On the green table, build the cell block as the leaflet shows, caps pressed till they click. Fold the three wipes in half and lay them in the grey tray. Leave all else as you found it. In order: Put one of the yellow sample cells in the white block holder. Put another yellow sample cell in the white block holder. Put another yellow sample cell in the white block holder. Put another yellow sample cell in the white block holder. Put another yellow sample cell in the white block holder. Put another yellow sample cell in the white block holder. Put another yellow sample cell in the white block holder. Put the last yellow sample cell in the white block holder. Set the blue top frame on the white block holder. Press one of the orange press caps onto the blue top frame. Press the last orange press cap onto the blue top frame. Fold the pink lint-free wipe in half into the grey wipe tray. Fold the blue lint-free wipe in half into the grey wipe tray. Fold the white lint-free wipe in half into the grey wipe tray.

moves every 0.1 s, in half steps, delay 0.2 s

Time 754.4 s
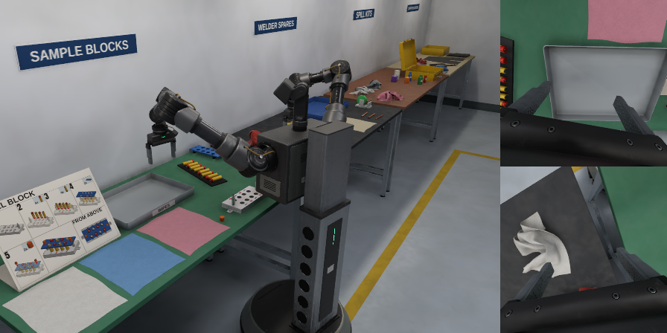C524 R564697823500600500427500431110e620608801 L404690697500600500427500432110e427614640

hold
R500498500 L500498500
R500490500e500490500 L500490500e500490500
R500480500e500480500 L500480500e500480500
R500470500e500470500 L500470500e500470500
R500464500e500464500 L501464498e500464500
R500454500e501456498 L500454500e500456500
R500446500e500450497 L500446500e503450500
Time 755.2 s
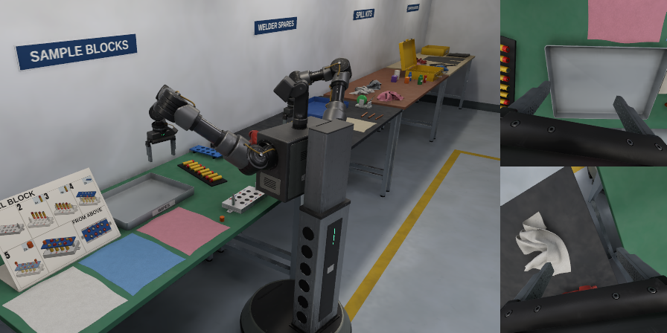C524 R564693824500600500427500431110e620605801 L404687697500600500427500432110e427610640

R501444498e501448496 L500444500e503450500
R501448498e500450497 L501446498e503452500
R501452498e500454500 L501452498e500454500
R500454500e500456500 L500454500e500454500
R500458500e499456502 L500458500e500456500
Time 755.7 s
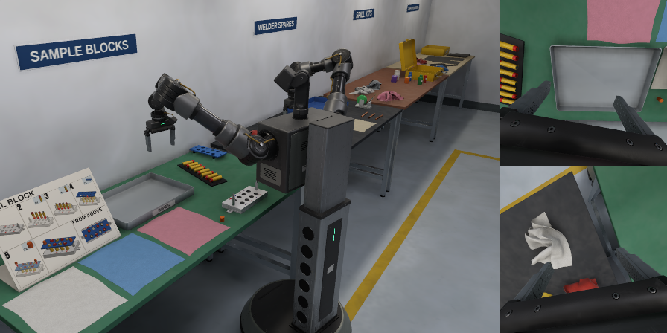C524 R564682824500600500427500431110e620593801 L404675697500600500427500432110e428599640

R500456500e500456500 L500456500e500456500
R500456500e499456502 L500458500e500456500
R500454500e500454500 L500454500e500454500
R500456500e500454500 L500454500e500454500
R500458500e500456500 L500456500e500456500
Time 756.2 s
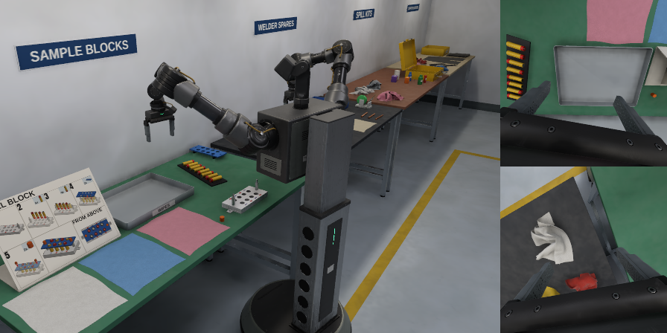C524 R564669824500600500427500431110e620582801 L404663697500600500427500432110e428588640

R500458500e500458500 L500458500e500458500
R500458500e500458500 L500458500e500458500
R500458500e502458501 L500460500e498458499
R500456500e502456501 L500456500e498456499
R501454498e500454500 L501454498e500454500
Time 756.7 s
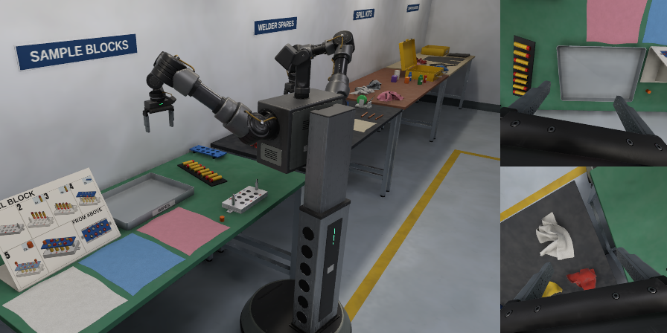C524 R564659824500600500427500431110e620572801 L404652697500600500427500432110e428577640

R501452498e500454500 L500452500e500454500
R500452500e500454500 L500454500e500454500
R500456500e500454500 L500456500e500454500
R500456500e500454500 L500456500e500454500
R500454500e500454500 L500454500e500454500
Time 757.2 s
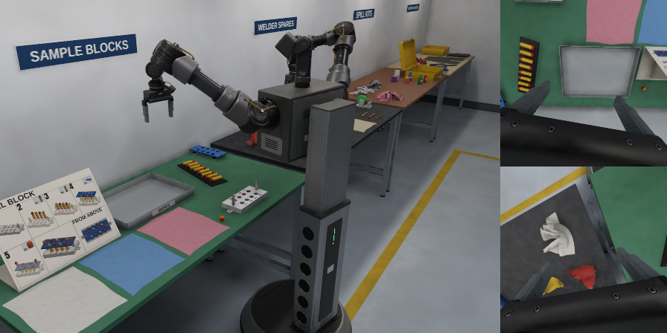C524 R564647823500600500427500431110e620560801 L404641697500600500427500432110e428566640

R500454500e500454500 L501454498e500454500
R500454500e500454500 L501454498e500454500
R500456500e500454500 L500454500e500456500
R500460500e500458503 L500458500e497458500
R500468500e501462506 L500468500e496462499
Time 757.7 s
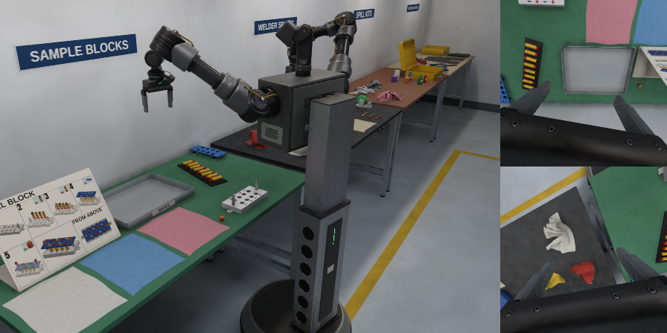C524 R564636824500600500427500431110e620549801 L404630697500600500427500432110e428554640

R500478500e501472506 L500478500e496472499
R500488500
L500496500
hold
hold
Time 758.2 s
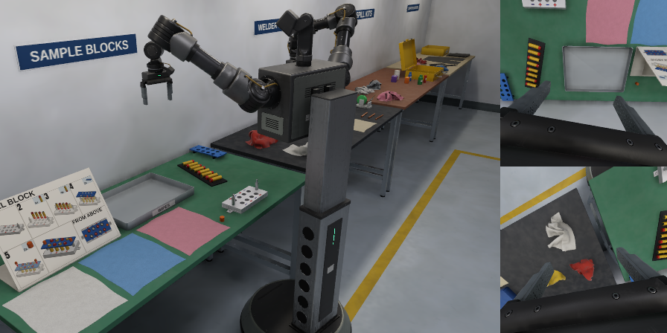C524 R564629824500600500427500431110e620541802 L404623697500600500427500432110e427546640

hold
B500500501
B500500508
B500500520
R498498499 L498500496 B500500535
R495498496 B500500548
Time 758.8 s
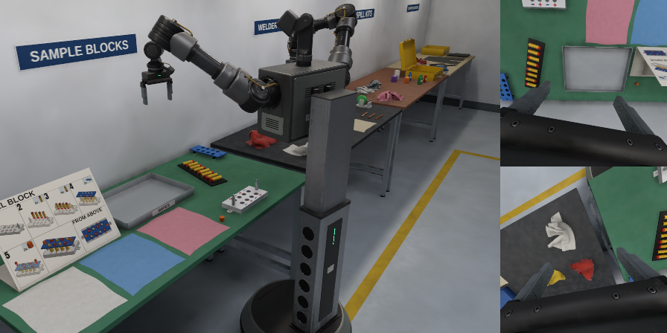C524 R563629824500600500428500431110e619541802 L404623696500600500428500431110e427546639

B500500558
R495498496 L497500495 B500500565
R498498499 B500500571
R500498500 L501498498 B500500576
B500500576
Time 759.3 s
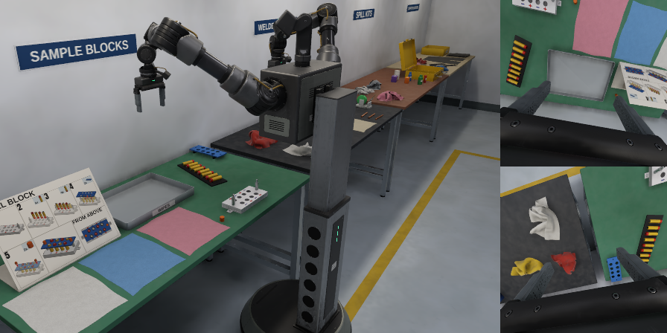C524 R535629821500600500441500419110e595541810 L402623666500600500441500419110e436546614

B500500574
L501500498 B500500568
B500500561
B500500552
B500500540
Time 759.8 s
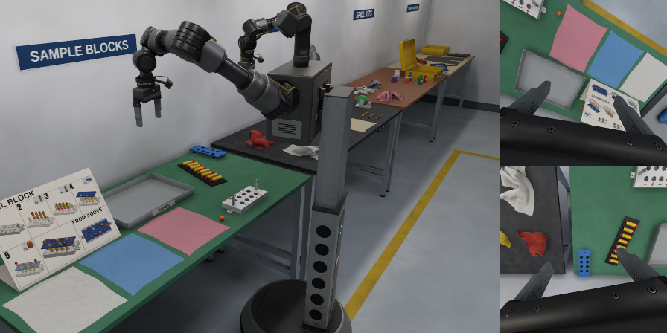C524 R496629807500600500466500406110e556541813 L410623622500600500466500406110e457547582

R505502504 L502498504 B500500526
L501498506 B500500513
R503500505 L499498507
hold
hold
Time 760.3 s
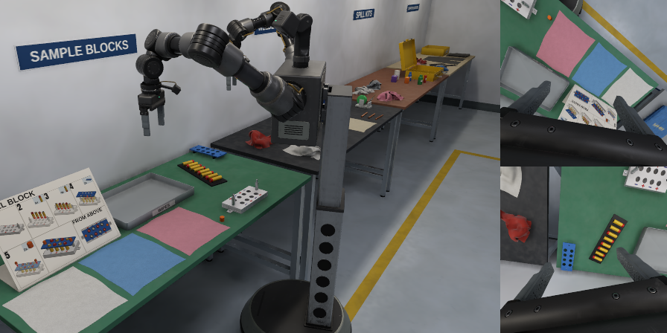C524 R479629797500600500478500402110e538541811 L419623602500600500478500402110e470547568

hold
hold
hold
hold
R501500506499498502500
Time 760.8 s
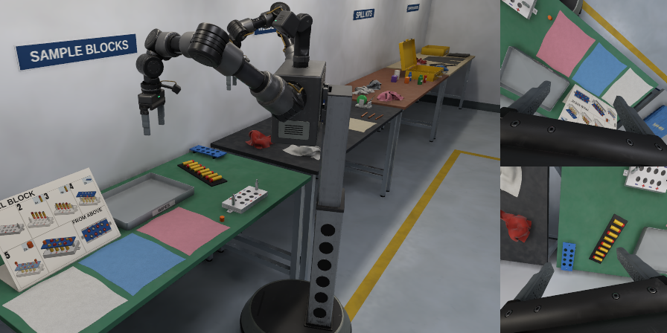C524 R480629798500600500478500402110e539541811 L418623603500600500478500402110e470546569

R500498510498496503500
R500498516496494505500
R501496521496492505500
R502496527497490508500e526508513
R501496531494488511500e534508515
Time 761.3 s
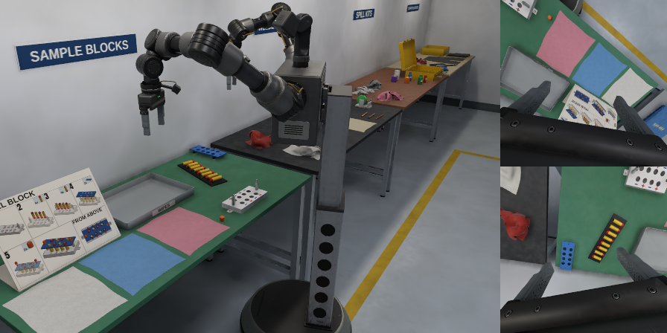C524 R479629799498600499481498402110e541542812 L418623603500600500478500402110e470546569

R503498538493484512500e541514520
R503498544493482515500e544520522
R504500549493478518500e548526526
R505502555494476521500e553530527
R506506556494474521500e552536528
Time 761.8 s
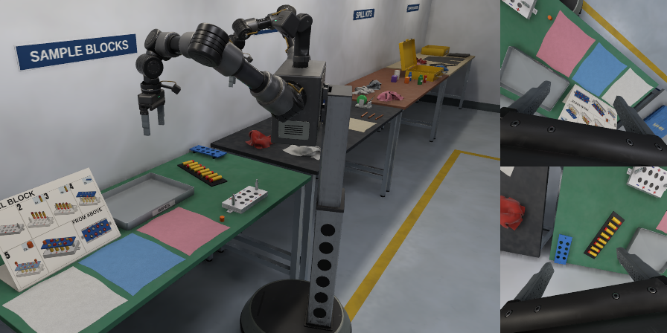C524 R480628807490599493493492401110e549545817 L418623603500600500478500402110e470546569

R507510559494472523500e553542530
R508514560497470526500e556548529
R509522563500468528500e556556529
R509530563501466531500e553564530
R507536559502464532500
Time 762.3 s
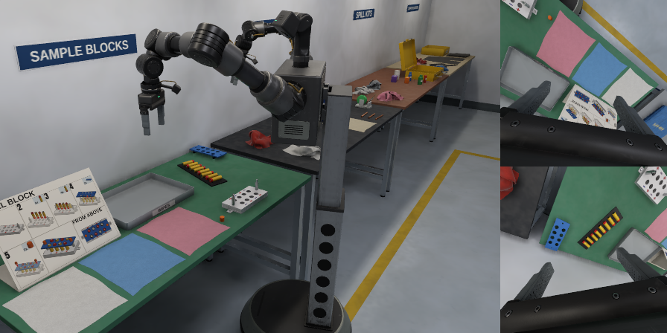C524 R481629820476596484515487402110e562554824 L418623603500600500478500402110e470546569

R505544558505462535500
R502554552510460536500
R498562547513458538500
R492570539516458538500e522592520
R485578532520458539500e512598517
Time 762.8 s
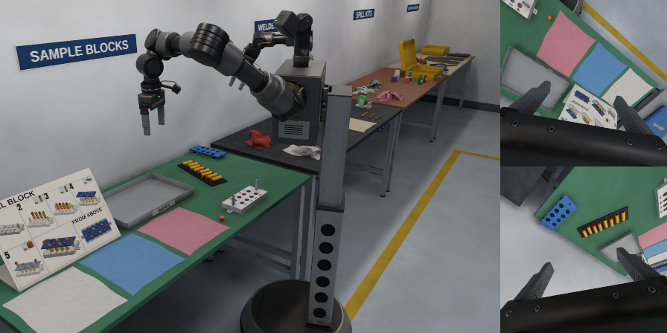C524 R482639836455585474550499413110e573572831 L419623603500600500478500402110e470546569

R478584521523456539500e503602515
R472586513527454540500e493598509
R468590505531454538500
R466594498535454536500e478584505
R463592491537452534500e467584499
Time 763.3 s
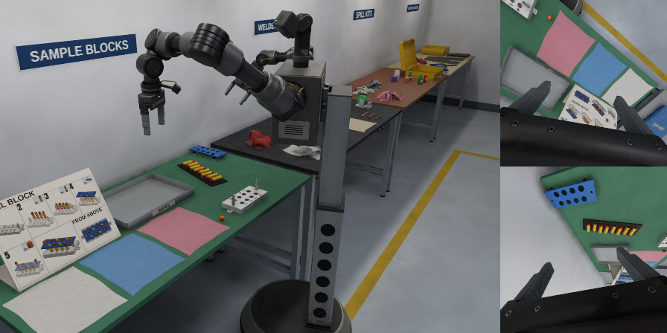C524 R478659843440572466573533440110e576596835 L419623603500600500478500402110e470546569

R457590484539450534500e458578498
R453590475542450534500e455572495
R448586469544452535500e455566492
R446580462545452533500e448560492
R442576457546450532500e442556487
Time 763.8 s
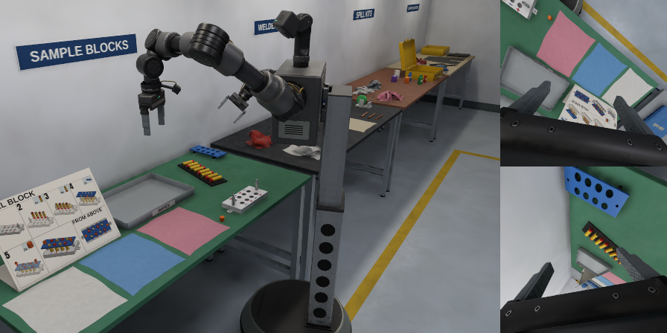C524 R469682840434564461573567488110e567616835 L419623603500600500478500402110e470547569

R439570451546448532500e433552485
R437562450546448532500e433544482
R437556447548450533500
R437550447548450533500
R439542449546450532500
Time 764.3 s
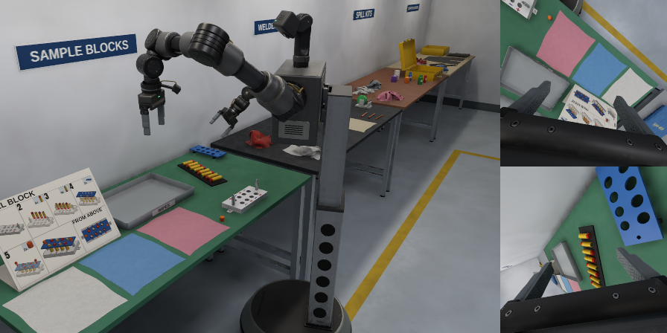C524 R454700829435561456545579543110e552630831 L418623603500600500478500402110e470546569

R439536451545452531500
R441530453543454529500
R443524452544456528500
R447518458543456526500
R452514461540460527500
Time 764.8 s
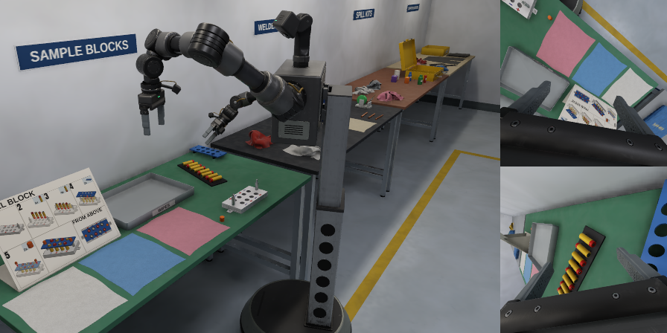C524 R441710818437561453503563578110e535636826 L418623603500600500478500402110e470546569

R455512467537462524500
R460510470534466522500
R465506477531470519500
R472506483528472517500
R478504485523476513500
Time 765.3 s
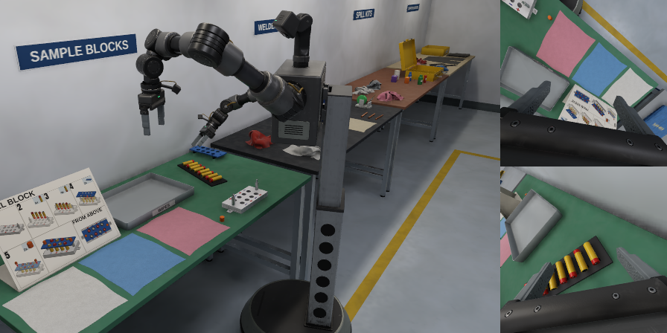C524 R427714807440564452459527587110e522637820 L418623603500600500478500402110e470546569

R483504489520480511500
R486502492517484508500
R489502494513488506500
R492502497509494505500
hold
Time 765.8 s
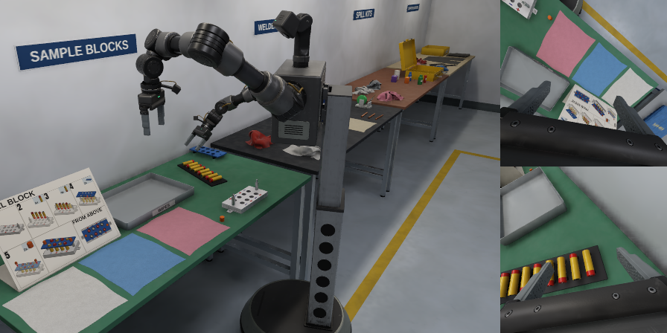C524 R422715804442566452441506580110e516636817 L418623603500600500478500402110e470546569

R500500500502498501500
R500498500
hold
hold
R500504500500500500495
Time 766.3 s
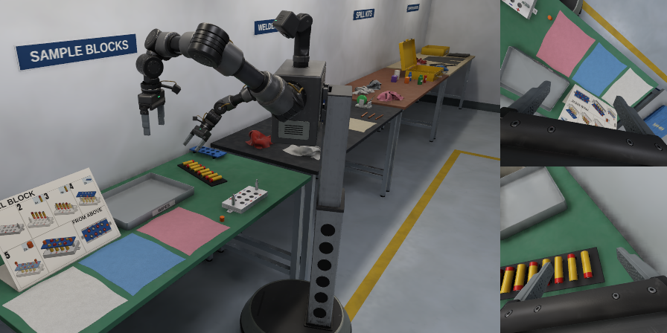C524 R421715803442567453437500578110e514636817 L418623603500600500478500402110e470546569

R501508498500500500479
R500518497
R500524497500502500464
R499532494
R499536494500500500472
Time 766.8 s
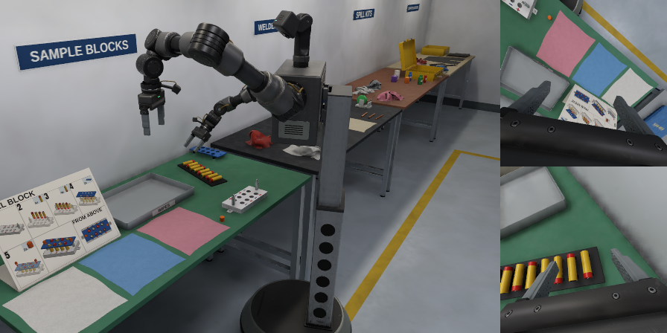C524 R421718803442567453437500578084e514637816 L418623603500600500478500402110e470546569

R498538493
R498538496500500500479
R499536494
R501530496500502500494
R500522497
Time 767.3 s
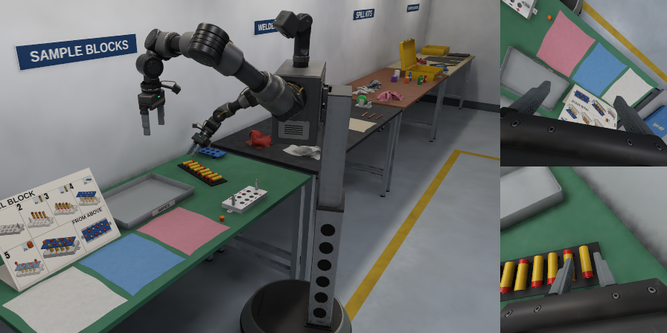C524 R420727802442567453437500578035e510642811 L418623603500600500478500402110e470546569

R498514499500500500500
hold
R500502500
hold
hold
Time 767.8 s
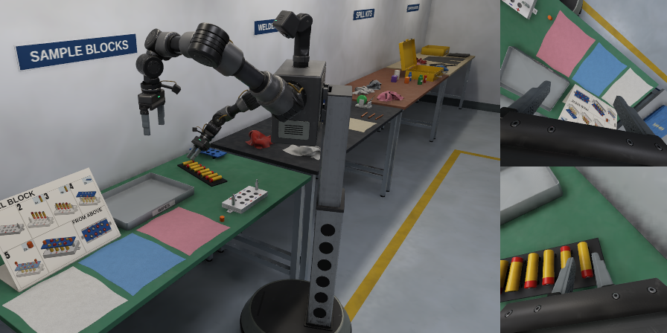C524 R420731801442567453437500578029e508646807 L418623603500600500478500402110e470546569

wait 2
R500502500
R500506500
R500508500
R500510500
R500512500
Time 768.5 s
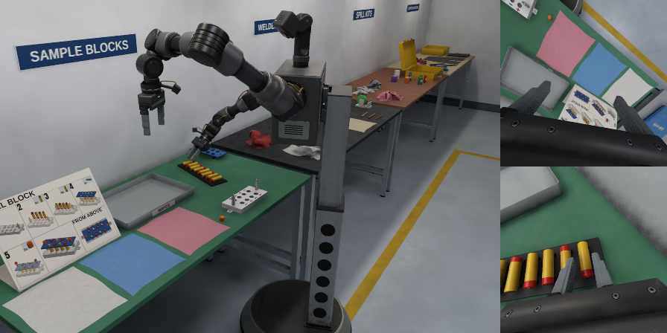C524 R420731801442567454438500578029e508646806 L418623603500600500478500402110e470546569

R500514500
R500512500
R501512498
R500512500
R500512500
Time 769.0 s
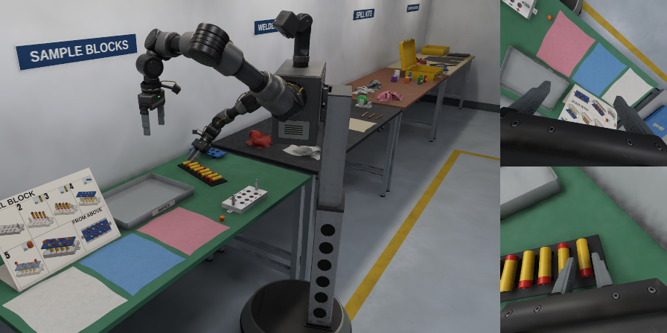C524 R420734801442567453437500578029e506648803 L418623603500600500478500402110e470546569

R500510500
hold
R502504501
R500502500
hold
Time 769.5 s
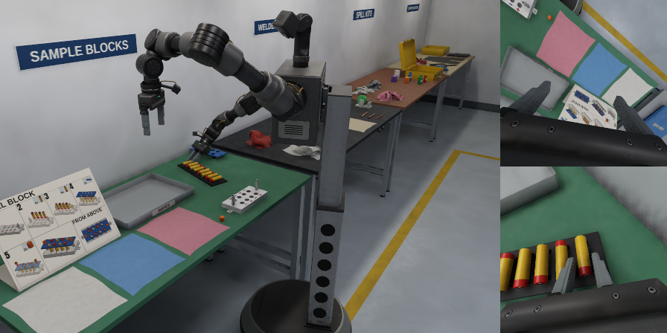C524 R420737801442567453437500578029e505650800 L418623603500600500478500402110e470546569

hold
hold
R500500500500500500494
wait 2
R500500500500500500494
R500500500500500500494
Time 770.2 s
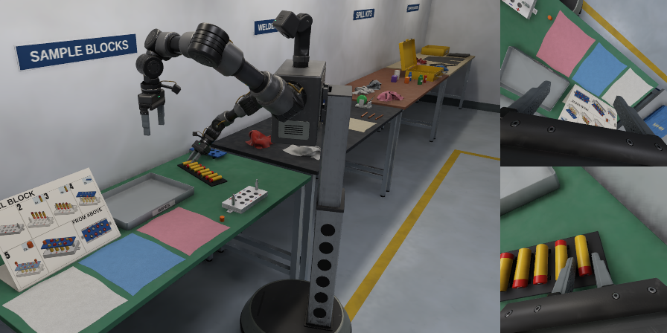C524 R420737801442567453437500578027e504651799 L418623603500600500478500402110e470546569

R501500498500500500494
hold
R500500500500500500494
hold
hold
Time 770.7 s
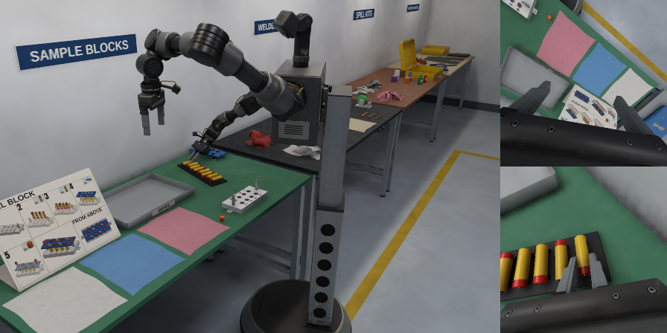C524 R420737801442567454438500578020e504651799 L418623603500600500478500402110e470546569

R501494498
R501486498
R500472500
R502458501
R502448497500500500500
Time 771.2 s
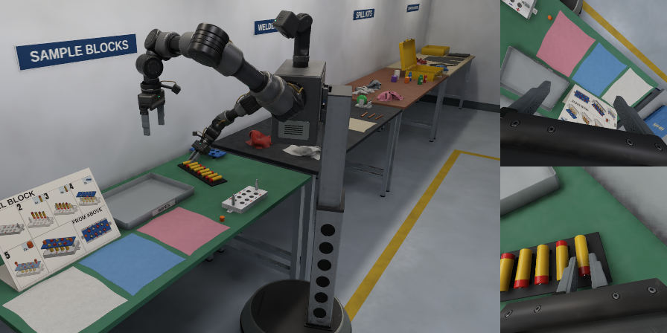C524 R420736801442567454438500578020e505650801 L418623603500600500478500402110e470546569

R507448491500502497500
R514456476500506490500e538472543
R521464461501510483500
R531474442500514474500
R539484432500516472500
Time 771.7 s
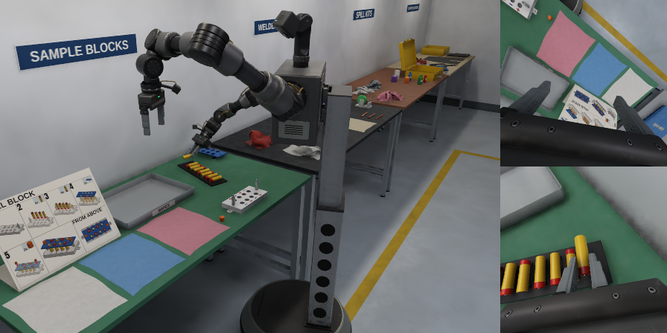C524 R422726799443569455439501579020e513642812 L418623603500600500478500402110e470546569

R544490422499518469500
R545490421501520467500
R545490421502520466500
R546490419500520464500
R545492418500520464500
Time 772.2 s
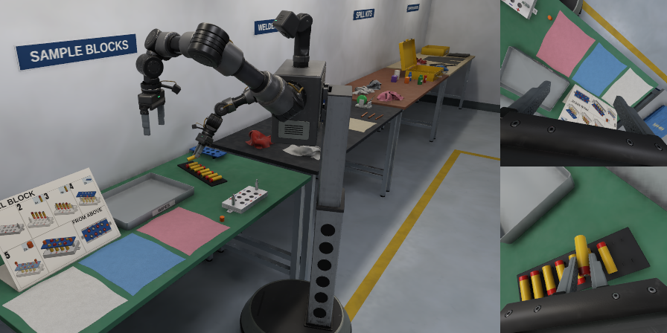C524 R431721783455581463454514587020e518638817 L418623603500600500478500402110e470546569

R545492418500520464500
R545490418500518464500
R546488419499518466500
R546490419500520464500
R546490417500520464500
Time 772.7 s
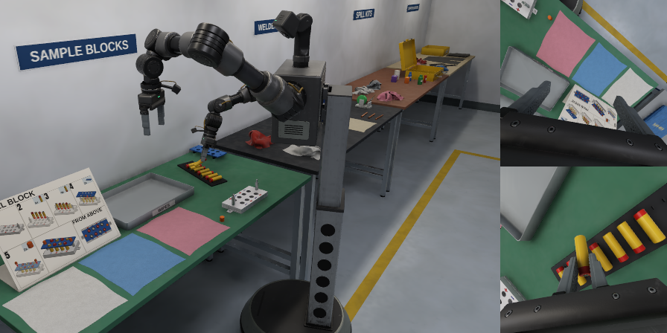C524 R442719763475592470475524594020e510637813 L418623603500600500478500402110e470546569

R547488415500520464500e442496451
R547488415500520464500e439482451
R547486415500520464500e436472449
R547488415500520464500e436468446
R548486418500520464500e440468444
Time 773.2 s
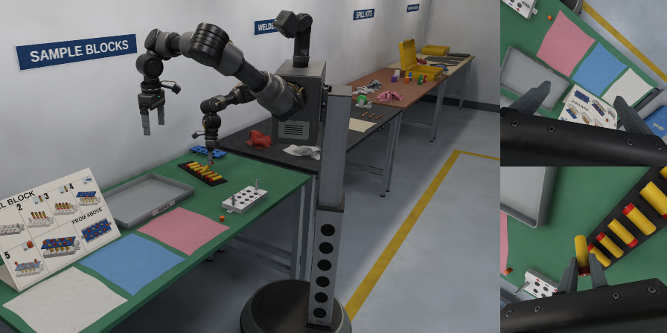C524 R454716743497596473499527596020e498636803 L418623603500600500478500402110e470546569

R548486418502520466500e444470442
R546484417502520466500e449472439
R546486417500520464500e458482441
R546484417500520464500e462488439
R546484417499520466500e469498442
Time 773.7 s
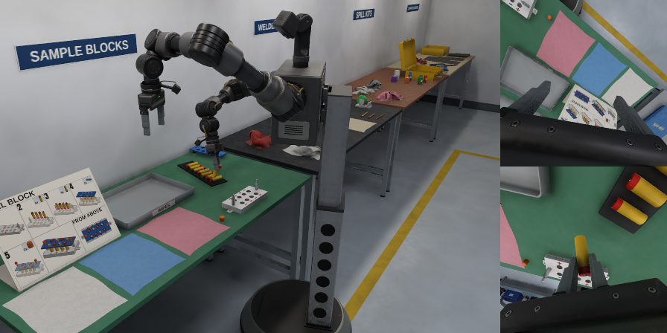C524 R465714725519595473521523595020e484629789 L418623603500600500478500402110e470546569

R546482417501520467500
R546484417500520464500
R546486417501520467500e485524445
R544488420501520467500e486514448
R537496435501516473500e491514457
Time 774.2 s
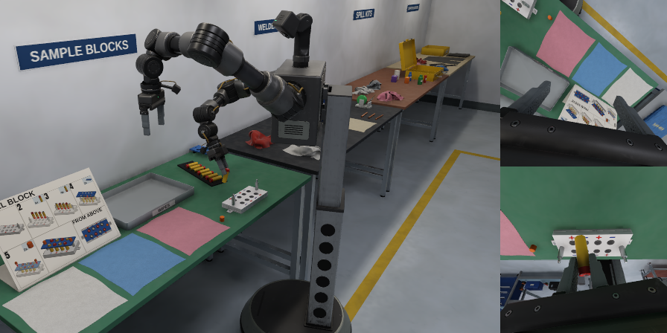C524 R477709702542585468544511589020e477630774 L418623603500600500478500402110e470546569

R527506450499512479500e497522465
R517520470499508489500e503526477
R508530483499504494500e505520484
R504540495e506522487
R500542500
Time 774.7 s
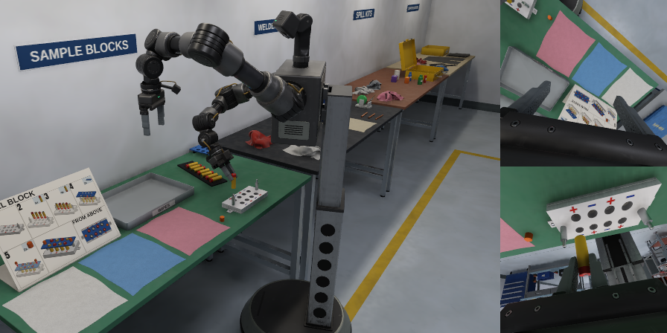C524 R485710687555575463556500583020e475635764 L418623603500600500478500402110e470546569

R500538500
R500534500
R500526500
R499516502
hold
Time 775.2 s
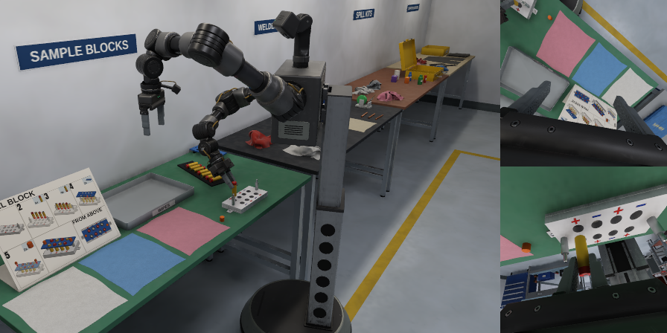C524 R486719687555574462557500582020e476640760 L418623603500600500478500402110e470547569

R502502501
hold
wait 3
R501502498
R501506498
R504508498
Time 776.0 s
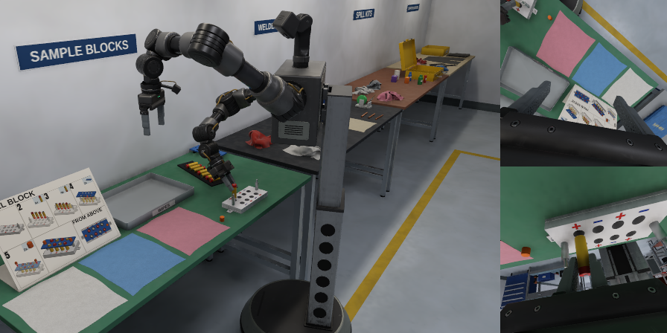C524 R486721687555574462557500582020e477641760 L418623603500600500478500402110e470547569

R503510500
R501510498
R500512500
R500512500
R500512500
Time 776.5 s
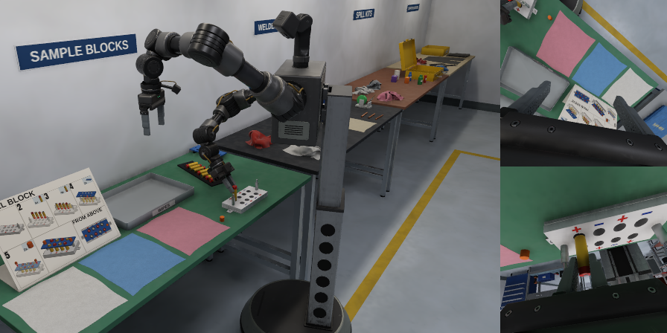C524 R486724686555574462557500582020e477642759 L418623603500600500478500402110e470547569

R500510500
R500510500
R500510500
R500510500
R500512500
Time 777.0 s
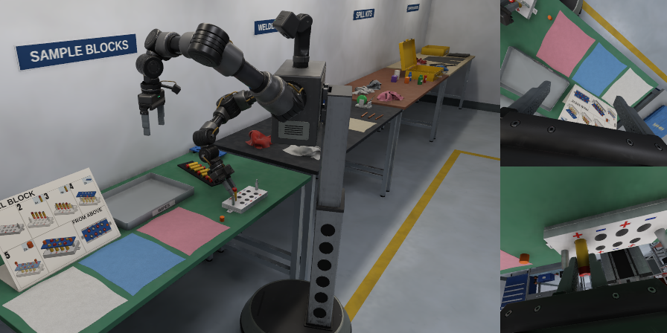C524 R486727686555574462557500582020e477644758 L418623603500600500478500402110e470547569

R502510501
R502508501
R500500500
hold
hold
hold
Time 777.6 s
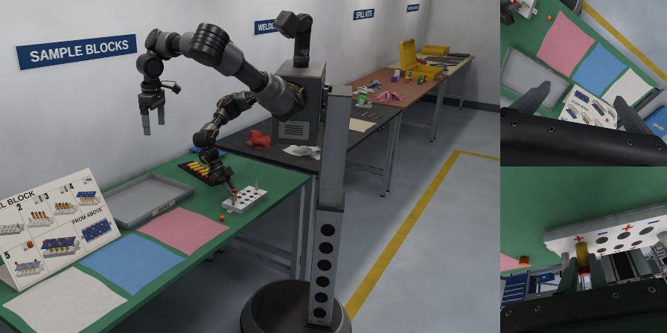C524 R486728686555574462557500582020e478644757 L419623603500600500478500402110e470546569

hold
hold
R502500501500500500510
hold
hold
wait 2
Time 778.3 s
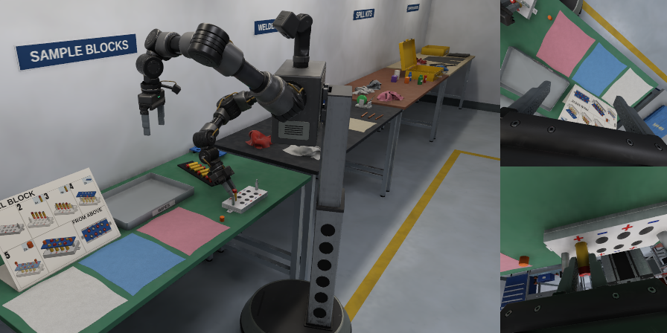C524 R486728686555574462557500582020e478644757 L418623603500600500478500402110e470547569

hold
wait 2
R500494500500500500497
R500486500
R500472500
R500460500
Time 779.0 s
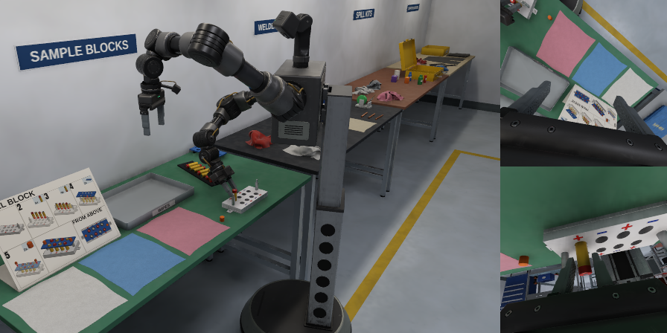C524 R486727686555574462557500582027e478644757 L418623603500600500478500402110e470547569

R499450502
R497448508500498503500
R491456521499496507500
R484470536499492514500
R473486553498486522500
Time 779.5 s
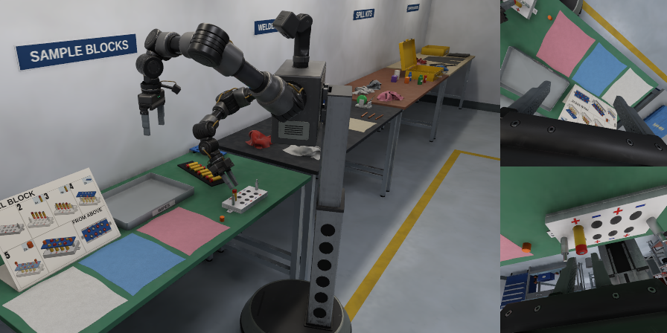C524 R486717687554575463556500583027e476640761 L418623603500600500478500402110e470547569

R466500565499482527500
R460508576499480533500
R460510578499480533500
R459508580499480533500
R459508577499480533500
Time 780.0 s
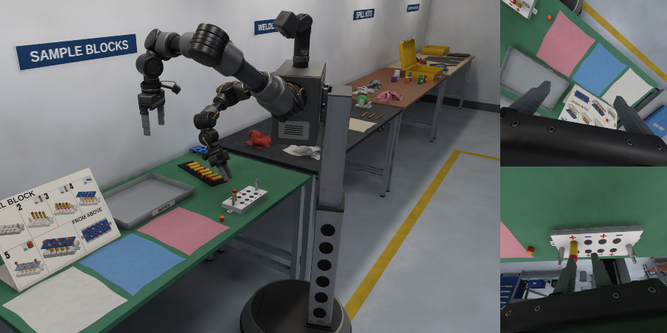C524 R478715702541585468543512589027e476632772 L418623603500600500478500402110e470547569

R459510577498480534500
R458510579498480534500
R458508579498480534500
R459508577501480534500
R459506577501480534500e532478556
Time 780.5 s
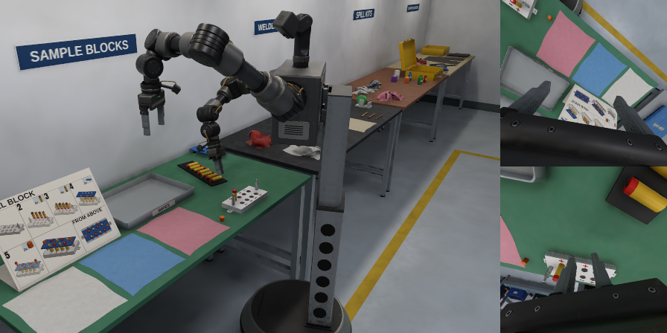C524 R467718721521594472522523595027e481626786 L418623603500600500478500402110e470547569

R456506578498480534500
R457506576498480534500
R459508577498480534500
R459506577498480534500
R457506576499482533500
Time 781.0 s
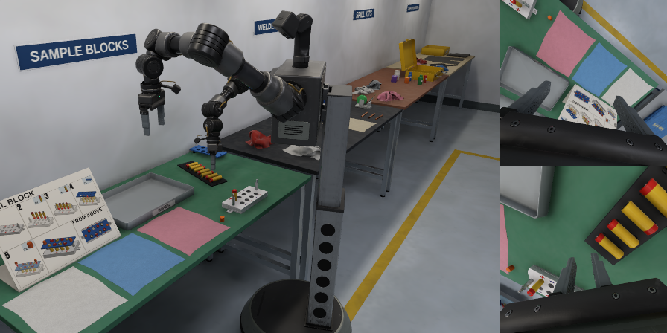C524 R458719738500596473500527596027e489622800 L418623603500600500478500402110e470547569

R459504574501482534500
R457504576500480536500
R459504574498480534500
R457504576498480534500
R459504574498480534500
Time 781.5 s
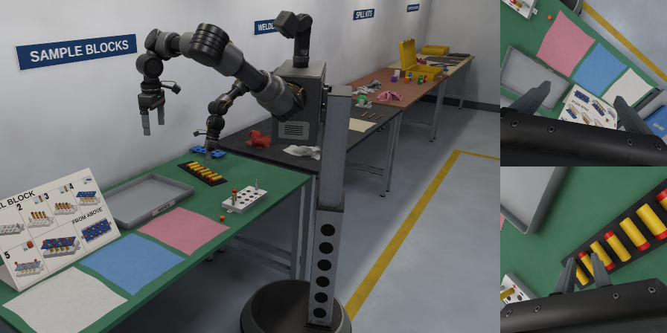C524 R447720757478593470477524594027e501622812 L418623603500600500478500402110e470547569

R460504576498480534500e540508524
R459502574498480534500e532510518
R459502574500480536500e528514512
R460502573498480534500
R461502571498482534500
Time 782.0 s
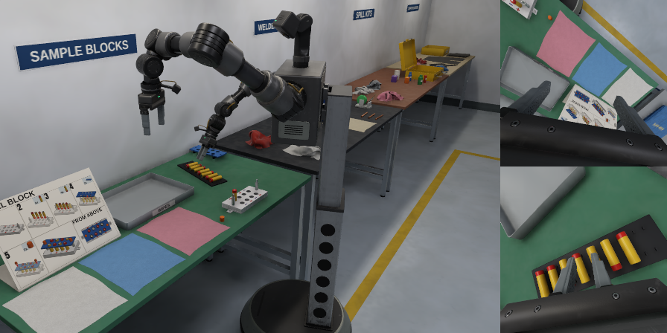C524 R435722777456582462453515587027e511624819 L418623603500600500478500402110e470546569

R466508562499484530500
R473516550498486524500
R481526533499490517500
R491536521500496510500
R497540508
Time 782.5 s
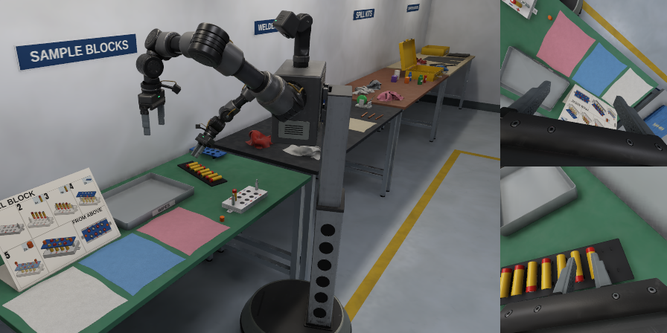C524 R427724792444569454438502579027e514631818 L418623603500600500478500402110e470546569

R499540502
R498536499
R500530500
R500524500
R502520501
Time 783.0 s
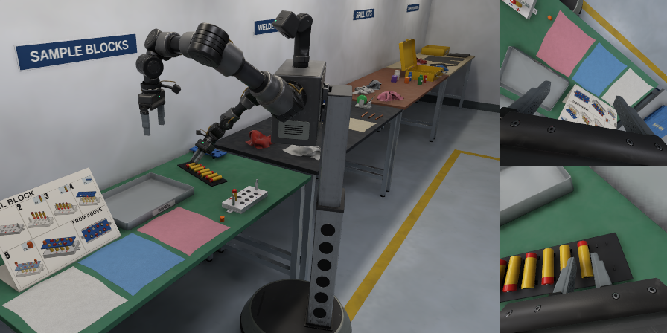C524 R426732794442567453437501578027e512640813 L418623603500600500478500402110e470546569

R501514498
R500508500
hold
hold
R500500500
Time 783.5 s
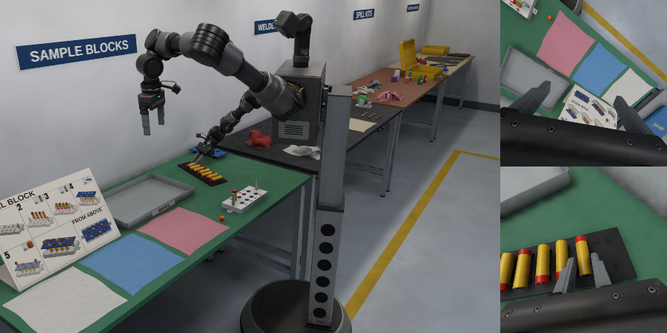C524 R426737794442567453437501578027e511644810 L418623603500600500478500402110e470546569

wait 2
R500500500500498500494
hold
R500500500500500500494
R501500498500500500494
hold
R501500498500500500494
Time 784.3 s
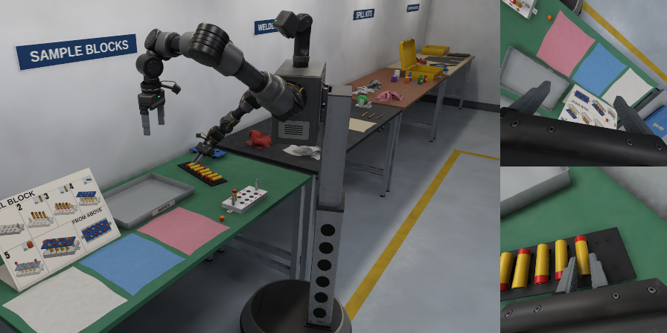C524 R426737794442567453437501578020e511644810 L418623603500600500478500402110e470546569

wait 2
R501494498
R501486498
R500470500
R500458500
R502450497501500498500
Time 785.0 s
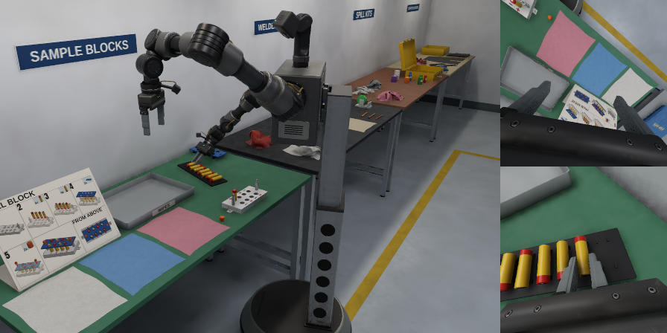C524 R426735794443567453437501578020e511643811 L418623603500600500478500402110e470546569

R506448492501502496500
R515454478499506489500
R523464462499510482500
R532478447500514474500
R540484437501518470500
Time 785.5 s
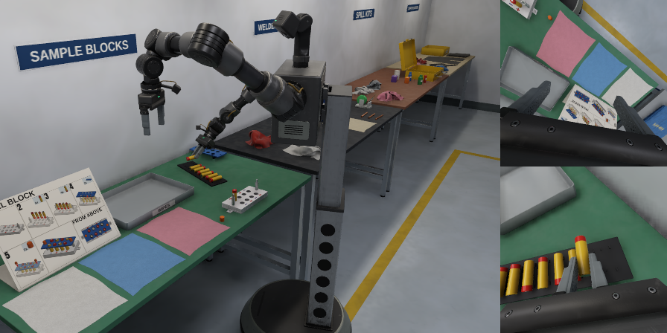C524 R428724791445570455440504580020e514633818 L418623603500600500478500402110e470546569

R545488431501520467500
R545488431502520466500
R546490429500520464500
R547490428500520464500e466476485
R547488428500520464500e458478479
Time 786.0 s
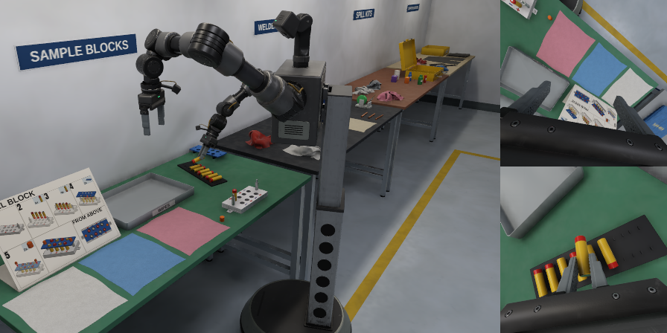C524 R438721775458583464456516588020e514624820 L418623603500600500478500402110e470546569

R547488428502520463500e453480473
R547488428502520463500e451484469
R547488428500520464500
R547488428500520464500
R546488427500520464500
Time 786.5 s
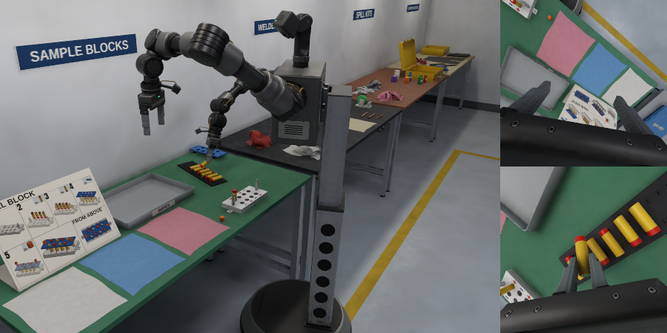C524 R450718758479593470479525594020e504620815 L418623603500600500478500402110e470546569

R547488425500520464500
R550488425502520466500
R549484426502520466500
R547484425500522464500
R549484426500522464500
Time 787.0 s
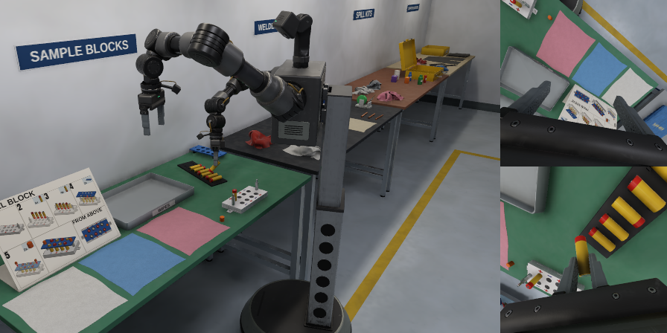C524 R462715740502596473503527596020e493619805 L418623603500600500478500402110e470547569

R549486426502520463500
R549484426500520464500
R547484425500520464500
R547482425500520464500e473512450
R547482425500520464500
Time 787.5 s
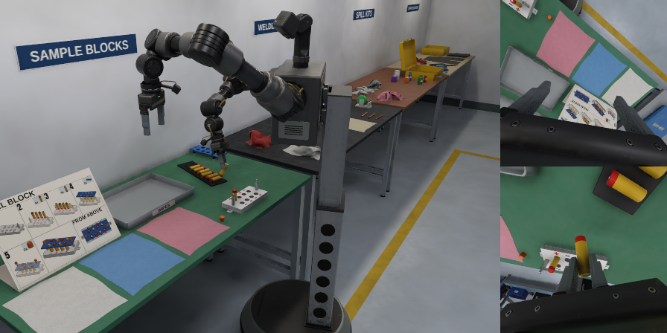C524 R474711722526592471528521594020e483621792 L418623603500600500478500402110e470547569

R547482425502520466500
R547484425501520467500
R543486430501520467500
R540490437501518470500
R531502451500514477500
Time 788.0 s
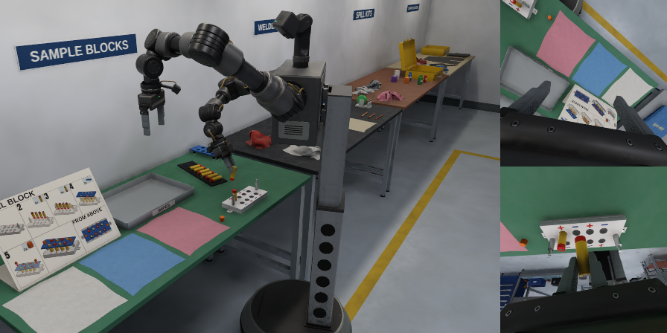C524 R485707705544583467547510588020e478626780 L418623603500600500478500402110e470547569

R523514465500510484500
R511528483
R505538494500502497500
R500544500
R500544500
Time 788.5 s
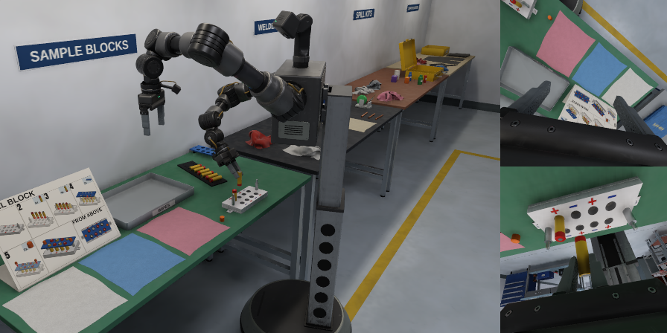C524 R492710694555575462557500582020e478634773 L418623603500600500478500402110e470547569

R500540500
R500536500
R500526500
R500516500
R500508500
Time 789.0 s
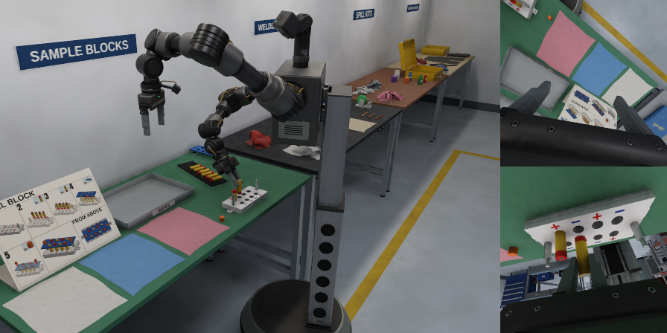C524 R492720694555574462557500582020e479640770 L418623603500600500478500402110e470547569

hold
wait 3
R499502502
R499506502
R499508502
R500510500
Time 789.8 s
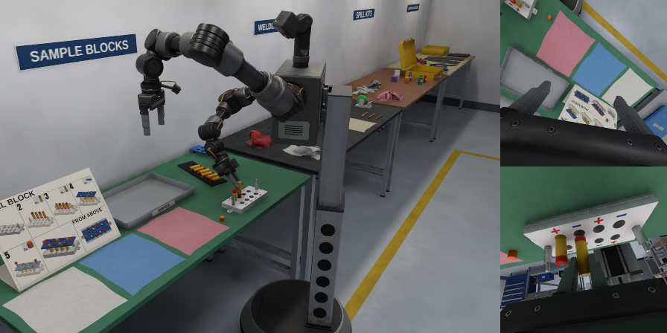C524 R491722694555575462557500582020e479641769 L418623603500600500478500402110e470547569

R500510500
R500510500
R500510500
R502510501
R502512501
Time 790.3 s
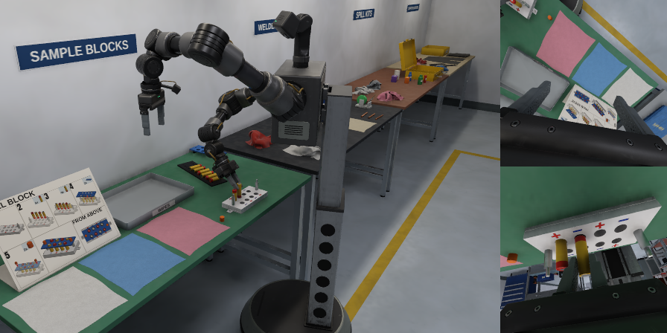C524 R491724694555575462557500582020e479642768 L418623603500600500478500402110e470547569

R500512500
R500510500
R500510500
R500510500
R500510500
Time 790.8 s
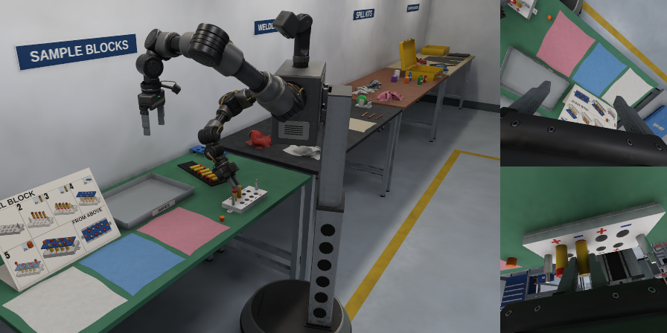C524 R491727694555575462557500582020e480644767 L418623603500600500478500402110e470547569

R500508500
R500500500
hold
hold
hold
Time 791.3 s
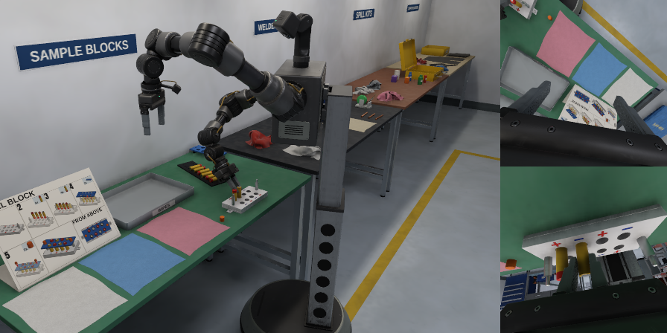C524 R491728694555574462557500582020e480644767 L419623603500600500478500402110e470547569

hold
hold
R502500501500500500510
R502500501500500500507
hold
hold
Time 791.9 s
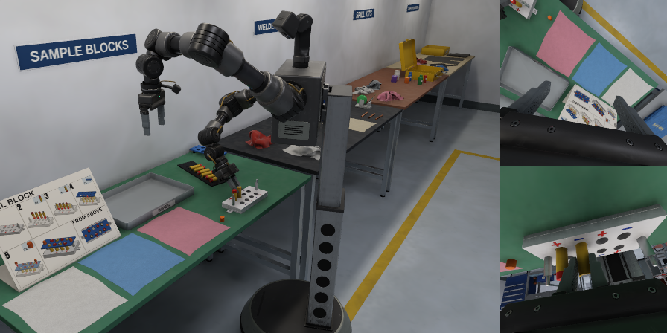C524 R491728694555574462557500582021e480644767 L418623603500600500478500402110e470547569

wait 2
R500494500
R500486500
R500472500
R500462500
R499452502
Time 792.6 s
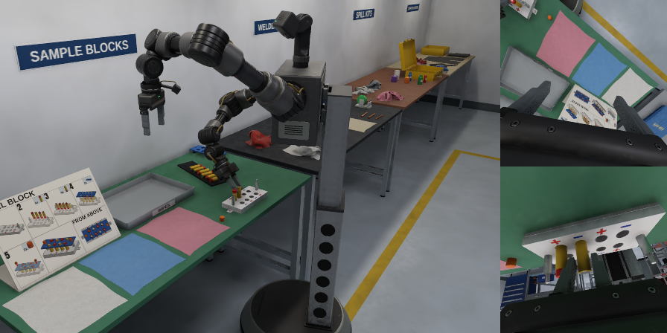C524 R491726694555575462557500582027e480644767 L418623603500600500478500402110e470547569

R496448505499498502500
R492456514499494507500
R484468526500492513500
R474486543499488520500
R466498555499484527500
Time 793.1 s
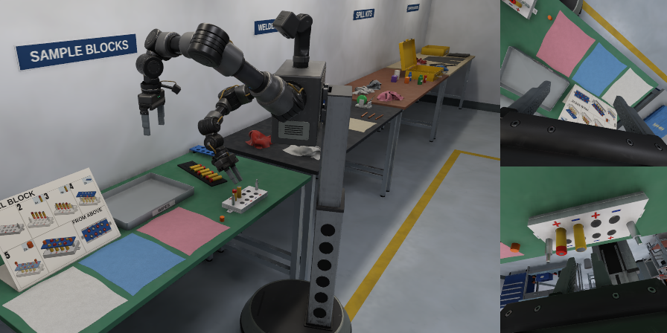C524 R491716695554576463556502583027e479638772 L418623603500600500478500402110e470547569

R463506565499480530500
R461508568499480533500
R461510568499480533500
R459510567498480534500
R459510567498478534500
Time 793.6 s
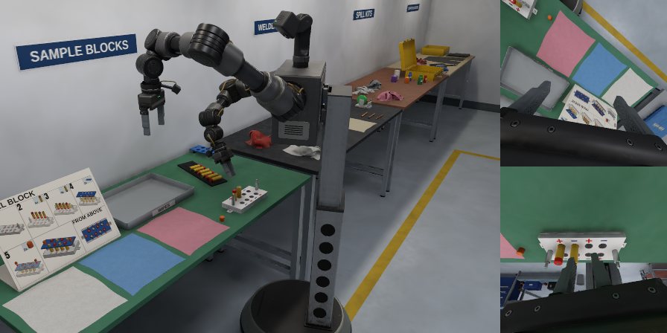C524 R481716710538587469540515590027e479630781 L418623603500600500478500402110e470547569

R458508569501480534500
R456508568501480534500
R458508569501480534500e528476551
R459508567498480534500
R458506566498480534500
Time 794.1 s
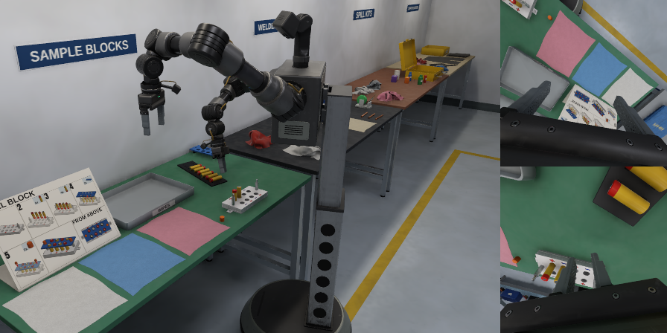C524 R471718727517595473518524595027e484625792 L418623603500600500478500402110e470547569

R459508564499480533500
R458506566500480536500
R459506567498480534500
R460506566498480534500
R459506564499480533500
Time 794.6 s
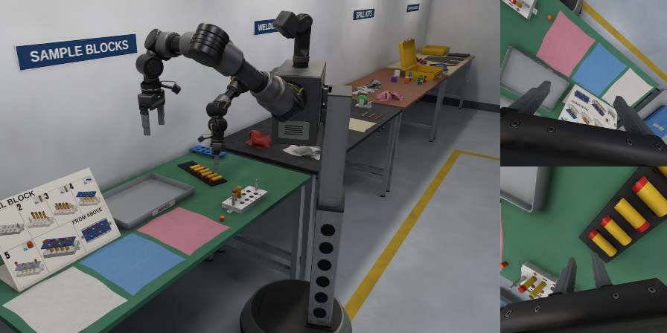C524 R460720743494596473493527596027e493622805 L418623603500600500478500402110e470547569

R459504564500480536500
R458502566500480536500
R459504564498480534500
R459504564498480534500
R459504564498480534500
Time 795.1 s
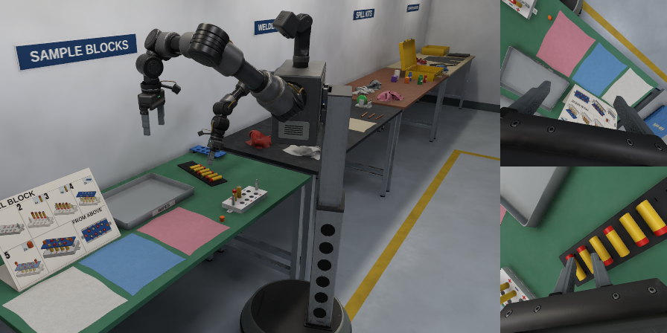C524 R450721759472591469470522593027e506622816 L418623603500600500478500402110e470547569

R460502563498480534500e538508520
R460502563498480534500e530510514
R460500563500482536500
R461504561498482534500
R465508554499484530500
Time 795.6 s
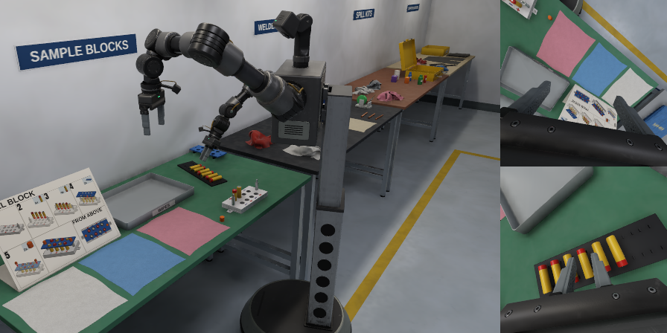C524 R441721773455581462451513586027e515625821 L418623603500600500478500402110e470546569

R472516544498486524500
R482526529499490517500
R489534517500494510500
R497540508
R499540502
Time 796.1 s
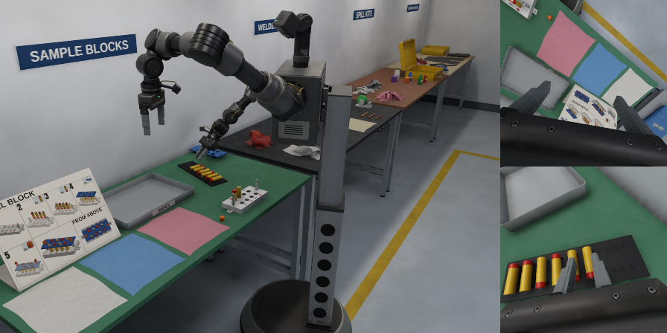C524 R433726786443568454438501578027e518632820 L418623603500600500478500402110e470546569

R501536498
R500530500
R500524500
R500518500
R501514498
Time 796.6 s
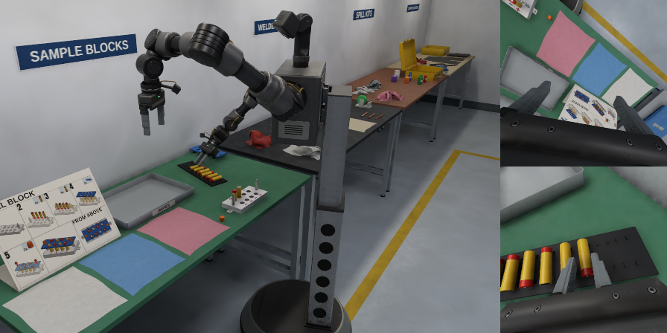C524 R432734786443567453437500578027e516639816 L418623603500600500478500402110e470546569

R500510500
R500504500
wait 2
R499500502
R499500502500500500494
hold
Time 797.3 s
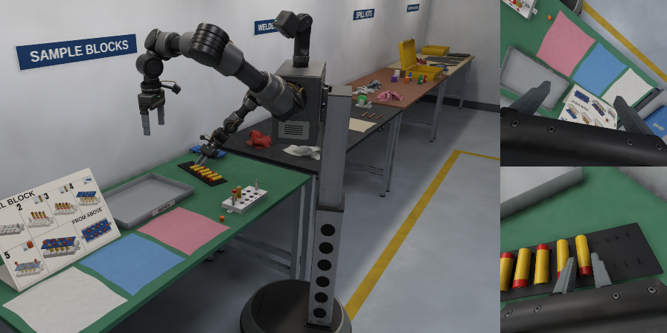C524 R432737786442567454437500578027e515642814 L418623603500600500478500402110e470546569

hold
R500502500500500500494
hold
R500500500500500500494
hold
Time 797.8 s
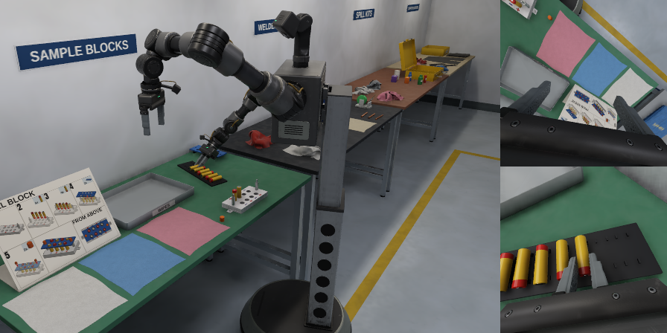C524 R432737786442567454437500578020e515642814 L418623603500600500478500402110e470546569

hold
R500494500
R500488500
R500474500
R501462498
R502450497
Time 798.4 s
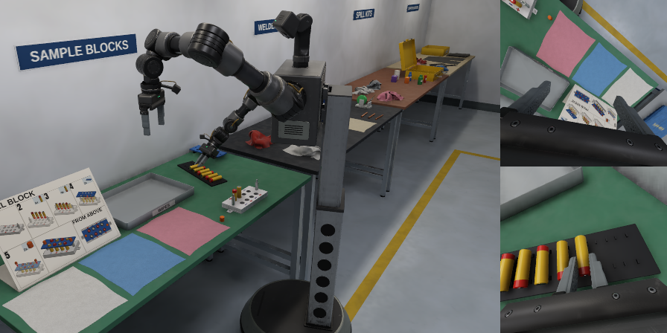C524 R432736787442567454437500578020e515641815 L418623603500600500478500402110e470546569

R505448494500502497500
R512454484500506490500
R521464473501510483500
R530474460500514477500
R538482449500516472500
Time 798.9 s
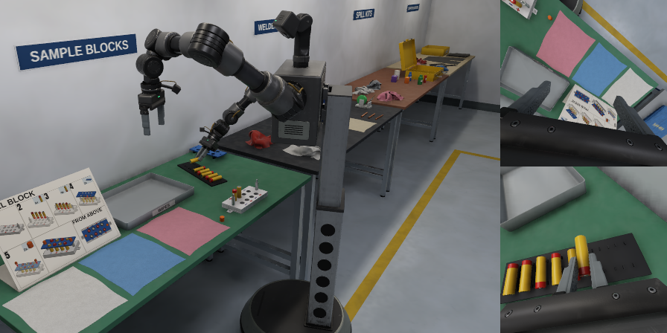C524 R434725785444570456440502580020e518632820 L418623603500600500478500402110e470546569

R542486444501518467500e483466502
R543488442502520466500
R545488441502520466500
R546488439500520464500
R545488441499520466500
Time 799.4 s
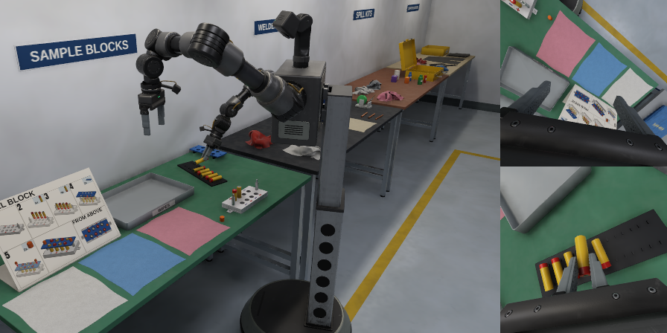C524 R443721772457583464455515588020e516624822 L418623603500600500478500402110e470546569

R546488439500520464500
R546488439502520466500
R546486439502520466500
R546486439502520466500
R546486439500520464500e446488459
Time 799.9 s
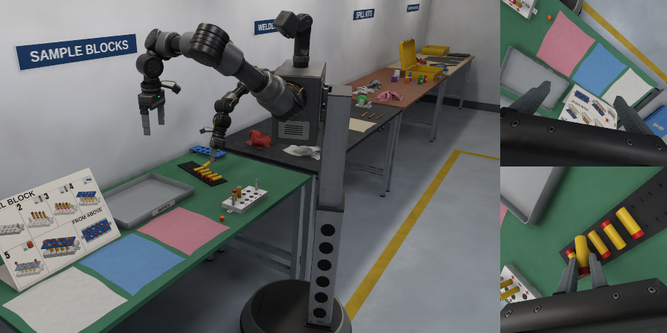C524 R455718758477593471477524594020e508620818 L418623603500600500478500402110e470546569

R546486439499520466500e448488459
R546486439499520466500
R547486438500518464500
R546484439502518466500
R547484438502520466500
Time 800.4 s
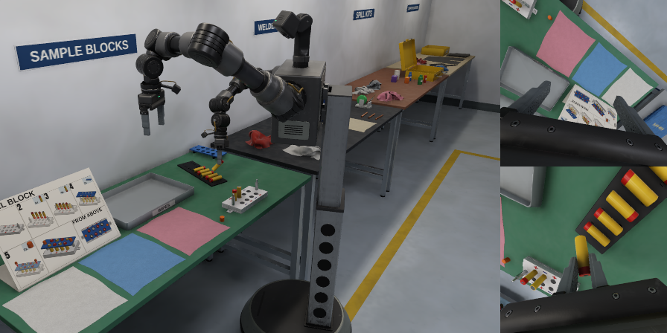C524 R466714743499596473501527596020e496618809 L418623603500600500478500402110e470546569

R547484438501520467500
R547484438499520466500
R547482438500520464500
R547482438500520464500
R546482439501520467500
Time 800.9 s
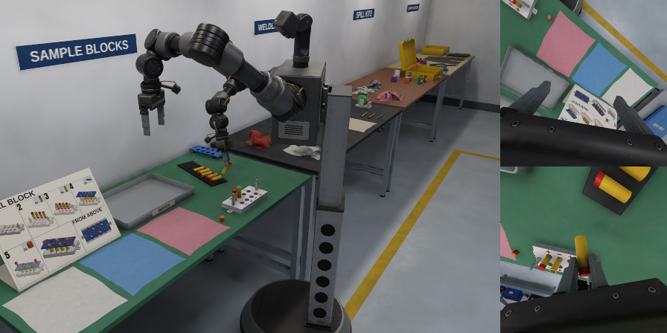C524 R478710728522593472524522594020e487619798 L418623603500600500478500402110e470546569

R546482439501520467500
R546482437501520467500
R544482438502520466500e483520463
R542484441501518467500e488522467
R537490447500516472500e493524474
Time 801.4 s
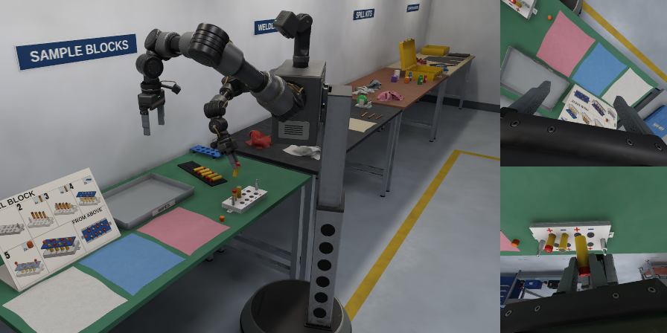C524 R489706713543584468545511588020e482624789 L418623603500600500478500402110e470546569

R531502458500514477500
R520516472500510484500
R510528485
R505538494
R501542498
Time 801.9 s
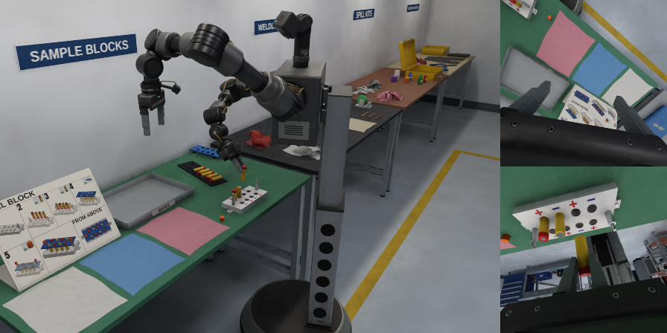C524 R497706702555575463556500583020e480630782 L418623603500600500478500402110e470547569

R502544501
R499542502500500500500
R499540502
R500534500
R502524501
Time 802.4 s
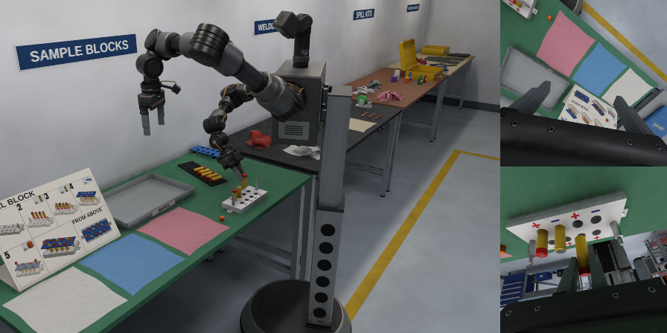C524 R497717702555574462556500583020e481636779 L418623603500600500478500402110e470547569

R500516500
hold
R500502500
hold
hold
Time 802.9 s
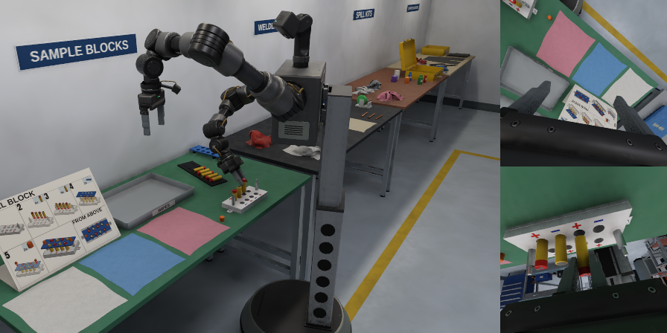C524 R497721702555574462556500583020e482639777 L418623603500600500478500402110e470547569

R500500500
R500502500
R500506500
R502508501
R502510501
R502510501
R501510498
R500510500
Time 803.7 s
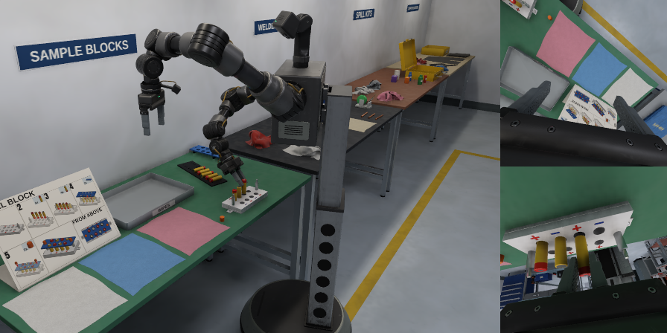C524 R497723702555574462556500583020e482640777 L418623603500600500478500402110e470547569

R500510500
R500510500
R501510498
R500512500
R500512500
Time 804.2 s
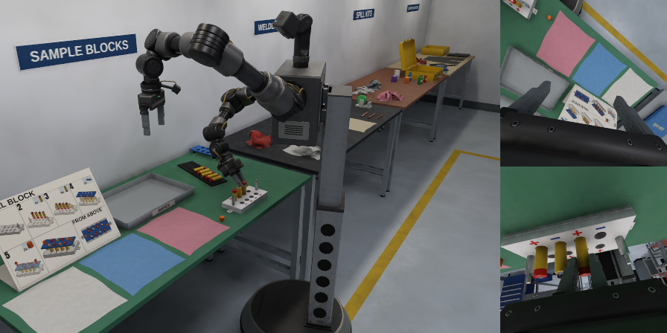C524 R497726702555574462556500583020e482642776 L418623603500600500478500402110e470547569

R500510500
R500508500
R500508500
R500500500
hold
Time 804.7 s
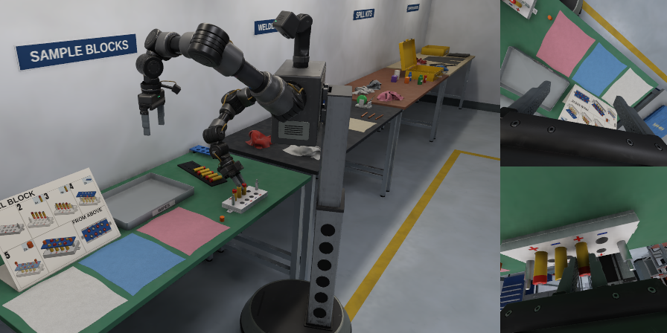C524 R497728702555574462556500583020e483643775 L418623603500600500478500402110e470547569

hold
hold
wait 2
R500500500500500500510
R500500500500500500507
hold
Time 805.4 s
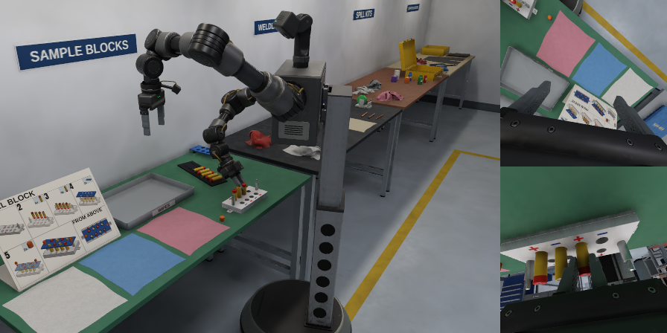C524 R497728702555574462556500583020e483643775 L418623603500600500478500402110e470547569

hold
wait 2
R502494501
R502486501
R500472500
R500460500
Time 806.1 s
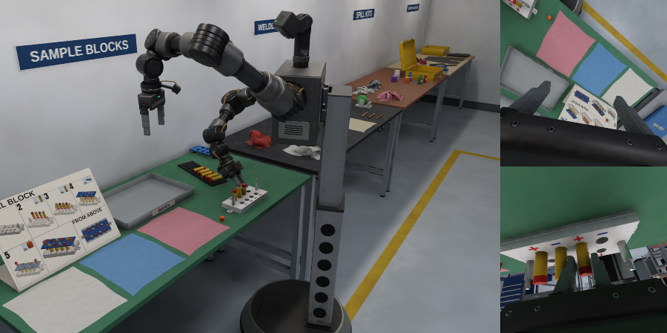C524 R497728702555574462556500583027e483643775 L418623603500600500478500402110e470547569

R499452502
R499450504500500503500
R493456512499496507500
R485468522500492513500
R478486534499486520500
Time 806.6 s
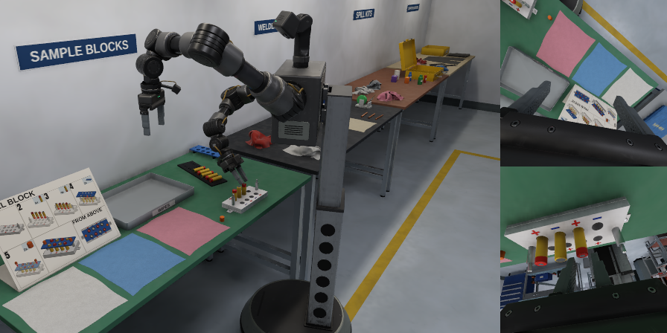C524 R497718702554575462557500582027e482638779 L418623603500600500478500402110e470547569

R471498543499484527500
R466506549498480532500
R464508551499480533500
R464510551499480533500
R463510553499480533500
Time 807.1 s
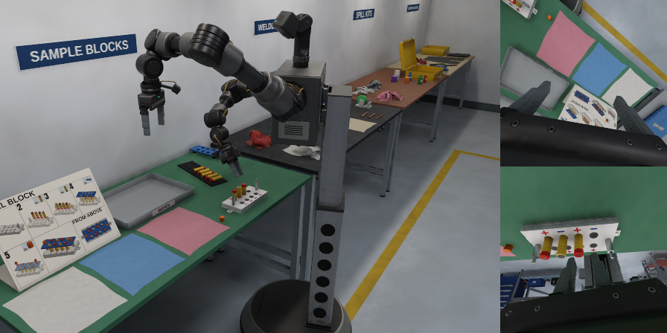C524 R491715711544584467546511588027e482631785 L418623603500600500478500402110e470547569

R463510553498480534500
R462508551500480536500
R462508551500480536500
R463508550499480533500e524482540
R463508553499480533500e527484540
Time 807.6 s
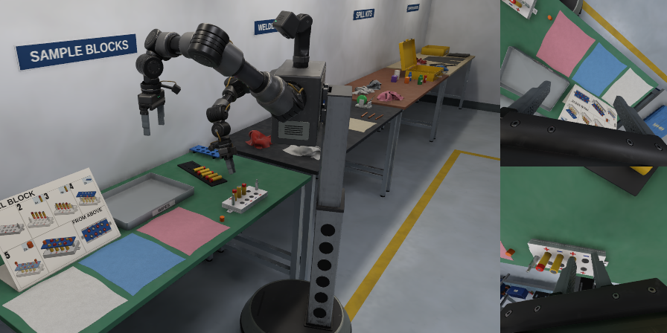C524 R483717722526592472527521594027e486626794 L418623603500600500478500402110e470547569

R462506551500480536500
R462506551500480536500
R463506550498480534500
R463506550498480534500
R464506548498480534500
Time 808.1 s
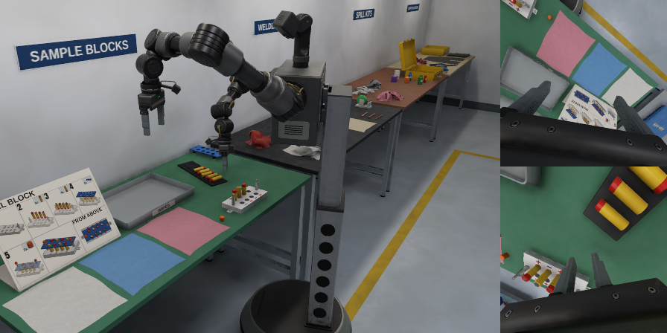C524 R473719734503596473503527596027e493623804 L418623603500600500478500402110e470547569

R463506550498480534500
R461504548499482533500
R461504548498482534500
R463504547498480534500
R466504549498480534500
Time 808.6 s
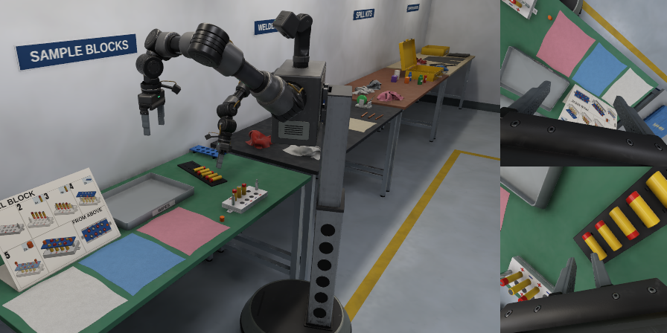C524 R463721748478593470477525594027e505624815 L418623603500600500478500402110e470547569

R463502550500480536500
R464502548500480536500
R464502548498480534500
R465502547498480534500
R465504547498480534500e527514508
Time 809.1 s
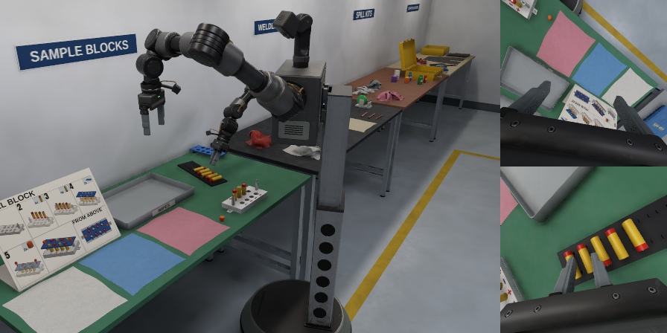C524 R453721760458583464455516588027e518627822 L418623603500600500478500402110e470547569

R470508540499482530500e516514502
R475516534500486526500
R484526520499492517500
R490536513500496510500
R496538505499498504500
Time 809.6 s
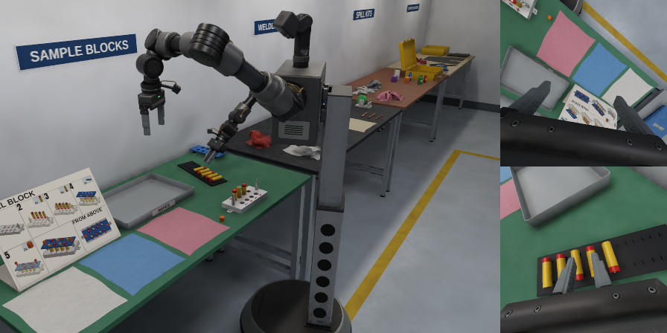C524 R445723770444570455439503579027e524630824 L418623603500600500478500402110e470546569

R500540503
R500536500
R500532500
R501524498
R501518498
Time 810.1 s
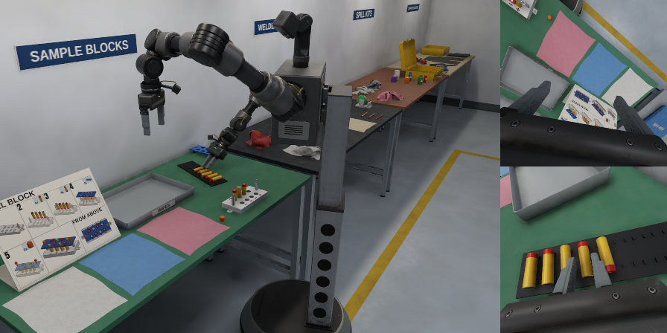C524 R444732772442567453437500578027e522638820 L418623603500600500478500402110e470546569

R502514501
R500510500
R500504500
hold
hold
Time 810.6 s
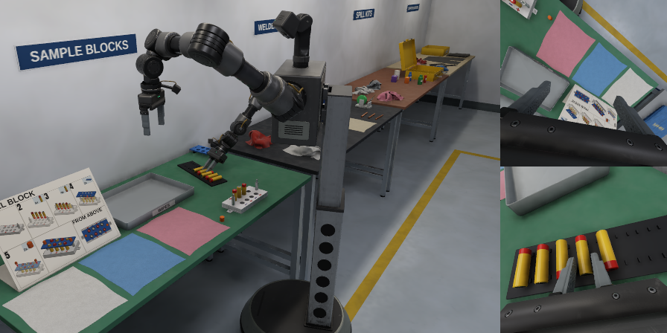C524 R444737772442567453437500578027e522641818 L418623603500600500478500402110e470546569

hold
R499500502500500500494
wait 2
R500500500500500500494
hold
R500500500500500500494
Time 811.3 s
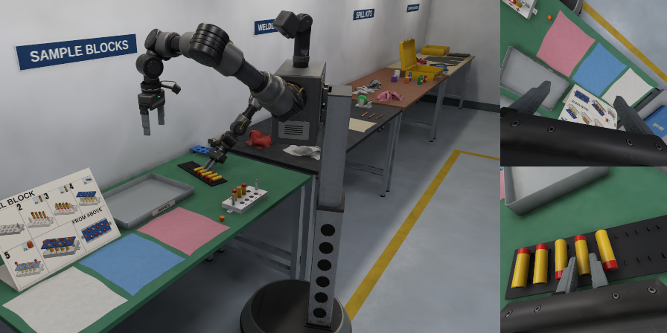C524 R444737772442567453437500578020e522641818 L418623603500600500478500402110e470546569

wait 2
R500494500
R500486500
R500472500
R501460498
R503452500
R504448495500502497500
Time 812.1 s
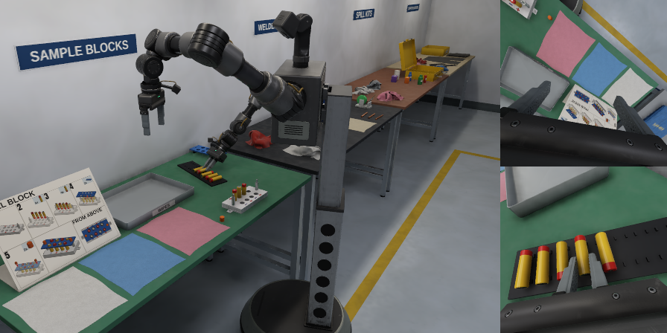C524 R444735772442567453437500578020e522639819 L418623603500600500478500402110e470546569

R512456489500506490500
R517464478501510483500
R527474470502514476500e491466508
R533482462501516470500e480468502
R538488459501518467500
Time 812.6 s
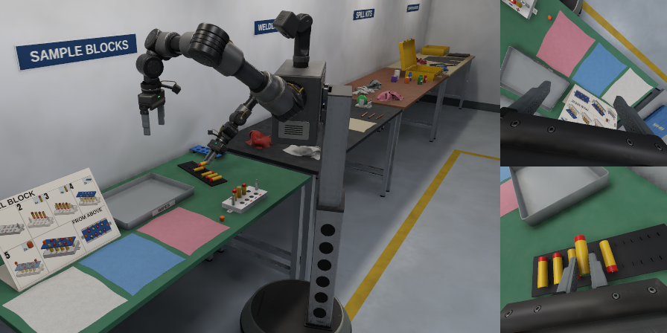C524 R446724770444570456441503580020e524631824 L418623603500600500478500402110e470546569

R541490458499520466500
R541488458499520466500
R539488457502520466500
R541488456502518466500
R541488456502518466500
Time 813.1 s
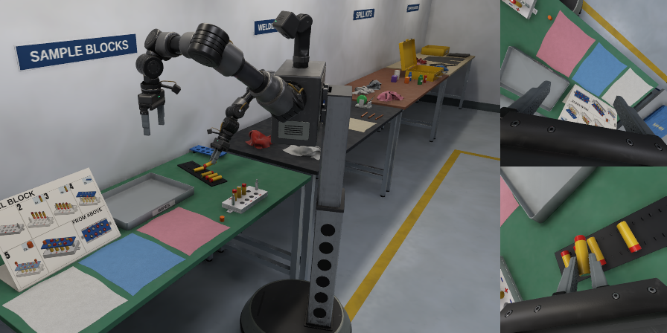C524 R455720760459584464457517589020e519625823 L418623603500600500478500402110e470547569

R541488456500520464500
R542488457502520466500
R542486457502520466500
R542486457502520466500e446482465
R541486456499520466500e449484462
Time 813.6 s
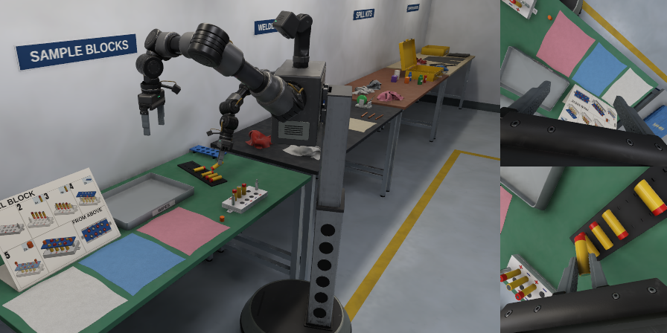C524 R464718751477593470477525594020e508622817 L418623603500600500478500402110e470547569

R542486454500520464500
R542484454500520464500
R541484456502520466500
R542484457502520466500
R542484457501520467500
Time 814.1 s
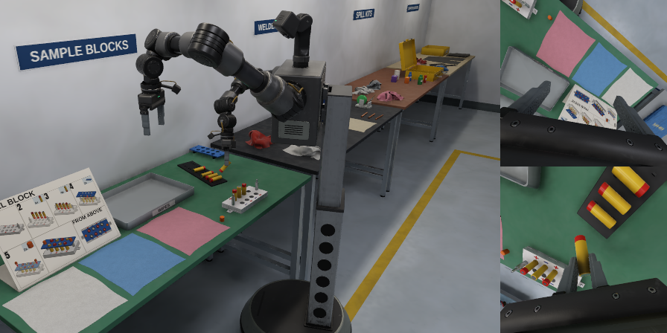C524 R475714740500596473501527596020e496619808 L418623603500600500478500402110e470546569

R542484454501520467500
R542482454499520466500
R542482454500520464500
R542482454500520464500
R542482454502518466500
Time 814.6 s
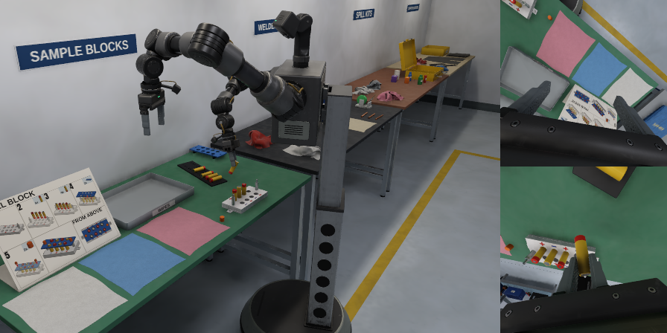C524 R486710728524593472527521594020e488619800 L418623603500600500478500402110e470546569

R540482453501518467500
R539482454501520467500
R538484456501520467500
R534490461500516472500
R528502468499512479500
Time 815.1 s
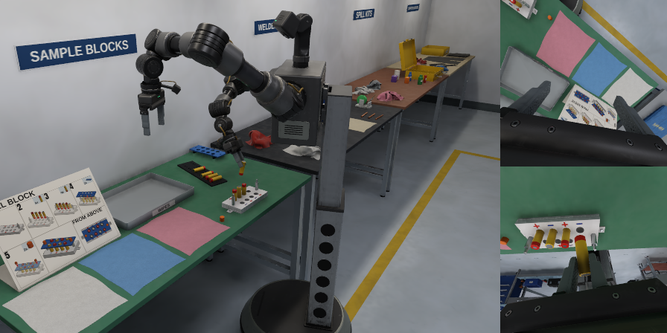C524 R496705717545583467547509588020e485624793 L418623603500600500478500402110e470546569

R518516481498510486500e499522489
R509528489499506492500
R505538497
R503542500
R499544502
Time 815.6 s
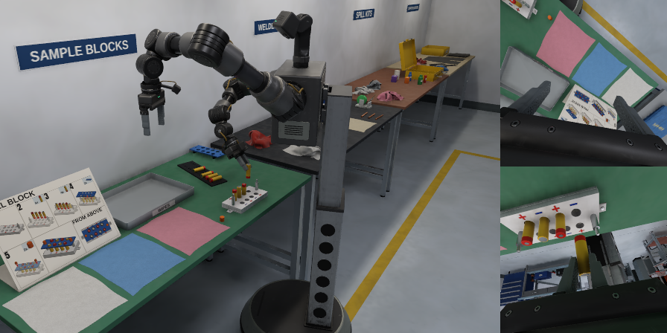C524 R502707710555574462557500582020e484629790 L418623603500600500478500402110e470547569

R500542500
R500538500
R500534500
R500524500
R500516500
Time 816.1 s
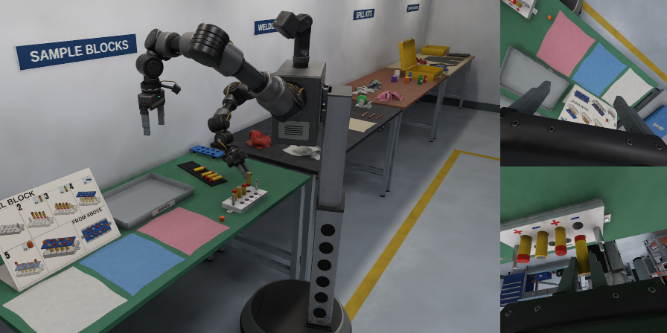C524 R502717710555574462557500582020e485636787 L418623603500600500478500402110e470547569

hold
hold
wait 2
R499502502
R500504500
R502508501
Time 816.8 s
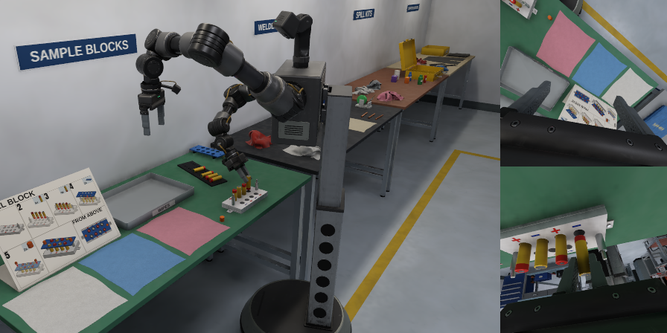C524 R502721710555574462557500582020e485638786 L418623603500600500478500402110e470547569

R502508501
R502510501
R500510500
R500512500
R500510500
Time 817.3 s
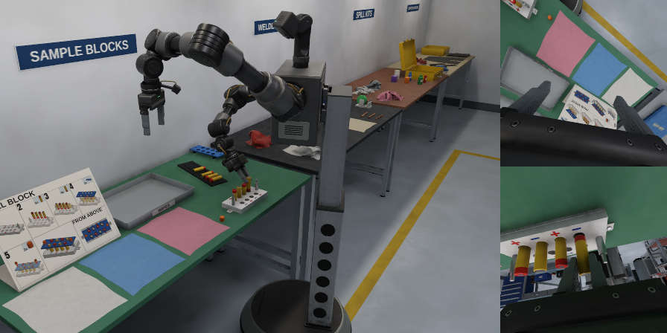C524 R502723710555574462557500582020e486639785 L418623603500600500478500402110e470547569

R500510500
R500510500
R500512500
R500512500
R500512500
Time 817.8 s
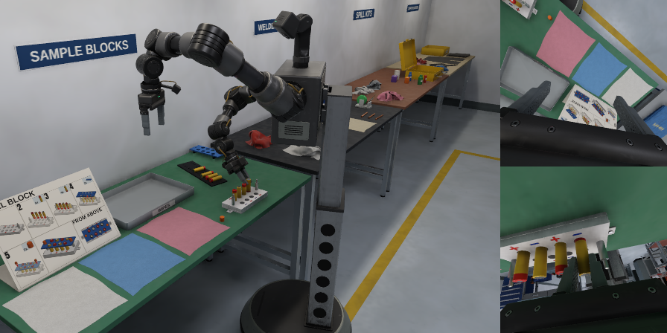C524 R502726710555574462557500582020e486640785 L418623603500600500478500402110e470547569

R500510500
R500508500
R500500500
hold
hold
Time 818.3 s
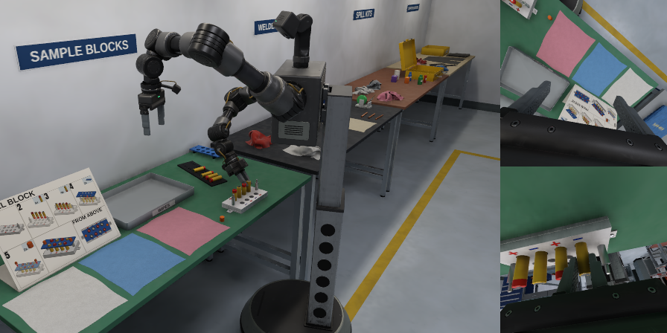C524 R502728710555574462557500582020e486642784 L418623603500600500478500402110e470547569

hold
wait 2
R500500500500500500510
R500500500500500500507
hold
hold
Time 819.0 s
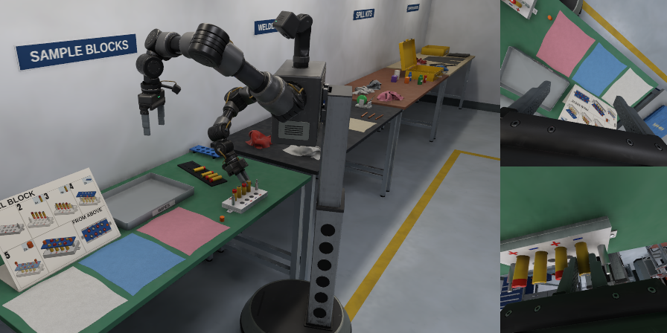C524 R502728710555574462557500582020e486642784 L418623603500600500478500402110e470547569

hold
hold
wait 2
R500494500
R500486500
R500472500
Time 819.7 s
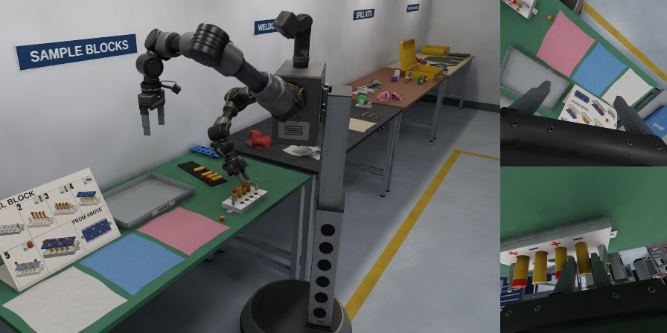C524 R502728710555574462557500582027e486642784 L418623603500600500478500402110e470547569

R500462500
R500452500
R500450503502498501500
R494456508499496507500
R490468513500492513500
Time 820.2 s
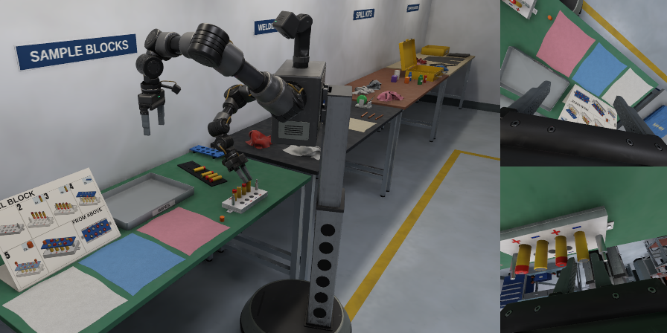C524 R502721710555574462557500582027e485638786 L418623603500600500478500402110e470547569

R484484520499486520500
R477498525499482527500
R475506528498482532500
R473510530499480533500
R472510532501480534500
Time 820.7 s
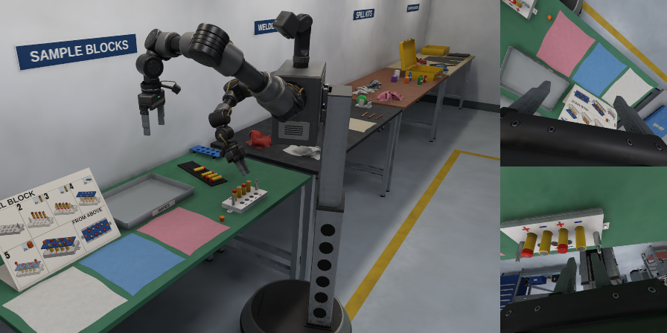C524 R499714714548581466549508587027e485631790 L418623603500600500478500402110e470547569

R471510530501480534500
R471510530498480534500
R472508529498480534500
R471508530498480534500e516488525
R471508530500480536500e516486525
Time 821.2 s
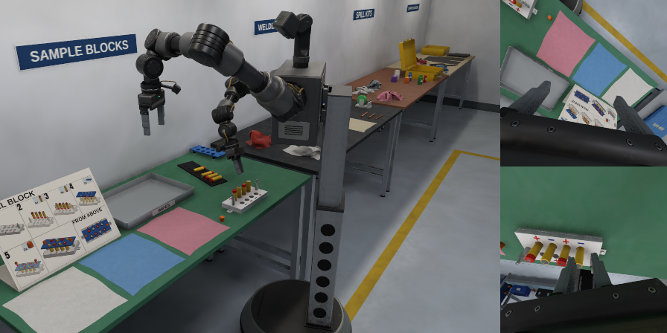C524 R492717721528592471529520593027e487627795 L418623603500600500478500402110e470547569

R471508530501480534500e520494529
R472506529499480533500e526500531
R472506529499480533500
R470506528498480534500
R470508528498480534500
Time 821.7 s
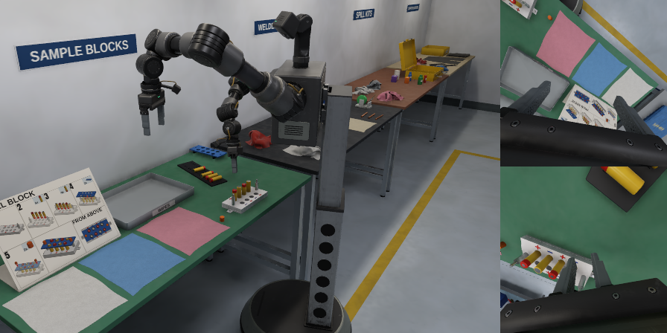C524 R485719728505596474506526596027e491625801 L418623603500600500478500402110e470547569

R472508529498480534500
R472506529498480534500
R473504527498480534500
R472504526498480534500
R472504526498480534500
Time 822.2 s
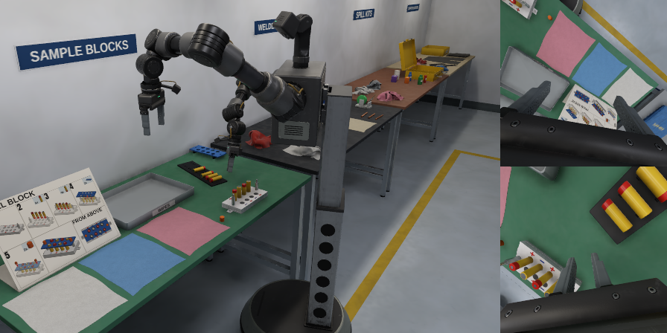C524 R477720735482594471481526595027e502628811 L418623603500600500478500402110e470547569

R470504528498480534500
R470502528500482536500
R472502526500480536500
R472502526498480534500e554512522
R472502526498480534500e548512517
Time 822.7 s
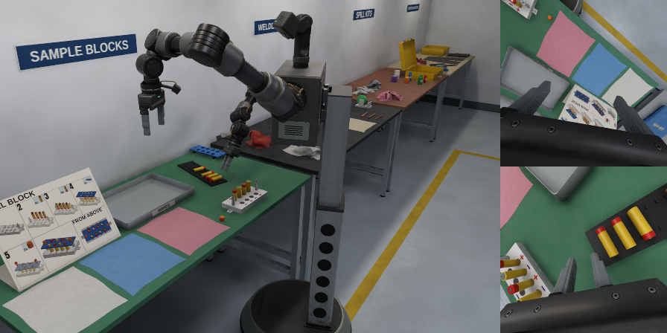C524 R470721742462586465459518589027e517632820 L418623603500600500478500402110e470547569

R474504526498480534500e543514514
R477508523498482532500e535518507
R482516519499486527500
R488526511499490517500
R492534507500494510500
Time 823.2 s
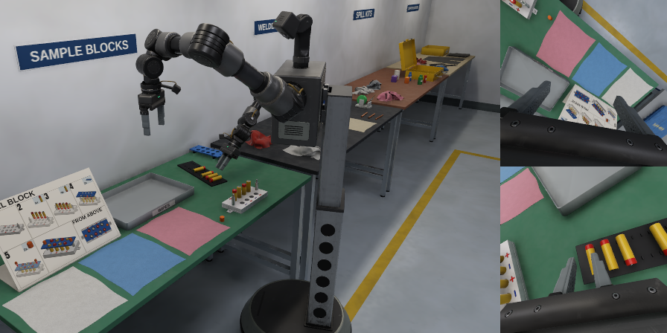C524 R463722748446572457442505581027e527636823 L418623603500600500478500402110e470547569

R496538502
R500540500499500502500
R500536500
R500530500
R501524498
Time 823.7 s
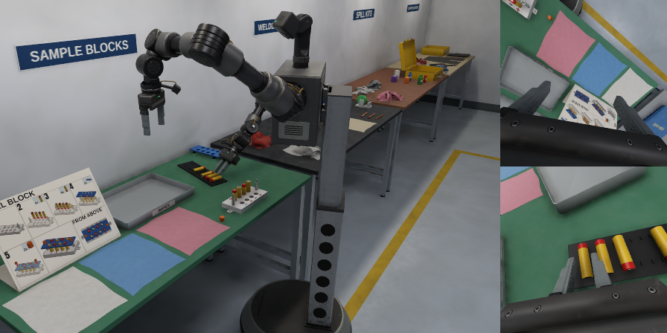C524 R462731750442567454437500578027e529642821 L418623603500600500478500402110e470547569

R501520498
R500514500
R499508502
R500504500
hold
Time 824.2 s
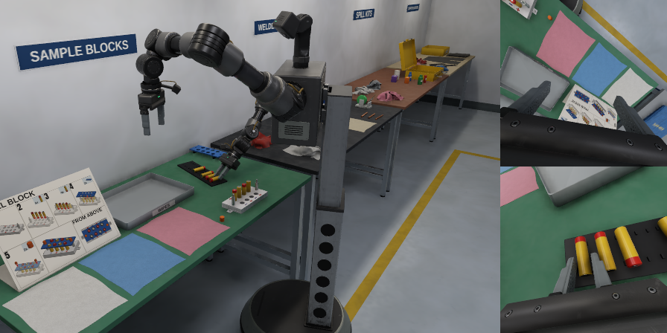C524 R462736750442567454438500578027e528646819 L418623603500600500478500402110e470547569

hold
hold
R501500498
R502502497500500500494
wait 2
R503500500500500500494
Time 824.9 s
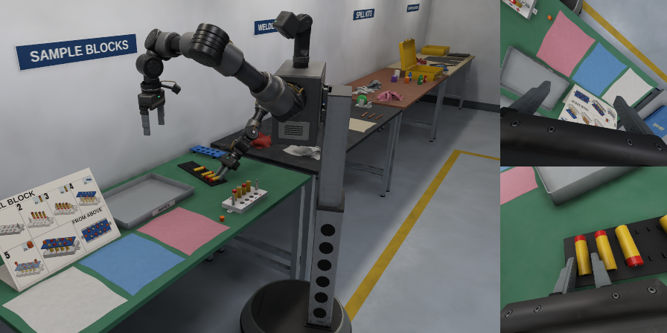C524 R462737749442567454438500578021e528646819 L418623603500600500478500402110e470547569

hold
R501500498500498500494
R501500498
hold
hold
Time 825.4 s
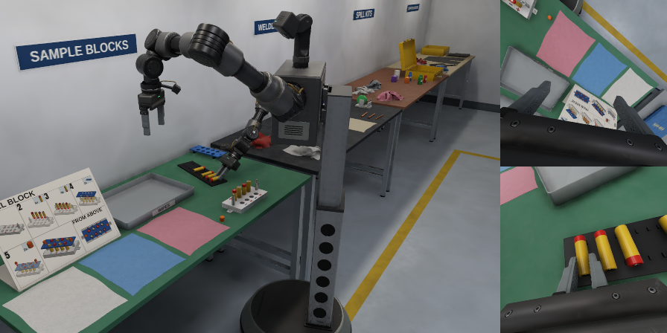C524 R462737750442567454438500578020e528646819 L418623603500600500478500402110e470547569

R501494498
R501486498
R501472498500500500500
R499460502
R500452500500502500500
R501450496500502497500
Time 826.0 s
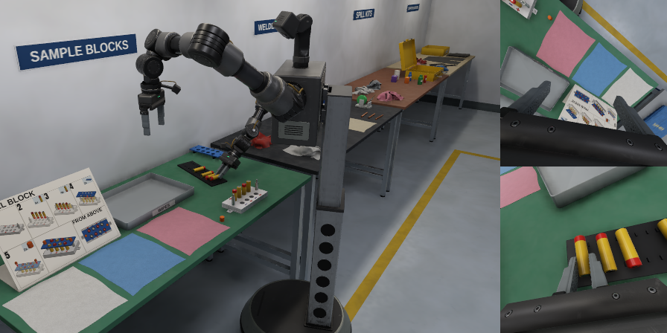C524 R462734749442567453437500578020e529645820 L418623603500600500478500402110e470547569

R506456487500506490500e488468511
R509464479501510483500
R515474466500514474500
R518482458500516472500
R520486452501518467500
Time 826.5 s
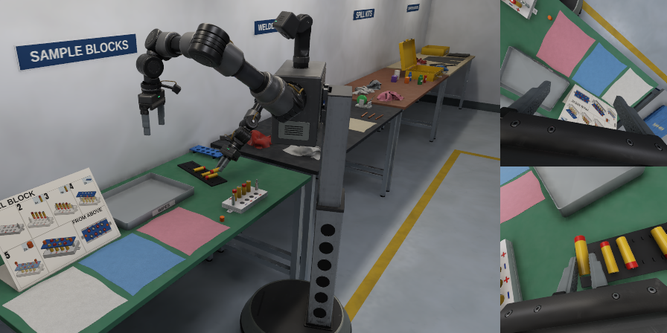C524 R463723746445572457442504581020e528638823 L419623603500600500478500402110e470547569

R522490453502520466500
R522488453502520466500
R523488452502520466500
R523488452502520466500
R523488452502520466500
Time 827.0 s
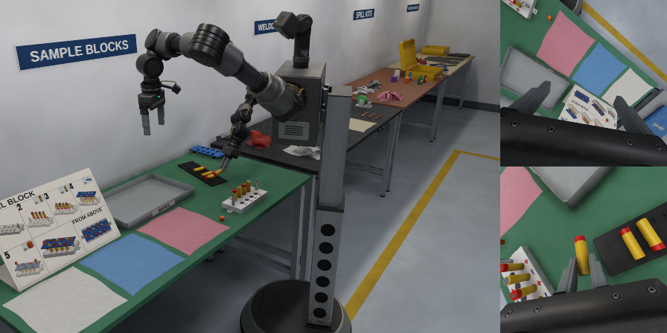C524 R469720735461585465459518589020e514634817 L418623603500600500478500402110e470547569

R523488452500520464500
R523488452500520464500
R523488452502520466500
R524486450502520466500
R524484450502520466500e441476433
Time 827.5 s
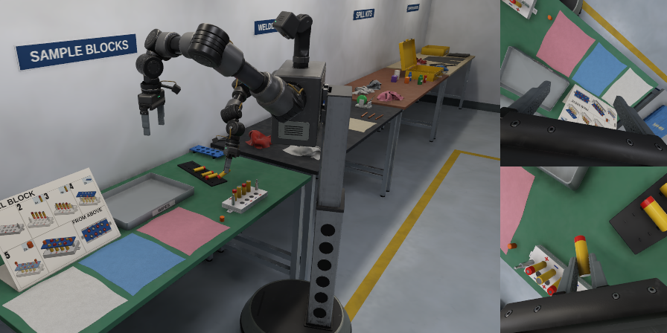C524 R474717725479593470479526594020e495629804 L418623603500600500478500402110e470547569

R524484450503520464500
R524484450502520466500
R524484450500520464500
R526484452500520464500
R524484450501520467500
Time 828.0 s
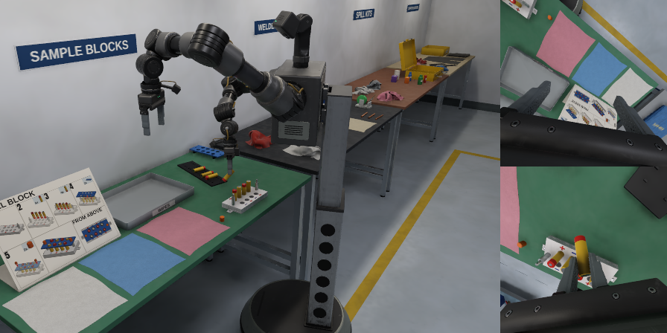C524 R480714711504596474506526596020e482625788 L418623603500600500478500402110e470547569

R524484450501520467500
R524484450501520467500
R523482449499520466500
R523482449501520467500
R523482449502520466500
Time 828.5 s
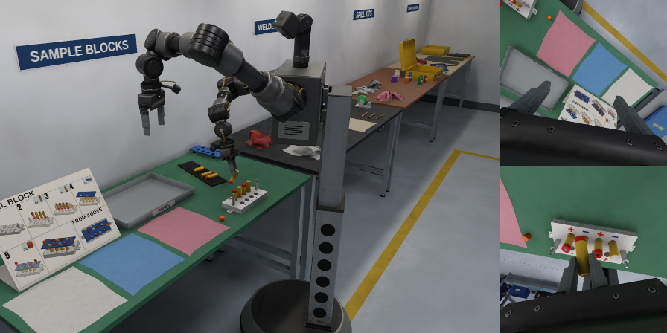C524 R487710699527592472529520593020e476626777 L418623603500600500478500402110e470547569

R526482449502520466500
R523480449499520466500
R521482451499518469500
R518492458500516472500
R516502467500514477500
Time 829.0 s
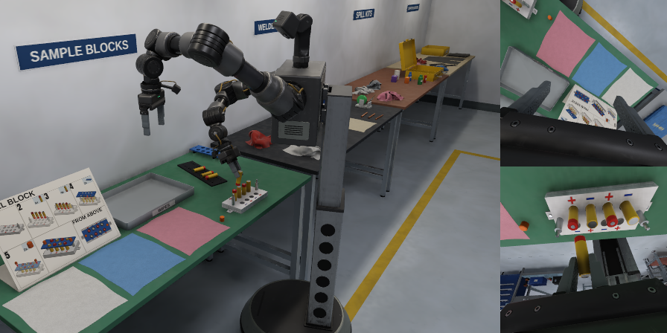C524 R492705686547582466549508587020e474630768 L418623603500600500478500402110e470547569

R510518477500510484500
R504528488
R502538497
R503542500
R500542500
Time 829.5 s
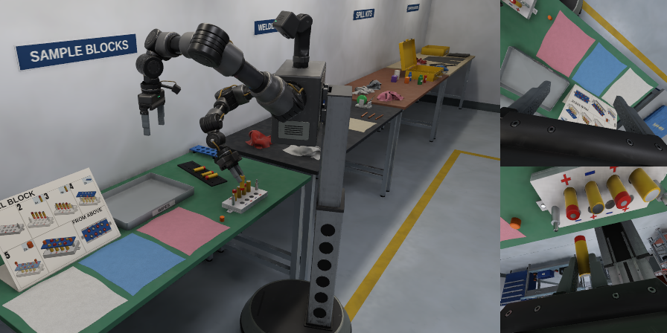C524 R495708680555574462557500582020e475636762 L418623603500600500478500402110e470547569

R500542500
R500540500
R500534500
R500524500e501506493
R499516502
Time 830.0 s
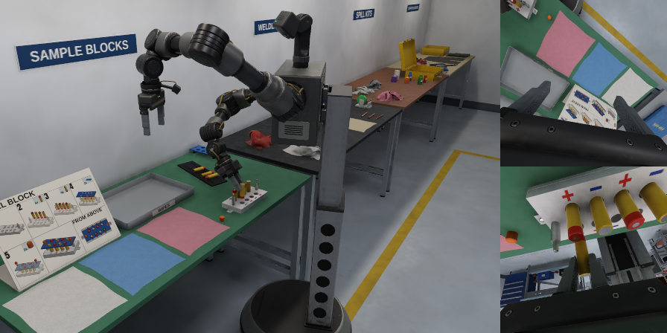C524 R495719680555574462557500582020e477641760 L418623603500600500478500402110e470547569

hold
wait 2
R502500501
R502502501
R502504501
R500506500
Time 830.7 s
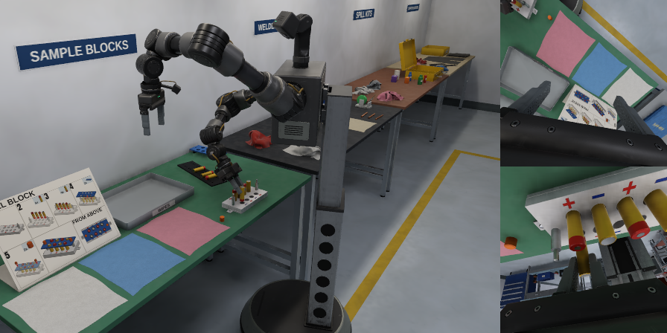C524 R495722680555574462557500582020e477642759 L418623603500600500478500402110e470547569

R500508500
R503510500
R503510500
R500510500
R500510500
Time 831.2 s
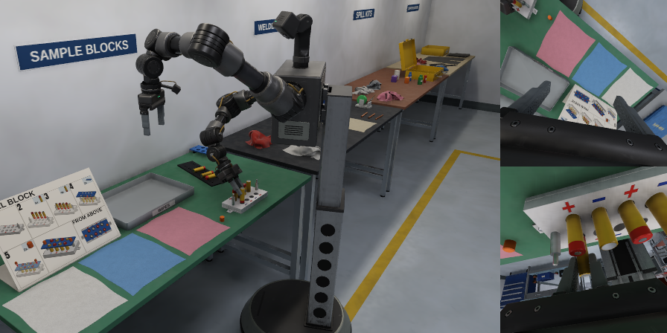C524 R495724680555574462557500582020e477643758 L418623603500600500478500402110e470547569

R500512500
R500512500
R500510500
R500510500
R500510500
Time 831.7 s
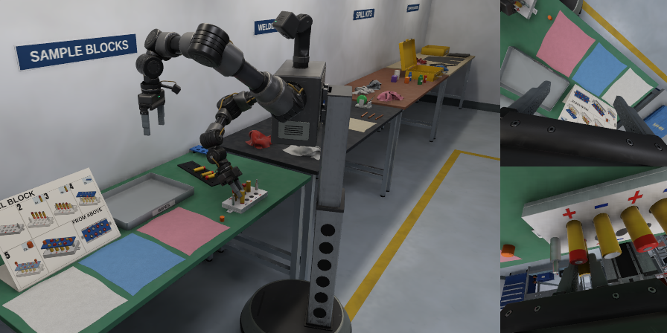C524 R495726680555574462557500582020e478645757 L418623603500600500478500402110e470547569

R500510500
R502508501
R500500500
hold
hold
hold
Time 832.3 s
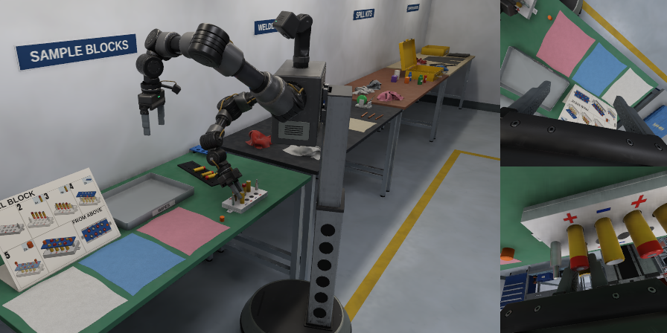C524 R495728680555574462557500582020e478646757 L418623603500600500478500402110e470547569

hold
hold
R502500501500500500510
R502500501500500500507
hold
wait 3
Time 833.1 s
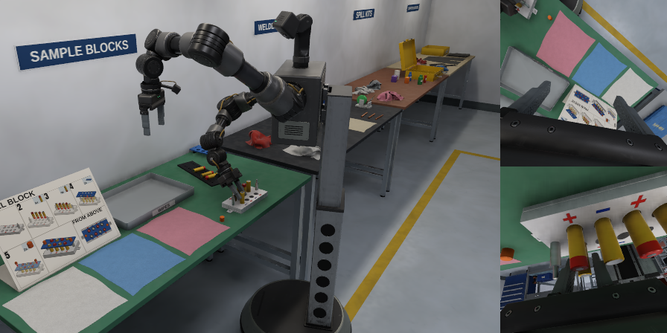C524 R495728680555574462557500582029e478646757 L418623603500600500478500402110e470547569

R500494500
R500486500
R499472502
R499462502
R499452502
R499448504
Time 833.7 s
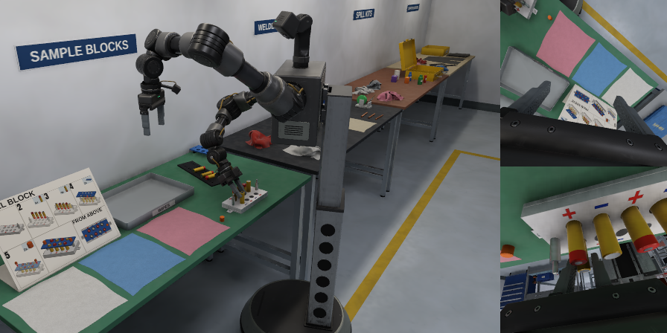C524 R495726680555574462557500582027e478645758 L418623603500600500478500402110e470547569

R492456517499496507500
R485468529500492513500
R475486547501486521500
R468498559499484527500
R462506570498480532500
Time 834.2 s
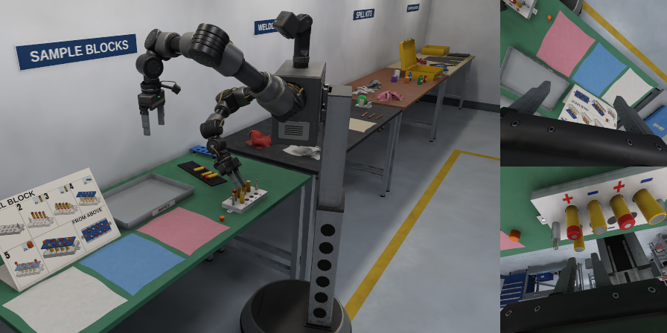C524 R494715683552577463555503584027e476638763 L418623603500600500478500402110e470547569

R461510574499480533500
R460510573499480533500
R460510573499480533500
R461508571498480534500
R460508573500480536500
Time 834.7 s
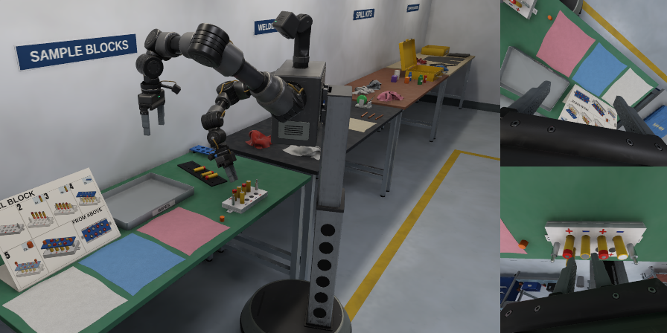C524 R485716699536588469538516591027e477630774 L418623603500600500478500402110e470547569

R460508573500480536500e520474555
R460508573499480533500
R460508573499480533500
R458508572499480533500
R459508570500480536500
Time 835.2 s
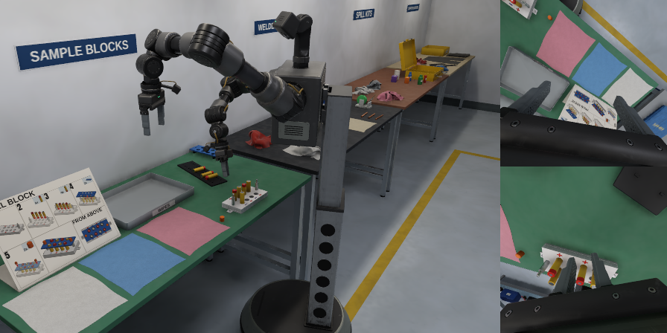C524 R474718717514595473516525596027e481624788 L418623603500600500478500402110e470547569

R459506570500480536500
R460506573498480534500
R459506570499480533500
R459506570499480533500
R459506570498480534500
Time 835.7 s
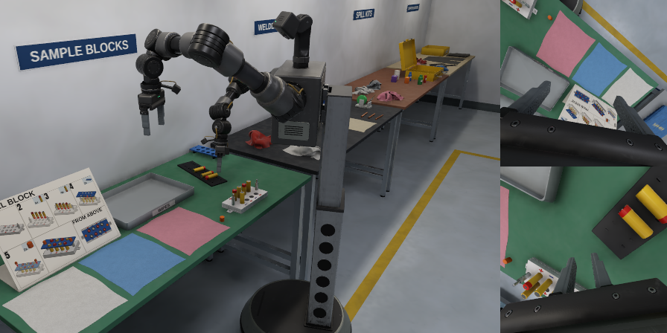C524 R464720734491596472491527596027e492623803 L418623603500600500478500402110e470547569

R459504570498480534500e561500551
R461504568500482536500e558502543
R459502570500480536500
R462504570498480534500
R459502570498480534500
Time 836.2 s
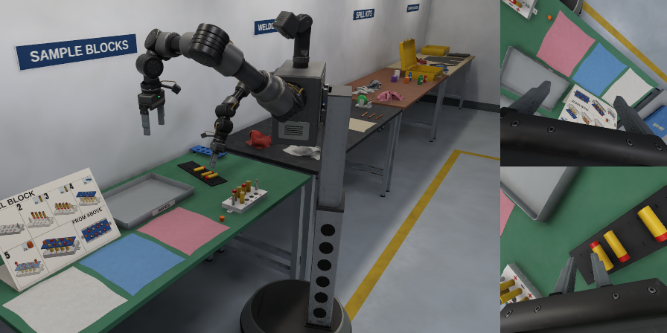C524 R454721752470590468468522592027e506623815 L418623603500600500478500402110e470547569

R461502568498480534500
R461502568498480534500
R462504567498480534500
R467508558499482530500
R473516547500486526500
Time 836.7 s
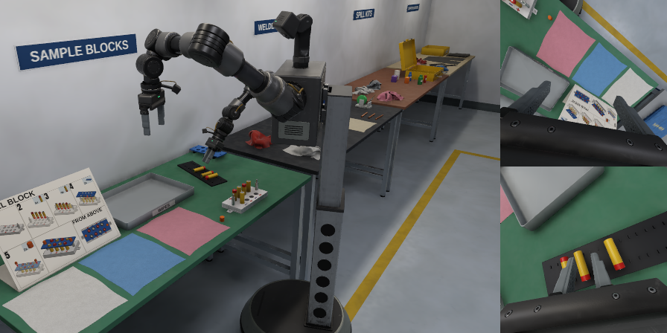C524 R444722769452578460448511584027e517626822 L418623603500600500478500402110e470547569

R481526531499492517500
R491536518500496510500
R497540508501498506500
R499540502
R500536500
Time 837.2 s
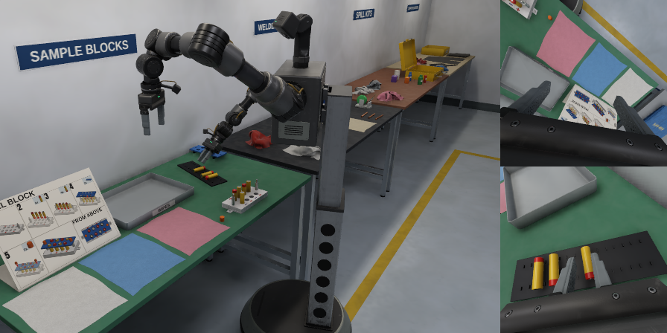C524 R438727779443568454438501578027e520633821 L418623603500600500478500402110e470547569

R502530501
R500524500
R501520498
R501512498
R500508500
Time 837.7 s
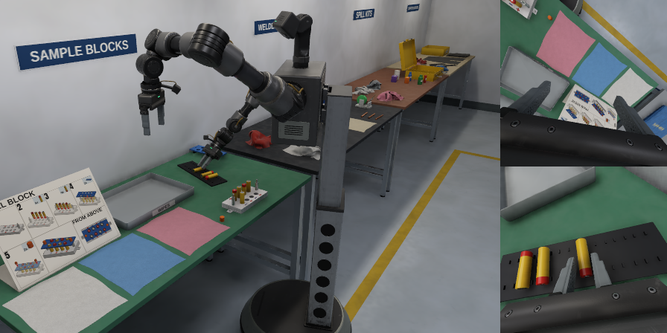C524 R438735779442567454437500578027e518639817 L418623603500600500478500402110e470547569

hold
hold
hold
R500500500500500500494
hold
hold
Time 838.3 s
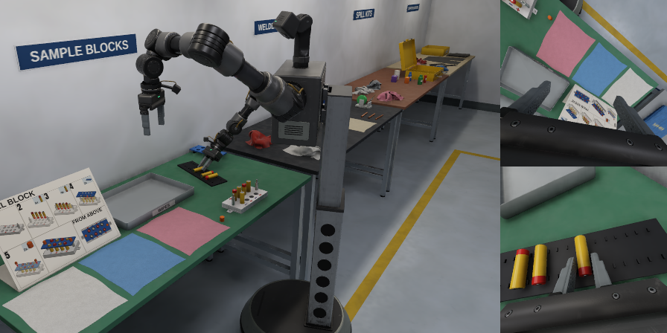C524 R438737779442567454437500578027e518641817 L418623603500600500478500402110e470547569

R500500500500500500494
hold
R500500500500500500494
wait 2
R500494500
R500486500
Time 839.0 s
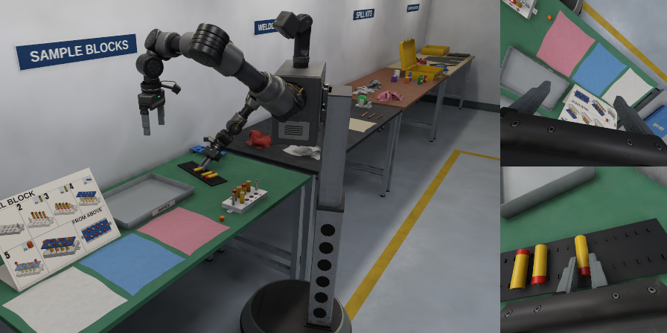C524 R438737779442567454437500578020e518641816 L418623603500600500478500402110e470547569

R500472500
R501462498
R502450497498500499500e502460520
R505448494498502496500
R511454483500506490500
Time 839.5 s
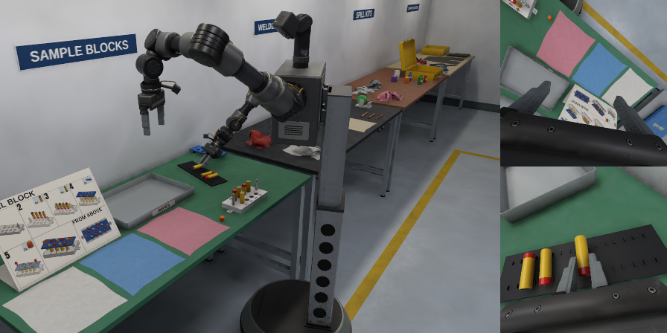C524 R438731779442567454438500578020e519637819 L418623603500600500478500402110e470547569

R521466471501510483500
R531476455500514477500
R538482446500516472500
R541486438501518467500
R541488436502520466500
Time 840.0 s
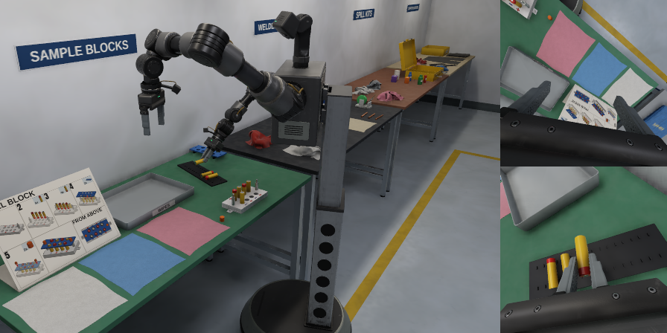C524 R442723773448574458445508583020e519628823 L418623603500600500478500402110e470547569

R543488437502520466500
R543488437502520466500
R543488437500520464500
R544488435500520464500
R544488435502520466500
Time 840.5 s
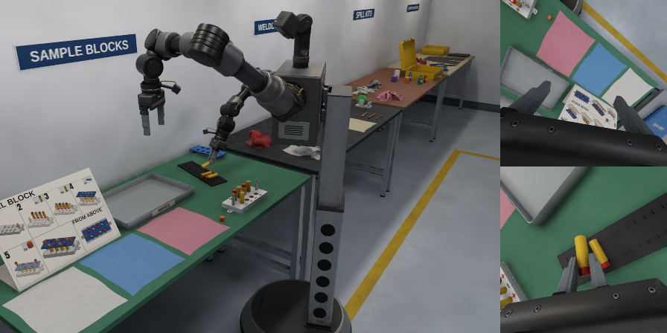C524 R453720757464587467463520591020e513623820 L418623603500600500478500402110e470547569

R544488435502520466500e437486454
R545486434502520466500e436484452
R545486434500520464500e440488450
R545486434500520464500e444492448
R544486435499520466500e448494446
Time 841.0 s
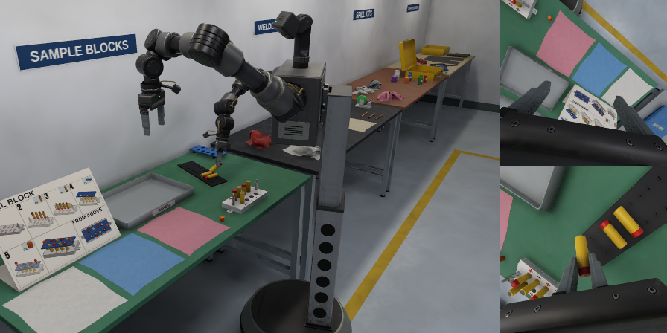C524 R464716742486595472486526596020e499620811 L418623603500600500478500402110e470547569

R545484434501520467500
R545484434502520466500
R545484434502520466500
R545484434500520464500
R545484434499520466500
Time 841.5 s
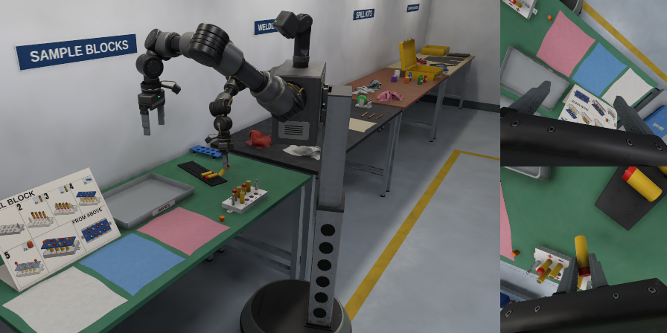C524 R475713726509596474511525596020e487618798 L418623603500600500478500402110e470547569

R547484435501520467500
R545482434501520467500
R545482434500520464500
R544482432500520464500
R544482432501520467500
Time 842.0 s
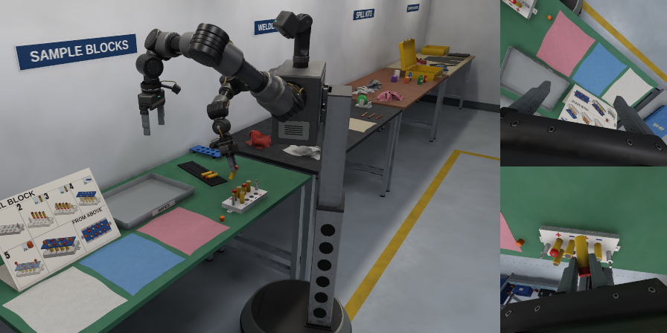C524 R487709709531591471534518592020e479621786 L418623603500600500478500402110e470547569

R542482434501520467500
R541484436501518467500
R536492445500516472500
R529502457499514479500
R520516472498510486500
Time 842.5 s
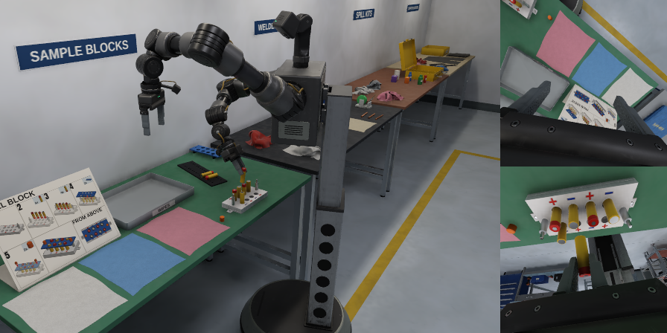C524 R497705693550579465552505585020e476628775 L418623603500600500478500402110e470547569

R510528485499504492500e501522483
R505538494
R501542498
R500544500
R499544502
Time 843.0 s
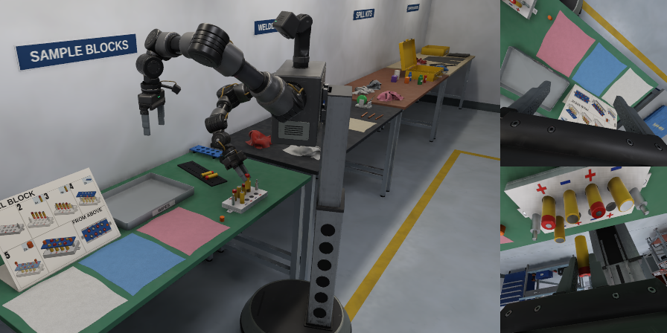C524 R501711688556574462557500582020e477635770 L418623603500600500478500402110e470547569

R499538502
R500532500
R500524500
R500516500
R500508500
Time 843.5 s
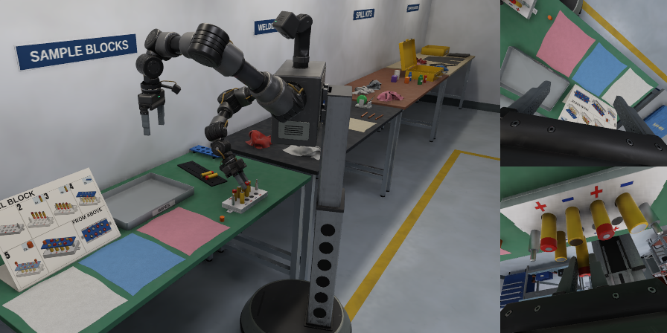C524 R501720688555574462557500582020e478640768 L418623603500600500478500402110e470547569

hold
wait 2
R503500500
R503502500
R503506500
R500510500
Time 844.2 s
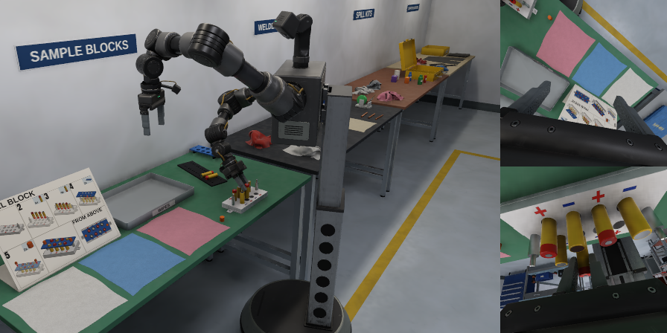C524 R501722688555574462557500582020e479642767 L418623603500600500478500402110e470547569

R500510500
R500510500
R500512500
R500512500
R500512500
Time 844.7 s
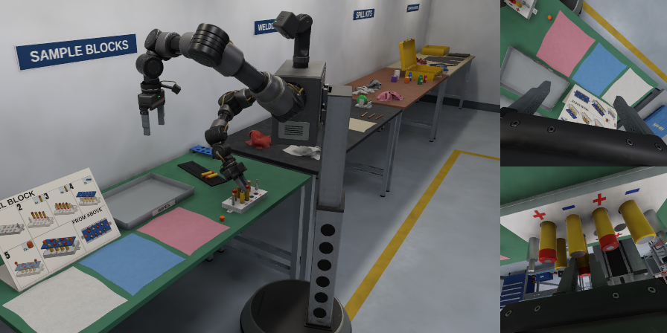C524 R501724688555574462557500582020e479643766 L418623603500600500478500402110e470547569

R502512501
R502512501
R502512501
R500510500
R500508500
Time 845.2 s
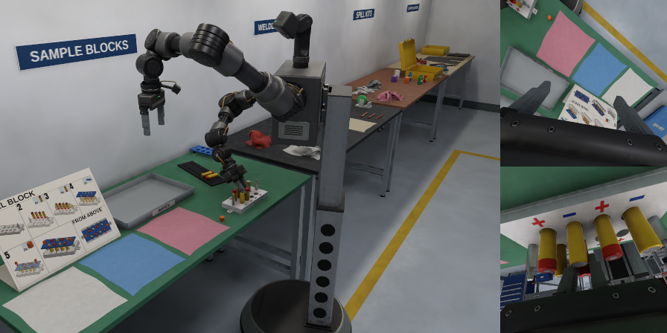C524 R501727688555574462557500582020e480645766 L418623603500600500478500402110e470547569

R500506500
R500500500
hold
hold
hold
hold
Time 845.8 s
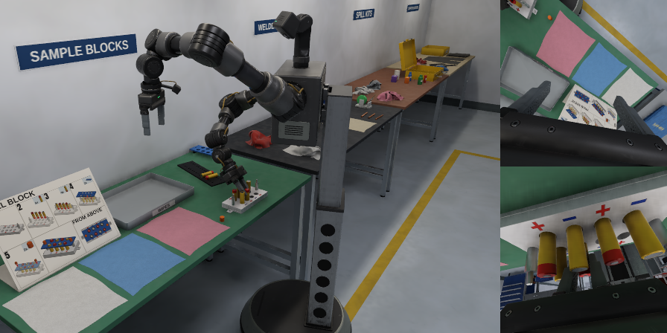C524 R501728688555574462557500582020e480645765 L418623603500600500478500402110e470547569

hold
R500500500500502500510
R500500500500502500507
hold
hold
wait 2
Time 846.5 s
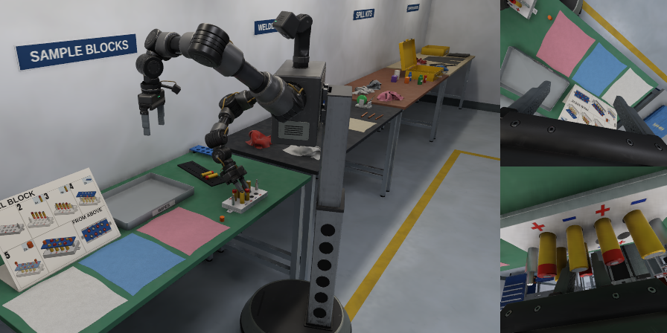C524 R501728688555574461557500582027e480645766 L418623603500600500478500402110e470547569

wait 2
R500494500
R500486500
R500472500
R500462500
R500452503502498501500
R499450504
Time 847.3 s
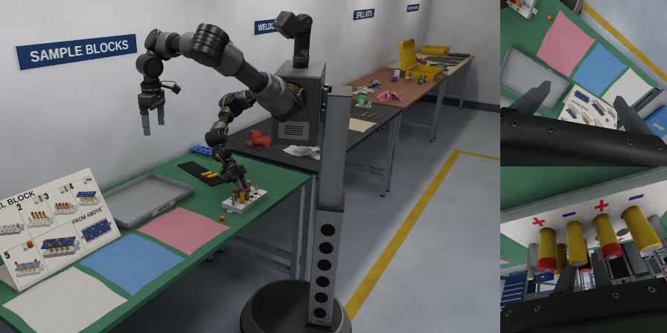C524 R501726688555574461558500582027e480644766 L418623603500600500478500402110e470547569

R494456511499494507500
R488468521500492513500
R479484532498486522500
R475498541499484527500
R471506549499480530500
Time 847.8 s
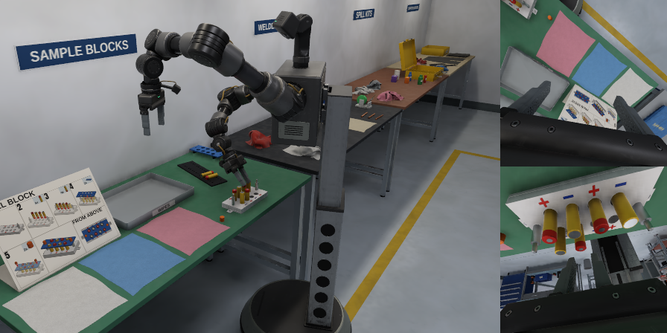C524 R500715690552577464555503584027e478637770 L418623603500600500478500402110e470547569

R469508552499480533500
R469510552499480533500
R469510552499480533500
R470510550498480534500
R470508550500480536500
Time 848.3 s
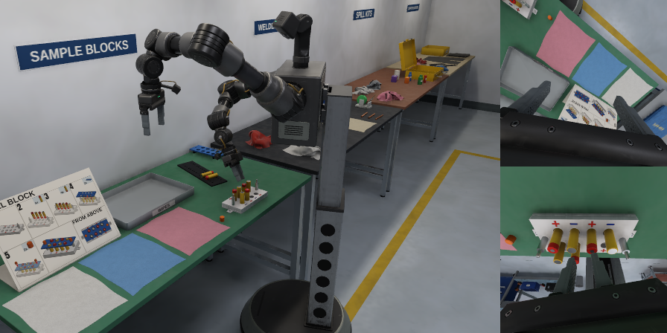C524 R492716701536588470539516591027e478630778 L418623603500600500478500402110e470547569

R469508552500480536500e514478540
R467508551499480533500
R469508552499480533500
R467506551500480536500
R467506551500480536500
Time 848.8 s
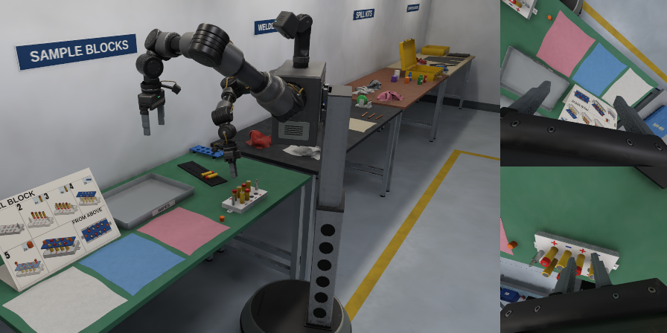C524 R485718713517595473518524595027e481626787 L418623603500600500478500402110e470547569

R469506549499480533500
R469508549499480533500
R469506549498480534500
R469506549498480534500
R470504548498480534500
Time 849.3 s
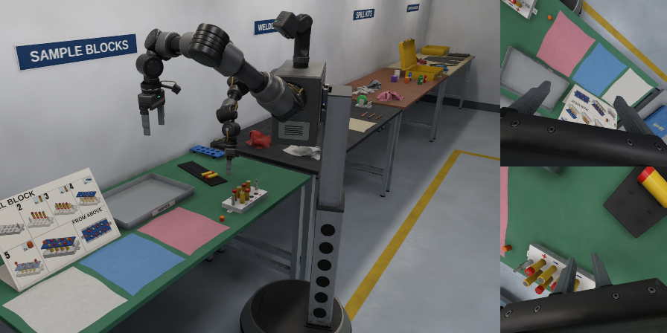C524 R476720726491596473492527596027e490625800 L418623603500600500478500402110e470547569

R470504548498480534500
R470504548498480534500
R469504549498480534500
R469504549500480536500
R467502548500480536500e564510536
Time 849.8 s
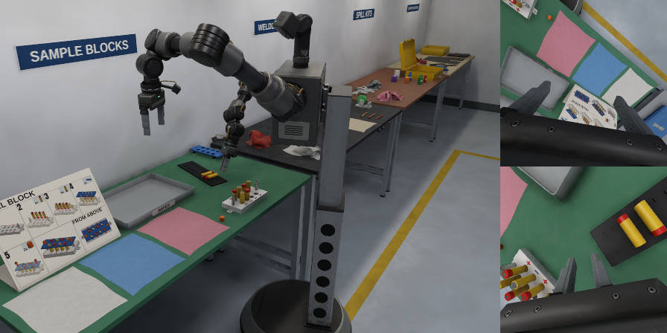C524 R468721738470590468468522592027e506628814 L418623603500600500478500402110e470547569

R469502545498480534500e559510529
R470502548498480534500e554508525
R471504546498480534500
R475508541498482532500
R479514532497486526500
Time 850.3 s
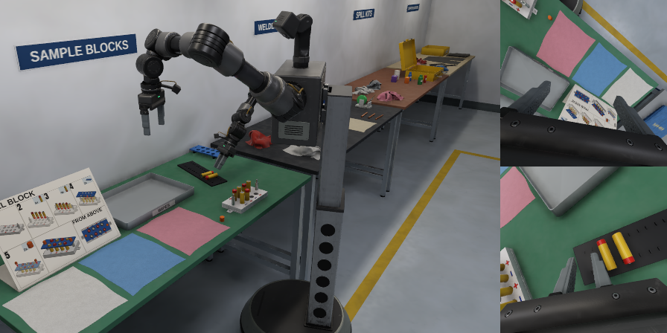C524 R461722748453579461450512586027e521631822 L418623603500600500478500402110e470547569

R485524522499490517500
R493534512500494510500
R496540505
R499540502
R501536498
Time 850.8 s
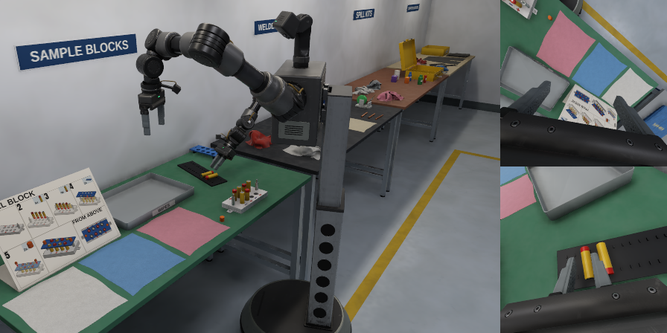C524 R456727757443567453437501578027e526636823 L418623603500600500478500402110e470547569

R501530498
R501524498
R500520500
R500514500
R500510500
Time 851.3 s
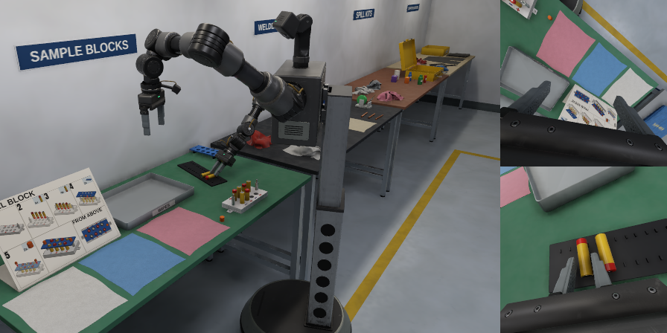C524 R456735757442567453437500578027e525641820 L418623603500600500478500402110e470547569

hold
hold
hold
R500498500500500500494
hold
hold
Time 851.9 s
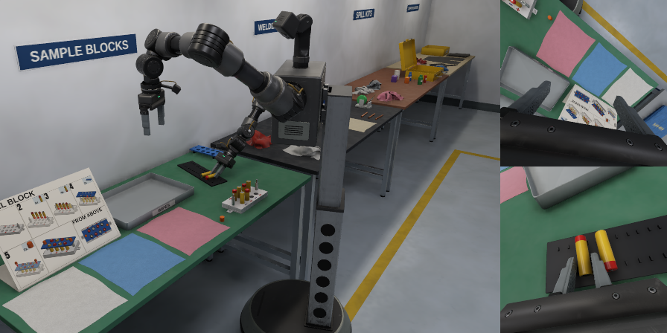C524 R456737757442567453437500578027e525643819 L418623603500600500478500402110e470547569

R500500500500500500494
hold
R500500500500500500494
hold
hold
R500494500
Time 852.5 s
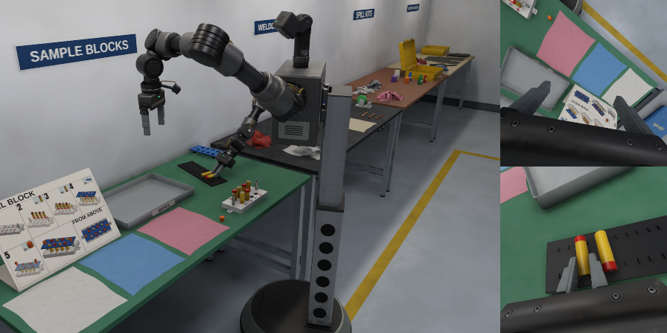C524 R456737757442567453437500578020e525643819 L418623603500600500478500402110e470547569

R500486500
R500472500
R501462498
R504452498e502466517
R505450497500502497500e502464517
R509456489500506490500
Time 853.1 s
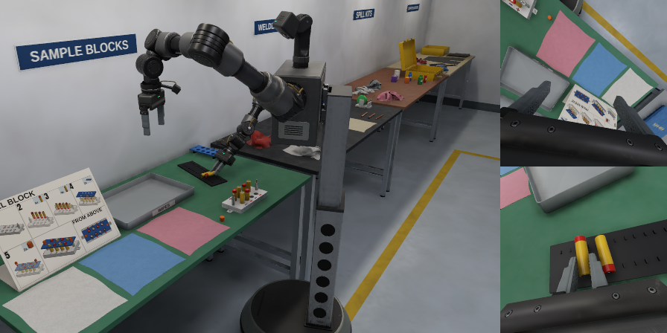C524 R456732757442567453438500578020e526640821 L418623603500600500478500402110e470547569

R516466480501510483500
R522474469500514477500
R527482463500516472500
R532488459501518467500
R534488458502520466500
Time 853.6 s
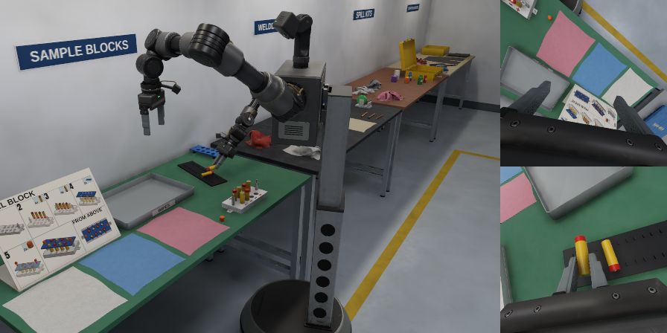C524 R459723753446573457443506582020e525632824 L418623603500600500478500402110e470547569

R534488458502520466500
R535488456500520464500
R536488457500520464500
R535488459502520466500
R535488459502520466500
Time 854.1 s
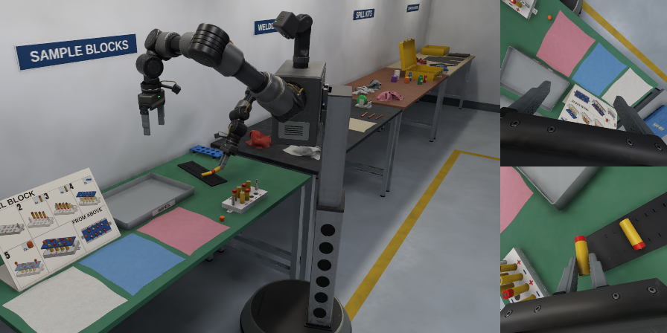C524 R467720743462586465461519590020e514628819 L418623603500600500478500402110e470547569

R535488456502520466500e426474449
R535488456500520464500
R536486457500520464500
R538486456502520466500
R538484456502520466500
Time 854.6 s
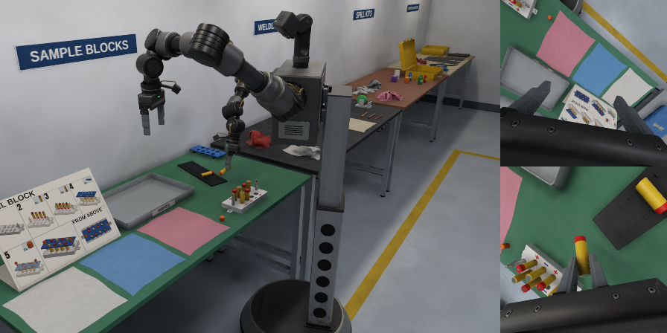C524 R476717733483594471484526595020e497623808 L418623603500600500478500402110e470547569

R538484456502520466500
R536484457502520466500
R536484455500520464500
R536484455500520464500
R536484455500520464500
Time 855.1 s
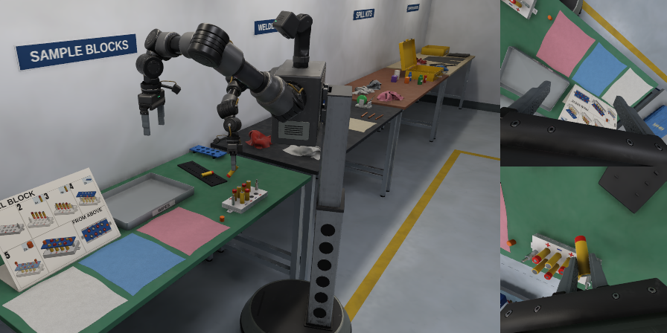C524 R484713724504596473506526596020e486620796 L418623603500600500478500402110e470547569

R536484455501518467500
R536482455501520467500
R535482456501520467500
R536482455500520464500
R536482455500520464500e488512473
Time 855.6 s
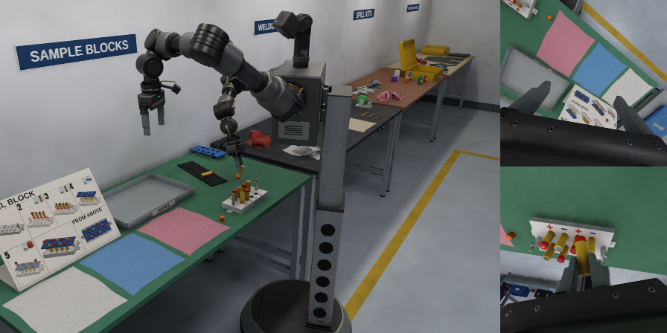C524 R494709711529591471531519593020e480622787 L418623603500600500478500402110e470547569

R533482455501520467500
R532482457499518469500
R528490461500516472500
R524502470500514477500
R515518481501510486500
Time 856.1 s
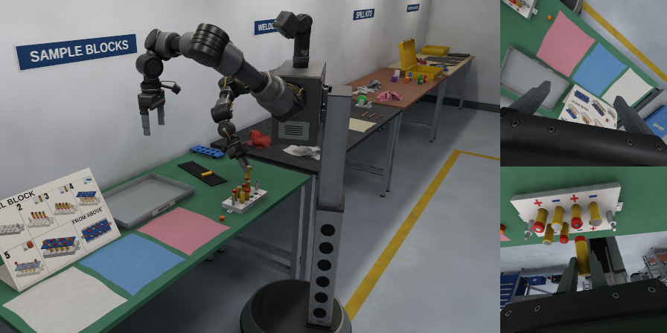C524 R502705701547582466549508587020e478625781 L418623603500600500478500402110e470547569

R509530489501504493500
R504538495500502497500
R501542498
R500542500
R500542500
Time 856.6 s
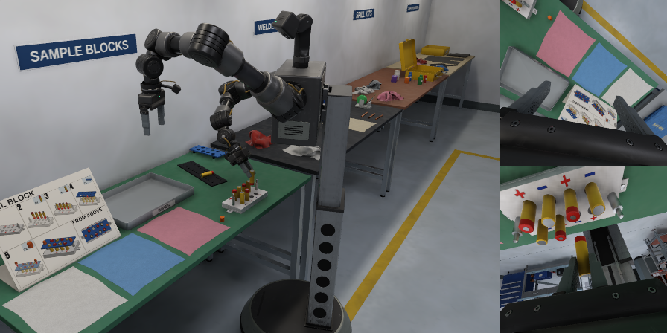C524 R506709696555574462557500582020e479633778 L418623603500600500478500402110e470547569

R502538501
R500534500
R500524500
R500516500
hold
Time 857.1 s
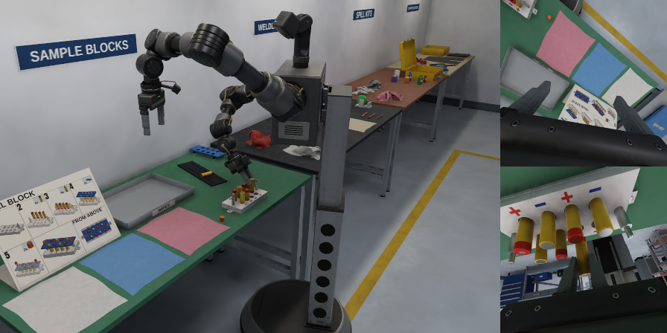C524 R506718696555574462557500582020e481639776 L418623603500600500478500402110e470547569

hold
R502500501
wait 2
R500500500
R500502500
R500506500
R500508500
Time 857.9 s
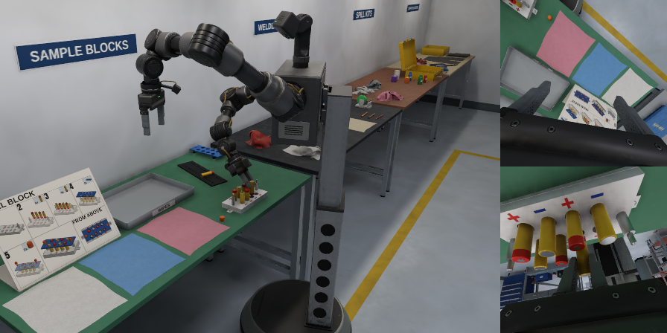C524 R506721696555574462557500582020e481640775 L418623603500600500478500402110e470547569

R502510501
R502510501
R500510500
R500510500
R500512500
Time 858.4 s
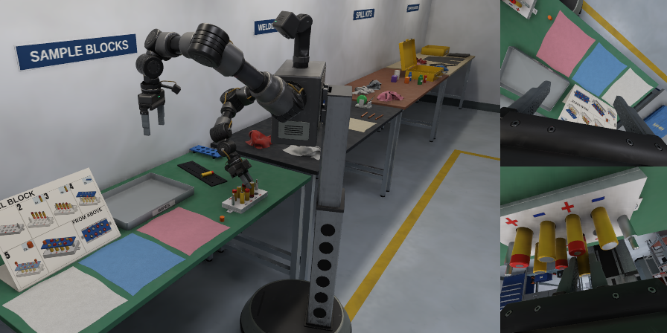C524 R506724696555574462557500582020e481641775 L418623603500600500478500402110e470547569

R500512500
R500510500
R500510500
R500510500
R500510500
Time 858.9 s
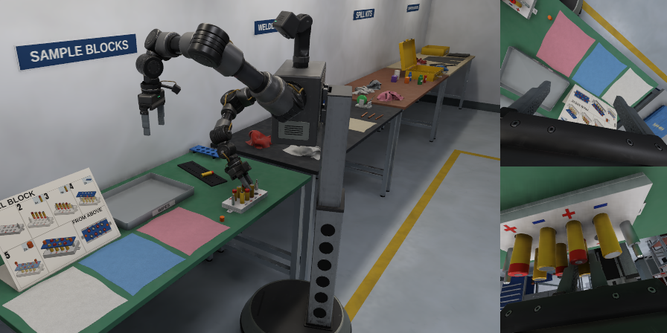C524 R506726696555574462557500582020e482643774 L418623603500600500478500402110e470547569

R500510500
R500508500
R500500500
hold
hold
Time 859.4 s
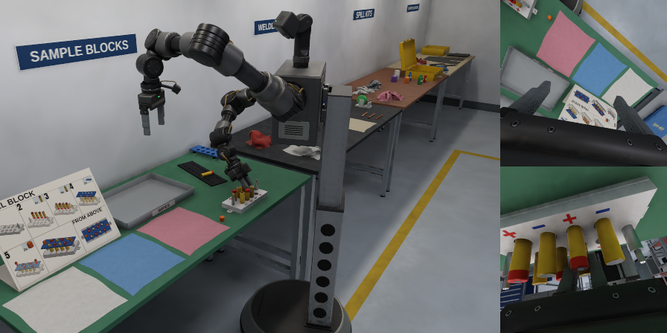C524 R506728696555574462557500582020e482644773 L419623603500600500478500402110e470547569

hold
hold
hold
R502500501500500500510
R502500501500500500507
hold
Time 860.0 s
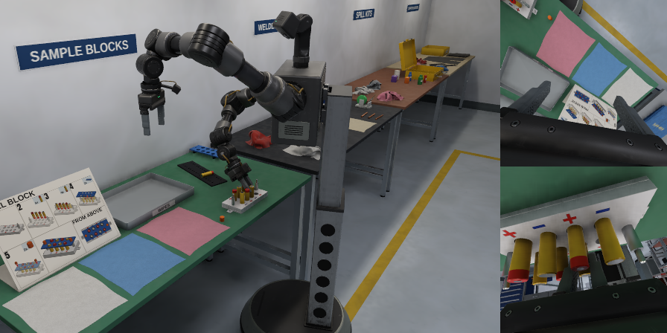C524 R506728696555574462557500582020e482644773 L418623603500600500478500402110e470547569

hold
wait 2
R500494500
R500486500
R500472500
R500462500
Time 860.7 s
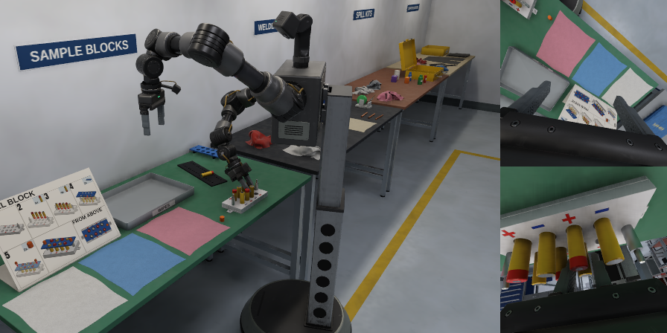C524 R506728696555574462557500582027e482644774 L418623603500600500478500402110e470547569

R497452500
R498450503500498503500
R491456511499494507500
R485468522500490513500
R477484533499486520500
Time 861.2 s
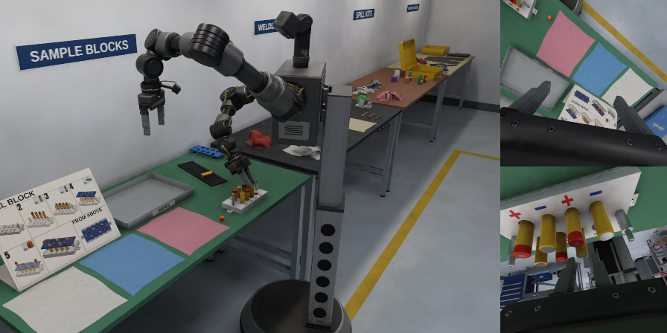C524 R506718696554575462557500582027e481638776 L418623603500600500478500402110e470547569

R471498543499484527500
R463506550498482532500
R462508551499480533500
R462510551499480533500
R462510551501480534500
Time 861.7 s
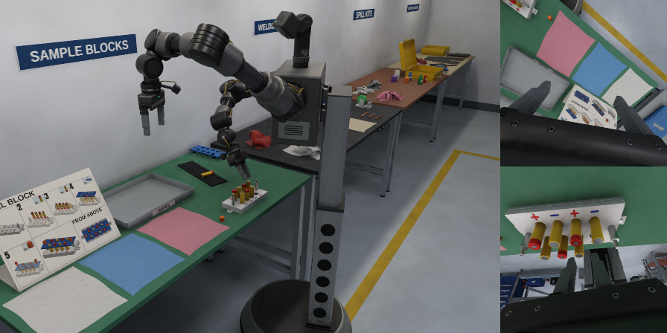C524 R500715704544584467546511588027e480631782 L418623603500600500478500402110e470547569

R462510551501480534500e511474532
R460508550498480534500e514476534
R460508550498480534500
R460508550498480534500
R460508550501480534500
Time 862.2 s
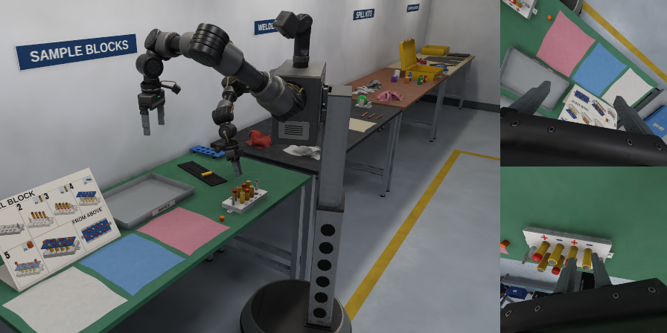C524 R490717717523593472525522594027e482624790 L418623603500600500478500402110e470547569

R460508550501480534500
R460506550500480536500
R461506548498480534500
R461506548498480534500
R459508549498480534500
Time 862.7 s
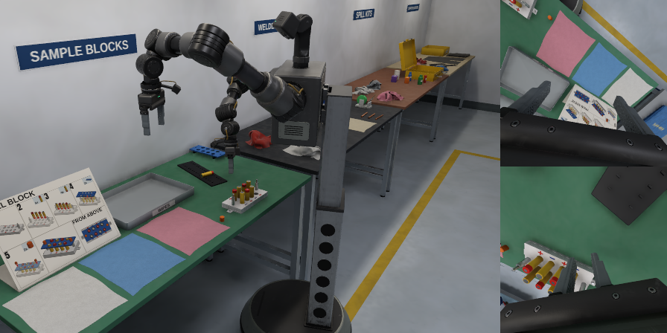C524 R480719729500596474501526596027e490622801 L418623603500600500478500402110e470547569

R460506547499480533500
R460506547499480533500
R463504547498480534500e559506545
R461504548498480534500
R461502548500480536500
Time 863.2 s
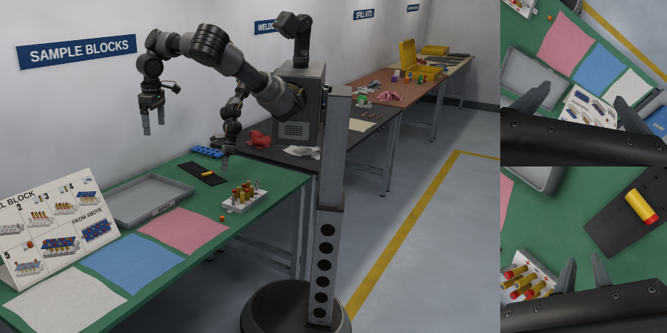C524 R469721740478593470477525594027e502624812 L418623603500600500478500402110e470547569

R460502547500480536500
R463504547498480534500
R461502546498480534500
R463502547498480534500
R464502545498480534500
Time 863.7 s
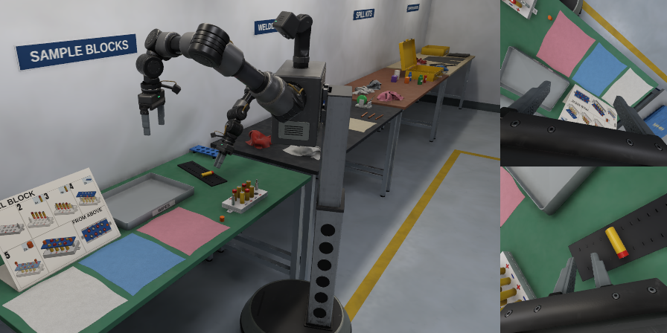C524 R461722751460585465457516589027e516627821 L418623603500600500478500402110e470547569

R468508541498482532500
R474516533500486526500
R483526522499490517500
R488534511500494510500
R496540505499498504500
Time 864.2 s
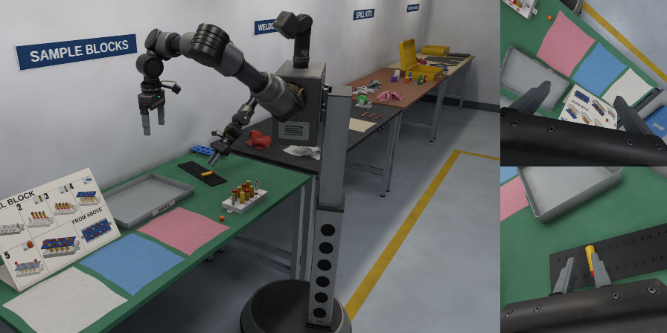C524 R451723763444570455439502580027e524631824 L419623603500600500478500402110e470547569

R500540500
R500536500
R500530500
R502524501e490512490
R501520498
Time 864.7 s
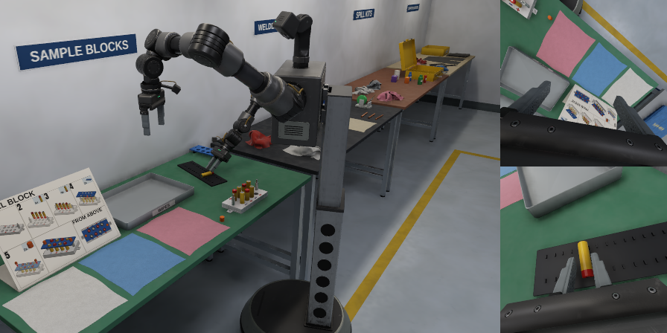C524 R450732764442567453437500578027e523638821 L418623603500600500478500402110e470547569

R500514500
R500508500
R500504500
hold
hold
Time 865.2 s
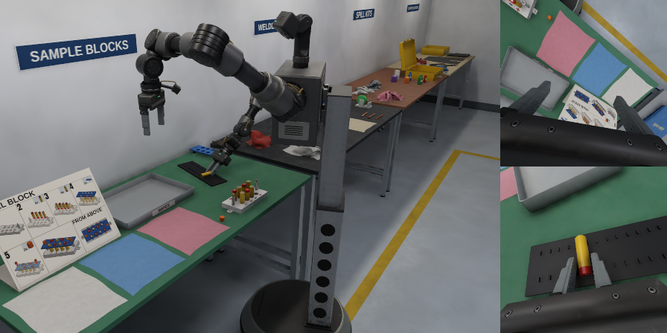C524 R450737764442567454437500578027e522640819 L418623603500600500478500402110e470547569

hold
R500500500500500500494
hold
hold
R500500500500500500494
hold
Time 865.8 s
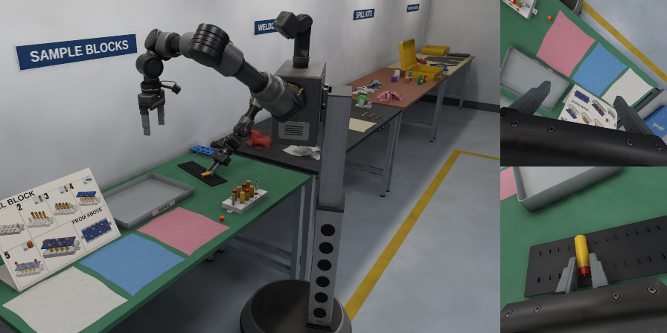C524 R450737764442567454438500578021e522640819 L418623603500600500478500402110e470547569

R501500498500500500494
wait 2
R501494498
R503486500
R500472500
R499460502
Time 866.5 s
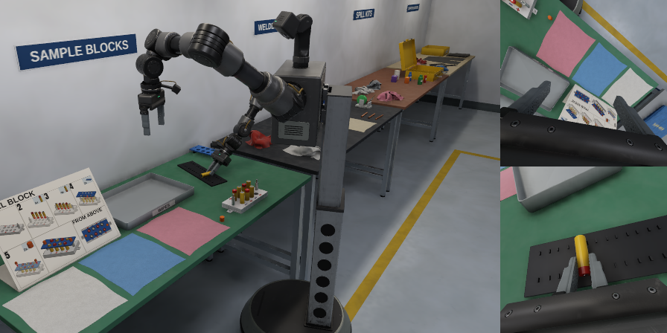C524 R450737764442567454438500578020e522640819 L418623603500600500478500402110e470547569

R500450500
R507450495500502497500
R512454489500506490500
R519464479501510483500
R528476471499514476500
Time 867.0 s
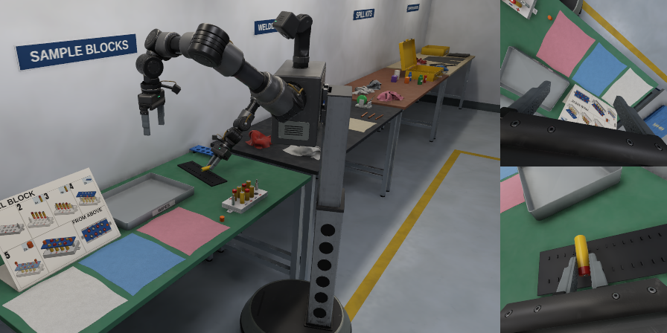C524 R450728764442567454438500579020e524634823 L418623603500600500478500402110e470547569

R536484462500516472500
R541486458501518467500
R542488457502518466500
R542488460502520466500e454474484
R542488460502520466500
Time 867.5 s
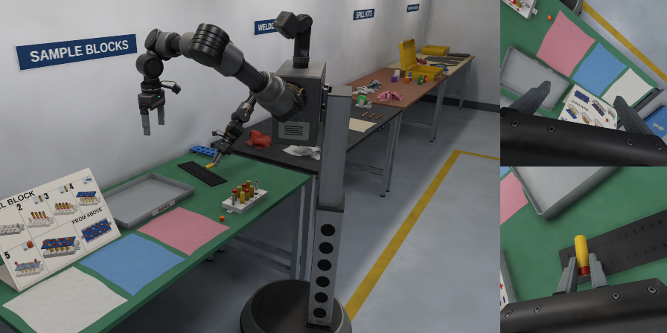C524 R458722757452578461449512585020e522628824 L418623603500600500478500402110e470547569

R544488458500520464500
R544490458500520464500
R544488458502520466500
R543486455502520466500
R543486455500520464500
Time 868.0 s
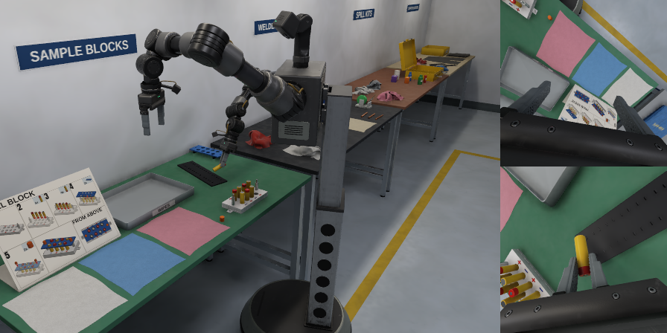C524 R468719747470590468469523592020e510623819 L418623603500600500478500402110e470547569

R545488457500520464500
R545488457502520466500
R545486457502520466500
R545484457502520466500
R545484457500520464500e457488455
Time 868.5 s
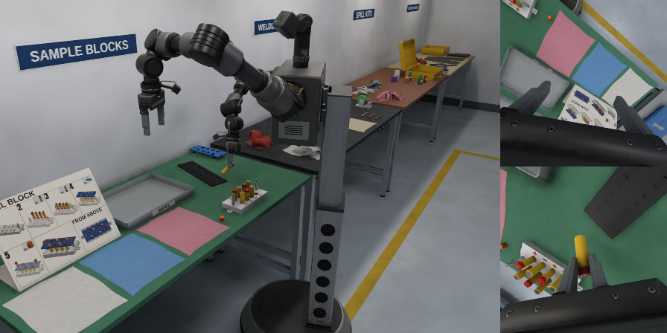C524 R479716736492596472493527596020e497620809 L418623603500600500478500402110e470547569

R545484457500520464500
R545484457502520466500
R545482454502520466500
R545482454500520464500
R545482454499520466500
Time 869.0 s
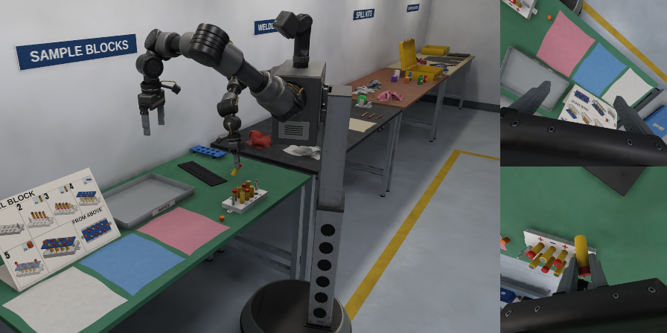C524 R490712726516595473518524595020e487618799 L418623603500600500478500402110e470547569

R545482457499520466500
R543482455501520467500
R542482454502520466500
R542482454501520467500
R541484456501518467500
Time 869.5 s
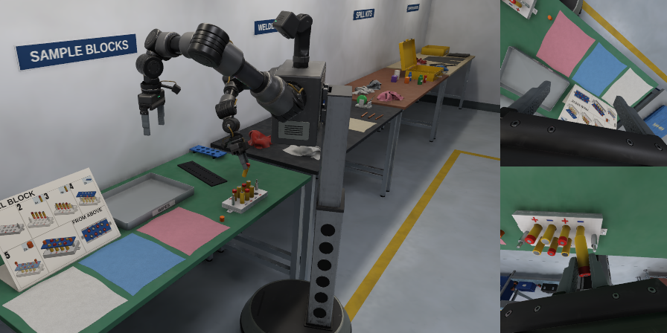C524 R501707715537588469540515591020e483621791 L418623603500600500478500402110e470547569

R536492462500516472500
R529502470500512477500
R518516481498510486500e502522491
R510528490499506492500e502522491
R504538495
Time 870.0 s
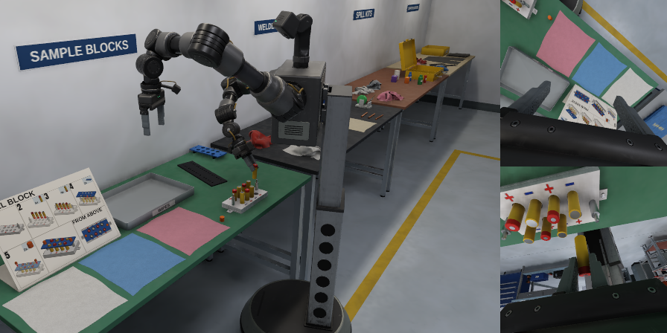C524 R510705705553576464555502584020e481627786 L418623603500600500478500402110e470547569

R501542498
R500542500
R500542503
R502538501
R500534500
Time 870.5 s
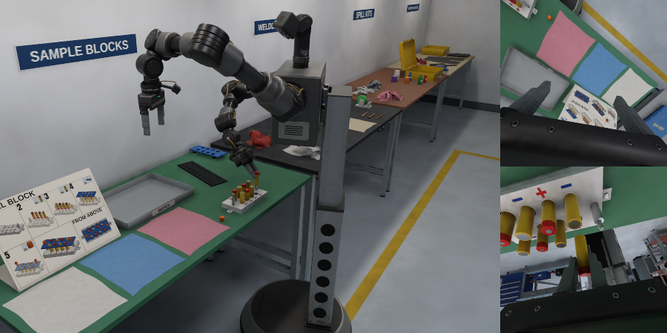C524 R512714703555574462557500582020e482634784 L418623603500600500478500402110e470547569

R500524500
R500516500
hold
hold
hold
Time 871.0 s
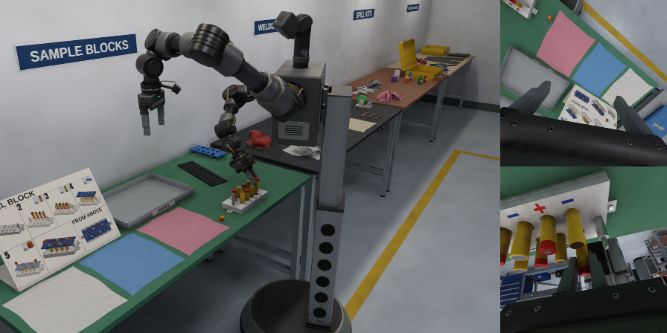C524 R512721703555574462557500582020e484638783 L418623603500600500478500402110e470547569

R500500500
R499502502
R499504502
R499506502
R500508500
R502510501
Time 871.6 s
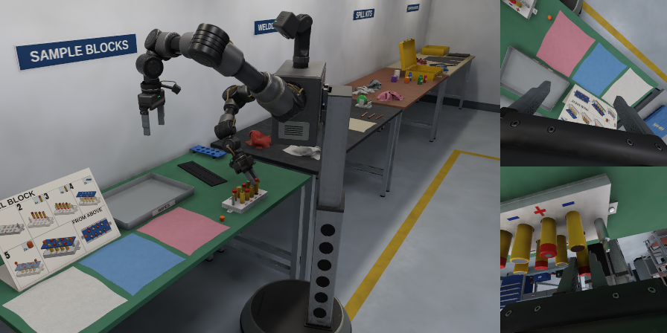C524 R512722703555574462557500582020e484639782 L418623603500600500478500402110e470547569

R502512501
R500512500
R500510500
R500510500
R500510500
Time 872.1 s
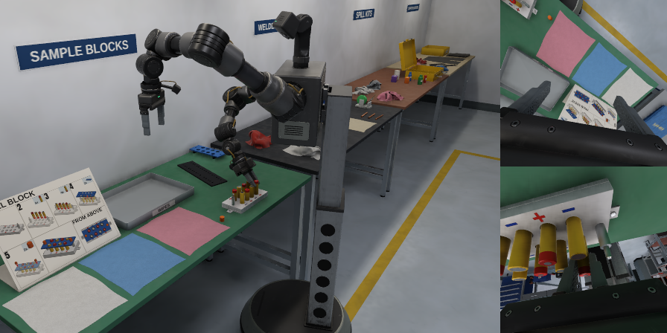C524 R512725703555574462557500582020e484640782 L418623603500600500478500402110e470547569

R500510500
R500510500
R500512500
R500512500
R500508500
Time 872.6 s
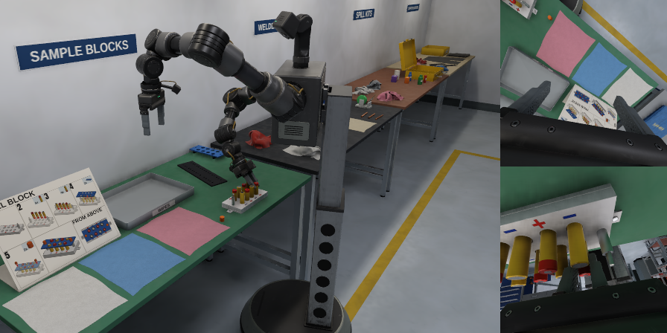C524 R512727703555574462557500582020e484642781 L418623603500600500478500402110e470547569

R500500500
hold
hold
hold
hold
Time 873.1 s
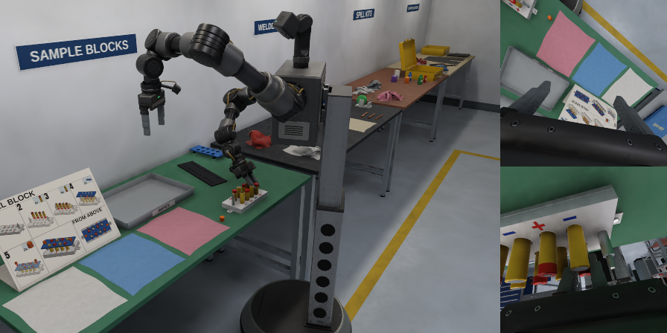C524 R512728703555574462557500582020e485642781 L419623603500600500478500402110e470547569

hold
R500500500500500500510
R500500500500500500507
hold
hold
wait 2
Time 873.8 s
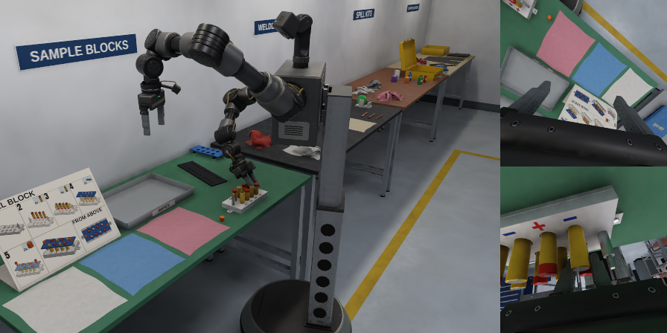C524 R511728703555574462557500582027e485642781 L418623603500600500478500402110e470547569

R500494500
R500486500
R499472502
R502462501
R500452503
R498448506502500501503
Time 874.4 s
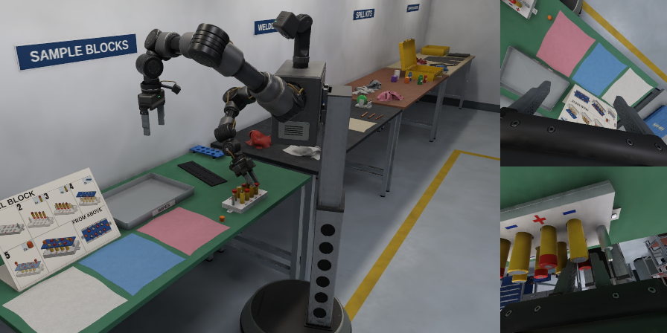C524 R511726703555574462557500582027e484641782 L418623603500600500478500402110e470547569

R491454521502500504500
R483468538505500507507
R474484558507500511500
R464496574510500513504
R460504588512500514500
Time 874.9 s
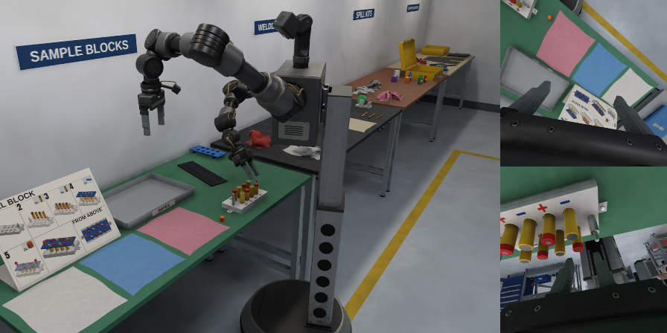C524 R509714708552577464557500582034e484633787 L418623603500600500478500402110e470547569

R458506592512498514505e516456544
R456506593512498517500
R455506592512500517505
R458506592512500517500
R458506592512500517505
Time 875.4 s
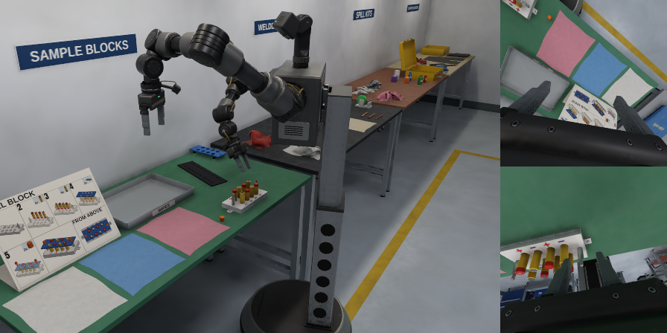C524 R499715730541586471557500582048e488623798 L418623603500600500478500402110e470547569

R456506593512500517500
R455506592513500516505
R458506592513500516500e523470529
R455506592513500518504
R456504593513500518500
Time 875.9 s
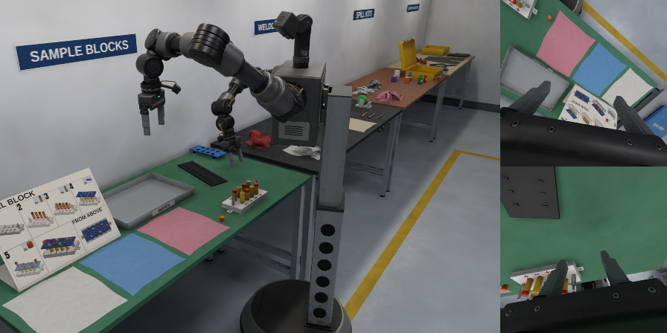C524 R488717753529594480557500582058e494616807 L418623603500600500478500402110e470547569

R455504592512500517505
R456504593512500517500
R456506593512500517505
R458506592513500518500
R455504592513500518505
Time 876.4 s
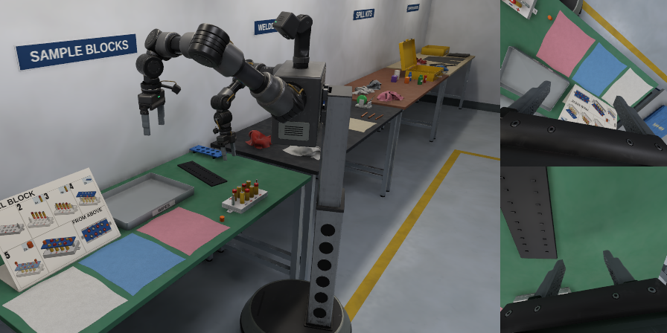C524 R477718773516598489557500582067e501611814 L418623603500600500478500402110e470547569

R456502590512500517500e526502518
R455502592512500517505e525506517
R456504593512500517500
R456504593513500518504
R458502592513500518500
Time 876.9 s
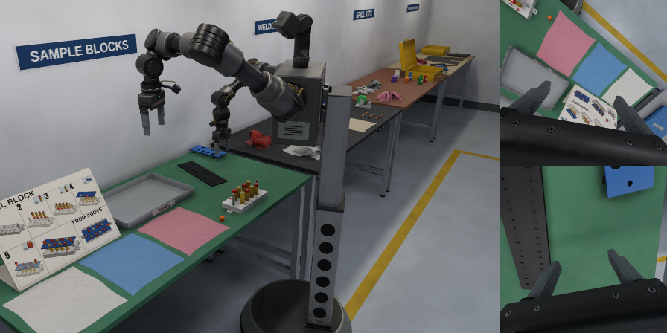C524 R465719798500600500557500582082e507611819 L418623603500600500478500402110e470547569

R458504592513500516505
R455504592512500517500
R455502592512500517505
R456502593513500518500
R458502592513500518504
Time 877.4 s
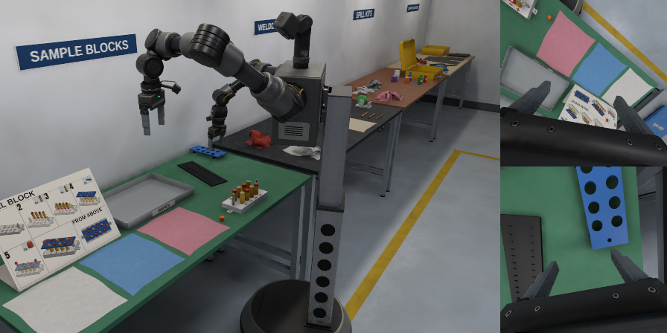C524 R454720821486599510557500582096e511612821 L418623603500600500478500402110e470547569

R457504589512500517500
R461508581510502516500
R469518565510500513500
R478528544507500511500
R487540523
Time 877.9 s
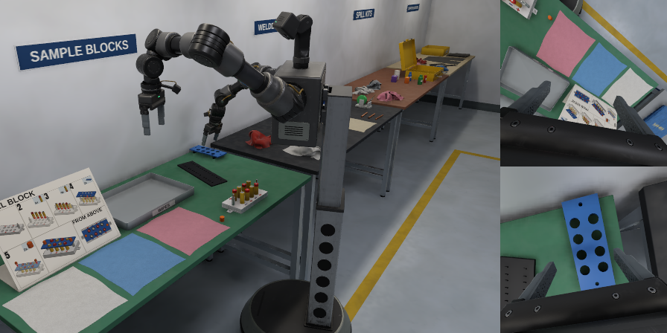C524 R445721841474595518557500582100e511616821 L419623603500600500478500402110e470547569

R494548508502500501503
R497550500502500501500
R498546499
R501538498
R501532498
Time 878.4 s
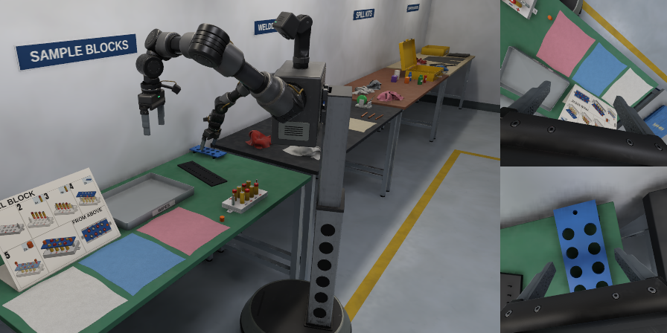C524 R441732847470593521557500582103e508626817 L418623603500600500478500402110e470547569

R501526498
R500520500
R500512500
R500508500
hold
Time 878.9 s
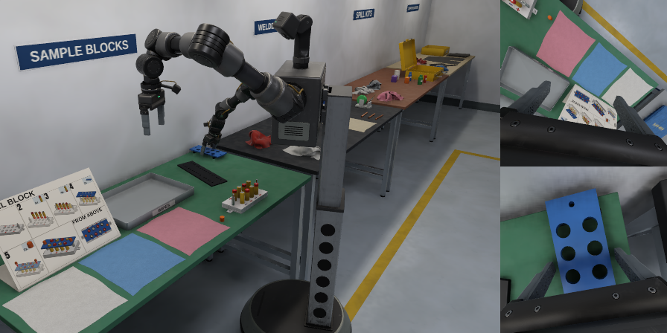C524 R441739847469593521557500582103e506632813 L418623603500600500478500402110e470547569

hold
hold
R500500500500500500493
hold
R500500500500500500493
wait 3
R500500500500500500493
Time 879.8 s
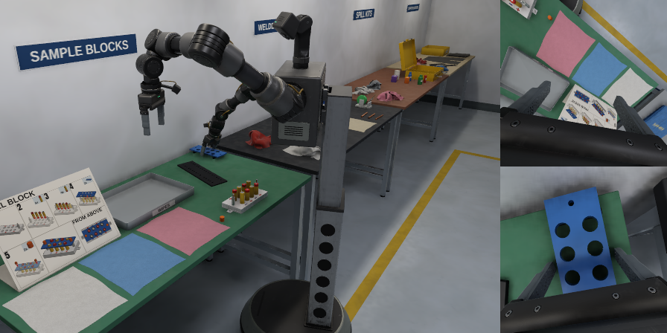C524 R441739847469593522557500582103e506634812 L418623603500600500478500402110e470547569

hold
R500500500500500500493
R500498500500500500493
hold
R500498500500500500493
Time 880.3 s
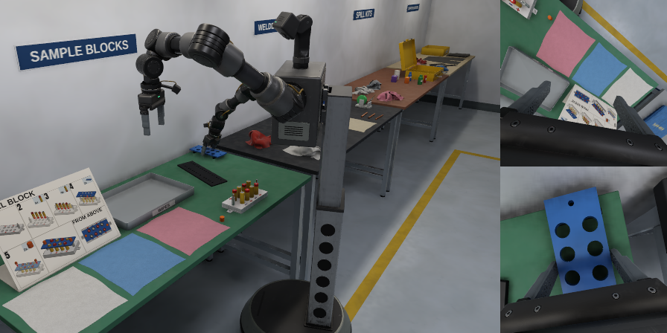C524 R441739847469593522557500582089e506634812 L418623603500600500478500402110e470547569

hold
R501498498500500500493
hold
hold
R500500500
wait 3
R500494500e495490496 L500494500e498494499
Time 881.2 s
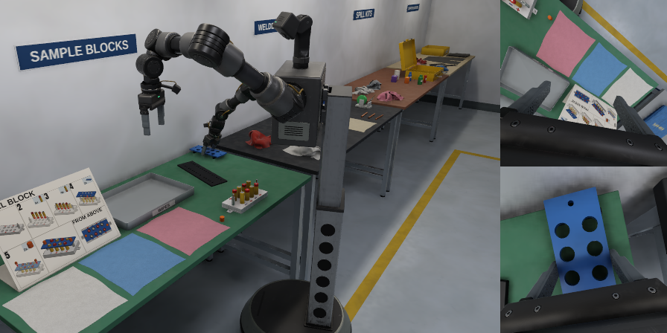C524 R441739847469593521557500582084e506634812 L418623603500600500478500402110e470547569

R500480500e495478496 L500482500e498480499
R500462500e497462498 L500464500e500464500
R502450501e500452503 L501454498e500454500
R503448500e500448503 L503450500e502452501
R501456498e498456499 L503456500e500456500
R500472500e500472497 L501472498e498470499
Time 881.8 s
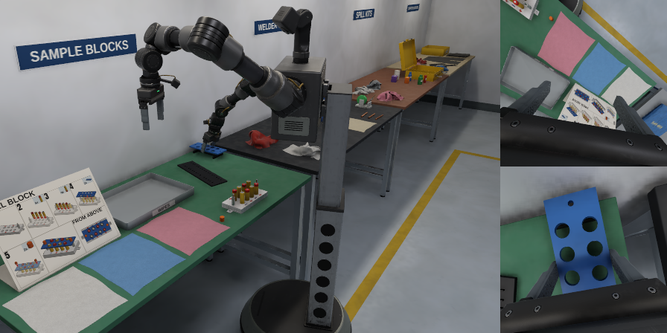C524 R441733847469593521557500582084e506627812 L418617603500600500478500402110e470541569

hold
L498500499
hold
hold
hold
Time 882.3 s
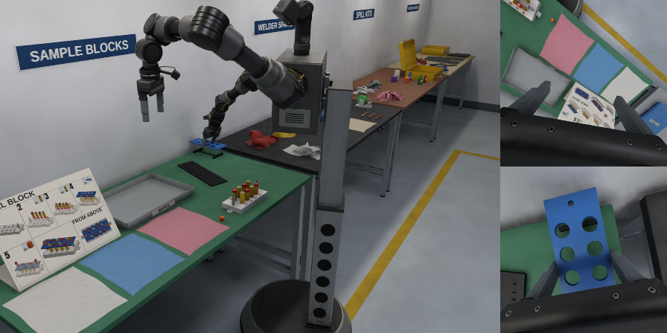C524 R441727847469593521557500582084e505621812 L418611603500600500478500402110e470535569

R505494497
R509492492
R517486485
R522484476500498500500
R528482461500492500500
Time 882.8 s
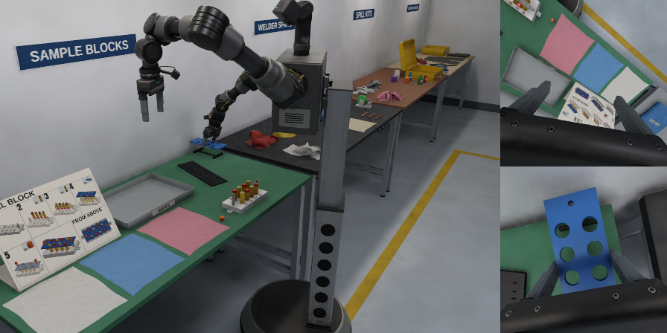C524 R442727846469593522557500582084e506620813 L418611603500600500478500402110e470535569

R529482444500486500500e544476535
R529486426498478499500e542480531
R526488413498472499500e533482523
R525490405497468500500e523480519
R525490402499468502500
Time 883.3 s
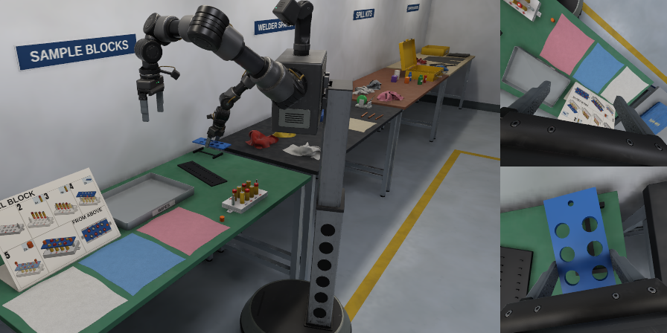C524 R449723836468593519550499587084e515614821 L418611603500600500478500402110e470535569

R529492400500468500500
R526490400500468500500
R527492402498466499500
R529492400498466499500
R529492400498468499500
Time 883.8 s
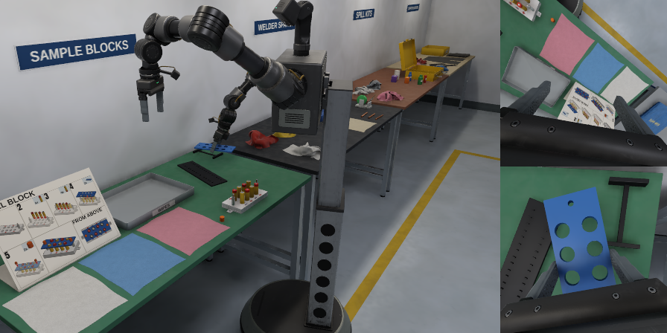C524 R455721812463593510524499597084e519610824 L418611603500600500478500402110e470535569

R527492402500468500500e501510498
R527492402500468500500
R527490402500468500500
R526490400499468502500
R529492400497466500500
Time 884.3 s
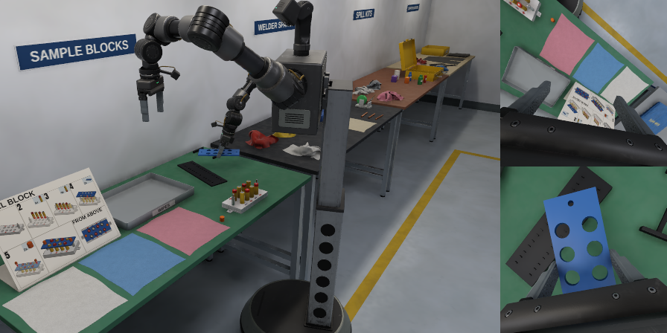C524 R461719790463593500499499600084e519611824 L418611603500600500478500402110e470535569

R529492400498468499500
R527490402500468500500
R527490402500468500500e457508471
R529492403500466500500
R527490402500466500500
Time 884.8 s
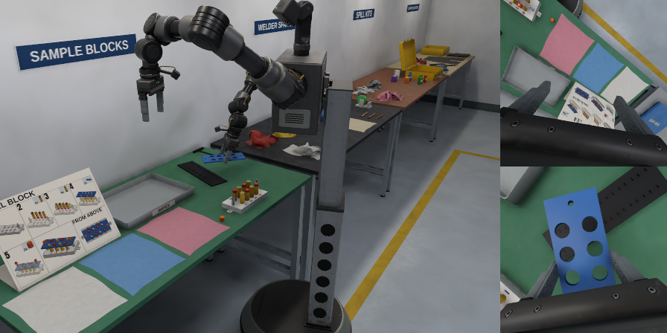C524 R469717763464593489469500595084e513614820 L418611603500600500478500402110e470535569

R530492401498468499500
R530490401498468499500
R530492401500468500500
R530490401500468500500e440514437
R530492401500468500500e438512430
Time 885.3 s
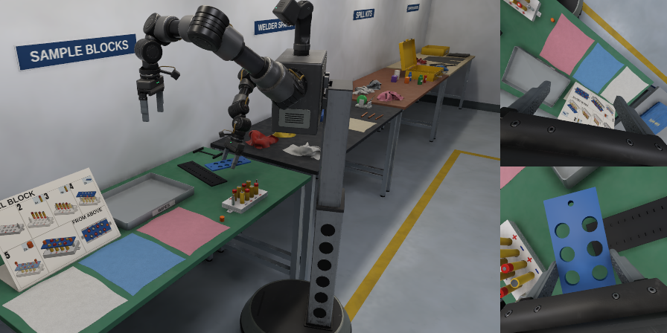C524 R476715741468593480446500584084e502618810 L418611603500600500478500402110e470535569

R529490403500468500500
R532492405500470500500
R533494414498474499500
R534496425500480500500
R537498437500488500500
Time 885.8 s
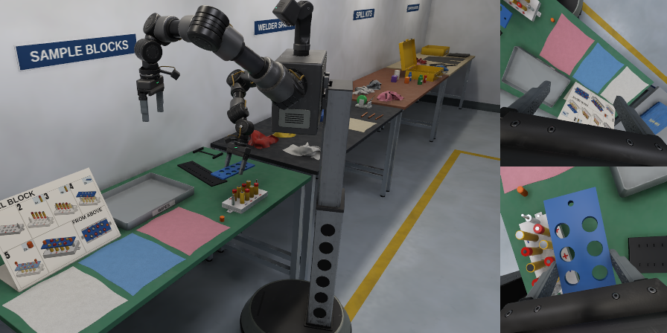C524 R484713715476593471423500564084e488621793 L418611603500600500478500402110e470535569

R540500447
R541504456
R538506459e483520441
R531510468e490518451
R524514476e496520466
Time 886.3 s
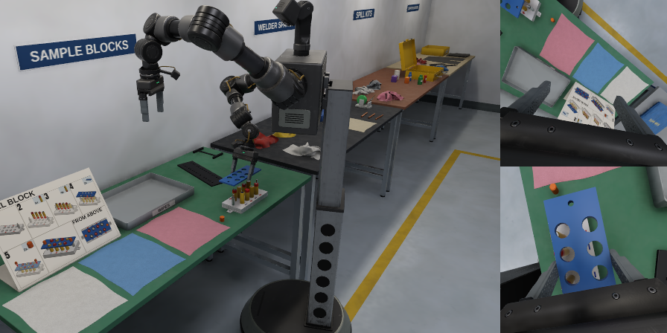C524 R493713699479593469418500557084e481627777 L418611603500600500478500402110e470535569

R513520487e507524488
R507524495e512524502
R502524501
R502522501
R500516500
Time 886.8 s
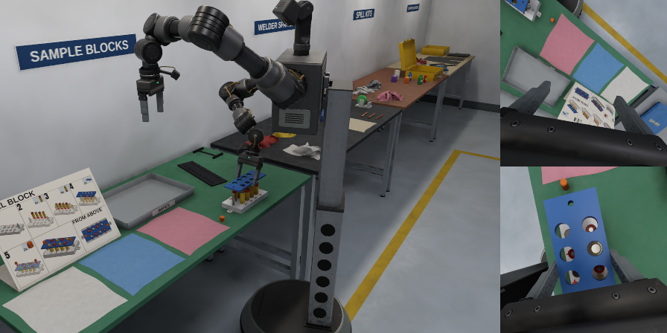C524 R498717694479593469418500557084e481632770 L418611603500600500478500402110e470535569

R500510500
R500504500
hold
hold
hold
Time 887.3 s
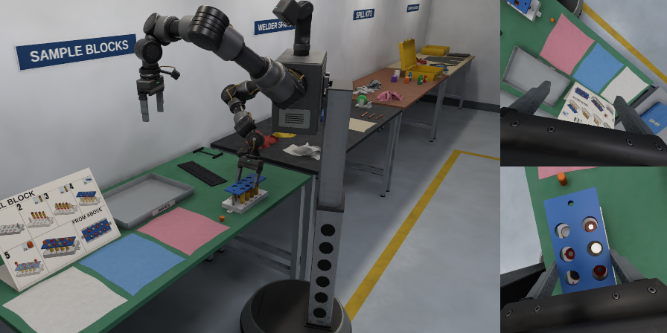C524 R498721694479593469418500557084e483635771 L418611603500600500478500402110e470535569

R500500500
R500504500
R499506502
R499508502
R499506502
R500504503
hold
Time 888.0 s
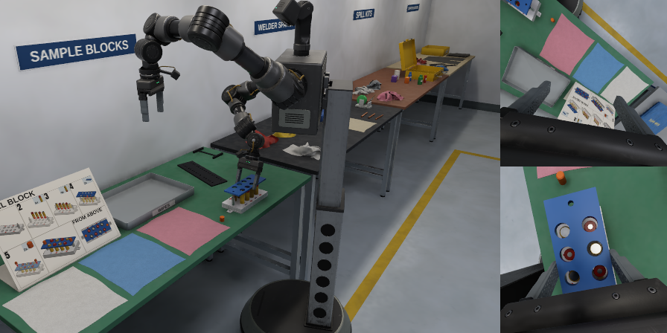C524 R498722694479593469418500557084e484636772 L418611603500600500478500402110e470535569

hold
R501500498
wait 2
R500500500
hold
R500504500
R500506500
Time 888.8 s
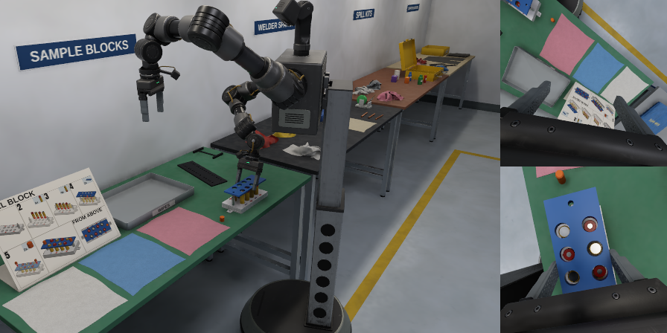C524 R498723694479593469418500557084e484636772 L418611603500600500478500402110e470535569

R500506500
R500506500
R500506500
R500506500
R500506500
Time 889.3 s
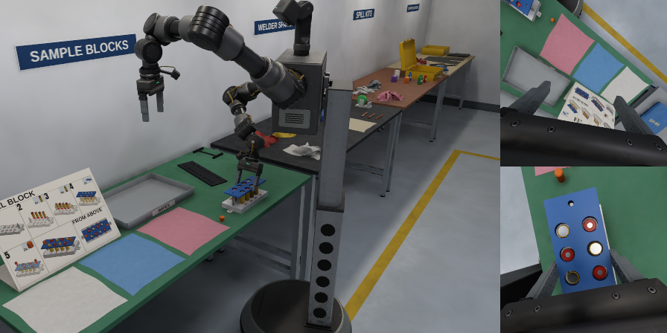C524 R498724694479593469418500557084e485637772 L418611603500600500478500402110e470535569

R500506500
R500506500
R500506500
R500508500
R502508501
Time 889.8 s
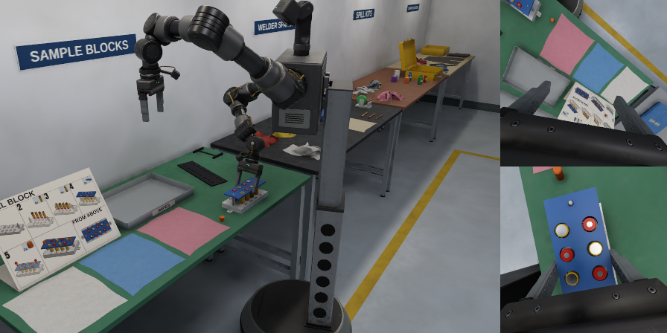C524 R498726694479593469418500557084e486638773 L418611603500600500478500402110e470535569

R502506501
R500506500
R500506500
R500500500
hold
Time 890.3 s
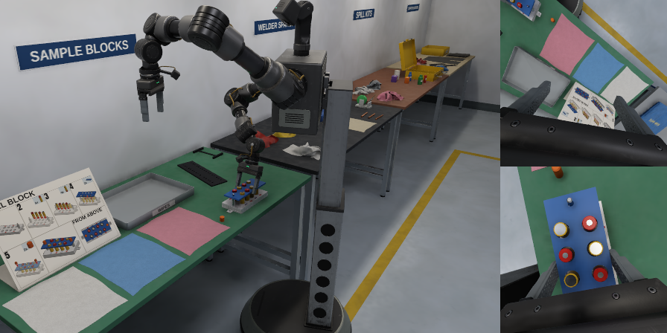C524 R498727694479593469418500557084e487640773 L418611603500600500478500402110e470535569

hold
hold
hold
hold
R500500500500500500512
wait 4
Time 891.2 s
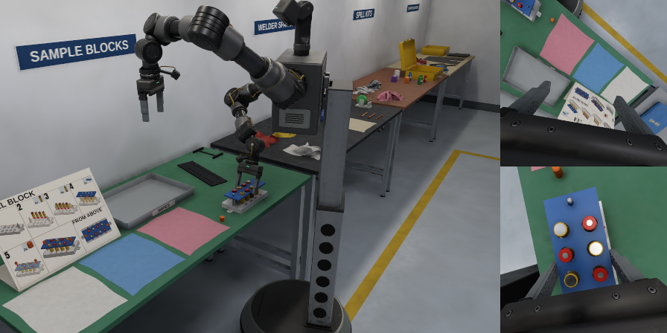C524 R498727694479593469418500557092e487640773 L418611603500600500478500402110e470535569

hold
R502494501
R500488500
R500478500
R500470497500500500497
R498464493
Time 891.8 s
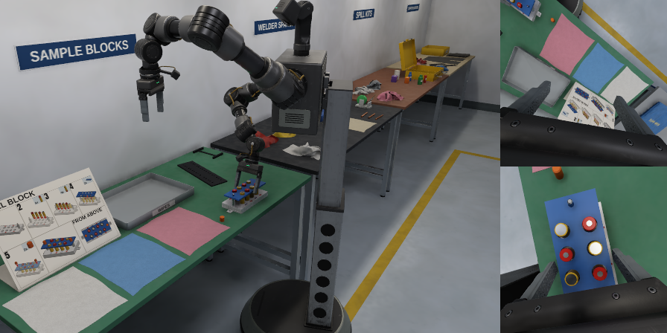C524 R498726695479593469418500557096e486639773 L418611603500600500478500402110e470535569

R491462485499500502494
R482468468
R472476449496500502493
R461484430495500503500
R454488420493500505493
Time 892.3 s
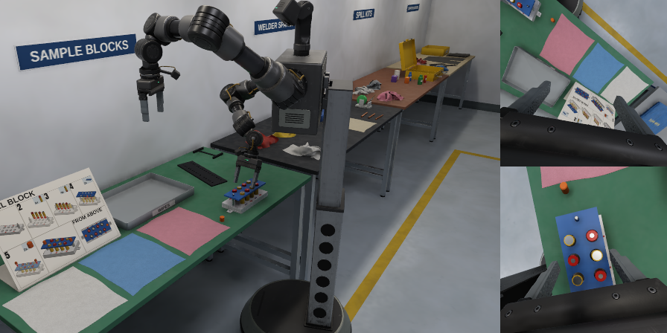C524 R496718692478592468418500557087e481634769 L418611603500600500478500402110e470535569

R452490416493500505500e481492431
R451490414493500505493
R451490414493500505500
R452490416495500503493
R454492417495500503500
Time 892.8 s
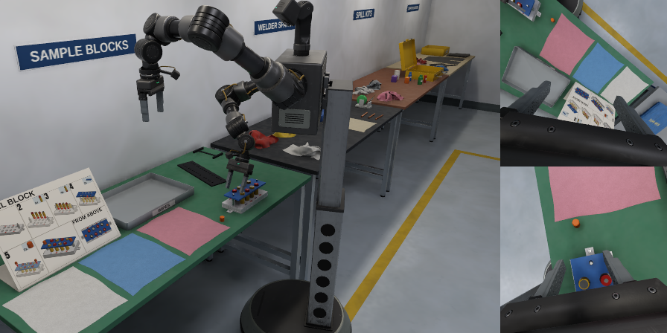C524 R484715670475590463418500557066e477632754 L418611603500600500478500402110e470535569

R457498422493500505493
R464510436
R475522454495500503493
R484538475
R493550489499500502492
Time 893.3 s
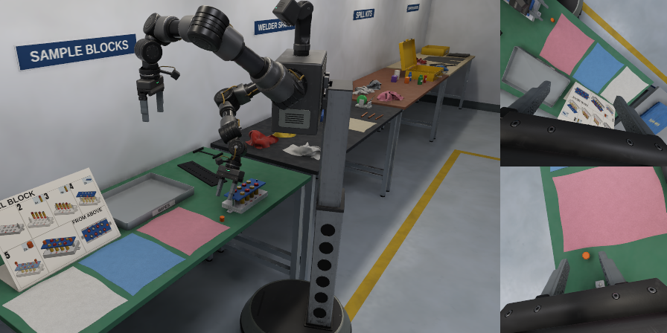C524 R475715653472587460418500557052e476633739 L418611603500600500478500402110e470535569

R498558499
R502560501
R502558501e524538499
R502552501e529542502
R502542501e524536502
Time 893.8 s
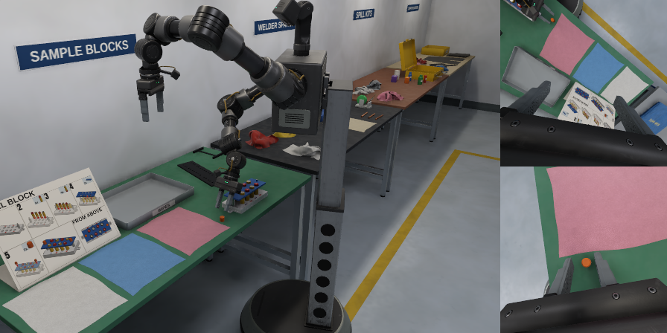C524 R473728649472587459418500557037e480639735 L418611603500600500478500402110e470535569

R502534501
R500526500
R500520500
R500514500
R502508501
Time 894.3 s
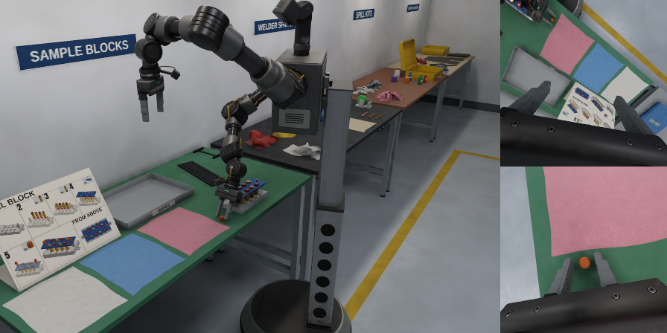C524 R473737649472587459418500557037e485647735 L418611603500600500478500402110e470535569

hold
hold
R500500500
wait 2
R500500500500500500463
hold
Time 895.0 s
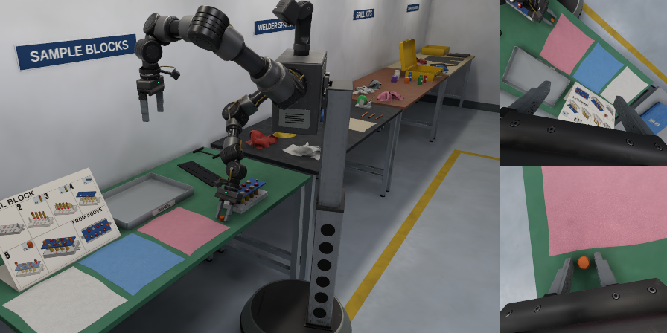C524 R473739649471587459418500557037e486648735 L418611603500600500478500402110e470535569

hold
hold
hold
hold
hold
hold
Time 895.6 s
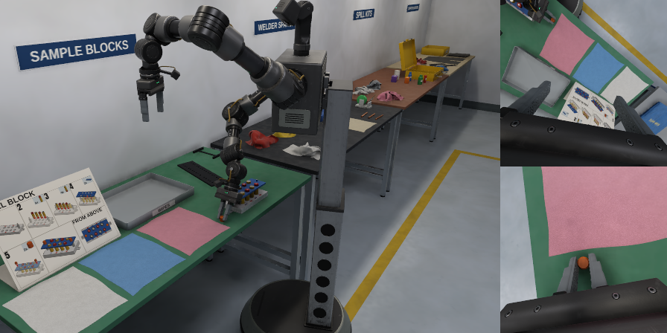C524 R473739649472587459418500557019e486648734 L418611603500600500478500402110e470535569

R500492500
R500484500
R499468502
R502456501
R500442500
R500434500
R500430500
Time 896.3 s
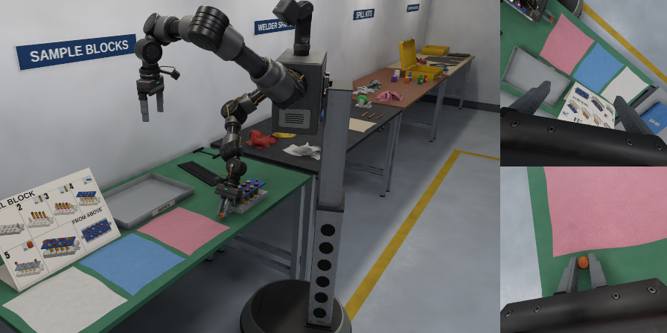C524 R473734649471587459418500557019e484645736 L418611603500600500478500402110e470535569

R502432504
R504440511
R509454520
R515470535
R523484549
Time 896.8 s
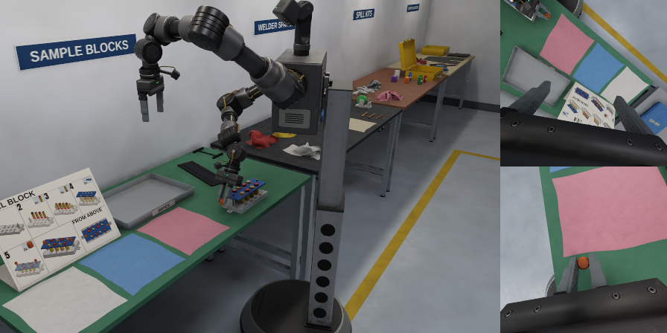C524 R473717650471587459418500557019e479638739 L418611603500600500478500402110e470535569

R527494560
R530500562
R530502565
R530502562
R524506553
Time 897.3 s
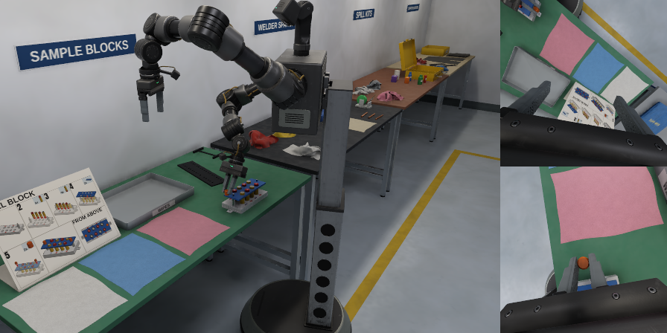C524 R478713662471587459418500557019e478636750 L418611603500600500478500402110e470535569

R522510543
R513514528
R509516517
R504518508
R500516503
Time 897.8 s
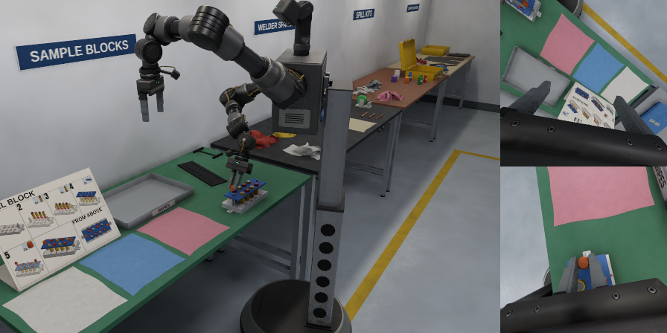C524 R484714673471587459418500557019e482637763 L418611603500600500478500402110e470535569

R500512500
R500508500
R500504500
hold
hold
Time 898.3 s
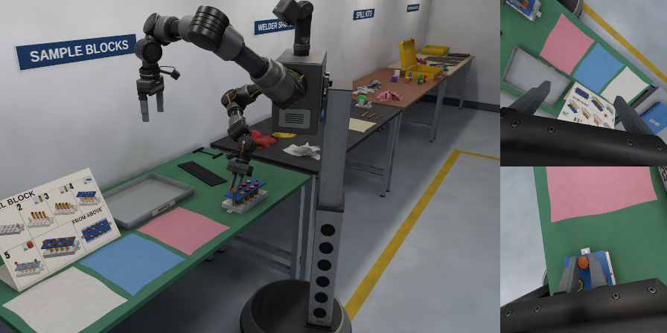C524 R484718675472587459418500557019e483640764 L418611603500600500478500402110e470535569

hold
R500500500
R500502500
R500504500
hold
R500504500
R500504500
R500504500
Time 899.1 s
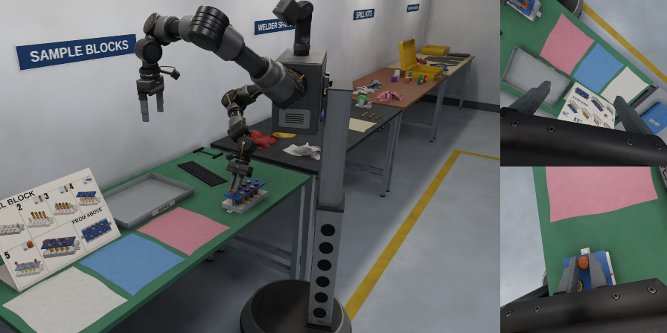C524 R484719675471587459418500557019e484640764 L418611603500600500478500402110e470535569

R500504500
R502504501
R500506500
hold
R501504498
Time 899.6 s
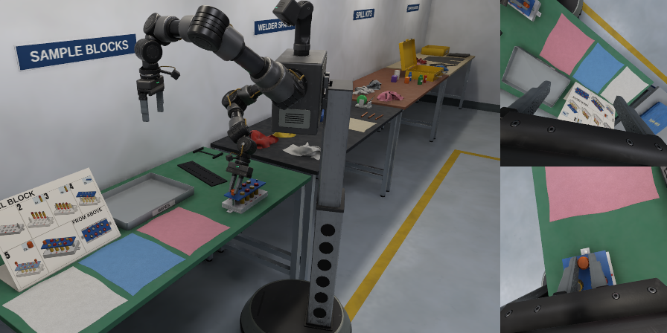C524 R484720675472587459418500557019e484641764 L418611603500600500478500402110e470535569

R500504500
R500506500
hold
R500504500
R500504500
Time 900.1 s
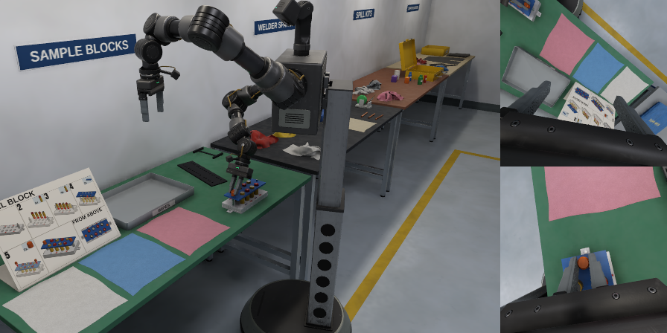C524 R484721675472587459418500557019e484641764 L418611603500600500478500402110e470535569

R500506500
hold
R500500500
hold
hold
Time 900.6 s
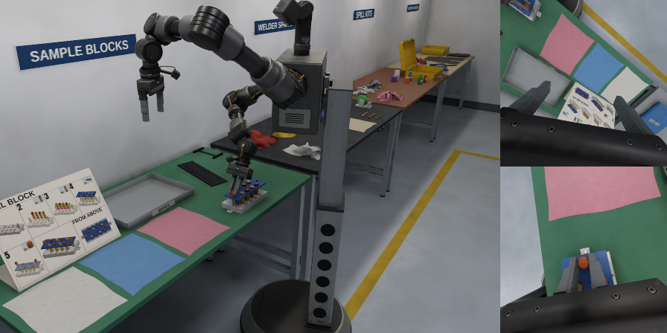C524 R484722675471586459418500557019e485642765 L419611603500600500478500402110e470535569

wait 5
R500502500
hold
R500504500
hold
R500506500
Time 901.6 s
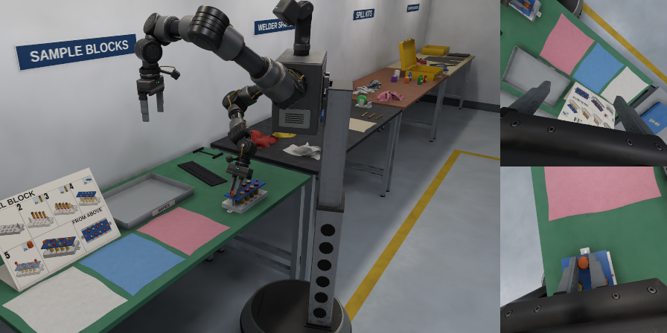C524 R484722675471587459418500557019e485642764 L418611603500600500478500402110e470535569

R500508500
hold
R498510499
R500510497
hold
R498512496
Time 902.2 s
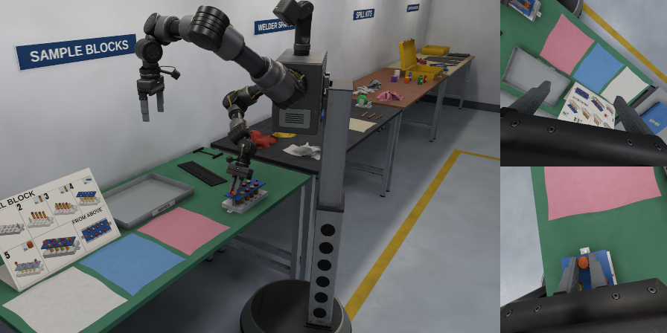C524 R484722675471587459418500557019e485642764 L419611603500600500478500402110e470535569

R498514496
hold
R498516496
R498518496
hold
R498520496
hold
R498522496
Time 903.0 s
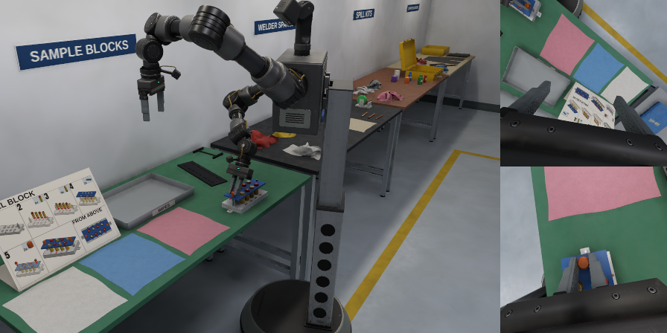C524 R484722675471586458418500557019e485642765 L419610603500600500478500402110e470535569

R498522496501500498500
R498500499500500500500
hold
R500502497501500498500
hold
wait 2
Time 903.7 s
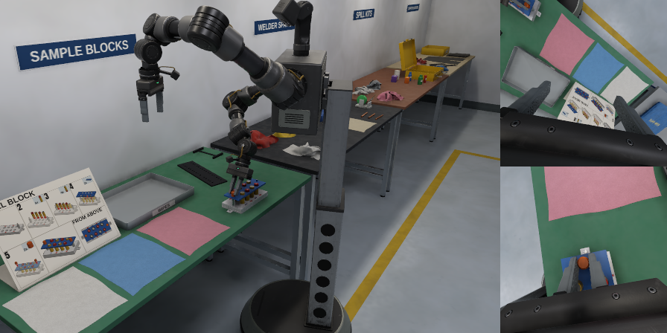C524 R484722675471586459418500557019e485642765 L418611603500600500478500402110e470535569

R500500497
hold
hold
R500498497
hold
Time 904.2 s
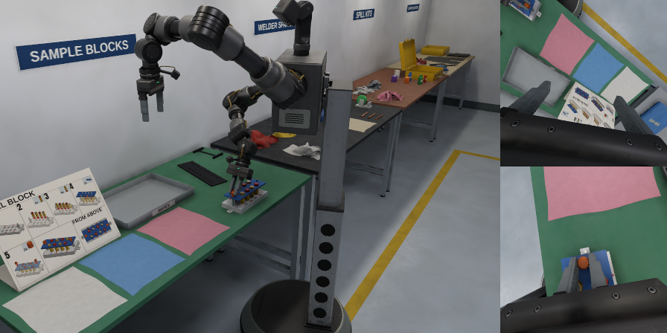C524 R484722675471586459418500557019e485642765 L418611603500600500478500402110e470535569

hold
hold
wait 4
R500498497498500499517
hold
hold
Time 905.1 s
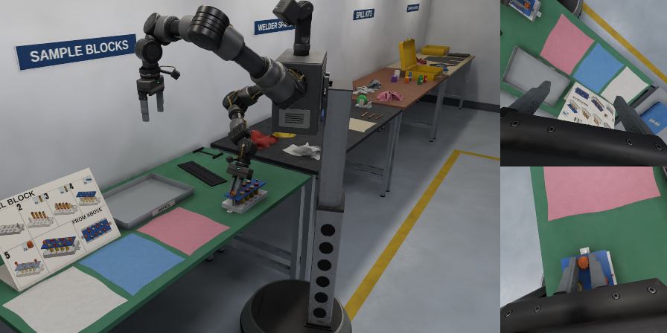C524 R484722675471586459418499557019e485642764 L418611603500600500478500402110e470535569

hold
hold
hold
hold
hold
R502494501
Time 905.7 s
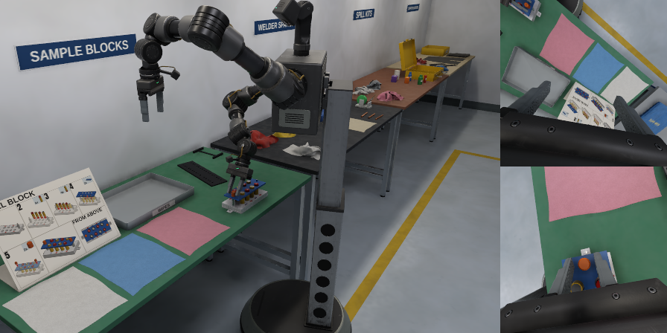C524 R484722674471586458418500557036e485642765 L418611603500600500478500402110e470535569

R503488502
R503478505502500501500
R507470508
R504458511
R502452517
R497446523
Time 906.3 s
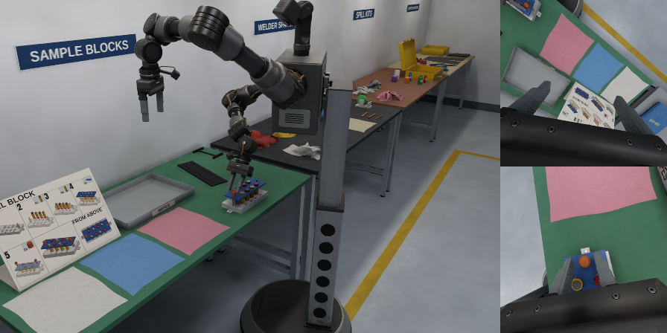C524 R485718675471586459418499557036e484640765 L418611603500600500478500402110e470535569

R493444528
R490446528
R490452525
R492464519
R496476512
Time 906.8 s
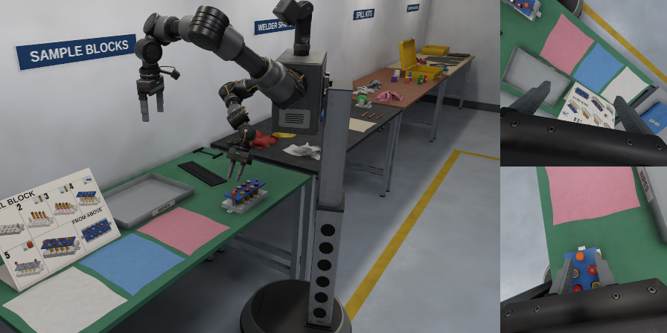C524 R484705681471586459418499557036e479630769 L418611603500600500478500402110e470535569

R498490506
hold
hold
hold
B500500502
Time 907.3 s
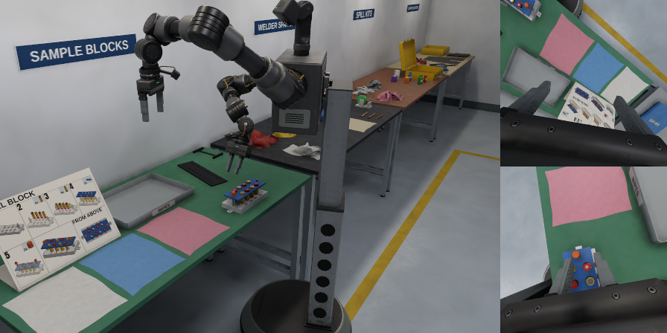C524 R482699684471586459418499557036e478625771 L418611603500600500478500402110e470535569

B499500507
B498500516
B497500525
R502498497 L504500495 B496500533
B495500540
B494500548
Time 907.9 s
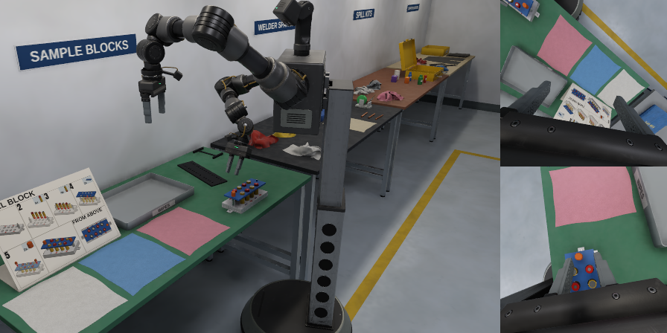C524 R483699681473586458416500554036e474625767 L422611597500600500482500402110e475535565

L501500498 B493500555
R501500498 B492500561
B491500567
L504498498 B490499572
B490499576
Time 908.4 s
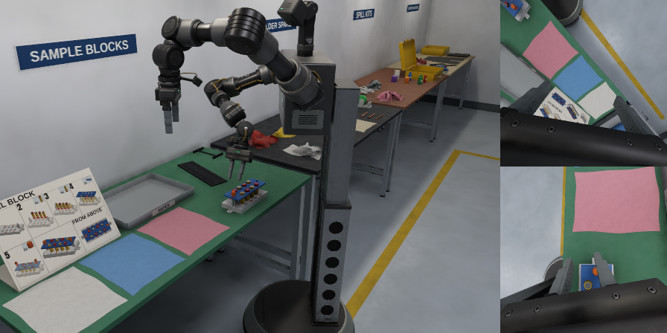C524 R486699665481586453407500537036e462625748 L442611572500600500501500400110e500535550

B490499578
B490499581
B490499583
B489499584
B489499583
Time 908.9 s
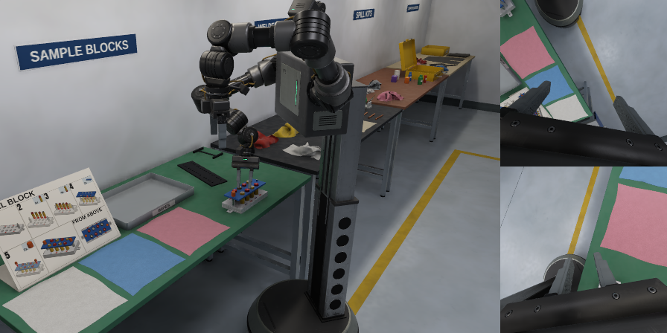C524 R498699642495586450400499510036e451625716 L482611541500600500529500404110e543535537

B489499582
B490499581
B490499577
L499500502 B490499574
B491499570
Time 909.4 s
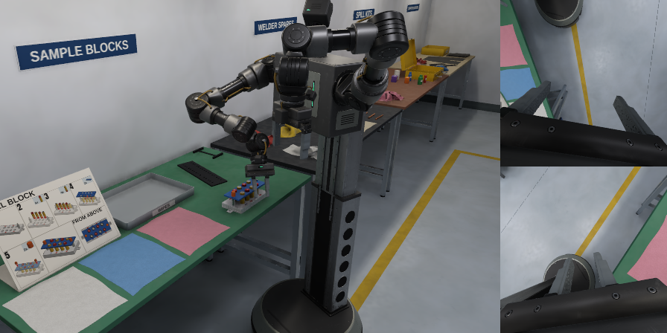C524 R516699623510587451402499479036e449625679 L533611522500600500557500418110e592535537

B492499566
B493499559
L497500500 B493499553
B494499546
L496498502 B495499538
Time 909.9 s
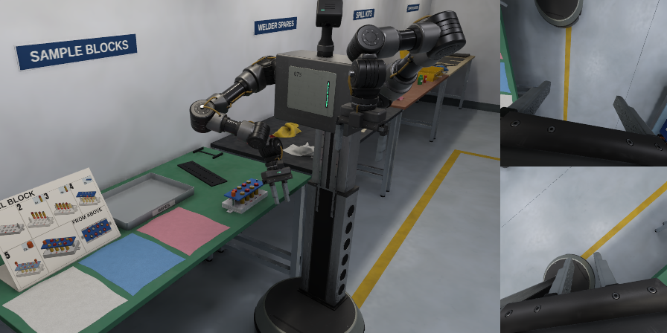C524 R536699613522586455411499454036e457625649 L577611518500600500576500435110e631535548

R496500502 B496500532
L496498502 B497500523
B498500515
L494500501 B500500507
B505500502
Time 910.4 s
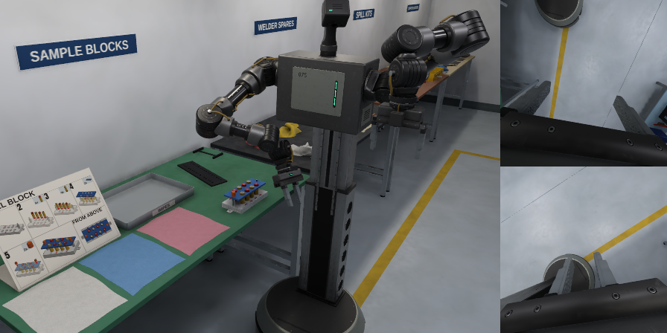C524 R546699609528586459418499443036e463625634 L601611521500600500584500446110e650535558

B514500500
B525500500
L495504491 B536500501
B545500501
B553500501
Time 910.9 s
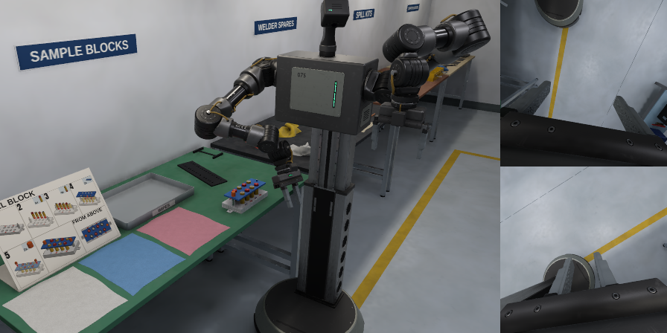C524 R545699605529586458418499442036e461625629 L599610518500600500584500446110e648535554

B559500501
B563500500
B566500499
B567500499
B566500499
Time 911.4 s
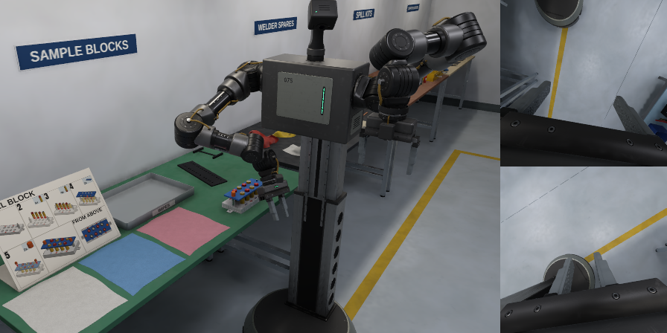C524 R529699580529586459419499442036e445625604 L583611492500600500584500447110e632535529

B563500499
B557500499
B550500500
B543500500
B534500500
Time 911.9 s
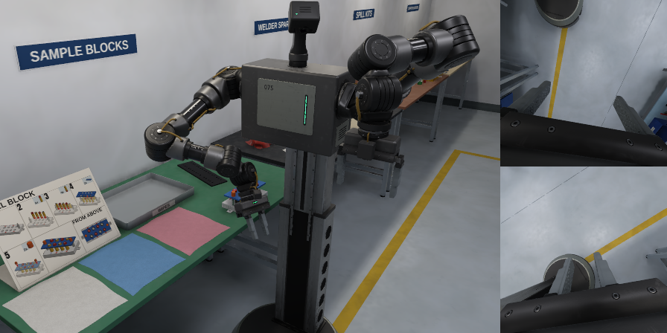C524 R510700551529587459418500442036e427625576 L564611463500600500584500446110e614535500

B523500499
B511500499
B506500495
B512500482
R501498506 L501496506 B524499465
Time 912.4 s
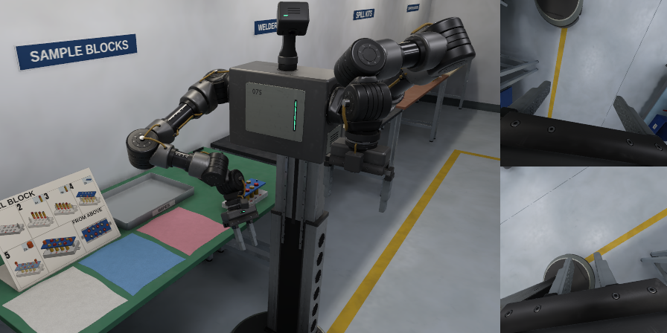C524 R501700537529587459418500442036e418625563 L555611449500600500584500446110e605535487

B534498450
L477508484 B543498441
B548497436
L493500499 B549497433
B546497436
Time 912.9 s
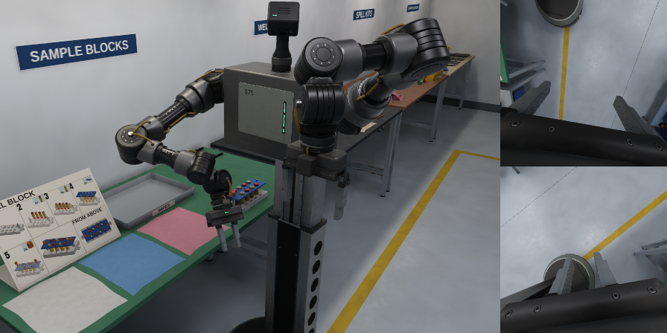C524 R484699533522586455411499454036e404625569 L525611438499600500576500435110e579535468

R505496509 B542498443
B533498454
B523499467
L506500499 B511499485
R510496500 L514498501
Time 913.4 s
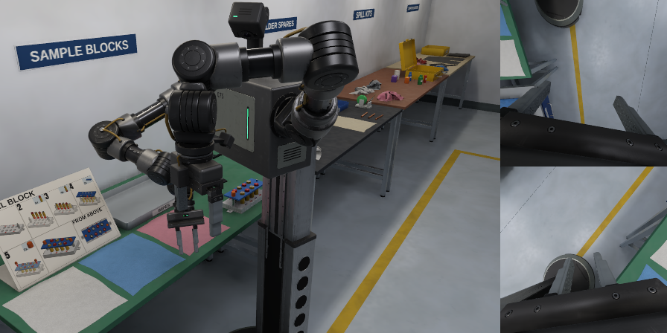C524 R452699529512586451403500475036e383625582 L471611428500600500559500420110e531535444

hold
R509496502
hold
hold
hold
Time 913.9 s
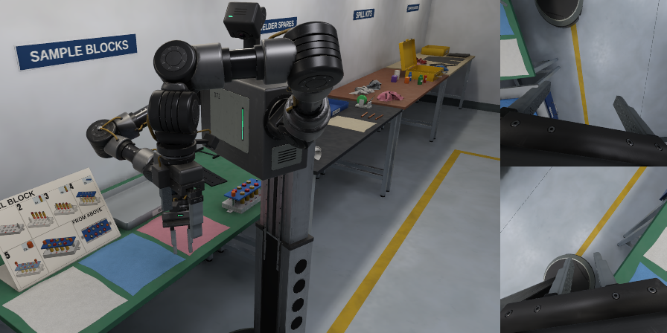C524 R450699529511586451403499478036e381625583 L467610427500600500558500418110e526535442

hold
hold
R506498502
hold
R497500500 B500500500
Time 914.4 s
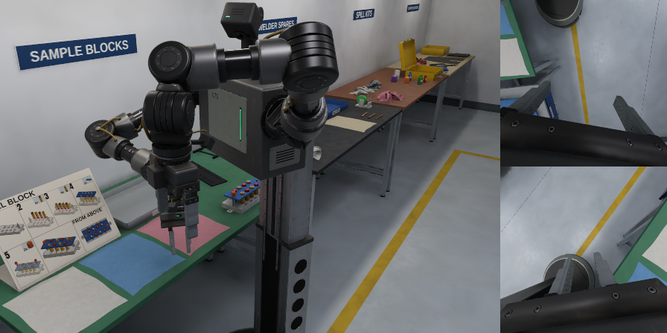C524 R448699528511586451402500478036e381625583 L464611427500600500557500418110e525535442

R492502504
R490504510501502498500
R484508520503504500500
R475510531504506501500
R461516543507508501500
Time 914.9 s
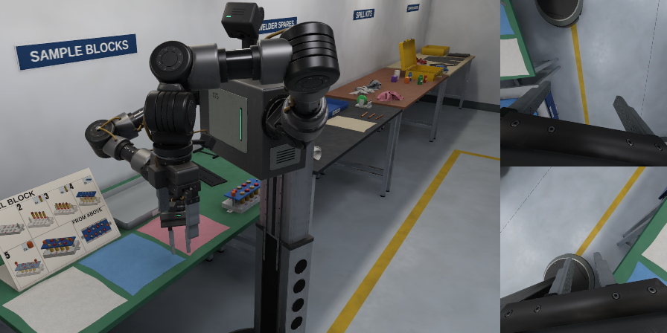C524 R448700529511587451402500478036e381625585 L465611427500600500557500418110e525535442

R450520553507510501500
R442524563510512500500
R435526571510514500500
R434528573512514502500e473494586
R434528573512514502500e480494586
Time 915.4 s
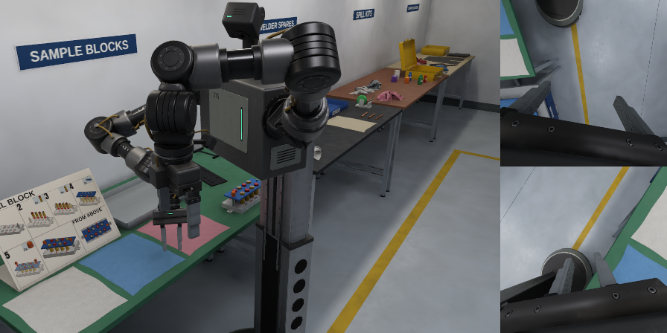C524 R438704540507589455401500486036e376625597 L465611427500600500557500418110e525535442

R435528571512514502500e483492586
R434528573511514499500e487488590
R434528573511514499500
R434528573510514500500
R437526575510514500500
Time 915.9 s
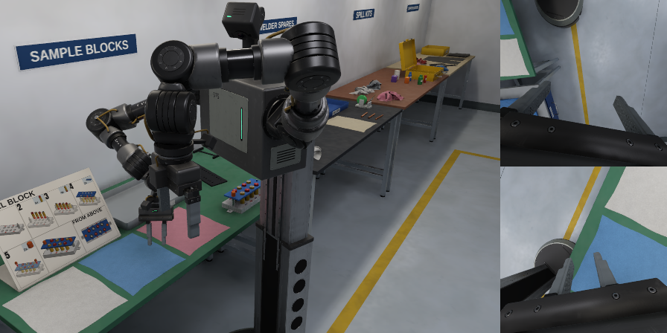C524 R423710556502593463400501497036e371624619 L465611427500600500557500418110e525535442

R439522577510514500500
R442516579509512502500
R448512581507512501500
R454508586504514501500e515476594
R460504588502514501500e521472596
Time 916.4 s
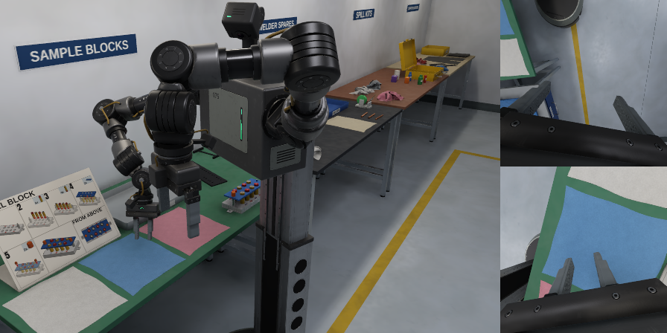C524 R407716575498596471400501508036e371621641 L465611427500600500557500418110e525535442

R463498591500512500500
R466494593498512499500
R468494595500514500500
R468494595499514502500
R466492593499512502500
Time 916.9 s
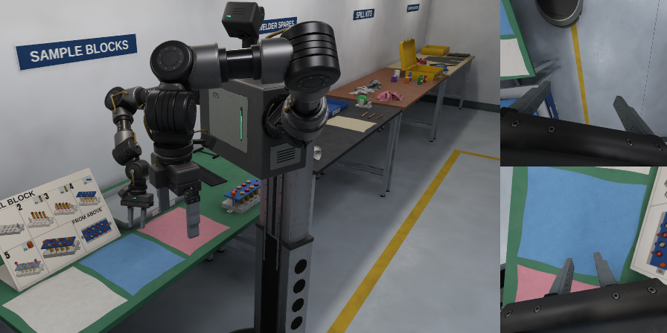C524 R396717596495596474402500519036e376614665 L465611427500600500557500418110e525535442

R466492593497512500500
R466494593497514500500
R466494593499514502500
R468494595500512500500
R466494593500512500500
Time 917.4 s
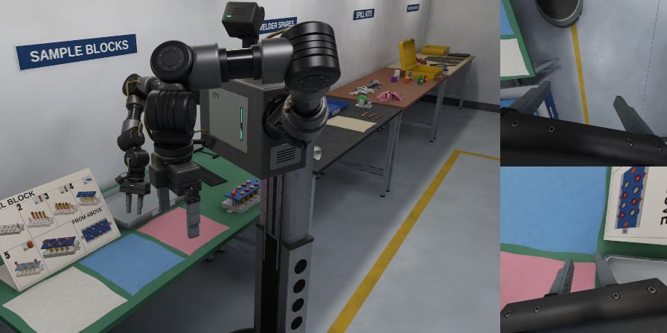C524 R388716619492596473405500530036e388605687 L465611427500600500557500418110e525535442

R463494588499512502500
R457494583496514502500
R449494574495514503500
R439494567493514505500
R428494552491512505500
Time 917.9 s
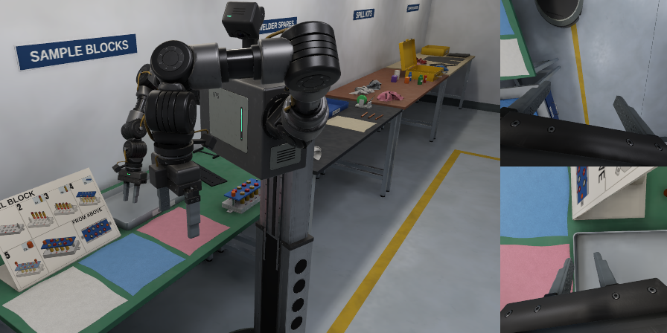C524 R378714644488596473409500541036e399598699 L465611427500600500557500418110e525535442

R415496542489512507500
R409496534488512508500
R405496529488514508500
R403494525487514510500
R404496524487512510500
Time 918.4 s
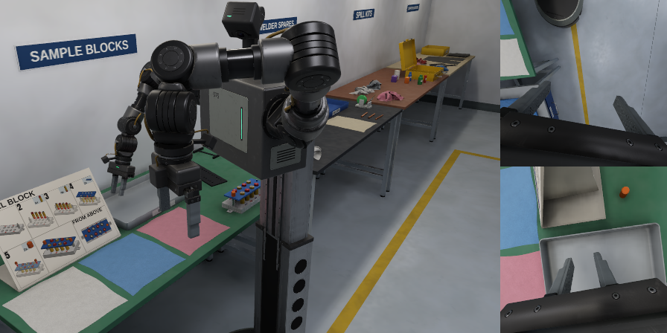C524 R359713656480592467414500551036e401596700 L465611427500600500557500418110e525535442

R410500520488512508500
R417504511489510507500
R430510498492508507500e466522465
R440516488493506505500e466526463
R449520477
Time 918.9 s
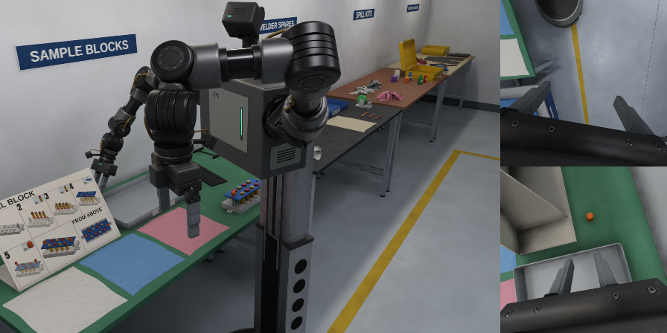C524 R337712661471587460420500560036e396601695 L465611427500600500557500418110e525535442

R462528470499502502500
R467532461
R471534459
R471532459
R475530464
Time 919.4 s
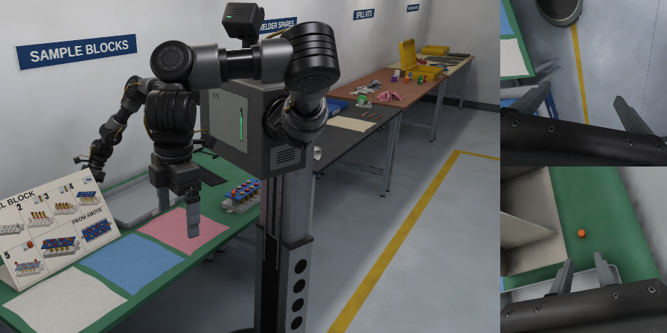C524 R326717656468585458421501562036e388609685 L465611427500600500557500418110e525535442

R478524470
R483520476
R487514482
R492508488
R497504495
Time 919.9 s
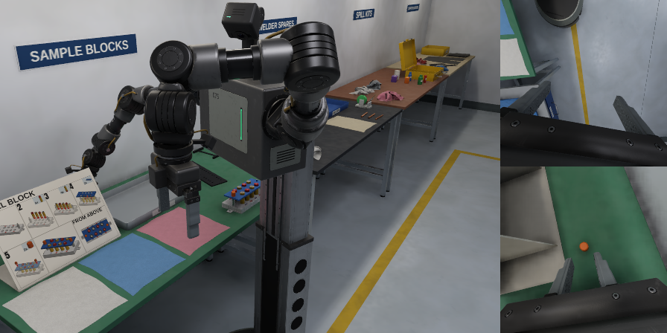C524 R319725647468585458421501562036e383616676 L465611427500600500557500418110e525535442

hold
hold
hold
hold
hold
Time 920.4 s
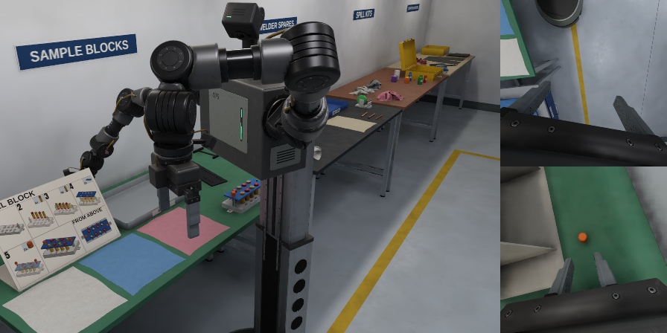C524 R318726645467585458421500562036e383618674 L465611427500600500557500418110e525535442

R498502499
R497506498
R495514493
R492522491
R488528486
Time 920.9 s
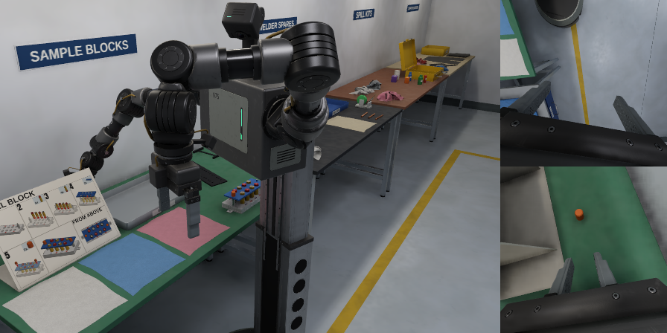C524 R317727645467585458421500562036e383619674 L465611427500600500557500418110e525535442

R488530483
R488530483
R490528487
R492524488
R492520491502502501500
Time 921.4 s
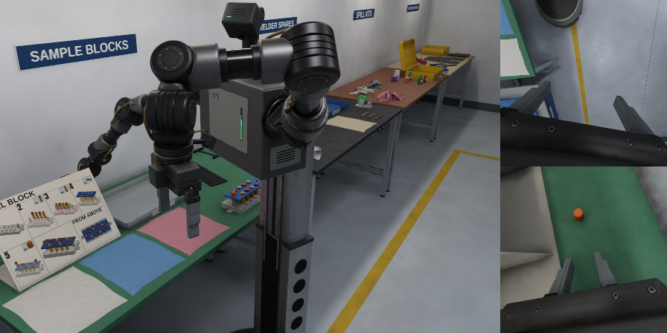C524 R315733642468585458421500562036e382626667 L465611427500600500557500418110e525535442

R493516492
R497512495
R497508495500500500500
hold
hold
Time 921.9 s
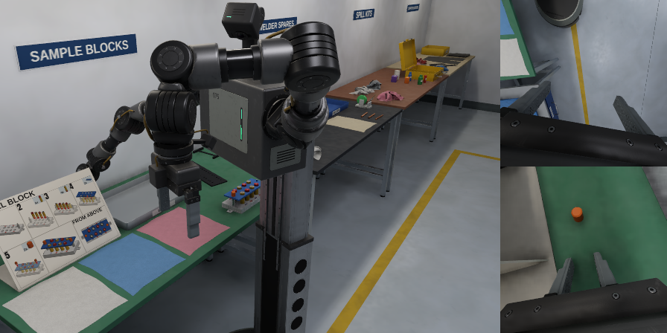C524 R313738640467585459422500562036e382633661 L465611427500600500557500418110e525535442

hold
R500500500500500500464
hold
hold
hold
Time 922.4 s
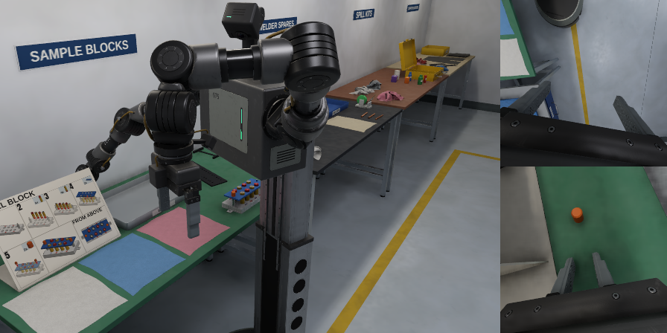C524 R313739639467585459422500562024e382634660 L465611427500600500557500418110e525535442

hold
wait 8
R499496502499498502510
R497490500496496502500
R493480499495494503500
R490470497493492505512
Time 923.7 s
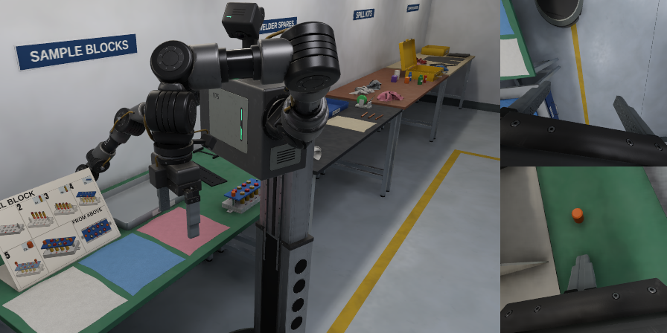C524 R313738639467584458421500562000e382634660 L465611427500600500557500418110e525535442

R487460497489490507500
R485454496487488507509
R484454498485488509500
R484454498487488510507
R486458499488488508500
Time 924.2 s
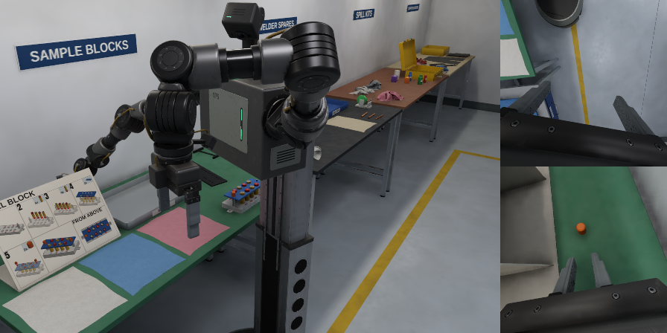C524 R310730638467579449417501555027e383632663 L465611427500600500557500418110e525535442

R488462496489490507500
R492474497493494505500
R494484498495496503500
R497492500
R500498500500498500503
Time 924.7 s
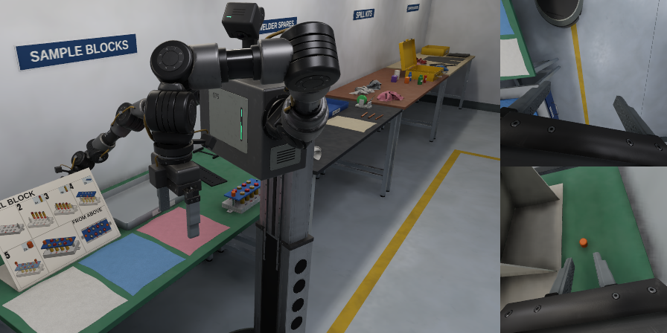C524 R307721638466572440413500548034e383630665 L465611427500600500557500418110e525535442

hold
R500500500500500500500
hold
hold
hold
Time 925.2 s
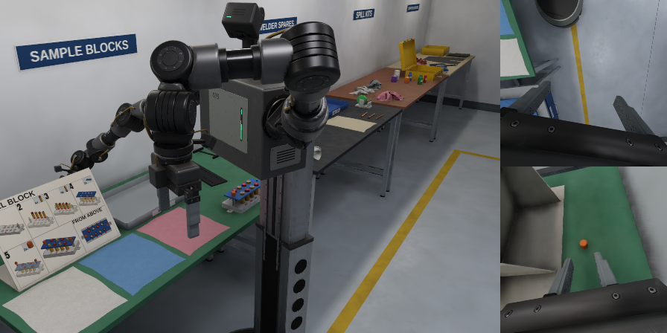C524 R306721638467572439412500548037e383631665 L465611427500600500557500418110e525535442

R501498498 L500502500
L500506500
R500498500e497492510 L500512500e500512500
Re495492516 L500518500e500520500
Re493490522 L500526500e499528502
R500496500e494488523 L500530500e500530500
Re494490526 L500536500e500536500
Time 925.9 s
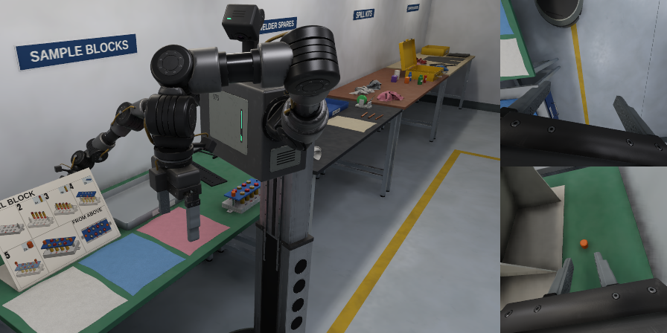C524 R307721638467572439412500548037e383630667 L465613427500600500557500418110e525537442

Re496492525 L503540500e500540500
Re497496526 L503544500e500544500
Re498498524 L500544500e500544500
Re501500524 L500546500e500546500
Re503504522 L500546500e500546500
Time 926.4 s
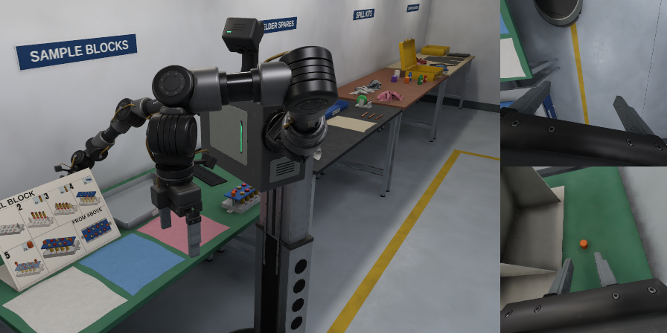C524 R306720638467572439412500548037e381628673 L465622427500600500557500418110e525546442

Re504506521 L500544500e500546500
Re505508519 L500542500e499544502
R500500500e506510518 L500538500e500540503
Re508512516 L500534500e500536503
Re506510512 L500528500e500530500
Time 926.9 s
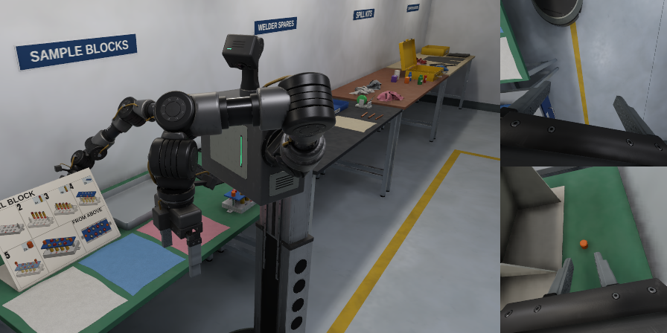C524 R307720638467572439412500548037e382629678 L465633427500600500557500418110e525557442

R500500500e505508509 L502524501e500524500
Re503506505 L503518500e501516498
R500502500 L501510498e500510500
R500500500
L500502500
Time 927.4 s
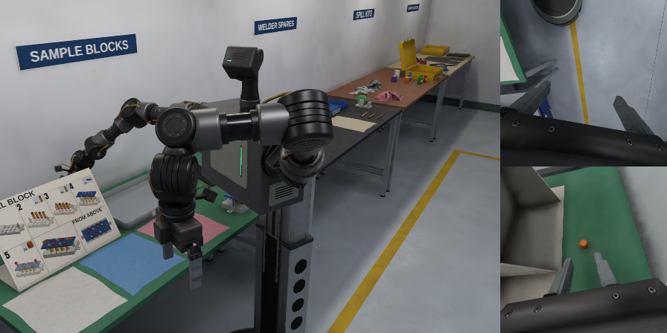C524 R306720638467572439412500548037e383631682 L465640427500600500557500418110e525564442

hold
hold
hold
R498504496
R496510492
R492518484
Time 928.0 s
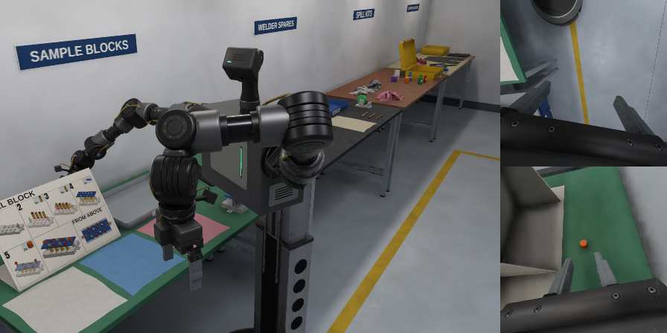C524 R306720638467572439412500548037e384631682 L465641427500600500557500418110e525565442

R489526478
R485534470
R482536468 L500500500
R483538466
R484538469
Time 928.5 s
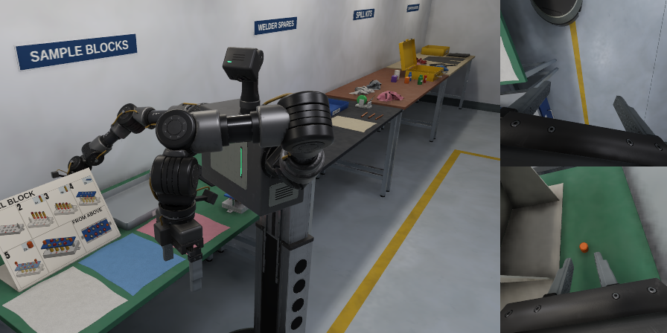C524 R304726633467572439412500547037e381635677 L465641427500600500557500418110e525565442

R485534470
R486532473
R487526477
R491520483
R493516487
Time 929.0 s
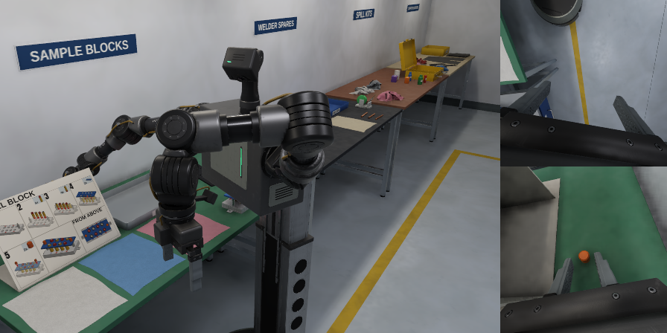C524 R300735625467572439412500548037e377644667 L465641427500600500557500418110e525565442

R494514488
R496508492
R497504495
hold
hold
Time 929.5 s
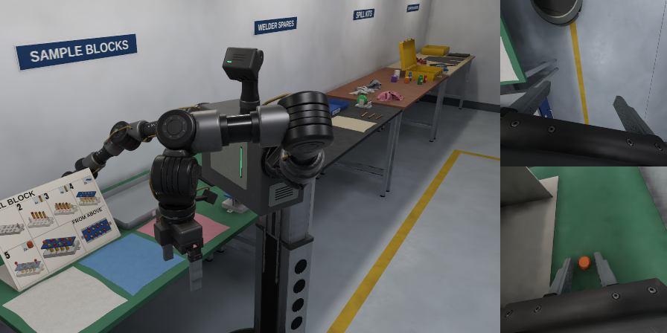C524 R298738622467572439412500547037e376649662 L465641427500600500557500418110e525565442

hold
R502500501500500500463
hold
hold
R500500500
hold
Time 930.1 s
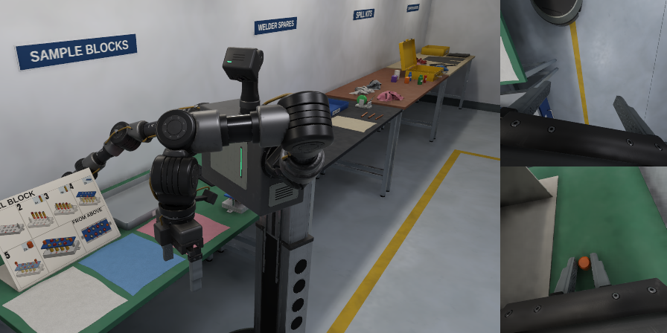C524 R298738622467572439412500548019e376650661 L465641427500600500557500418110e525565442

hold
hold
R500500500
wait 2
R502496504
R504492508
R509482515
R512474520
R514466527
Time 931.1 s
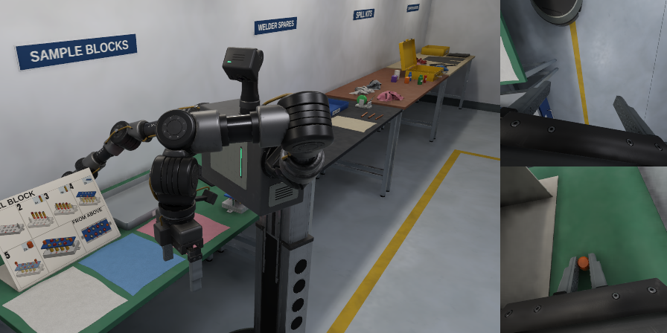C524 R298738623467572439412500548019e377649662 L465641427500600500557500418110e525565442

R518460532
R520456536
R521454537
R523456539
R524458540
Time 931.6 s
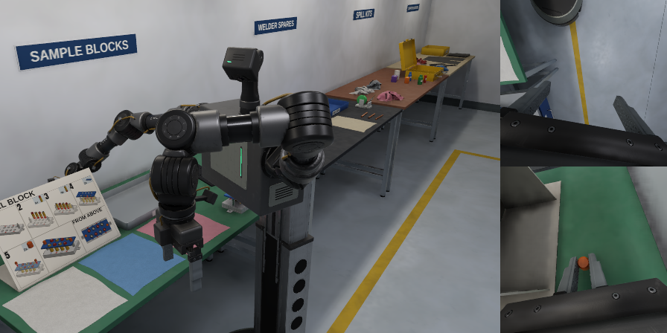C524 R302730630467572439412500548019e379639672 L465641427500600500557500418110e525565442

R531462545
R537466550
R545472559
R550478566
R557482573
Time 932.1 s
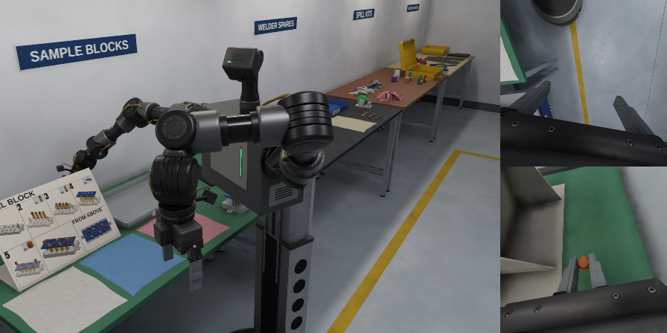C524 R308721639467572439412500548019e386630685 L465641427500600500557500418110e525565442

R559486573
R565488570500498500500
R568488559500496500500
R574490541500494500500
R579494522498490499500
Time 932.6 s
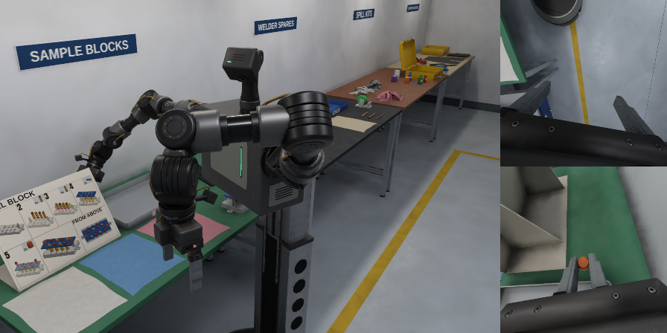C524 R323716658467572439412500548019e399626699 L465641427500600500557500418110e525565442

R587496500498488499500
R589496484500484500500
R592498474500484500500
R592500471500484500500
R581500472498484499500e536492519
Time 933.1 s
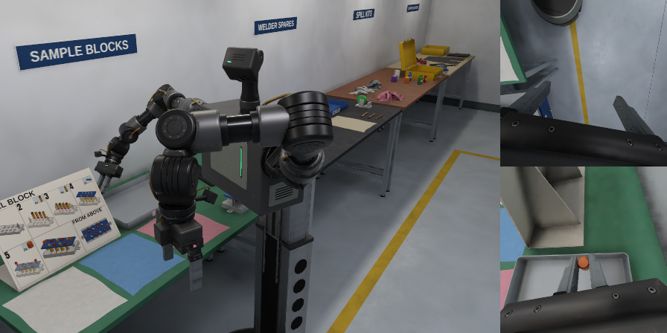C524 R343714662472572436408500540019e414622709 L465641427500600500557500418110e525565442

R566500478498486499500
R545500485498490499500
R530500491
R515500494501498498500
hold
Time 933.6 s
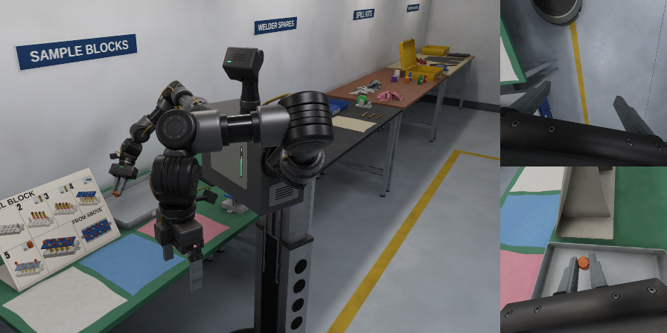C524 R361714657479572433404500529019e422619713 L465641427500600500557500418110e525565442

R500500500
hold
hold
R500496500 L500496500
R500486500e502488501 L500486500e500486500
R500470500e502472501 L500470500e500470500
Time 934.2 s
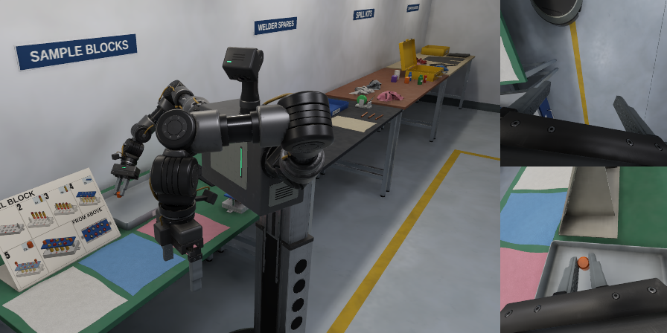C524 R363714656481572434404500528019e423618713 L465641427500600500557500418110e525565442

R500456500e502456501 L500454500e500456500
R502444501e504450501 L502444501e500450503
R502442501e506450502 L500444500e499448504
R502450501e502452501 L500452500e499452502
R500452500e500454500 L500454500e500454500
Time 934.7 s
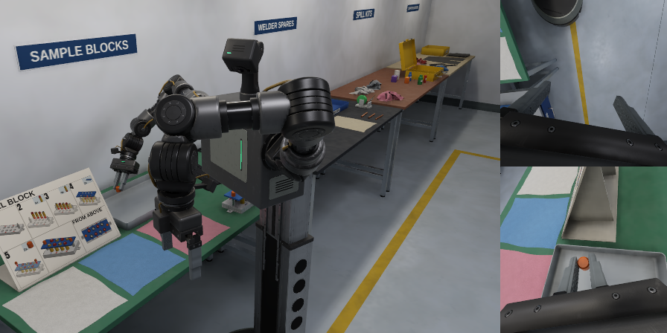C524 R363707656480572434404500528019e424611713 L465634427500600500557500418110e525557442

R498456499e498454499 L500456500e500456500
R498458499e500458500 L500458500e500458500
R500458500e500458500 L501458498e500458500
R500458500e500458500 L500458500e501458498
R502458501e498456499 L502458501e501456498
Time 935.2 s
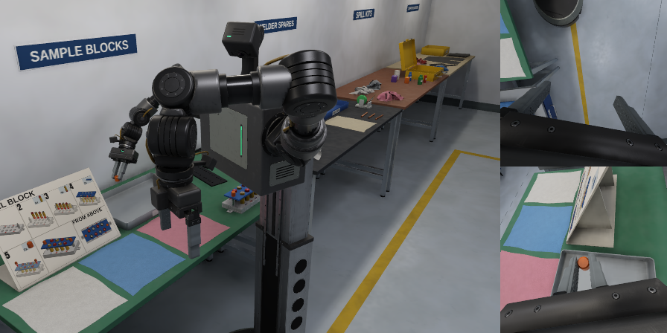C524 R363695656481572434404500528019e424600713 L465622427500600500557500418110e525546443

R500464500e494458498 L502464501e501458496
R500476500e492468497 L501476498e501470496
hold
hold
L500500500
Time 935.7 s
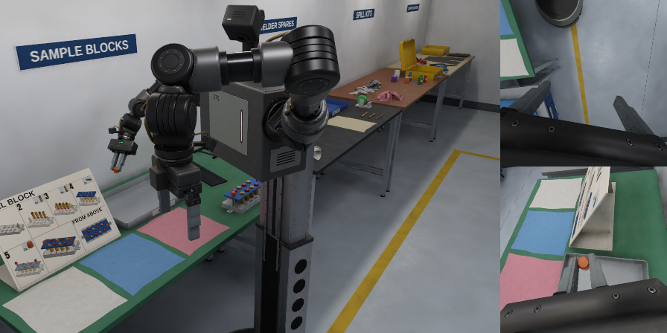C524 R363685656480572433404500528019e423590713 L465612427500600500557500418110e525536442

hold
hold
B500500498
B500500493
B500500485
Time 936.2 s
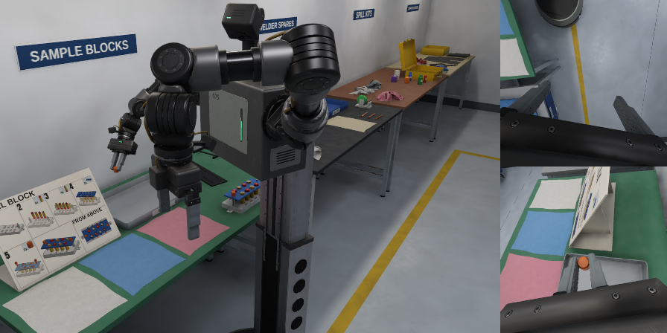C524 R363685656480572434404500528019e423589713 L465612427500600500557500418110e525536442

B500500476
R500500503 L498498503 B500500468
R502500504 L498498503 B500500460
B500500452
L499500502 B500500445
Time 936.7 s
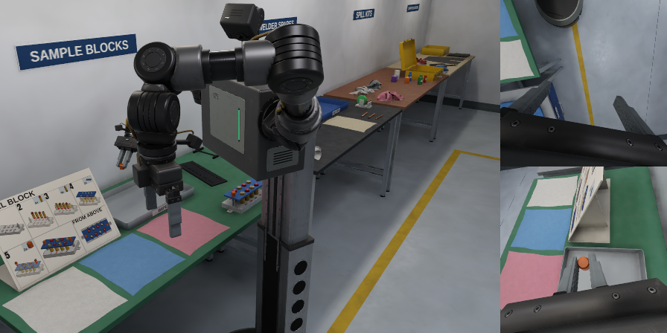C524 R368685666476572435406500535019e432589719 L455612430500600500552500415110e516536441

R502500501 B500500439
B500500434
L499498502 B500500429
B500500425
R502500501 B500500421
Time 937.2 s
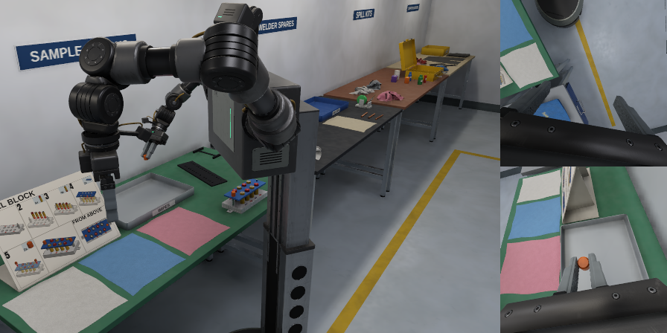C524 R389685694463572441416500554019e462589732 L424612446500600500533500406110e486536444

B500500419
B500500417
B500500417
B500500416
L500500500 B500500417
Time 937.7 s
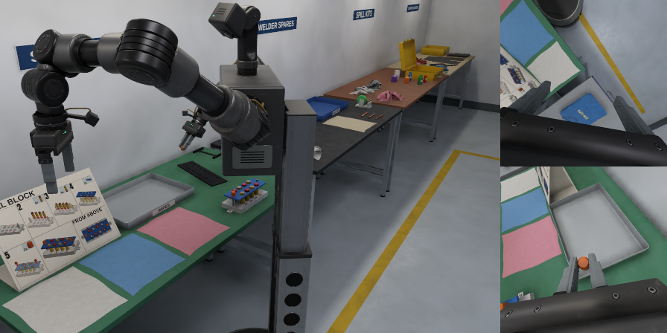C524 R427685725448572455435500576019e508589740 L388611477500600500504500400110e447536457

B500500419
B500500422
L501500498 B500500426
B500500431
B500500436
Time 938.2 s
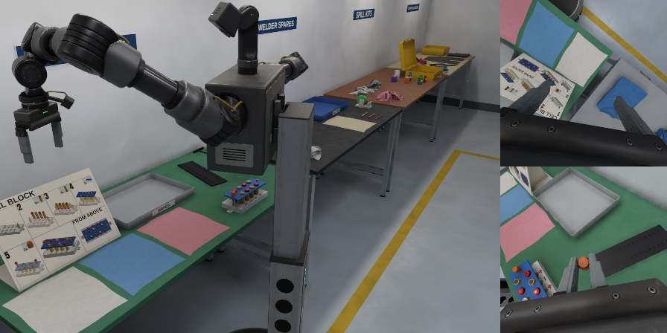C524 R469685742437572471458500591019e556589733 L364611515500600500476500403110e412536483

B500500440
L500500497 B500500448
B500500455
R497500500 B500500462
L500500497 B500500470
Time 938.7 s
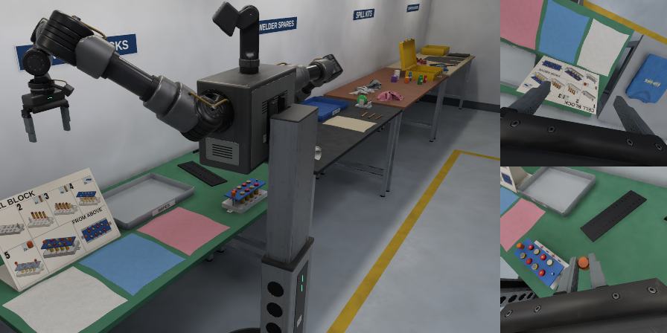C524 R510685748432572487481500598019e590589718 L352611553500600500453500412110e391536508

B500500479
R498498499 L500500497 B500500487
R496498499 L499500494
hold
hold
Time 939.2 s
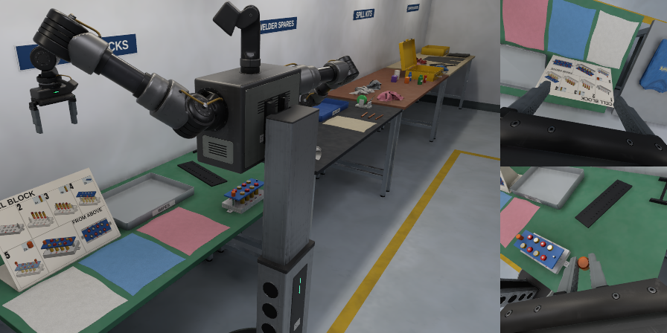C524 R529685747431572495493500600019e603589710 L350611572500600500443500418110e384536520

hold
hold
hold
R497504495500498500500
R493510487
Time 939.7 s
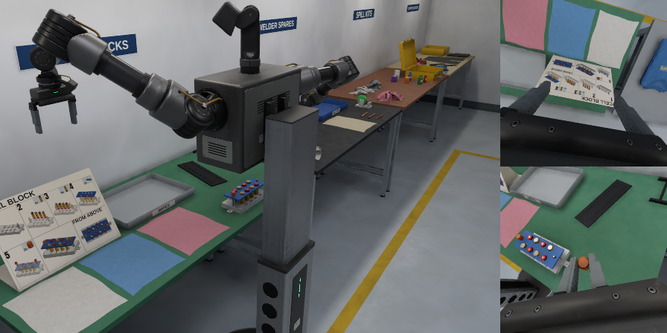C524 R529685747431572495494500600019e603589710 L349612571500600500443500418110e384536520

R486520473500494500500
R479528463500492500500
R472536455500490500500
R469540449500488500500
R468542447500488500500
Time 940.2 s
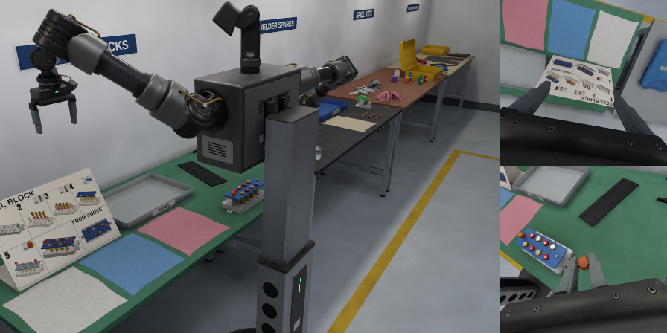C524 R526688742431572493490500599019e601590712 L349611571500600500443500418110e384536520

R470542445500488500500e463512537
R468542444500488500500e456512539
R468542444500486500500e453518539
R468542444500486500500
R470542445500488500500
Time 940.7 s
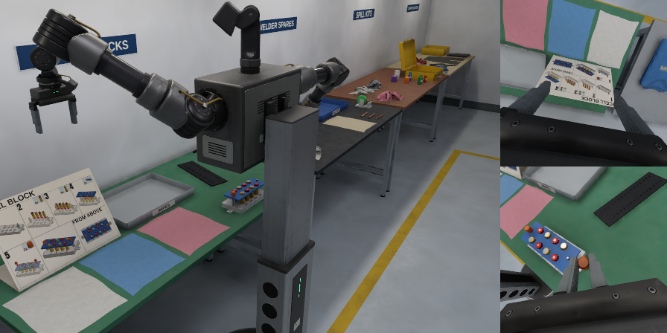C524 R519699729432572486480500598019e593593719 L349611571500600500443500418110e384536520

R472540452500490500500
R478540457500492500500
R482534471502494501500
R489530481500496500500
R496526492500498500500
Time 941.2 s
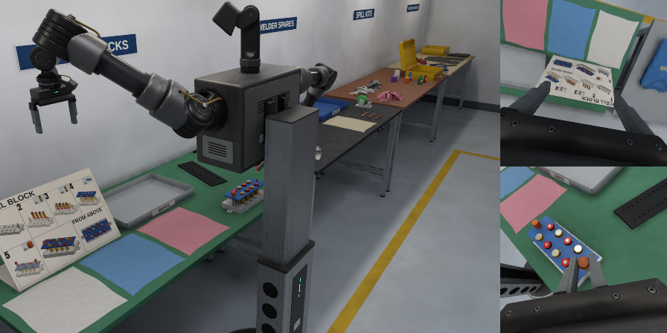C524 R512709717434572479470500595019e583600726 L349611571500600500443500418110e384536520

R500524497
R500522500e492520501
R500520500e496518499
R501514498e498512499
R500508500e497508500
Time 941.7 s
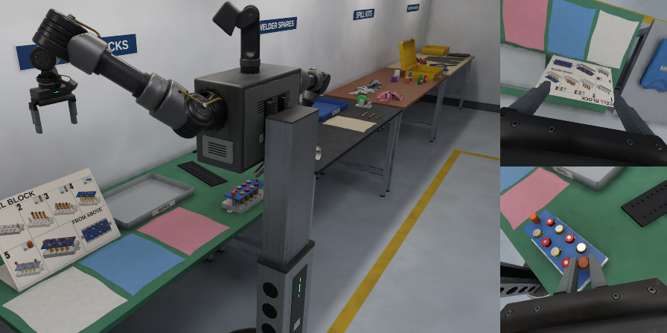C524 R510716714434572478468500595019e577605728 L349611571500600500443500418110e384536520

Re500502500
R500502500
hold
hold
hold
hold
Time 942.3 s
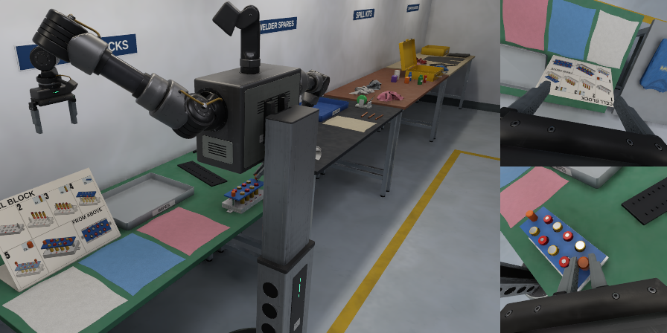C524 R510718714434572478468500595019e577607728 L349612571500600500443500418110e384536520

R500500500
R500502500
R502504501
R502504501
R502504501
R500504500
R500504500
R500504500
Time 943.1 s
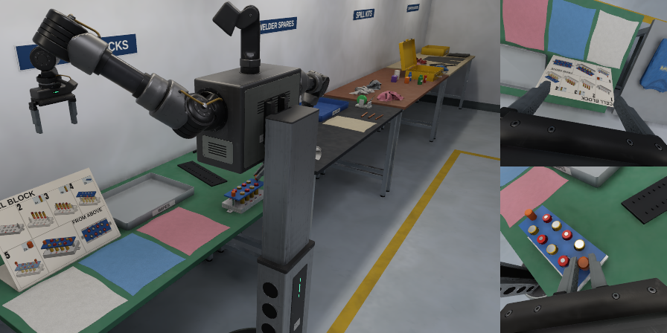C524 R510719714434572478468500595019e576608728 L349611571500600500443500418110e384536520

R500504500
R500506500
hold
R500504500
R500504500
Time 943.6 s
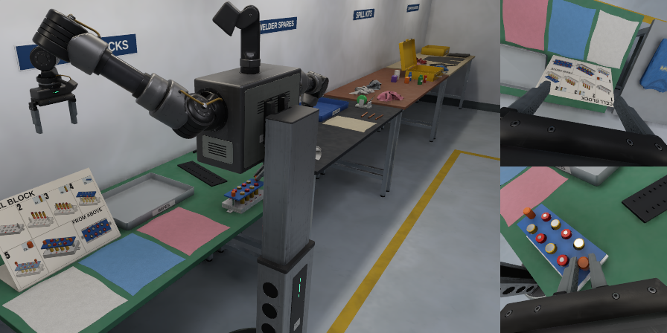C524 R510720714434572478468500595019e576609729 L349611571500600500443500418110e384536520

R500506500
hold
R501504498
R501506498
R501508498
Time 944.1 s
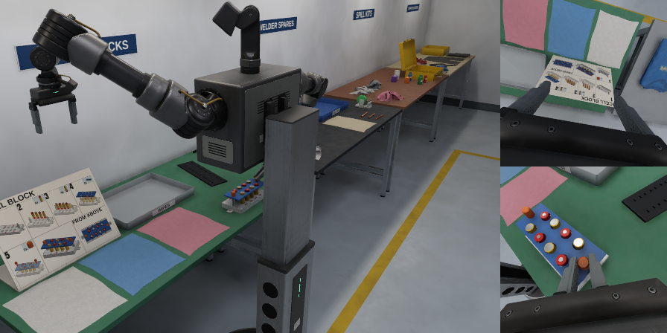C524 R510721714434572478468500595019e575610729 L349611571500600500443500418110e384536520

R500500500500500500500
hold
hold
hold
hold
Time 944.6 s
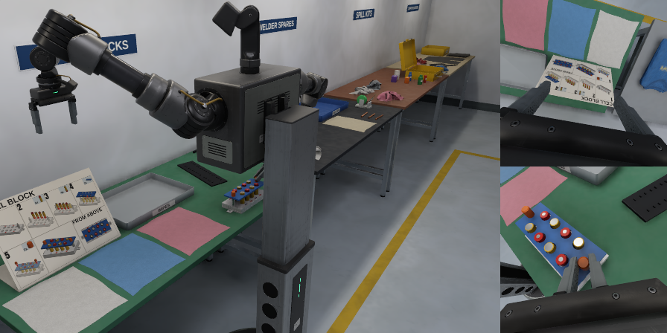C524 R510721714434572478469500595019e575610729 L349612571500600500443500418110e384536520

hold
R500498500
R500500500500500500500
hold
R500502500
hold
R500504500
R498506499
R498508499
R498510499
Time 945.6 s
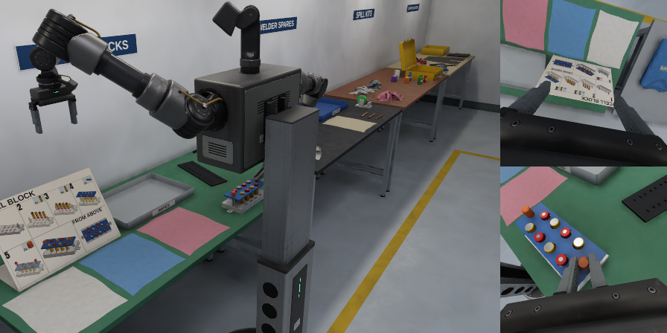C524 R510721714434572478468500595019e575610729 L349611571500600500443500418110e384536520

hold
R498512499
R497514498
hold
R500502500
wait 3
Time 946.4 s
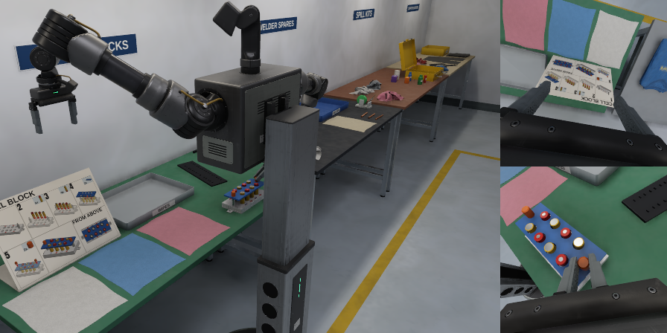C524 R510721714433571478469499595019e575610729 L350612571500600500443500418110e384536520

hold
hold
R500500500
hold
hold
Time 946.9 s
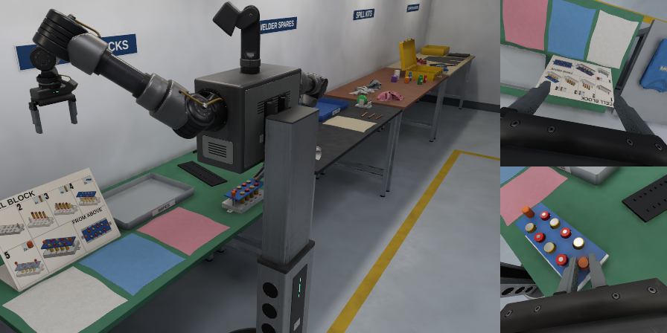C524 R510721714434572478468500595019e575610729 L349611571500600500443500418110e384536520

R500498500
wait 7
R500498500500500500512
hold
hold
hold
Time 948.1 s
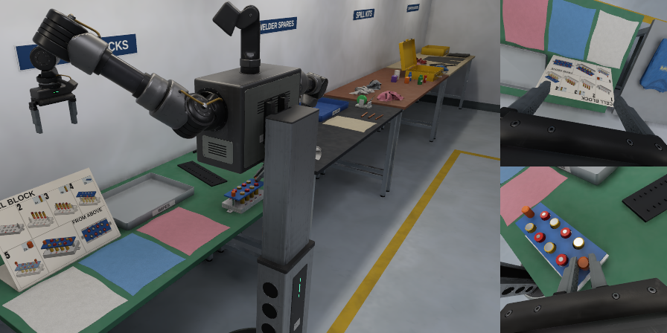C524 R510721714434572478469500595021e575610729 L349611571500600500443500418110e384536520

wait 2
R500496500 L503504502500502500500
R500492500 L506510505500506500496
R500488500 L515520510500512500500
R500484497 L522530515500518500492
R500478497 L529542521500526500500
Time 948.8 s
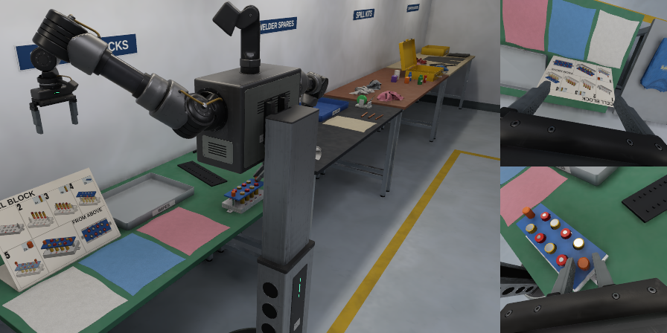C524 R510720714434572478469500595031e576609729 L350612572500600500442500419110e384536520

R498472499 L533550526500532500495
R490468497501498498500 L540556530500536500500
R479470494502494497500 L543560532500538500494
R469474491505492494500 L545564533501540498500e484518523
R458478485505490491503 L545564536501540498495e480526528
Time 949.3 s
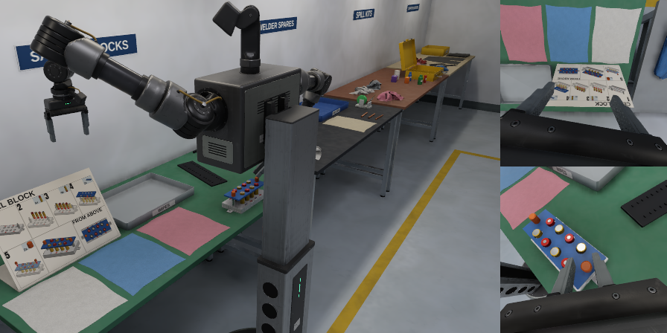C524 R510715714434572478468500595031e579605728 L356621576500600500427500432097e381540521

R447482480506488489500 L544564535501540498500
R436488477507484488500 L544564535500540500495e474540533
R429492474508482486500 L545564533500540500500e476536537
R424496473507482485500 L545566533500540500494
R421496470508482483500 L545566533501540498500e476546543
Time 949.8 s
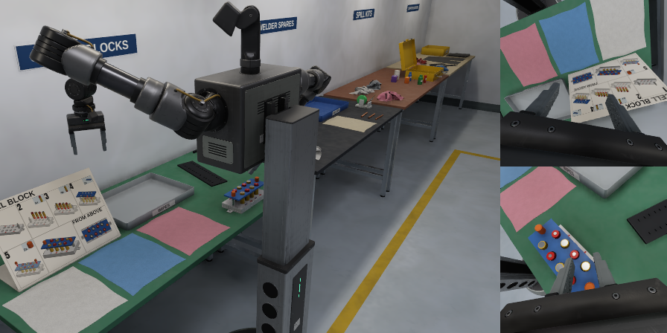C524 R499710710442578476460498591034e576604729 L368638586500600500407500463081e376547529

R422496473510482485503 L544564535501540498495e477552545
R423496472510482485500 L544562535501540498500
R422496473510482485500 L545564533502540501495
R423496472508482483500 L545564533502540501500
R426496471508482483503e378506515 L547564535500540500494
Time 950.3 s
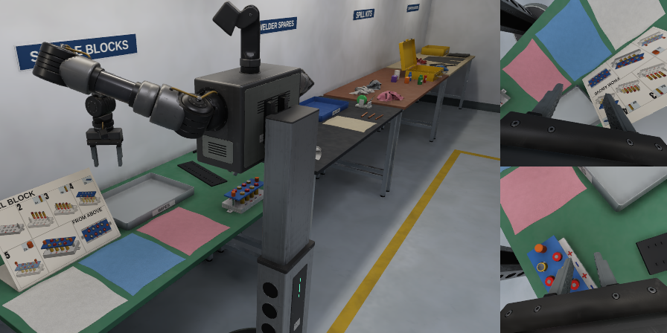C524 R480709703456586474446497584037e557609736 L379655594500600500400500497070e370558541

R431500465510484485500e376502508 L547564535500540500500
R437504460511484486500 L545564533500540500496
R449508452512484484500 L546564532501538498500
R458512446512486484504 L545564531501536498496
R467516435513486487500 L547568527500532500500e507550562
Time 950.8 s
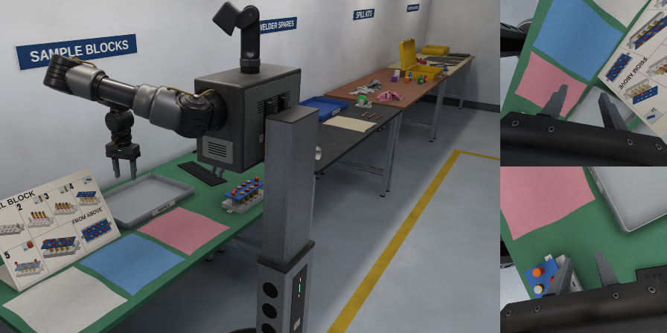C524 R462709695471593476434499575040e528612738 L390671603500600500405500531055e369568557

R475520429513488487500 L547572525502526501500e511554563
R482522427516488487500 L547574522502518501500e514558560
R485524426516488487504 L546576516500512500500
R486526422516488487500 L547580512500508500500
R487526423513490487500 L546584506
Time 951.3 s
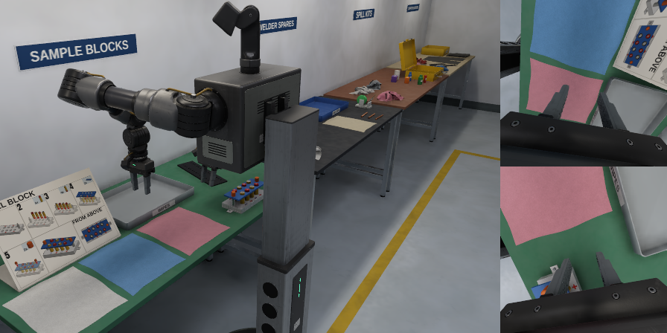C524 R454713679485598485425499567044e501616731 L401688610500600500416500554051e371581572

R486526430513490490500 L546584506e518590529
R489528437512490489500 L548584507e518598519
R491530447510492490500 L545580508
R492532455508494493503 L536576506
R494536469507496495500 L529570505
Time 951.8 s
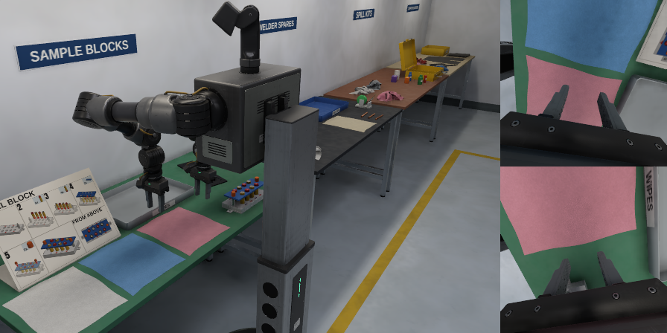C524 R451719662496600495419499559048e477622715 L413709613500600500418500557051e375602581

R498538480505496497500 L522564505e520566501
R500540490 L516558502e514564488
R499540494 L509554502e512558484
R498538499 L503548500e512544489
R500532500 L500542500e511530496
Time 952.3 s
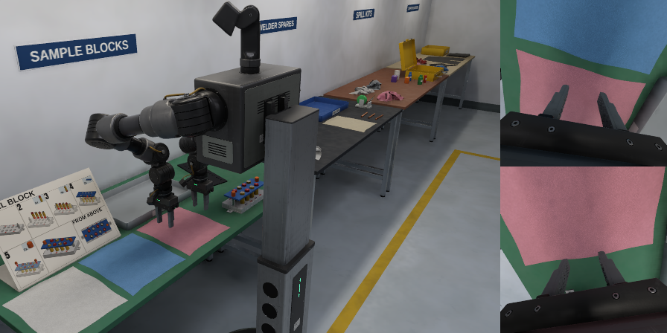C524 R450728654500600500417500556051e469629704 L420726614500600500417500556051e381620583

R502526501 L500536500
R500520500 L500528500
R500514500 L503518500
R500510497 L500510500
L500506500
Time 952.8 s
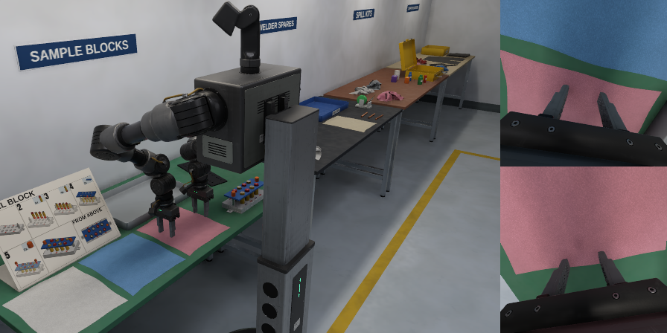C524 R450736654500600500417500556051e471634702 L420736614500600500417500556051e384628582

hold
hold
hold
R500502503 L500502500
R499506502 L498506499
R499510502 L497510500
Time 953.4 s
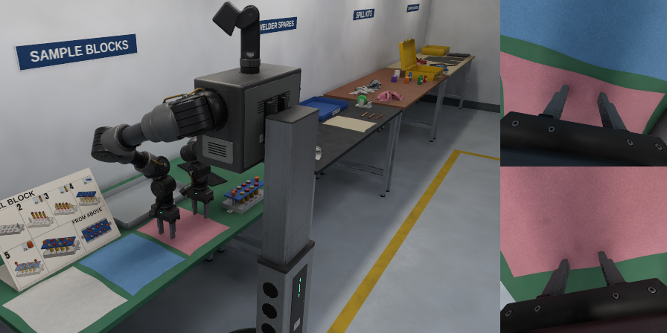C524 R450737654500600500417500556051e471635702 L420737614500600500417500556051e384629582

R499512502 L499512502
R500512500 L499512502
R500508500 L499508502e502512491
R500504500
R500502500 L500502500
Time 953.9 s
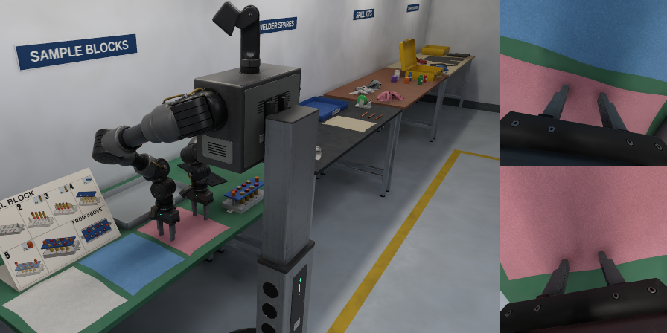C524 R450740654500600500417500556051e471636701 L420740614500600500417500556051e385631582

hold
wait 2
R500500500
R500502500 L500502500
R500504500 L500504500
R500506500 L501506498
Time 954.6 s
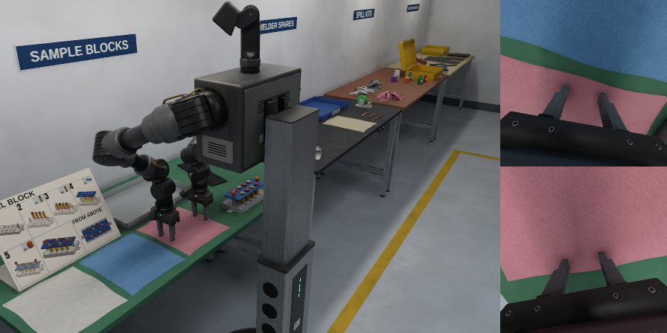C524 R450740655500600500417500556051e472637701 L420740614500600500417500556051e385632581

R500506500 L501506498500500500497
R500506500500500500497 L501506498500500500496
R500506500500500500493 L500506500501500498492
L500506500
hold
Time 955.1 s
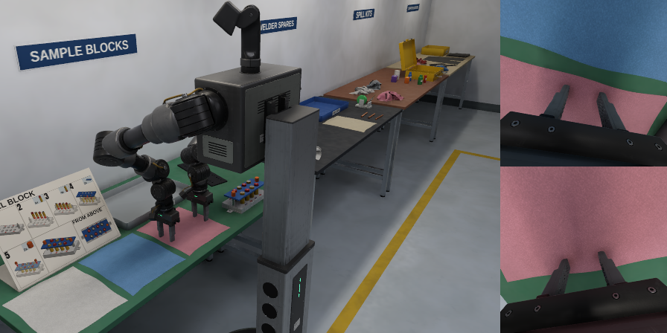C524 R450741654500600500417500556045e472637701 L420741614500600500418500557044e385632581

hold
R499504502500500500493 L500504500500500500494
hold
hold
hold
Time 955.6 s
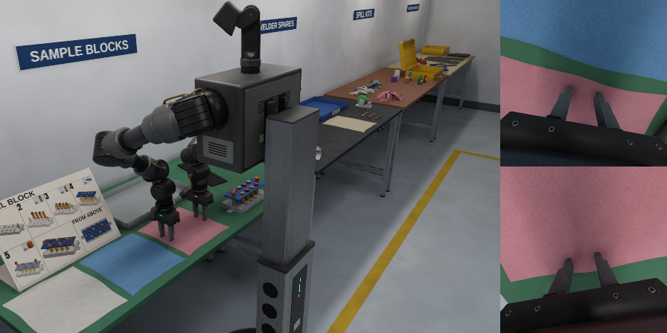C524 R450741654500600500417500556037e471637701 L420741614500600500418500557038e385632580

R500504500500500500494 L500506500500500500493
hold
hold
L497504500
R500506500499500502493 L497504500500498500493
hold
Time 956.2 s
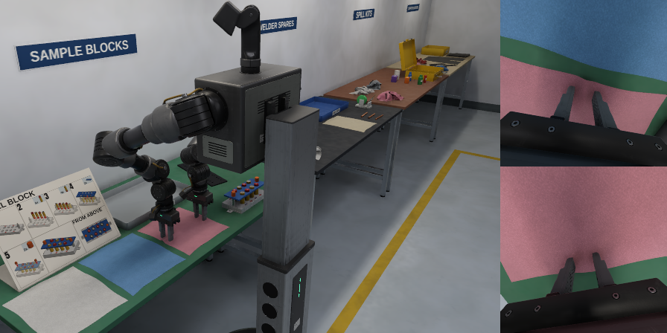C524 R450741654500600500417500556032e471637701 L420741614500600500418500557032e385633581

L500506500
R499504502
R499504502500500500494 L500506500500500500494
L500504500
R499506502500500500497
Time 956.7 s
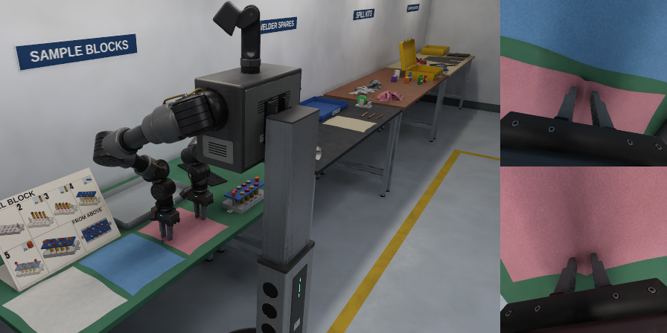C524 R450741654500600500417500556020e472637701 L420741614500600500417500556020e385633581

hold
R500504503500500500496 L498506499500500500493
hold
R502504501500500500497
L497504500
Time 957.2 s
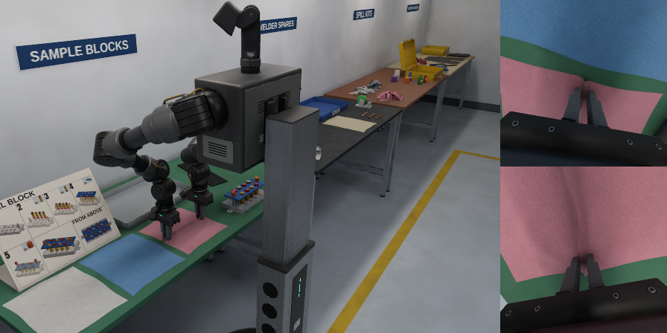C524 R449741654500600500417500556014e472637701 L420741614500600500417500556013e385633581

R502506501500500500497 L497504500500500500495
hold
hold
R502506501501500498500 L498506499
R502504501501500498495 L498506499500500500495
hold
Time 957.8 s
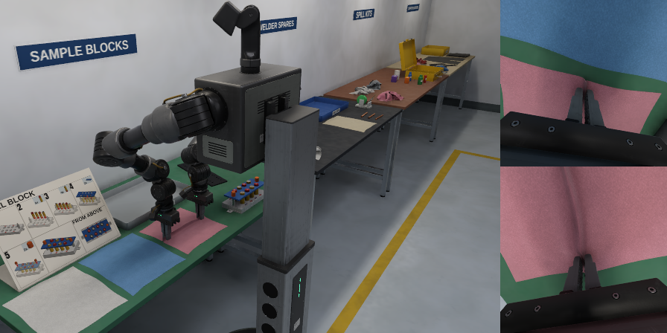C524 R449741654499600500417500556006e472637701 L420741614500600500417500556006e385633581

R503506500 L498504499
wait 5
R503502500 L498502499
R503498500 L498498499
R502492501 L498492499
R502484501 L500484500
R500478500 L500478500
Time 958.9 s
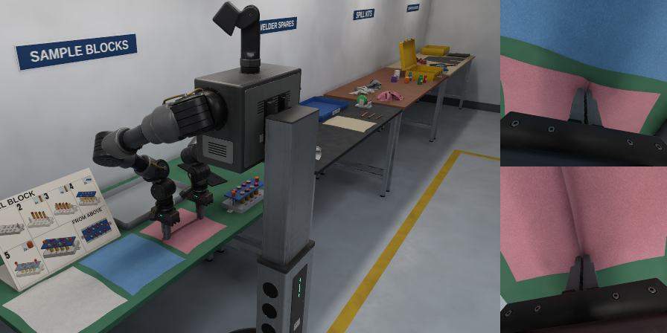C524 R449741654500600500417500556002e472637701 L420741614500600500417500556002e385633580

R500474500 L500474500
R500470500 L500472500
R500466500 L500468500
R500462500 L498462499
R500460500 L500458500
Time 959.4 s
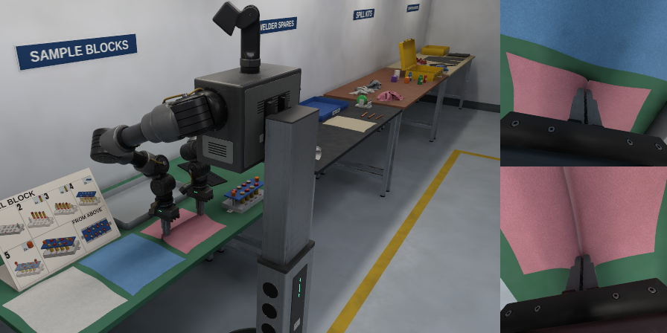C524 R450736655500600500417500556002e471634703 L420736614500600500417499556002e383629580

R500458500 L498456499
R502454501 L501456498
R502454501 L500454500e489464507
R500454500 L501454498e490460510
R500454500 L500454500
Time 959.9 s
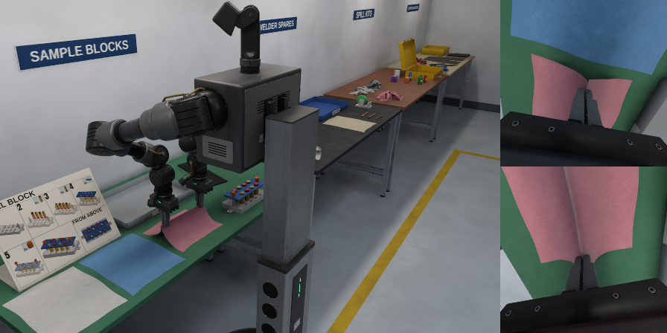C524 R449725655500600500417500556002e469627705 L420725614500600501417499556002e380623580

R500454500 L500454500
R500454500 L500452500
R500454500 L500454500
R500454500e485452503 L501454498
R500454500e479438501 L500454500
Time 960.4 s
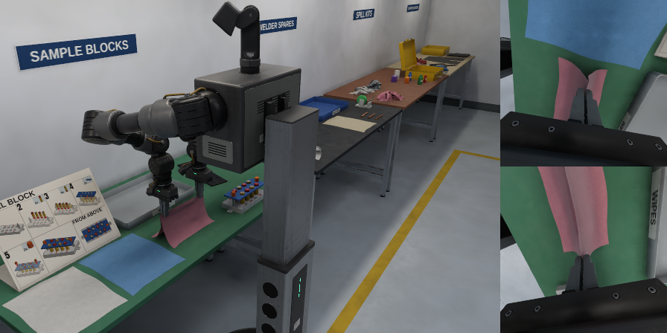C524 R449713655500600500417500556002e467620707 L420713614500600500417499556002e378614582

R500454500e482442501 L500454500
R501454498 L500454500
R501452498 L500452500
R500454500e490448500 L500454500
R502458501e487438494 L500458500
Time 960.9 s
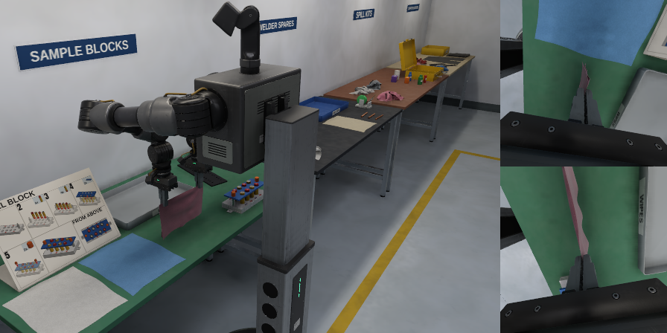C524 R449702655500600500417500556002e463607708 L420702614500600501417499556002e376605583

R500464500 L501466498
R500474500 L500474497
R500484500 L500484500
L499492502
hold
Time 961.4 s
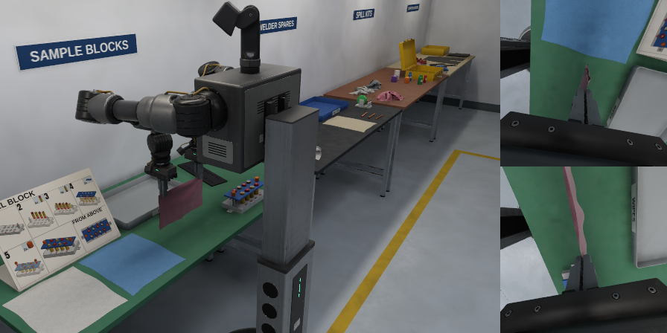C524 R449692654500600500417500556002e461596707 L420692614500600500417499556002e375597583

L500500500
hold
hold
hold
hold
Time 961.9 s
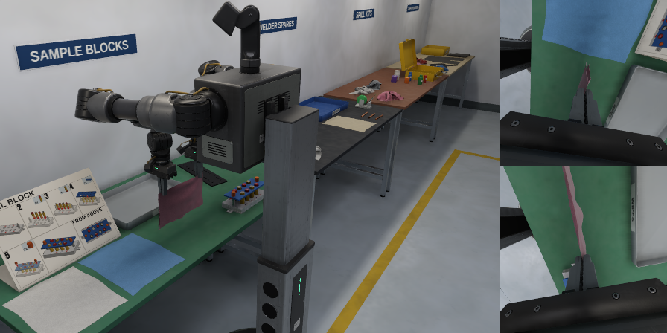C524 R449692655500600500417500556002e462595707 L420691614500600500417500556002e375596583

hold
hold
R498498503 L498500503
R494498508502500501500 L492498507
R485498516 L486498514502500501500
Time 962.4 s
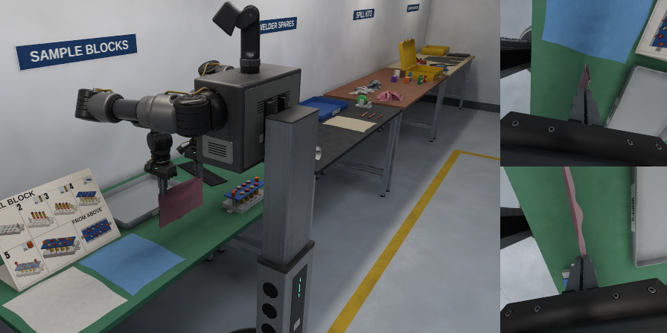C524 R449692655500600500417500556002e462595707 L420691614500600500417500556002e375596583

R477498523502500504500 L478498521502500504500
R469496532503500505500 L471498530503500505500
R464496538505500507500 L463496537505500507500
R457496545507500508500 L458494543507500508500e503486505
R453496547507500508500 L454494548505500509500e506484512
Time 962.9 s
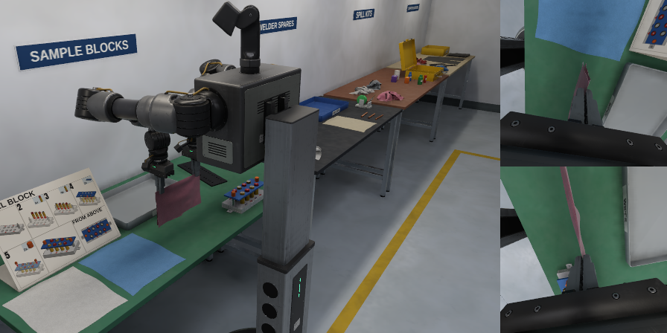C524 R445691659498600501417497556002e463594709 L416691618498600501418497556002e375596583

R450496550505500509500 L451494548505500509500e505486509
R452496551505500509500 L451496548505500509500
R450492553505500509500 L452492551508500509500
R452494551507500508500 L452496551508500509500
R451496548508502509500 L451496548508500509500
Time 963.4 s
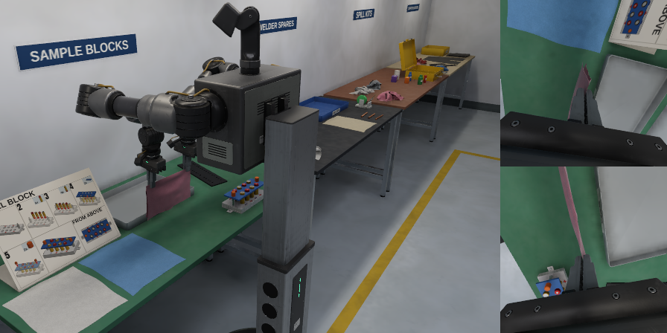C524 R434690670491599506418489556002e466592712 L404690630491599506418489556002e376593584

R451496548508502509500e503490502 L451496548505500509500
R450498550507500511500e502492504 L451498548505500509500
R450498550505500509500 L451500548505500509500
R450502550505500509500 L451502548508500509500
R449504548505500509500 L451504548508500509500
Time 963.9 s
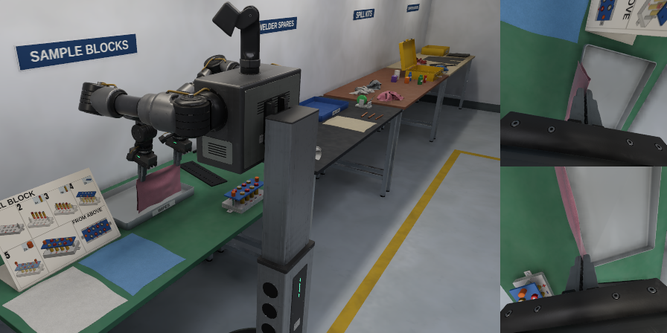C524 R421689682484598511419480555002e467590714 L392689642484598511419481555002e378592588

R449504548508500509500e499506502 L450504547507500511500e512504520
R450504547508500509500e497508498 L450506547507500511500e514504521
R450506547507500511500e497510498 L450504547507500511500e517504524
R451506548505500509500e495508496 L450506547507500508500e512504514
R450504550507500511500 L450504550507500508500e517512521
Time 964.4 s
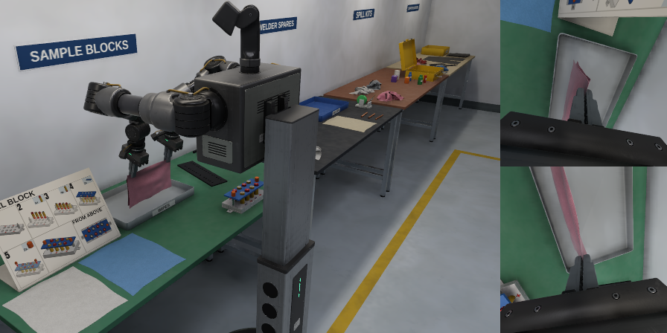C524 R408690695477596516421472554002e467592713 L379690654476596516421471554002e381593592

R449504548507500511500 L449506548507500511500
R449506548508500509500 L451506545507500511500
R451508545507500508500 L454508542507500508500
R455510541505500507500 L458510540505500507500
R459512536505500507500 L459514536505500507500
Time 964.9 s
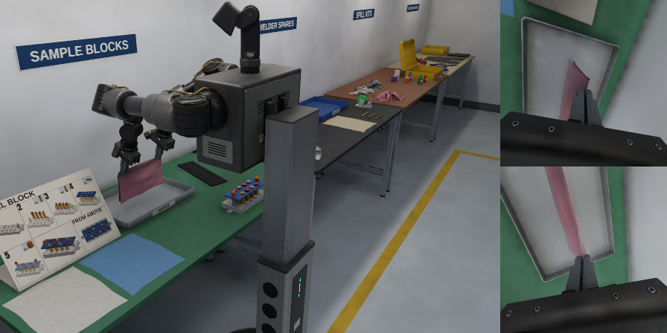C524 R397691705470593520423464553002e465594711 L368691664470593520423464553002e385597598

R462516531503500505500 L462518531
R466520527502500504500 L467522525
R468524523 L471524523
R471526520 L474526520500498503500
R475526518 L475524518
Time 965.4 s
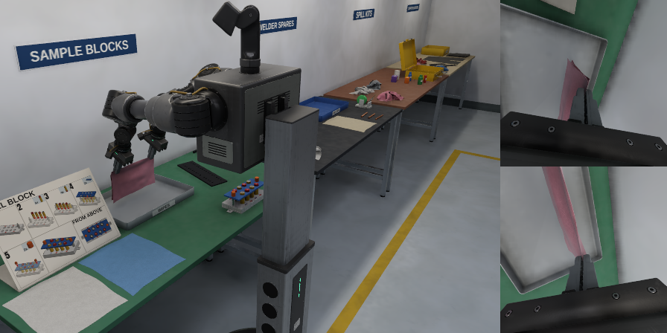C524 R385695715466591524425458551002e461600707 L357695674466591524425459552002e392604604

R478522515 L479524514
R482520513 L480524509500500500500
R484514510 L485516509e568552531
R491510508 L490506510502500501500
R495504506 L494500508
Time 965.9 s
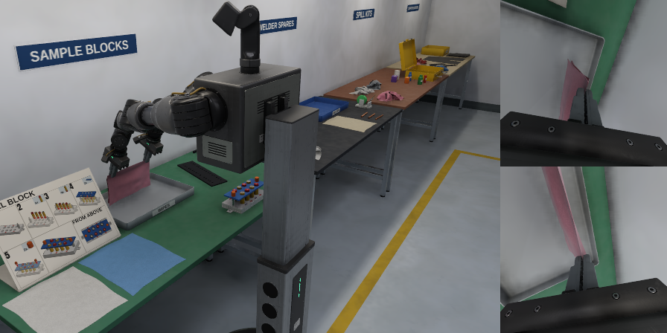C524 R380701719466591524425458551002e457607699 L351701678466591523425458551002e404615612

R499504502
hold
hold
hold
hold
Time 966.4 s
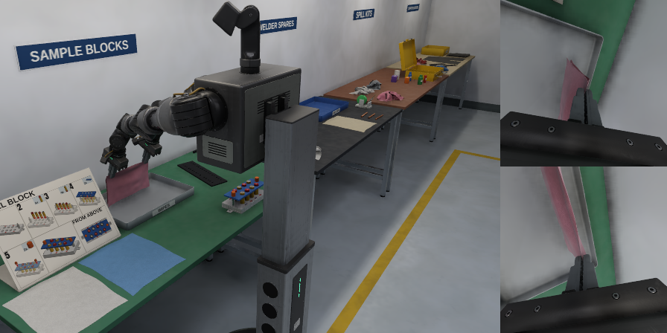C524 R378703721465591524425458551002e456610697 L350703679466591524425458551002e410620615

hold
hold
R501500498
R504502498 L502504497
R507506495 L507508495e498502499
R511510493 L512512492
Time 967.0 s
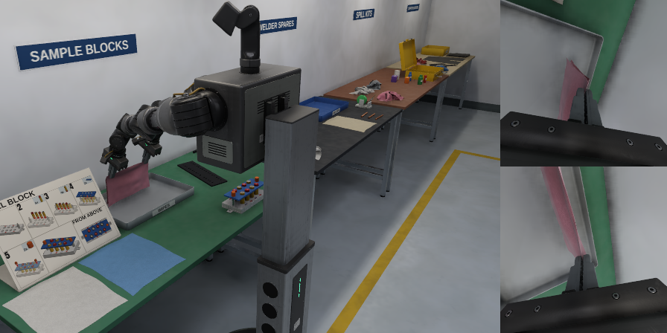C524 R378703721465591524425458551002e456610697 L350703679466591524425458551002e410620615

R515512491 L514518488e476496486
R516514490 L514514488e462494474
R516516487 L516514487
R518516487502500501500 L517510488
R520516485 L518514487
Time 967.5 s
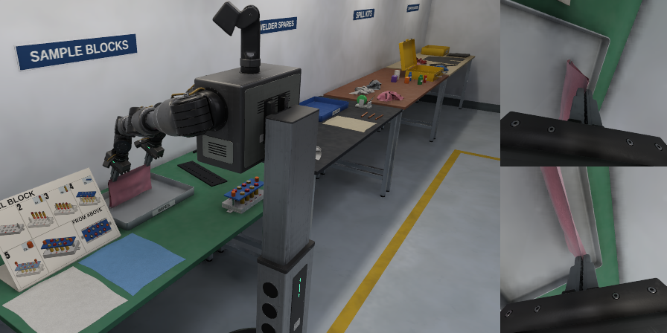C524 R381706719465591524425458551002e457610699 L352706677465591524425458551002e406619612

R521516486 L521516486
R521518486 L522518485502500501500
R521518486 L522518485
R521518483502500501500 L521518483
R521518483 L520518485
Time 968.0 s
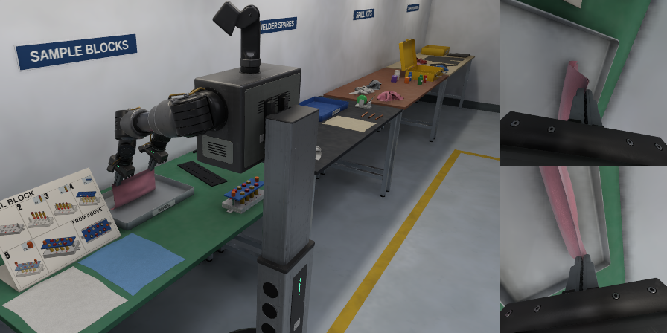C524 R385710716465590524425457551002e460611703 L357710674465591524425458551002e397619604

R521518486 L521518486500500503500
R521518486499500502500 L521520486
R521520486 L521522486
R520522488500500503500 L518522487
R517524488 L518522487502500501500
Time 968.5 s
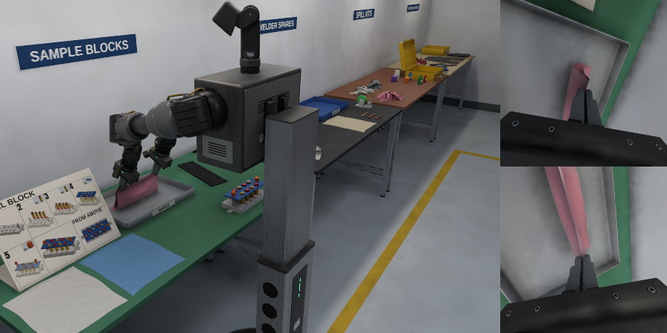C524 R391715712464590525426456551002e463613705 L362715670464590524426456551002e393621600

R517524488502500501500 L518522487
R518524487502500501500 L516524487
R518522487 L517524488502500501500
R517522488502500501500 L517524488
R517522488 L518522487
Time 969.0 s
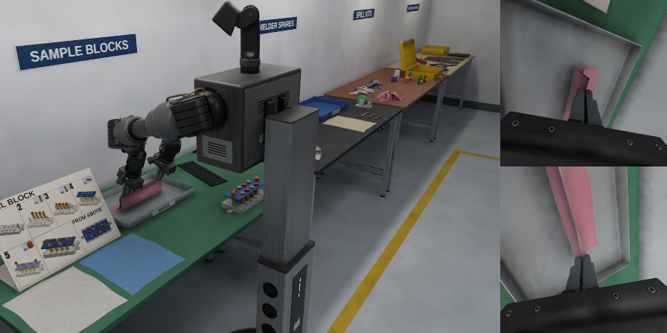C524 R395721709463589525426455551002e465616706 L367721667463590525426455550002e392625597

R517524488502500501500 L517522488502500501500
R517524488 L518524487
R517522488502500501500 L517522488500500503500
R517520488500500503500e513522506 L517520488500500503500
R517520488e519526508 L516520490
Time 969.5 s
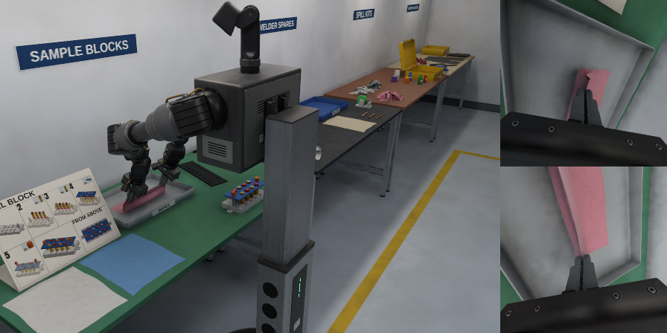C524 R399726706462589526427454550002e467620706 L371726664462589526426454550002e393629594

R516520490500500503500e518524507 L516520490502500501500
R515518491e513520503 L516518490
R516518490503500502500 L514516488502500501500
R514516488 L513516490502500501500
R514516488 L513516490502500504500
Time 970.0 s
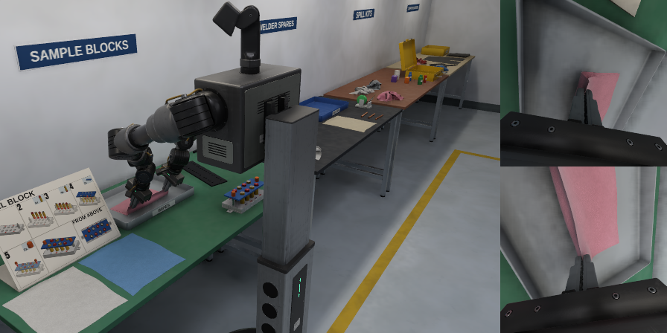C524 R403731703461588527428452550002e470625707 L375731662461588527427453550002e393633593

R515516491502500501500 L514518488
R515516491 L514516488
R513514493500500503500 L512514492502500501500
R511512493 L511512493
R509510495502500501500 L508510493
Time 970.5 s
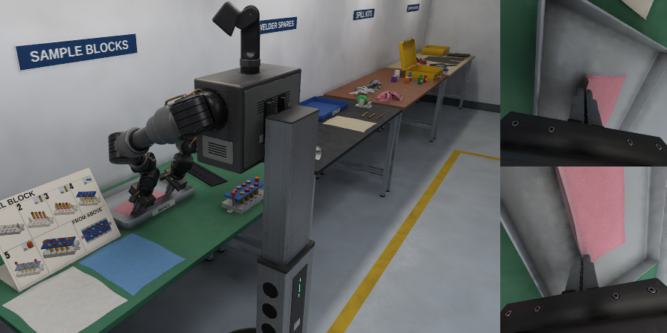C524 R407735701459587528428451549002e472628707 L378735659459587527428451549002e394636591

R507508495 L507506495
hold
hold
L500500500
hold
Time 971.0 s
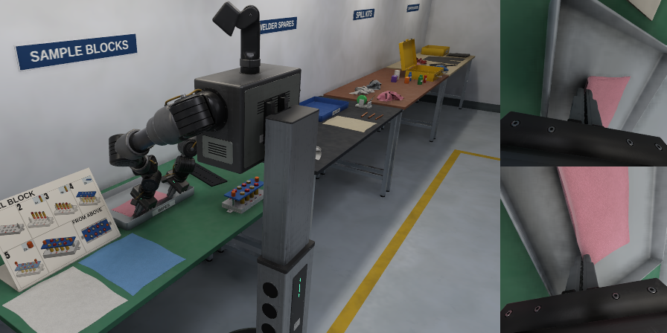C524 R408737700459587528429450549002e473630707 L380737658459587528428451549002e394637590

hold
R500498500500500500510 L500500500500500500510
R500498500500500500506 L500498500502500501506
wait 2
R500498500500500500508 L500500500500500500509
L500498500
R500498500500500500515 L500498500500500500515
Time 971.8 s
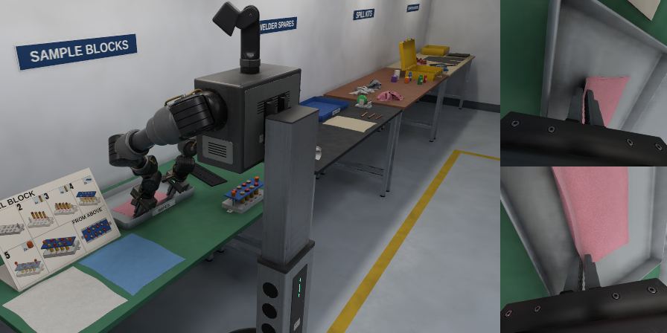C524 R408737700459587528428450549006e473630707 L380737658459587528428450549006e394637590

R501498498
L500498500500500500518
R500498500 L500496500
R500498500500500500505 L500496500500500500519
R500496500
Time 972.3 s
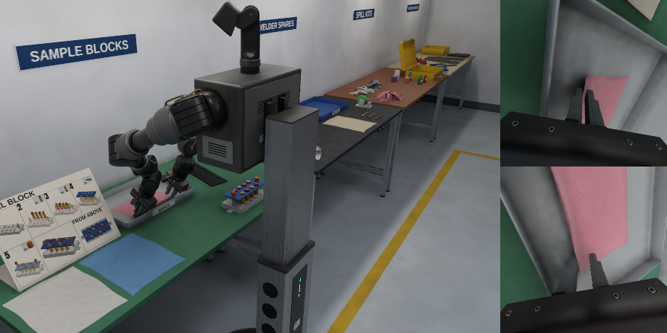C524 R408737700459587528428450549021e473630707 L380737658459587528428450549014e394637590

L500498500
hold
R500498500 L501498498
hold
R500498500500500500503 L500498500500500500503
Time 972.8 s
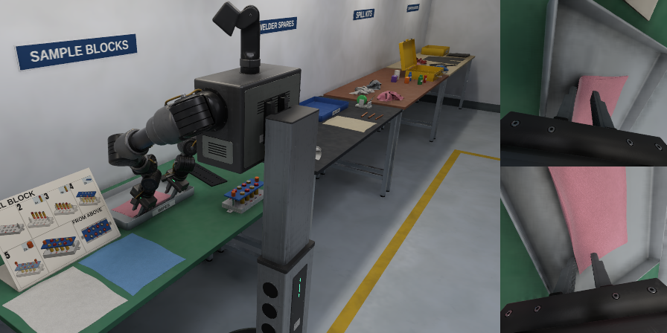C524 R408736700459587528428450549026e473629708 L380736658459587528428450549026e393637590

hold
hold
hold
hold
hold
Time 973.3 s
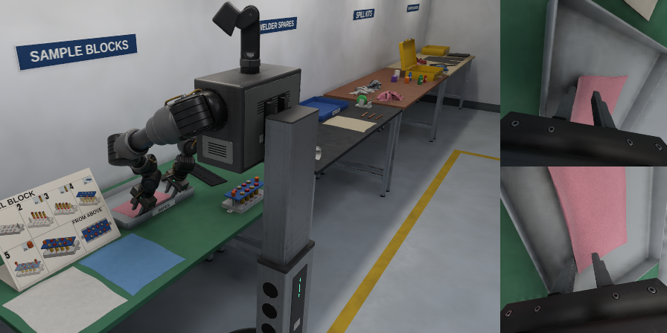C524 R408736700459587528428450549029e473629708 L380736658459587528428450549029e393637590

R501496498 L501496498
R501490498498500499500 L503492500498500499500
R503480500497500498500 L501482498497500498500e493482505
R504472498497500495500 L504476498497500495503
R502468497497500495500 L502472497497500495500
R502468497495500493503 L504470498497500495500
R504468495495500493500 L502470497495500493500
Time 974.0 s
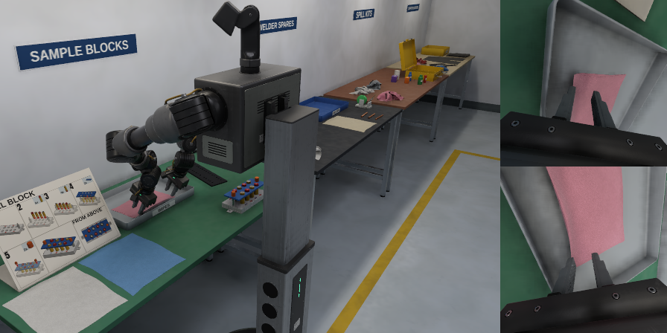C524 R409732700461588527427453550029e473626709 L381732658461588527427452550029e392634590

R505466494496500492507 L504468495495500493503
R510464487493500489500 L505468491493500492500
R511464483492500488503 L508468486492500491503
R514464476490502487500 L511466483492500488500
R516468467490504487500 L512466479492500488503
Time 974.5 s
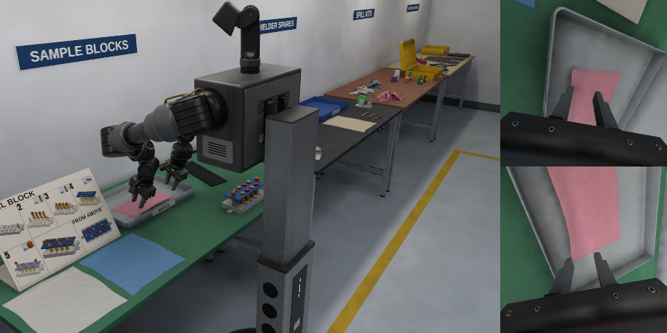C524 R410723698467592522424460552039e472620712 L382725657466591523425459552038e389629589

R522478456490508487500 L512472472490504487500
R528490446489514488504 L512480469489510488500
R531498438490518490500 L512490466489516488500
R532502434490522490500 L510500462489520491503
R534504432491522493500 L510504462489524491500
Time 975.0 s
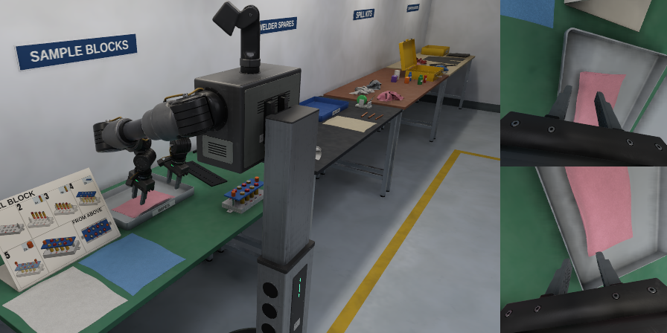C524 R416718688478596516425473560043e470616711 L385718651476596517424471558041e385624587

R535504431491522493500 L508504461489524491500e484486485
R535504431491522493500 L508502461489524491500
R533504429489522491504 L510502462489524491503
R535504431489522491500 L510504459489524491500
R534502432490522490505 L510504459487524490500
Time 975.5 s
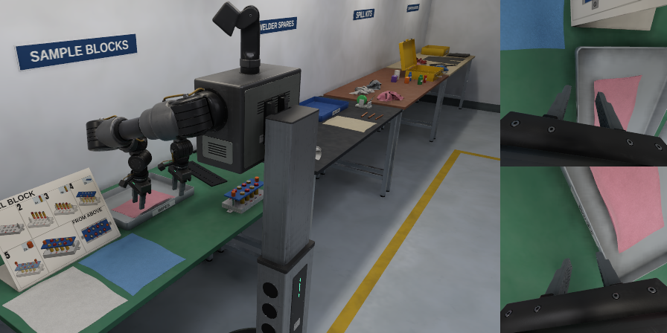C524 R424719671487598511436483575043e466620706 L387718641486598512435482574047e380621582

R534502432490522490500 L510504459489524491500
R533504429489522491500 L508504461489524491503
R534504432491522493500e480502471 L508504461489522491500
R533504437491520493500e477496471 L507502465489520491500
R523502452494516495503 L507502472492516494500
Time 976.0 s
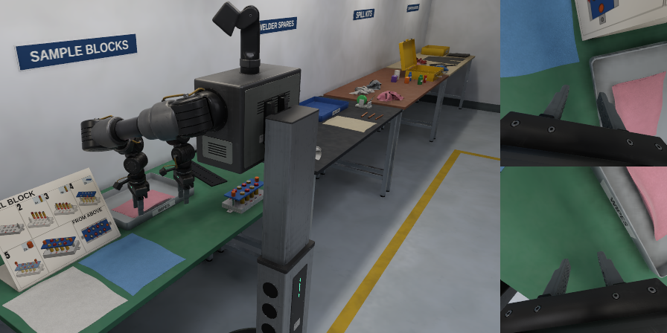C524 R433719654496600504451494587048e463625700 L389720631495600505451494587050e378620578

R516502467495510496500 L505502481495512496500
R508500483 L502500491
R503500492498502499500
hold
hold
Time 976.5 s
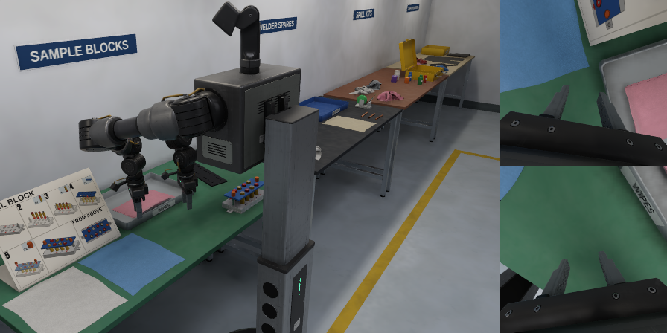C524 R437720645500600501460499592051e460626695 L390720626499600500460500592050e377619576

hold
B500500507
B501500520
L500500497 B502500535
B503500548
B504500559
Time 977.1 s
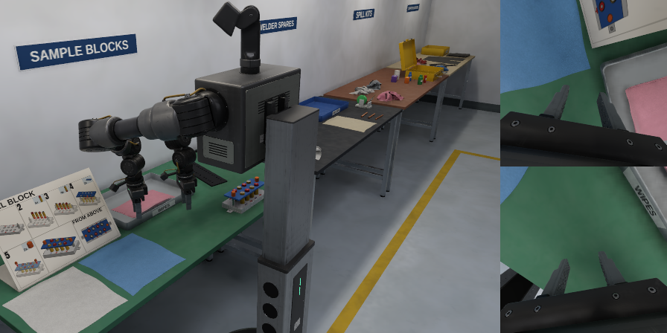C524 R437720644500600500459500591051e457626694 L390720625499600500459500591050e377619573

L498500496 B505500567
R498500499 B505500572
B505500575
R501498498 B504500574
R501498498500498500500 B504500571
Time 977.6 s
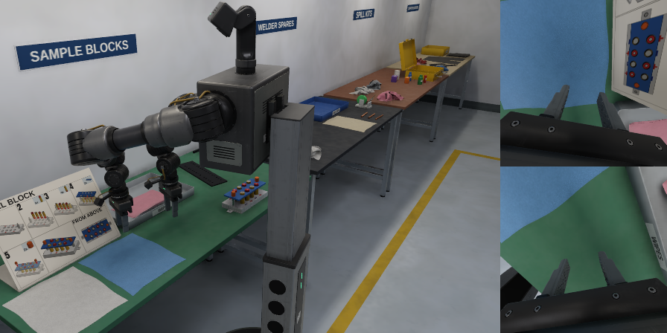C524 R424720628500600500441500581051e432626680 L382720600500600500441500581050e380619544

L501500498 B504500563
R502500501500500500500 B504500555
B503500544
B502500531
L502498504 B501500515
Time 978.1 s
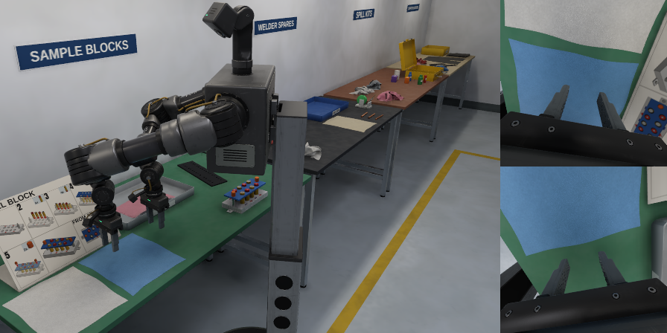C524 R412720603500600500421500561051e408626658 L380720564500600500421500561050e392619514

R502500504 L501498506
hold
hold
hold
hold
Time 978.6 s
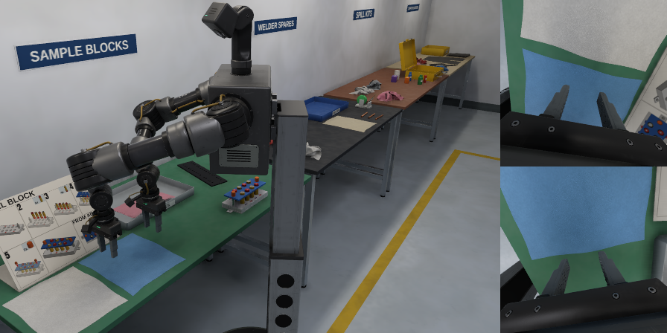C524 R411720598500600500417500556051e404626653 L381720558500600500418500557050e395619508

hold
R500504500 L500504500
R500512500 L502510501
R499522502 L502522501
R500530500 L498530499
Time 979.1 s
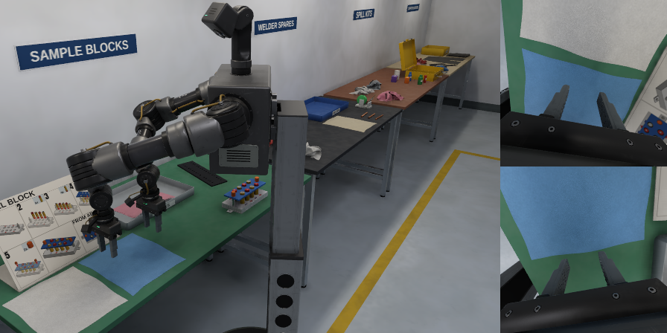C524 R411720598500600500418500557051e404626653 L381720558500600500418500557050e395619508

R497536500 L497536498
R498538499 L498538499
R497538500 L500540500
R498538499 L500540500500498500500
R500538500 L500538500
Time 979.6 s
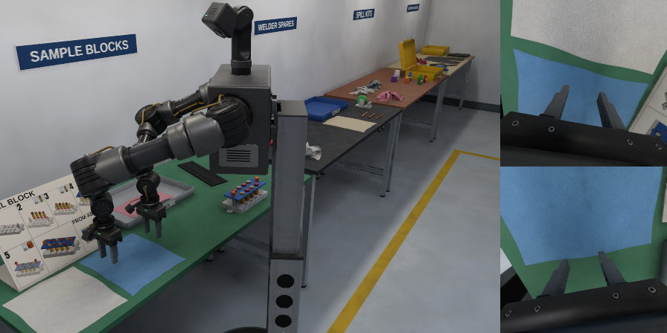C524 R410728598500600500418500557051e406631652 L380727558500600500418500557050e397624510

R498534499 L498534499
R499526502 L498526499
R500518500 L500518500
R500508500 L500508500
hold
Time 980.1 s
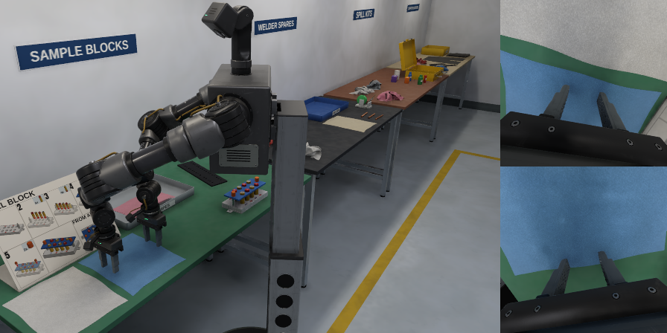C524 R410736598500600500418500557051e408636651 L380736557500600500417500556050e399630513

hold
hold
R500502500 L500502500
R500506500 L500506500
R500510500 L500510503
R500512500 L499512502
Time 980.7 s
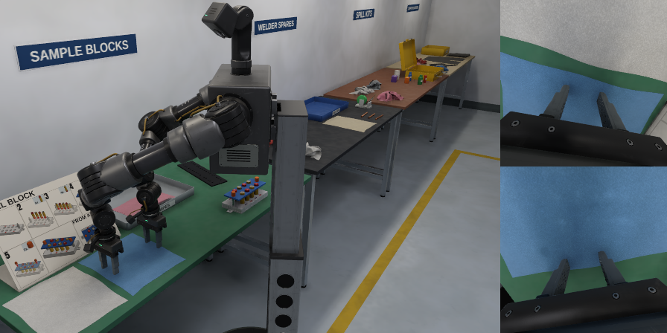C524 R410737598500600500418500557051e409636651 L380737557500600500417500556050e399631513

R500512500 L499512502
R500510500 L500510500
hold
hold
hold
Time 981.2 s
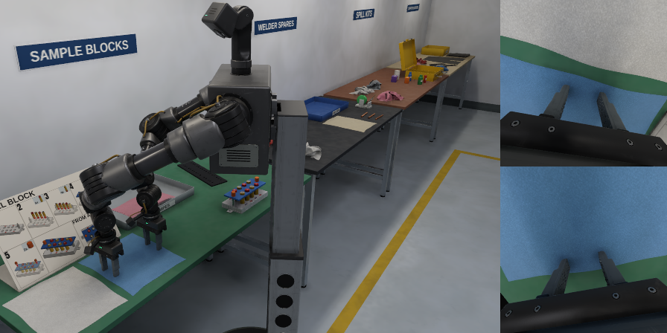C524 R410740598500600500418500557051e409638650 L380740558500600500417500556050e400632514

R500500500 L500500500
R500502500 L500502500
R500504500 L500506500
R500506500 L500506500
R500506500 L500506500
R500506500500500500497 L500508500
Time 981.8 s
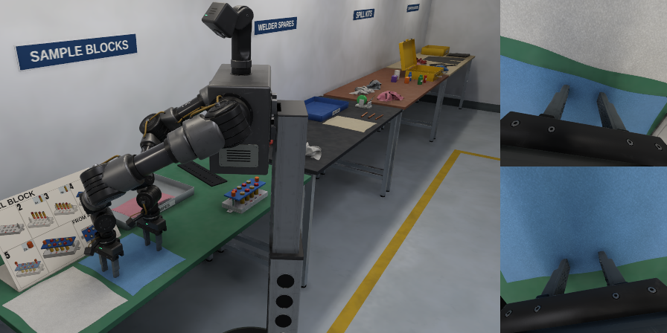C524 R410741598500600500418500557051e410638650 L380741558500600500417500556050e400633515

R500506500500500500493 L500506500501500498494
hold
hold
hold
R499506502500500500493 L501506498500500500493
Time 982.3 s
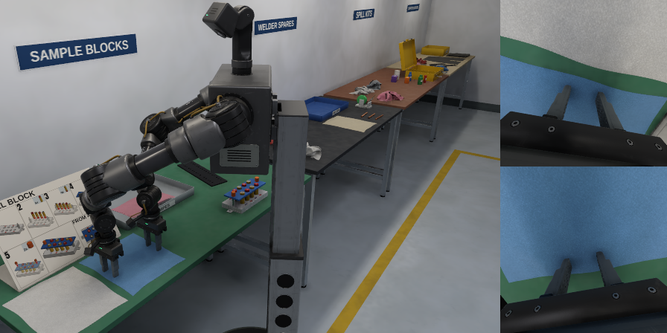C524 R410741598500600500417500557044e410638650 L380741558500600500417500556044e400633515

hold
R499504502
hold
R499504502500500500493 L500506500500500500494
hold
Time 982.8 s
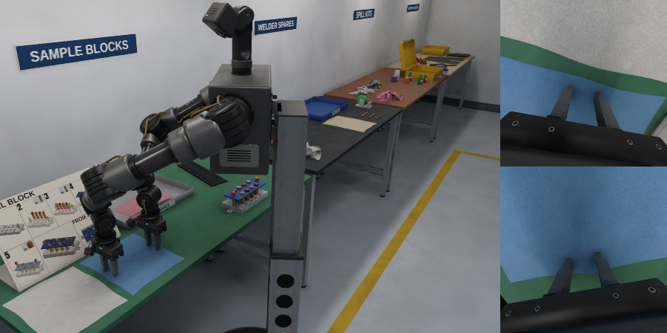C524 R410741598500600500418500557038e410638650 L380741558500600500417500556038e400633514

R499506502
hold
R499506502500500500494 L500506500500500500493
R499504502
R499504502500500500497
R499506502
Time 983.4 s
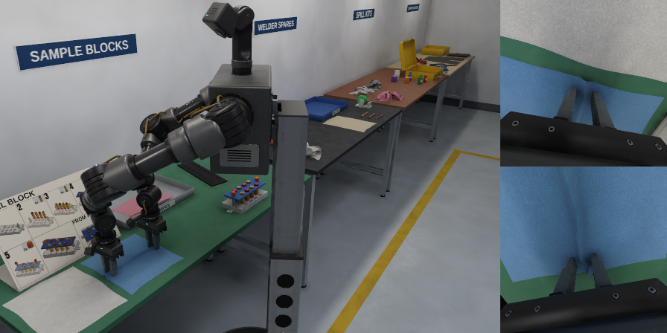C524 R410741598500600500418500557026e410638650 L380741558500600500417500556026e400633515

R499506502500500500495 L500506500501500498493
hold
hold
R499504502
R499504502500500500494 L501506498500500500493
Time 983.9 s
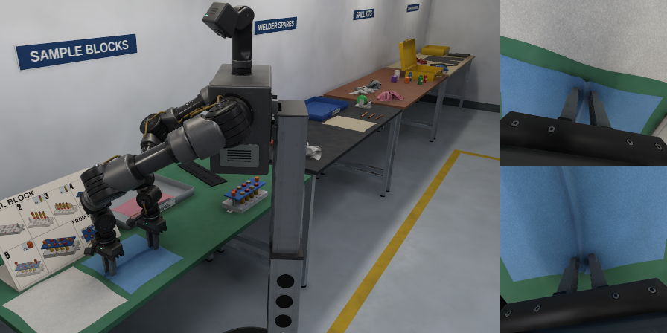C524 R410741598500600500418500557019e410638650 L380741558500600500417500556019e400633515

R499506502
R499506502500500500497
hold
R500504500500500500497 L501506498500500500496
hold
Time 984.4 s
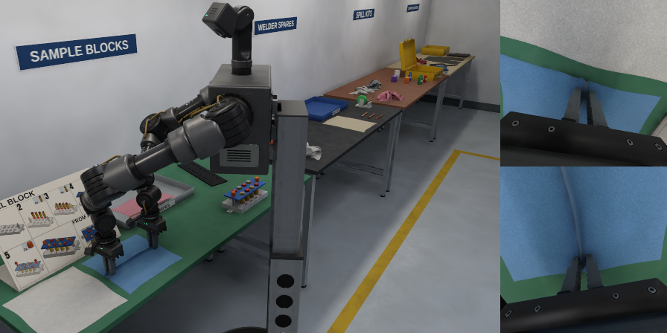C524 R410741598500600500418500557011e410638650 L380741558500600500417499556013e400633514

R500506500 L500508500500500500497
hold
L500506500
hold
hold
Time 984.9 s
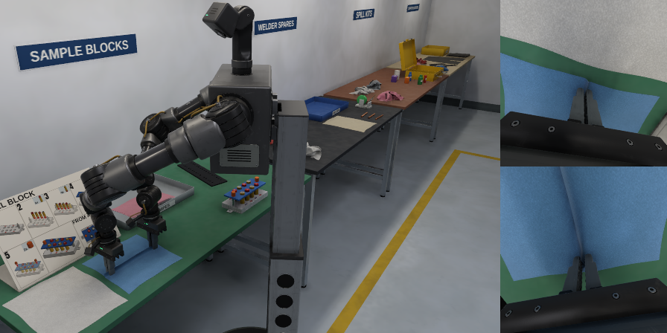C524 R410741598500600500417500556008e410638650 L380741558499600500417499556002e400633514

hold
R500504500
hold
hold
R500506500
hold
hold
hold
hold
hold
R500504500
hold
R500506500
hold
hold
hold
hold
R500504500
hold
R500506500
hold
hold
hold
hold
hold
R500504500
hold
R500506500
hold
hold
hold
hold
hold
R500504500
hold
R500506500
hold
hold
hold
hold
hold
hold
R500504500
hold
R500506500
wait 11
R500504500
R500502500 L500504500
R500500500 L500502500
R500496500 L500498500
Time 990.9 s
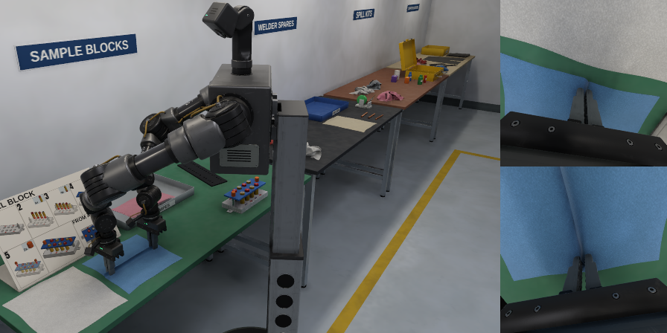C524 R410741598500600500417500556008e410638650 L380741558499600500417499556002e400633514

R500490500 L500492500
R499486502500500500495 L500486500
R499480502 L500478500
R502474501 L500474500
R503472500 L500472500
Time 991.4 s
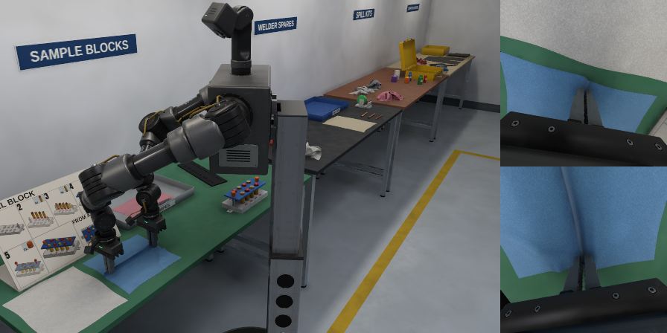C524 R409739598500600500417500556006e409637650 L380739558499600500417499556002e400632513

R500472500 L501472498
R500476500 L500476497
R500482500 L498482499
L500490500
hold
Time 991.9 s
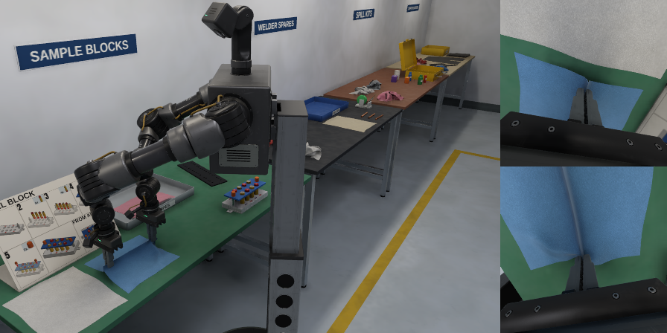C524 R410732598500600500417500556002e407634652 L380732558499600500417499556002e398628511

hold
R500500500
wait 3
R502494501 L500496500
R502488501 L500490500
R500480500 L500480500
R500472500 L500472500
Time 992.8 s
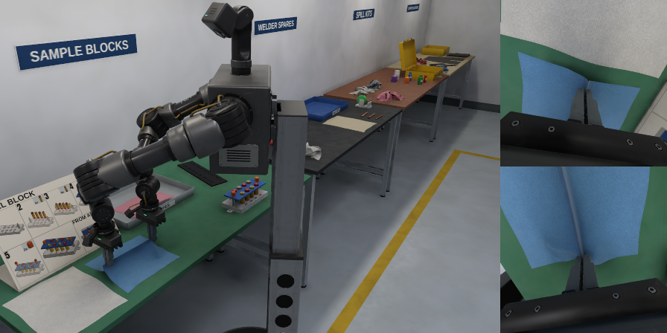C524 R410731598500600500417500556002e407633652 L380731558500600500417500556002e398627510

R500464500 L500464500
R502458501 L500458500
R500456500 L501456498
R500456500 L500454500
R500458500e484458495 L500456500
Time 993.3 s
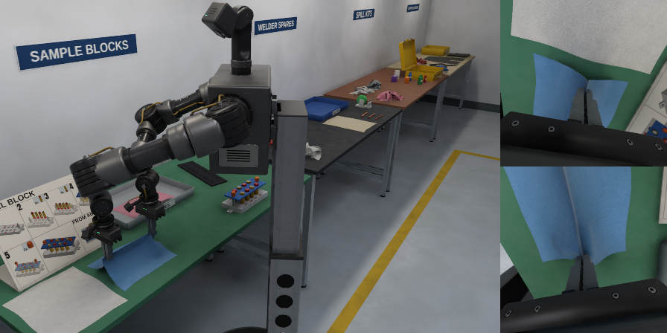C524 R410724598500600500417500556002e405629653 L380724558499600500417499556002e397623508

R502456501e482448491 L500456500
R500456500e483448492 L501458498
R500456500e485450493 L500458500
R500456500e485446493 L500456500
R500456503501498498500e488450496 L502456501498498499500
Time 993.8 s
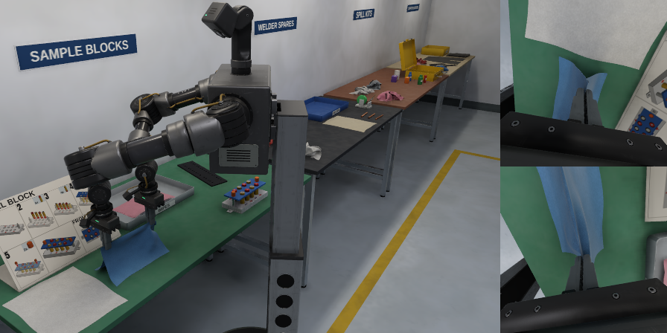C524 R409714598500600500417500556002e401618653 L380714558499600500417499556002e395616506

R498458506501496498500 L503458502498496499500
R494462513500494500500 L503462505498494499500e494472501
R488466521500490500500 L507466511500490500500e492466507
R483470528500484500500 L510468513500486500500e491460511
R482472532500482500500 L512472514500482500500e493466512
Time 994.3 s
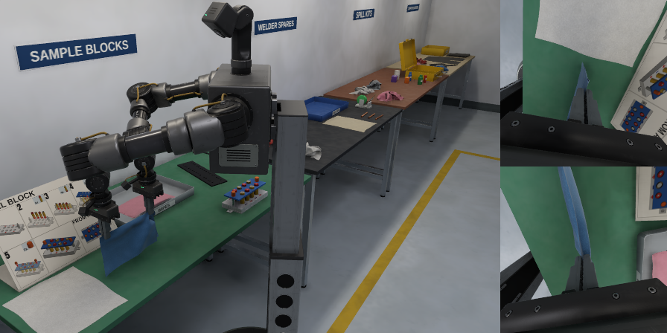C524 R409704599500600500417500555002e399607653 L380704558500600500416500555002e393610505

R480474535500482500500 L513472516500482497500e493468515
R478474537502480501500 L512474517498480499500e495470516
R478476537502478501500 L513476518500480500500e495476519
R477478538500478500500 L514478521500478500500e496482517
R476480537501478498500 L514480524500478500500e498486516
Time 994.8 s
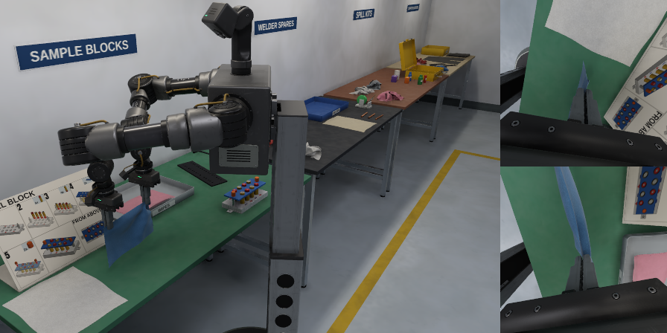C524 R404696607500600500409500542002e398600661 L383696562500600500409500542002e391601508

R476482537501478498500 L514482524500476500500e497484523
R476484537500476500500 L516484525500476500500e496478527
R474486536500476500500 L514486527500478500500e496480530
R475486534500476500500 L514486527498478499500
R477486533500480500500 L513486526501478498500
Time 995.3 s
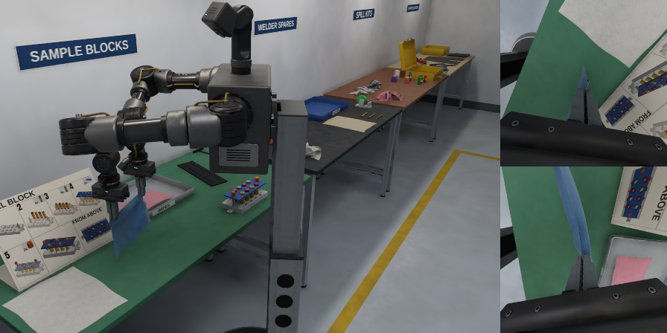C524 R398691616500600500403500523002e399594670 L386691567500600500403500523002e391597513

R480490528500482500500 L511490522501480498500
R487494520500486500500 L509494515500486500500e499496517
R490496513502490501500 L505496509500492500500e499490514
L503498505e501488506
hold
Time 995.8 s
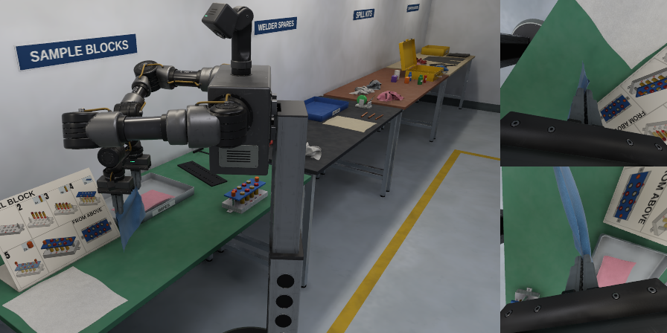C524 R393688623500600500400500508002e401591676 L389689573501600500400501508002e390595518

R500500500500500500500
hold
hold
hold
hold
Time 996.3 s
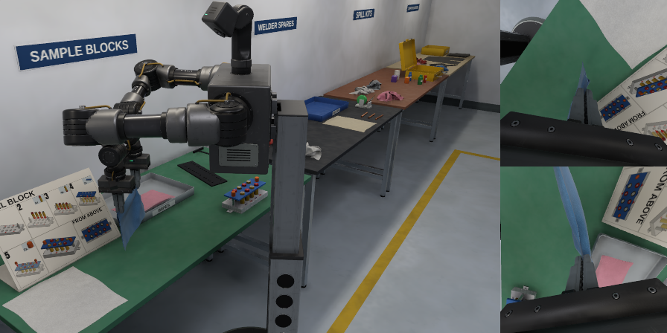C524 R392688624500600500400500505002e401590677 L390688574501600500400501505002e390594519

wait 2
B500500498
B501500489
B503500474
R502500504 B505500459
B506500448
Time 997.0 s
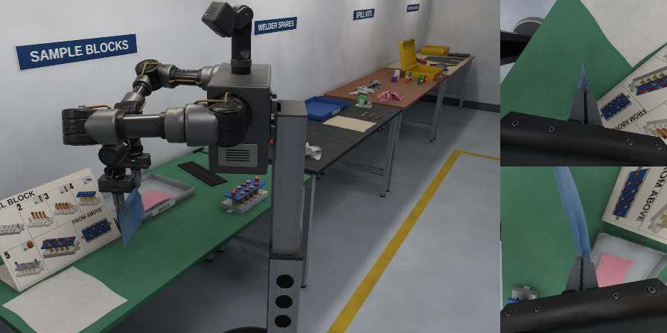C524 R393688625500600500400500506002e402590678 L389688575501600501400501507002e389594520

B506500438
R502500504 L502500504 B507500431
B508499427
B508499425
L500500500 B508499427
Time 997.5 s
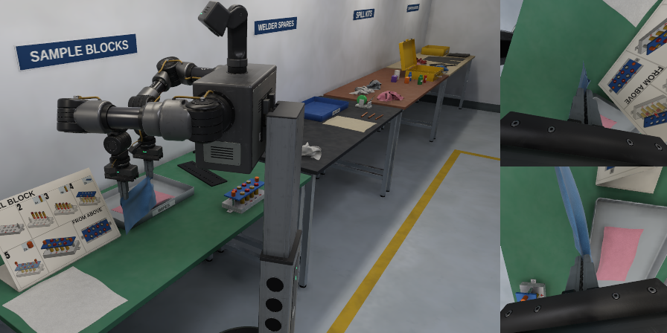C524 R400688648500600500403500526002e420590697 L387688599501600500404501526002e376594545

B507499432
R500500500 B507500440
B505500450
B504500461
B503500476
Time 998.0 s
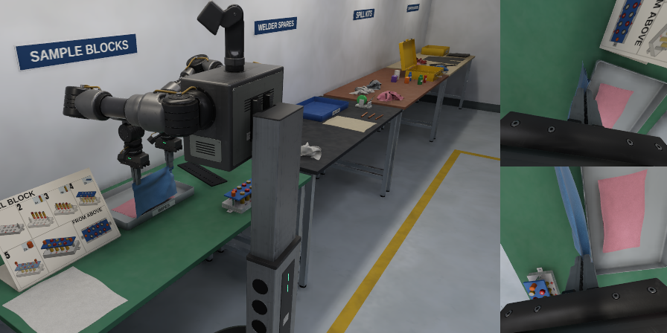C524 R418688676500600500414500551002e448590717 L392688633501600500414501552002e367594581

R498498496 L498498496 B501500490
L497500495
hold
hold
hold
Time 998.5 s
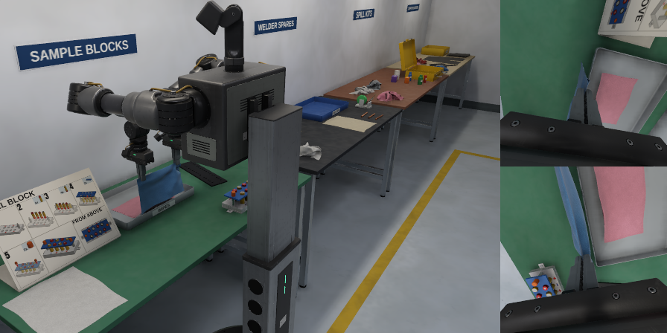C524 R422688680500600500418500557002e458590721 L394688639501600500418501557002e366594592

hold
hold
hold
hold
hold
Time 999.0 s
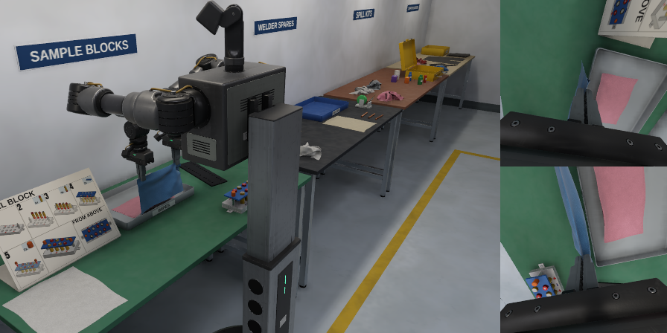C524 R422688680500600500418500557002e458590721 L394688639501600500418501557002e366594592

hold
R495500506502500501500 L495500506500500503500
R487500513502500504500 L487500513502500504500
R476500524505500509500 L477500523505500509500
R465500534508500512500 L467498532508500512500
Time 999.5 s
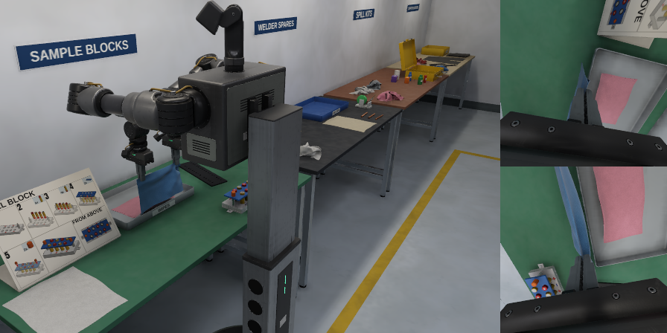C524 R422688681499600501417499556002e457590721 L393688640500600500418500557002e366594592

R456500542512500514500 L456498542510500516500
R450502550510500516500 L450498547512500517500
R446502552512500517500 L447500550512500517500
R446502552512500517500 L447502550512498517500
R447504550510500516500 L447504550510500516500
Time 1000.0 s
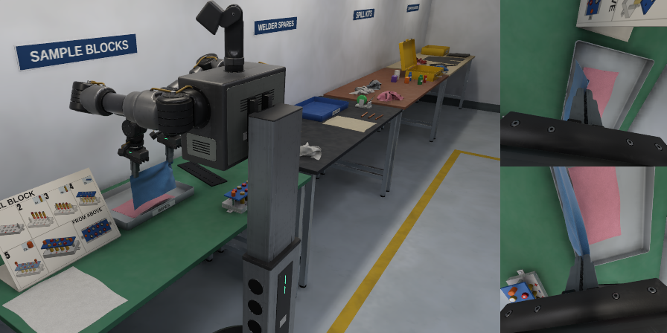C524 R413688689490599507418488556002e458590721 L385688648490599507418488556002e367593595

R449506548509500515500 L447506547509500515500e513504518
R447508550510500513500 L446506549510500513500e513500518
R447506550508500512500 L447506550510500513500
R447506550508500512500 L446508549508500512500
R446506549508500512500 L447508547508500512500
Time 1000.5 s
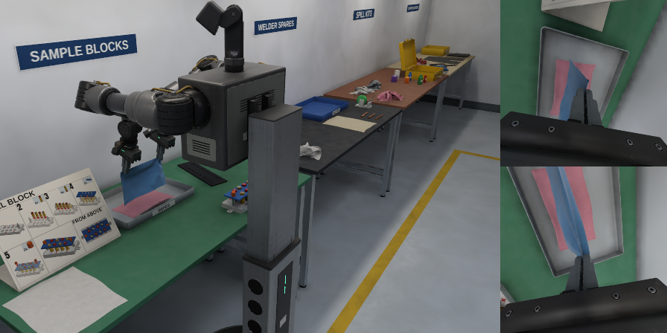C524 R399690703477596516421472554002e459592721 L370690661477596516421472554002e370594599

R446508549510500513500 L447508547508500512500
R447508547510500513500e489510488 L447506547508500512500
R450508547508500512500 L450508547508500512500
R451508545507500511500 L451510545508500512500
R456514539505500509500 L456516539508500509500
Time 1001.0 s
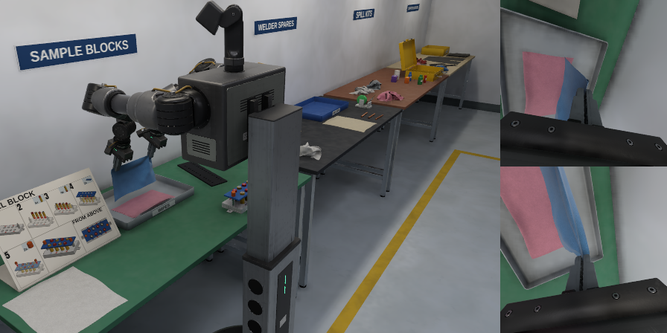C524 R385692714468592522424461552002e457595720 L357691673468592522424461552002e374597604

R461518533505500507500 L460518534505500507500
R466522527503500505500 L464522525503500505500
R470526522 L470526522
R472526519 L471528520
R472526519503500502500 L474530520e541548522
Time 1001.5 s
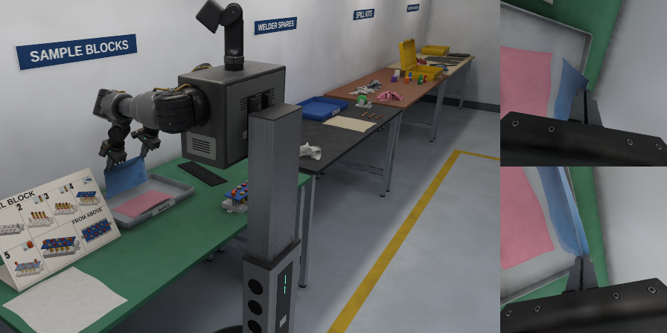C524 R375696723462589525426455550002e453600716 L347696682462589526427454550002e381604610

R476526517 L476526517502500501500e541548525
R479522514 L479524514
R484514510 L484516510
R491510505 L492510507
R496504505 L496502505500500503500e524514509
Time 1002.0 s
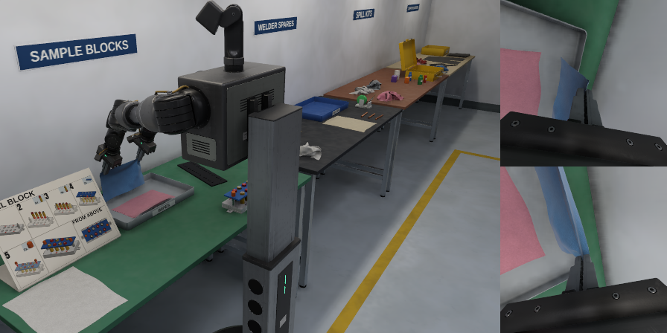C524 R369702727461589526427453550002e449607710 L340702686462589526427454550002e391614616

Le506504502
hold
hold
hold
hold
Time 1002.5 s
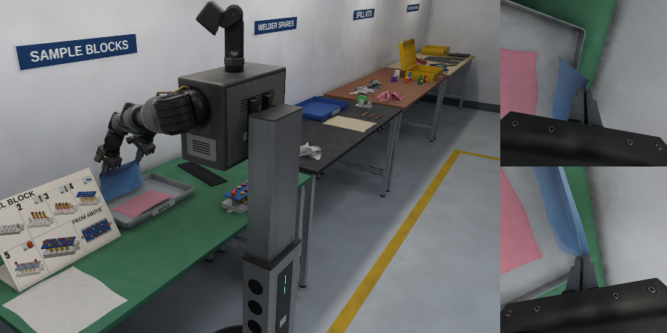C524 R368703728461588526427453550002e448609708 L340703687461588526427453550002e397619619

hold
hold
hold
hold
hold
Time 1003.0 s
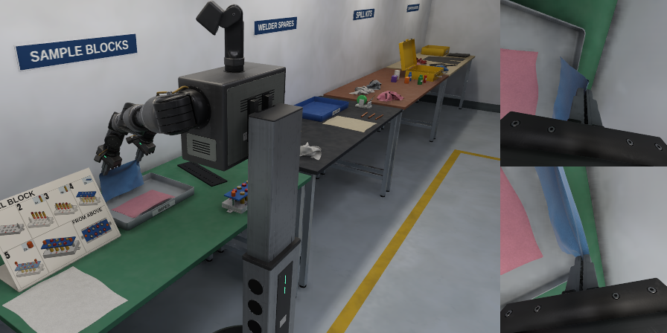C524 R368703728461588526427453550002e448609708 L340703687461588526427453550002e397619619

hold
hold
hold
hold
hold
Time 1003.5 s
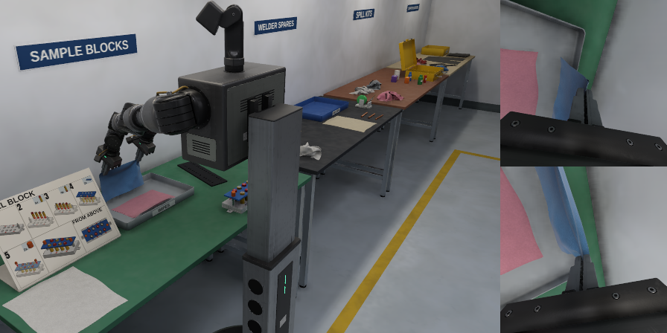C524 R368703728461588526427453550002e448609708 L340703687461588526427453550002e397619619

hold
hold
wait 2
R501500498 L503500500e501500498
R505502497 L504504495e498504496
R509506495 L507510491
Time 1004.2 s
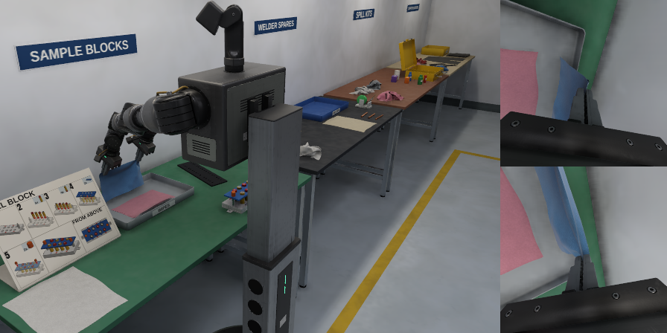C524 R368703728461588526427453550002e448609708 L340703687461588526427453550002e397619619

R512508492 L510512487
R513510490 L512508492
R516512487 L514508488
R518512487 L518510487
R521510486 L518510487
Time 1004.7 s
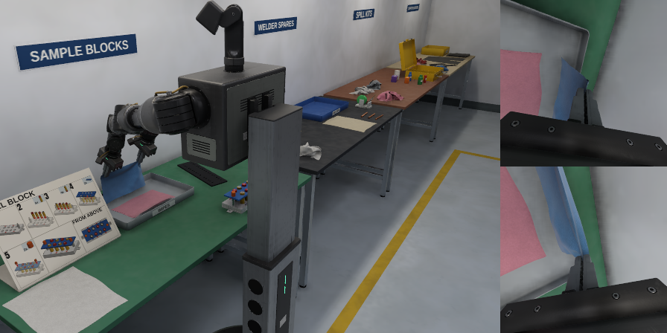C524 R370705727461588526427453550002e449609709 L342705685461588526427453550002e392618615

R521508486 L520510485e473506473
R521510486 L521510483
R521510483 L522510485
R522510485 L521510483
R522508485 L522510485
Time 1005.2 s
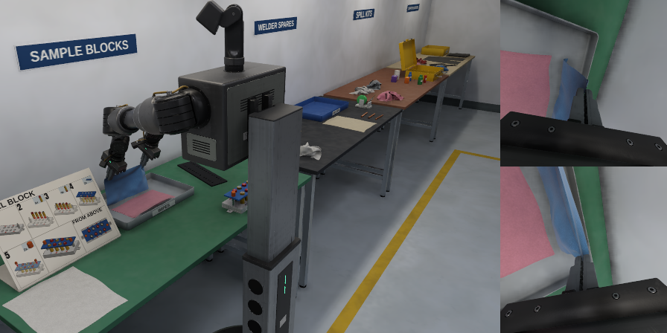C524 R375707723461588526427453550002e452610712 L346707682461588526427453550002e385618609

R522510485 L524510483
R522512485 L522512485
R521516486 L521516483
R521518486 L520518485
R520520488 L520518485
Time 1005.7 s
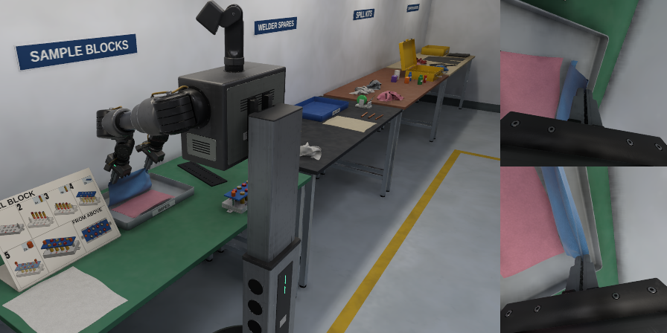C524 R380710719461588526427453550002e455610715 L352710678461588526427453550002e381619605

R520520488 L518520487
R521520486 L520520485
R521520486 L520520485
R518520487 L520520485
R518520487 L518522487
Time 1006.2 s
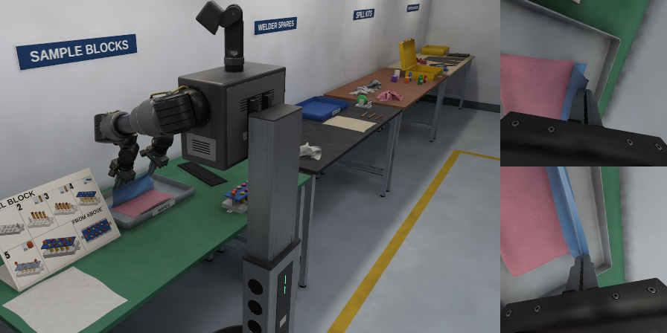C524 R385715716461588526427453550002e457613716 L357715675461588526427453550002e380622602

R518522487 L518522487
R519522489 L517522488
R519522489502500501500 L517522488
R517522488 L517522488502500501500e502510497
R517524488 L517524488
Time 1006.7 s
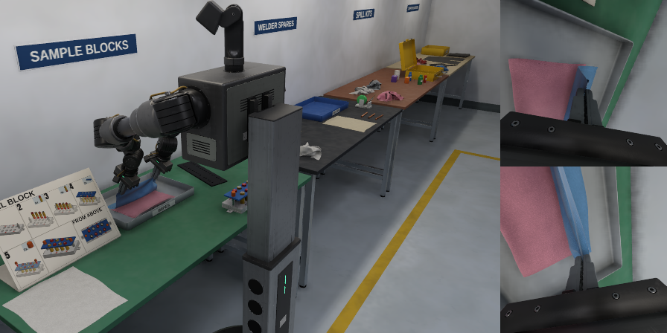C524 R390720713461588526427453550002e458616717 L361720671461588526427453550002e380626600

R517524488 L517524488
R517524488500500503500 L516524487
R516522490 L516522487502500501500
R517524488 L517522488
R517522488502500501500 L517522488
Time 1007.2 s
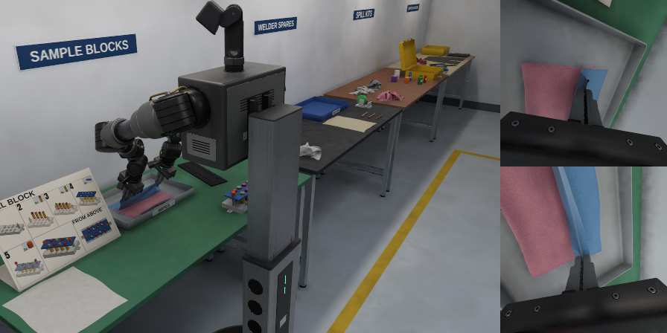C524 R394726710460588527427452549002e460620716 L366726669461588527427452550002e381629599

R517520488 L516520487
R517518488e514522501 L514518488500500503500
R516516490502500501500e520528503 L517518488
R515516491e514522501 L517518488
R516514490 L517514488502500501500
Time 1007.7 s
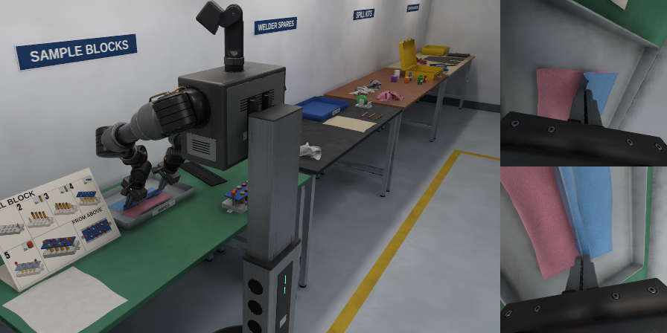C524 R398731707459587527428451549002e462625716 L369731666460587528428451549002e381633597

R514512488502500501500 L514512488
R514510488 L514510488
R515508491 L513508490
R513506493 L512506492
R509504495 L509504495
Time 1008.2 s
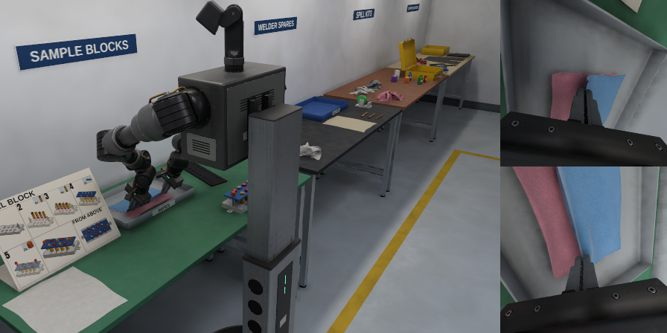C524 R401734705459587528428450549002e465628716 L373734663459587528428450549002e382636596

R505502497
hold
L501500498
R500500500
hold
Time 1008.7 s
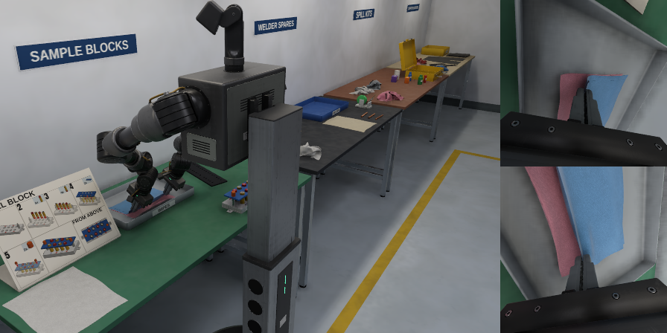C524 R404735703459587528428450549002e465629717 L375735662459587528428450549002e382637595

hold
R500500500500500500510 L498498499500500500506
R500498500500500500506
hold
hold
hold
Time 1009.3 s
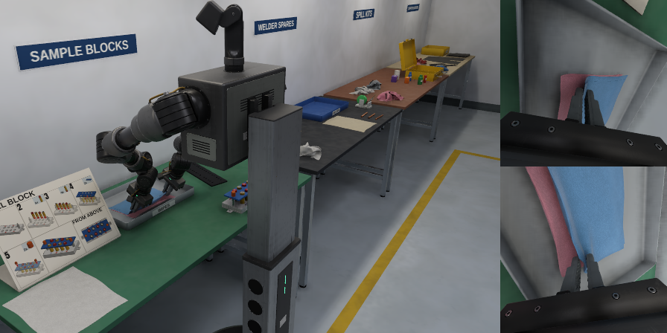C524 R404735703459587528428450549012e465629717 L375735662459587528428450549007e382637595

hold
R500500500500500500508 L502500501500500500507
L502498501
R501498498
L500498500
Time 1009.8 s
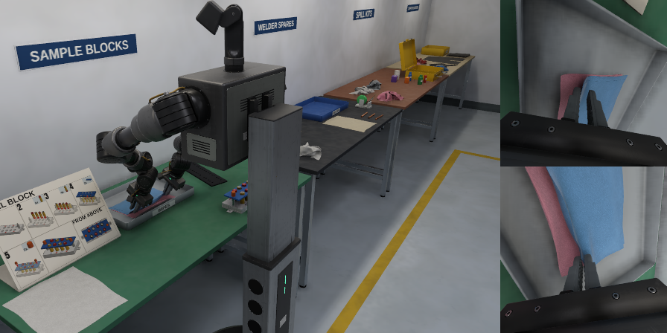C524 R404735704459587528428450549007e465629717 L375735662459587528428450549014e382637595

R500498500500502500507 L498498499500498500507
hold
hold
R500498500
L500498500500502500503
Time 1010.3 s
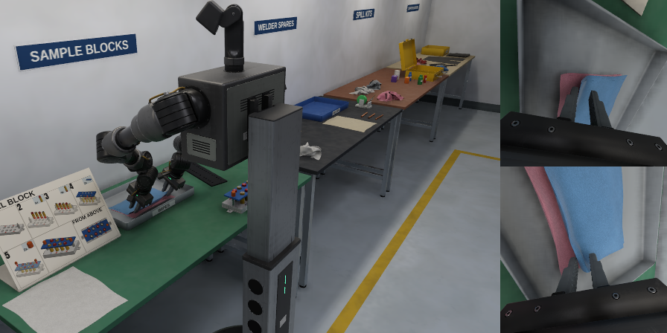C524 R404735703459587528429450549021e465629717 L375735662459587528428450548021e382636595

hold
R500498500500500500505 L500498500500500500503
R500496500 L501498498
R500496500500500500507
L500496500
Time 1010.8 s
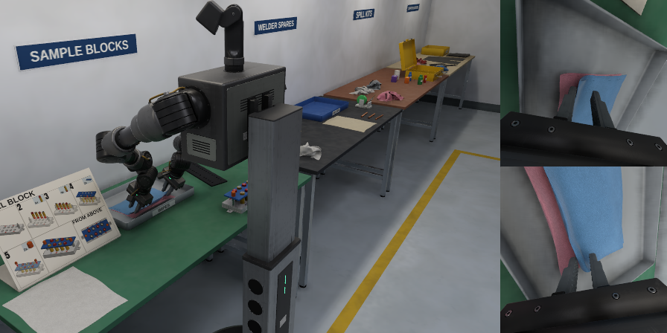C524 R404735703459587528429450549024e465629717 L375735662459587528428450549027e382636595

R501498498
hold
L500500500500500500503
hold
hold
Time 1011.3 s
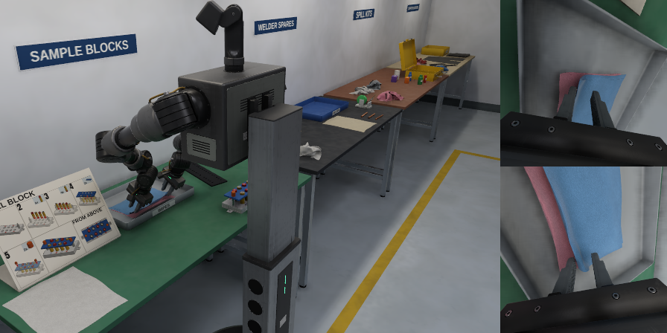C524 R404734703459587528429450549028e465628717 L375734662459587528428450549027e382636595

L501500498
hold
hold
L500500500
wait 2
R500496500 L500496500
R501490498498500499500 L501490498
R501482498497500498500 L501482498498500499500
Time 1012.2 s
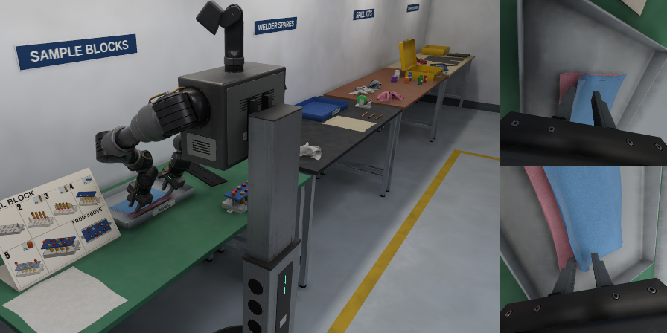C524 R404734703459587528429450549028e465628717 L375734662459587528428450549030e382636595

R504474498498500496503 L502476497497500495500e489480504
R504470498497500495500 L502472497495500493500
R504468498497500495504 L504468498497500495503
R502470497495500493500 L505470497497500495500
R504468495496498492503 L504468495495500493505
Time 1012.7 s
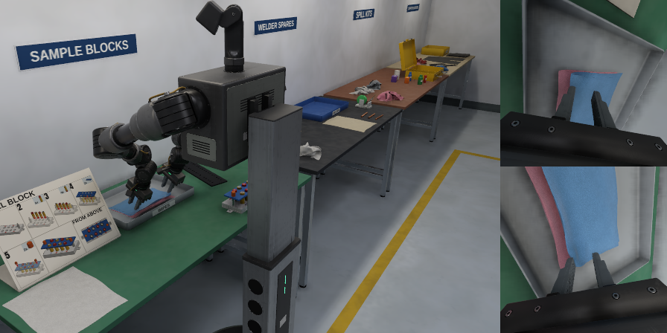C524 R404729703461588526427453550032e465625719 L376729661462589526427454550030e379633595

R506468489495500491500 L506468492493500492500
R511468483493500489503 L510468487493500489503
R513466477490500487500 L513468480492500488500
R517468472488502486503 L513468474490500487503
R519472467488506486500 L514472473488504486500
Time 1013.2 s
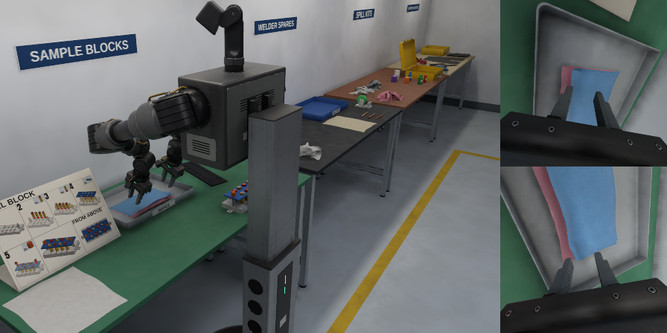C524 R406721701468592522424461552038e465619721 L378721659468592522424461552038e376628594

R525480459490508487500 L514478470488508486500
R527488450490514487500 L512486469489512488500
R531494442489518488503 L511494468489518488504
R533498439489522488500 L511498468489522488500
R536500439489522488500 L506498467487522490500
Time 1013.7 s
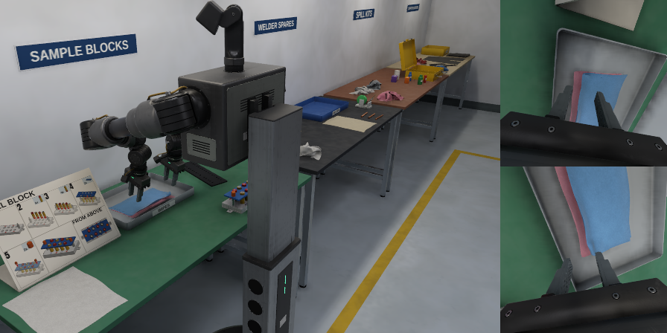C524 R412716691480597515424475561044e462615720 L381716652479597515424474560045e372624591

R534500438489522488500 L509498466487522490500
R536500439489522488504 L509498466487522490504
R535498441490522490500 L509498466489522488500e489486491
R533498439489522491500 L509498466489522488500
R532498441489520491500 L508498468489522488500
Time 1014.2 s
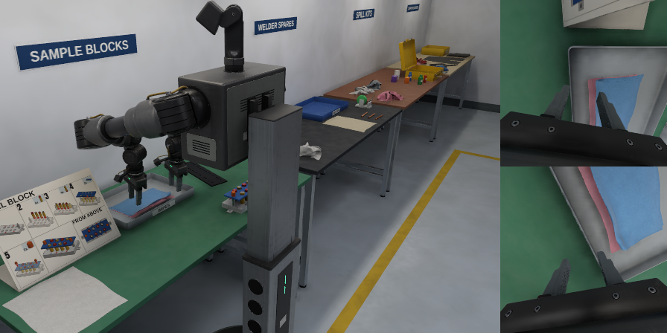C524 R421715676491599508436488576048e458618715 L383715644490599508435487575049e369622588

R531498445490518490500 L507498469489520491500
R524498457492516491500e487500487 L506498477491516493500
R517500472495510493503e487494490 L504500485494510495503
R508500486497504498500e492492497 L501500493
L500500497498502499500
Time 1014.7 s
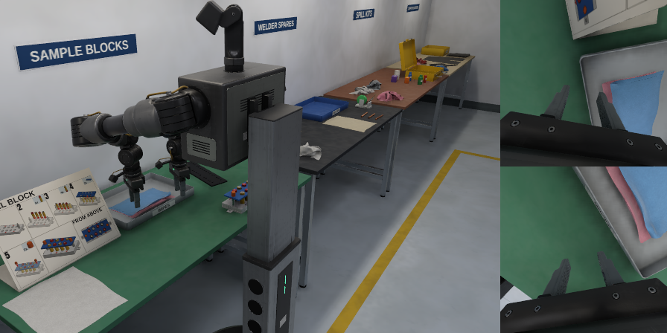C524 R428715663499600501448499585048e455621711 L385715637499600501448499585049e367619586

L501500498
hold
hold
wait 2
B496500500
B484500500
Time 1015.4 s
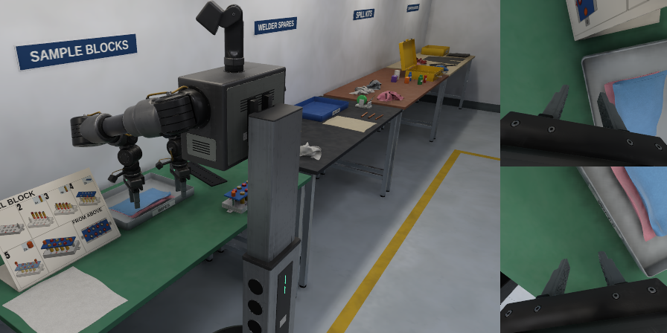C524 R428715662500600500449500586051e454620711 L385715637500600500449500586052e367619586

B469500500
B456500500
B449500500
B449500500
B455500500
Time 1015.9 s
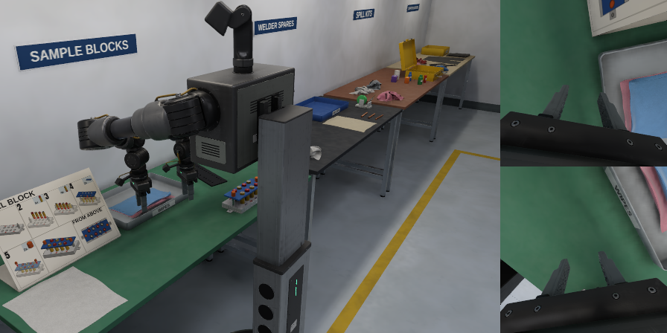C524 R439715655500600500449500586051e464620704 L396716629500600500449501586052e377619579

B467500500
B484500500
B496500503
B501500511
B501500521
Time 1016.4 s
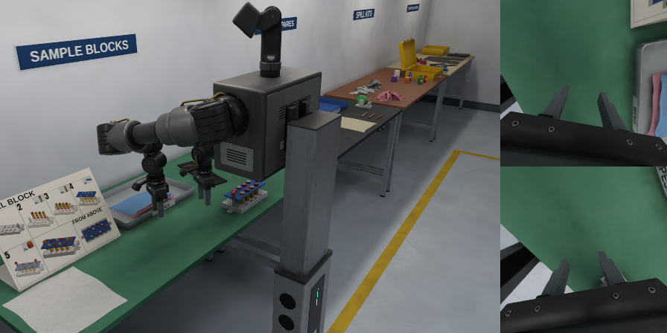C524 R456714644499600501449499586051e480620693 L412714618499600500449499586052e393619567

B500500531
R502496494 B500500540
L501498496 B500500548
R496502499 B500500556
L496502499 B500500562
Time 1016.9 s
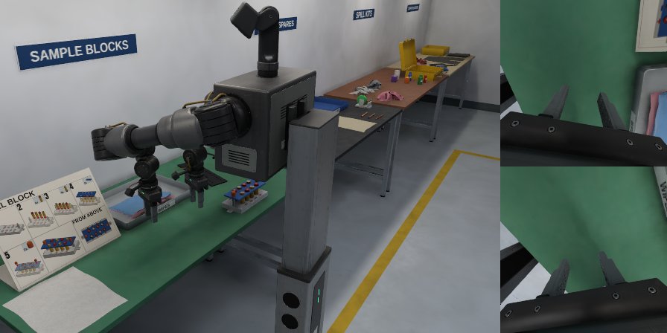C524 R447715636500600500440500580051e470620688 L407715606500600500440500580052e393619556

B500500568
R502498497 B500500573
B500500577
B500500579
B500500582
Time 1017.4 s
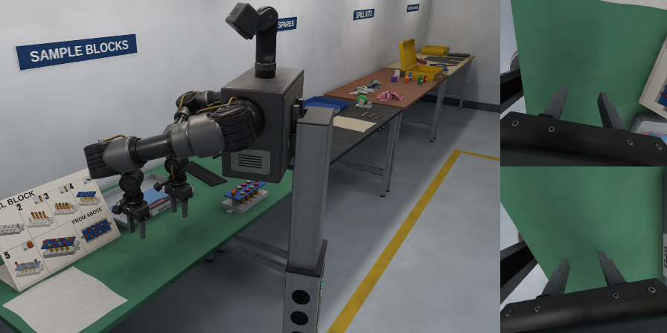C524 R432715615500600500422500563051e442620672 L401715576500600500422500563052e400619525

B500500582
B500500581
B500500580
B500500578
B500500574
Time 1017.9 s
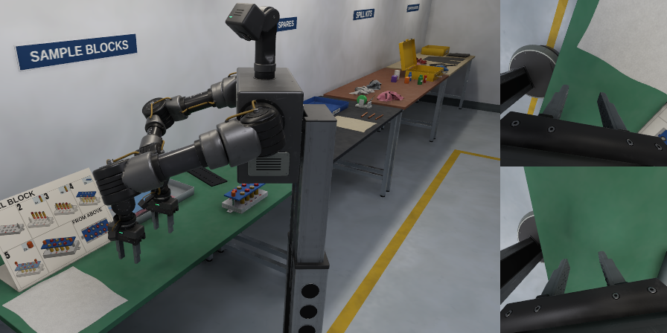C524 R422715585500600500407500536051e415620643 L404715538500600500407500537052e419619490

B500500568
B500500562
B500500555
B500500548
B500500539
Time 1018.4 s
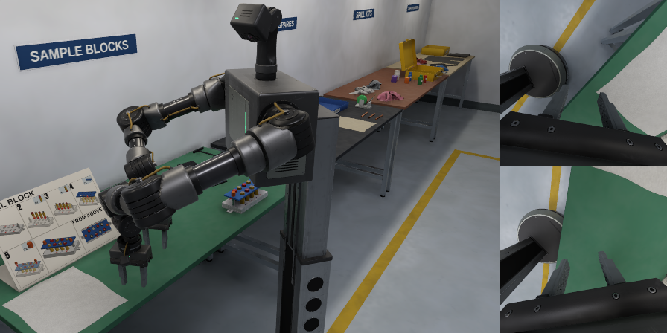C524 R421715559500600500401500511051e400620611 L416715509500600500401500512052e443619465

B500500530
L499500504 B500500520
B500500510
R499500504 B503500500
L499498502 B513500489
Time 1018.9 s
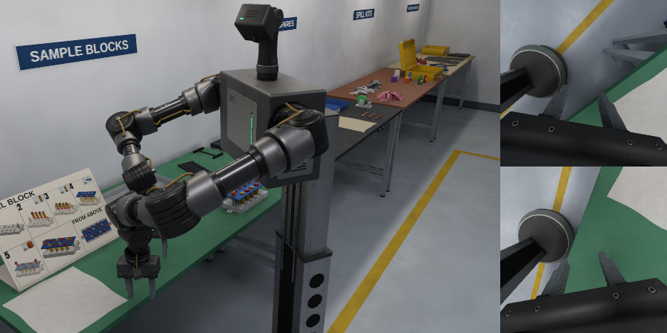C524 R423715547500600500400500500051e395620594 L424715497500600500400500500052e458619455

L497500500 B527499476
B540499465
R487506500 L487506500 B549498458
B555498452
R498500503500502500500 B558497449
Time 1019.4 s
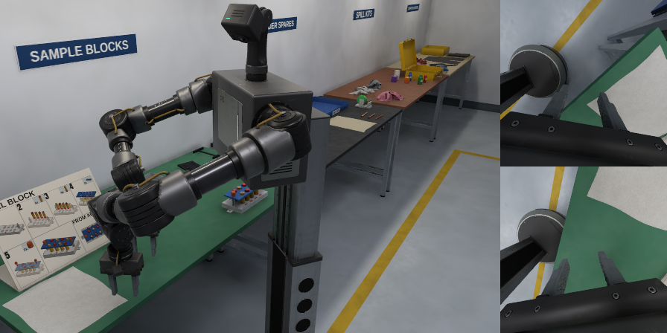C524 R414714549499600500400499506051e387620598 L411714499499600500400499506052e442619455

B557497451
L503498502 B552498455
B544498464
B533499472
R504498498 B519499485
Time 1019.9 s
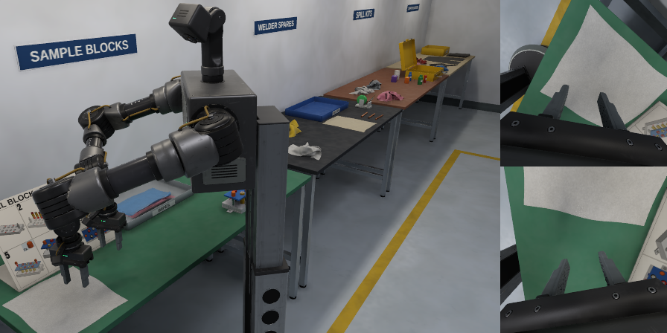C524 R383715560500600500403500524051e367620612 L371715511500600500403500524052e395619462

L510496497
hold
R510496497 L510494497
hold
hold
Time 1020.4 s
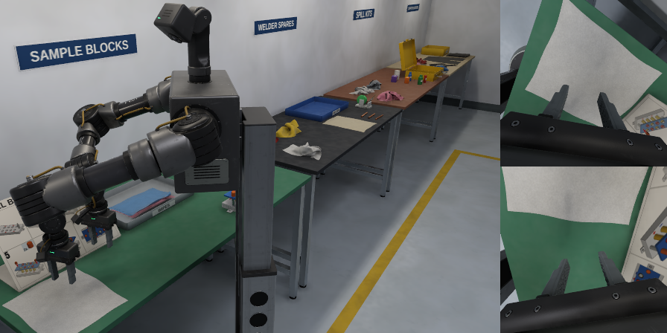C524 R375715563499600500404499529051e361620616 L361715515500600500404500529052e381619465

hold
hold
hold
hold
hold
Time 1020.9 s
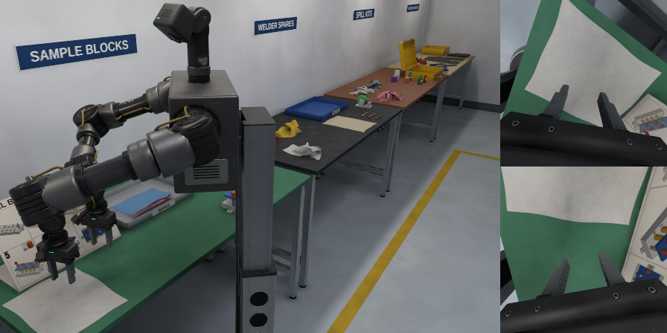C524 R374715563500600500404500529051e361621616 L360715515500600500404500529052e381619465

hold
R498504496500502500500 L494504498500502500500
R497506490500504500500 L492506494500504500500
R498510480500508500500 L486510486500508500500
R497514472500512500500 L478516483500512500500
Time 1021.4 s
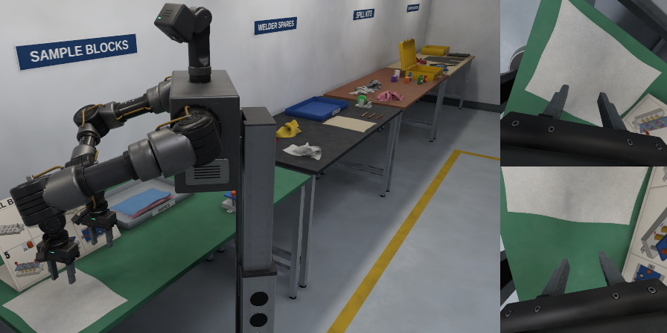C524 R374715563499600500405499530051e361621616 L359715515500600500404500530052e381619465

R495522465500514500500 L469522478500516500500
R493526461500518500500 L465524477500518500500
R491526460500518500500 L463524473500518500500
R492524458500518500500 L463526473500518500500
R494524459500518500500 L463526473502518501500
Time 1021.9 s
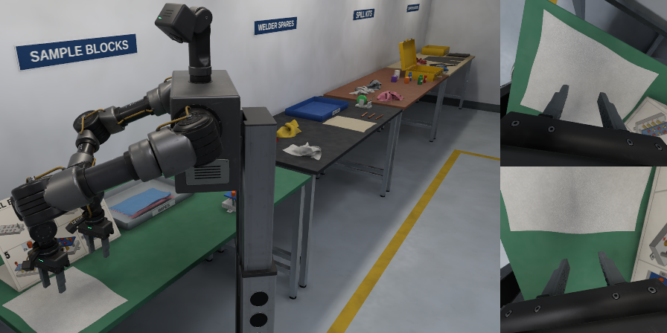C524 R373720555500600500409500541051e363624610 L353720510500600500409500541052e381620466

R495524458500518500500 L464524474500518500500
R493526461499518502500 L466524475500518500500
R493526464497516500500 L469526478500516500500
R494528475498512499500 L477530481499512502500
R497530482500508500500 L483530489499508502500
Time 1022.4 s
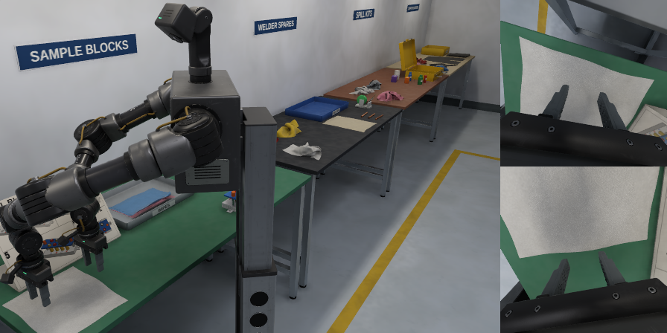C524 R371727545500600500416500554051e366629600 L344726503501600500416501554052e381622469

R500530490 L491530495
R500530497 L497530498
R500530500 L502530501
R500526500 L500524500
R500518500 L500518500
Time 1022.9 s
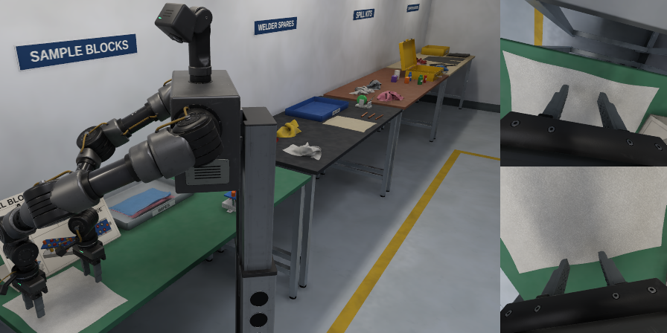C524 R371734542500600500419500559051e369634595 L341734501500600500419501558052e382627475

R500512500 L500512500
L500506500
hold
hold
hold
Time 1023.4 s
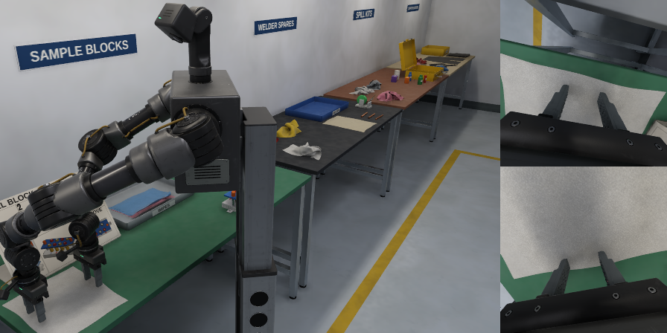C524 R371738542500600500419500558051e371636594 L341738501500600500419500558052e383630478

R499502502 L500502500
R499506502 L500506500
R500510500 L500510500
R500512500 L500512500
R498510499 L499512502
R500508500 L499508502
R500506500 L499504502
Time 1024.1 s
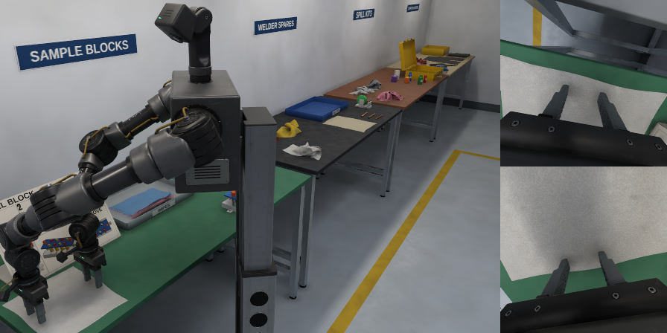C524 R371739542500600500419500558051e372637594 L341739501500600500419500558052e383631479

hold
R500500500
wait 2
R500500500 L500500500
R500502500 L500504500
R500504500 L500506500
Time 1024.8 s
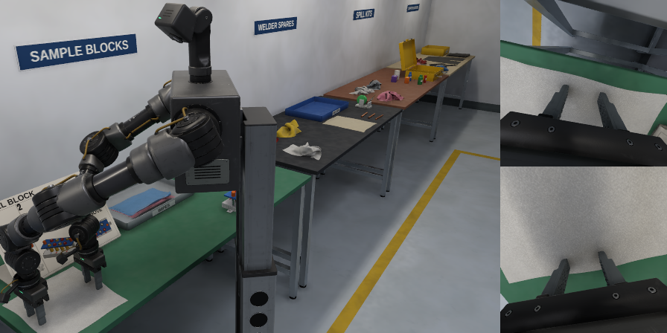C524 R370740542500600500419500558051e372638593 L341740501500600500419500558052e384632480

R500506500 L500506500
R500506500500500500497 L500506500500500500497
hold
R500506500500500500493 L501506498501500498495
hold
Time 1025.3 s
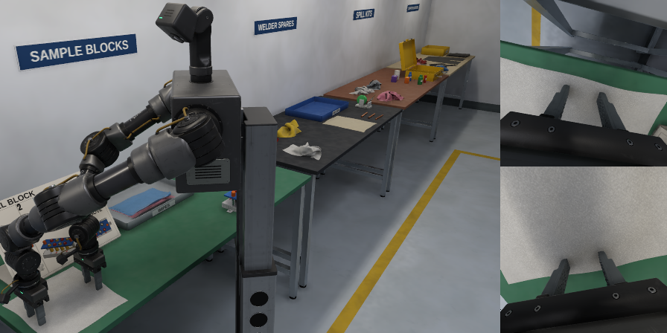C524 R370741542500600500419500558049e372638593 L341741501500600500419500558049e384633481

hold
L501506498500500500497
R500506500500500500493 L501506498500500500493
hold
R499504502
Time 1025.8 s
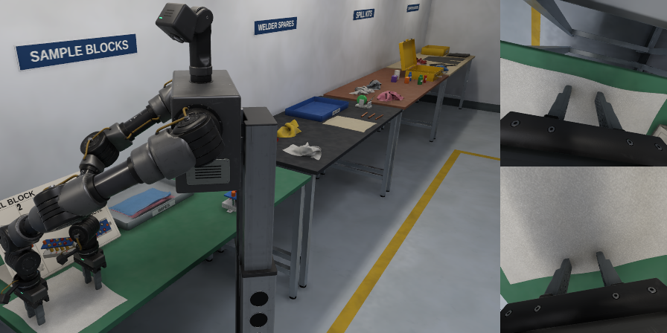C524 R370741542500600500419500558039e372638593 L341741501500600500419500558038e384633481

L500506500
R499506502500500500493 L500506500500500500493
hold
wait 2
R500504500500500500493 L500506500501500498494
hold
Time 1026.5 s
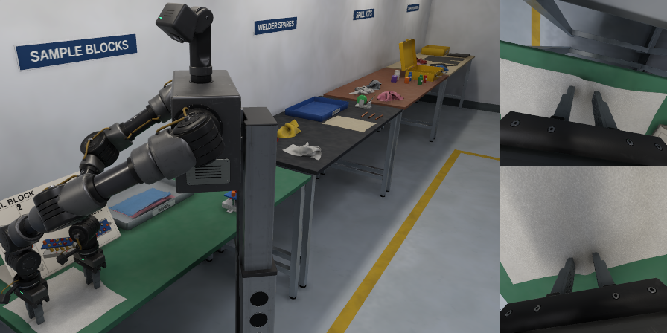C524 R370741542500600500419500558031e372638593 L341741501499600500419500558032e384633480

R500506500 L500506500500500500497
hold
R499506502500500500494 L501506498500500500495
hold
hold
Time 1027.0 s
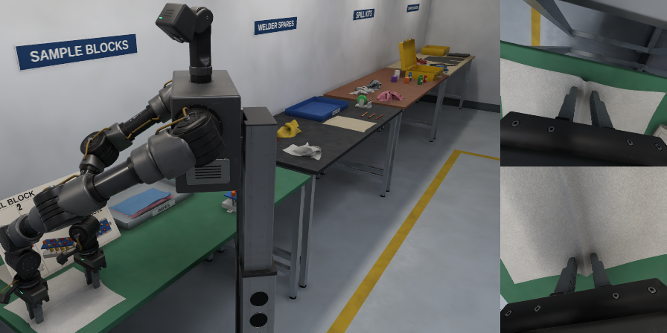C524 R370741542500600500419500558019e372638593 L341741501499600500419500558019e384633480

R500504503 L500506500
R499506502500500500493 L500506500500500497494
hold
L501506498500500500500
hold
R499504502
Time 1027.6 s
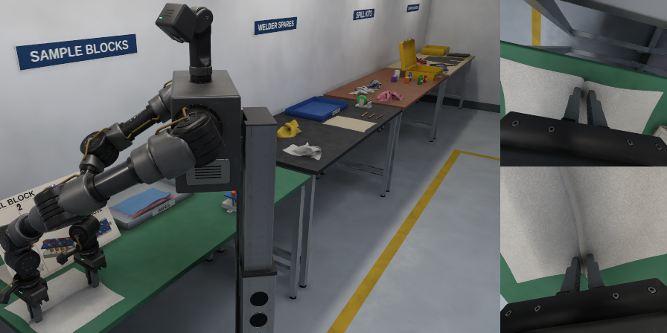C524 R370741542500600500419500558013e372638593 L341741501500600500419500559013e384633482

hold
R499506502
hold
hold
hold
L501508498
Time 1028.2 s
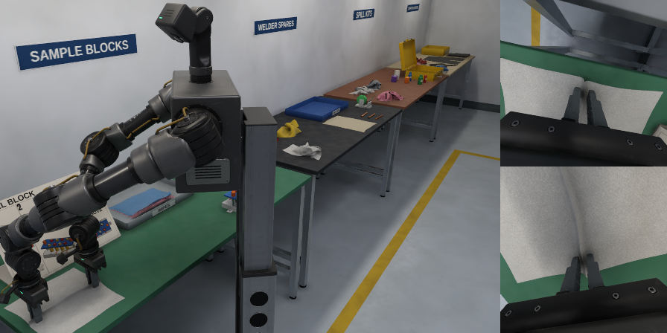C524 R370741542500600499419500558013e372638593 L341741501500600500419500559013e384633480

hold
L501506498
hold
R499504502500500500496 L501506498501500498495
hold
R499506502500500500496
R500506500500500500497
hold
R500506500501500498506
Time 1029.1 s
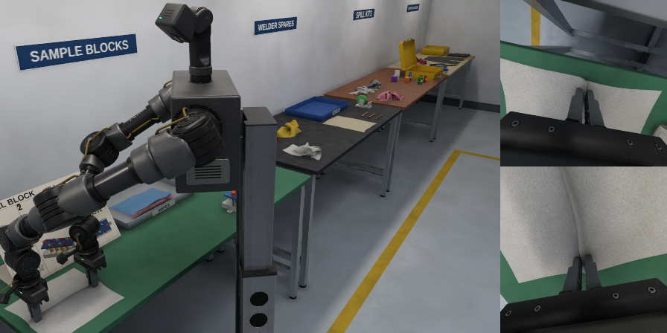C524 R370741542500600499419500558002e372638593 L341741501500600500419500559006e384633480

hold
hold
hold
R500504500
R500504500500500500495 L501508498498500499495
R500506500 L501506498
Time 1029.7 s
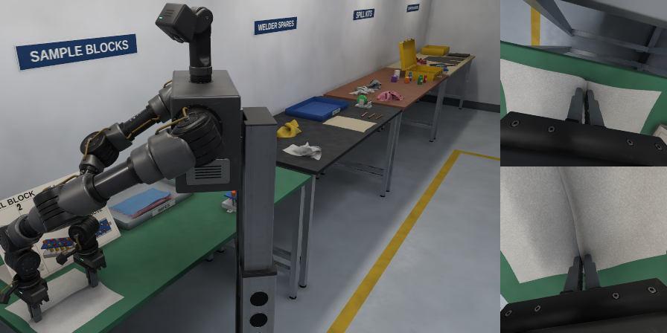C524 R370741542500600500419500558006e372638593 L341741501500600500419500559006e384633480

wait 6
R500504500
R500502500
R500500500 L501502498
R500496500 L501498498
R500490500 L500492500
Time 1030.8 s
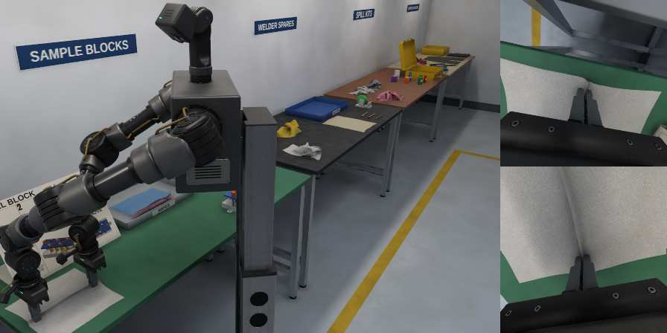C524 R370741542500600500419500558002e372638593 L341741501500600500419500559002e384633481

R500482500 L500484500
R502476501 L500476500
R502474501 L501472498
R499472502 L501472498
R500470500 L500470500
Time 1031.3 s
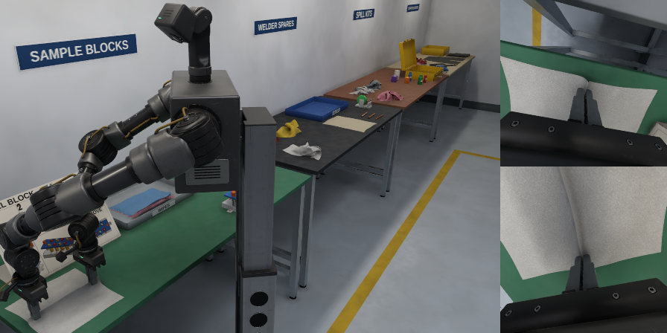C524 R370738542500600500419500558002e371636594 L341738501500600500419500559002e383630478

R500468500 L500468500
R500464500 L501464498
R500460500 L500460500
R502458501 L502456501
R502456501 L500456500
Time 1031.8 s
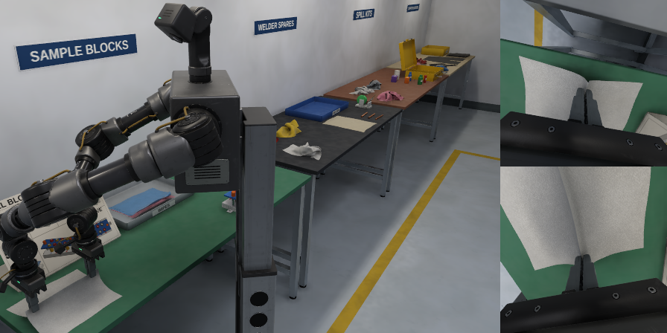C524 R370730542500600500419500558002e368632595 L341730501500600500419500559002e382625473

R500456500 L500456500
R500454500e484462500 L500456500
R500456500e483452496 L501454498
R500456500e484454495 L500454500
R501456498e485454496 L500454500
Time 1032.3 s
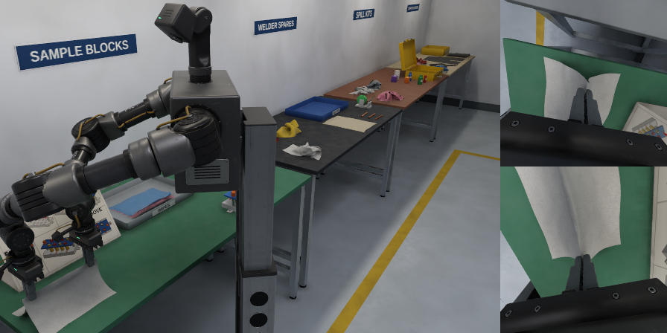C524 R370720542500600500419500559002e365625597 L341721501500600500419500559002e380618468

R502454501e487450494 L500456500
R500454503e487452500 L502456501
R501456506500498500500 L506458502500496500500
R500460510500494500500 L510460503500494500500
R499462517500488500500e489458514 L518462507500488500500
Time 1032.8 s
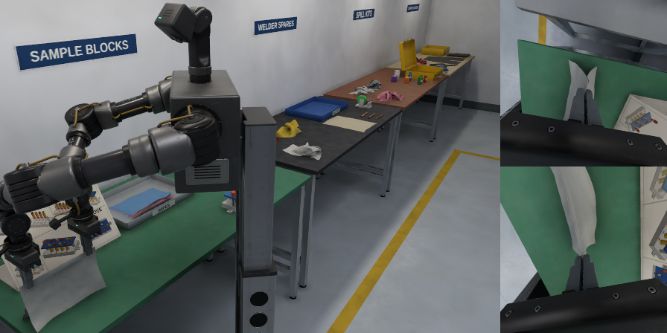C524 R370708542500600500419500558002e361613596 L341708501500600500419500559002e379611464

R500468526500482500500e488448511 L524466512500482500500
R499470533500478500500 L532470515501478498500
R498470534500476500500 L536472513501476498500e499478489
R497472536501476498500 L536472516500476500500e499466489
R497472536501476498500 L538472517500476500500e498470493
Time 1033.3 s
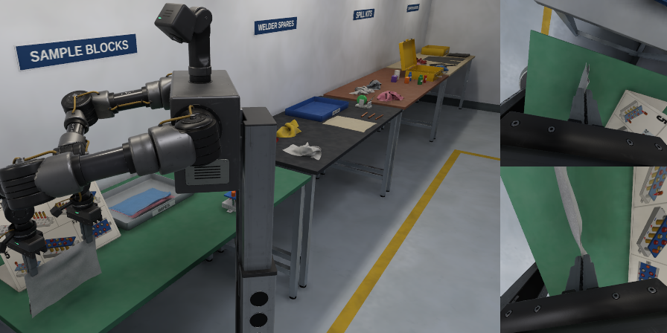C524 R370699547500600500413500549002e358603600 L346699503500600500413500549002e380606460

R497474536500476500500 L539474518501476498500e498476496
R498474534500474500500 L538472520501474498500e497474500
R498476532500474500500 L539476518500474500500e497476500
R498476532500476500500 L538476520500476500500e496474505
R496476530500476500500 L539478521498476499500e497474508
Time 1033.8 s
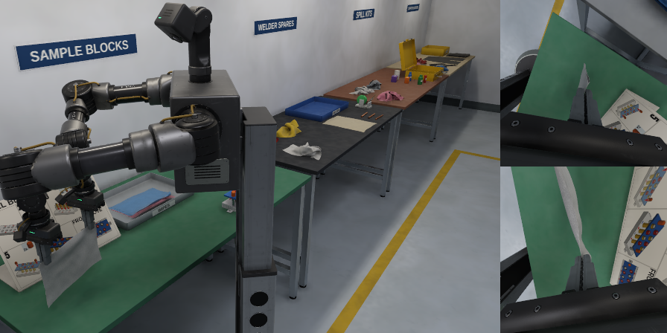C524 R369692555500600500404500530002e357596608 L355693508500600501404500529002e379599458

R496478530500474500500 L538476523500474497500e494472513
R496480530501474498500 L541480525501474498500e494474513
R493478528500474500500 L538478526500474500500e493468518
R496484527500476500500 L541484525500476500500e493478518
R497482526500476500500 L538482526500476500500
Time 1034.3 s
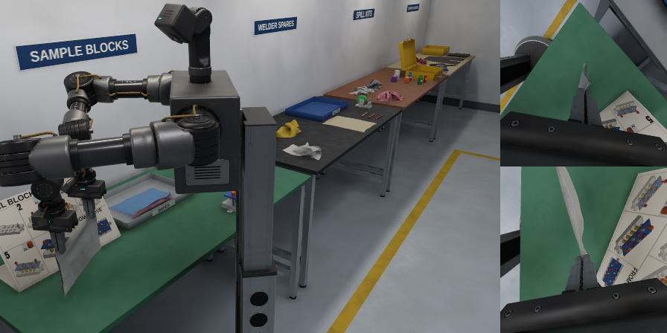C524 R368686563500600500400500509002e356590616 L364687513500600501400500508002e378592460

R496482525500476500500 L537482527500476500500
R497486523500476500500 L537486527500476500500e494486523
R497486520500478500500 L534486525500478500500e495476529
R498488519501480498500 L531488522500480497500e494474526
R497490513500486500500 L525490517501486498500
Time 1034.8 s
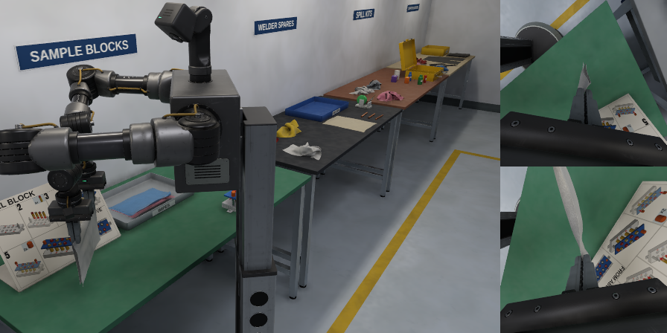C524 R367683569500600499401500488002e356586622 L373683520499600500401499487002e377589465

R498494509500490500500 L515494510500490500500
L508500503
hold
hold
hold
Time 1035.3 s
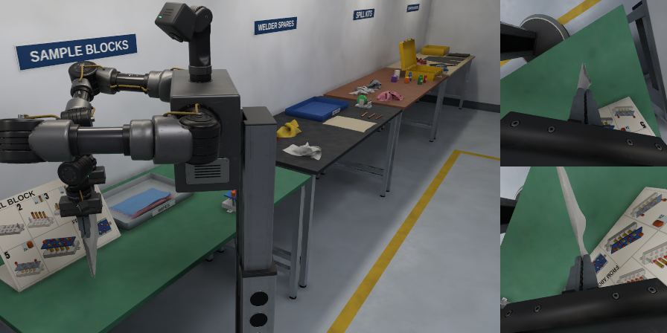C524 R367680572500600499403500476002e357584626 L379681523500600500403500476002e376585469

hold
hold
hold
B501500494
B502500486
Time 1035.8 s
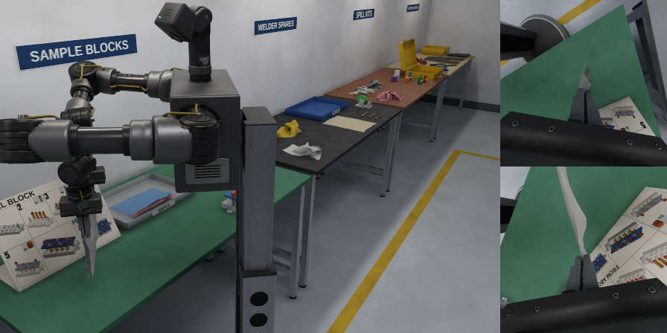C524 R367680572500600499403500476002e357584626 L379681523500600500403500476002e376585469

B503500476
R499500504 B503500467
B504500459
R502500504 L500498503 B506500450
L500498503 B507500443
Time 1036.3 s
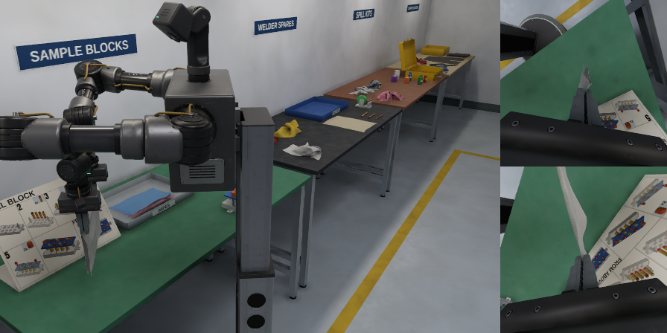C524 R367680578500600500402500482002e361584633 L376681528500600501402500481002e369585476

B507500437
B507499432
L502500501 B508499426
B509499423
R502500504 B509499421
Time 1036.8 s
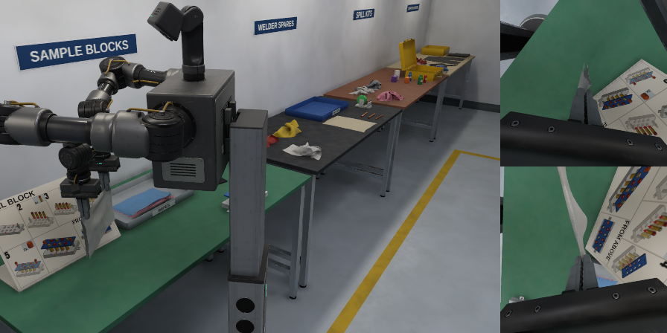C524 R371681603500600500400500505002e377584658 L368681553500600500400500505002e350585502

B509499419
B508499419
L501500498500502500500 B508499419
B508499421
B508499426
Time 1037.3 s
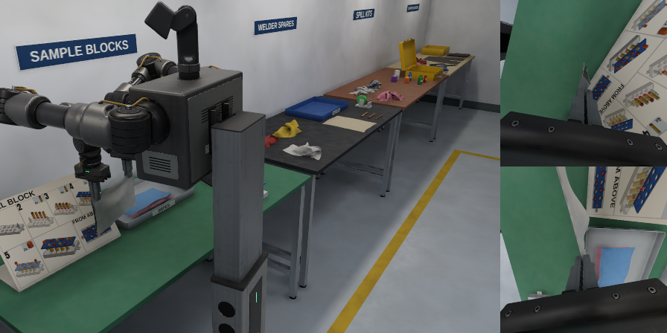C524 R385681633500600499406500535002e407584683 L368681586500600500406500534002e335585542

B507499431
B507499435
B506499443
R500498497 B505499450
B504499458
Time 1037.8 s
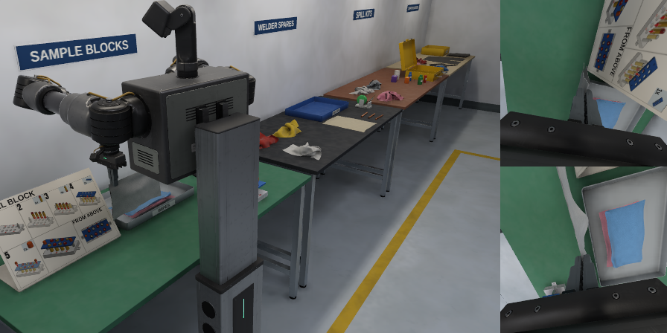C524 R405681655500600499419500559002e440584697 L376681614500600500419500559002e332586581

B503499467
L498498496 B502499476
B501499485
R497500498 L497500498500498500500
L497500498
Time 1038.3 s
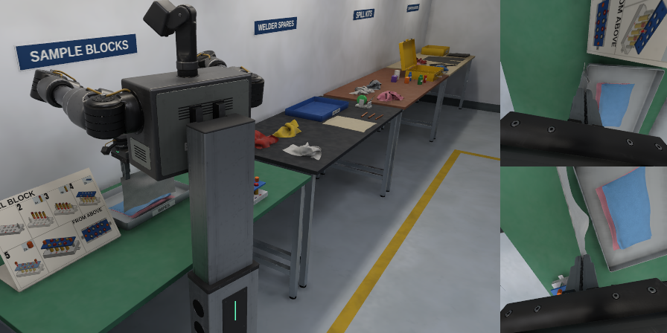C524 R418681664500600499428500569002e457584701 L383681628500600500428500570002e335585600

hold
hold
hold
L502500501 B500500500
R501500506 L502500504
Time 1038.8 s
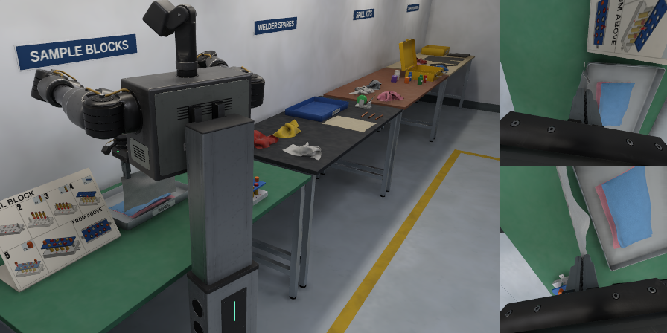C524 R418681664500600500429500570002e458584700 L383681628500600500428500570002e335585602

R498500512502498501500 L503502510502498501500
R498502524503494502500 L505502517503494502500
R500504536505492504500 L509504527503492505500
R499506546503492505500 L513504536503492505500
R500506551505490507500 L514504540505490507500
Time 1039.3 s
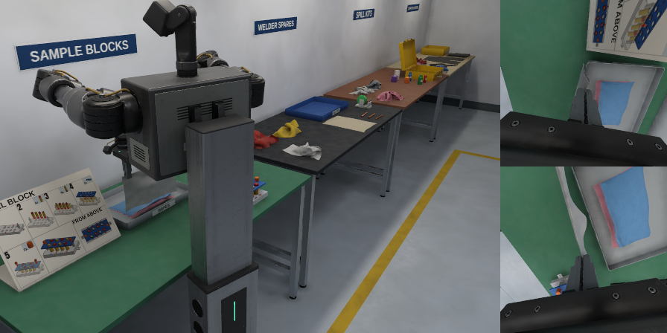C524 R418681665499600500428499569002e460584701 L383681629500600501428499569002e336586603

R500506554505490507500 L514504540505490507500
R499504553506490505500 L513506541505490507500
R496504553506490505500 L510506542505490507500
R493506553507490508500 L506506541507490508500
R486508553507492508500 L496506543507492508500
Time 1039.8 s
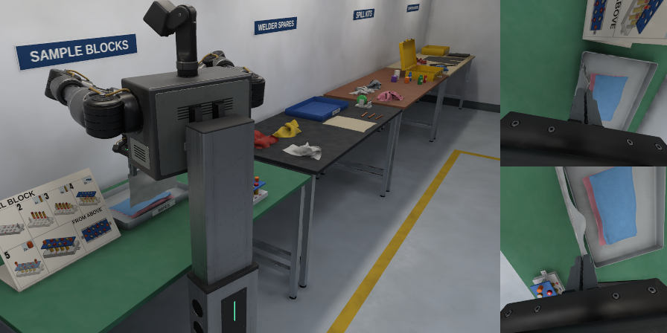C524 R418682677495600504423494563002e467585704 L386682638495600504422493563002e344587609

R479508552508494509500 L487508546508494509500
R469510552508496509500 L474508548507498511500
R460510550508498512500 L461510548508500512500
R454510551508500512500 L454510551508500512500e514502508
R453510552510500513500 L453512549510500510500e512498507
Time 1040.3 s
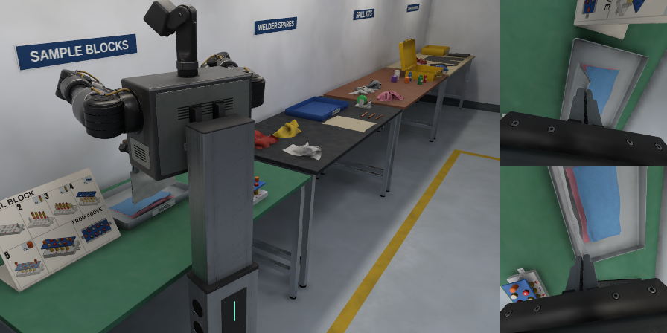C524 R413684691487599509419485557002e471586706 L385684650487599509419484557002e350588613

R453512549508500512500 L453510549508500512500e511500506
R453512547508500512500 L453510547508500512500
R449510544508500512500e481510495 L449510544508500512500
R445510543508500512500 L444512542510500510500
R443510539508500512500 L443512539510500510500
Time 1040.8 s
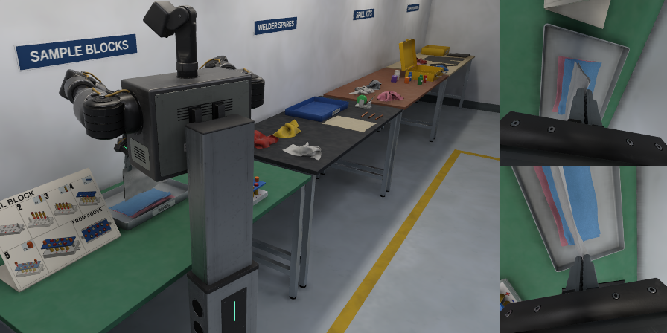C524 R402687704478596515421473555002e469590705 L373687663478596515421473555002e353589615

R442512538507500511500 L443512539508500512500
R443512539507500511500 L443512539508500512500
R445512540508500512500 L445510540507500511500
R449512538510500510500 L444512538508500509500
R449512536508500509500 L449512536508500509500
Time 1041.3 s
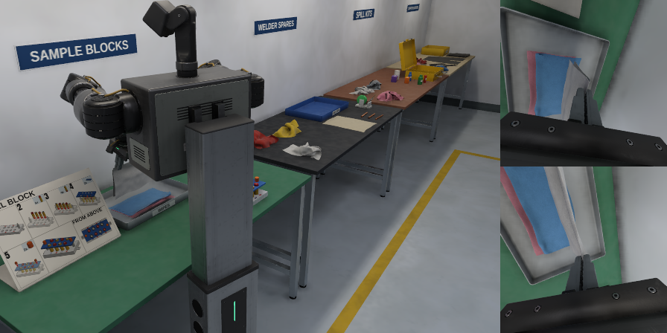C524 R388690714469593521424463553002e462594702 L359690673469593521424462553002e354592615

R454516529505500507500 L455516531507500508500
R460520527503500505500 L460520527503500505500
R466524524503500505500 L466524524502500504500e507534498
R471526520 L471526520
R472526519 L474526520503500502500
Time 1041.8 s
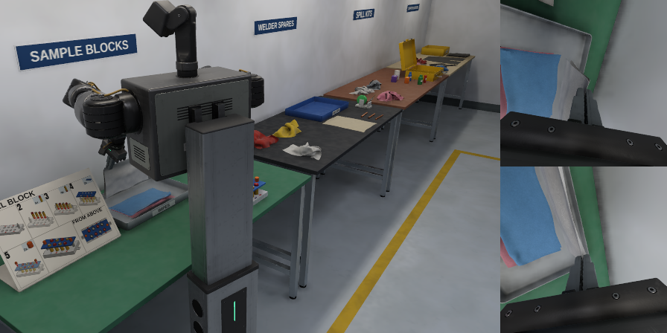C524 R376694722464590525426456551002e455600698 L347694681463589526427455551002e355598616

R475526518 L475526518e508540499
R476524517502500501500 L475524516
R479520514 L479522514
R484514510 L486514512
R492510507 L492510507
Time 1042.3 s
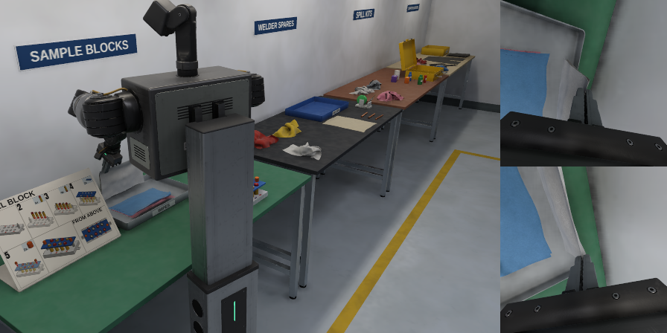C524 R370700727462589526427454551002e447608692 L341700686462589526427453551002e358607616

hold
hold
hold
hold
hold
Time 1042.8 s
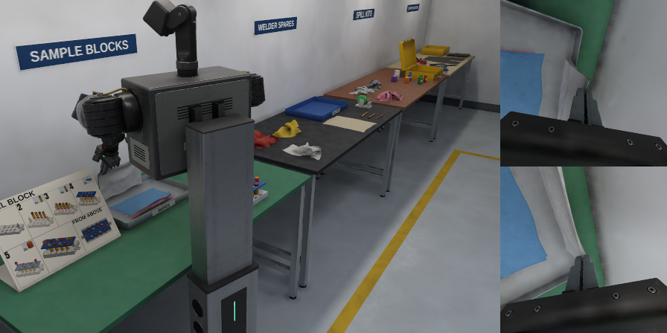C524 R367703729462589527427453550002e444611689 L338703688462588527428453551002e360610616

hold
hold
hold
hold
hold
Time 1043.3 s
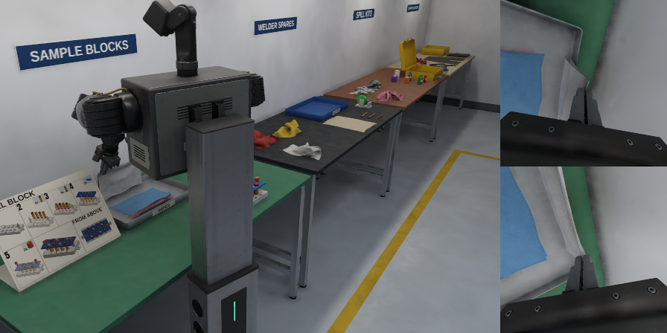C524 R367703729462589527427453550002e444611689 L338703688462588527428453551002e360610616

hold
hold
hold
hold
hold
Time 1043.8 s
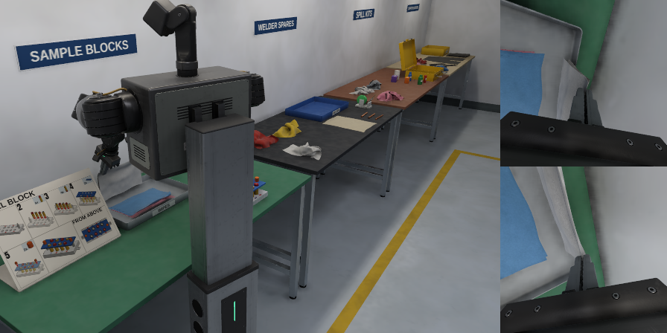C524 R367703729462589527427453550002e444611689 L338703688462588527428453551002e360610616

hold
hold
hold
R501500498 L501502498
R502504497 L502504497
R507506495 L508506493
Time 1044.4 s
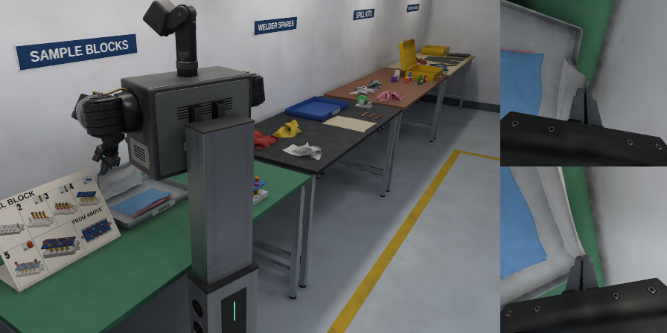C524 R367703729462589527427453550002e444611689 L338703688462588527428453551002e360610616

R511510493 L512508492
R515512491 L513512490
R517514488 L514514488
R517512485 L518514487
R518512487 L520514485
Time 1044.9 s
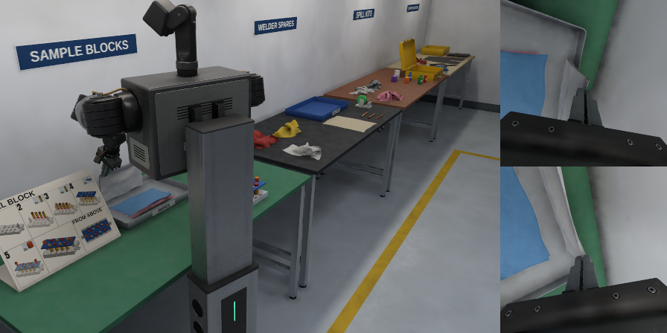C524 R369705727462588527427453550002e446611690 L340704686462588527428453551002e359611616

R520512485 L520512485
R522512485 L521512483
R522512485 L522512485
R522512485 L522512485
R522514485 L520512485
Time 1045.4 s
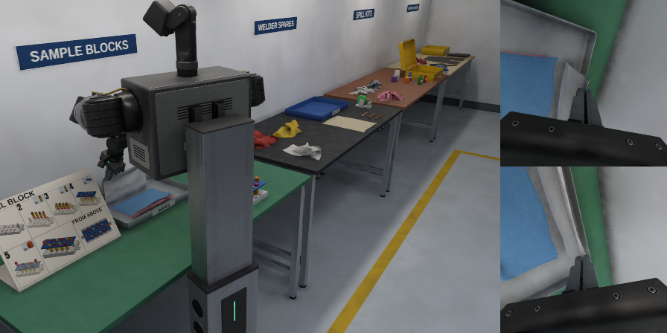C524 R373707724462588527427453550002e451611693 L344707683462588527428453551002e358612615

R521514483 L521514483
R520516485 L521516483
R521516486 L522518485
R521520486 L521520486
R520520485 L521520486
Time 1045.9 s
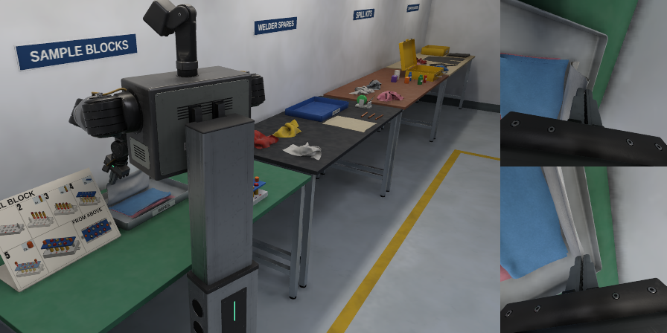C524 R379711720462588527427453550002e455612696 L350711679462588527427453551002e358614614

R518520487 L518520487
R520520485 L518520487
R521522486 L520522485e510510503
R518522487502500501500 L518522487e509510502
R517522488 L517522488502500501500e505518497
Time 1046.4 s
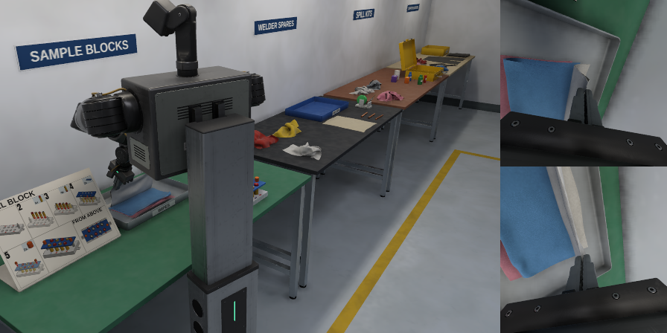C524 R384716717462588527427453551002e459615697 L355716676462588527428453551002e359618613

R517524488 L517522488e503532490
R517524488 L516524487
R516524487500500503500 L516524487500500503500
R516524487 L516526487
R517526488 L517524488
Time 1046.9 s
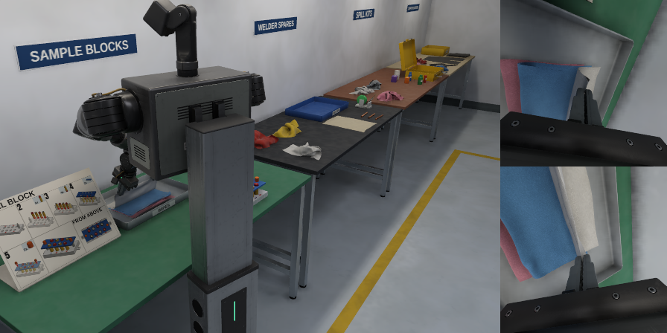C524 R388721714461588527428453550002e462618697 L359721673461588527428453550002e360622612

R517524488502500501500 L517524488502500501500
R516522490 L516522490
R514520488502500501500 L516522487502500501500
R516520490 L514520488
R516518490502500501500 L516518490502500501500
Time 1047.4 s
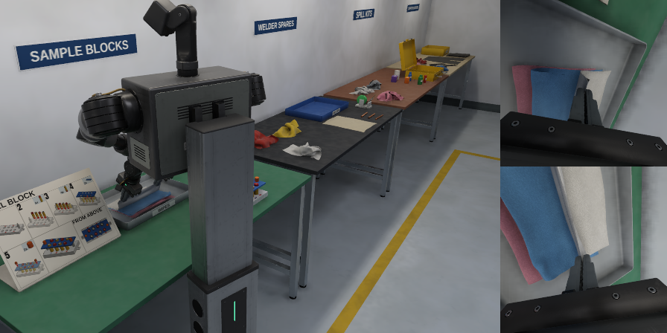C524 R392727711460587528428452550002e465622697 L363727670460587528428451550002e363627611

R516518490502500501500 L515516491
R514516488 L516514490502500501500e503522492
R514512488 L514512488e500522490
R513508490 L512510489
R511506493 L510508490
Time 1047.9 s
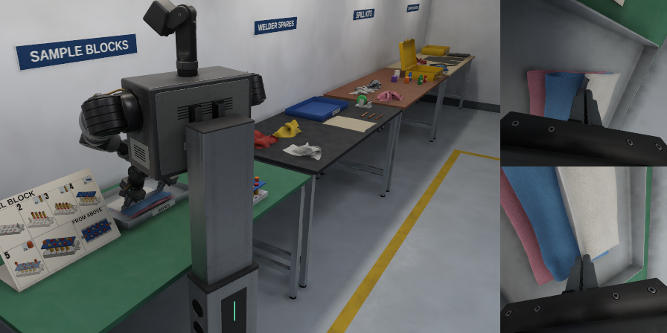C524 R396733708459587529429450550002e467626697 L367732667459587528429450550002e365632610

R508504493 L508504493
R505502497 L505502497
L503500500
hold
hold
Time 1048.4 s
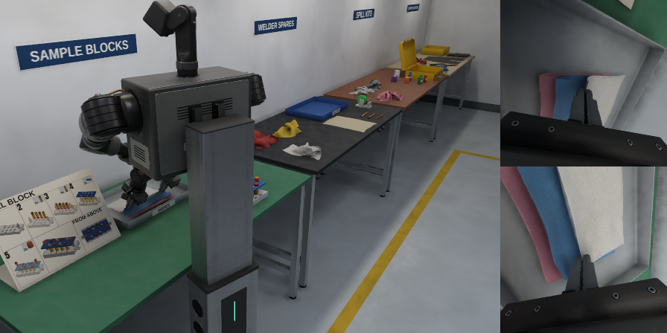C524 R398734707459587529429450549002e469627697 L369734665459587529429450549002e365634609

hold
R500500500502500501510 L500500500500500500510
R500498500500500503506 L500498500500500500506
hold
R500498500500500500500
hold
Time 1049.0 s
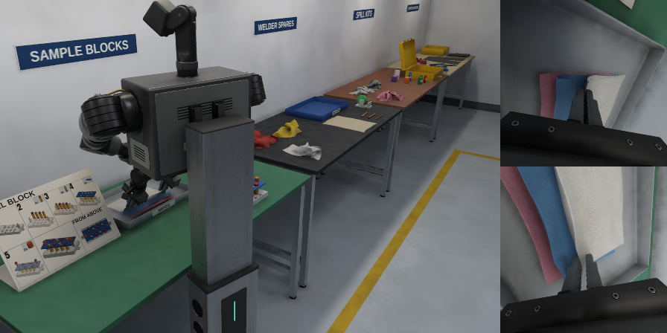C524 R398734707459586529429450549012e469627697 L370734666459587529429450549010e365634609

R498500499
R500500500500500500509 L498500499500500500508
hold
R500498500500500500513 L501498498499500502511
hold
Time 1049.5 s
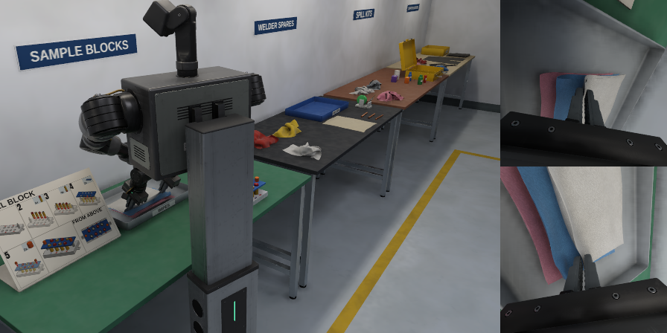C524 R398734707459586529429450549006e469627697 L370734666459587529429450549006e365634609

R500496500 L500496500500500500500
R501496498
R500496500500500500505 L498496499500500500505
hold
R500498500
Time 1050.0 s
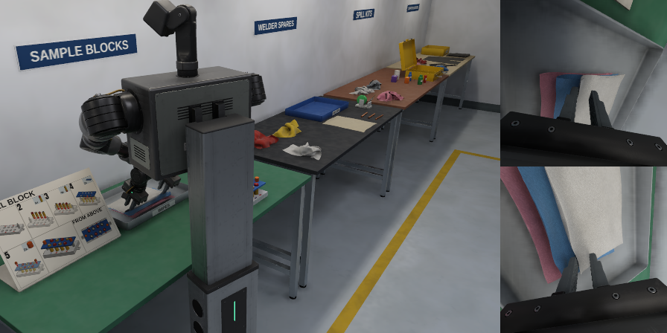C524 R398733707459586529429450549021e469626698 L369733665459587528429450550021e365634609

L502498501
R500498500
L500498500
R498498499500500500503 L498498499500500500503
hold
L500500500
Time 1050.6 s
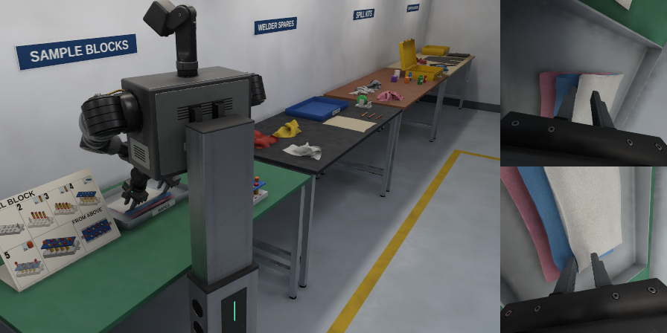C524 R398733707459586529429450549026e469626698 L370733665459587528429450550026e365633609

hold
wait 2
R501494498498500499500 L501494498
R501490498 L501490498500500497500
R503480500498500496500 L501480498498500496500
R504474498497500495500 L502474497497500495503
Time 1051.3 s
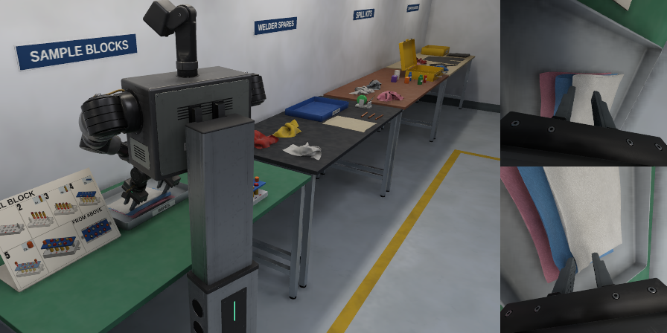C524 R398733706459587529429450549029e469626698 L370733665459587528429450550029e365633609

R504468498495500493500 L504468498497500495500
R505468497495500493504 L502466497495500493504
R505466497495500493500 L505466497495500493500
R507464495495500493509 L507464495495500493510
R512460492495500491500 L512462492493500492500
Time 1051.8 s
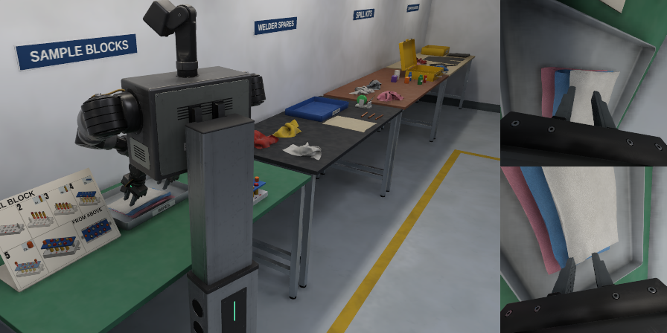C524 R399726706463589526427455551029e469620700 L370726665463589526427454551029e361629610

R517458488493500489507 L516458487493500489513
R520456485492500488500 L520456485492498488500
R521454483490500487507 L521454483490500487506
R526454480491500485500 L528454481490500487500e489468507
R533456478490500484507 L530456478490500487507e490458510
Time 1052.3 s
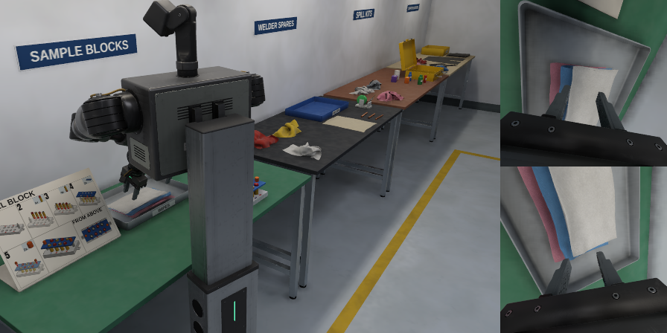C524 R402717704469593521424463553045e470612703 L373716663470593522424463553046e356623610

R540458473490500484500 L538458474488500486500e498450516
R545458469490500484506 L543458468488500486506e499442517
R547460466490500484500 L547458466488500486500e498434516
R549458465488500486506 L549460465490500484507e503440515
R549458465487500484500 L549460465488500483500e501446511
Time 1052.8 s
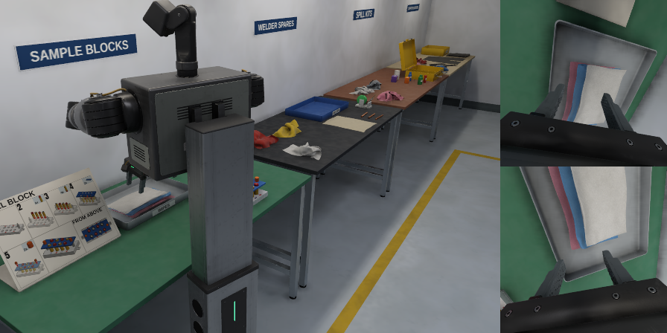C524 R411706698481597513420477556065e471602705 L382706657481597513420477556065e354613612

R549460465488500483506 L550460463488500483506e504448511
R546462465490500484500 L549460465488500486500e504460508
R543462468491500485503 L546462468488500486500e502472504
R536470475492500488500 L536470475492500488500
R524480483493500492500 L524480483493500492500
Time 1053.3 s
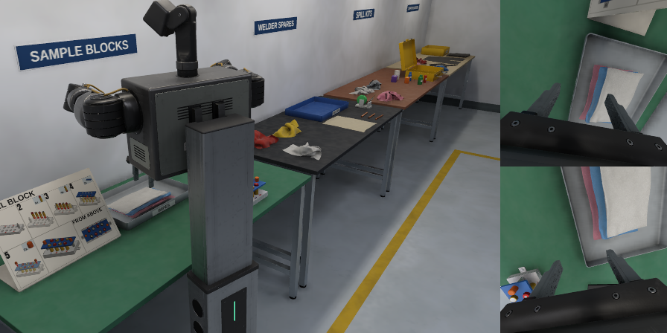C524 R423696690494600504418492557077e474593707 L394696648494600505418492557078e354599615

R513492490497500495500 L512490492
L504496498498500499503
hold
hold
hold
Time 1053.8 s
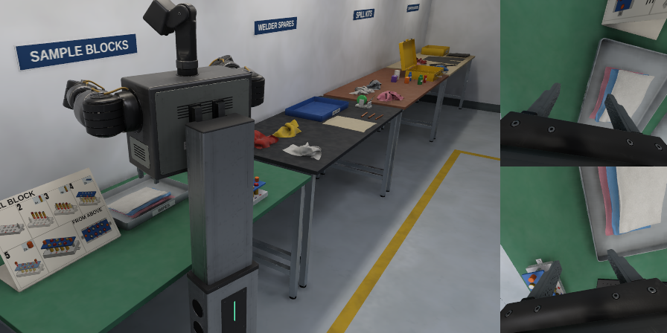C524 R428691686500600500418500557080e475590707 L399691645499600500418499557081e354597615

hold
hold
hold
hold
hold
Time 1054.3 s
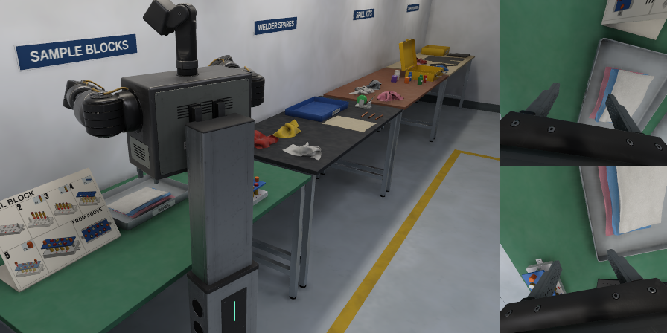C524 R428691686500600500418500557080e475590707 L399691645499600500418499557081e354597615

hold
L501500498
hold
hold
hold
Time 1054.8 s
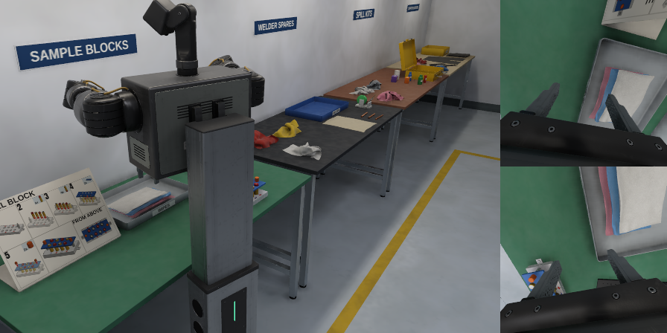C524 R428691686500600500418500557080e475590707 L399691645499600500418500557081e354597615

done
